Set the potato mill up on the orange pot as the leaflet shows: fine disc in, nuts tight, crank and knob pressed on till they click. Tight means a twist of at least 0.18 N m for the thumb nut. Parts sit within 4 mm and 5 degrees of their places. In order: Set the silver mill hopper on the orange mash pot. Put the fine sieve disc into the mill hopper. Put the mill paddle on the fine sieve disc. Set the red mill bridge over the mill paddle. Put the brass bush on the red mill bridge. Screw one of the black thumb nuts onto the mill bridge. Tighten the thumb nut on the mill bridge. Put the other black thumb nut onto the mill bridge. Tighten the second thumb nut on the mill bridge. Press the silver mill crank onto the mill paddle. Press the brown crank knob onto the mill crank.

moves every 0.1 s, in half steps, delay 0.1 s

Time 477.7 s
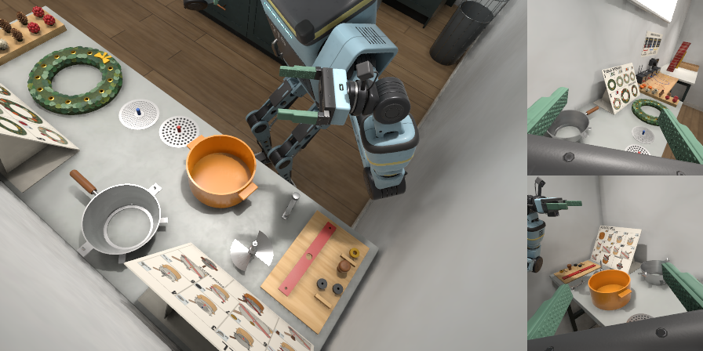C561 R473642456514508401402485485110e461701553 L525617356400507506507507600110e609685346

hold
B500497500
B498490500
B497482500
B496476500
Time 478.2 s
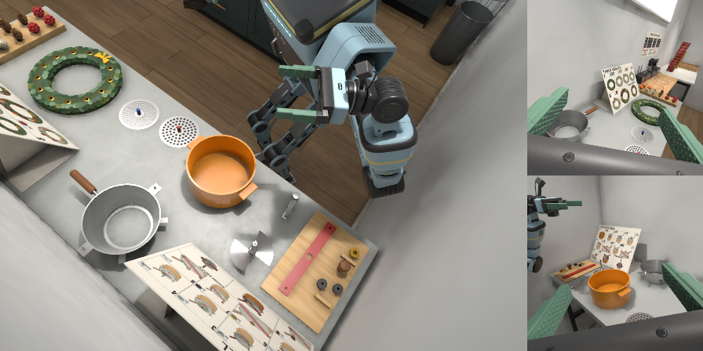C561 R472642458514508401402485485110e461701555 L524618358400507506507507600110e609685348

B496474500
B496476500
B497481500
B498490500
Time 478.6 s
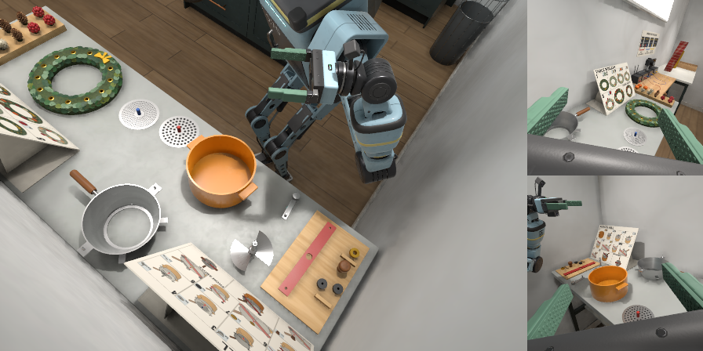C561 R468642470514507401402485486110e457701565 L520617369400507506507507600110e605685358

hold
hold
hold
hold
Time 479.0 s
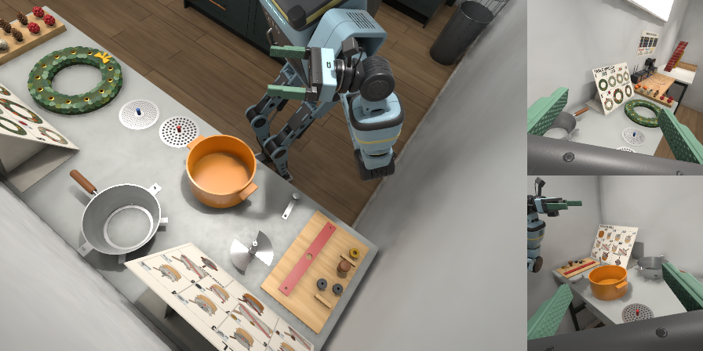C561 R468642470514508401402485485110e457701568 L520618370400507506507507600110e604685361

hold
hold
hold
L473536485489504489491
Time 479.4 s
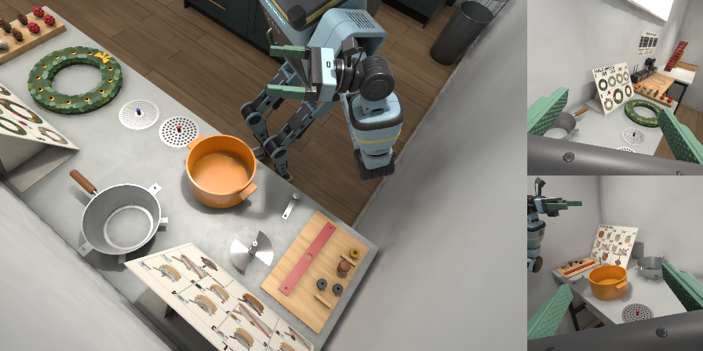C561 R468642470514508401402485485110e457701568 L520617370400507506507507600110e605685361

L444570471479506479482
L433582465474508478500
L433582465473510476491
L436580465474512475500
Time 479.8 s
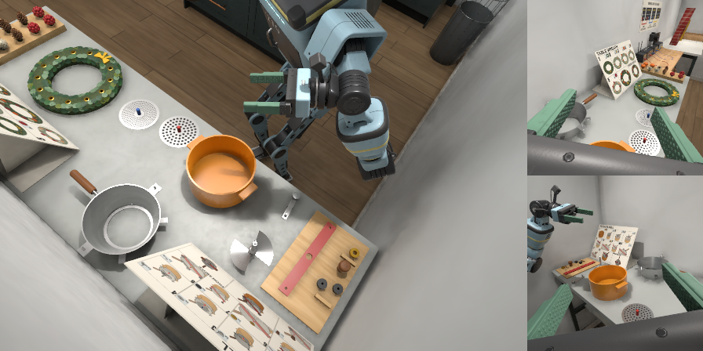C561 R468642470513508401402485486110e457701568 L508632364403523509514521597085e605684361

L439578468476514476491
L443572472479512479500
L449564475481512482500
L453560474481512485491e469482486
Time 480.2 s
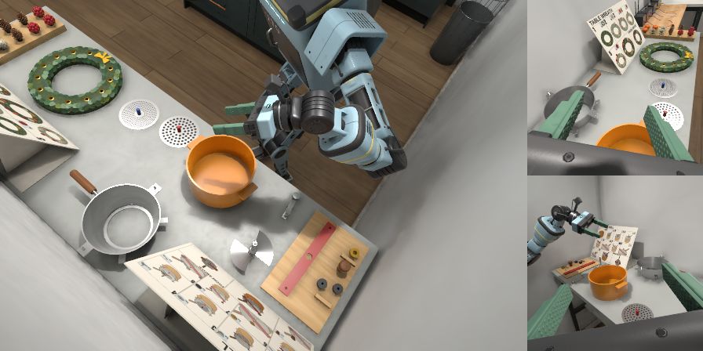C561 R468642470513508401402485486110e457701568 L495649357410542513528534590074e606674358

L450562471481514485500e435518487
L444566471481516482491e422526488
L442570471480516480500e415528493
L440576470480518480492
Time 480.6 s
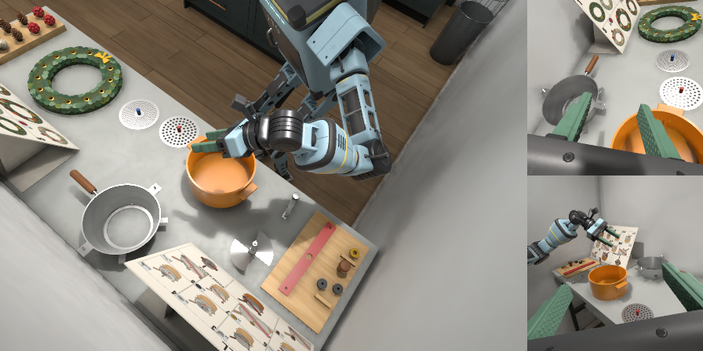C561 R468642470513508401402485486110e457701568 L484664350418555515543541580056e595674355

L437578467481522479500
L437578467481524479491
L437578467481524479500
L437578467481524479491
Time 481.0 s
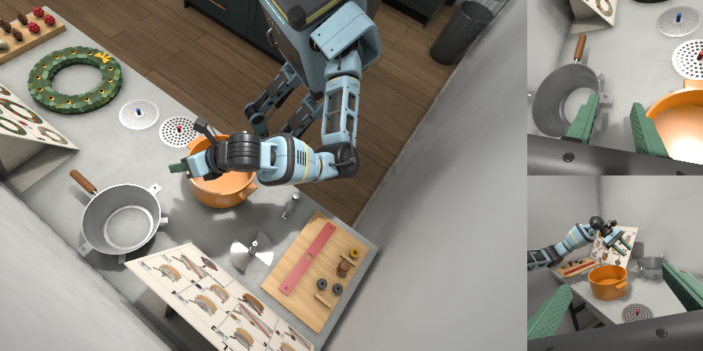C561 R468642470513508401402485486110e456701568 L470682343432570520563543565039e574679355

L439576465486524480500
L440574467487522482500
L462550479490514487500
L486518492
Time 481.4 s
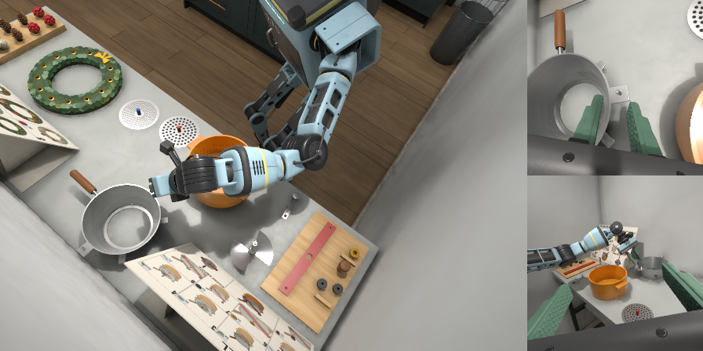C561 R468642470513508401402485486110e456701568 L458698336447582524579538548030e552676359

hold
hold
L501500499500500500500
hold
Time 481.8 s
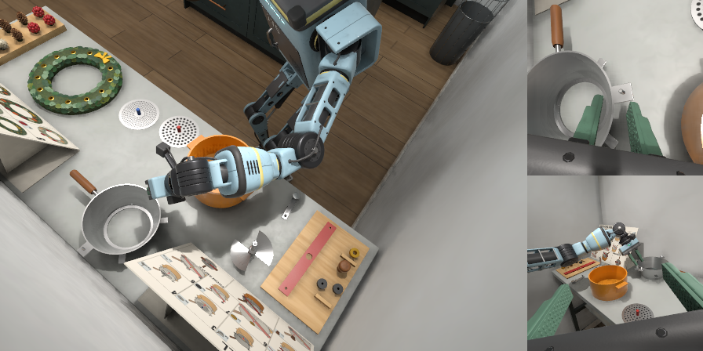C561 R468642471514508401402485485110e457701568 L457699335448582523580538547030e549676360

L500508494
L500526483500496500500
L497544477
L490552482501498501500
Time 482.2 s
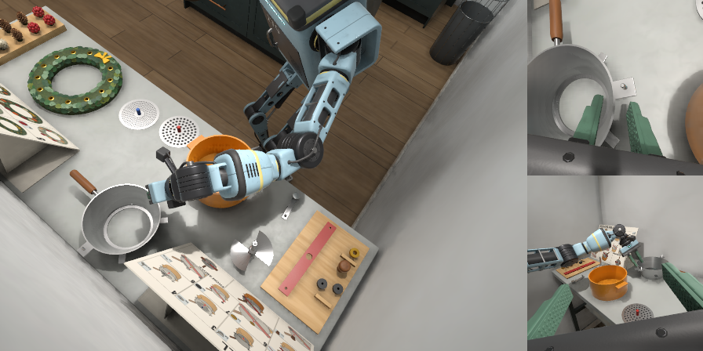C561 R468642471514508401402485485110e457701568 L457703333448582522579538548030e549676361

L486548486
L489536492
L493520496
L496510499
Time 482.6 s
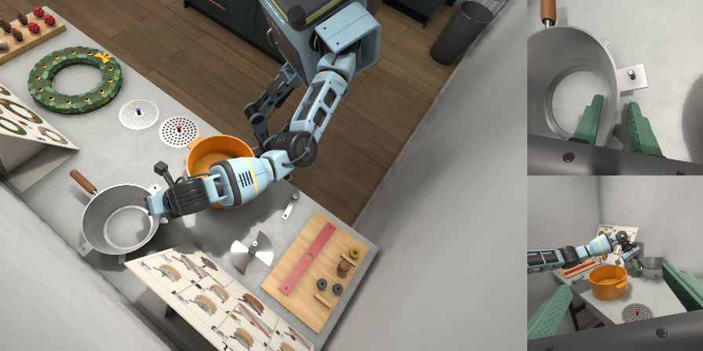C561 R468642470514508401402485486110e457701568 L455712330447582522579538548030e546678363

hold
hold
L500500500499500499470
hold
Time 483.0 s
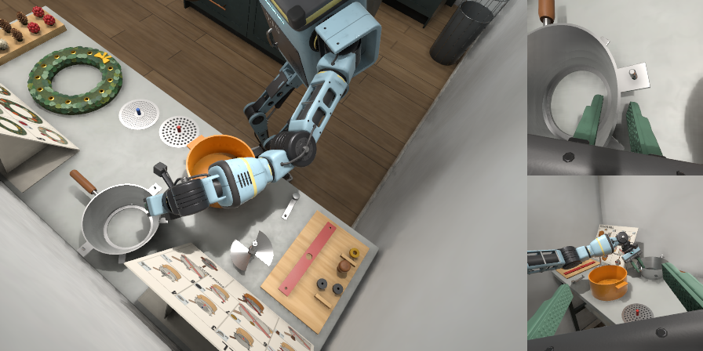C561 R468642471514508401402485485110e457701568 L455713330447582522579538548030e545678363

hold
hold
hold
L501500499
L504488501501496499500
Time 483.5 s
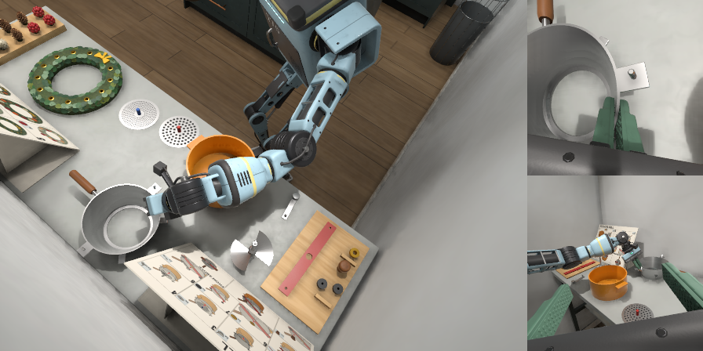C561 R468642471514508401402485485110e457701568 L454713330448582522579538548005e545678363

L507460507501488496500
L513436518500482494500
L524428538499474496500
L537438550500468494500
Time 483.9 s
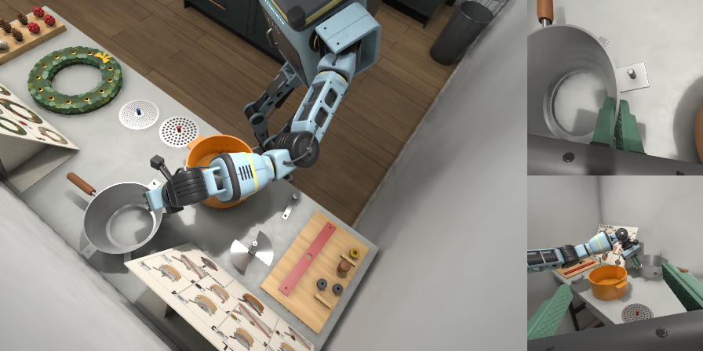C561 R468642470514508401402485485110e456701568 L456706332450585518577534555005e548676361

L539444555501466493500e547506487
L539446555500466494500
L537446556499466496500
L537444556499466496500
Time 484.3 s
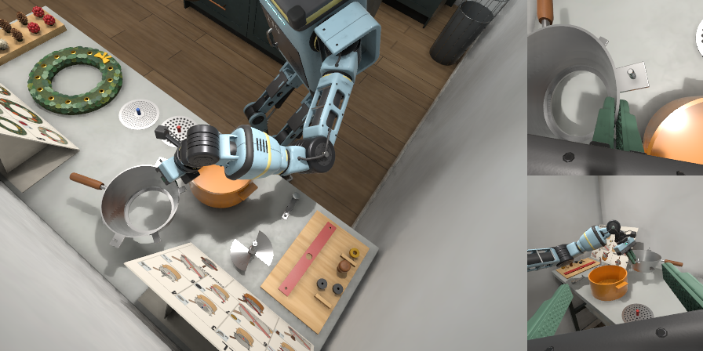C561 R468642470514508401402485485110e457701568 L464694344453588504561529574005e558677358

L537442556497466497500
L537442553496464499500
L537444553496464499500e501470493
L536444555494466500500e506450489
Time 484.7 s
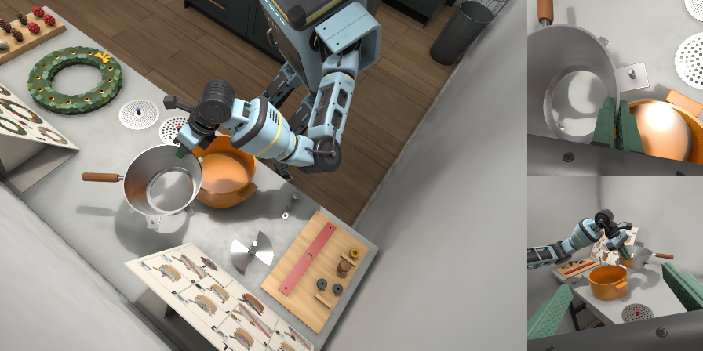C561 R468642470514508401402485485110e457701568 L473682356458590490539528588005e560674356

L537446553494466503500e506442489
L536454549494464503500e499444493
L532466545494464503500e496448496
L527480541493466504500e497452497
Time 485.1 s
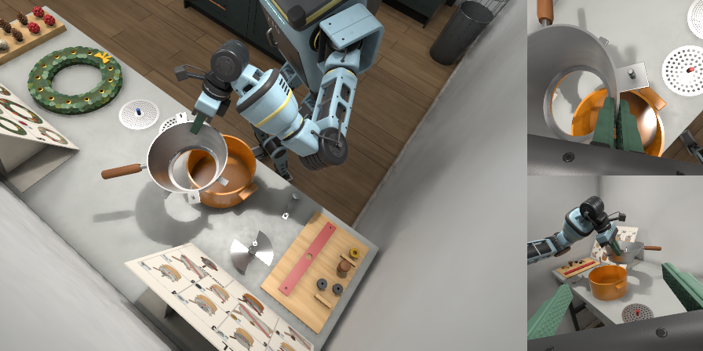C561 R468642470514508401402485485110e457701568 L481671368463590476513530595005e560662354

L524496532492466506500e499460499
L520508525490466507500e497466500
L516522518490466507500e497474500
L511538514490466510500e496478501
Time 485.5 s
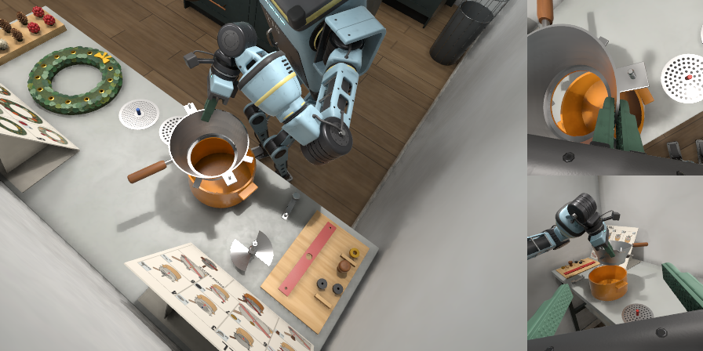C561 R468642470514508401402485485110e457701568 L486670375468587463485534593005e560653354

L509554508490468510500e496484501
L506552503492474509500e497492500
L503526500493486504500e493496501
Le493496501
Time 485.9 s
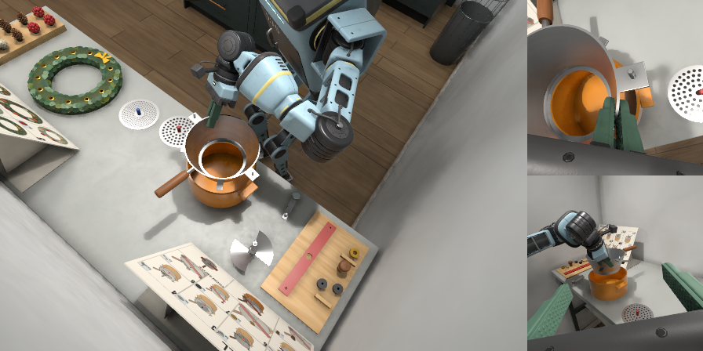C561 R468642470514508401402485485110e457701568 L488681377473583451461536584005e559650354

hold
hold
hold
L497518503493500499500e493498501
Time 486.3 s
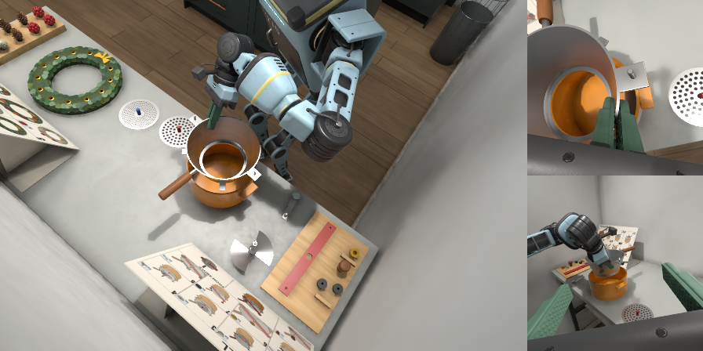C561 R468642470514508401402485485110e456701567 L488682377473583450459537584005e559650354

L493540504e493494501
L493546504494500497500
L496540504494500497500
L497534503
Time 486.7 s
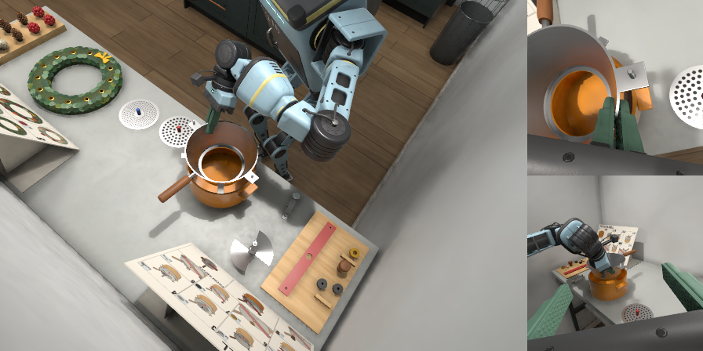C561 R468642470514508401402485486110e457701568 L487690378474582449460539583005e557650355

L500528500
L501520501
L501512501
L500506500
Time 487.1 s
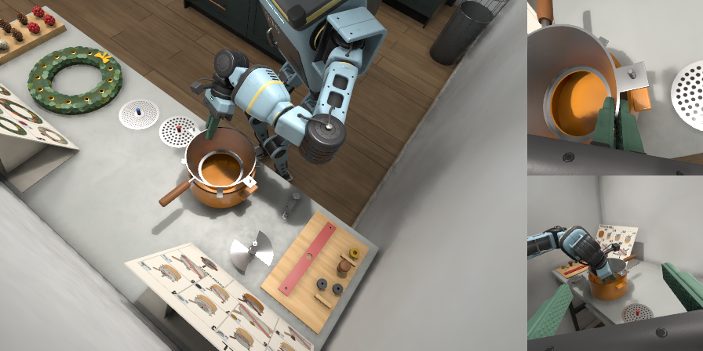C561 R468642470514508401402485485110e457701568 L487697378474581448460540582005e557654355

hold
hold
L501504499500500500517
hold
hold
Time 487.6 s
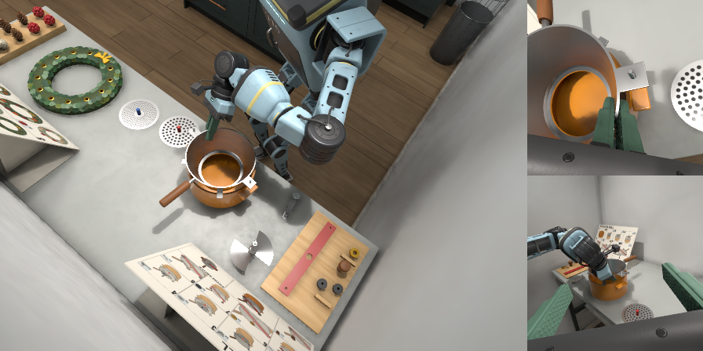C561 R468642471514508401402485485110e457701568 L487697378473581448459539583006e557654355

L500500500
L497486506499500499500
L495464514
L490446516501500499500e483460506
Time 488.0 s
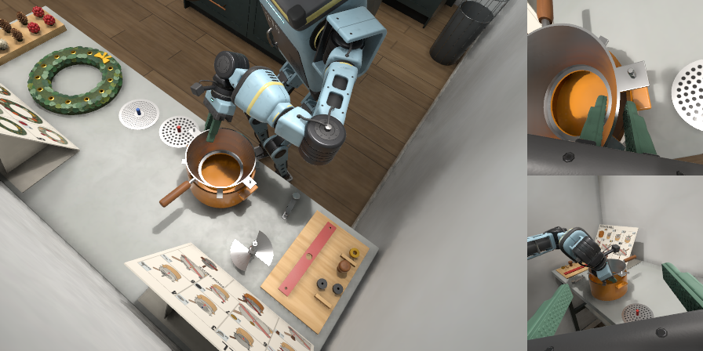C561 R468642470514508401402485485110e457701568 L487697378474581448460540582022e556654355

L493432510504500499500e496436504
L486438511508502497503e493442507
L471458522514504497500e482464510
L452490532516504496500
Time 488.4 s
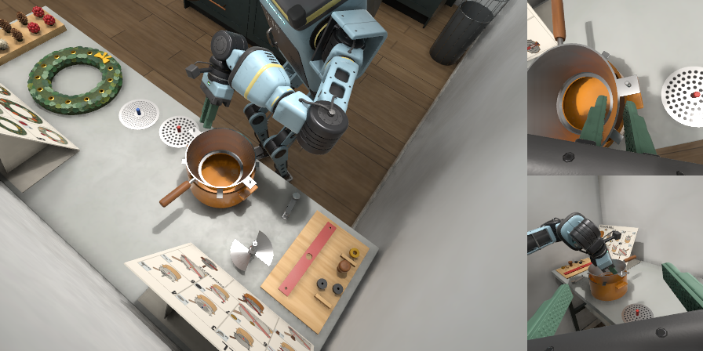C561 R468642471514507401402485485110e457701568 L484684382474583451461537584025e554643356

L434520542516504498500
L424544549517504497504
L421548552517506497500
L420550553516506498500
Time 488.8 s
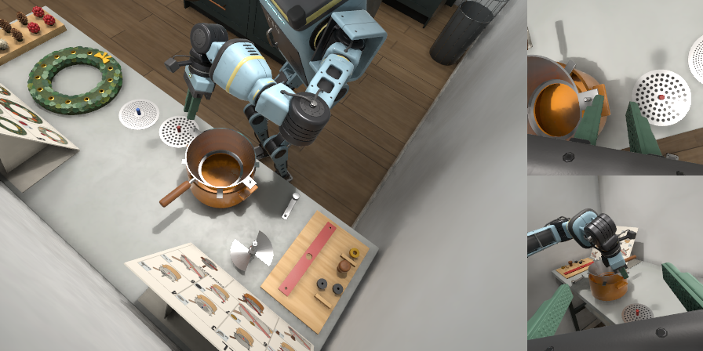C561 R468642470513508401402485486110e457701568 L471686390475589463464527589029e542644361

L419550552516504498500
L419550552516504498504
L420550553517506500500
L420550553517506500503
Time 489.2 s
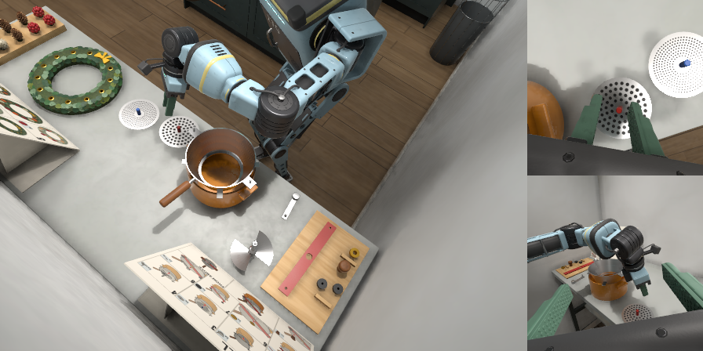C561 R468642470513508401402485486110e457701568 L453697401476594474468517593033e527651371

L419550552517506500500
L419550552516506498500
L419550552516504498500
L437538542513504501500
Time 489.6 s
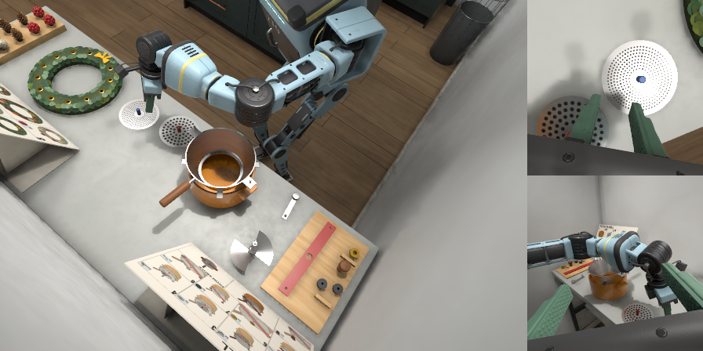C561 R468642470513508401402485486110e457701568 L435709413477597488472506596036e514658384

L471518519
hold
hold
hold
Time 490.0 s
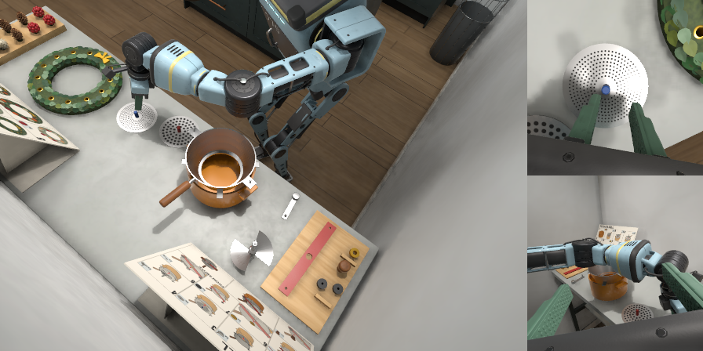C561 R468642471514508401402485485110e457701568 L426714418477597493474501597036e509661392

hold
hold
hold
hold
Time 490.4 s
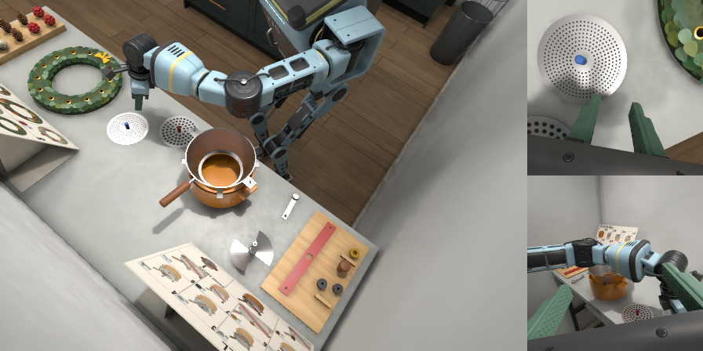C561 R468642471514508401402485485110e457701568 L426714418477597493474501597036e510661392

L481498462
L464496423
L456496407
L459498416
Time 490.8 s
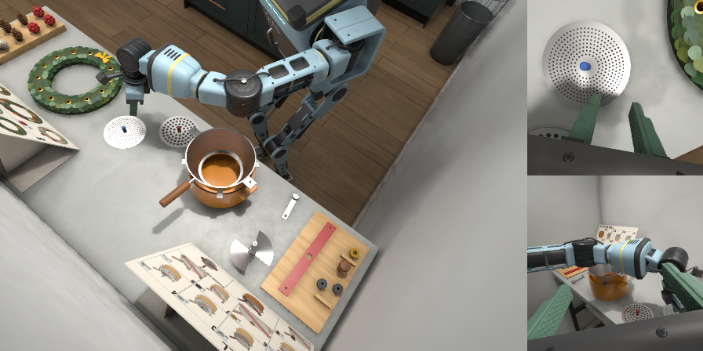C561 R468642471514508401402485486110e457701568 L423713410477597493474501596036e509661392

L477498449
L493498485500498500500
hold
hold
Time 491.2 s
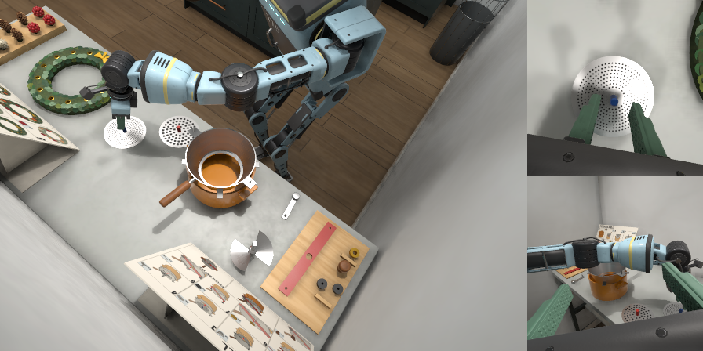C561 R468642470514508401402485486110e457701568 L418713398477597494473500596036e507660397

L499518499
L499538499
L500544500
L500538500
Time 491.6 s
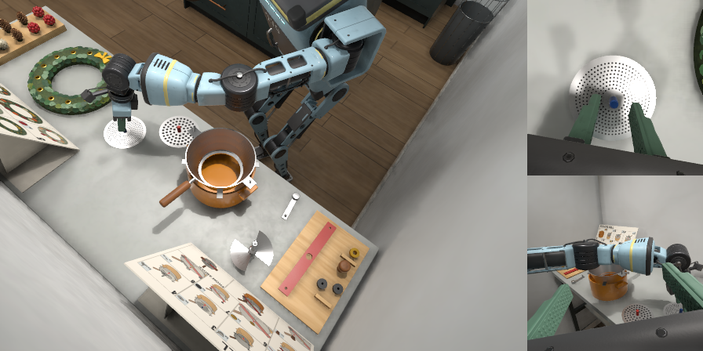C561 R468642471514508401402485485110e457701568 L418717398477597493473500596036e507662397

L500530500
L500520500
L499508501
hold
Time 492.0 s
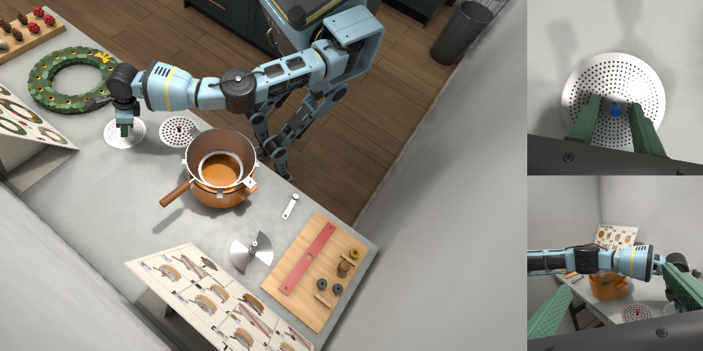C561 R468642470514508401402485485110e457701568 L418723397477597493473500596036e507665398

hold
L500500500501500501464
hold
L501500499500500500500
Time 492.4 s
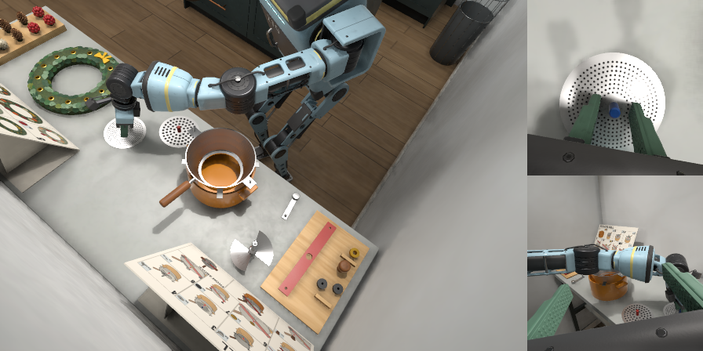C561 R468642471514508401402485485110e457701568 L417724398477597494473500596032e507665398

hold
hold
hold
L500494500
L500466500
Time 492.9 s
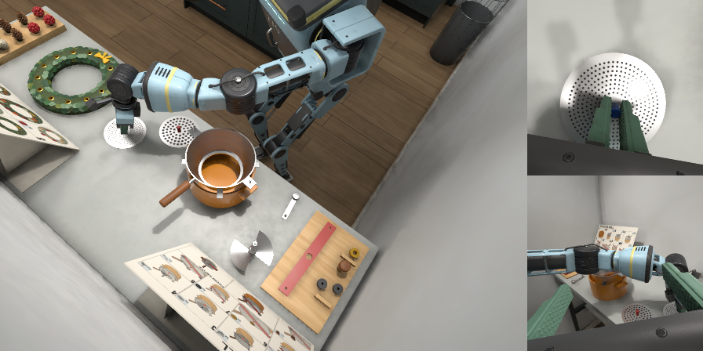C561 R468642471514508401402485485110e457701568 L418724398477597493473500596011e507665398

L500432500
L504410499500498500500
L510408496500496500500
L518416490500494500500
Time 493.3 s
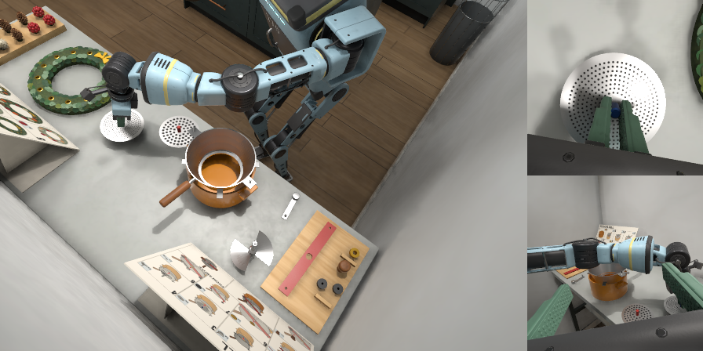C561 R468642471514508401402485485110e457701568 L418711398477597493472500596011e507659396

L530426484499496499500
L541436478499496499500
L551444474500496500500
L562456471500496500500
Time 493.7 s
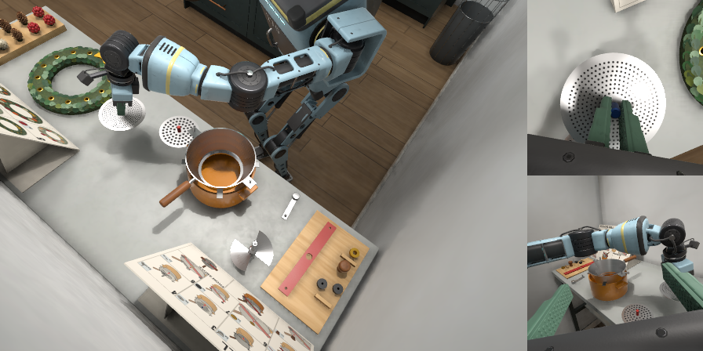C561 R468642471514507401402485485110e457701568 L424694395477597492469501595011e512651388

L573464465501496499500
L582474459501496499500e570486431
L587478457500496500500
L590480457501496499500
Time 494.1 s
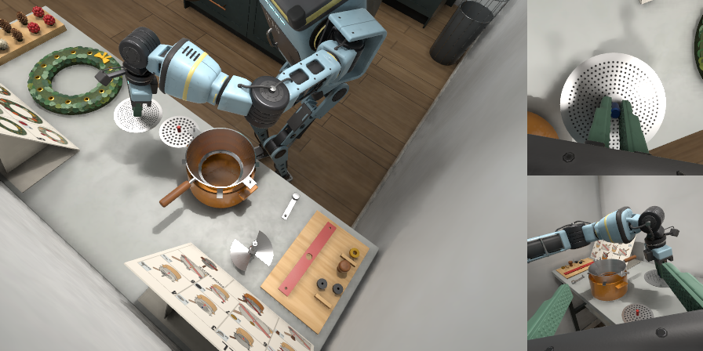C561 R468642471514507401402485485110e457701568 L439686387477597491466500594011e525648373

L590480457501496499500
L587482457500496497500
L587480457499496499500
L590480457500496500500
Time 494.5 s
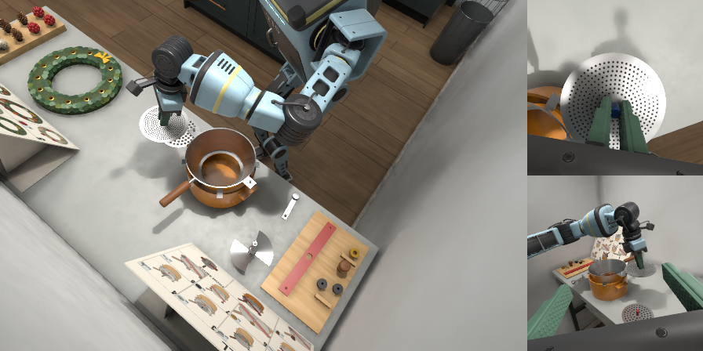C561 R468642470514507401402485485110e457701568 L459682378477597491463500593011e542647361

L590482457501496499500
L586486458501494499500
L580492461
L570504465500496500500
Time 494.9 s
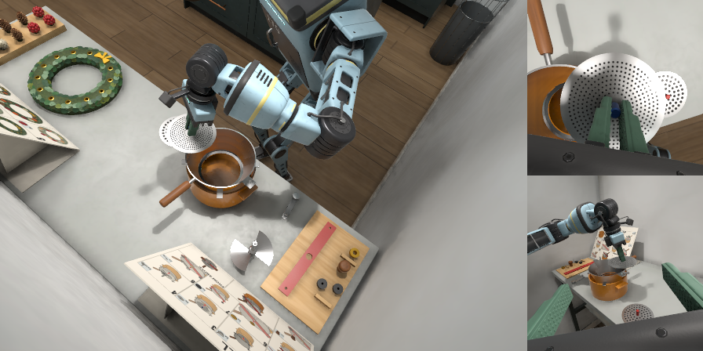C561 R468642470514507401402485485110e457701568 L479678369478597490460500592011e561647354

L560516470500496500500
L548528477500496500500
L535536484500496500500
L525546488500496497500
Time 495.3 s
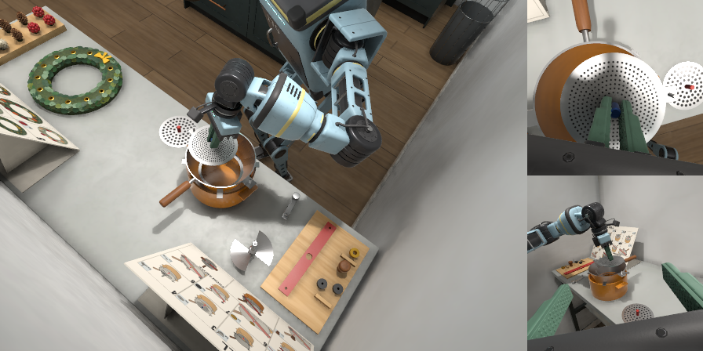C561 R468642470514508401402485485110e457701568 L493681362477597490457500590011e576650351

L518554490e525510500
L511564494500496500500
L506564497
L503542500
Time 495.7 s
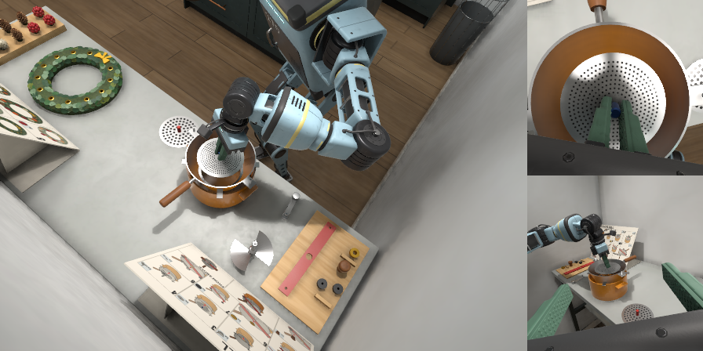C561 R468642471514508401402485485110e457701568 L497693360479597489454500589011e582653351

L500512500
hold
hold
L499516499
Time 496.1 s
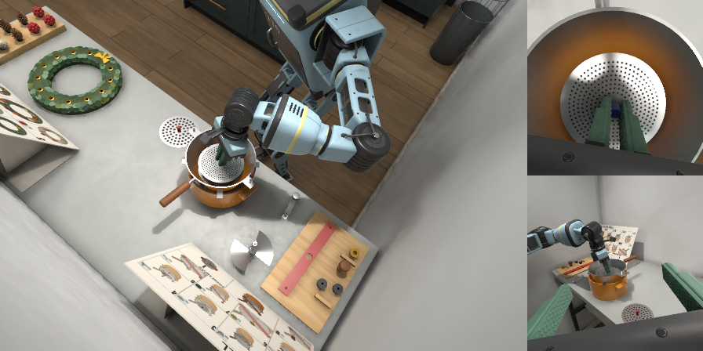C561 R468642471514508401402485485110e457701568 L497699360479597489454500589011e583655351

L497534497
L499536499
L500530500
L501522501
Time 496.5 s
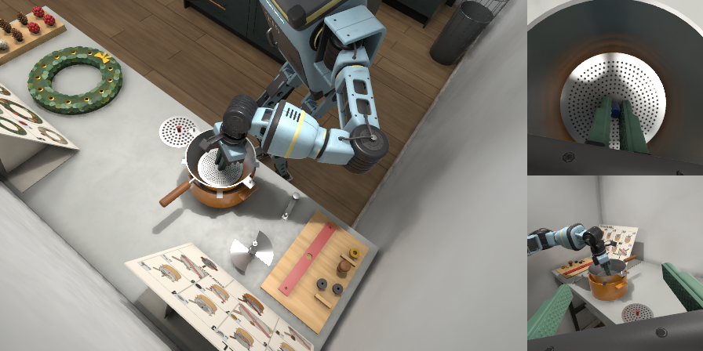C561 R468642470514508401402485485110e457701568 L497705359479597488454501589011e583656351

L501514501
L500506500
L500502500
hold
hold
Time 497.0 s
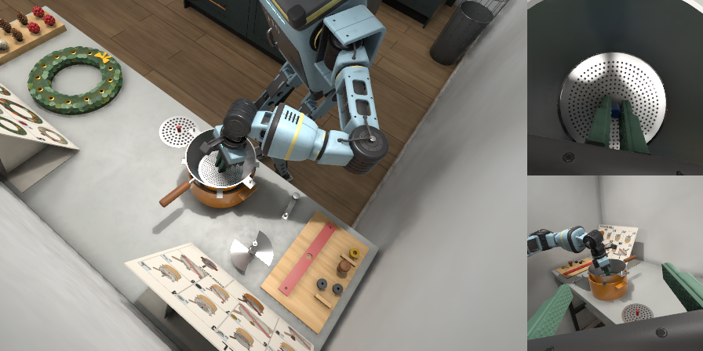C561 R468642471514508401402485485110e457701568 L497708360479597489454500589011e583658351

L500502500500500500516
hold
hold
hold
L500482497499498501500
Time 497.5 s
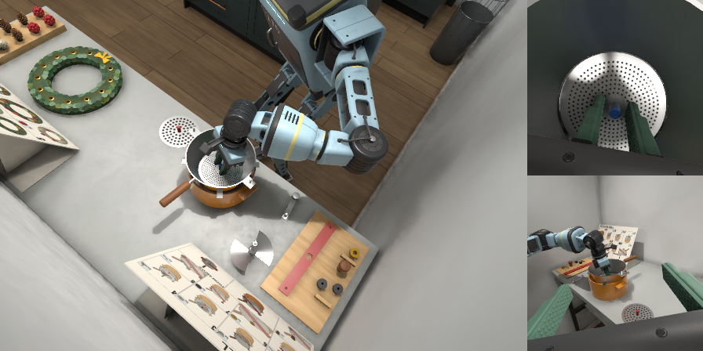C561 R468642471514508401402485485110e457701568 L497708360479597489454500589027e583658351

L500450497497496503500
L503428491496494504500
L507426484496492504500
L511436472494490506503
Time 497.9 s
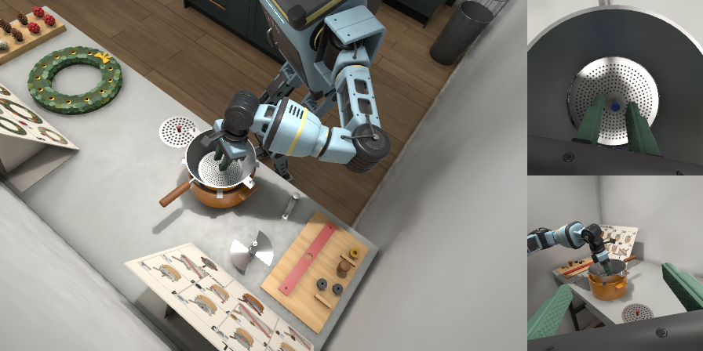C561 R468642471514508401402485485110e457701568 L497699359477596486452501588027e584655351

L515448459493488507500e527480501
L519464449493490507505
L525476437493490507500
L529490428493490507506
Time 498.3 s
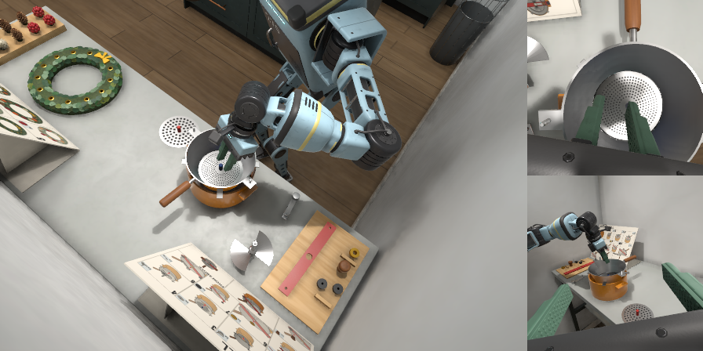C561 R468642471514507401402485485110e457701568 L501687350473594480445502583027e589652352

L533502418494490509500
L537508410494490509505
L537510410494490509500
L537510410493488510500
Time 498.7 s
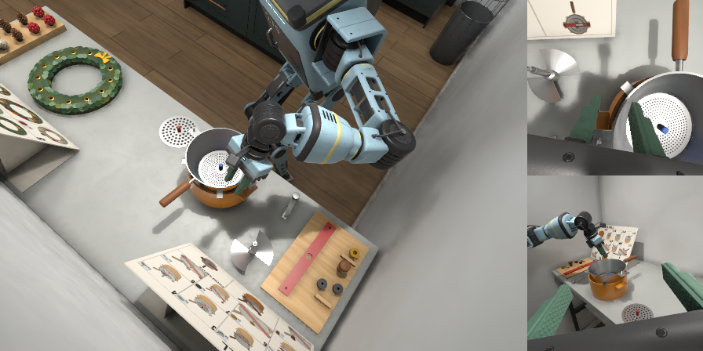C561 R468642471514508401402485485110e457701568 L508687332470592474438502579035e599653353

L537510410493488510500
L537512413494490509503
L534518416494490509500
L527528432494490509500
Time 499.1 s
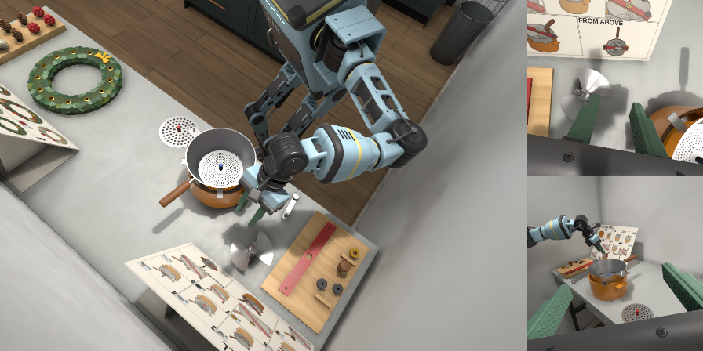C561 R468642471514508401402485485110e457701568 L517689313466588467432501573038e607653355

L516544457494492509500
L508542480494494506500
L504520493
hold
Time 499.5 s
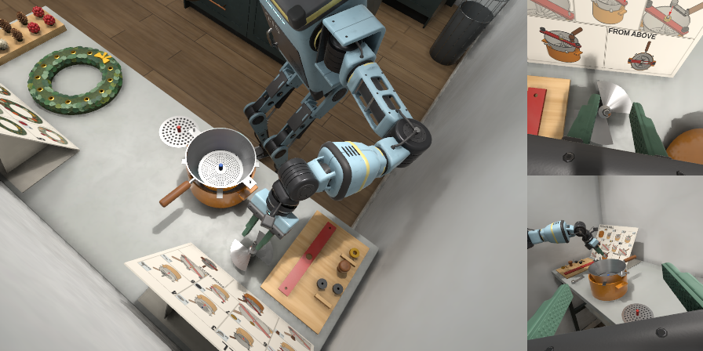C561 R468642470514508401402485485110e457701568 L521697302463585461427500569038e610654356

L499500501
hold
hold
L506522500
L511544500501498501500
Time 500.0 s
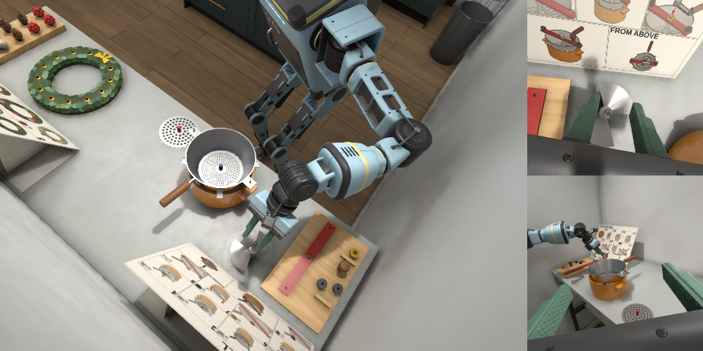C561 R468642471514508401402485485110e457701568 L521698302463584461427500569038e610654357

L508552500
L503548500
L500538500
L500524500
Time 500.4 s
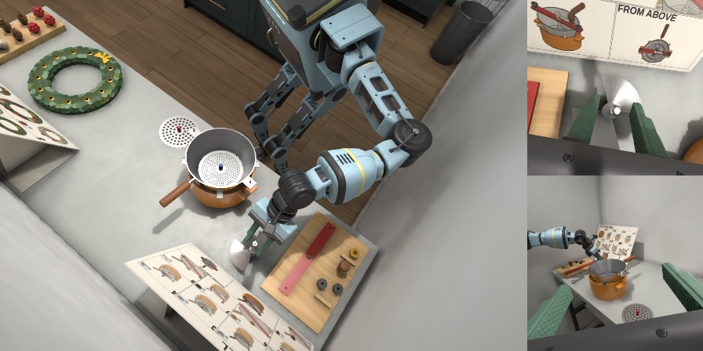C561 R468642470514508401402485485110e457701568 L523709302463584461427500568038e611655357

L501512501
hold
L500500500
L500500500500500500462
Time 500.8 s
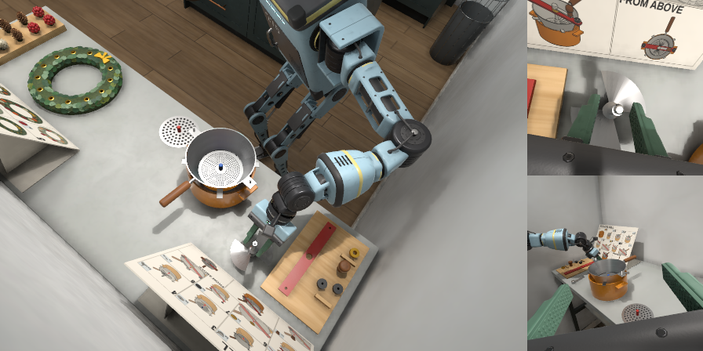C561 R468642471514508401402485485110e457701568 L523711302463584461427500568038e611655357

hold
L500500500
hold
L500494500
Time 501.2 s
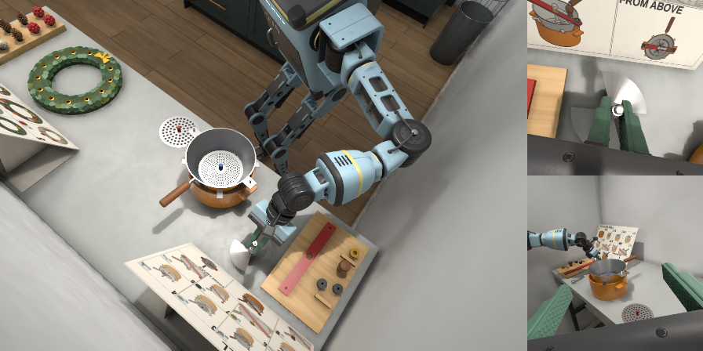C561 R468642471514508401402485485110e457701568 L523711302463584461427500568012e611655357

L500464500
L500430500
L500406500500502500500
L499400501
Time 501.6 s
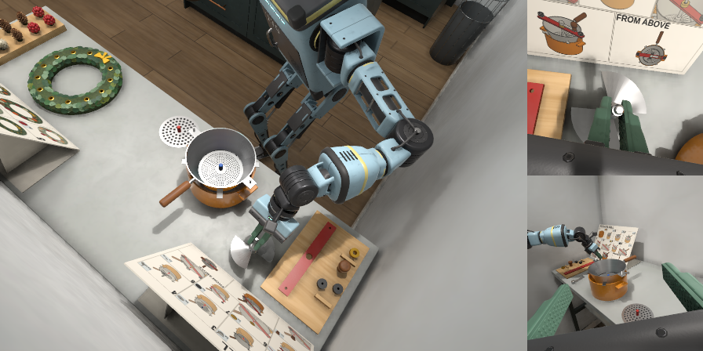C561 R468642470514508401402485485110e457701568 L523701302463584461427500568012e612655357

L497404506499502499500
L493412513
L488422524499504501500
L483432534
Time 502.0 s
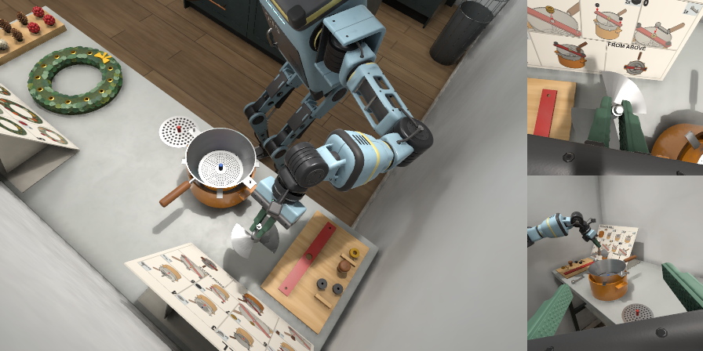C561 R468642470514508401402485485110e457701568 L522680304463585461428500569012e610653356

L479446547500502500500
L474456558500502500500e482490493
Re504498501 L468466570500504500500e483488495
L464476580e477492492
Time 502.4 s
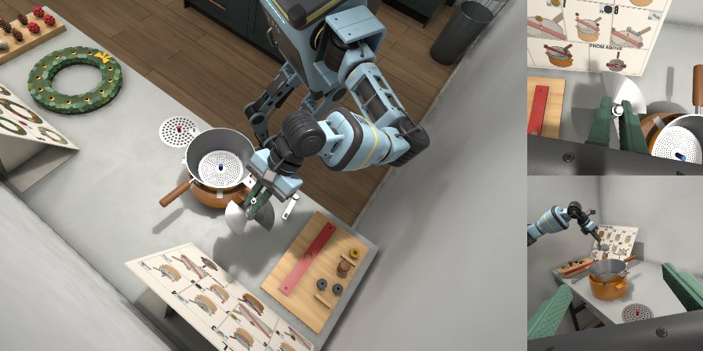C561 R468641470514508401402485485110e457701568 L517669316462584462429500571012e606651355

L463486587500502500500e470496490
L460488590500502500500e465494491
L460488590500504500500e460490489
L463494587e455490489
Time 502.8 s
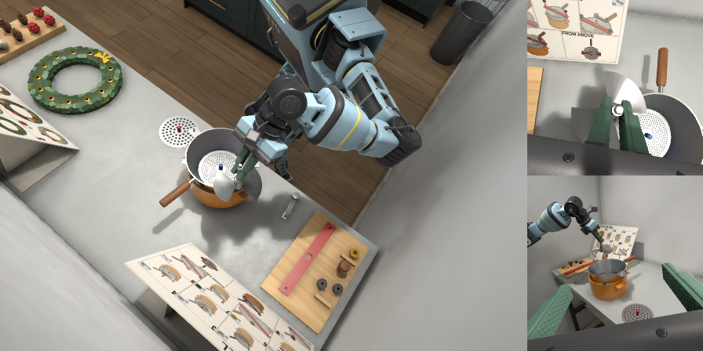C561 R468642470514508401402485485110e457701568 L508666335461584463431500572012e600650354

L466504578500502500500e457492492
L470514568500504500500
L474524555
L479536544
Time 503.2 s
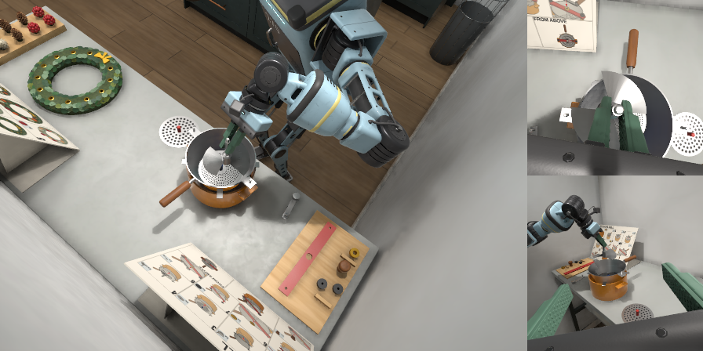C561 R468642471514508401402485485110e457701568 L500667351460584463433500574012e591648352

L485544533501502499500
L490552524503504500500
L493560516
L497562511500502500500
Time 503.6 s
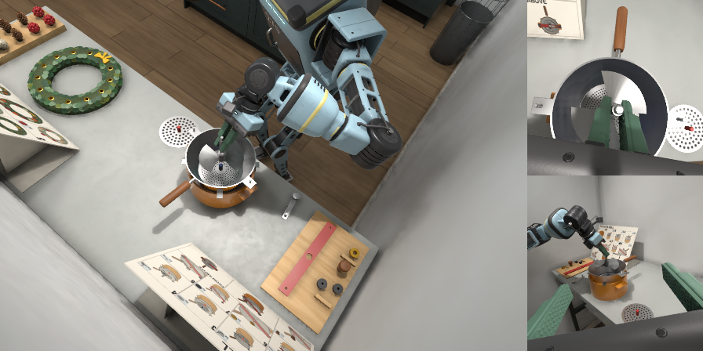C561 R468642470514508401402485485110e457701568 L497678358460585465434500575012e588651352

L500538506
hold
L500498500
hold
L500500500
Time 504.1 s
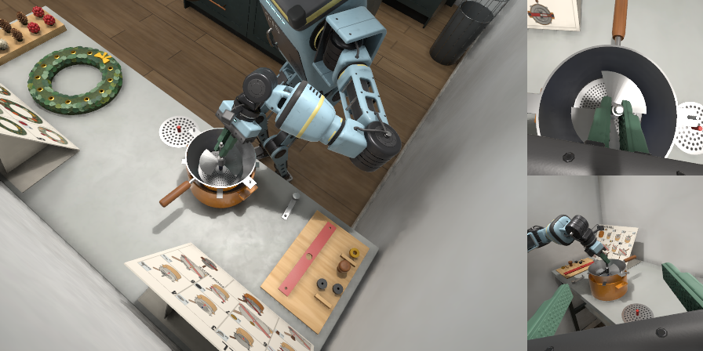C561 R468642471514508401402485485110e457701568 L497685359460585465434500575012e589653352

L500506500
L500510500
L500512500
L500512500
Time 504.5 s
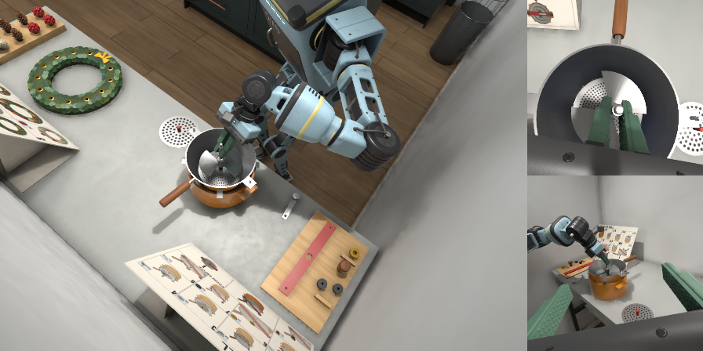C561 R468642470514508401402485485110e457701568 L497686359460585465434500575012e589654352

L500512500
L500510500
hold
hold
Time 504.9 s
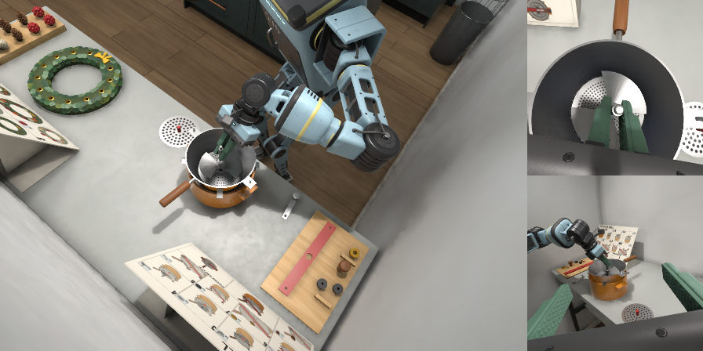C561 R468642470514508401402485485110e457701568 L496689359460585465434500575012e589654352

L500500500
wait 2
L500508500
L501518501
L501524501
L500522500
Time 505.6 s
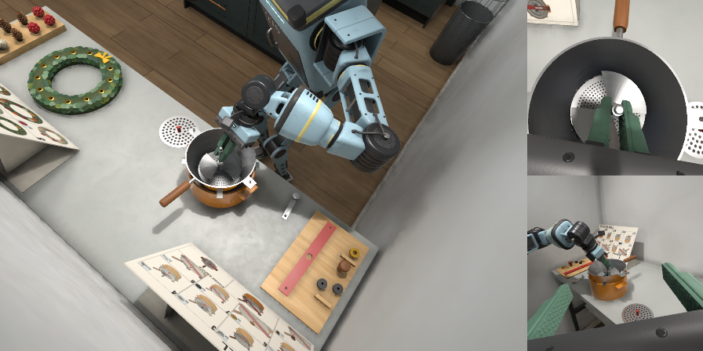C561 R468642470514508401402485485110e457701568 L497691359460585465434500575012e589655352

L499512501
hold
hold
L500500500500500500516
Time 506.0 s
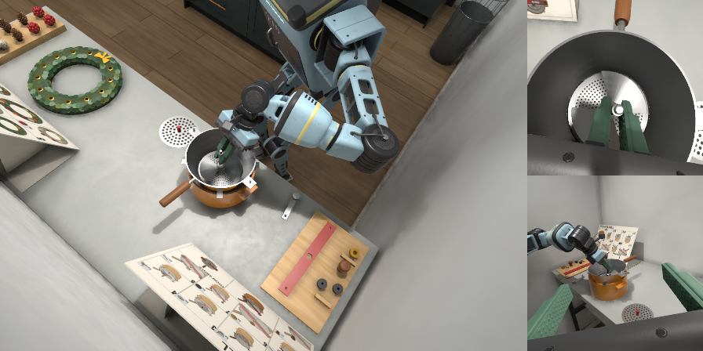C561 R468642470514508401402485485110e457701568 L496694359460584465434500575012e590656352

hold
hold
hold
L500494500e504490499
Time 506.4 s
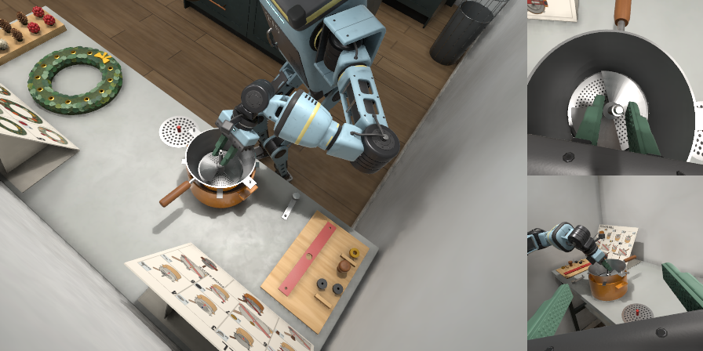C561 R468642471514508401402485485110e457701568 L496694359460584465434500575028e590656352

L501464499
L504432496500498500503
L511424491
L520432483500496500503
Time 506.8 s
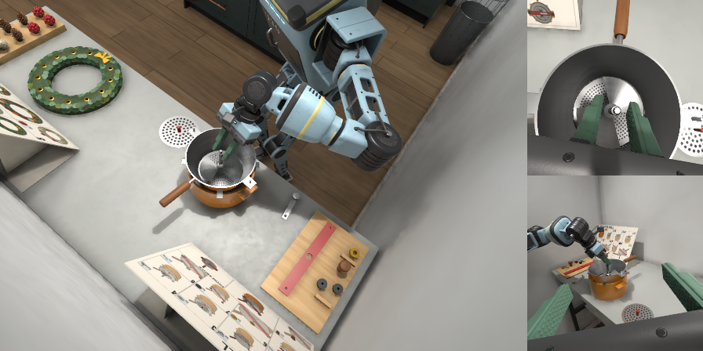C561 R468642471514508401402485485110e457701568 L497684358460584465434500575031e589653352

L529448470
L541466461500496500500
L553486451500494500500
L560502444500496500505
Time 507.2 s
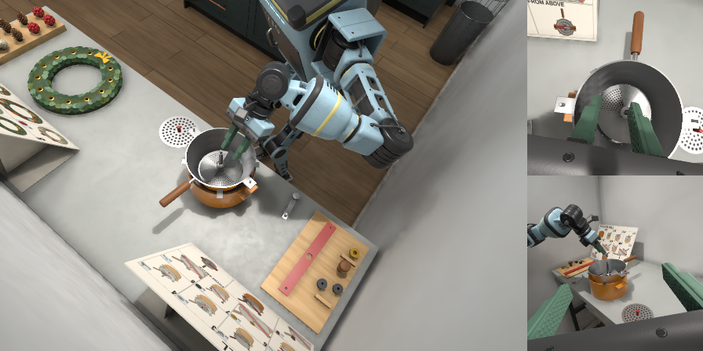C561 R468642471514508401402485485110e457701568 L505674351461584463432500573033e595651353

L567518437501496499500
L573526431500496500500
L574528430500496500500
L576528431500496500504
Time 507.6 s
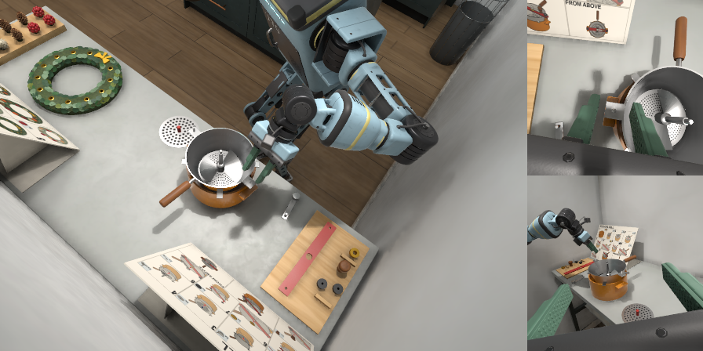C561 R468642470514508401402485485110e457701568 L521678337462585462429500571038e613652357

L574530433500496500500e563506533
L574528430500496500500
L574528430500496500500
L576530431499496499505
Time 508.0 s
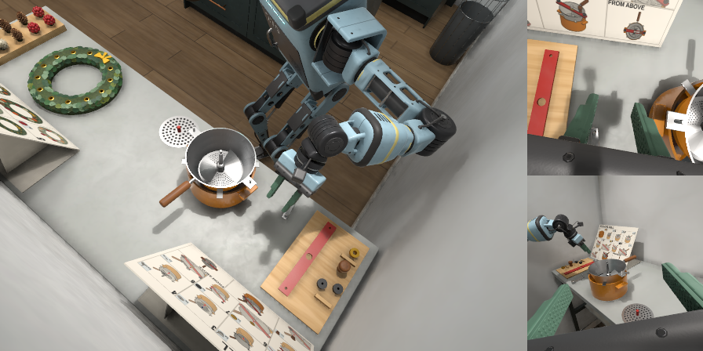C561 R468642471514508401402485485110e457701568 L537685322463585462427499569042e627653365

L573528431500496500500
L570532434500496500500e524502521
L562540440500496500500e520508517
L552550450500496500500
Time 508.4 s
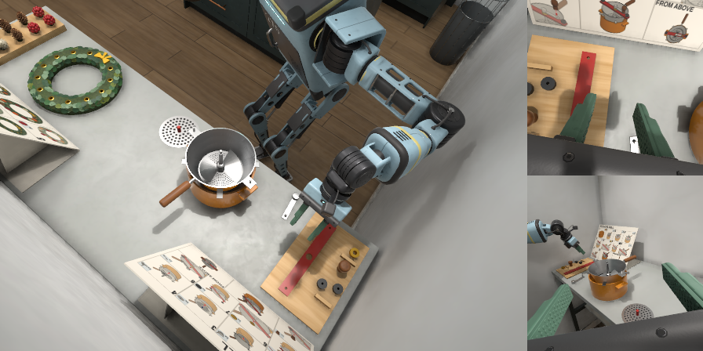C561 R468642471514508401402485485110e456701568 L554692307465585461425500567047e635652371

L539554463499496501500
L528562477500496500503
L517568486500496500500
L508568491500496500500e496506496
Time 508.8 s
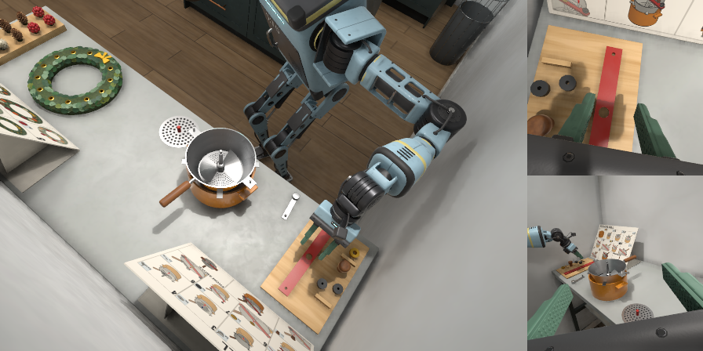C561 R468642471514508401402485485110e457701568 L562705300465585460424500564050e637653373

L504542496
hold
L501502501
hold
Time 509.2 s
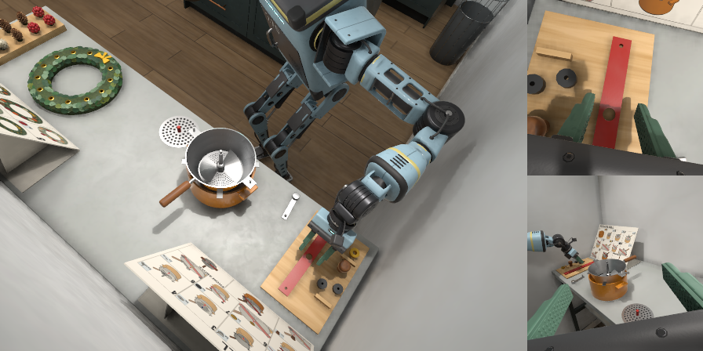C561 R468642470514508401402485485110e456701568 L563713299466585459423500563050e637654373

L500500500
hold
hold
L503524503500496500500
L509546506500494500500
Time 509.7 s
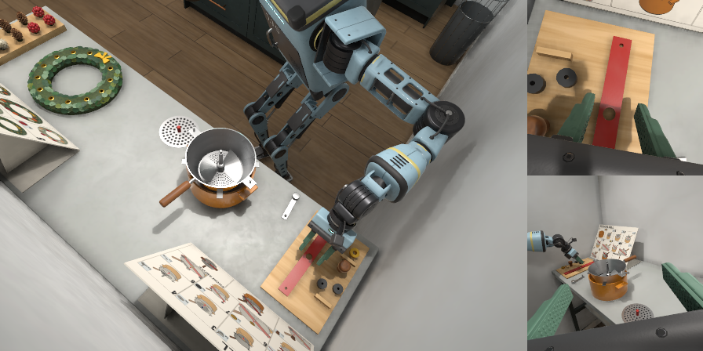C561 R468642471514508401402485485110e456701568 L563713299466585459422500563050e637654373

L507544504500496500500
L504530501
L500516500
hold
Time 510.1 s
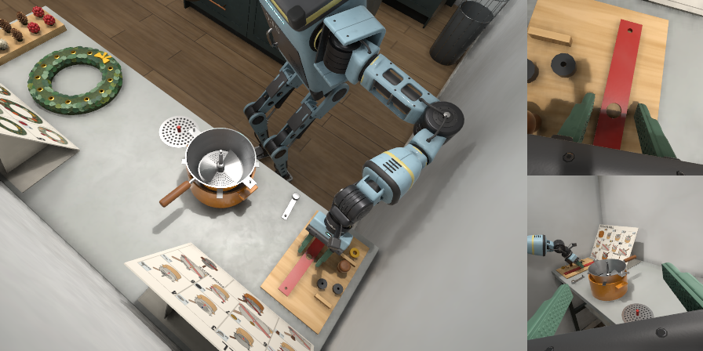C561 R468642470514508401402485485110e457701568 L564722300467585458421500561050e636653372

hold
L500498500500500500460
L500500500500500500460
L500500500500500500460
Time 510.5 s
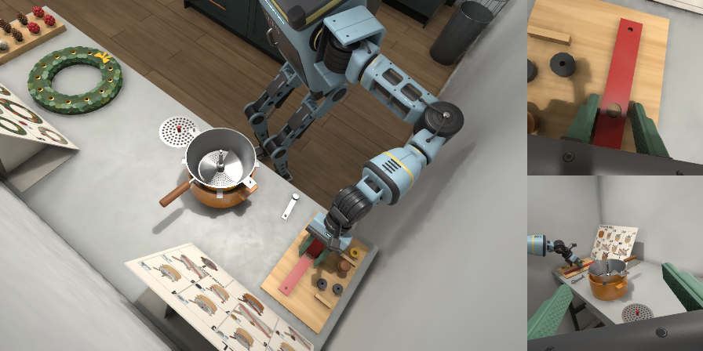C561 R468642471514508401402485485110e456701568 L564722300467585458421500561033e636653372

hold
L500494500
L499466501500506497500
L497436503501514493500e506504506
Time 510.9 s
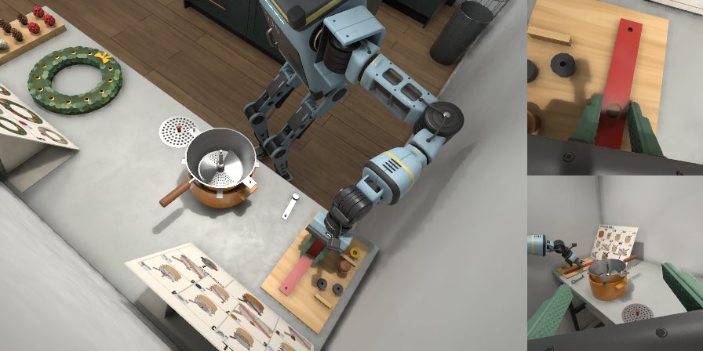C561 R468642470514508401402485485110e456701568 L564721300468585458421500561031e636653372

L493422510504524490500
L485420516504532490500
L476426524504534490500
L466436532504534490500
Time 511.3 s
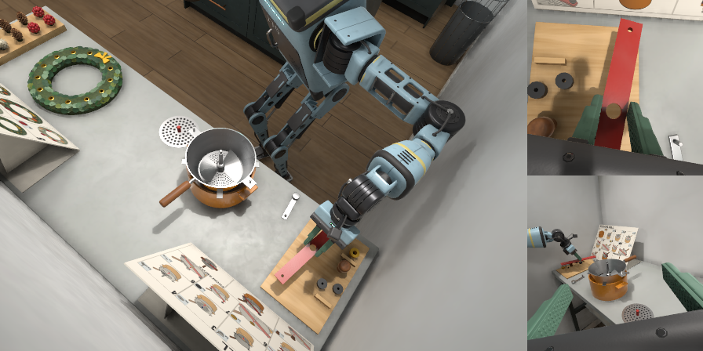C561 R468642470514508401402485485110e456701567 L562704302466588467435503576031e636653372

L458444537506534491500
L451450544504536493500
L444458552504536493500
L437464559506534494500
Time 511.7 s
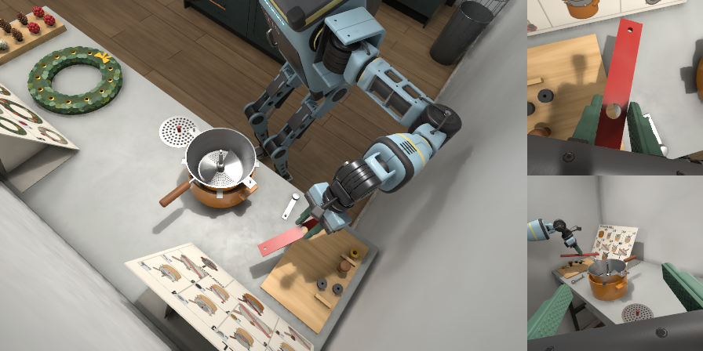C561 R468642470514508401402485485110e456701567 L552692311465591480458504591031e632652369

L433468560506534497500
L433468560504536499500
L434468562504536499500
L433468563504536499500
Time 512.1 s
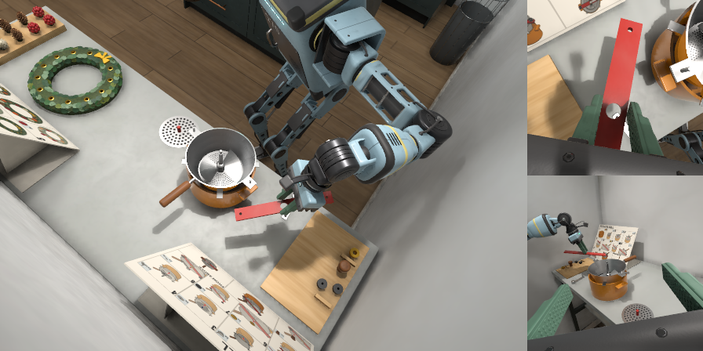C561 R468642470514508401402485485110e456701567 L537684325464593493484501599031e624652363

L431468562504536501500
L433468560506536503500
L434466562504536504500e445492477
L434466562503536506500e442488479
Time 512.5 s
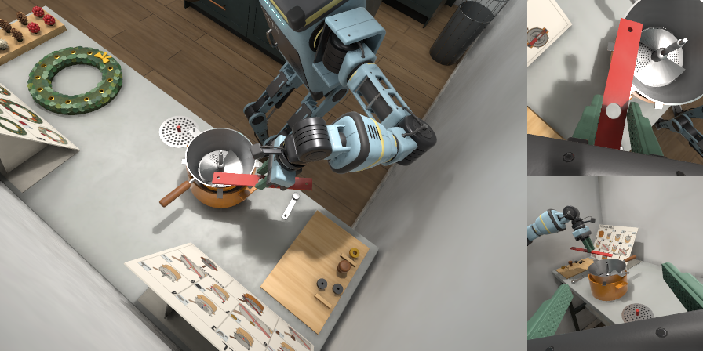C561 R468642470514508401402485485110e456701567 L521677338463593506512498599031e612652357

L433468560503534506500e440488481
Re501500501 L433472560504534507500e438490484
L438478557506534508500
L447490552504534510500
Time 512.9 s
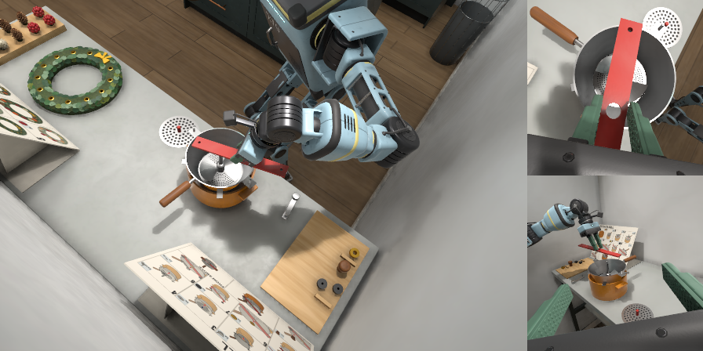C561 R468642470513508401402485486110e458701568 L506671352462590519538496592031e599650353

L458508540503532511500
L469524529503532511500
L480544520504530510500
L489552514504526510500
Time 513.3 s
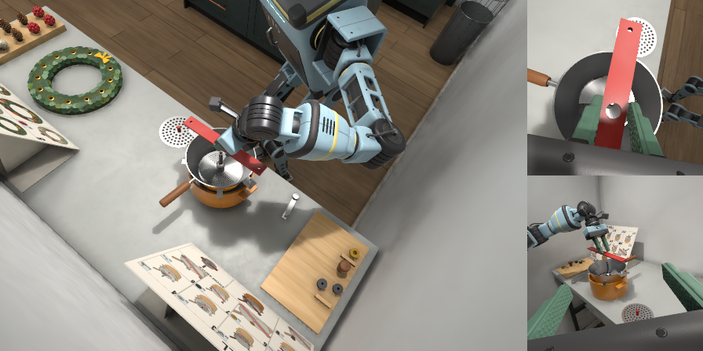C561 R468642471514508401402485485110e457701568 L498674360461587531560498580031e591651352

L496534507503516508500
hold
L500500500
hold
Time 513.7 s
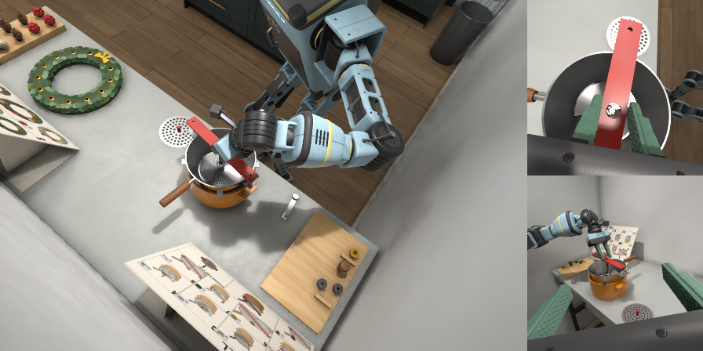C561 R468642470514508401402485485110e457701568 L497680361461585536568500573031e591654352

L500502500
L501512499
L501520496
L500520497
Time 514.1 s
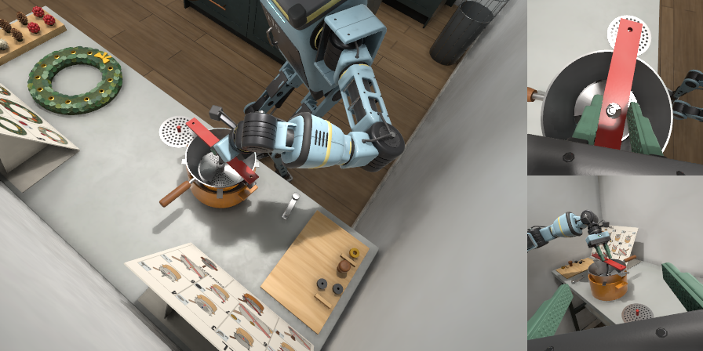C561 R468642471514508401402485485110e457701568 L497682361461585536568500574031e591654352

L500516500
L500514500
L500512500
L500508500
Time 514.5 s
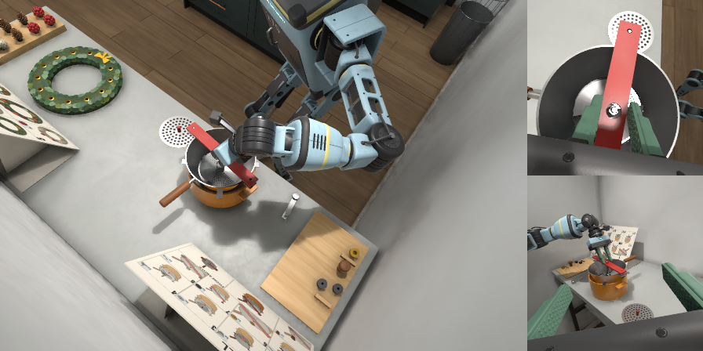C561 R468642471514508401402485485110e457701568 L497686361461585536568500574031e592655352

hold
hold
hold
L500506500
L500512500
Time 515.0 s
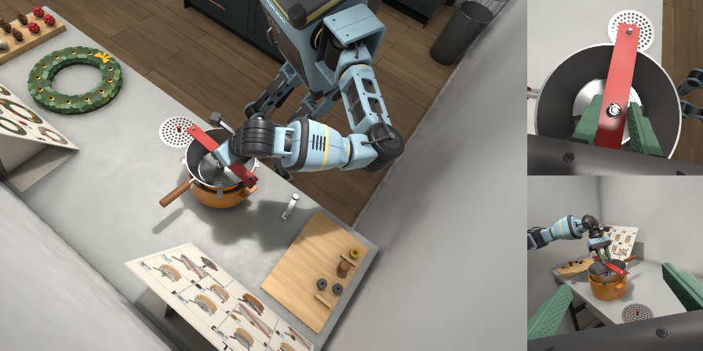C561 R468642471514508401402485485110e457701568 L497686361461585536568500574031e592655352

L500514500
L500512500
hold
hold
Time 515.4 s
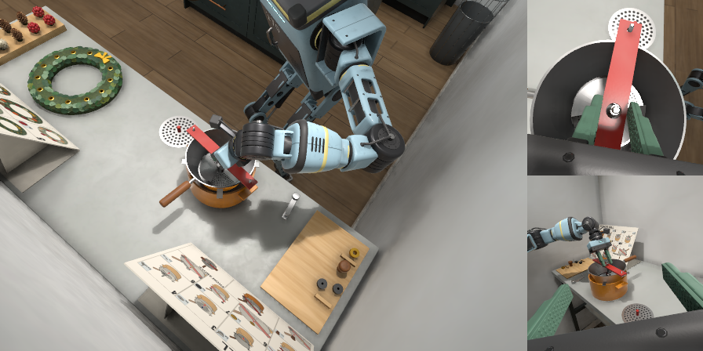C561 R468642471514508401402485485110e457701568 L497689361461584536568500574031e592656352

hold
L500506500499500499515
hold
L500502500500500500500
hold
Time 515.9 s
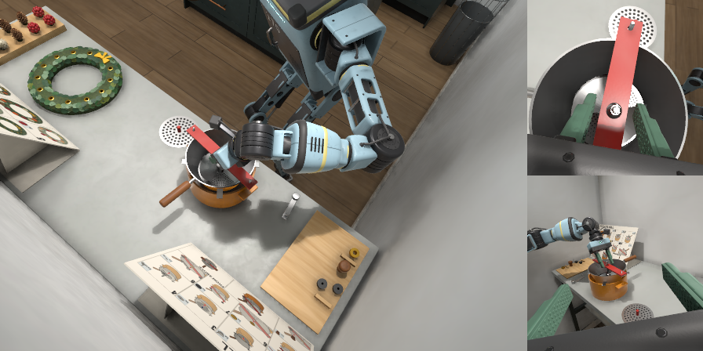C561 R468642470514508401402485485110e457701568 L497690361461585536568500574046e592656352

L501482499500496497500
L503454497500488494500e499484499
L510442493497480492500e503478500
L524448484496472487500e510480501
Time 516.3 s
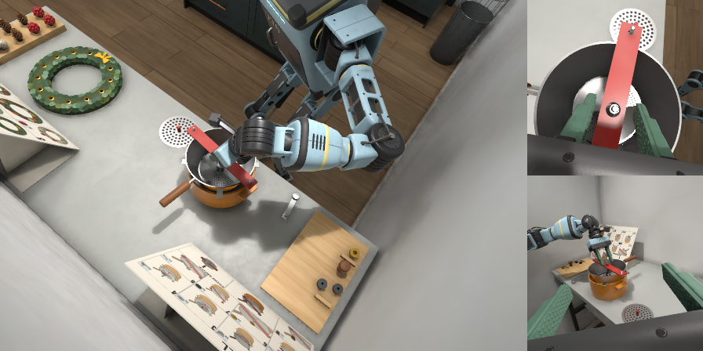C561 R468642470513508401402485486110e457701568 L497685360461585534564499576046e592654352

L538466476497468486500
L553490468498466484500
L565506462497466486500
L570514457497466489500
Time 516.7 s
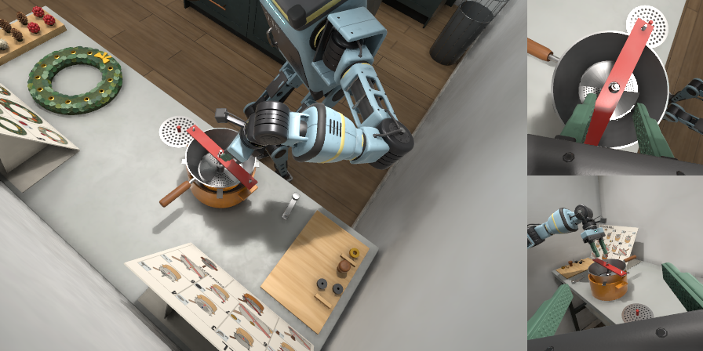C561 R468642471514508401402485485110e457701568 L505677355463590524544495589046e597651353

L573518457497464489500
L573518457496464490500
L573518457494466492500
L573518457496464493500
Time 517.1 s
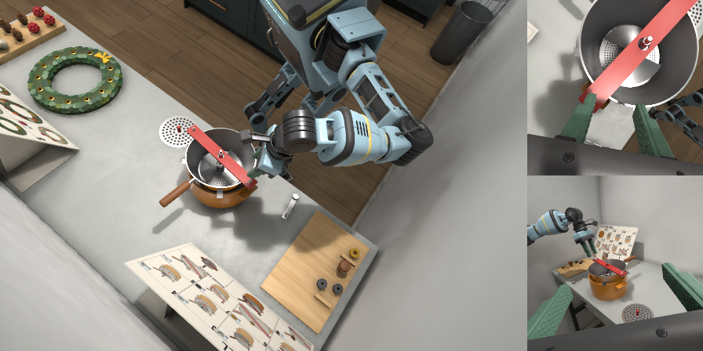C561 R468642471514508401402485485110e457701568 L521681346466593512518494598046e611652357

L574518455496464493500
L574518455496464493500e554506528
L573518457496464496500
L573518457494464497500
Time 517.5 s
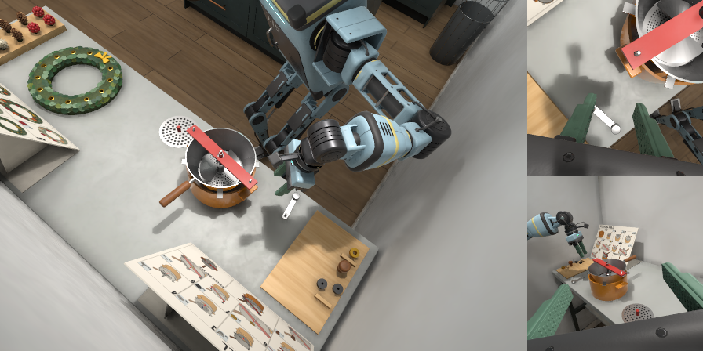C561 R468642471514507401402485485110e457701568 L538685336469595499490497599046e624652363

L573518457494464497500
L573518457493464499500
L574518455493462501500e544504538
L574516455493464501500e540508536
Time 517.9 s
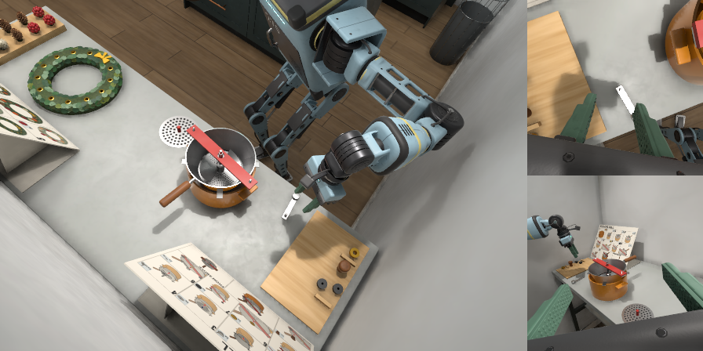C561 R468642471514508401402485485110e457701568 L555689327473595487463502593046e635652371

L573516457493464501500
L572516455493464504500
L574516455492464506500
L574516455492464506500e526506531
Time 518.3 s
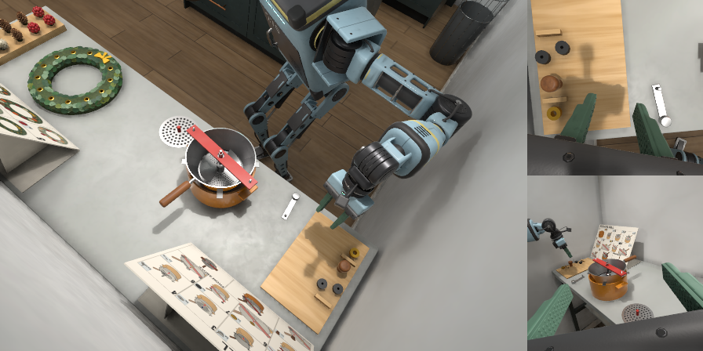C561 R468642471514508401402485485110e457701568 L571693317476594475438505578046e643653379

L573518457493464507500
L569520458492464509500
L562526462492466509500
L551536468490466510500e517512525
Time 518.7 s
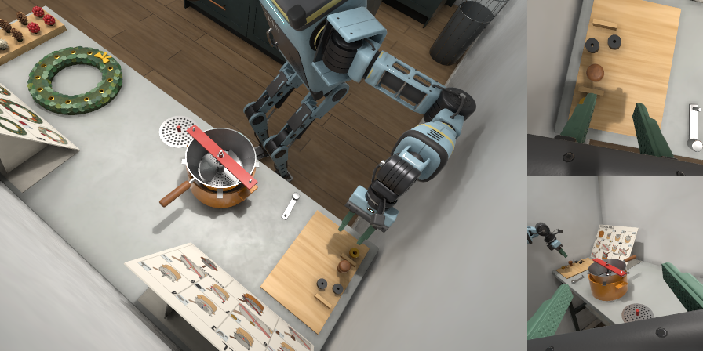C561 R468642470514508401402485485110e457701568 L588697308479591463419505558046e649653386

L538548476489466511500e514518522
L524560484490466513500e510516515
L511550491493476510500e504512507
L504524496496490504500e504508507
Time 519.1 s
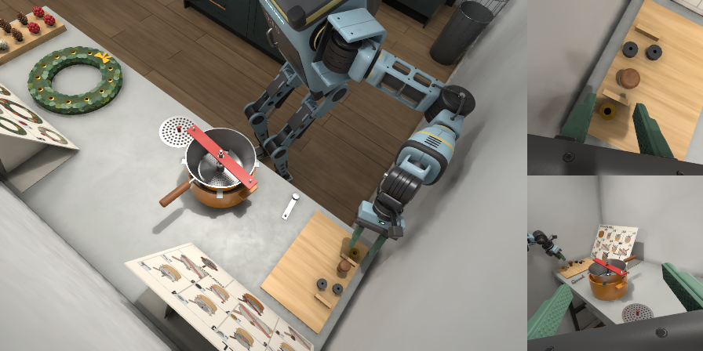C561 R468642471514508401402485485110e457701568 L597708302483586452406501535046e651656390

hold
hold
L499500501500500500500
hold
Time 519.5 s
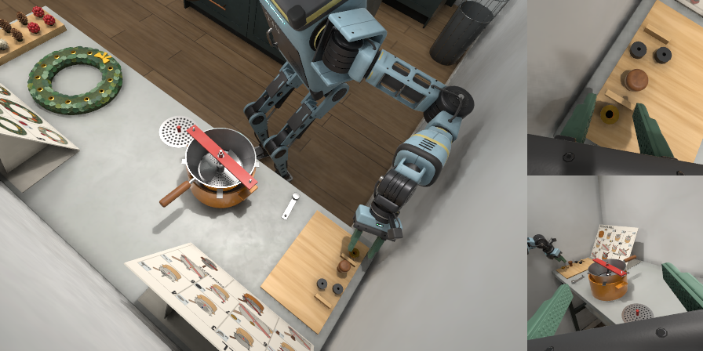C561 R468642471514508401402485485110e457701568 L597711302484585449405500531046e652657391

L500500500
L501508501
L503526506
L504538507
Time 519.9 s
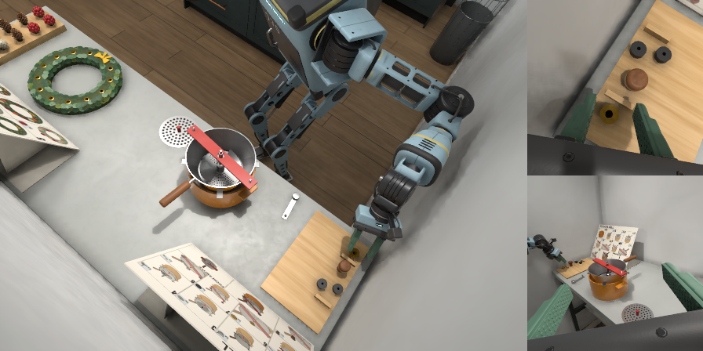C561 R468642471514508401402485485110e457701568 L597711302484585449405500530046e652657391

L503540506
L500532503
L500522500
L500514500
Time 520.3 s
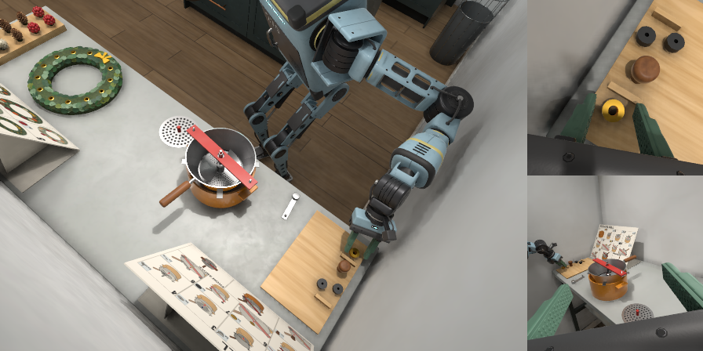C561 R468642470514508401402485485110e457701568 L598719303484585449405500530046e652658391

Le499506499
hold
hold
L500500500500498500460
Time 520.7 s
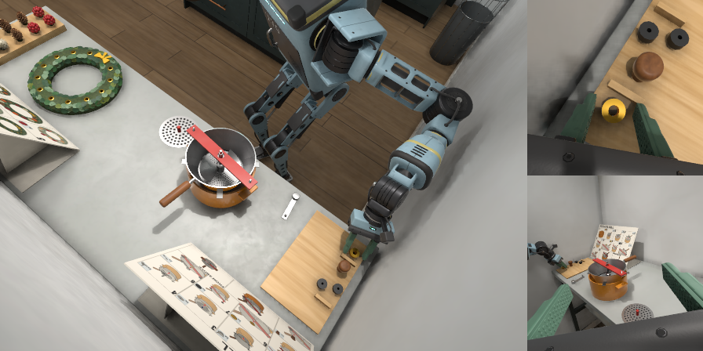C561 R468642471514508401402485485110e457701568 L598721303484585449405500531046e652659391

L500500500500498500460
L500500500500500500460
L500500500500500500471
hold
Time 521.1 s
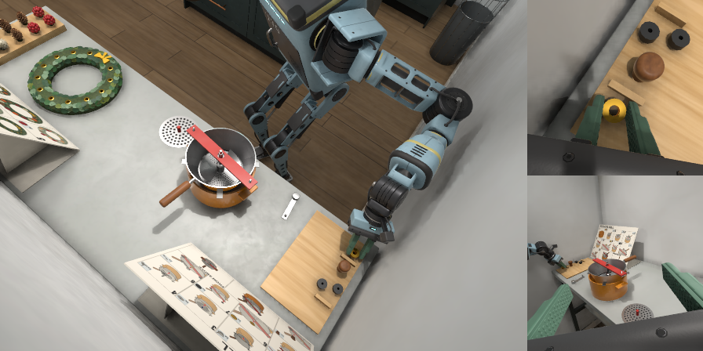C561 R468642470514508401402485485110e457701568 L598721303484585449405500530027e652659391

hold
L494484503500502500500
L485456507500504500500
L462444519500506500500e500494500
L437450533501508499500e493494487
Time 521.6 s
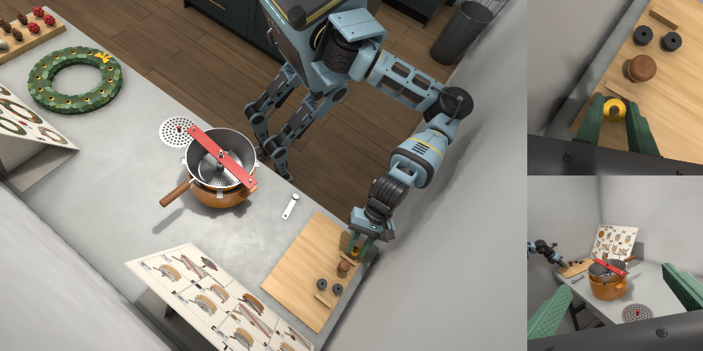C561 R468642470514508401402485485110e457701568 L596717304483585449405500531027e652658391

L418458541501508499500e487496479
L414460542501508499500
L413462543501510499500
L414458542500510500500
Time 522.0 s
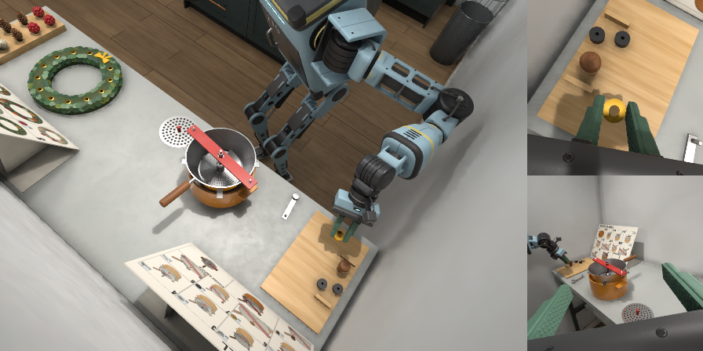C561 R468642470514508401402486485110e457701568 L580707312481585451407501537027e649656387

L416462543500510500500e468500461
L416462543501510501500e461502457
L414460542501510501500e458500454
L414460542500510500500
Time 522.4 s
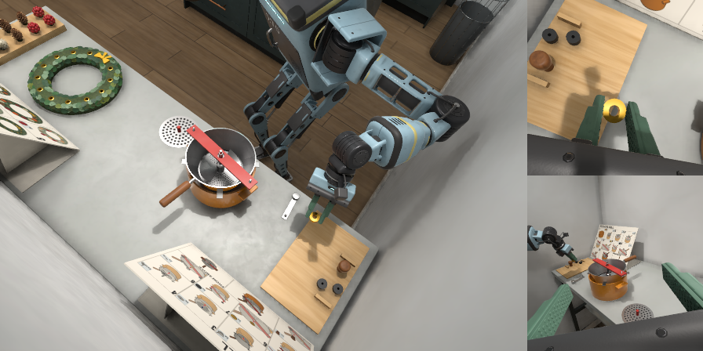C561 R468642470514508401402485485110e457701568 L561698321477585453410500544027e642656378

L414460542500508500500
L414460542500508500500
L414460542500510500500
L414460542500510500500
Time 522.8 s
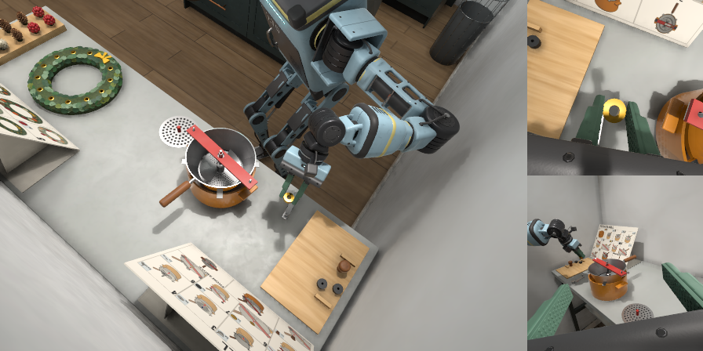C561 R468642470513508401402485486110e457701568 L541688331474585454413500550027e630654367

L414460542500510500500
L417462542500510500500
L416460541500510500500
L414458542500510500500
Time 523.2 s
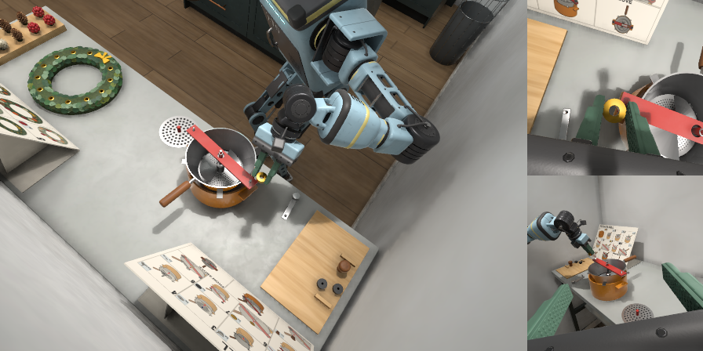C561 R468642470513508401402485486110e457701568 L522680340471585457417500556027e612652357

L414462542499510501500
L417464542499508501500e409478484
L428478536499508501500e422480491
L442500528499510501500e448490496
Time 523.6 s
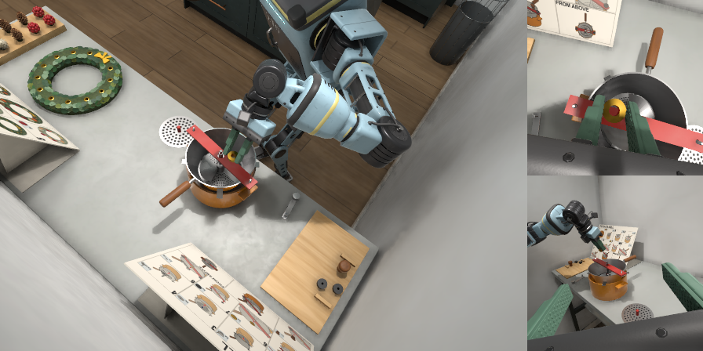C561 R468642470513508401402485486110e457701568 L503671349468585459421500562027e590648352

L459526519501510501500
L476544513501508501500
L489546506499506501500
L496522501
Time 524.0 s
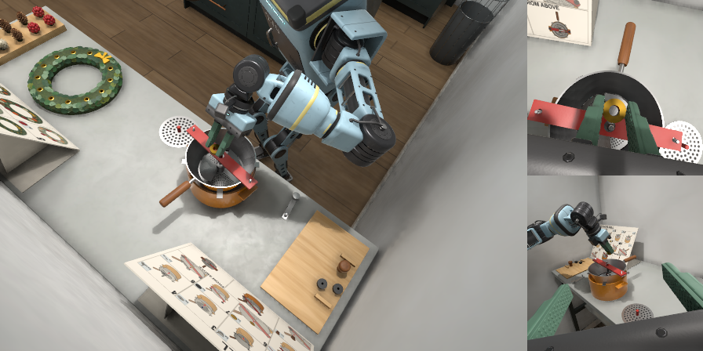C561 R468642470514508401402485485110e457701568 L493675354465585461426500567027e582648351

hold
hold
hold
L510506513
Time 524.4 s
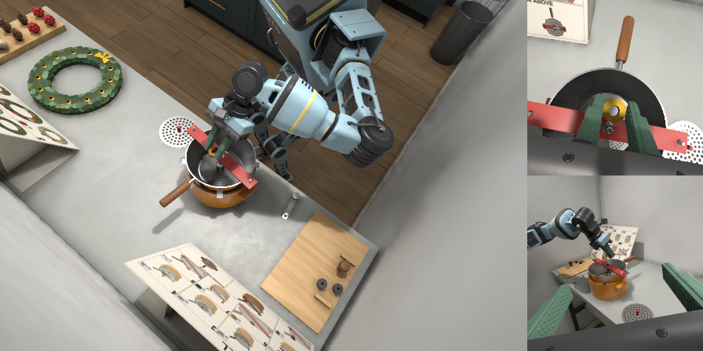C561 R468642471514508401402485485110e457701568 L492678354464584461427500568027e583649351

L519512524
L520516522
L516516518501500499500
L509516511
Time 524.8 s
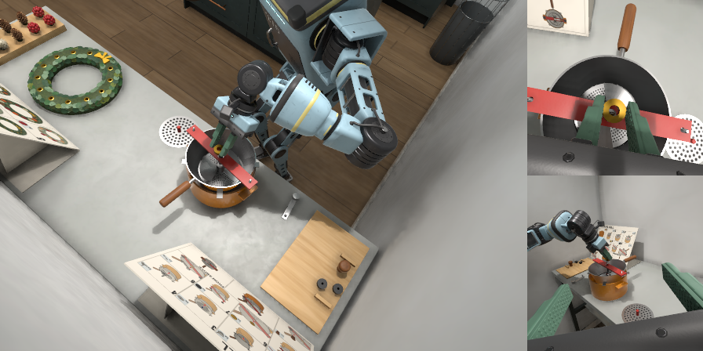C561 R468642471514508401402485485110e457701568 L496681358464584460427500568027e585650351

L504518504
L500514500
L500512500
L500508500
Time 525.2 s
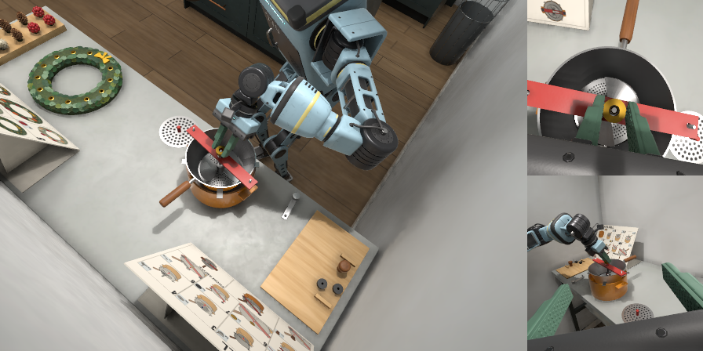C561 R468642470514508401402485485110e457701568 L497684359464585461427500568027e585651351

hold
hold
hold
L500506500
L500512500
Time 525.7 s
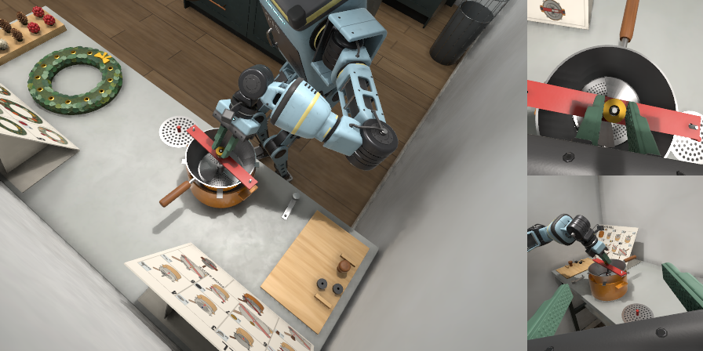C561 R468642471514508401402485485110e457701568 L497685359464585461427500568027e586651351

L500514500
L500514500
hold
hold
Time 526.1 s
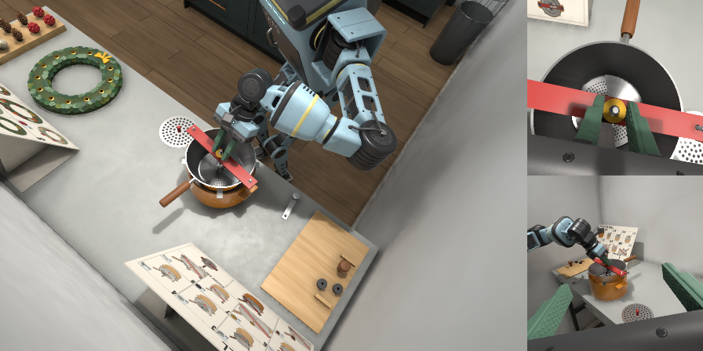C561 R468642470514508401402485485110e457701568 L497688359464585461427500568027e586652351

L500502500500500500516
hold
hold
hold
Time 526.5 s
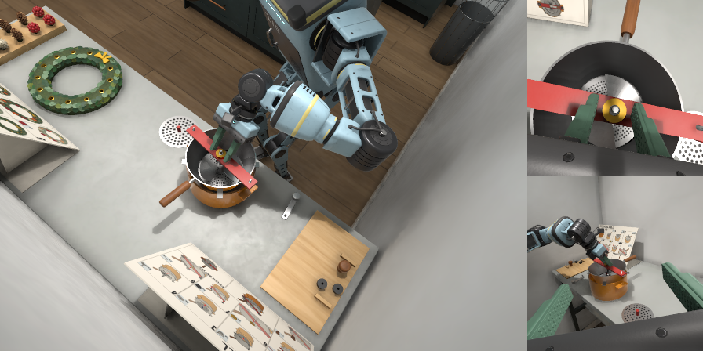C561 R468642471514508401402485485110e457701568 L497688359464585461427500568043e586652351

L500494500500498500500
L501470499503494500500
L504446496507486499500
L514444489510478498500
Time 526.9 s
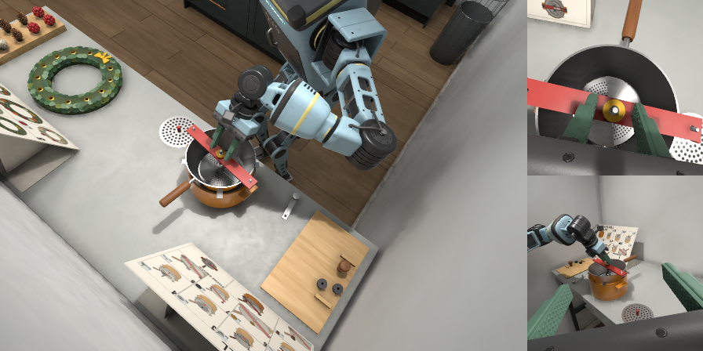C561 R468642470514508401402485485110e457701568 L497684359466585461424499565043e585651351

L524458479511472497500
L538482464513468496500e516488501
L548500454513466496500e531494502
L556514448511466497500
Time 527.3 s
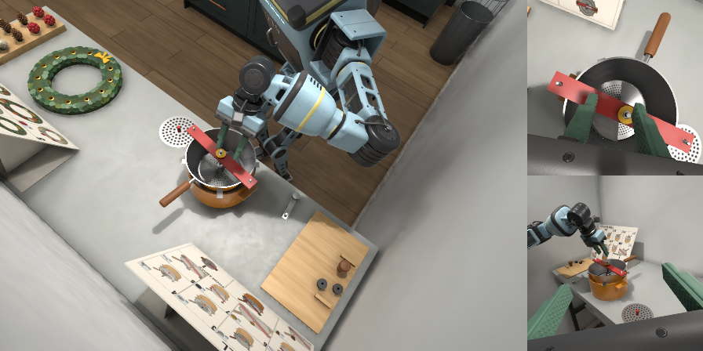C561 R468642471514508401402485485110e457701568 L503677353476590463412496547043e586648352

L560522444510466496500
L560526441508466497500
L559524443507466496500
L560524444506464494500
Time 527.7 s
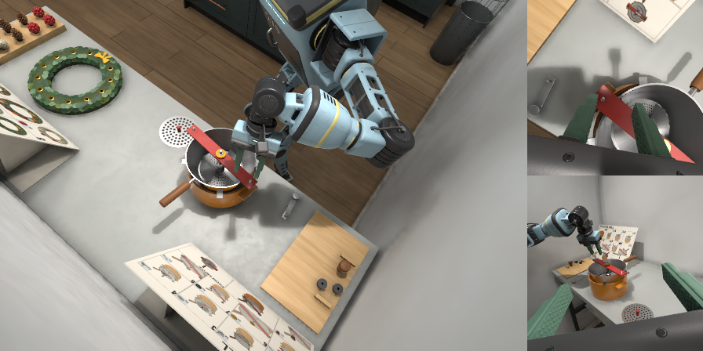C561 R468642471514508401402485485110e457701568 L517681341488593465403495522043e596650353

L560524444504464496500
L560524441504466496500
L560524441504466496500
L560524444503464494500
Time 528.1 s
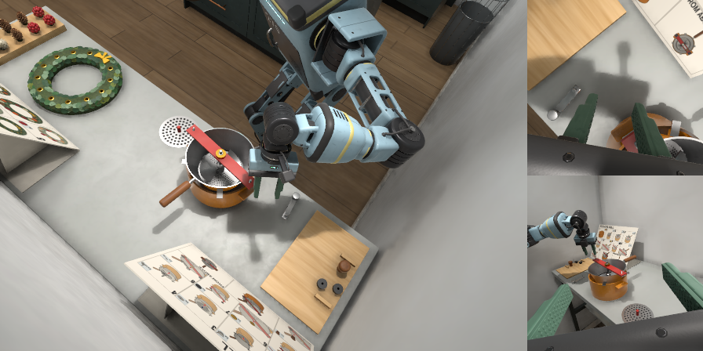C561 R468642471514508401402485485110e457701568 L531687328500594467400498495043e603652354

L560522444500464494500
L559522443500466494500
L560524444500466494500
L560524444497466494500
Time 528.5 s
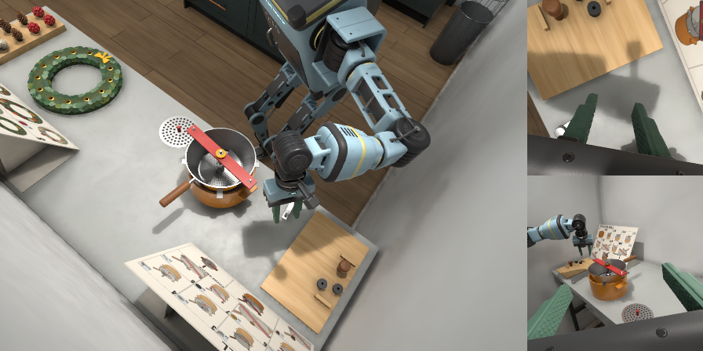C561 R468642471514508401402485485110e457701568 L544692315513595470405503468043e608653356

L559522443496466493500
L559522443496466493500
L559524443494466494500
L560522441493466493500
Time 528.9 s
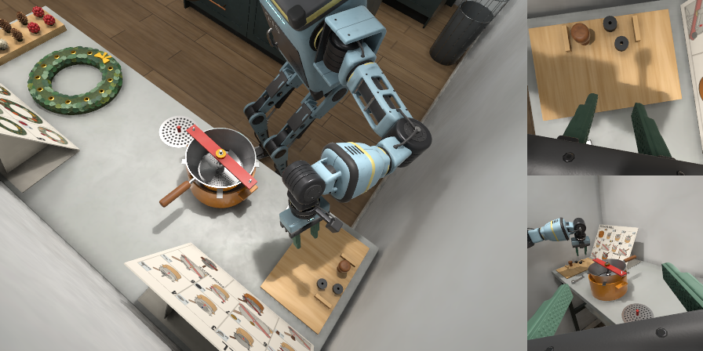C561 R468642471514508401402485486110e457701568 L558697303525593473417506444043e609654356

L559522443491466492500
L559522443490466493500
L559524443490468493500
L559522443489468492500
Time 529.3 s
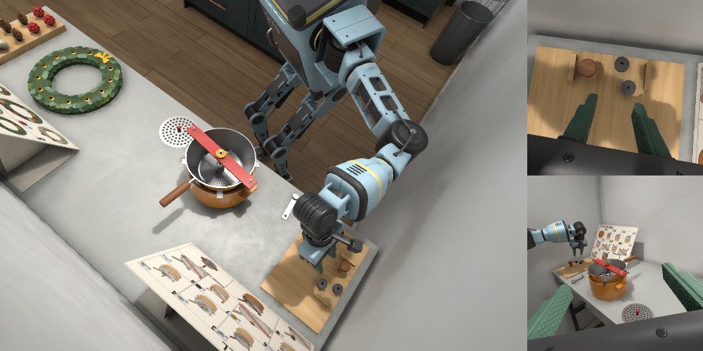C561 R468642471513508401402485486110e457701568 L572702290537590475436506424043e608655356

L556524446487468493500e476502490
L545536457487468493500e470502490
L531544471487472493500
L514530486491484494500
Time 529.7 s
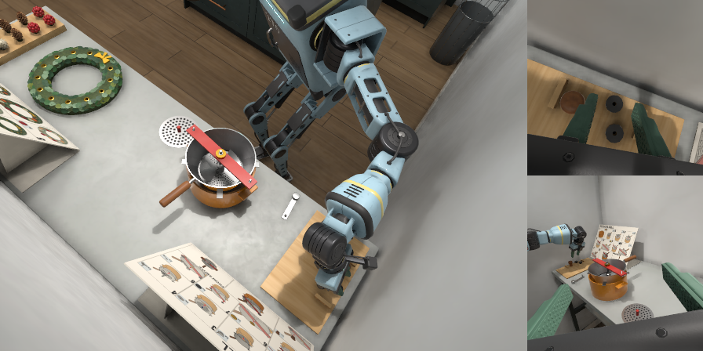C561 R468642471513508401402485486110e457701568 L583709280548585479457502410043e602656354

hold
hold
hold
L500528500500498500500
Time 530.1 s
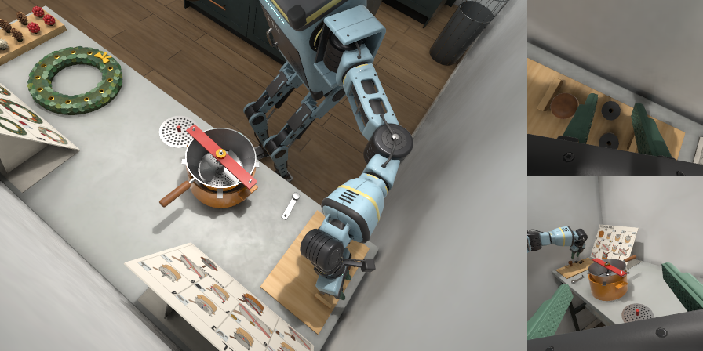C561 R468642471514508401402485485110e457701568 L584711279551584478461500408043e599657353

L500552500500496500500
L500548500
L499532501
L500514503
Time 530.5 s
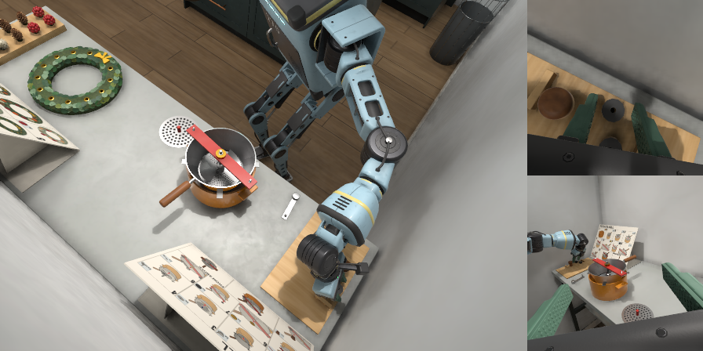C561 R468642470514508401402485485110e457701568 L584720279551583479462500407043e598659353

hold
hold
L500500500500500500460
L500500500500500500460
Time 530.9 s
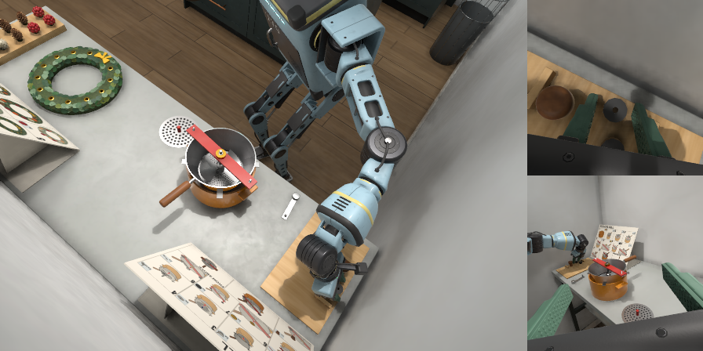C561 R468642471514508401402485485110e457701568 L585721279551583479462500407042e597659353

L500500500500500500466
hold
L500494500
L497464500503506503500
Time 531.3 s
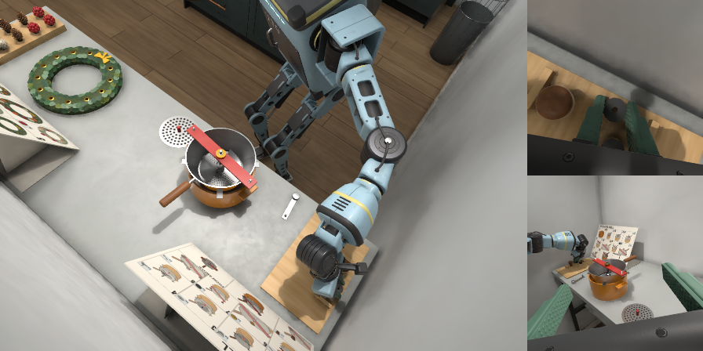C561 R468642470514508401402485485110e457701568 L585721279551583479462500407026e597659353

L492434503504512504500
L480426517507518504500
L465434530509526506500
L448450544509528506500
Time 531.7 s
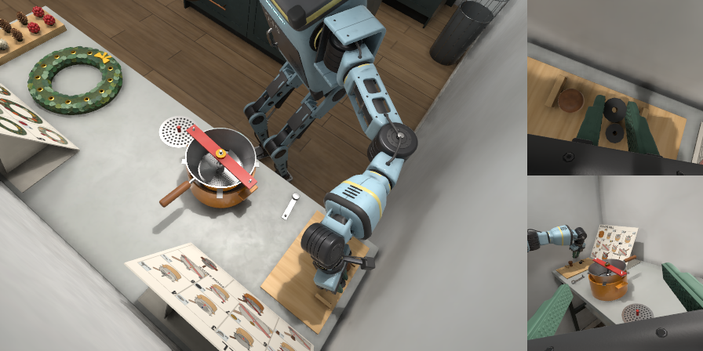C561 R468642471514507401402485485110e457701568 L581708282546586477452502412026e602656354

L433464557509528506500
L426470565507530507500
L424472566507530507500
L426474567509528506500
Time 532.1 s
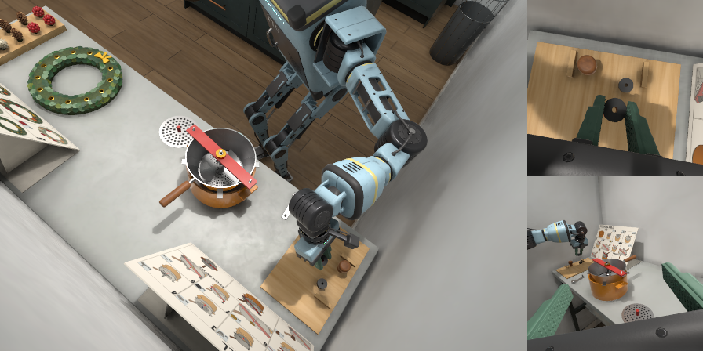C561 R468642470514508401402485485110e457701568 L566700294535589472433504426026e607654355

L423474567509530506500
L423474567506530506500
L423472567504530507500
L423472567503530506500
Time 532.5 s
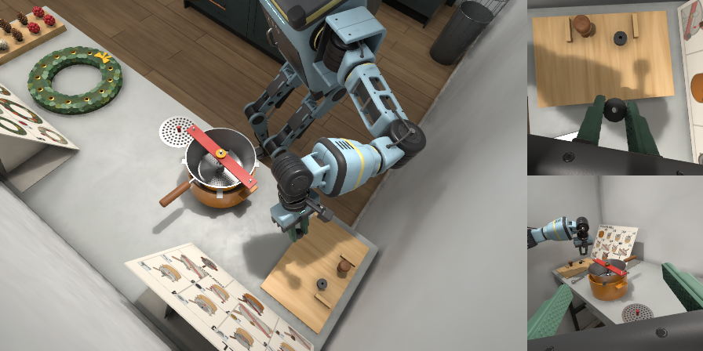C561 R468642470514508401402485485110e457701568 L549694309525592469418503443026e605654355

L424474566503530503500e469488489
L423474565501530504500
L423472567501530504500
L423472567501530504500
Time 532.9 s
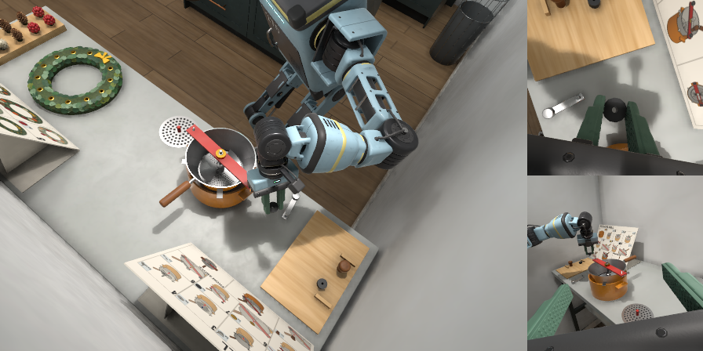C561 R468642470514508401402485485110e457701568 L532687323514593466407501464026e599652353

L424472566499532504500
L424472566497532503500
L424472566497530503500e443484495
L424472566496530504500
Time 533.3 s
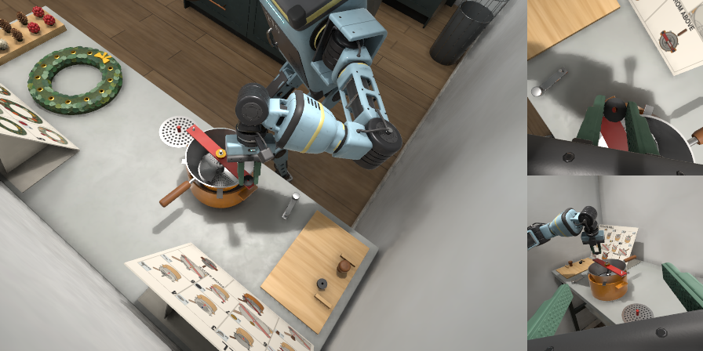C561 R468642470513508401402485486110e457701568 L514681338503593463401498488026e588650352

L424470566496530504500
L424472566494530503500
L423472565494530503500e434470508
L423472565493530501500e434464514
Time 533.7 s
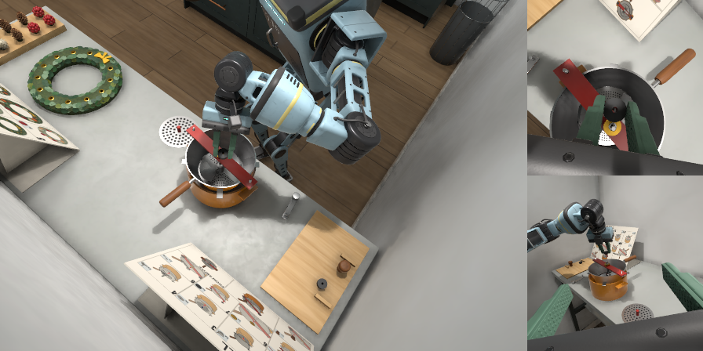C561 R468642470514508401402485486110e456701568 L497675353492591459401496511026e573647352

L424472566493530501500e437460519
L431482562490530502500e445464519
L438492554490528502500e452476518
L450510543490528502500e463496512
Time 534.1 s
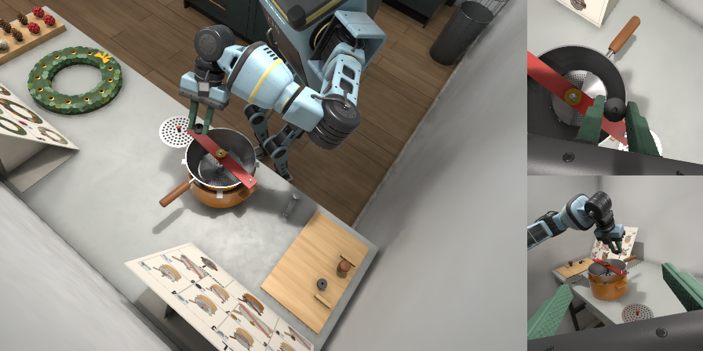C561 R468642471514508401402485486110e457701568 L481670367481588456406497533026e559638356

L462528530490526502500e477506506
L478548517490524502500
L487556510492522503500
L494538503496512501500
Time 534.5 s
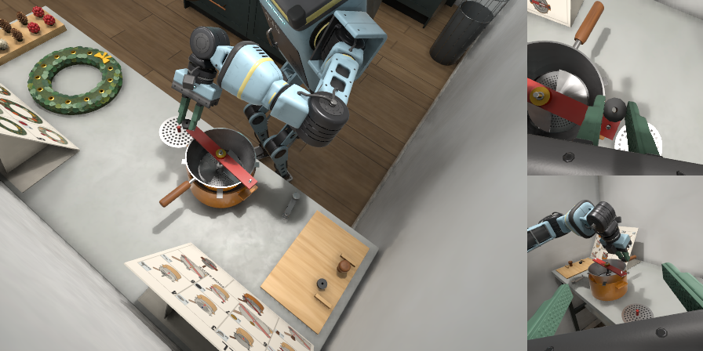C561 R468642471514508401402485485110e457701568 L473677372472584454414499551026e553639358

hold
hold
hold
L507504513
L516506524
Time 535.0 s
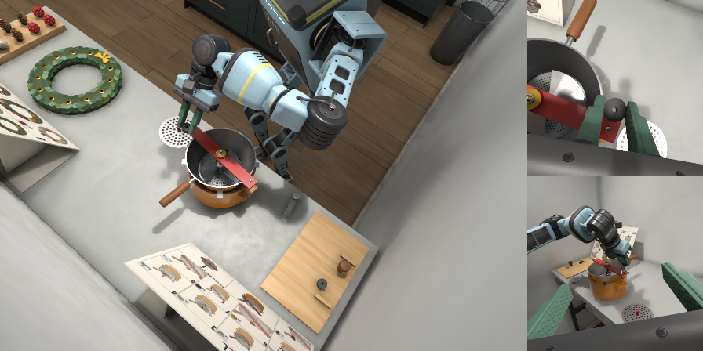C561 R468642471514508401402485485110e457701568 L473680373470584454416500554026e553641357

L517508525
L514510522
L507512513
L501514504
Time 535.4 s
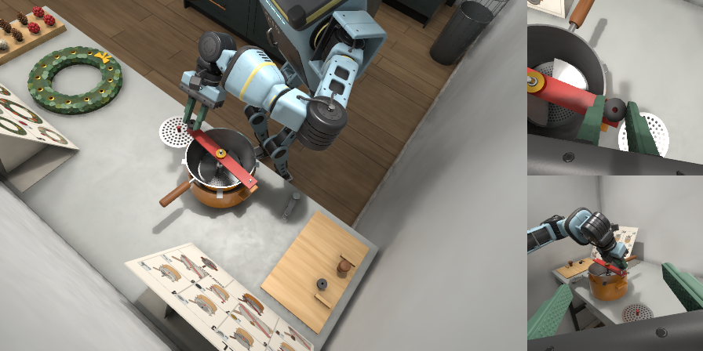C561 R468642471514508401402485485110e457701568 L476682378470584454416500554026e553642357

L500514500
L500512500
L500508500
hold
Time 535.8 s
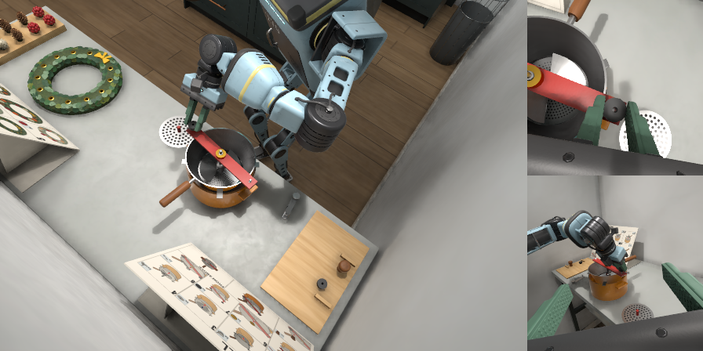C561 R468642470514508401402485485110e457701568 L476685378470584454416500554026e553643357

hold
hold
L500502500
L500506500
L500508500
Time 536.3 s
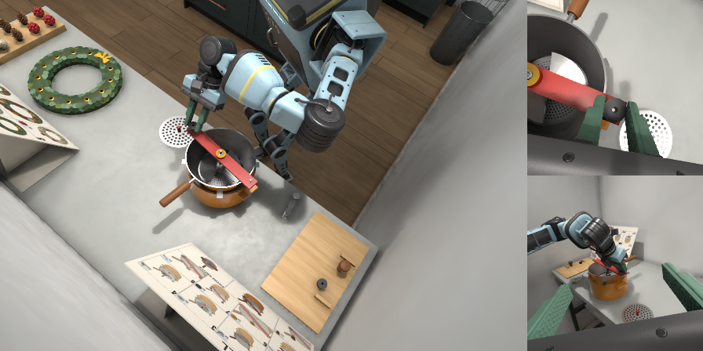C561 R468642471514508401402485485110e457701568 L476686378470584454416500554026e553643357

L500506500
hold
hold
L500504500499502499519
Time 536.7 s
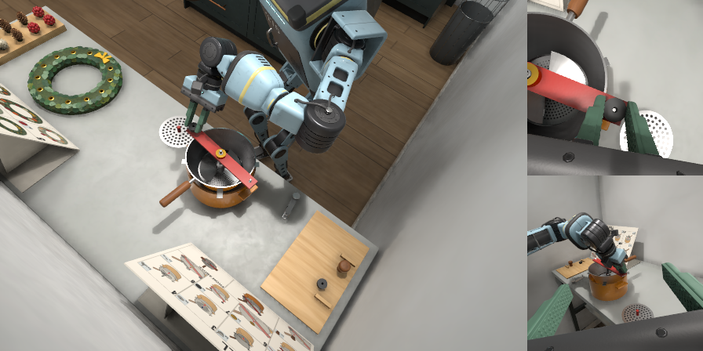C561 R468642471514508401402485485110e457701568 L476686378470584454416500554026e553644357

hold
L500502500500500500500
hold
L501500501507500496500
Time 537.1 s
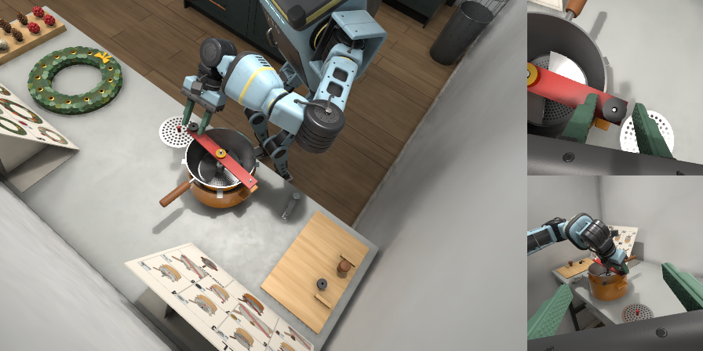C561 R468642471514508401402485485110e457701568 L476687378470584454416500554045e553644357

L501500501520500486500
L501498501528500480500
L500498503532500478500
L501500504532500478500e496498501
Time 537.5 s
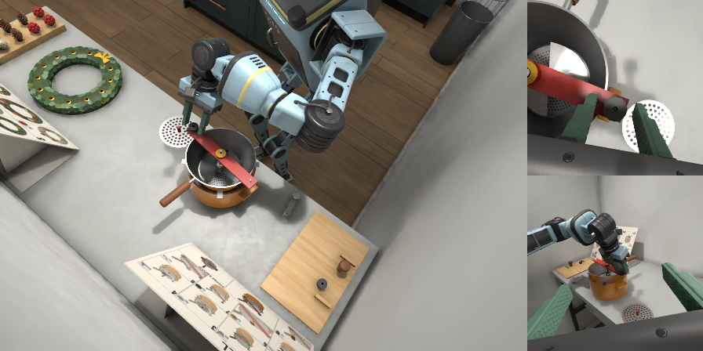C561 R468642470514508401402485486110e457701568 L477687379480593468416500554045e553644357

L501502504531502480500
L501502504531502480500
L501506501531500480500
L501504501524500484500
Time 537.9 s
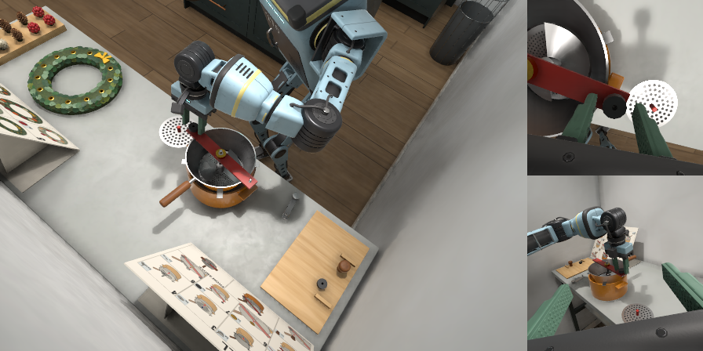C561 R468642471513508401402485486110e457701568 L477687380495600492416500555045e551645357

hold
L500500500501500499500
hold
hold
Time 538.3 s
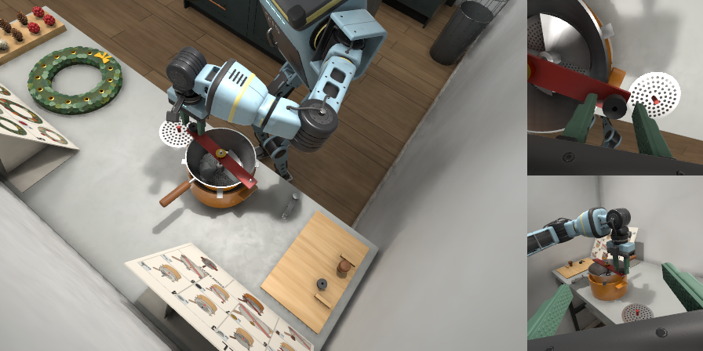C561 R468642471514508401402485485110e457701568 L477688380500600500416500555045e549646358

hold
L500500500500500500460
L500500500500500500460
L500500500500500500461
hold
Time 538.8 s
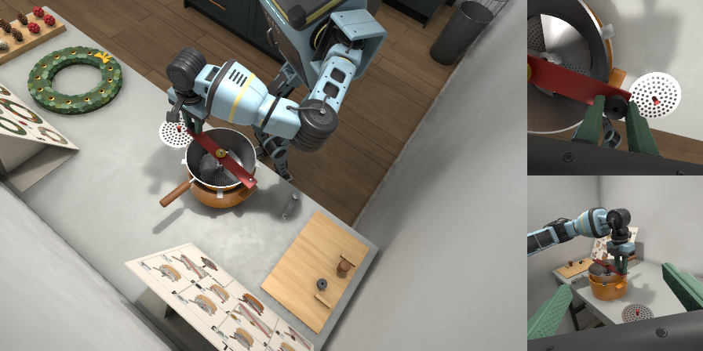C561 R468642470514508401402485485110e457701568 L477688380500600500416500555026e549646358

L500500500500506500500
L500500500500542500500
L500500500500580500500
L500500500500596500500e500498500
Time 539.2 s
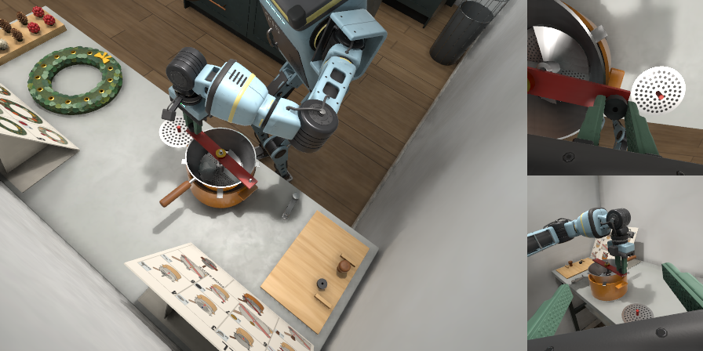C561 R468642471514508401402485485110e457701568 L477688379500600500431500572025e549646358

L499500501500598500500
L499500501500598500500
L499500501501600501500
L499500501503600500500
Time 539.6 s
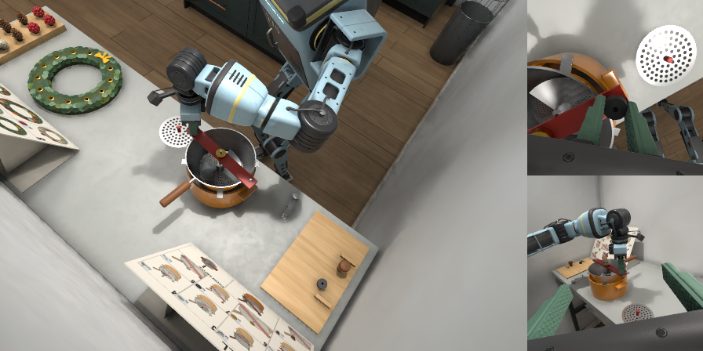C561 R468642470514508401402485485110e456701568 L477688379500600500499500600025e549646358

L499500501501600499500
L500500503500598500500e500500500
L500500503501598501500
L499500501501600499500
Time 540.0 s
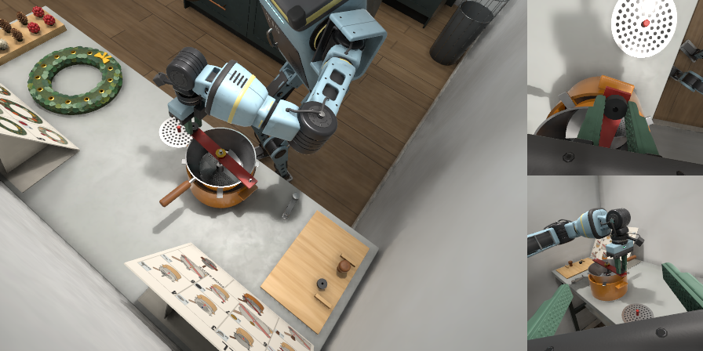C561 R468642470514508401402485485110e457701568 L477688379500600499568500573025e549647358

L499500501501600499500
L499500501503598500500e500500500
L500500503501598499500
L501500501501600499500
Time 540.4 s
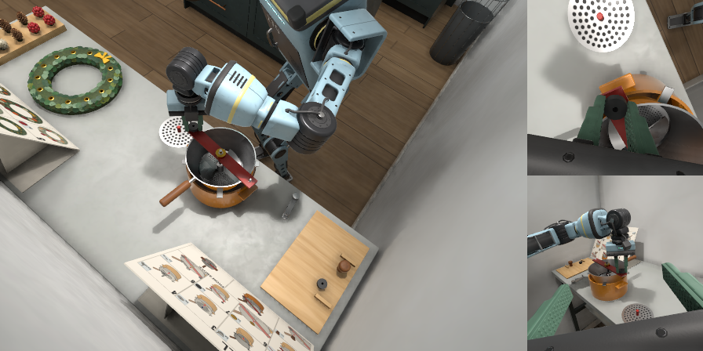C561 R468642470514508401402485485110e457701568 L477688379500600500600500506025e549648358

L501500501501600499500
L500500500501600499500
L500500500501600499500e500500500
L500500500501598499500
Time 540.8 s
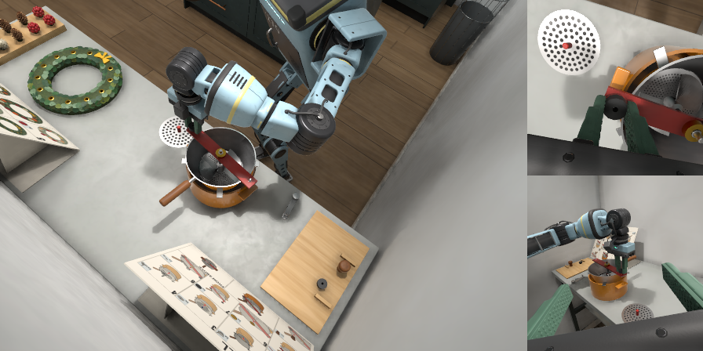C561 R468642471514508401402485486110e457701568 L477688380500600500576500435025e548649358

L501500499500598500500
L501500499500598500500
L501500499500594500500e500498500
L501500499500568500500
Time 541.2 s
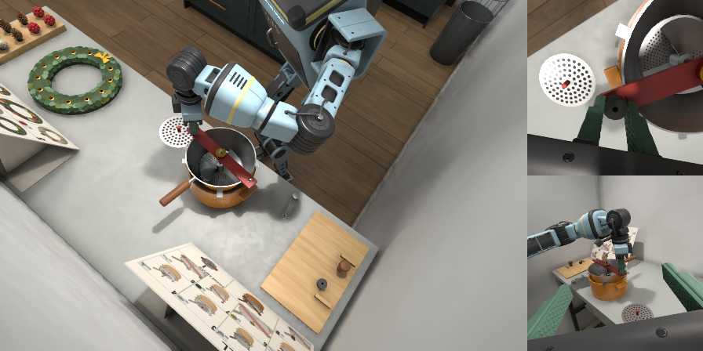C561 R468642471514508401402485486110e456701568 L477688380500600500512500401025e548650358

L501500499500538500514
L501500499500518500500
hold
hold
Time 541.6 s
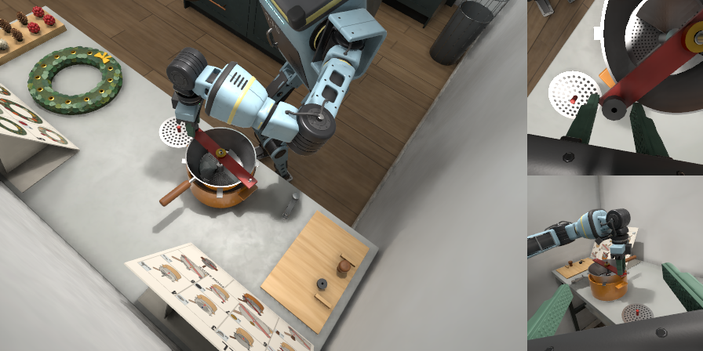C561 R468642470514508401402485485110e456701568 L477688379500600500485500401039e549649358

L499500501500492500500
L500500500500454500500
L500500500500414500500
L500500500500398500500
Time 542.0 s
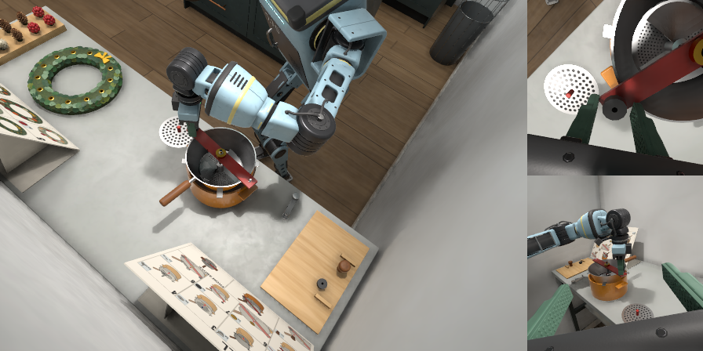C561 R468642471514508401402485485110e456701568 L477688380500600500509500400039e549649358

L500500500500396500500e499490501
L500500500500394500500
L500498500500394500500
L500502500501396499500
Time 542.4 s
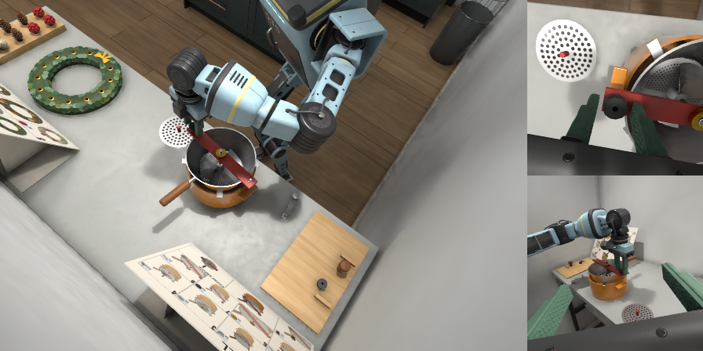C561 R468642471514508401402485485110e457701568 L477688380500600500578500437039e549648358

L500500500500396500500
L500500500500394500500
L500500500500394500500e504494499
L500500500500394500500
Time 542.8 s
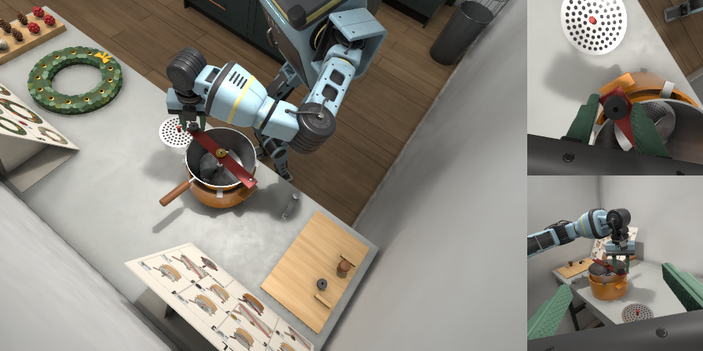C561 R468642471514508401402485485110e457701568 L477688380500600500599500513039e549648358

L500500500500394500500
L500498500500396500500
L500500500500396500500
L500500500499394499500e503492500
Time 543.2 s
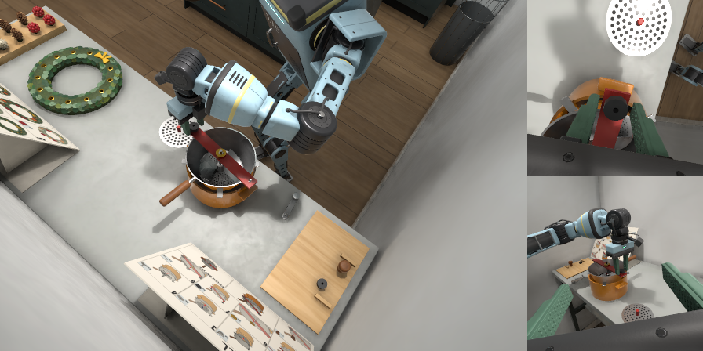C561 R468642471514508401402485485110e456701568 L477688380500600500559500581039e549648358

L500500500499394499500
L500500500500394500500
L500502500500396500500
L500500500500396500500
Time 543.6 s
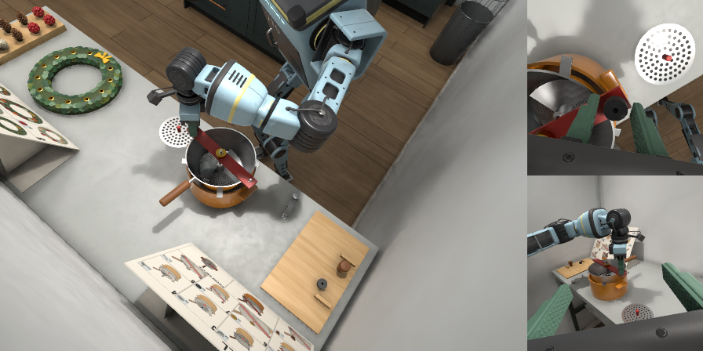C561 R468642471514508401402485485110e457701568 L477688380500600500482500598039e549647358

L500500500500394500500e503490500
L500500500500394500500
L500500500499396499500
L500500500499396499500
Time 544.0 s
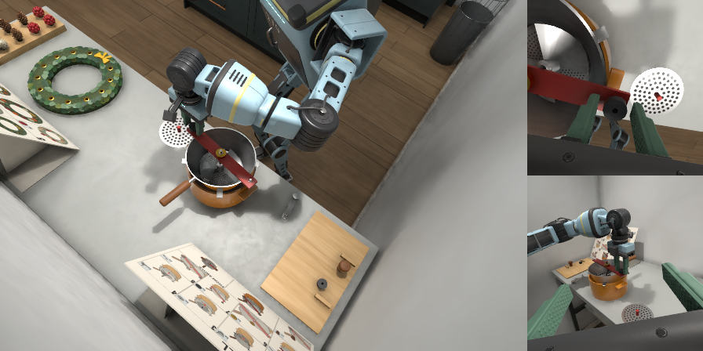C561 R468642471514508401402485485110e457701568 L477688380500600500417500555039e549645358

L500498500499394501500
L500500500500394500500
L500500500500394500500e499490501
L500500500500396500500
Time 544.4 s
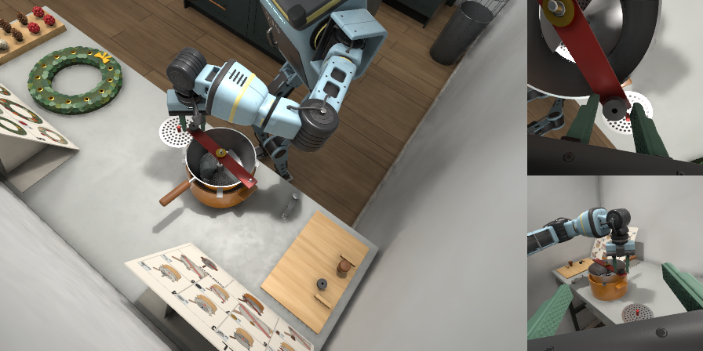C561 R468642470514508401402485485110e457701568 L477688380500600500403500477039e549645358

L500500500500402500500
L500500500500428500500
L500500500500460500500
L500500500500484500500
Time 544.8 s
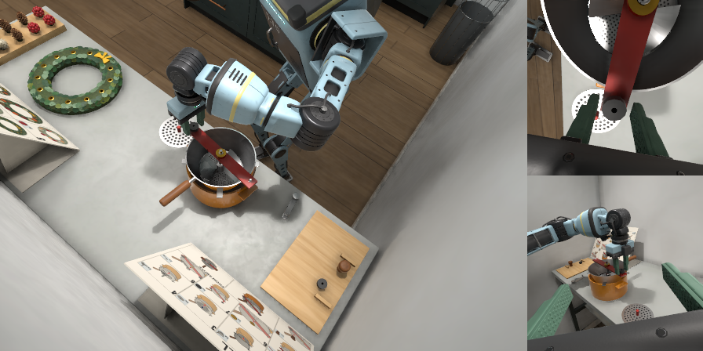C561 R468642470514508401402485485110e457701568 L477688379500600500434500425039e550644358

hold
hold
L500500500500500500461
hold
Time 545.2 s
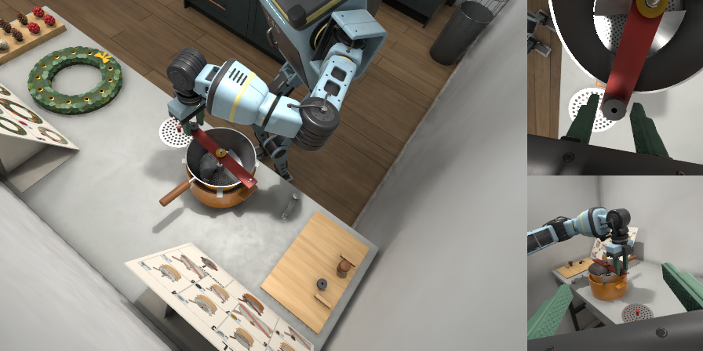C561 R468642471514508401402485485110e457701568 L477688379500600500437500422039e550644358

hold
hold
L500500500500508500500
L500500500500544500500
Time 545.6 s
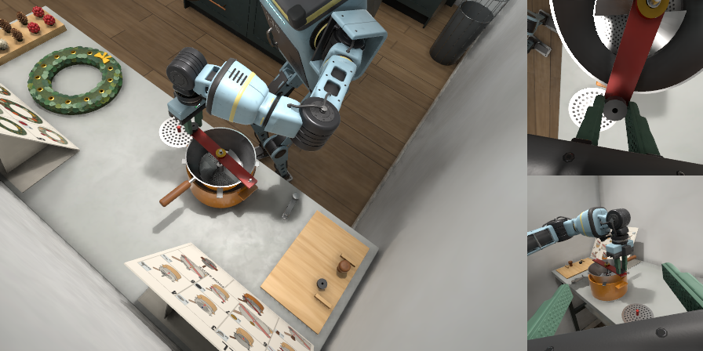C561 R468642471514508401402485485110e457701568 L477688380500600500437500422027e550644358

L500500500500584500500
L500500500500602500500
L500500500500606500500e496498501
L500500500500606500500
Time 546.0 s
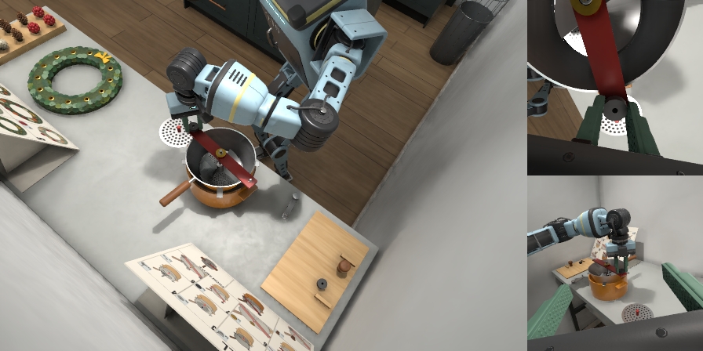C561 R468642470514508401402485485110e457701568 L477688379500600500403500474027e549645358

L501500501500604500500
L501500501500606500500
L500500500500606500500
L500500500500606500500
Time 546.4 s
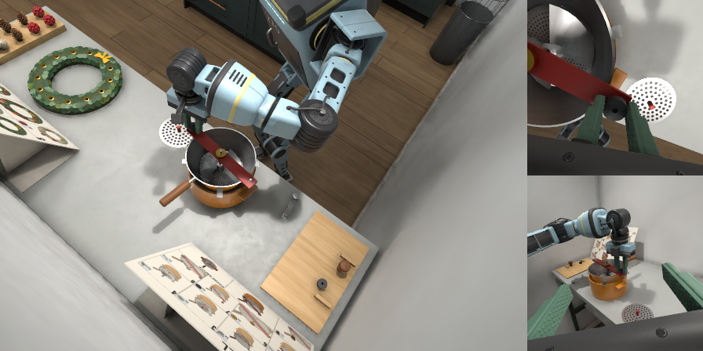C561 R468642470514508401402485485110e457701568 L477688380500600500415500552027e549646358

L500500500500606500500e500498500
L500500500500604500500
L500500500500604500500
L500500500500606500500
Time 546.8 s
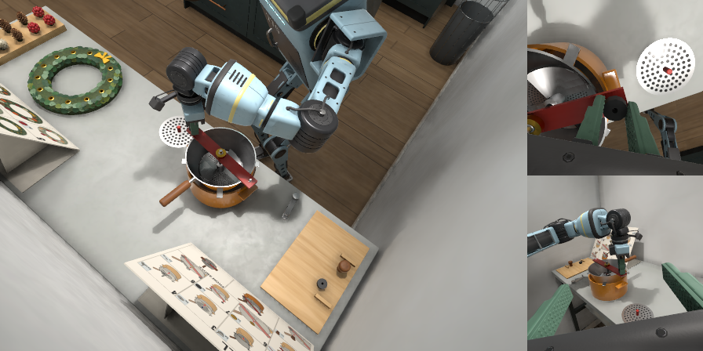C561 R468642471514508401402485485110e457701568 L477688380500600500478500598027e549646358

L500500500500606500500
L500500500500606500500e500498500
L501500499500604500500
L501500499500604500500
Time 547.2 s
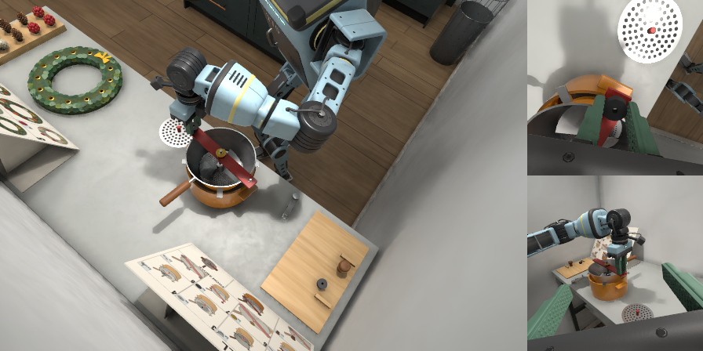C561 R468642471514508401402485485110e457701568 L477688380500600500556500583027e549647358

L501500499500606500500
L500500500500606500500
L500500500500606500500
L500500500500604500500e500498500
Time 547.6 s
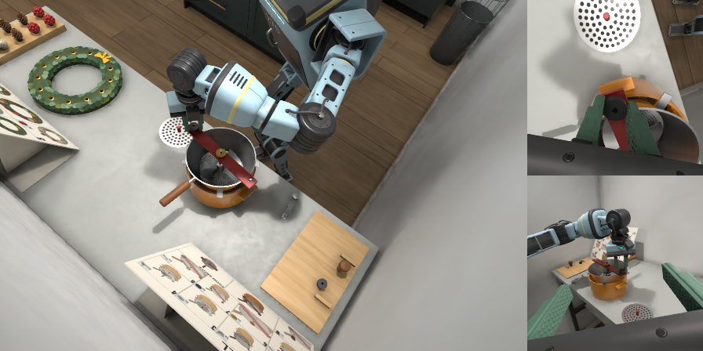C561 R468642471514508401402485485110e457701568 L477688380500600500599500517027e549648358

L500500500500604500500
L499500499500606500500
L499500499500606500500
L500500500500606500500
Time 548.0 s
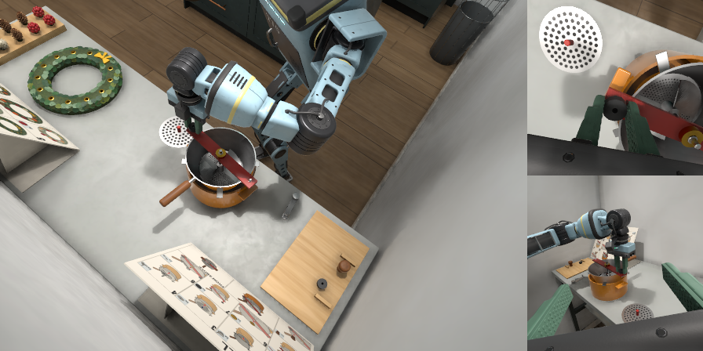C561 R468642471514508401402485485110e457701568 L477688380500600500580500440027e549649358

L500500500500606500500e500500500
L500500500500606500500
L500500500500600500500
L500500500500572500500
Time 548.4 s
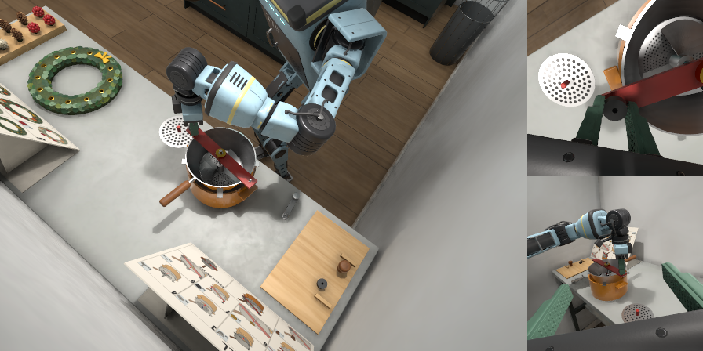C561 R468642471514508401402485485110e457701568 L477688380500600500513500401027e548649358

L500500500500540500513
L500500500500516500500
L500500500500504500500
hold
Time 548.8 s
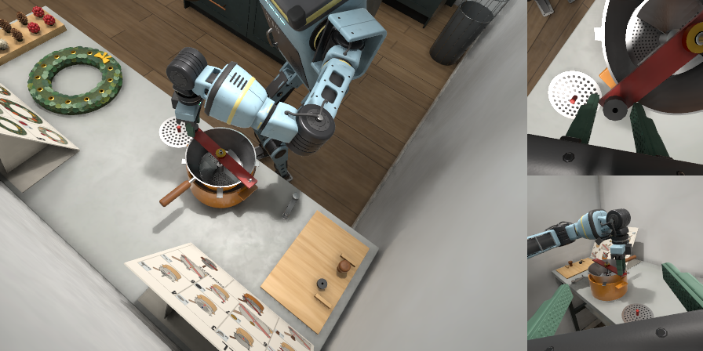C561 R468642471514508401402485485110e457701568 L477688380500600500485500401040e548650358

L500500500500492500500
L500500500500454500500e503490500
L500500500500416500500
L500500500500398500500
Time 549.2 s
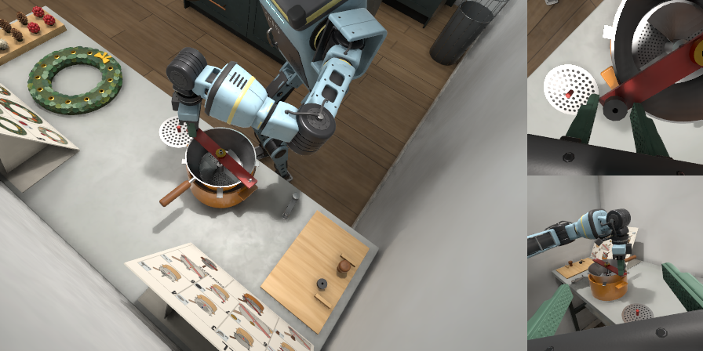C561 R468642470514508401402485485110e457701568 L477688380500600500509500400040e548649358

L500502500500394500500
L500498500500394500500
L500500500500396500500
L500500500500396500500e500494500
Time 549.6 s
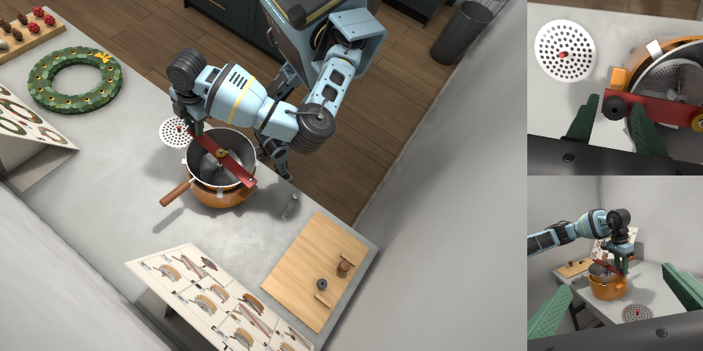C561 R468642470514508401402485485110e457701568 L477688380500600500578500437040e548649358

L500500500500394500500
L500498500500394500500
L500500500500394500500
L500502500500394500500
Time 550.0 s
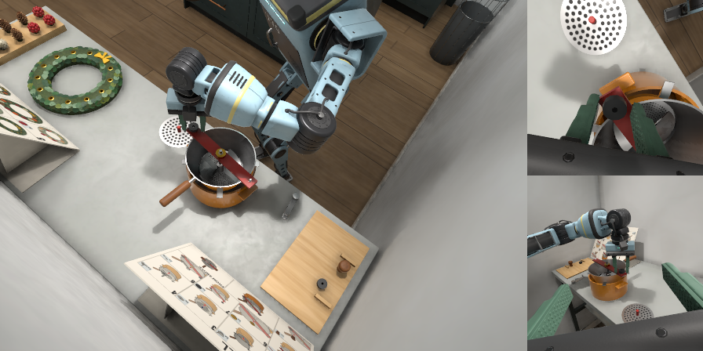C561 R468642471514508401402485485110e457701568 L477688380500600500599500513040e549648358

L500500500500396500500e504494499
L500500500500394500500
L500500500500394500500
L500500500500396500500
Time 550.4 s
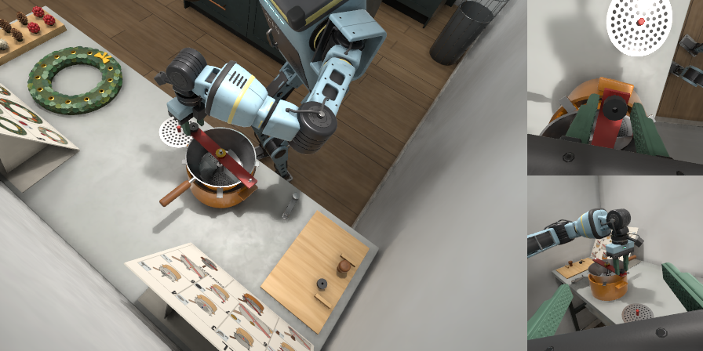C561 R468642471514508401402485485110e456701568 L477688380500600500558500581040e549648358

L500500500499396499500
L500500500499396499500e503492500
L500500500500394500500
L500500500500394500500
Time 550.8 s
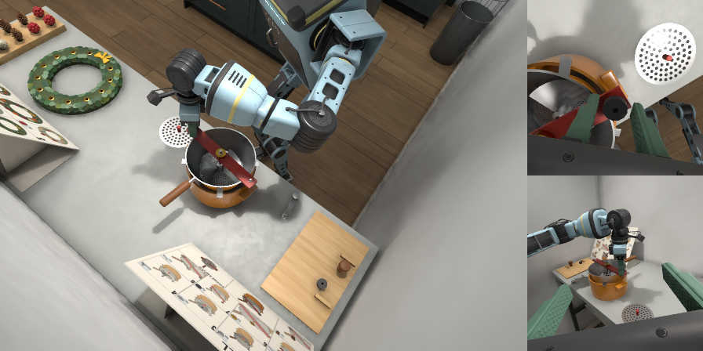C561 R468642471514508401402485485110e456701568 L477688380500600500482500598040e549647358

L500500500500394500500
L500500500499396499500
L500500500499394499500e503492500
L500500500500394500500
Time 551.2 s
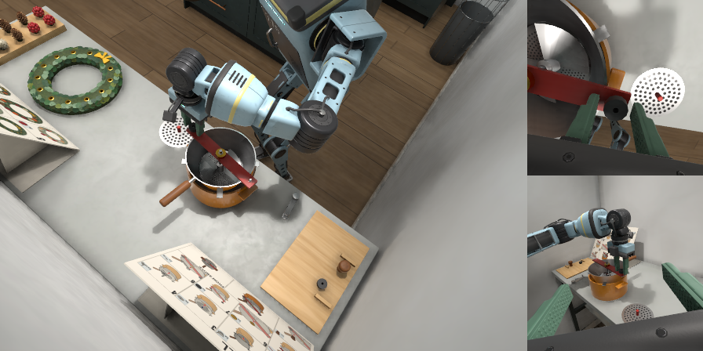C561 R468642470514508401402485485110e456701568 L477688380500600500417500555040e549646358

L500498500499394501500
L500500500499396499500
L500500500500396500500
L500500500500394500500e503492500
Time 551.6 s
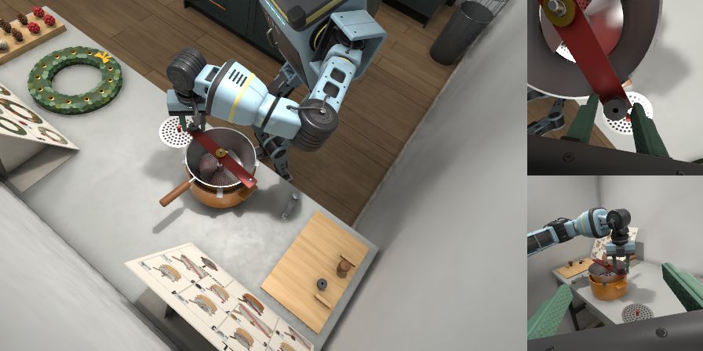C561 R468642470514508401402485485110e456701568 L477688380500600500403500478040e549645358

L500500500500400500500
L500500500500428500500
L500500500500460500500
L500500500500484500500
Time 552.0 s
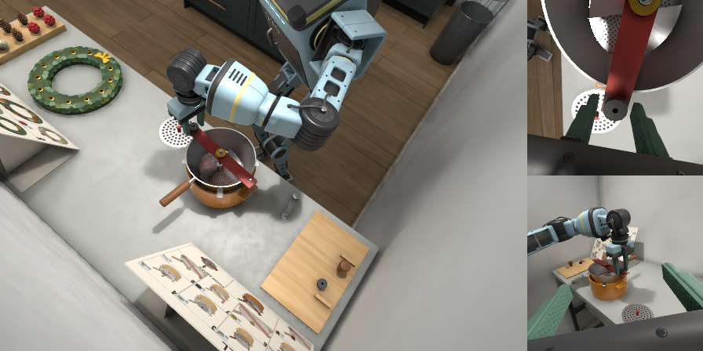C561 R468642471514508401402485485110e457701568 L477688379500600500435500424040e549644358

L500500500500496500500
hold
hold
L500500500500500500461
hold
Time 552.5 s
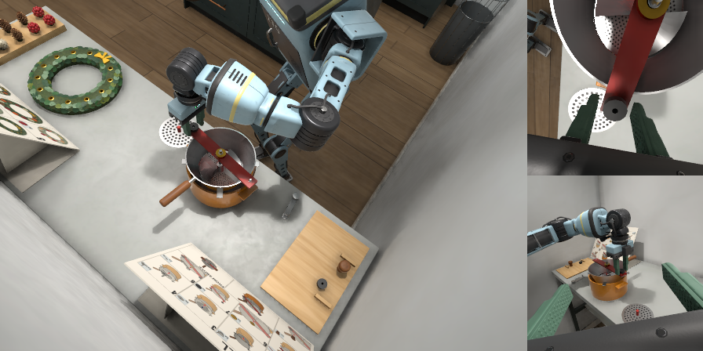C561 R468642471514508401402485485110e457701568 L477688379500600500438500421040e550644358

hold
hold
L500500500500526500500
L500500500500568500500
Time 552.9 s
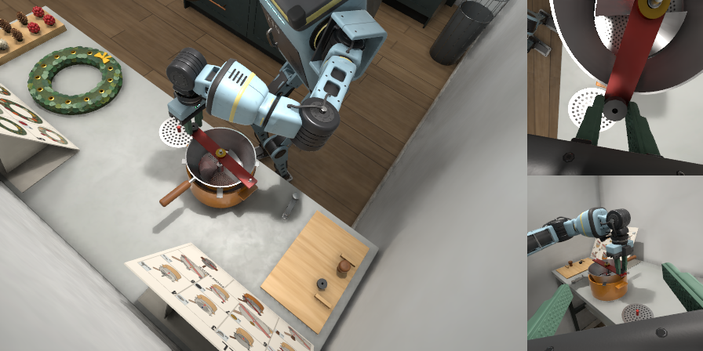C561 R468642471514508401402485485110e457701568 L477688379500600500438500421027e550644358

L499500501500596500500e500502500
L499500501500604500500
L501500501500606500500
L501500501500606500500
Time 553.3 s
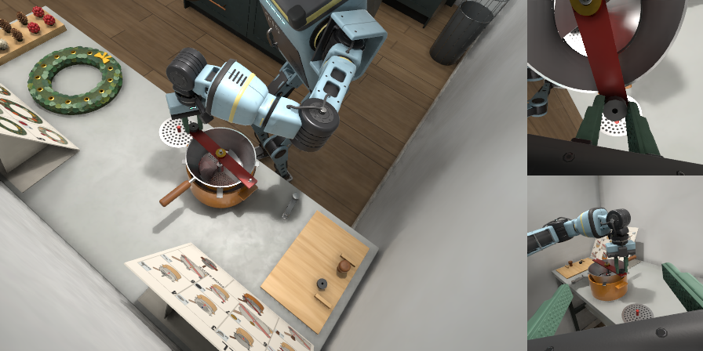C561 R468642470514508401402485485110e457701568 L477688379500600500403500474027e549645358

L500500500501604499500e500500500
L500500500501606499500
L500500500500606500500
L500500500500604500500
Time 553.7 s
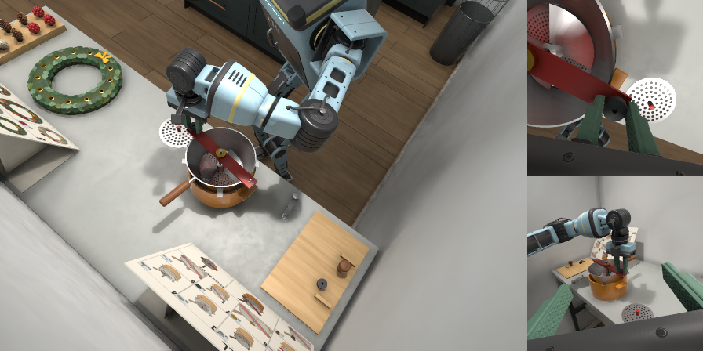C561 R468642471514508401402485486110e457701568 L477688380500600500415500552027e549646358

L500500500500604500500
L500500500500606500500e500498500
L500500500500606500500
L501500499500606500500
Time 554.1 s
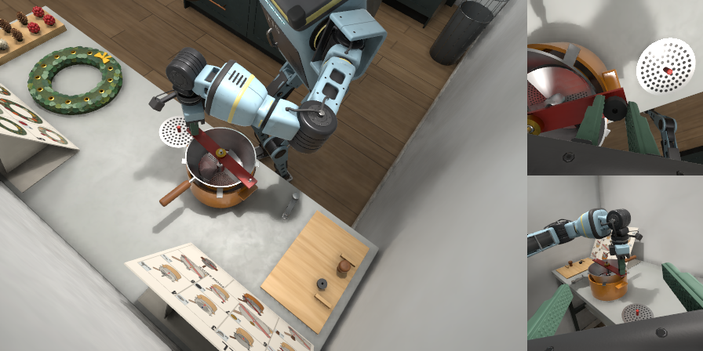C561 R468642471514508401402485485110e457701568 L477688380500600500479500598027e549647358

L501500499500606500500
L501500499500604500500
L501500499501606499500
L501500499501606499500e500498500
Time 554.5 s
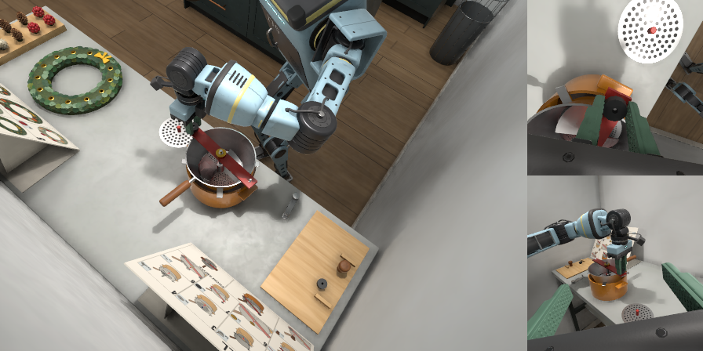C561 R468642471514508401402485486110e457701568 L477688380500600500556500583027e549648358

L501500499501606499500
L501500499501606499500
L500500497501604499500
L500500497500606500500
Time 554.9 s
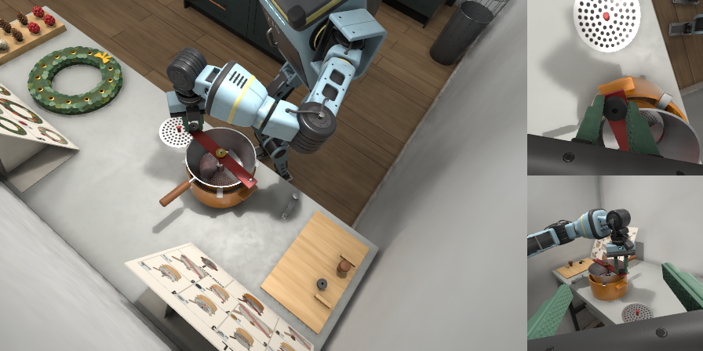C561 R468642471514508401402485485110e457701568 L477688380500600500599500516027e549648358

L500500500500606500500e500498500
L500500500500604500500
L500500500500604500500
L500500500500606500500
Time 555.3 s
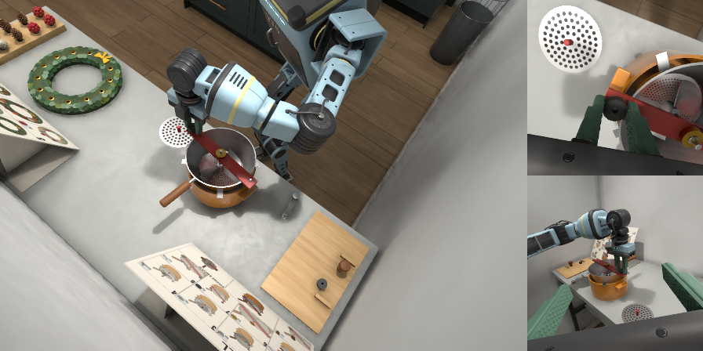C561 R468642470514508401402485485110e457701568 L477688379500600500580500440027e549649358

L500500500500606500500
L499500501500606500500e500500500
L499500501500588500500
L499500501500556500500
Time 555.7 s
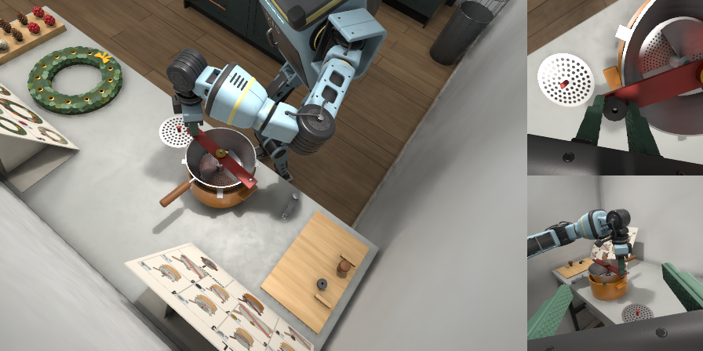C561 R468642470514508401402485485110e456701568 L477688379500600500512500401027e549650358

L499500501500528500512
hold
hold
hold
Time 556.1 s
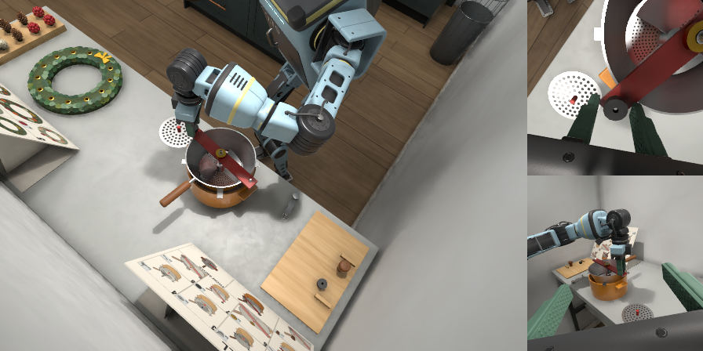C561 R468642471514508401402485486110e456701568 L477688380500600500484500401039e548650358

L501500499500476500500
L500500500500434500500
L500500500500406500500e503492500
L500500500500398500500
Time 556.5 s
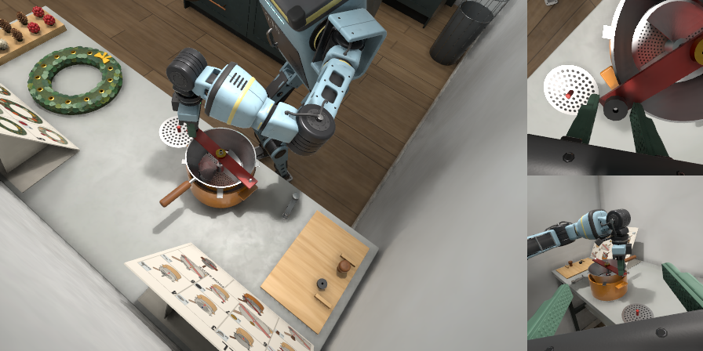C561 R468642470514508401402485485110e456701568 L477688380500600500508500400039e548650358

L500498500500398500500
L501502501500398500500
L500500500500396500500
L500500500500396500500
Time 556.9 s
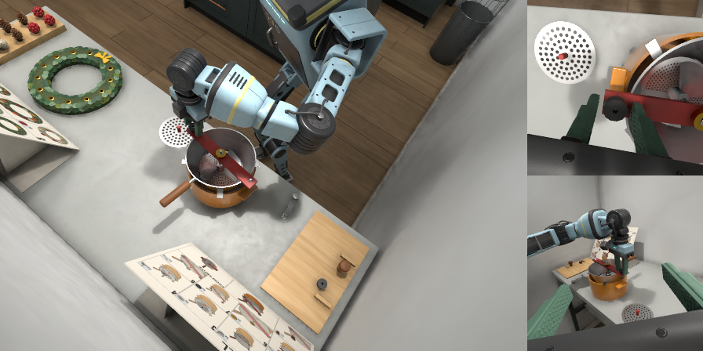C561 R468642470514508401402485485110e457701568 L477688380500600500576500435039e549649358

L500500500500398500500e500494500
L500500500500398500500
L500500500500396500500
L500500500500396500500
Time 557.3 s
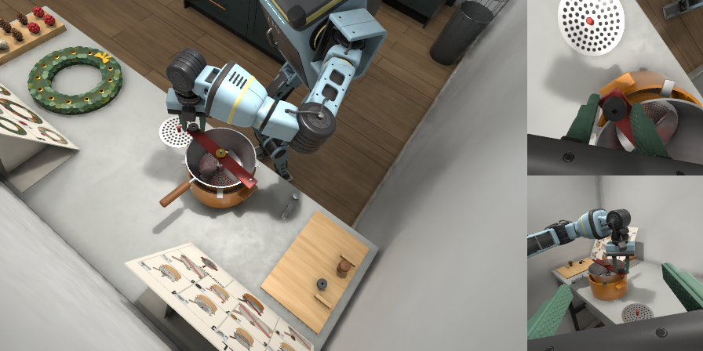C561 R468642471514508401402485485110e457701568 L477688380500600500600500508039e549648358

L500500500500398500500e503492500
L500500500500398500500
L500500500500398500500
L500502500500396500500
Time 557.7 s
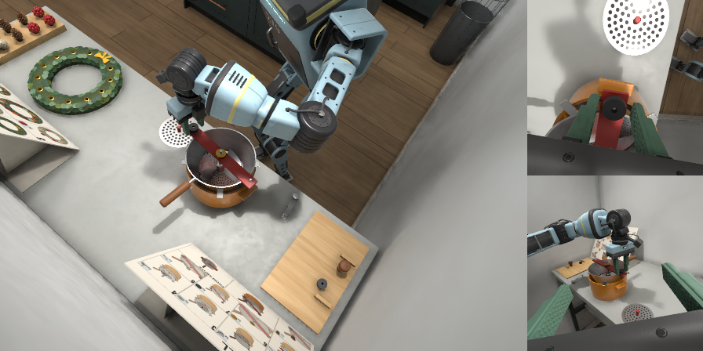C561 R468642471514508401402485485110e457701568 L477688380500600500564500577039e549647358

L500498500500396500500
L500500500499398499500
L500500500499398499500e500494500
L500500500500396500500
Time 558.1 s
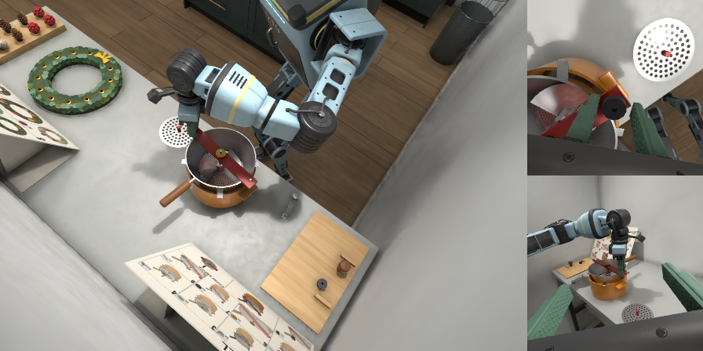C561 R468642470514508401402485485110e457701568 L477688380500600500491500600039e549647358

L500498500499396501500
L500498500499398501500
L500502500500398500500e499492501
L500502500501396499500
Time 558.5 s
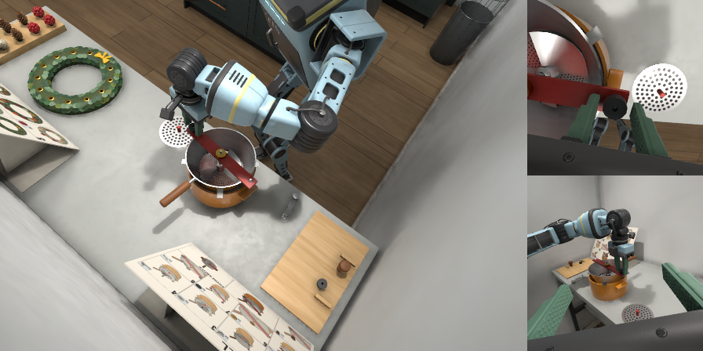C561 R468642470514508401402485485110e456701568 L477688380500600500423500563039e549647358

L500500500500398500500
L500500500500398500500
L500498500500414500500
L500500500500446500500
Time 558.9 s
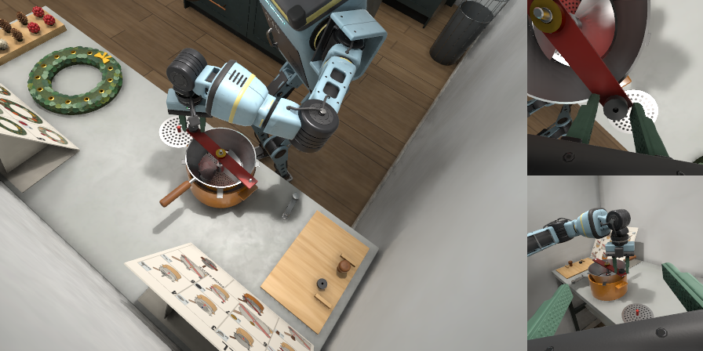C561 R468642470514508401402485485110e457701568 L477688380500600500401500489039e549646358

L500500500499474499500
L500500500500490500500
L500500500500498500500
hold
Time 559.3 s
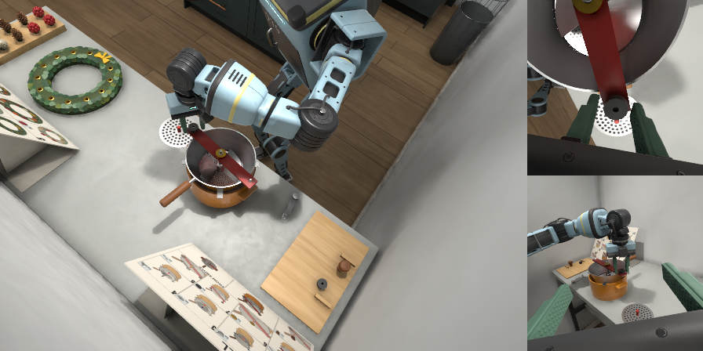C561 R468642471514508401402485485110e457701568 L477688380500600500407500463039e549645358

hold
L500500500500500500461
hold
hold
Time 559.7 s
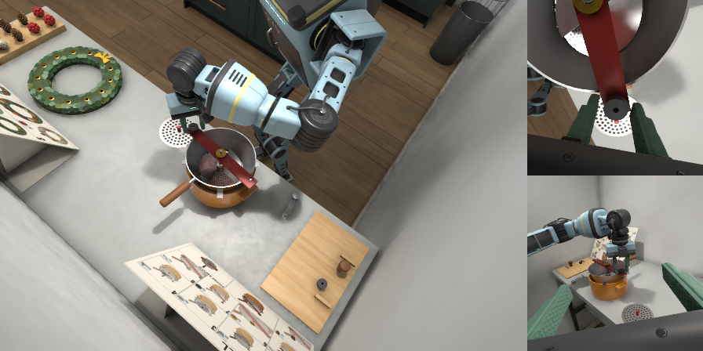C561 R468642471514508401402485485110e457701568 L477688380500600500407500463032e549646358

hold
L500500500500526500500e499492501
L500500500500570500500
L500500500500598500500
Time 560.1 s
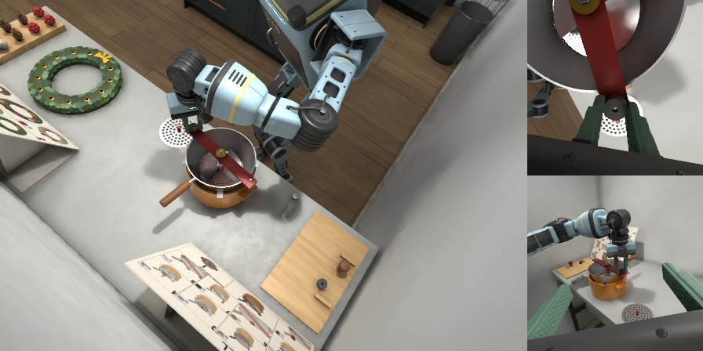C561 R468642470514508401402485485110e457701568 L477688380500600500404500471027e549645358

L500500500500606500500
L500500500501610499500
L500500500501610499500
L500500500500608500500e500498500
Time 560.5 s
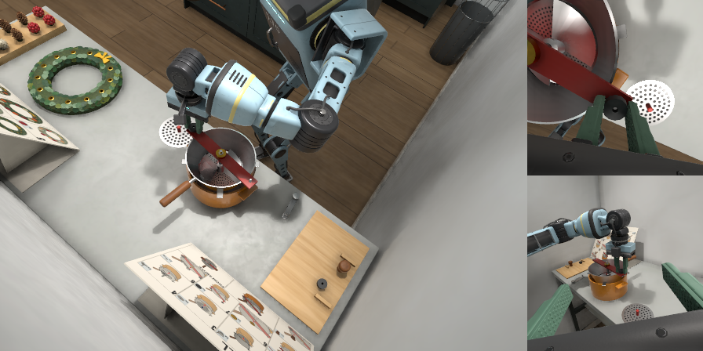C561 R468642470514508401402485485110e457701568 L477688380500600500412500547027e549646358

L499500501500608500500
L499500501500608500500
L499500501500608500500
L499500501501610501500
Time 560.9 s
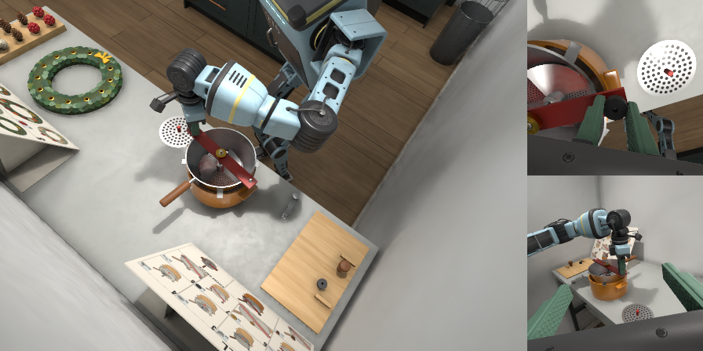C561 R468642470514508401402485485110e457701568 L477688379500600500475500597027e549647358

L499500501501610501500
L499500501500608500500e500498500
L499500501500608500500
L499500501501608499500
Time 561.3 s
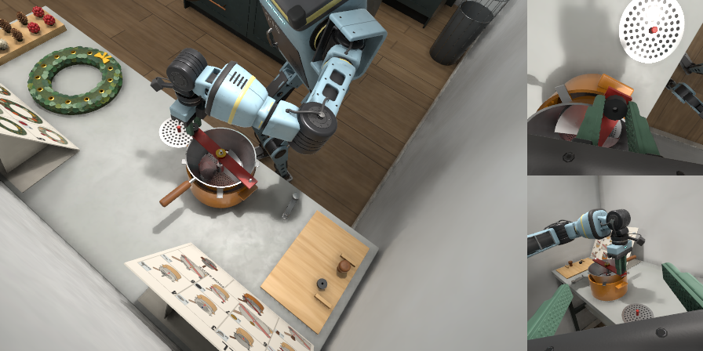C561 R468642470514508401402485485110e457701568 L477688379500600500555500583026e549648358

L499500501501608499500
L500500500500590500500
L500500500501556501500
L500500500501528501500
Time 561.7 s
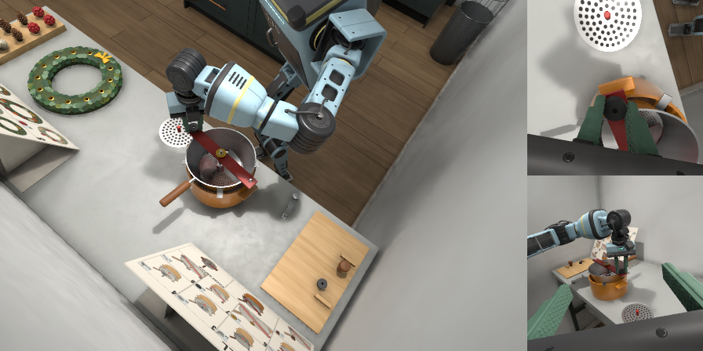C561 R468642471514508401402485486110e456701568 L477688380500600500598500521025e548649358

L500500500500512500500
hold
hold
L500500500500514500500
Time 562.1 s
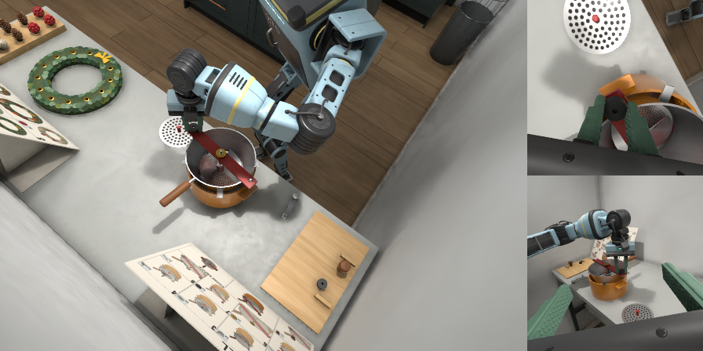C561 R468642471514508401402485485110e456701568 L477688380500600500600500509025e549649358

L500500500500526500500e503492500
L500500500500528500500
L500500500500526500500
L500500500500516500500
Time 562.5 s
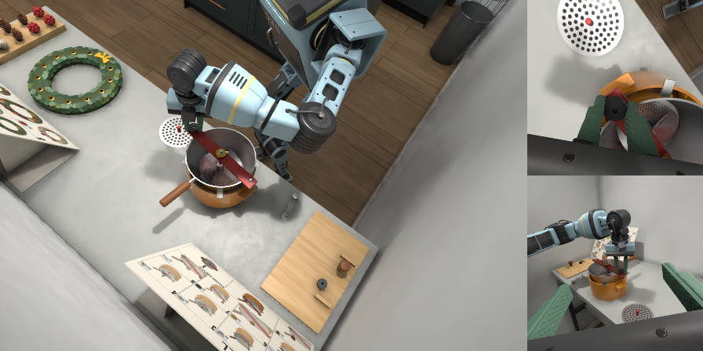C561 R468642471514508401402485485110e457701568 L477688380500600500600500495025e549648358

hold
L500500500500504500500
hold
hold
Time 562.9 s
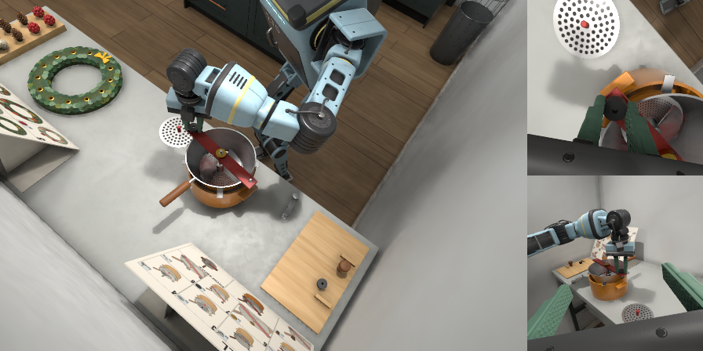C561 R468642471514508401402485485110e457701568 L477688380500600500599500488025e549648358

L500500500500502500518
hold
hold
hold
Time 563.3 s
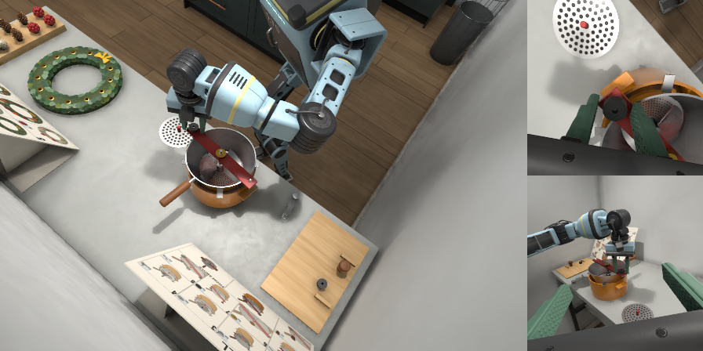C561 R468642471514508401402485485110e457701568 L477688380500600500599500488043e549648358

L500494500500498500500
L501468499500492500500
L504442496500486500500
L513440487500476500500
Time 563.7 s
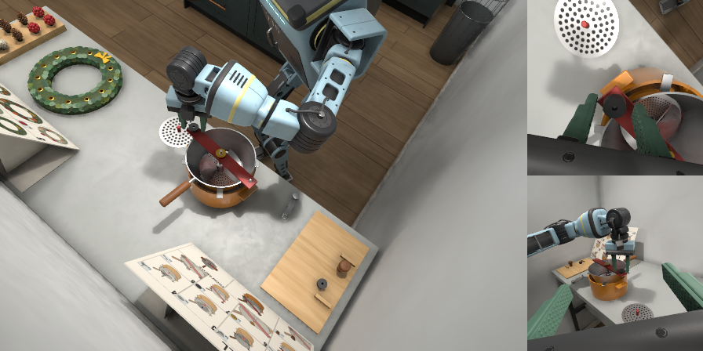C561 R468642470514508401402485485110e457701568 L477686379500600500600500490043e549647358

L524454476500466500500e525462494
L538472459500464500500e544472487
L549490447500464500500e558494484
L557504441500464500500e563506481
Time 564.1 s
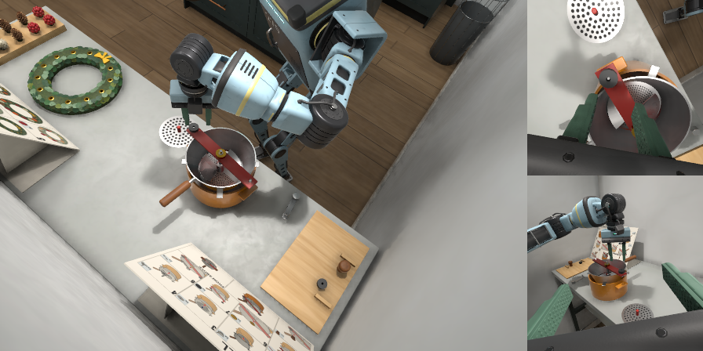C561 R468642471514507401402485485110e457701568 L483675374500600500599500513043e554640357

L559508437499464499500e565512482
L559510437499464499500e563512487
L560512438500464500500e566510489
L561510437500464500500
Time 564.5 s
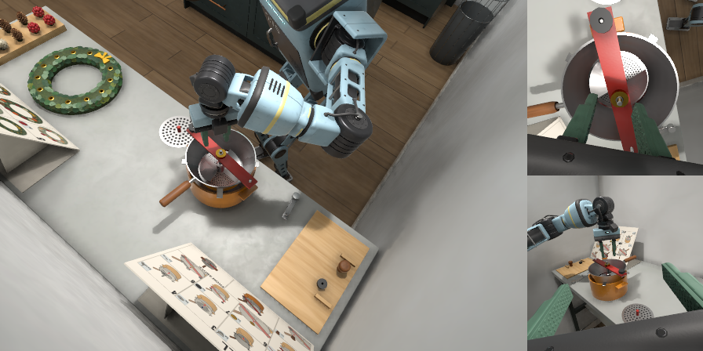C561 R468642471514508401402485485110e457701568 L496677361500600500592500540043e568643353

L560510436500464500500
L559510437500464500500
L559510437500464500500
L560510436499464499500
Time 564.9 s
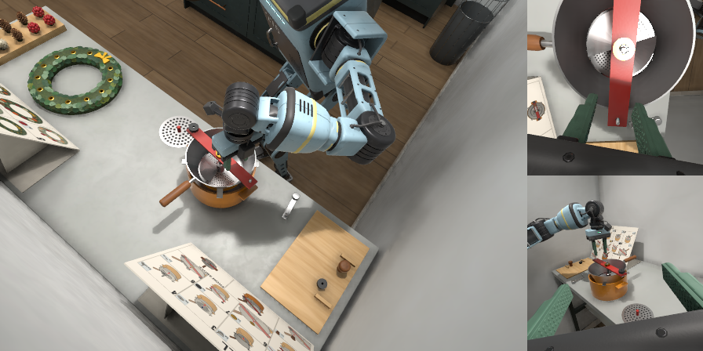C561 R468642471514508401402485485110e457701568 L509679347500600500577500564043e582645352

L561512437499464499500
L560512438500464500500
L559510437500464500500
L560510436500464500500
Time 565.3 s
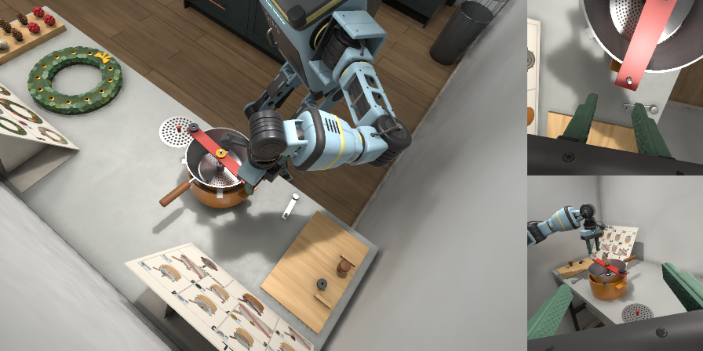C561 R468642471514508401402485485110e457701568 L523682333500600500556500583043e594648352

L560510436500464500500
L559510437499464499500
L559510437499464499500
L559510437500464500500
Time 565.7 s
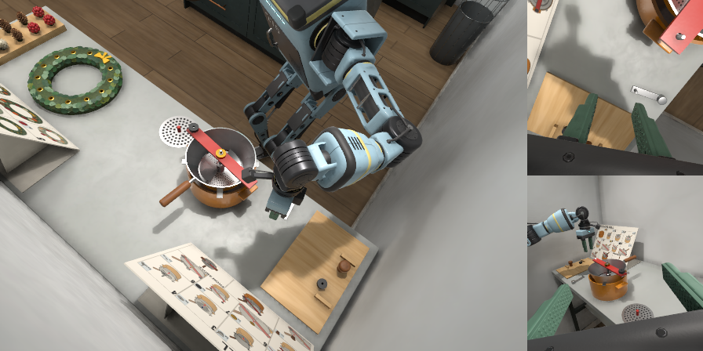C561 R468642471514508401402485485110e457701568 L537684319500600500531500595043e601650354

L560510438500464500500
L560510436499466499500
L559512437497466500500
L557514439499464501500
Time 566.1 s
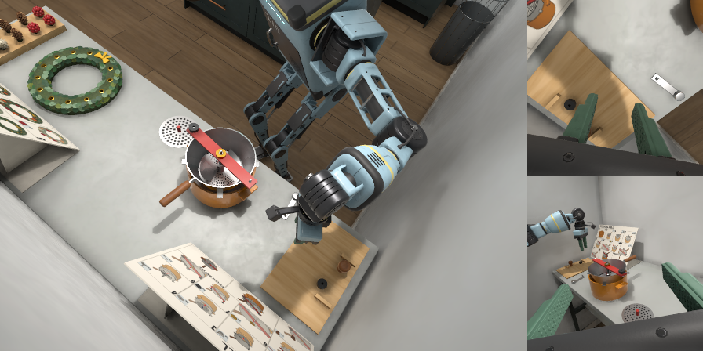C561 R468642471514508401402485485110e457701568 L550686305500600501504499600043e604651355

L556516440500464500500
L550522446499464499500
L543530453499464499500
L536538460500464500500
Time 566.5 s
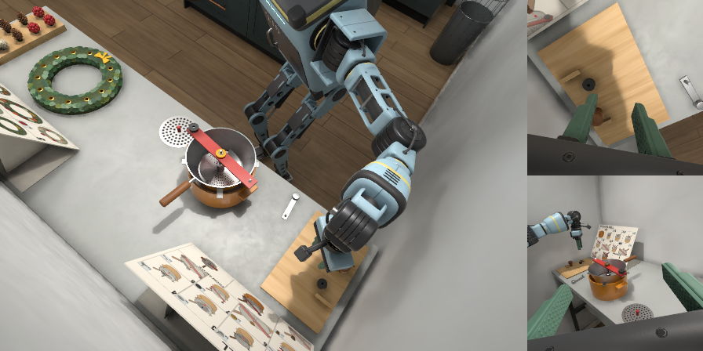C561 R468642470514508401402485486110e457701568 L563690292500600501476500597043e604651354

L529546467500466500500e494502497
L522554474499466499500e496502499
L517558480499466501500
L513566487500466500500
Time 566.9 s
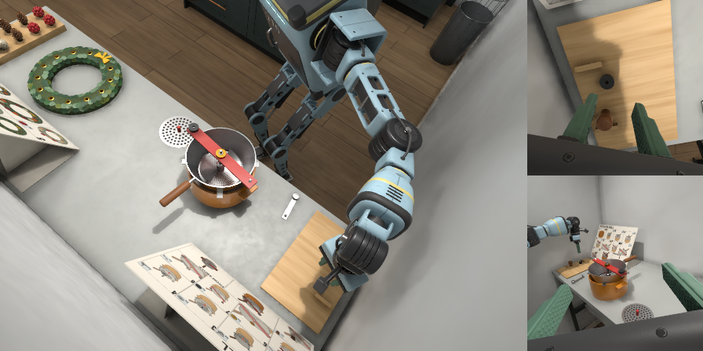C561 R468642470514508401402485486110e457701568 L570700285500600501451500587043e602652354

L508568494500470500500
L503544497500482500500
hold
hold
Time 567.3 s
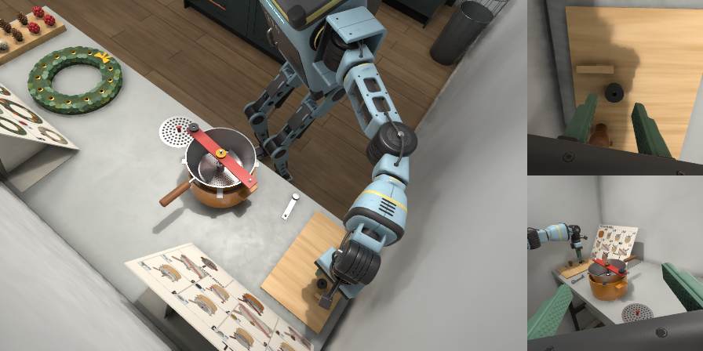C561 R468642470514508401402485485110e457701568 L572713283500600500434500575043e601655354

hold
L500512500500514500500
L500526500500526500500
L500534500500524500500
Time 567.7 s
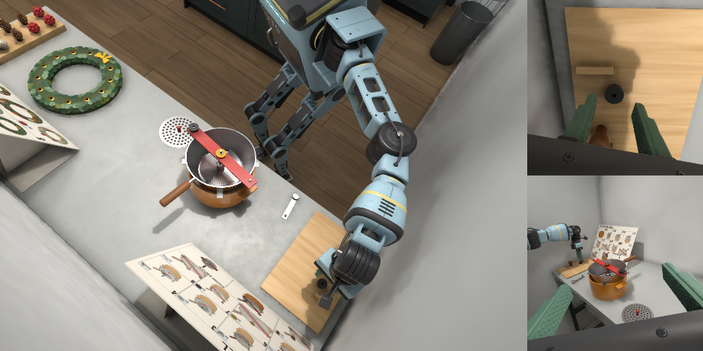C561 R468642471514508401402485485110e457701568 L572714283500600500437500577043e600655354

L501538501500518500500
L501534501
L500524500
L500512500
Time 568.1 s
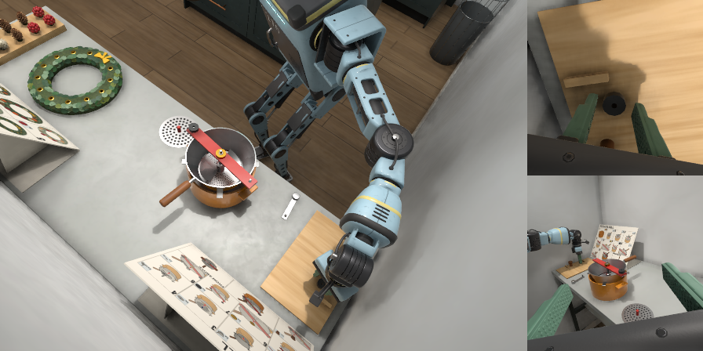C561 R468642471514508401402485485110e457701568 L573721283500600500448500585043e600657353

hold
hold
L500500500500500500460
L500500500500500500460
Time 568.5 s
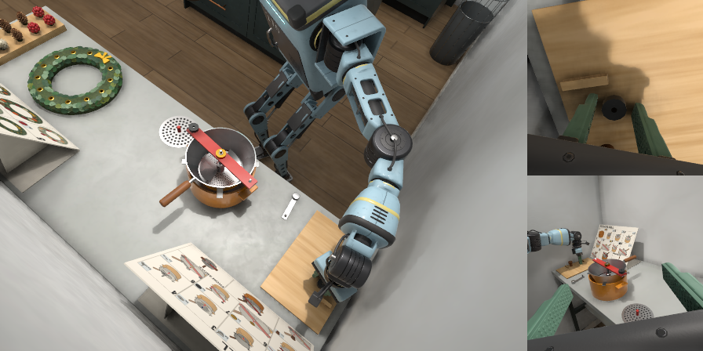C561 R468642471514508401402485485110e457701568 L573723283500600500448500585043e600657353

L500500500500500500466
hold
L500496500
L496472504500492500500
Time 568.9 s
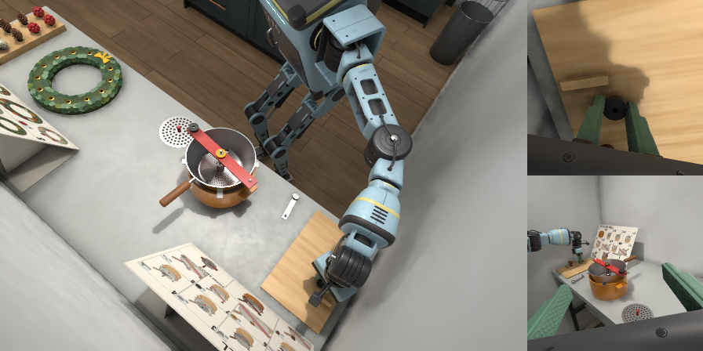C561 R468642471514508401402485485110e457701568 L572723283500600500448500585026e600657353

L487448513500484500500
L473446530500474500500
L461458546500466500500
L455466551500462500500
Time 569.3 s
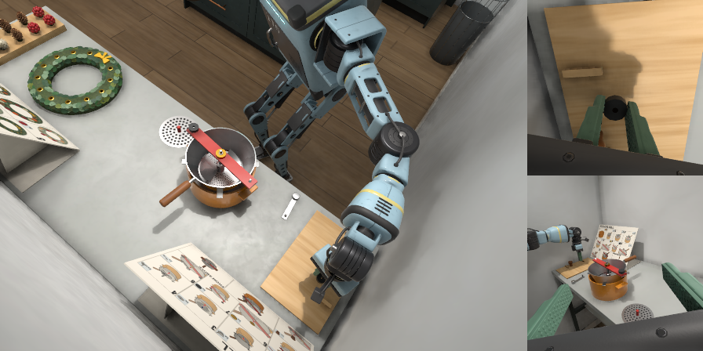C561 R468642470514508401402485485110e457701568 L569714286500600500438500578026e603655354

L454466553500462500500
L453466554500462500500
L454466553501462499500
L454468553503462500500
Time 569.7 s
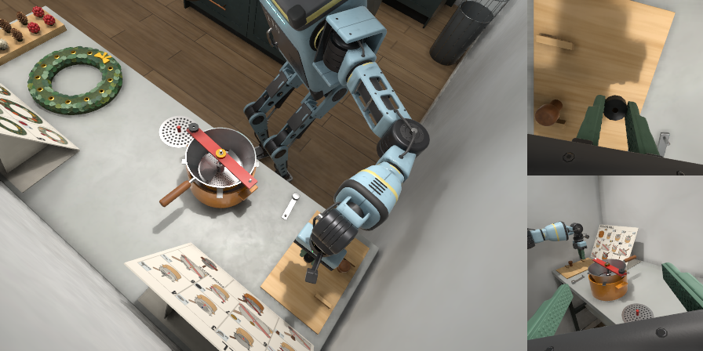C561 R468642470514508401402485485110e457701568 L559707298500600499418501557026e609654356

L453468551501462501500
L455468551500462500500
L454466553500464500500
L454466553500464500500
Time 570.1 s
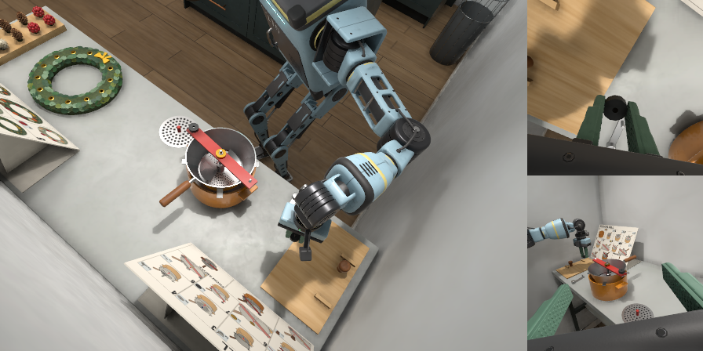C561 R468642470514508401402485485110e457701568 L548699309500600499405500531026e608653356

L453466551501462499500
L453468551501462499500
Re499500499 L454468553501462501500e477486495
L454466553501462501500
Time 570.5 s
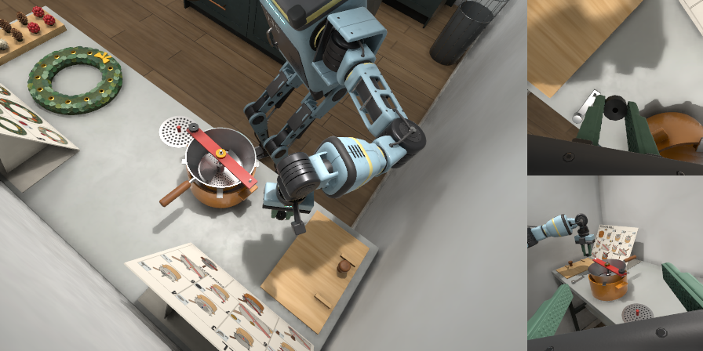C561 R468642470514508401402485485110e457701568 L538692321501600499400501503026e604652354

L454464553500462500500
L454468553500462500500
L454468550500462500500
L454468550500462500500
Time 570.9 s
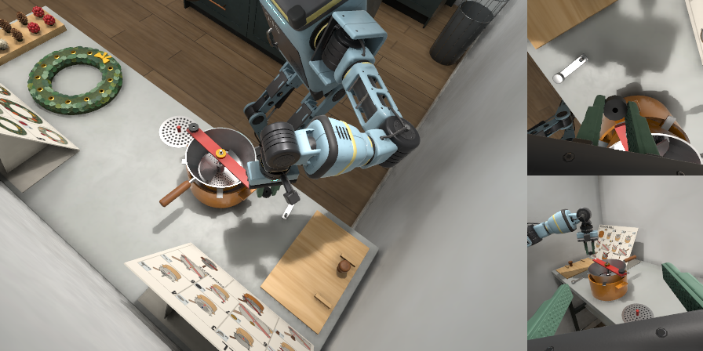C561 R468642471514508401402485485110e457701568 L527684332500600500403500474026e598649353

L457472550500462500500
L465494541500462500500
L476518527503466500500
L489518511503480500500
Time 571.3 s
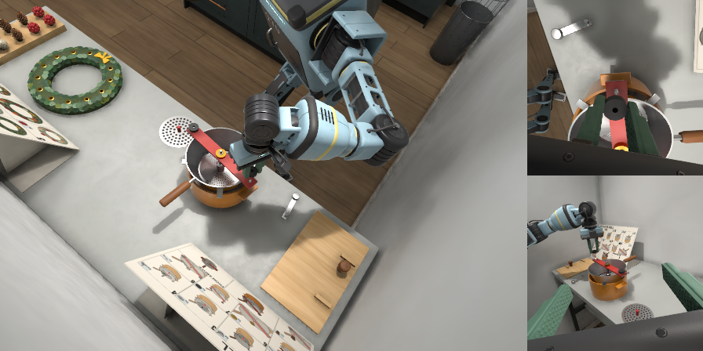C561 R468642471514507401402485486110e457701568 L518679343500600499415500447026e590647352

L497506503500492500500
hold
hold
L507506487
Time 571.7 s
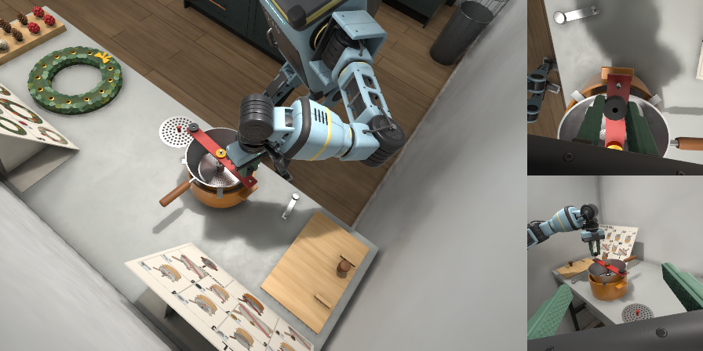C561 R468642470514508401402485485110e457701568 L516682344500600500421500439026e589648352

L514514477
L513516481
L506516494
L500514500
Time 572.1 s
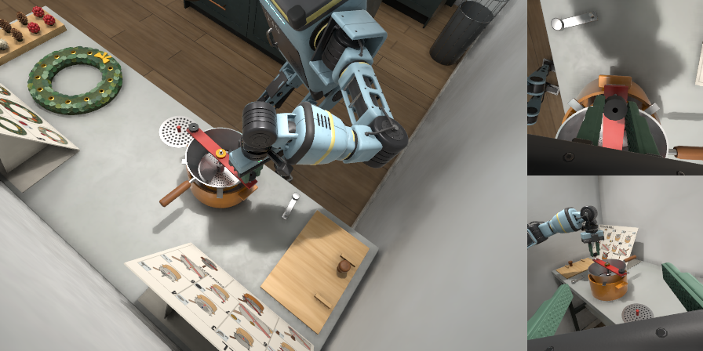C561 R468642470514508401402485485110e457701568 L518684341500600500421500439026e591649352

L500514500
hold
L500502500
hold
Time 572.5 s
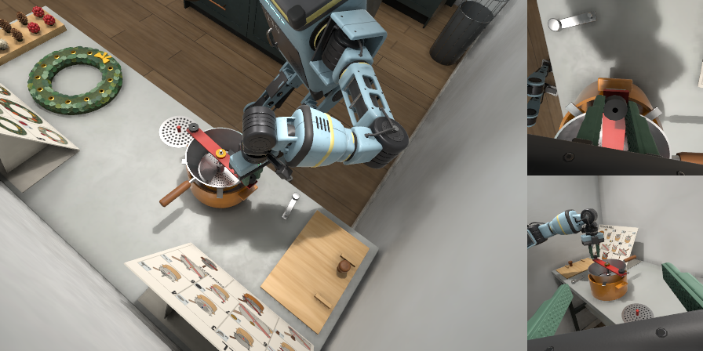C561 R468642470514508401402485485110e457701568 L518687341501600500421500439026e591649352

hold
L500504500
L500506500
L500508500
L500506500
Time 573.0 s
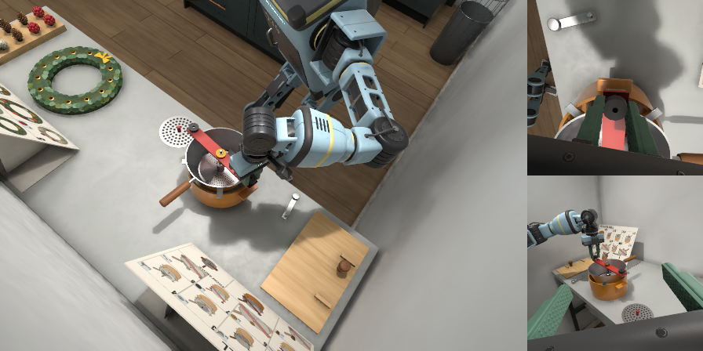C561 R468642471514508401402485485110e457701568 L518687341500600500421500439026e591650352

hold
hold
L500504500500546500500
L500504500501592501500e501494499
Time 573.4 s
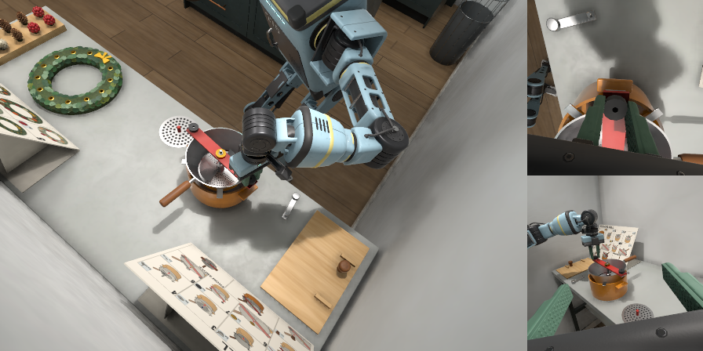C561 R468642471514508401402485485110e457701568 L518688341500600500418500443026e592650352

L500504500500606500500
L500504500500608500500
L500504500501610499500
L500504500501610499500
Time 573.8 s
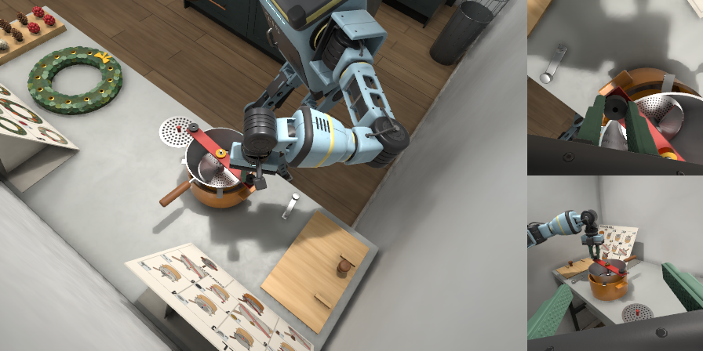C561 R468642471514508401402485485110e457701568 L518688341500600500402500520025e592649352

L499504499500610500500
L499504499500610500500e501494499
L499504499500608500500
L497504500500608500500
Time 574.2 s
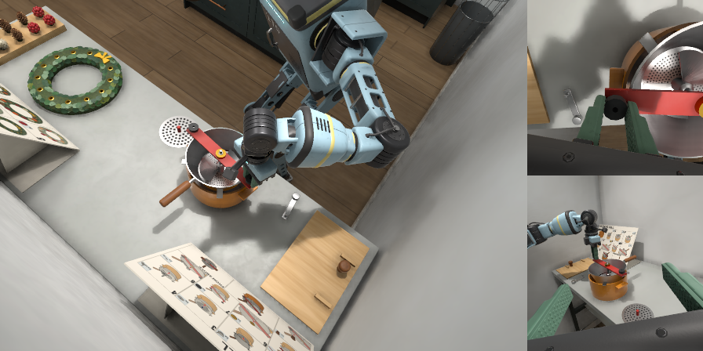C561 R468642471514507401402485485110e457701568 L519688341500600500449500586025e592649352

L497504500501608499500
L499504501501608499500
L499504501500610500500
L499504501501610501500
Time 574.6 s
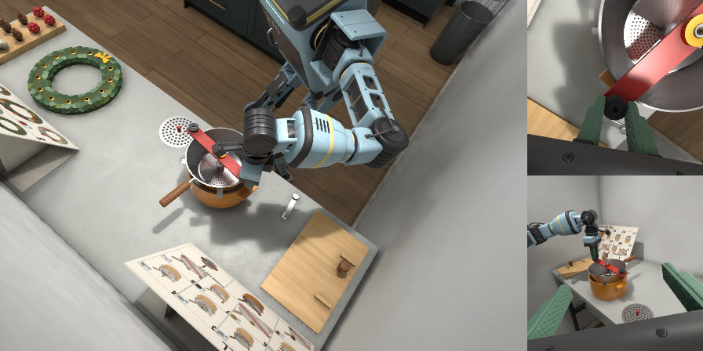C561 R468642470514508401402485485110e457701568 L519688341500600500529500596025e592650352

L499504501500610500500e499494499
L499504501500608500500
L499504501501608499500
L499504501501610499500
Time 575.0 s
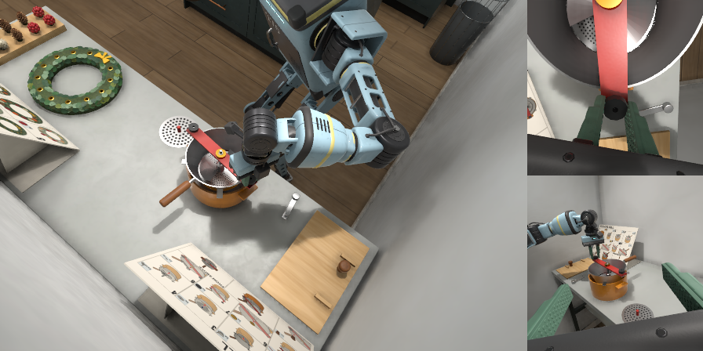C561 R468642471514508401402485485110e457701568 L518688341500600500590500543025e592649352

L499504501503610500500
L500504503501608499500
L500504503501608499500
L500504503501610499500e499494499
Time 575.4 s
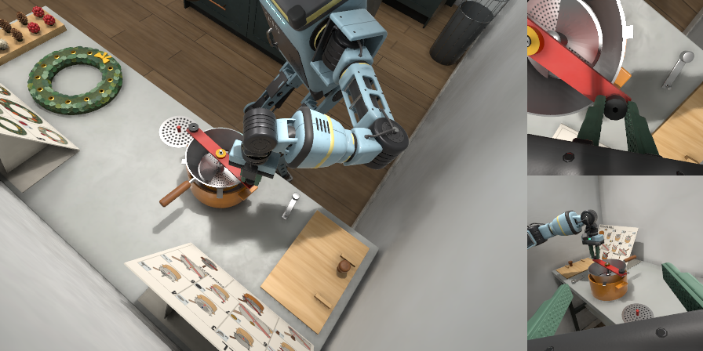C561 R468642470514508401402485485110e457701568 L518688341500600499593500463025e592650352

L500504503501610499500
L500504503501602499500
L501504501501574499500
L501504501501542499514
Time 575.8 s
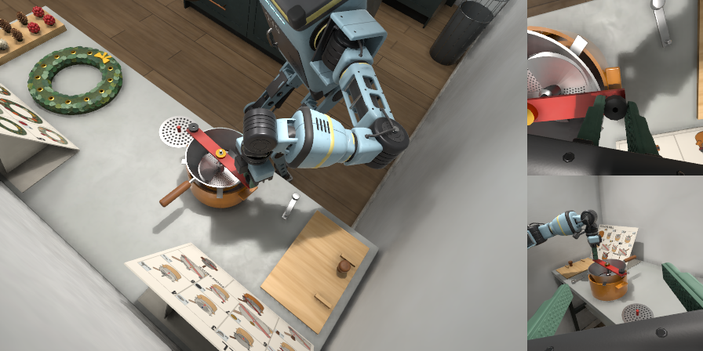C561 R468642471514508401402485485110e457701568 L518688341500600500540500409025e592650352

L501504501501518499500
L500502500
hold
L500500500500492500500
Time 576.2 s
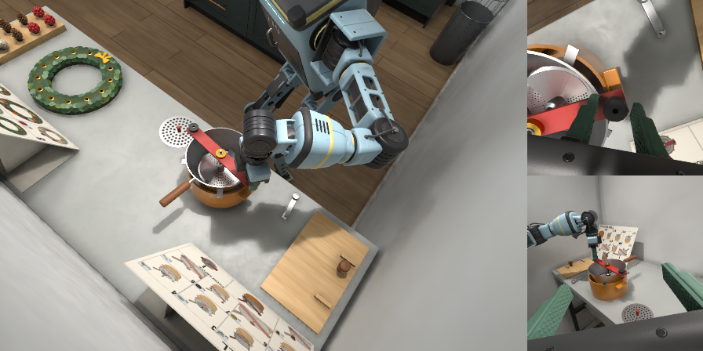C561 R468642471514508401402485485110e457701568 L518689341500600500528500404039e592650352

L500500500500456500500
L500500500499418499500
L500500500499400499500
L500500500500398500500
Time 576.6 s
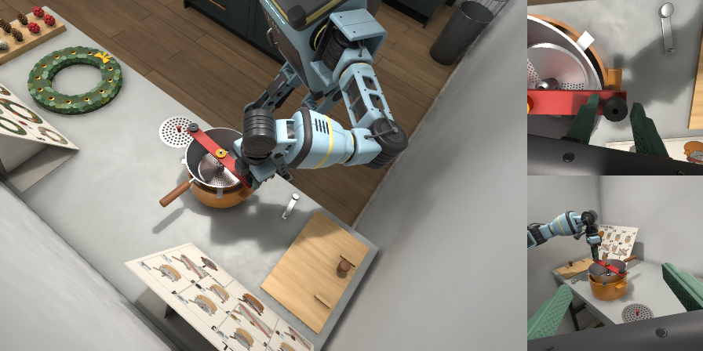C561 R468642471514508401402485485110e457701568 L518689341501600500566500425039e592650352

L500500500499398501500e503494500
L500500500499396501500
L500498500500396500500
L500500500500398500500
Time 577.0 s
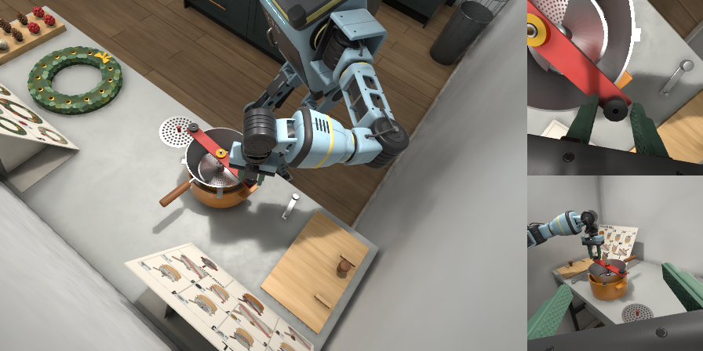C561 R468642471514508401402485485110e457701568 L518688341500600500600500494039e592650352

L500500500500398500500
L500500500500398500500
L500500500500396500500e501492499
L500500500500396500500
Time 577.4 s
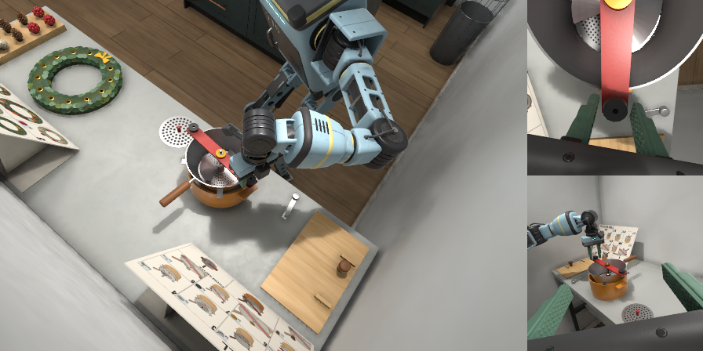C561 R468642470514508401402485485110e457701568 L518688341500600500575500566039e592650352

L500500500499398501500
L500500500499398501500
L500500500500396500500
L500500500500396500500
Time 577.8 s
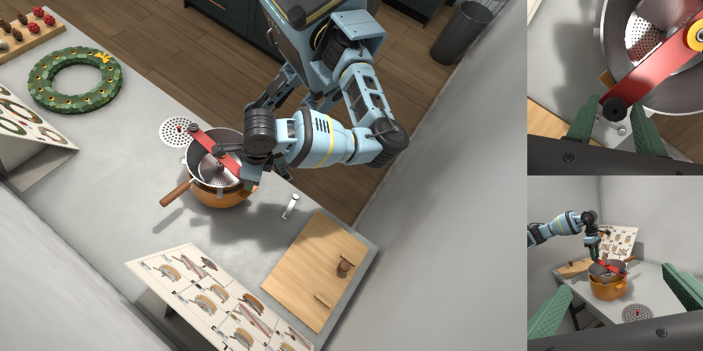C561 R468642471514508401402485485110e457701568 L518688341500600500506500600039e592650352

L500500500500398500500
L500500500500398500500e501494499
L500500500500396500500
L500500500500396500500
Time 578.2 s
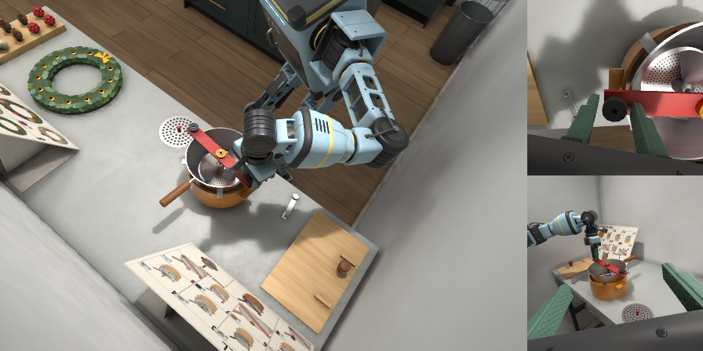C561 R468642470514508401402485485110e457701568 L518689341500600500433500574039e592650352

L500502500500398500500
L500500500500398500500
L500500500500396500500
L500500500499396499500e501492499
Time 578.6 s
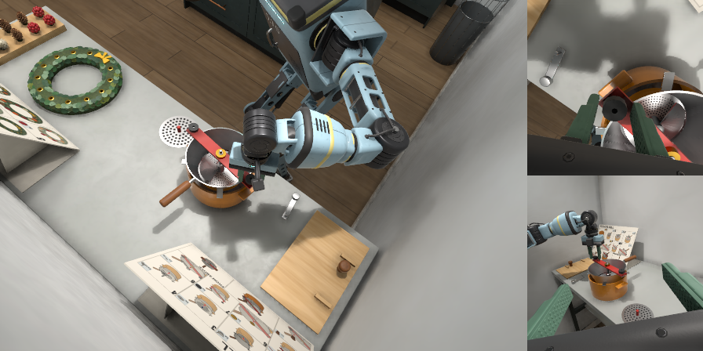C561 R468642470514508401402485485110e456701568 L518688341500600500400500505039e592650352

L500500500499398499500
L500498500500404500500
L500500500500430500500
L500500500500460500500
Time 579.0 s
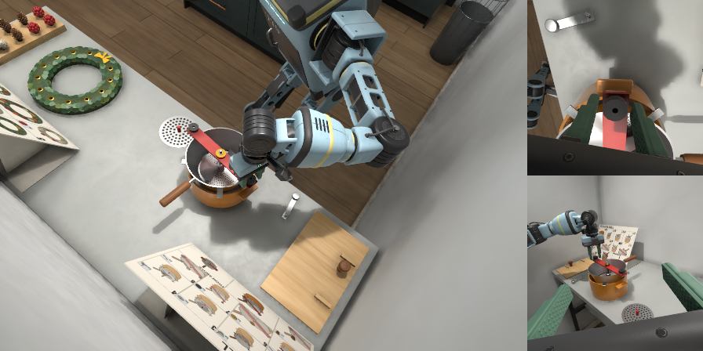C561 R468642471514508401402485485110e457701568 L518688341500600500423500436039e592649352

L500500500500482500500
L500500500
hold
hold
L500500500500492500500
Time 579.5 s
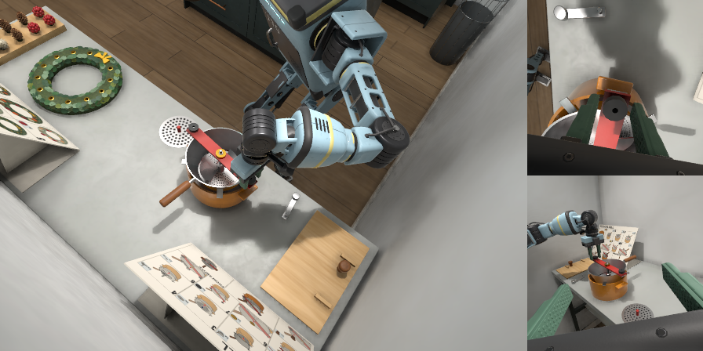C561 R468642471514508401402485485110e457701568 L518688341500600500432500427039e592649352

L500498500500484500500
L500498500500482500500
L500498500500482500500
hold
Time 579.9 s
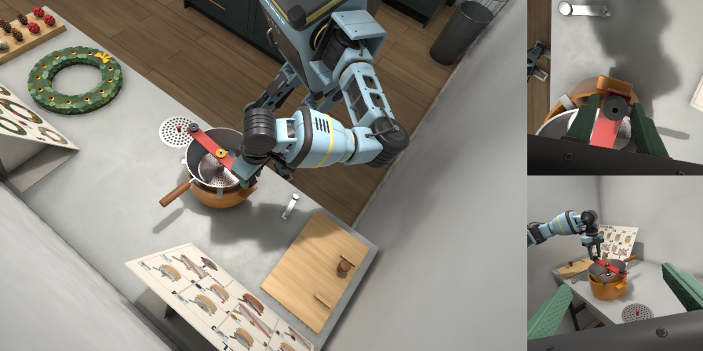C561 R468642471514508401402485485110e457701568 L518688341500600500439500421039e592649352

hold
hold
L500500500500500500461
hold
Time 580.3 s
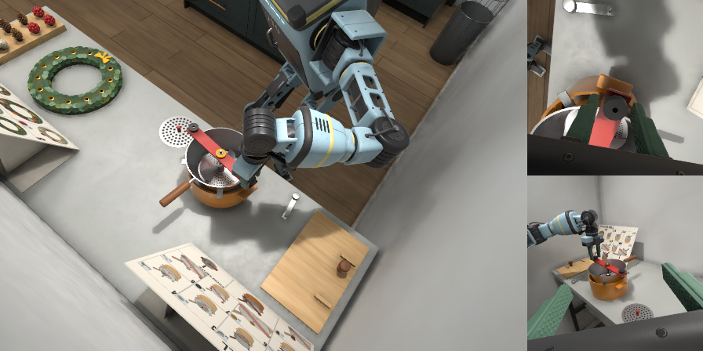C561 R468642471514508401402485485110e457701568 L518688341500600500443500418039e592649352

hold
hold
L500500500500524500500
L500500500500566500500
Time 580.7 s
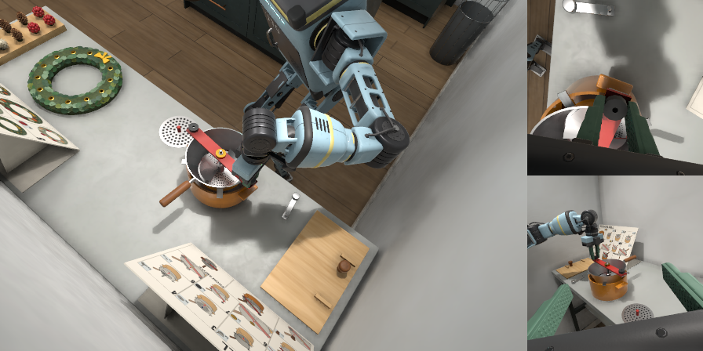C561 R468642471514508401402485485110e457701568 L518688341500600500441500420026e592649352

L500500500500596500500
L500500500500606500500
L500500500500606500500e499494499
L500500500500606500500
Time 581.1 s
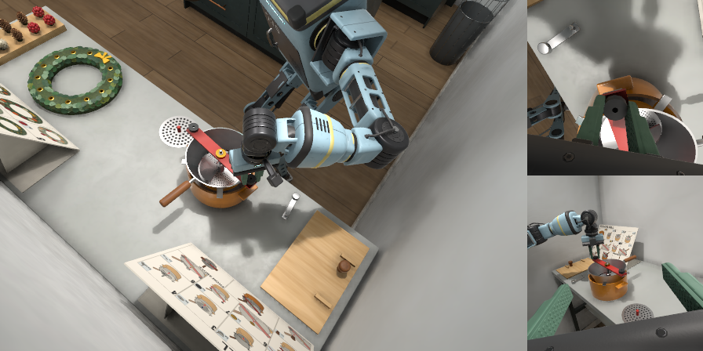C561 R468642471514508401402485485110e457701568 L518688341500600500402500479026e592650352

L500500500500606500500
L500500500501606499500
L500500500501606499500
L500500500500606500500
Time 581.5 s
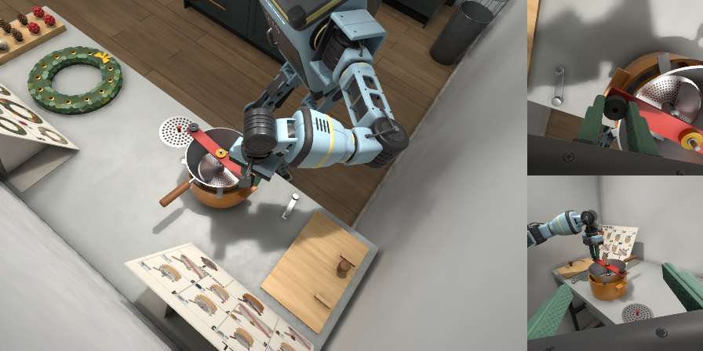C561 R468642470514508401402485485110e457701568 L518688341500600500417500556026e592650352

L500500500500606500500e503498500
L499500501500606500500
L499500501500606500500
L499500501500606500500
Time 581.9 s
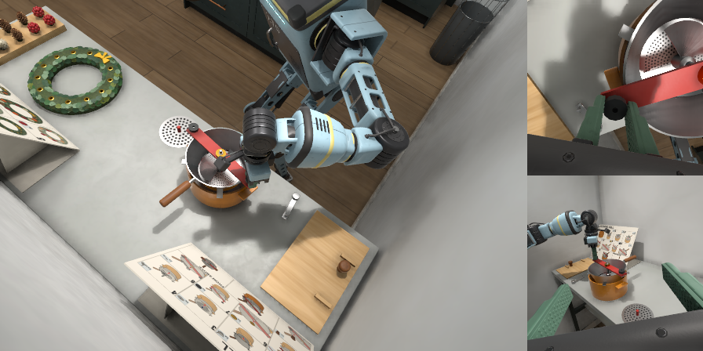C561 R468642470514508401402485485110e457701568 L518688341500600500484500599026e592650352

L499500501500608500500e499496499
L499500501501608499500
L499500501503606500500
L499500501501606501500
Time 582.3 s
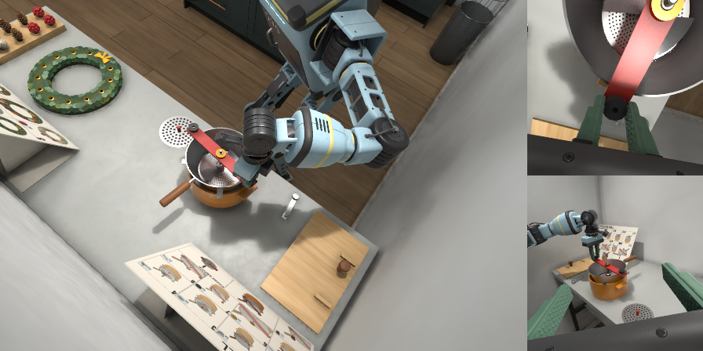C561 R468642470514508401402485485110e457701568 L518688341500600500561500579026e592650352

L500500500500606500500
L500500500500606500500e499494499
L500500500500606500500
L500500500500606500500
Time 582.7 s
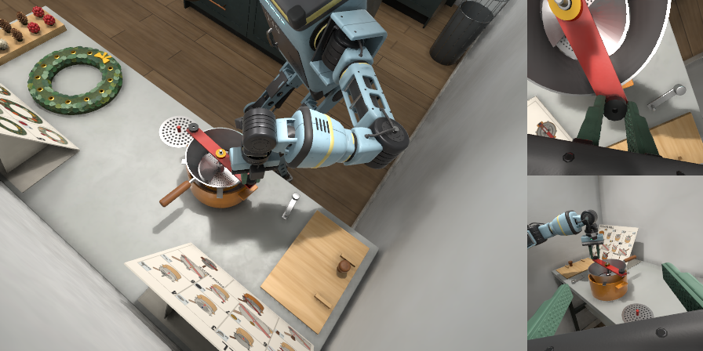C561 R468642471514508401402485485110e457701568 L518688341500600500599500510025e592650352

L500500500500606500500
L500500500500606500500
L500500500501606499500
L500500500501606499500
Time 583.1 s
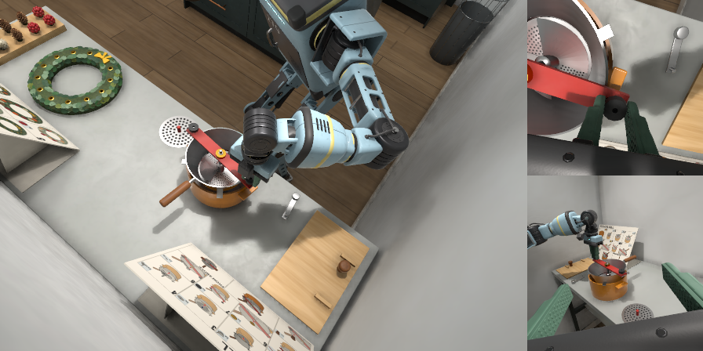C561 R468642471514508401402485485110e457701568 L518688341500600500576500435025e592650352

L499500501500588500500e499492499
L499500501500556500500
L499500501500528500514
hold
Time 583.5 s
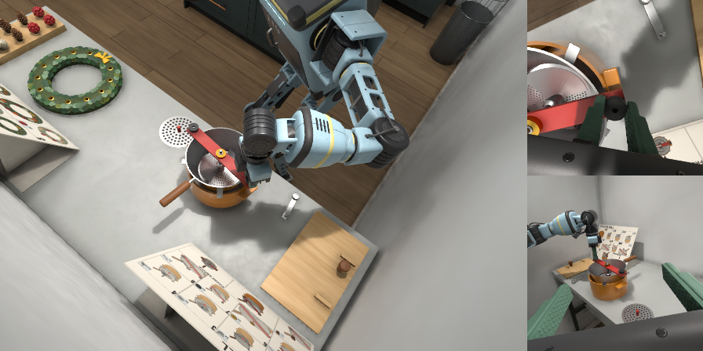C561 R468642470514508401402485485110e457701568 L518688341500600500530500405028e592650352

hold
L501500499500500500500
L501500499500476500500
L500500500500434500500
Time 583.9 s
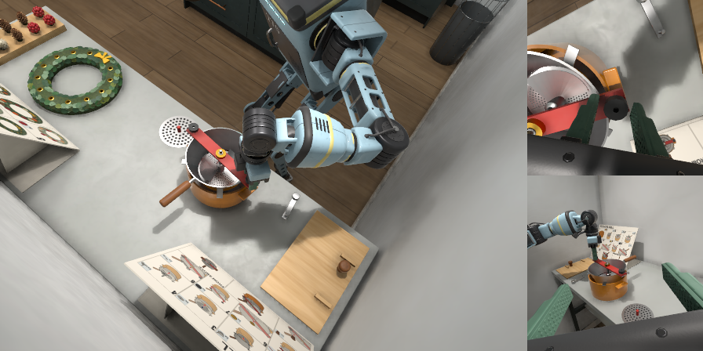C561 R468642471514508401402485485110e457701568 L518688341500600500530500405039e592650352

L500500500500406500500
L500500500500398500500
L500500500500398500500
L500500500500398500500
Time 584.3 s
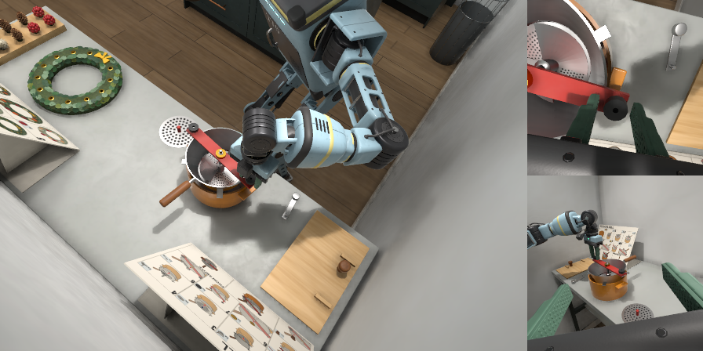C561 R468642471514508401402485485110e457701568 L518688341500600500584500446039e592650352

L500500500500396500500
L500500500500396500500e503494500
L500500500499398501500
L500500500499398501500
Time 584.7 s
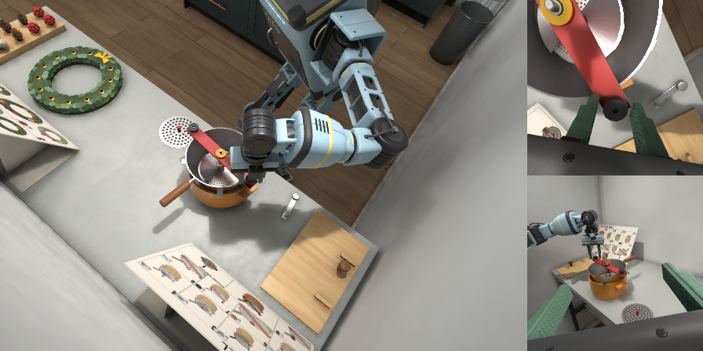C561 R468642470514508401402485485110e457701568 L518688341500600500597500523039e592650352

L500500500500398500500
L500500500500398500500
L500500500500396500500
L500500500500396500500e501494499
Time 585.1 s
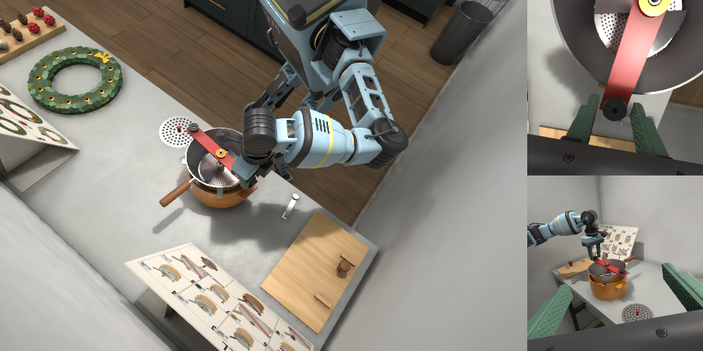C561 R468642470514508401402485485110e457701568 L518688341500600500553500585039e592650352

L500500500500398500500
L500500500500398500500
L500500500500398500500
L500500500500398500500
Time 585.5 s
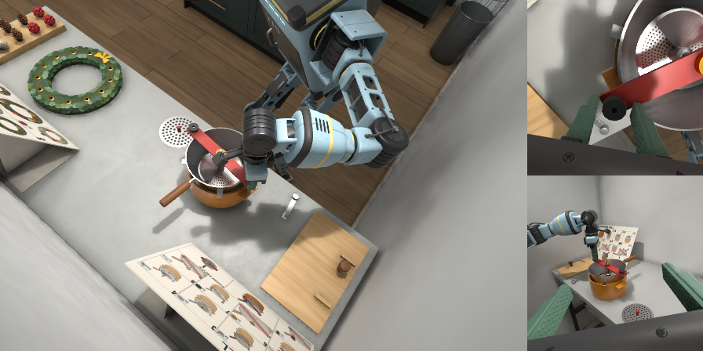C561 R468642471514508401402485485110e457701568 L518688341500600500477500597039e592650352

L500500500500396500500
L500500500499396499500e503496500
L501500499499396499500
L499500499499398501500
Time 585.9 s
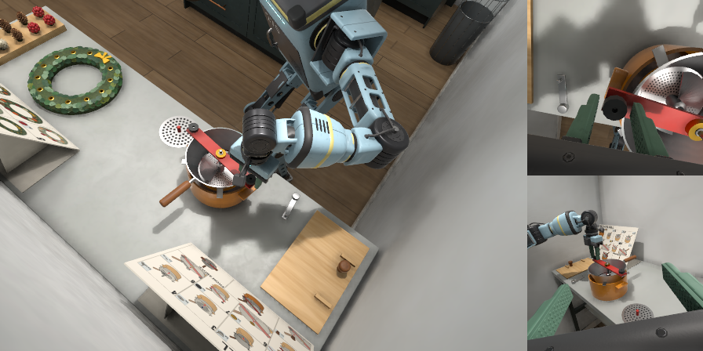C561 R468642470514508401402485485110e457701568 L518688341500600500414500552039e592650352

L500502500500398500500
L500498500500398500500
L500498500500398500500e501494499
L500500500500396500500
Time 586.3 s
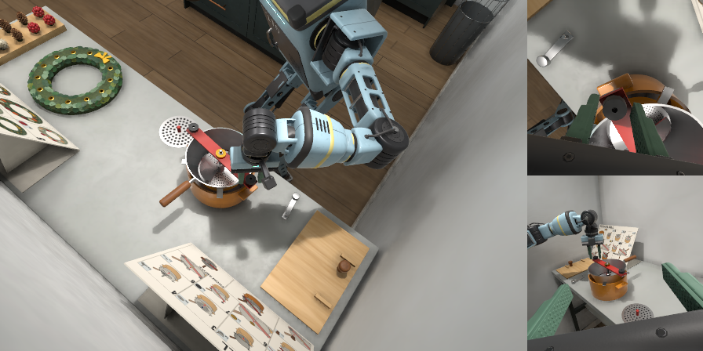C561 R468642470514508401402485485110e457701568 L518688341500600500403500476039e592650352

L500500500500414500500
L500502500500446500500
L500500500500474500500
L500500500500490500500
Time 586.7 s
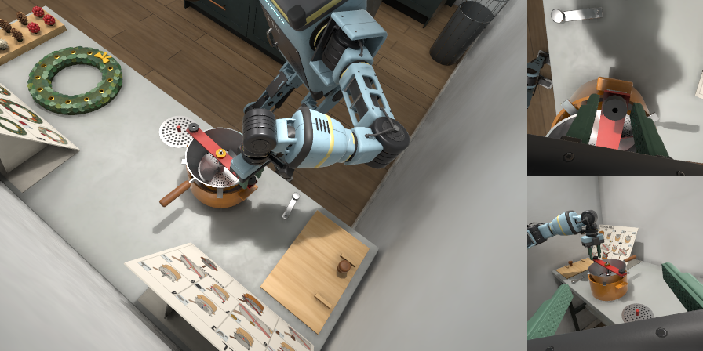C561 R468642470514508401402485485110e457701568 L518688341500600500429500429039e592649352

hold
hold
L500500500500502500461
hold
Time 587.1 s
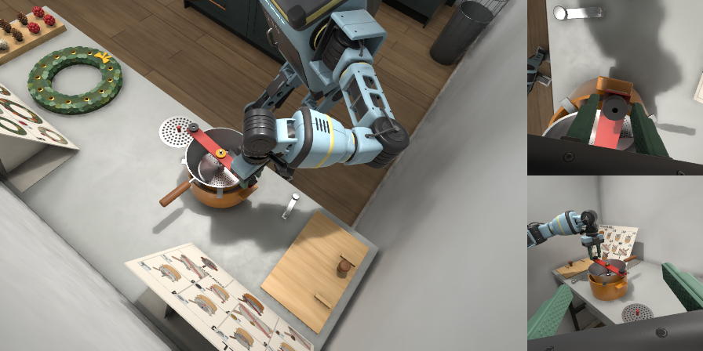C561 R468642471514508401402485485110e457701568 L518688341500600500431500428038e592649352

hold
hold
L500500500500508500500
L500500500500544500500
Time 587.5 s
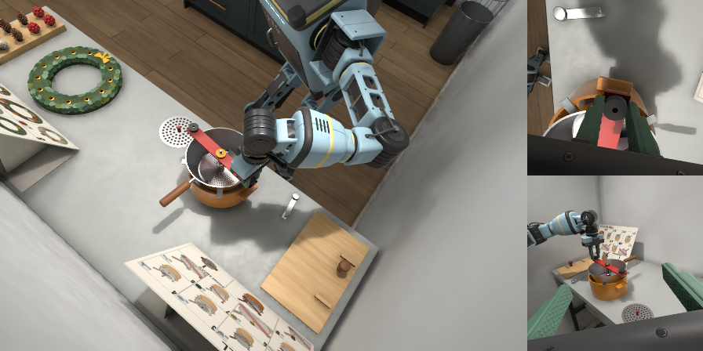C561 R468642470514508401402485485110e457701568 L518688341500600500430500428027e592649352

L500500500500582500500
L500500500500598500500
L500500500500602500500e499494499
L500500500500604500500
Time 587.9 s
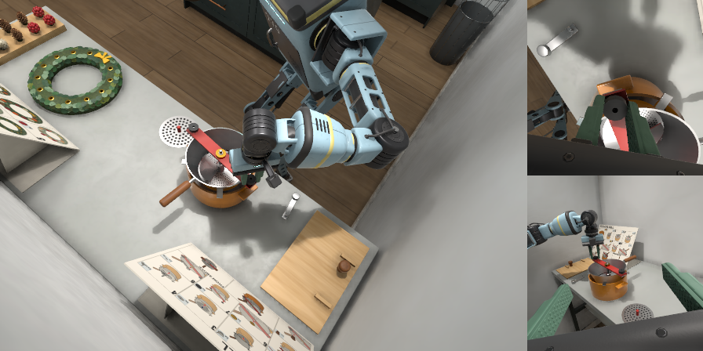C561 R468642471514508401402485485110e457701568 L518688341500600500402500482027e592650352

L500500500500604500500
L500500500500602500500
L500500500500602500500
L500500500500604500500
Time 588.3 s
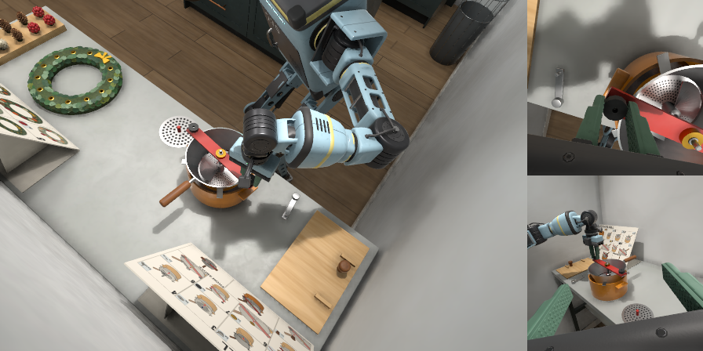C561 R468642470514508401402485485110e457701568 L518688341500600500418500557027e592650352

L500500500500604500500e499494499
L500500500500602500500
L499500501500602500500
L499500501500604500500
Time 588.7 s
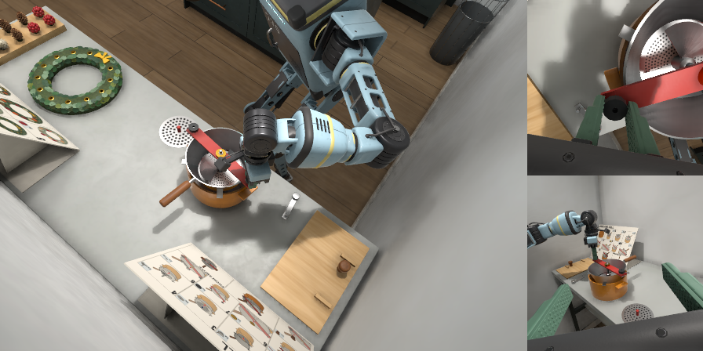C561 R468642470514508401402485485110e457701568 L518688341500600500483500598027e592649352

L499500501500604500500
L499500501500604500500
L499500501500602500500
L499500501500602500500e499494499
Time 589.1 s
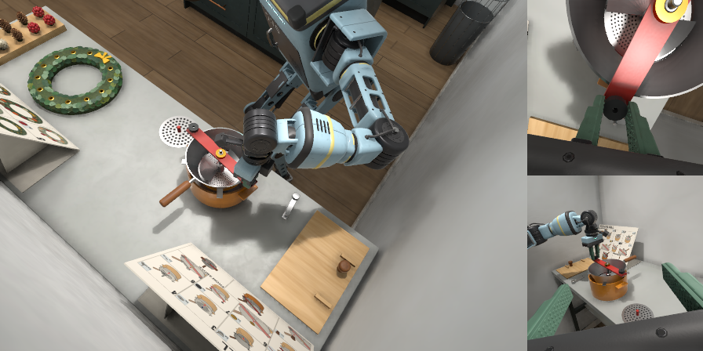C561 R468642470514508401402485485110e457701568 L518688341500600500558500581027e592650352

L499500501500604500500
L499500501500604500500
L499500501500604500500
L499500501500604500500
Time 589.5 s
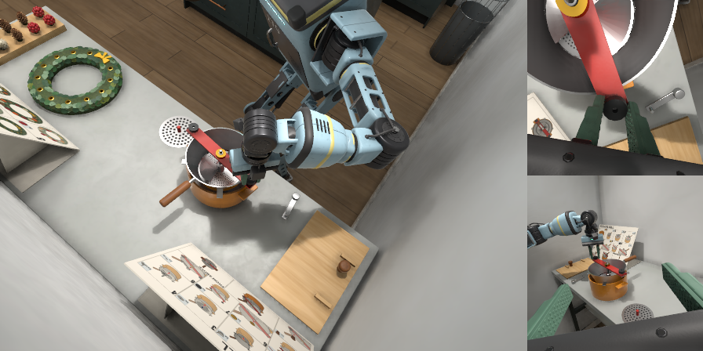C561 R468642470514508401402485485110e457701568 L518688341500600500599500516027e592650352

L499500501500602500500
L499500501500602500500e499492499
L499500501500602500500
L500500500500604500500
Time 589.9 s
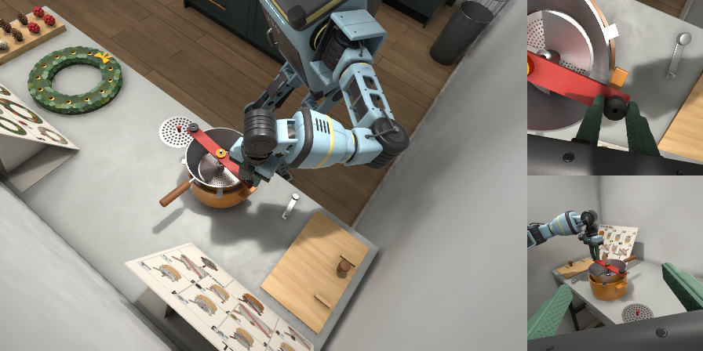C561 R468642470514508401402485485110e457701568 L518688341500600500581500441027e592650352

L500500500500598500500
L500500500500570500500
L500500500500540500512
L500500500500518500500
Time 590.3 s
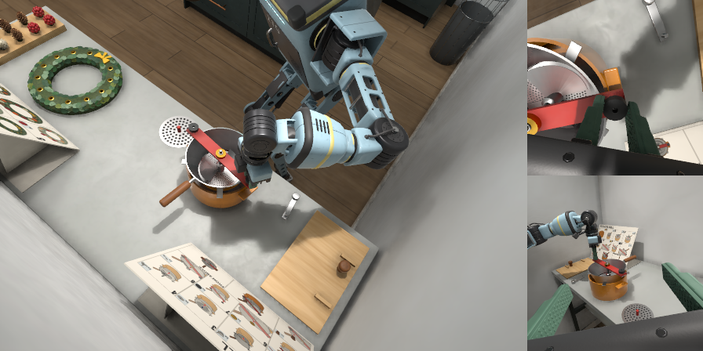C561 R468642471514508401402485485110e457701568 L518688341500600500532500405030e592650352

hold
L500500500
L500500500500492500500
L500500500500456500500
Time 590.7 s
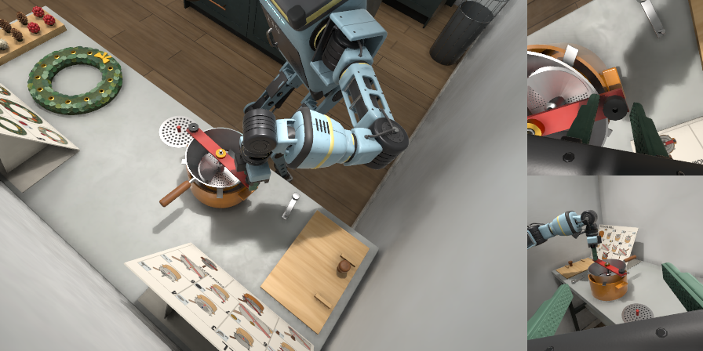C561 R468642471514508401402485485110e457701568 L518688341500600500528500404039e592650352

L500500500500416500500
L500500500500400500500
L500500500500398500500e499492499
L500500500500398500500
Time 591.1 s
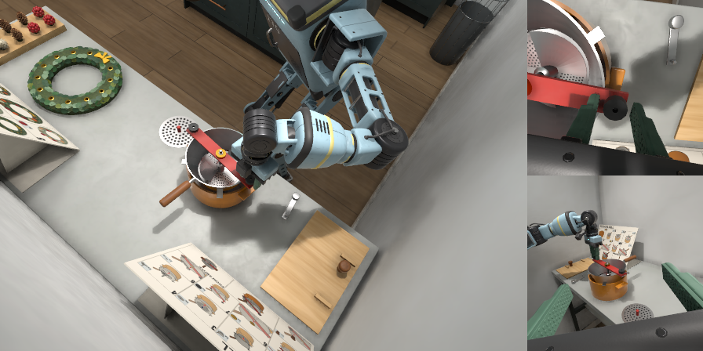C561 R468642470514508401402485485110e457701568 L518689341500600500579500438039e592651352

L500498500500396500500
L500500500500396500500
L500500500500398500500
L500500500500398500500
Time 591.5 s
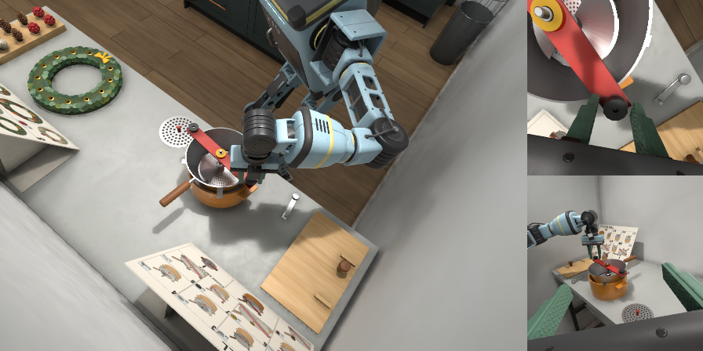C561 R468642470514508401402485485110e457701568 L518688341500600500599500513039e592650352

L500500500500396500500
L500500500500396500500e499492499
L500500500500398500500
L500500500500398500500
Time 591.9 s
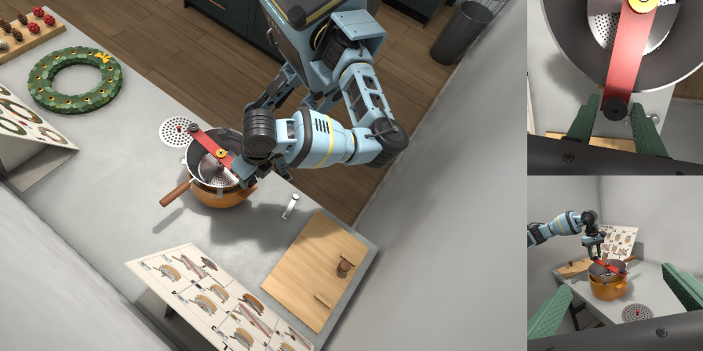C561 R468642470514508401402485485110e457701568 L518688341500600500561500579039e592650352

L500502500500398500500
L500500500499398499500
L500500500499396499500
L500500500500396500500
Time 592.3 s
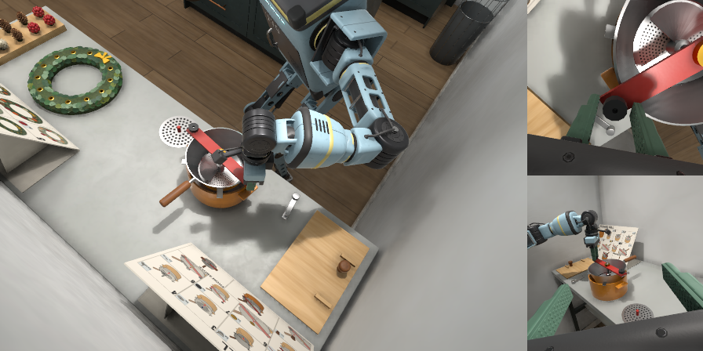C561 R468642470514508401402485485110e457701568 L518688341500600500487500599039e592650352

L500500500499398501500e501492499
L500500500500398500500
L500498500500396500500
L500500500500396500500
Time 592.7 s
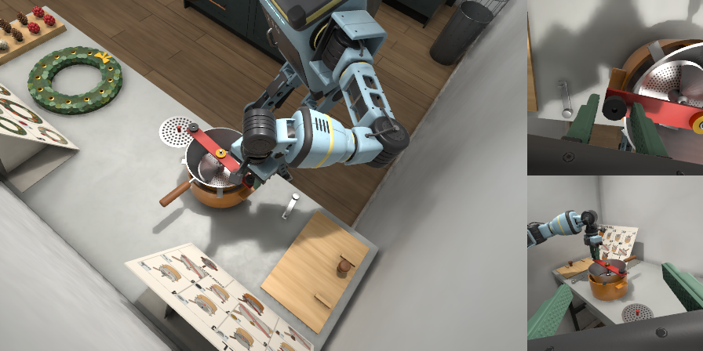C561 R468642471514508401402485485110e457701568 L518688341500600500420500560039e592649352

L500500500500398500500
L500500500500398500500
L500500500499398499500
L500500500499396499500
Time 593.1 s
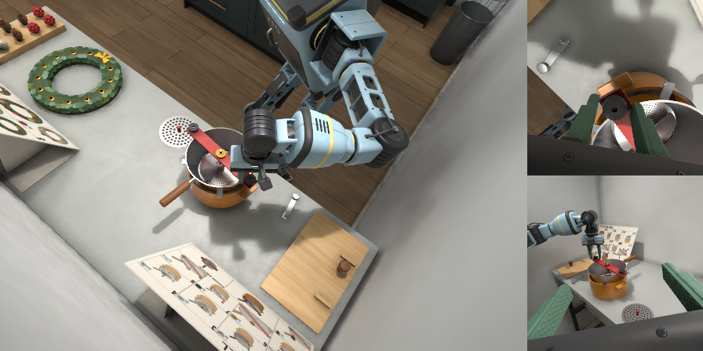C561 R468642471514508401402485485110e457701568 L518688341500600500401500486039e592650352

L500500500500402500500e501492499
L500500500500430500500
L500500500500462500500
L500502500500484500500
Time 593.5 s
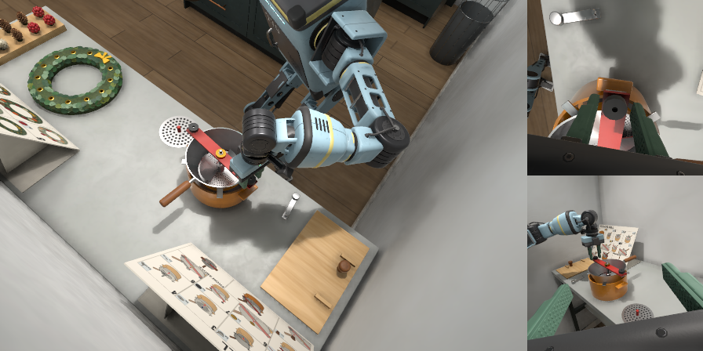C561 R468642471514508401402485485110e457701568 L518688341500600500428500431039e592649352

L500500500
hold
hold
L500500500500500500461
hold
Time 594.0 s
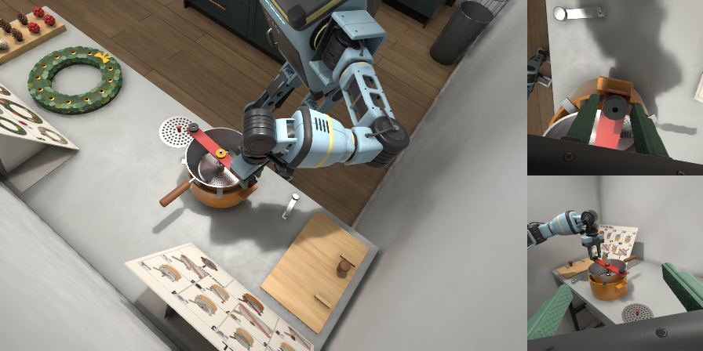C561 R468642471514508401402485485110e457701568 L518688341500600500431500428039e592649352

hold
hold
hold
L504500501
L504500501500524500500
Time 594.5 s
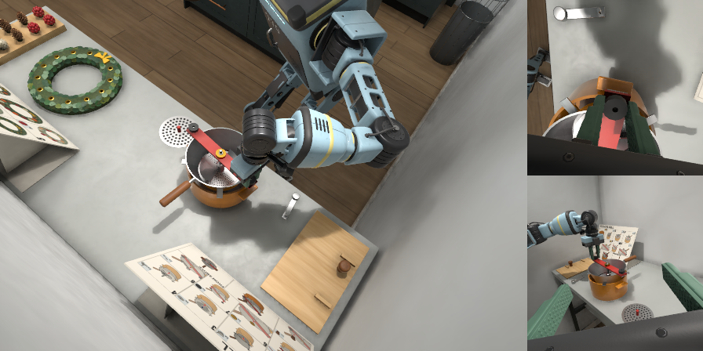C561 R468642471514508401402485485110e457701568 L518688341500600500431500428026e592649352

L504500501500566500500
L501500501500594500500
L501500501500602500500
L500500500500604500500
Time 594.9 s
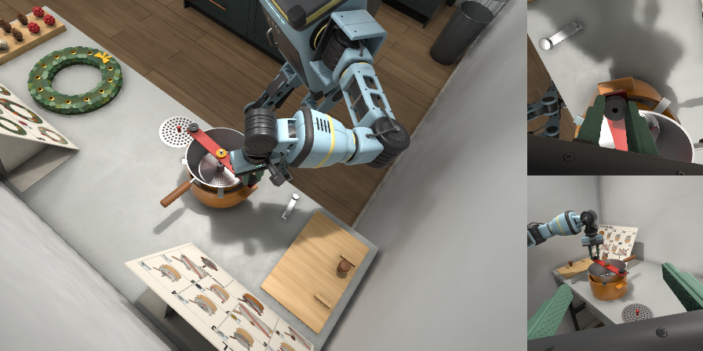C561 R468642470514508401402485485110e457701568 L519688341500600500404500472025e593650352

L500500500500606500500
L500500500500606500500e499494499
L501500501500604500500
L501500501500604500500
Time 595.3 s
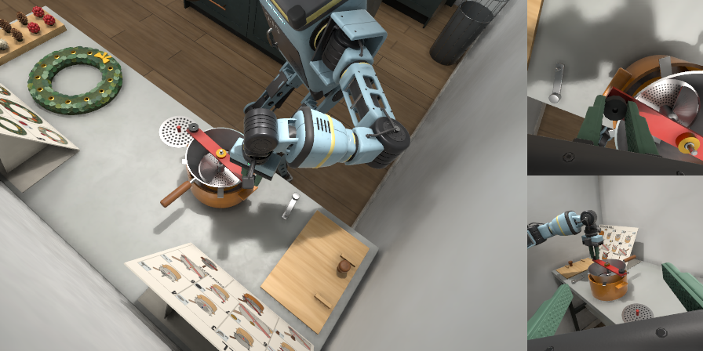C561 R468642471514508401402485485110e457701568 L519688341500600500414500550025e593650352

L500500500501604499500
L500500500501604499500
L500500500500604500500
L500500500500604500500e503498500
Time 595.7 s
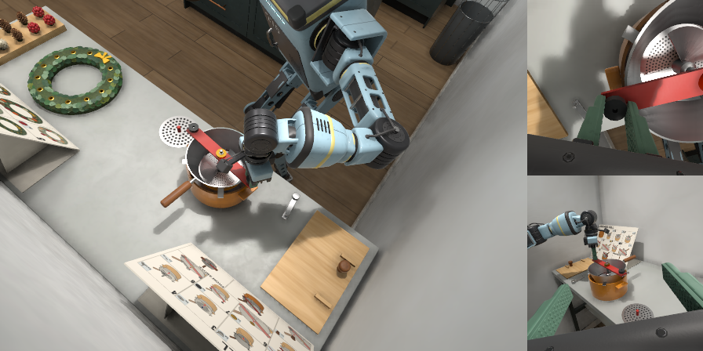C561 R468642471514508401402485485110e457701568 L519688341500600500476500597025e592650352

L500500500500604500500
L500500500500604500500
L500500500500604500500
L500500500500604500500
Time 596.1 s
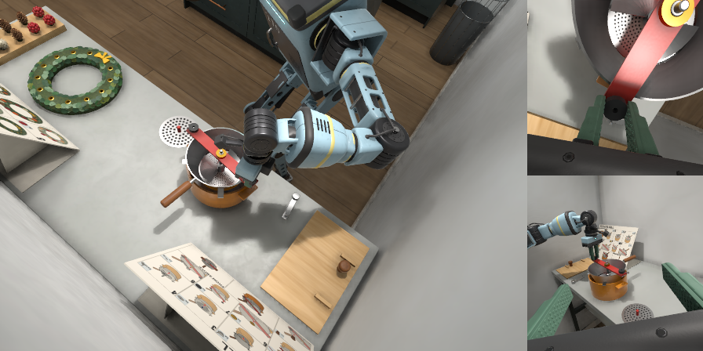C561 R468642471514508401402485485110e457701568 L519689341500600500552500585025e592650352

L500500500500604500500e501494499
L500500500500588500500
L500500500500556500500
L500500500500528500500
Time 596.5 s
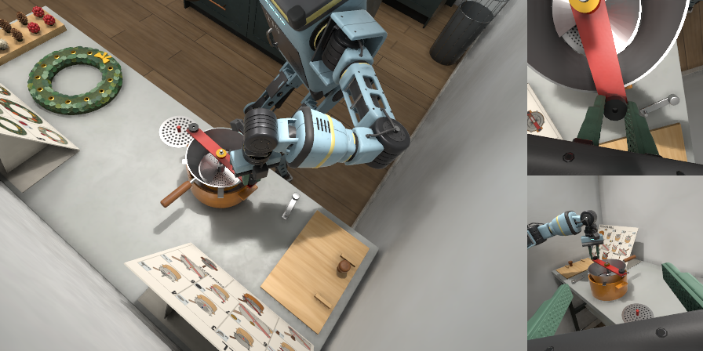C561 R468642471514508401402485485110e457701568 L519689342500600500595500532025e593650352

hold
hold
L500500500500522500500
L500500500500538500500
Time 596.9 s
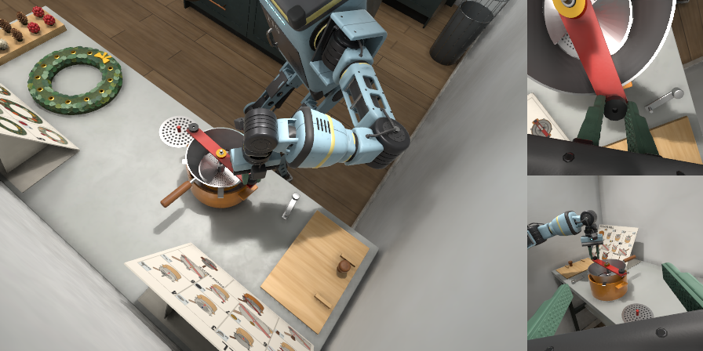C561 R468642471514508401402485485110e457701568 L519689341500600500597500523025e593650352

L500500500500528500500
hold
hold
L500500500500504500518
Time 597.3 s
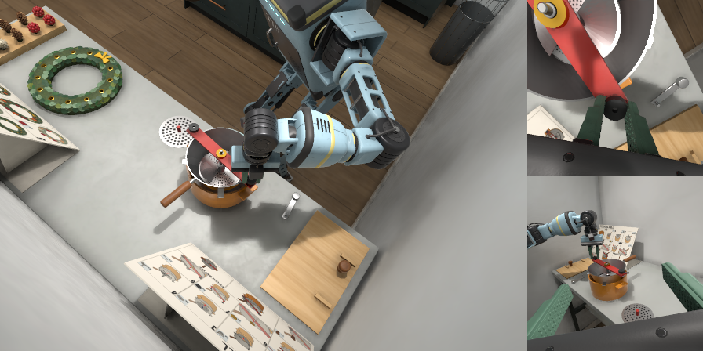C561 R468642470514508401402485485110e457701568 L519689341500600500600500508025e593650352

hold
hold
hold
L500496500500498500500
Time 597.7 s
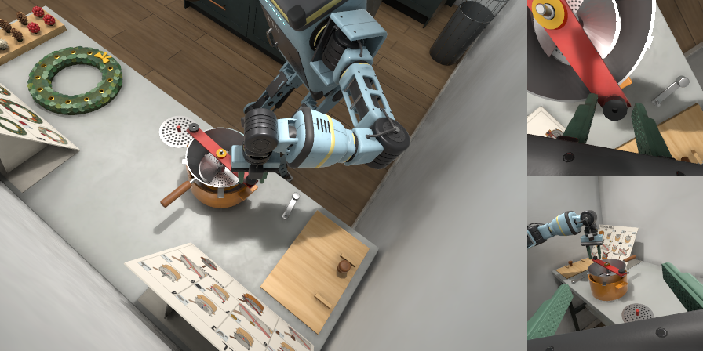C561 R468642471514508401402485485110e457701568 L519689341500600500600500507043e593650352

L503476500500492500500
L507456501500484500500
L521464504500476500500
L538482507500468500500
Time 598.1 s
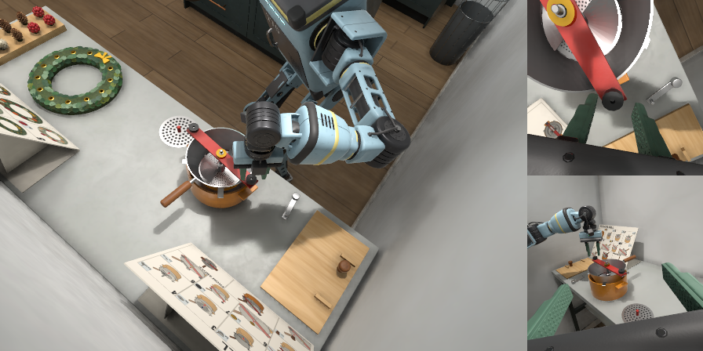C561 R468642471514508401402485486110e457701568 L520682342500600500599500515043e592649352

L551492508500464500500
L555498506500464500500
L555500506500464500500
L555500509501464499500
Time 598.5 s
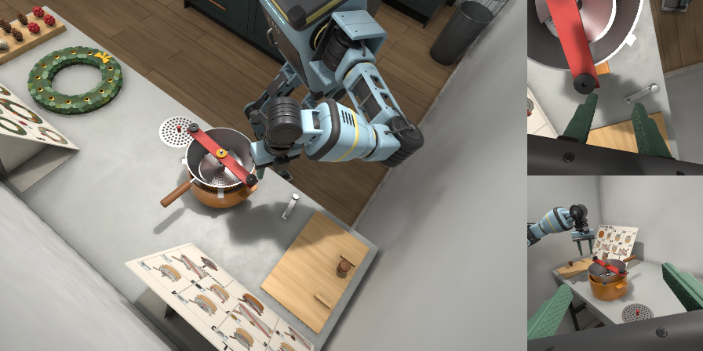C561 R468642471514508401402485485110e457701568 L531681343500600500591501541043e601650354

L555502509501464499500
L554504508500464500497
L548506508500464500500
L544508507500464500500
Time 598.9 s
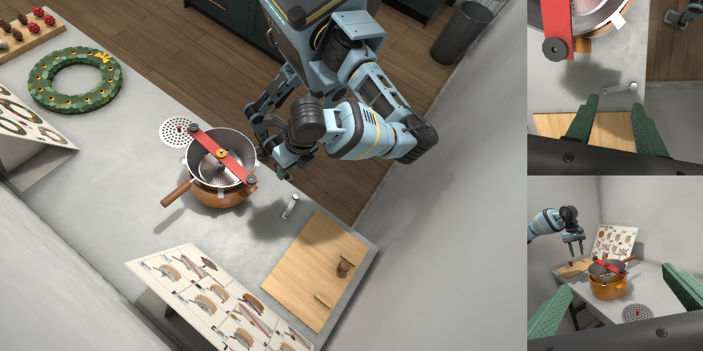C561 R468642471514508401402485485110e457701568 L543682346500600500576500565040e613652358

L541512507500464500500
L538516507500464500500
L534522505500466500500
L530526504501466499500e528512517
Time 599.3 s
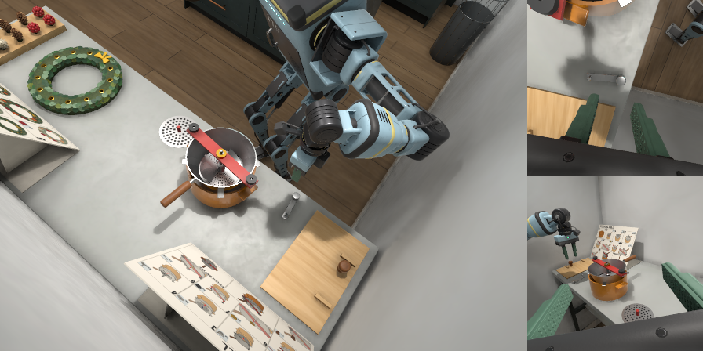C561 R468642471514508401402485485110e457701568 L552685347500600500555501583040e622653362

Re496502499 L524530504501464499500e524514515
L520534503500464500500
L516538501500464500500
L513544501500464500500
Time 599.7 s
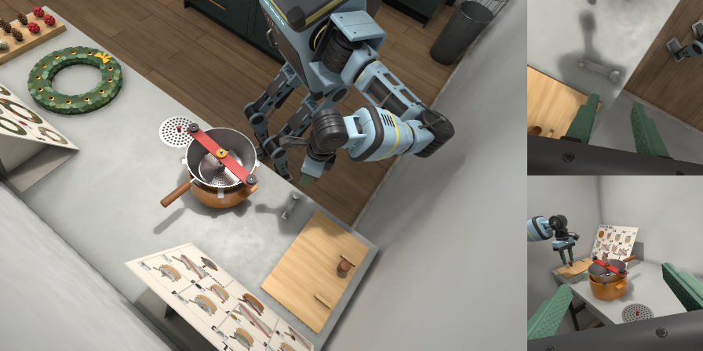C561 R468642470514508401402485485110e456701567 L557692348500600500530500595040e628655366

L507548501500466500500
L504550501500466500500
L501552501500464500500
L501554501499464501500e506508503
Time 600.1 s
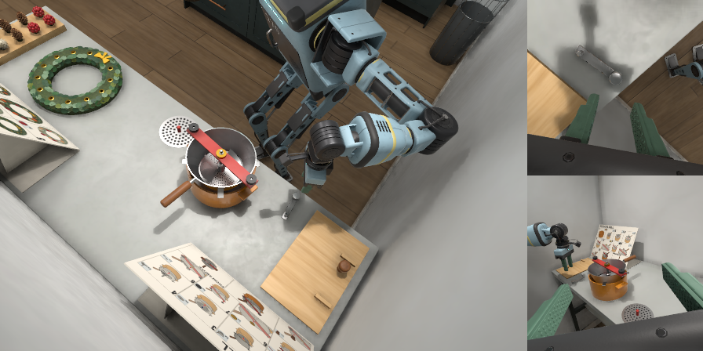C561 R468642470514508401402485485110e456701567 L559703348500600500503500600040e631655368

L500556500499464501500
L500552500500466500500
L500532500500480500500
L500508500
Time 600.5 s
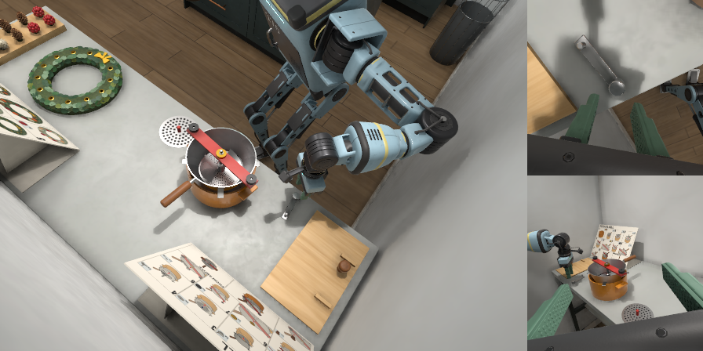C561 R468642470514508401402485486110e457701568 L559714348501600500478500597040e632656369

hold
hold
L494518500
L492536500
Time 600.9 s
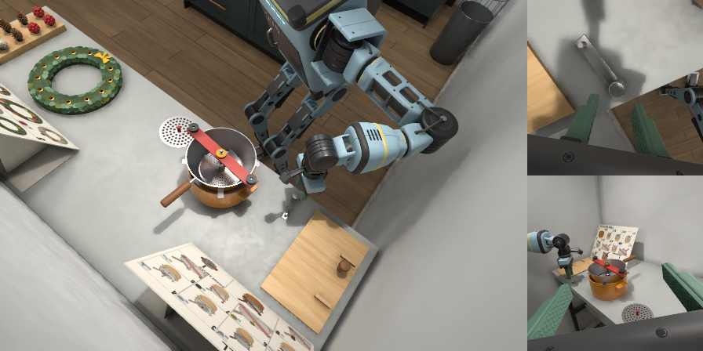C561 R468642471514508401402485485110e457701568 L559715348500600499477500597040e632656369

L493542499
L496540499501498501500
L499530501
L499518501500500500500
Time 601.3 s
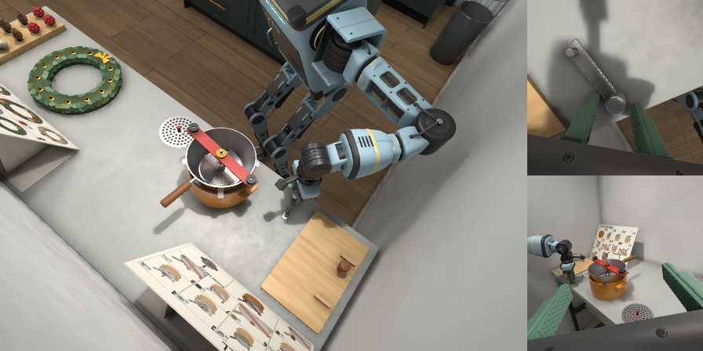C561 R468642470514508401402485485110e457701568 L558724348500600500476500597040e630655367

L500508500
L500506500500500500460
hold
hold
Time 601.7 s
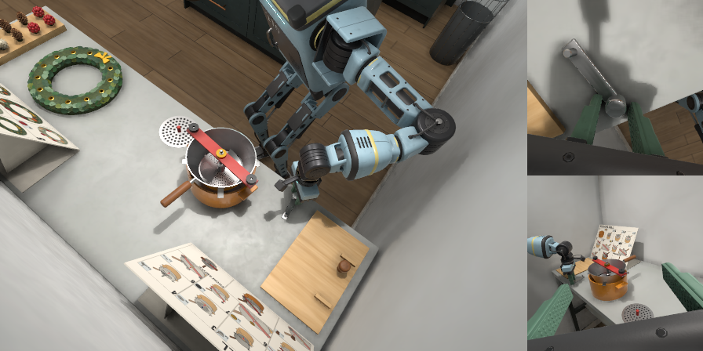C561 R468642471514507401402485485110e457701568 L558725348500600499476501597027e630655367

hold
L501500501501502499500
L501474501501510499500
L500442500500518500500
L500426500500526500500e511506506
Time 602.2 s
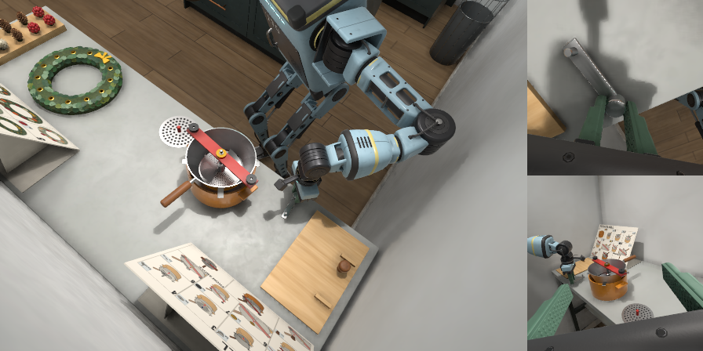C561 R468642470514508401402485485110e457701568 L558723348500600500480500598023e630655367

L500424500500534500500
L500424497500538500500
L500426500500538500500
L496430501500536500500
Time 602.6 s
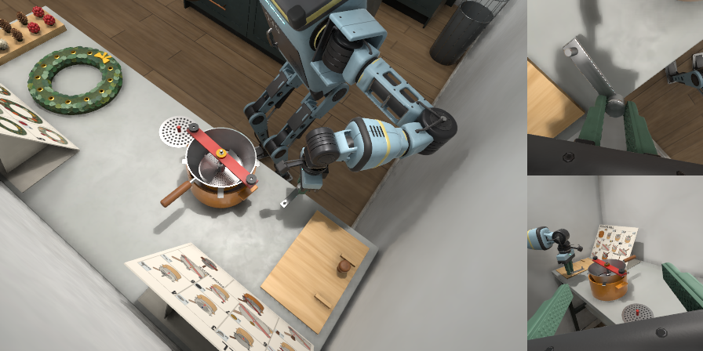C561 R468642470514508401402485485110e457701568 L558706348500600500504500600023e631656368

L492434500500536497500
L484440502499538499500
L479448502500538500500
L472456503500536500500
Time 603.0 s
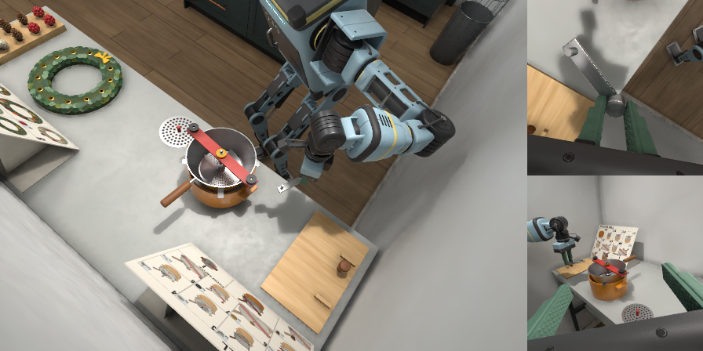C561 R468642470514508401402485485110e457701568 L556691348500600500532500595023e628655366

L465462505500536500500
L458468506500538500500
L451474505500538500500
L444480506500538500500
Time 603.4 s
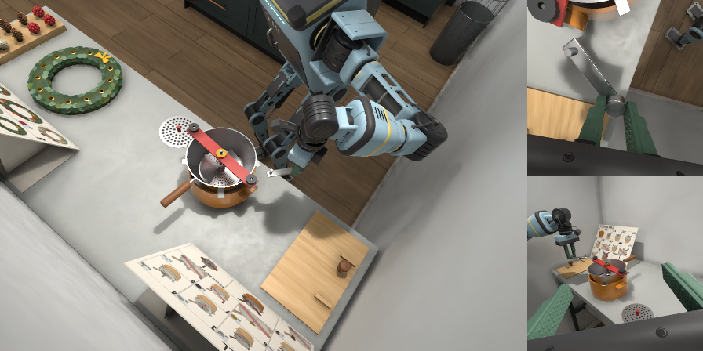C561 R468642470514508401402485486110e457701568 L548683349500600500558500582023e619653361

L438486509500538500500
L432492509500536500500
L429496509500536500500e433486480
Re504498501 L427498509500536500500e435484484
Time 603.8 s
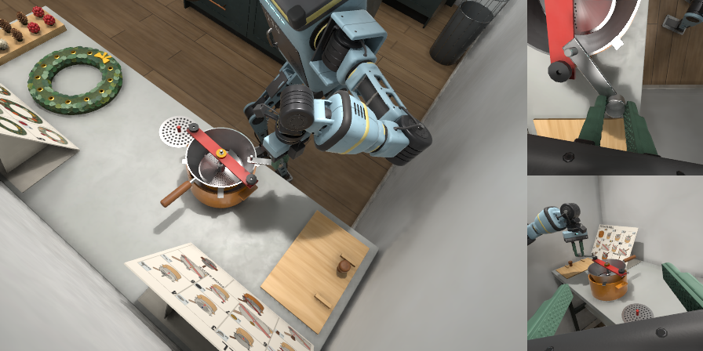C561 R468642470513508401402485486110e457701568 L534679351500600500579500561023e606650355

L427500509501538501500e432486487
L427500509501538501500e431490488
L427498509499538501500e429490492
L427496509499538501500e432488495
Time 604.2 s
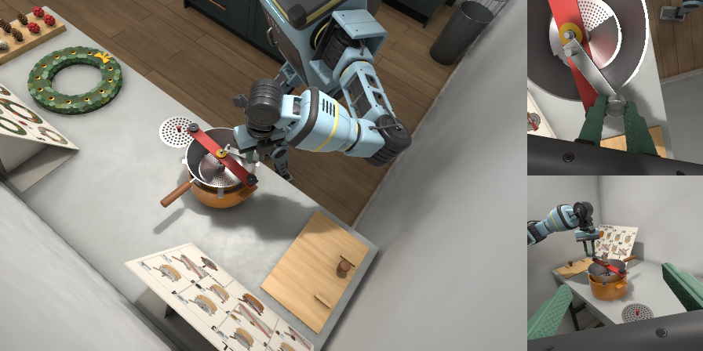C561 R468642470513508401402485486110e457701568 L518679353500600501593499536023e590647352

L428498511500536500500
L432504509500536500500
L442510508501534501500
L465506505500522503500
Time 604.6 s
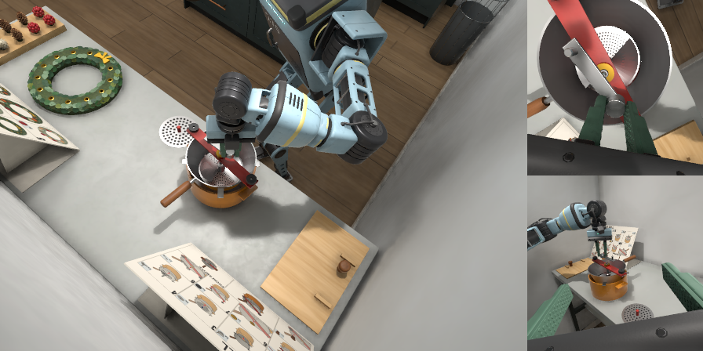C561 R468642471513508401402485486110e457701568 L502679355501600500600499508023e575645352

hold
hold
hold
L502500513500496500500
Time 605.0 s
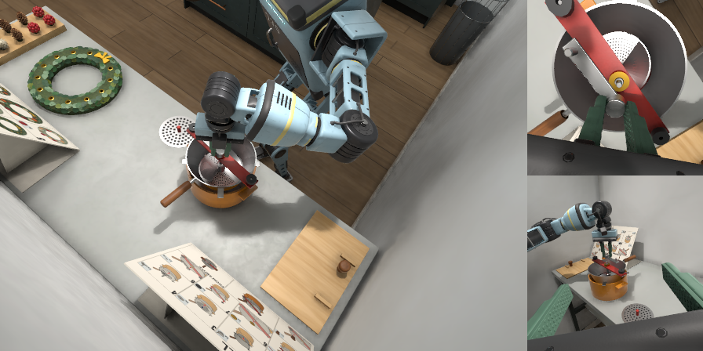C561 R468642471514508401402485485110e457701568 L498680355500600500600500498023e571645352

L502502527500494500500
L503504525
L502506516501498499500
L501510507
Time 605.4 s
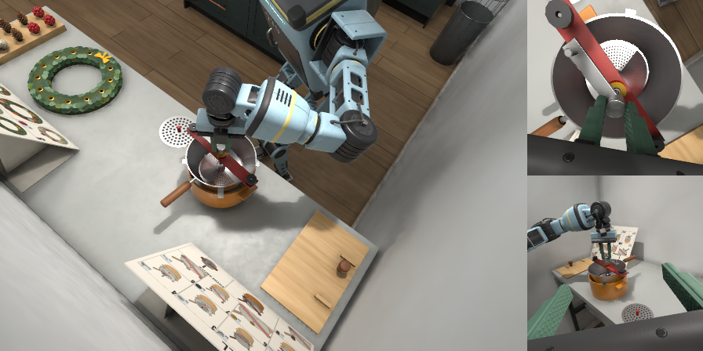C561 R468642471514508401402485485110e457701568 L498680359500600500600500501023e571646352

L501512501
L500512500
L500512500
hold
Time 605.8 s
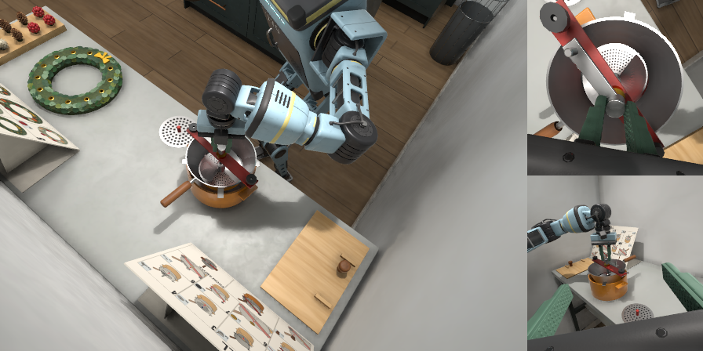C561 R468642470514508401402485485110e457701568 L498683360500600500600500502023e571647352

hold
L500500500
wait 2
L500506500
L500514500
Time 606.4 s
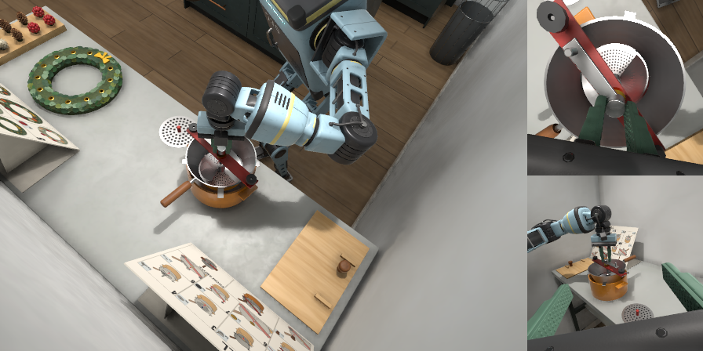C561 R468642470514508401402485485110e457701568 L498684360500600500600500502023e571647352

L500514500
L501516501
L501520501
L500526500
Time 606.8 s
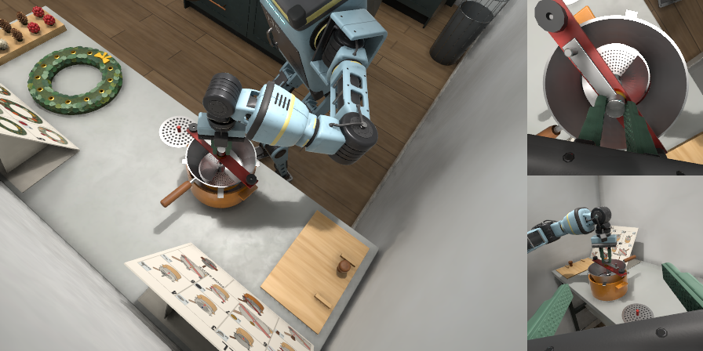C561 R468642471514507401402485485110e457701568 L498685360499600500600501502023e572648352

L500532500501500499500
L501536501
L501536501
hold
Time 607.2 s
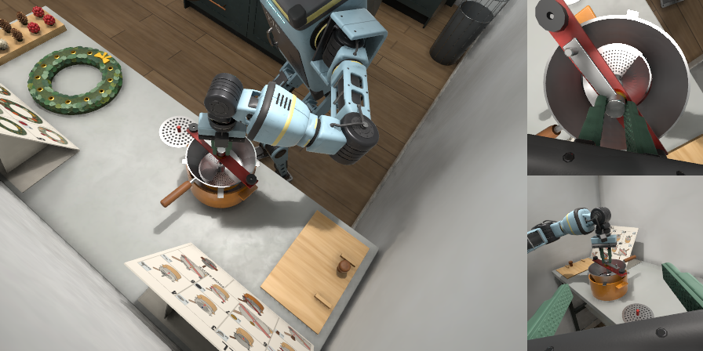C561 R469642471514507401402485485110e457701568 L498686360498600500600502502023e572648352

hold
L501528501
L501520501
L501512501
L501504501
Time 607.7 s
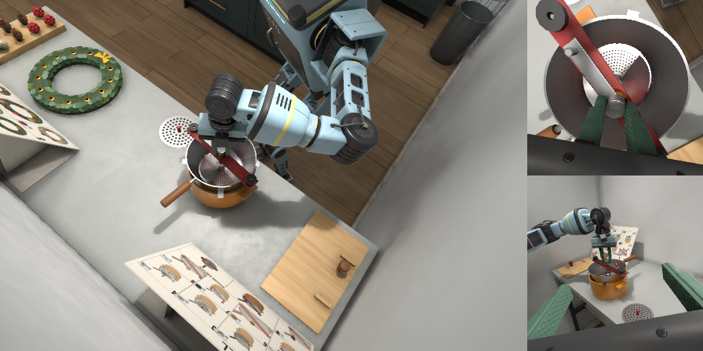C561 R468642471514507401402485486110e457701568 L498686360498600500600502502023e572648352

L501496501
L501488501
L501488501
hold
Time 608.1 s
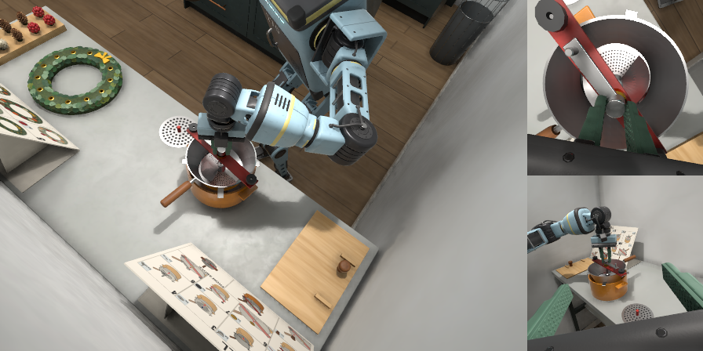C561 R468642470514508401402485485110e457701568 L498685360500600500600500502023e572648352

hold
L500502500
L500508500500500500516
hold
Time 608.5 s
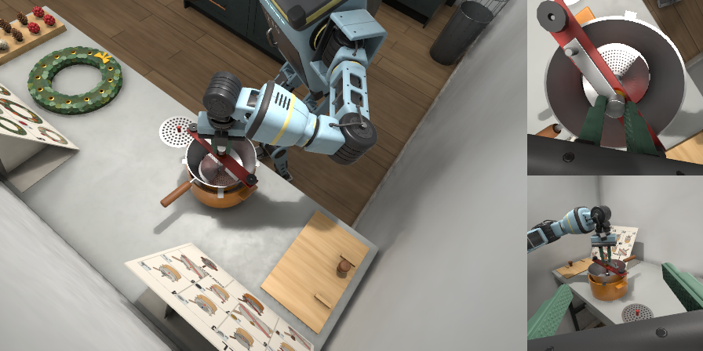C561 R468642470514508401402485485110e457701568 L498684360500600500600500502023e572648352

hold
hold
L500498500500498500500
L501476499499492499500e496484501
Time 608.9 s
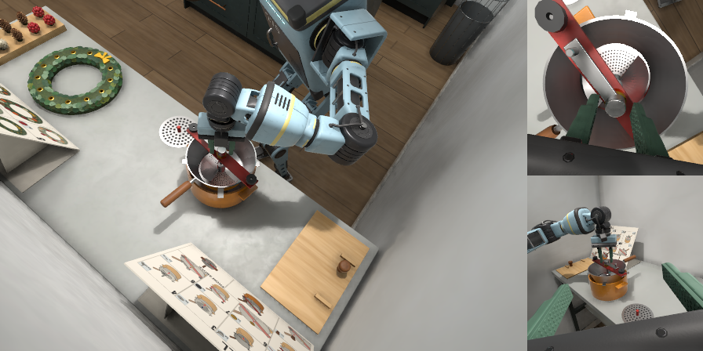C561 R468642471514508401402485485110e457701568 L498685360500600500600500502039e572648352

L501452499497484500500e494476503
L506450494494476503500e501478501
L510462490494468503500
L517474486494464503500
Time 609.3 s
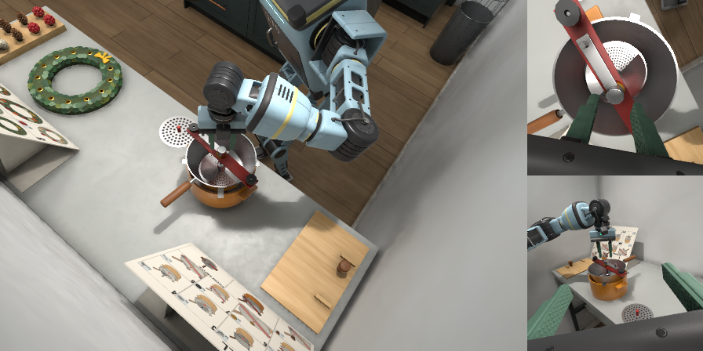C561 R468642471514507401402485485110e457701568 L499677360499600498599501513039e572644352

L522484480493464504503
L529496476493464504500
L535504473493466504500
L538512470494466506500
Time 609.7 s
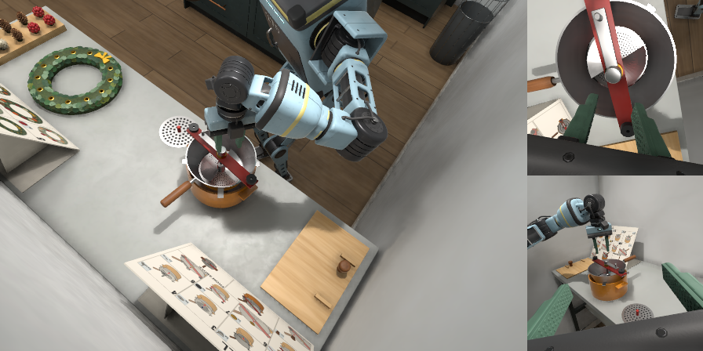C561 R468642471514508401402485485110e457701568 L503673356498600493592505540042e576643352

L539516468494464506500
L541518467494464506500
L542518466494466506500
L542518468496466507500
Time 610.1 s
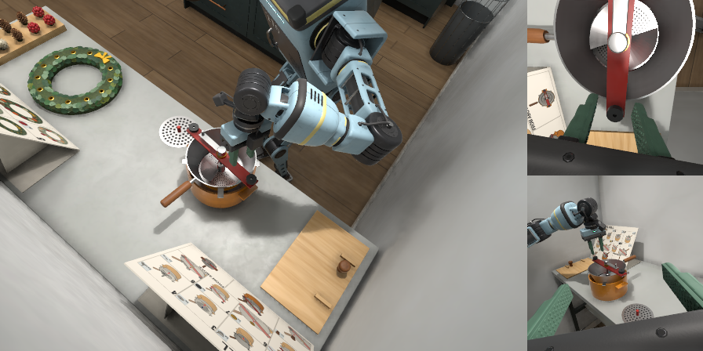C561 R468642471514508401402485485110e457701568 L512676349496599487577511563042e587646352

L542518468494466509500
L542518468494466509500
L542518466494464509500
L541518467496466510500
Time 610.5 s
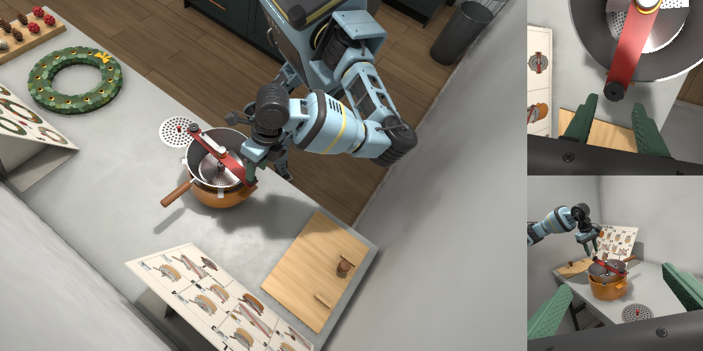C561 R468642471514508401402485485110e457701568 L522680341494598482557518580042e598649353

L541518467496466510500
L541518467496466510500
L542518468496466510500
L543518467496466510500
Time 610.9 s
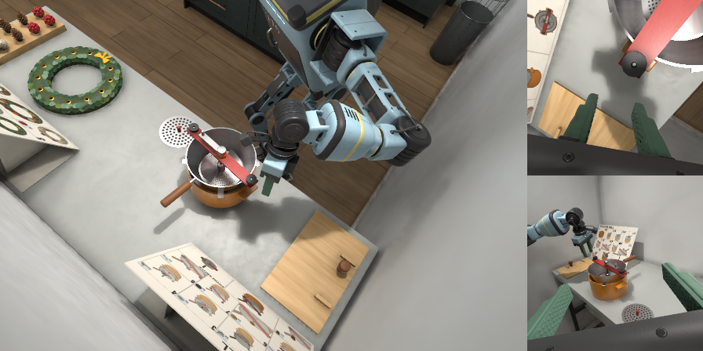C561 R468642471514508401402485485110e457701568 L531684334492597477532524591042e608651356

L543518467496466510503
L541518467497466511500
L541518467496466513500
L541518467496466513500e540510519
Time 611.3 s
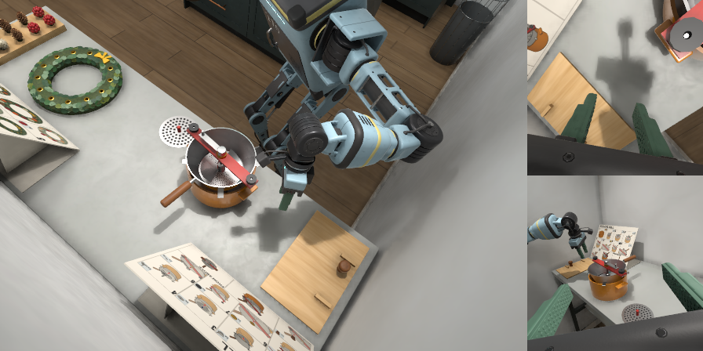C561 R468642471514508401402485485110e457701568 L541689327491596472505529596045e618653360

L542518468497468514500e537512519
L542516468497468514500e538512521
L542516466497466514500e533508521
L541518467497468514500e530508521
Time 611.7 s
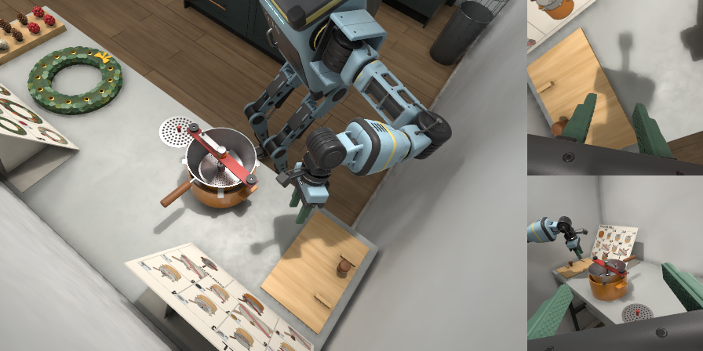C561 R468642471514508401402485485110e457701568 L550693320489594467477530593045e626655365

L541518467497468514500
L542516466497466514500
L543516467496468516500
L542518468497468517500
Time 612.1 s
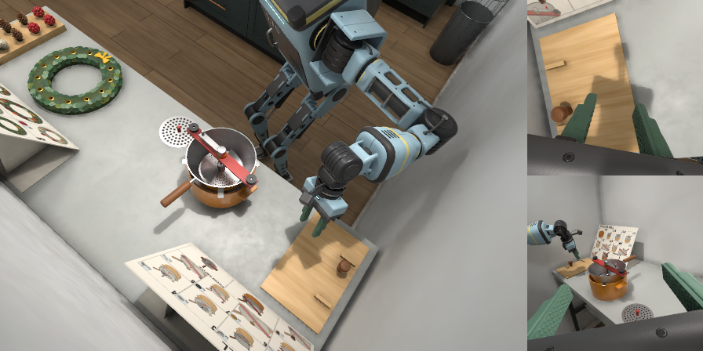C561 R468642471514508401402485485110e456701568 L560696312488592462451528583045e632656369

L541518467497468517500
L541518467497468517500e520514517
L543516467497468517500
L541516467499470518500
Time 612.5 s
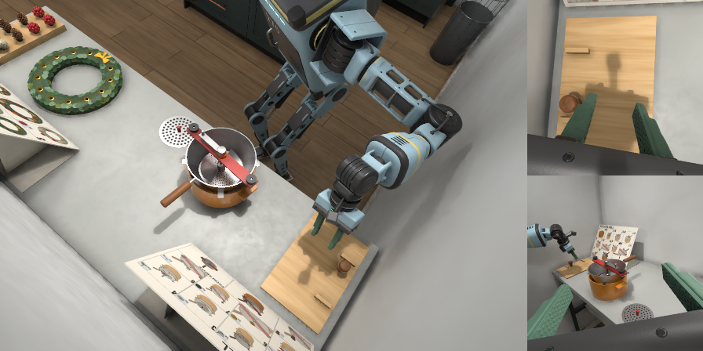C561 R468642471514508401402485485110e457701568 L569701305486589457429522567045e638658374

L541518467499470518503
L542518468499470518500
L543516467499470518500
L542516466499468518500e509518514
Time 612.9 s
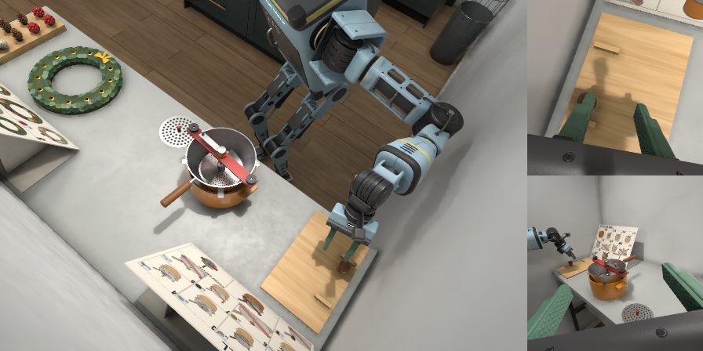C561 R468642471514508401402485485110e457701568 L579705298485587453413511548048e641660377

L539516468499472518500e507516510
L524508481497484511500e506508508
hold
hold
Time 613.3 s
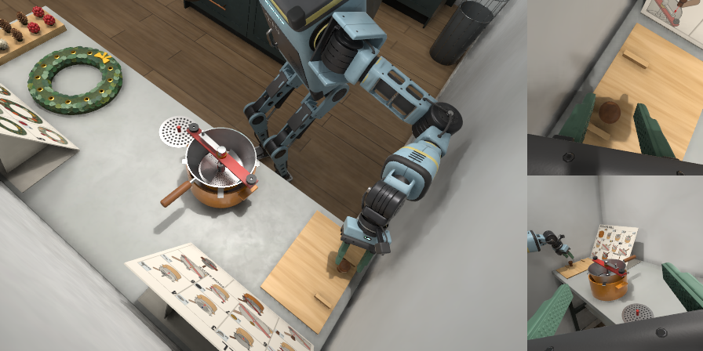C561 R468642470514508401402485485110e456701567 L587708292484584449405500531048e643662380

L499500501500500500500
L500504500
L501526501
L501548504
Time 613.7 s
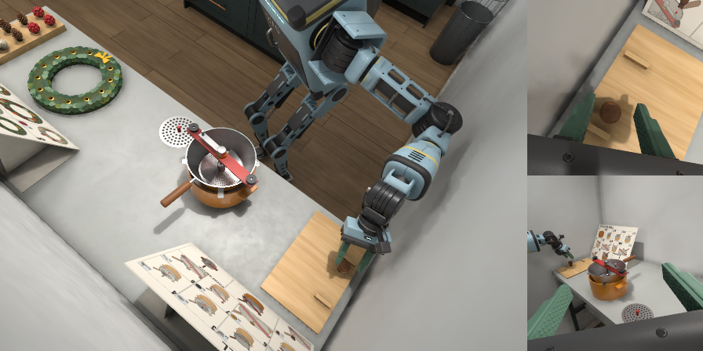C561 R468642471514508401402485485110e457701568 L587708292484584448405500530048e643662380

L501546504
L501532501
L500518500
hold
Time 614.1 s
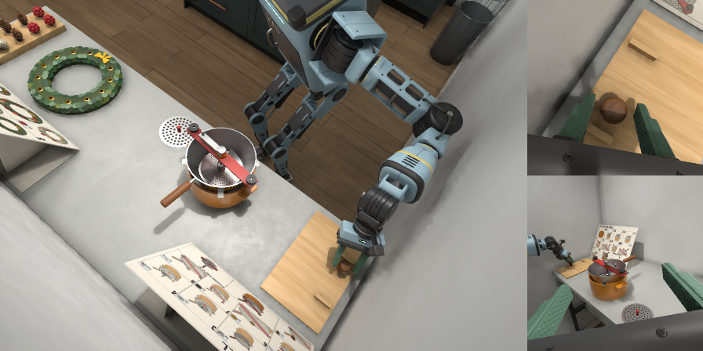C561 R468642470514508401402485485110e457701568 L587717292484584448405500530048e643662380

hold
L500498500500500500460
L500500500501500501460
L500500500501500501460
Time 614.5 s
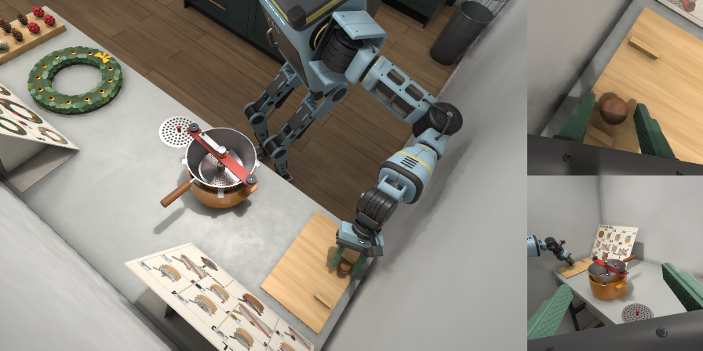C561 R468642471514508401402485485110e457701568 L587717292484584448405500530046e643662380

L500500500500500500469e499506499
L500494500e499504499
L500464500501502499500e501498501
L500430500500504500500e503498503
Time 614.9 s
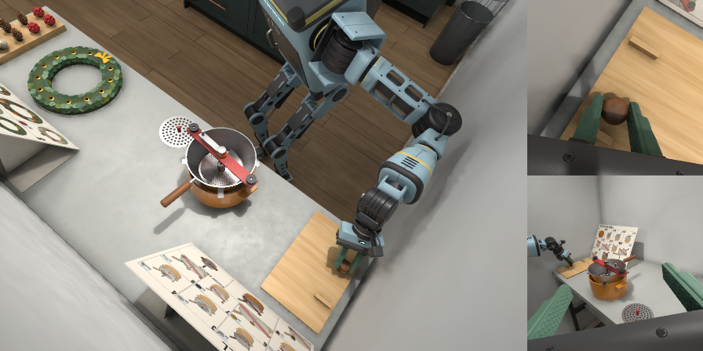C561 R468642470514508401402485485110e456701567 L587717292484584449405500530030e643663380

L497412503501508499500e501492499
L494406506501510499500e499492496
L485412510501510499500e496492490
L476422516501510499500e490492485
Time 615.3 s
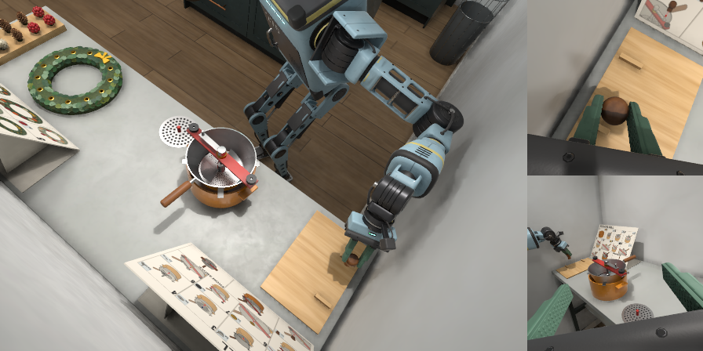C561 R468642471514508401402485485110e457701568 L586699293481585450406500535030e643661380

L466436523501512499500
L457446530500512500500
L447460537500510500500
L437470545501510499500
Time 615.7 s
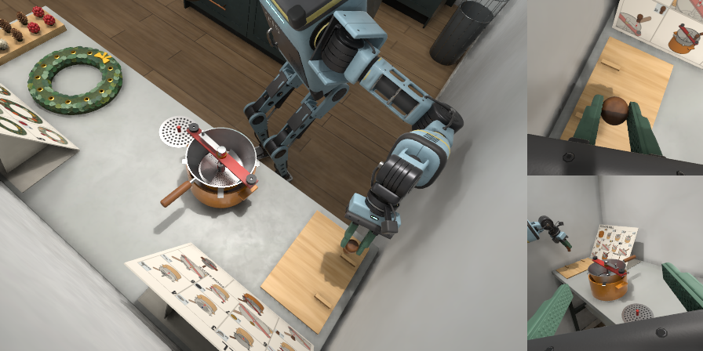C561 R468642470514508401402485485110e457701568 L579684298477585453410500543030e641660377

L424480552501512499500e480498478
L417488556501510501500
L416490558501510501500
L417492559501512499500
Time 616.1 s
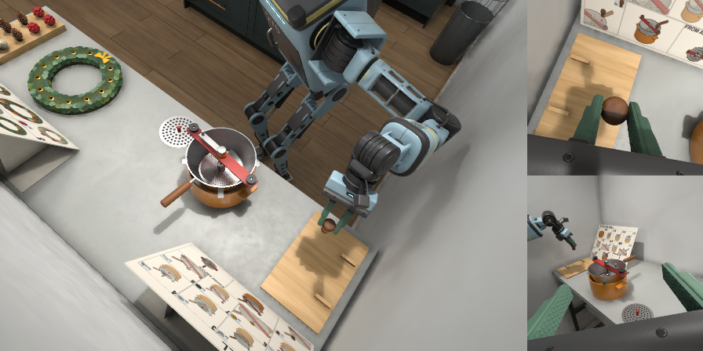C561 R468642470514508401402485485110e457701568 L563679309474585455413500550030e637658373

L417492559500512500500
L417492559500510500500
L414492559500510500500
L414492559501512501500
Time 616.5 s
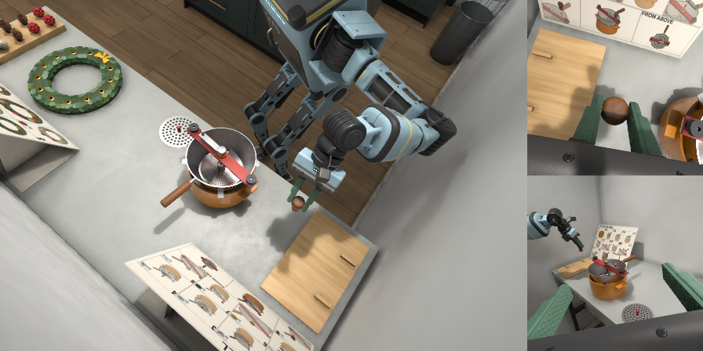C561 R468642470514508401402485486110e457701568 L544677322471586457418501557030e629655366

L417492559501512501500
L417492559500512500500
L416492558500510500500
L414492559500510500500
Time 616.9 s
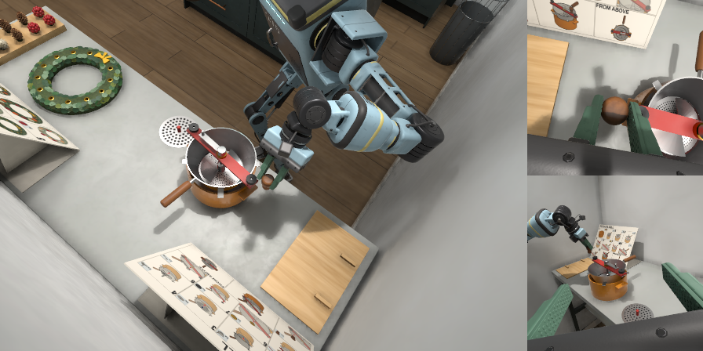C561 R468642470513508401402485486110e457701568 L525675335467585460423500564030e615652359

Re500502500 L414492559499512501500e421480475
L417490559500512503500
L417488559500512503500
L414494559500512500500
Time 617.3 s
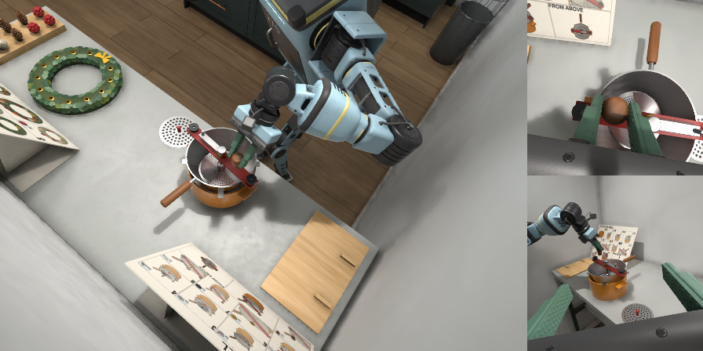C561 R468642470513508401402485486110e457701568 L506673348463585463429500570030e597648353

L416492558499510501500
L416492558499510501500
L421496555499510501500e417484505
L433502549500510503500e431486508
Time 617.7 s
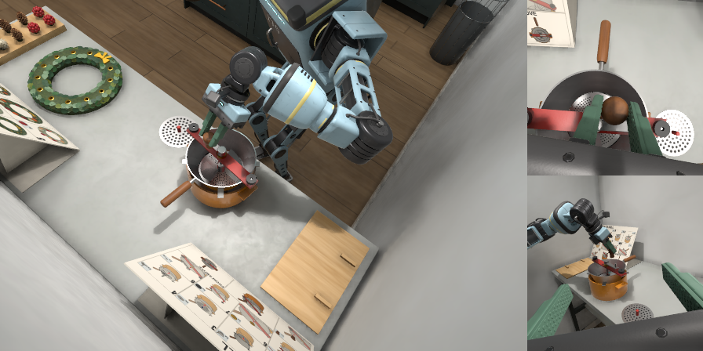C561 R468642470513508401402485486110e457701568 L486671361460585465435500576030e577645352

L461502529500508503500e462494505
L489502509e489498503
hold
L501500499
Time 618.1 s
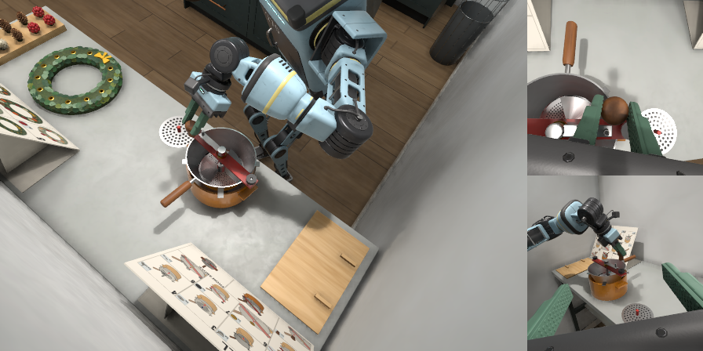C561 R468642471514508401402485485110e457701568 L477671367457584467439500579030e567643353

hold
hold
L513502510
L527502521
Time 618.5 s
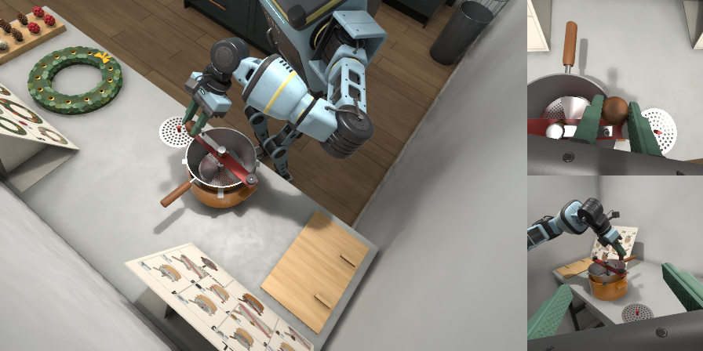C561 R468642471514508401402485486110e457701568 L477671367457584467439500579030e567643353

L529504522
L524506518
L513510510
L504514504
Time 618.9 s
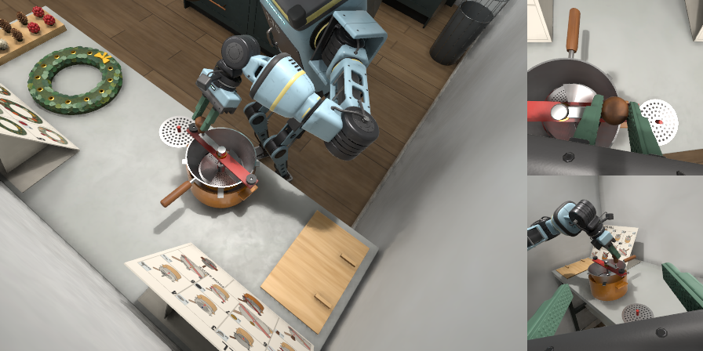C561 R468642471514508401402485485110e457701568 L483672372457584467439500579030e571643353

L500516500
L500514500
L500508500
hold
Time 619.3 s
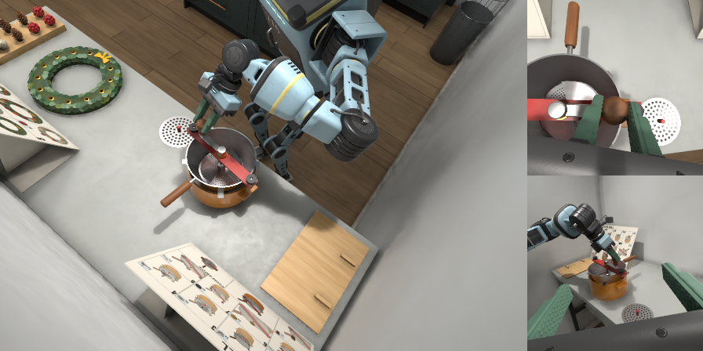C561 R468642470514508401402485485110e457701568 L483675372457584467439500579030e571645352

hold
L500510500
L500518500
L500520500
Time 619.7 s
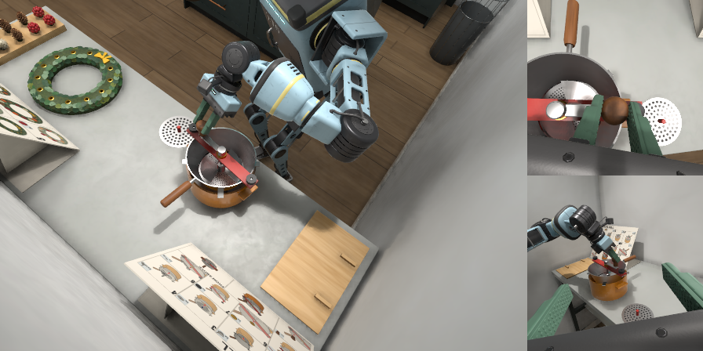C561 R468642471514508401402485485110e457701568 L483677372457584467439500579030e571645352

L500516500
L500520500
L501526499
L500532497
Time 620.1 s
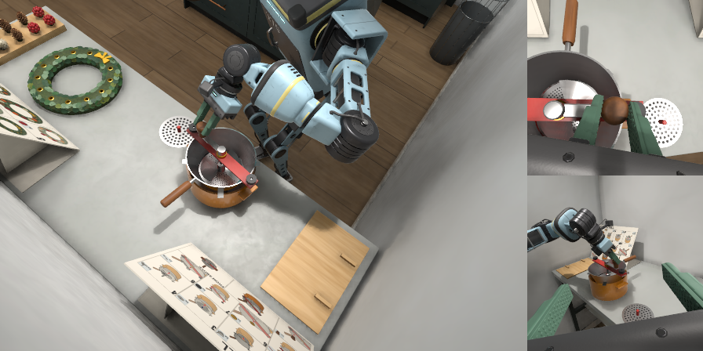C561 R468642471514507401402485486110e457701568 L483678372456583466439500579030e572646352

L500536497
L503536497
hold
L501532496
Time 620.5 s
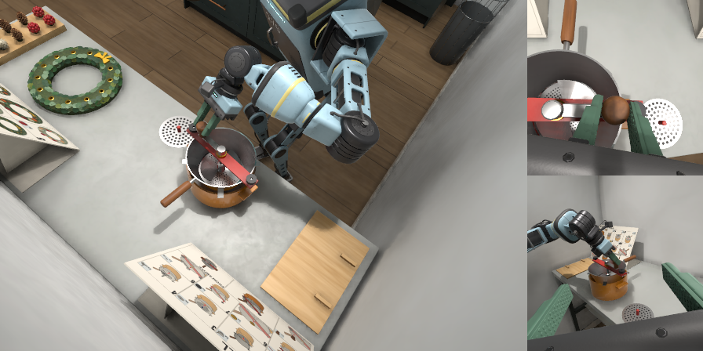C561 R468642471514507401402485486110e457701568 L483679373454582466439499579031e572647352

hold
L501528496
L501520496
L501508496
L501498496
L500488497e492486503
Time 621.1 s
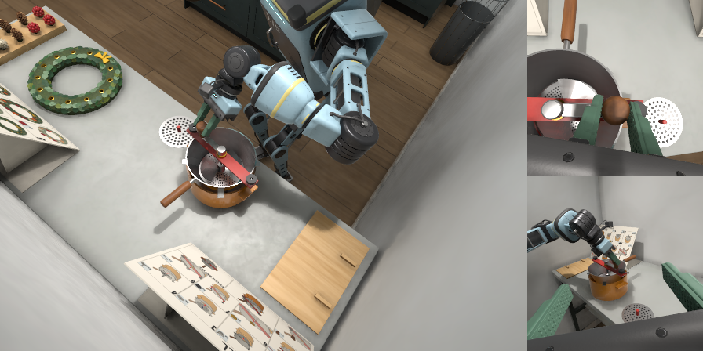C561 R468642471514508401402485485110e457701568 L483679372456584468439499579030e572647352

L501486499
hold
hold
hold
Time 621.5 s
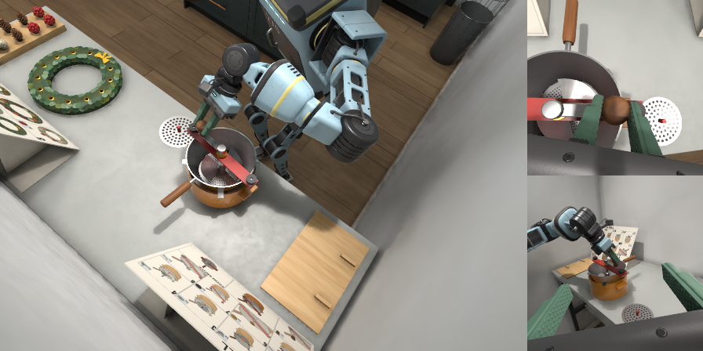C561 R468642471514508401402485485110e457701568 L483678372457584468439499579030e572645352

L501504501499502499500
L503508503499506499517
hold
L501500501499502499500
hold
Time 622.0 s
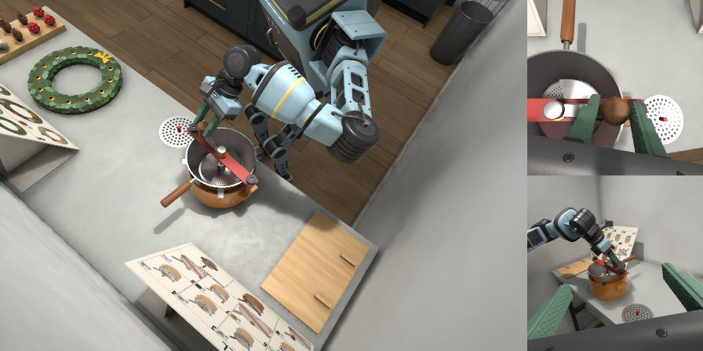C561 R468642470514508401402485485110e457701568 L483679372456584469441499581045e573646352

L500498500500500500503
L500476500500500500500
L501452501500502500505
L506434506500510497500
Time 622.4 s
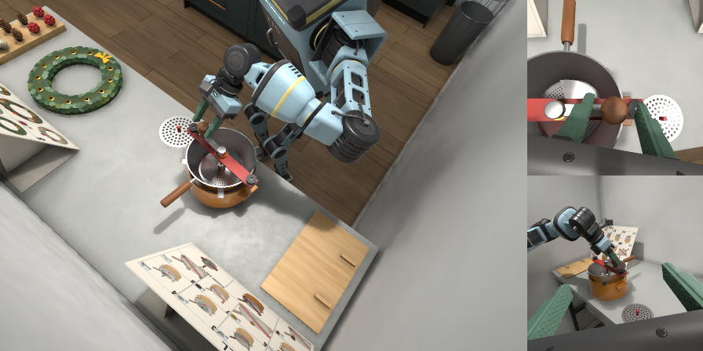C561 R468642470514508401402485485110e457701568 L483676372456584469441500581050e572645352

L514426511500518497505
L530432524501524499500
L548444533500526500505e540476502
L563454545500526500500e547484501
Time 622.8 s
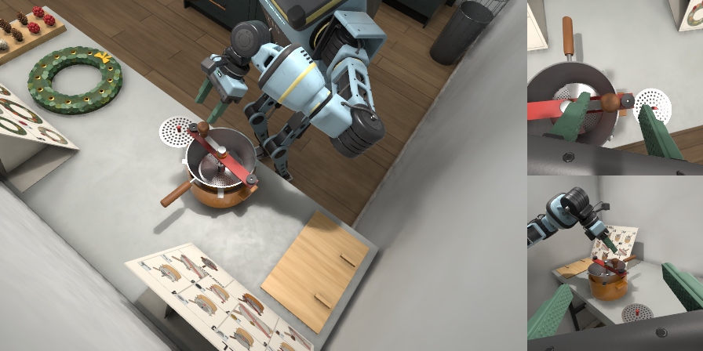C561 R468642471514507401402485485110e457701568 L487661376454585475452500588060e574640353

L573460551500526500505e547494501
L574462553500528500500e548494502
L570466549500526500500
L543482531500514500500
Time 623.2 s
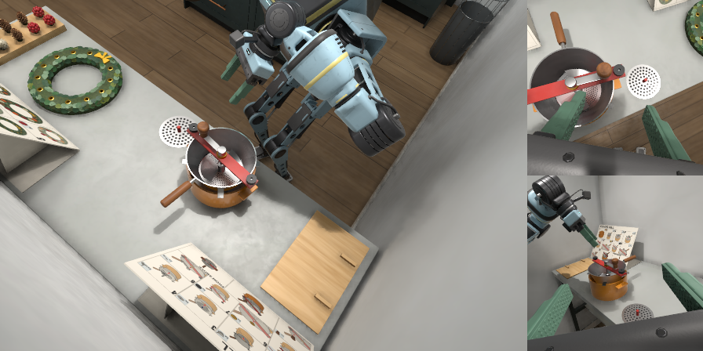C561 R468642471514507401402485485110e457701568 L502651387448584484471500596070e585638353

L514496511
hold
hold
hold
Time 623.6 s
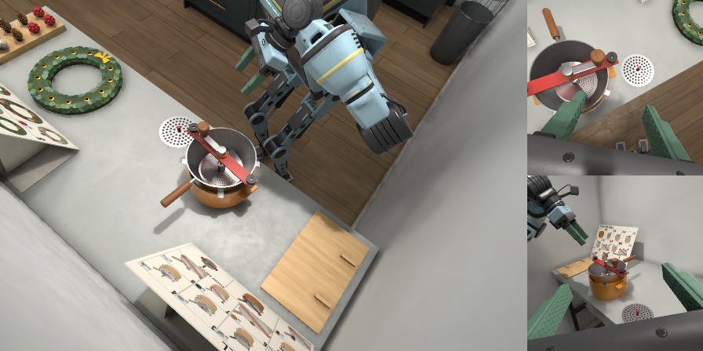C561 R468642470514508401402485485110e457701568 L507649391447584488477500597070e588637353

hold
hold
hold
hold
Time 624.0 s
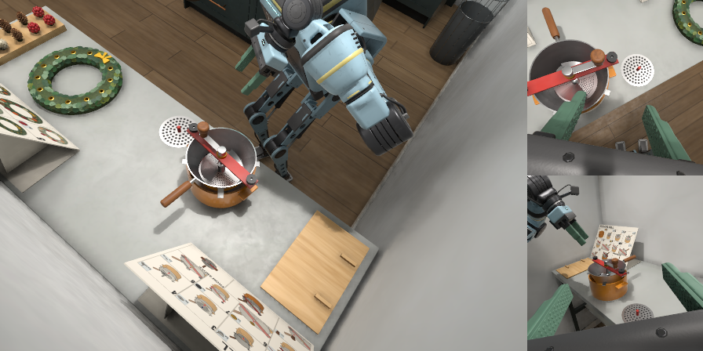C561 R468642471514508401402485485110e457701568 L507649391447584488477500597070e588637353

hold
hold
hold
hold
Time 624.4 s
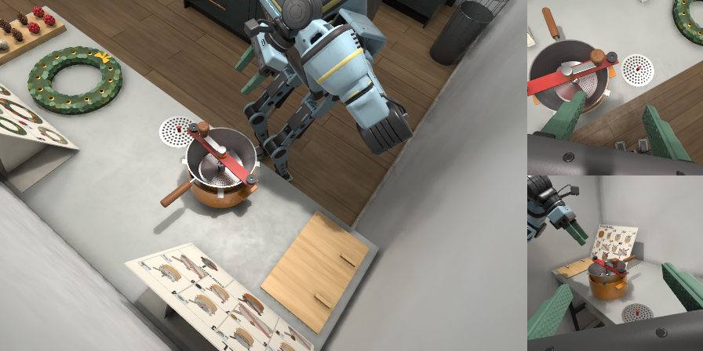C561 R468642471514508401402485485110e457701568 L507649391447584488477500597070e588637353

done
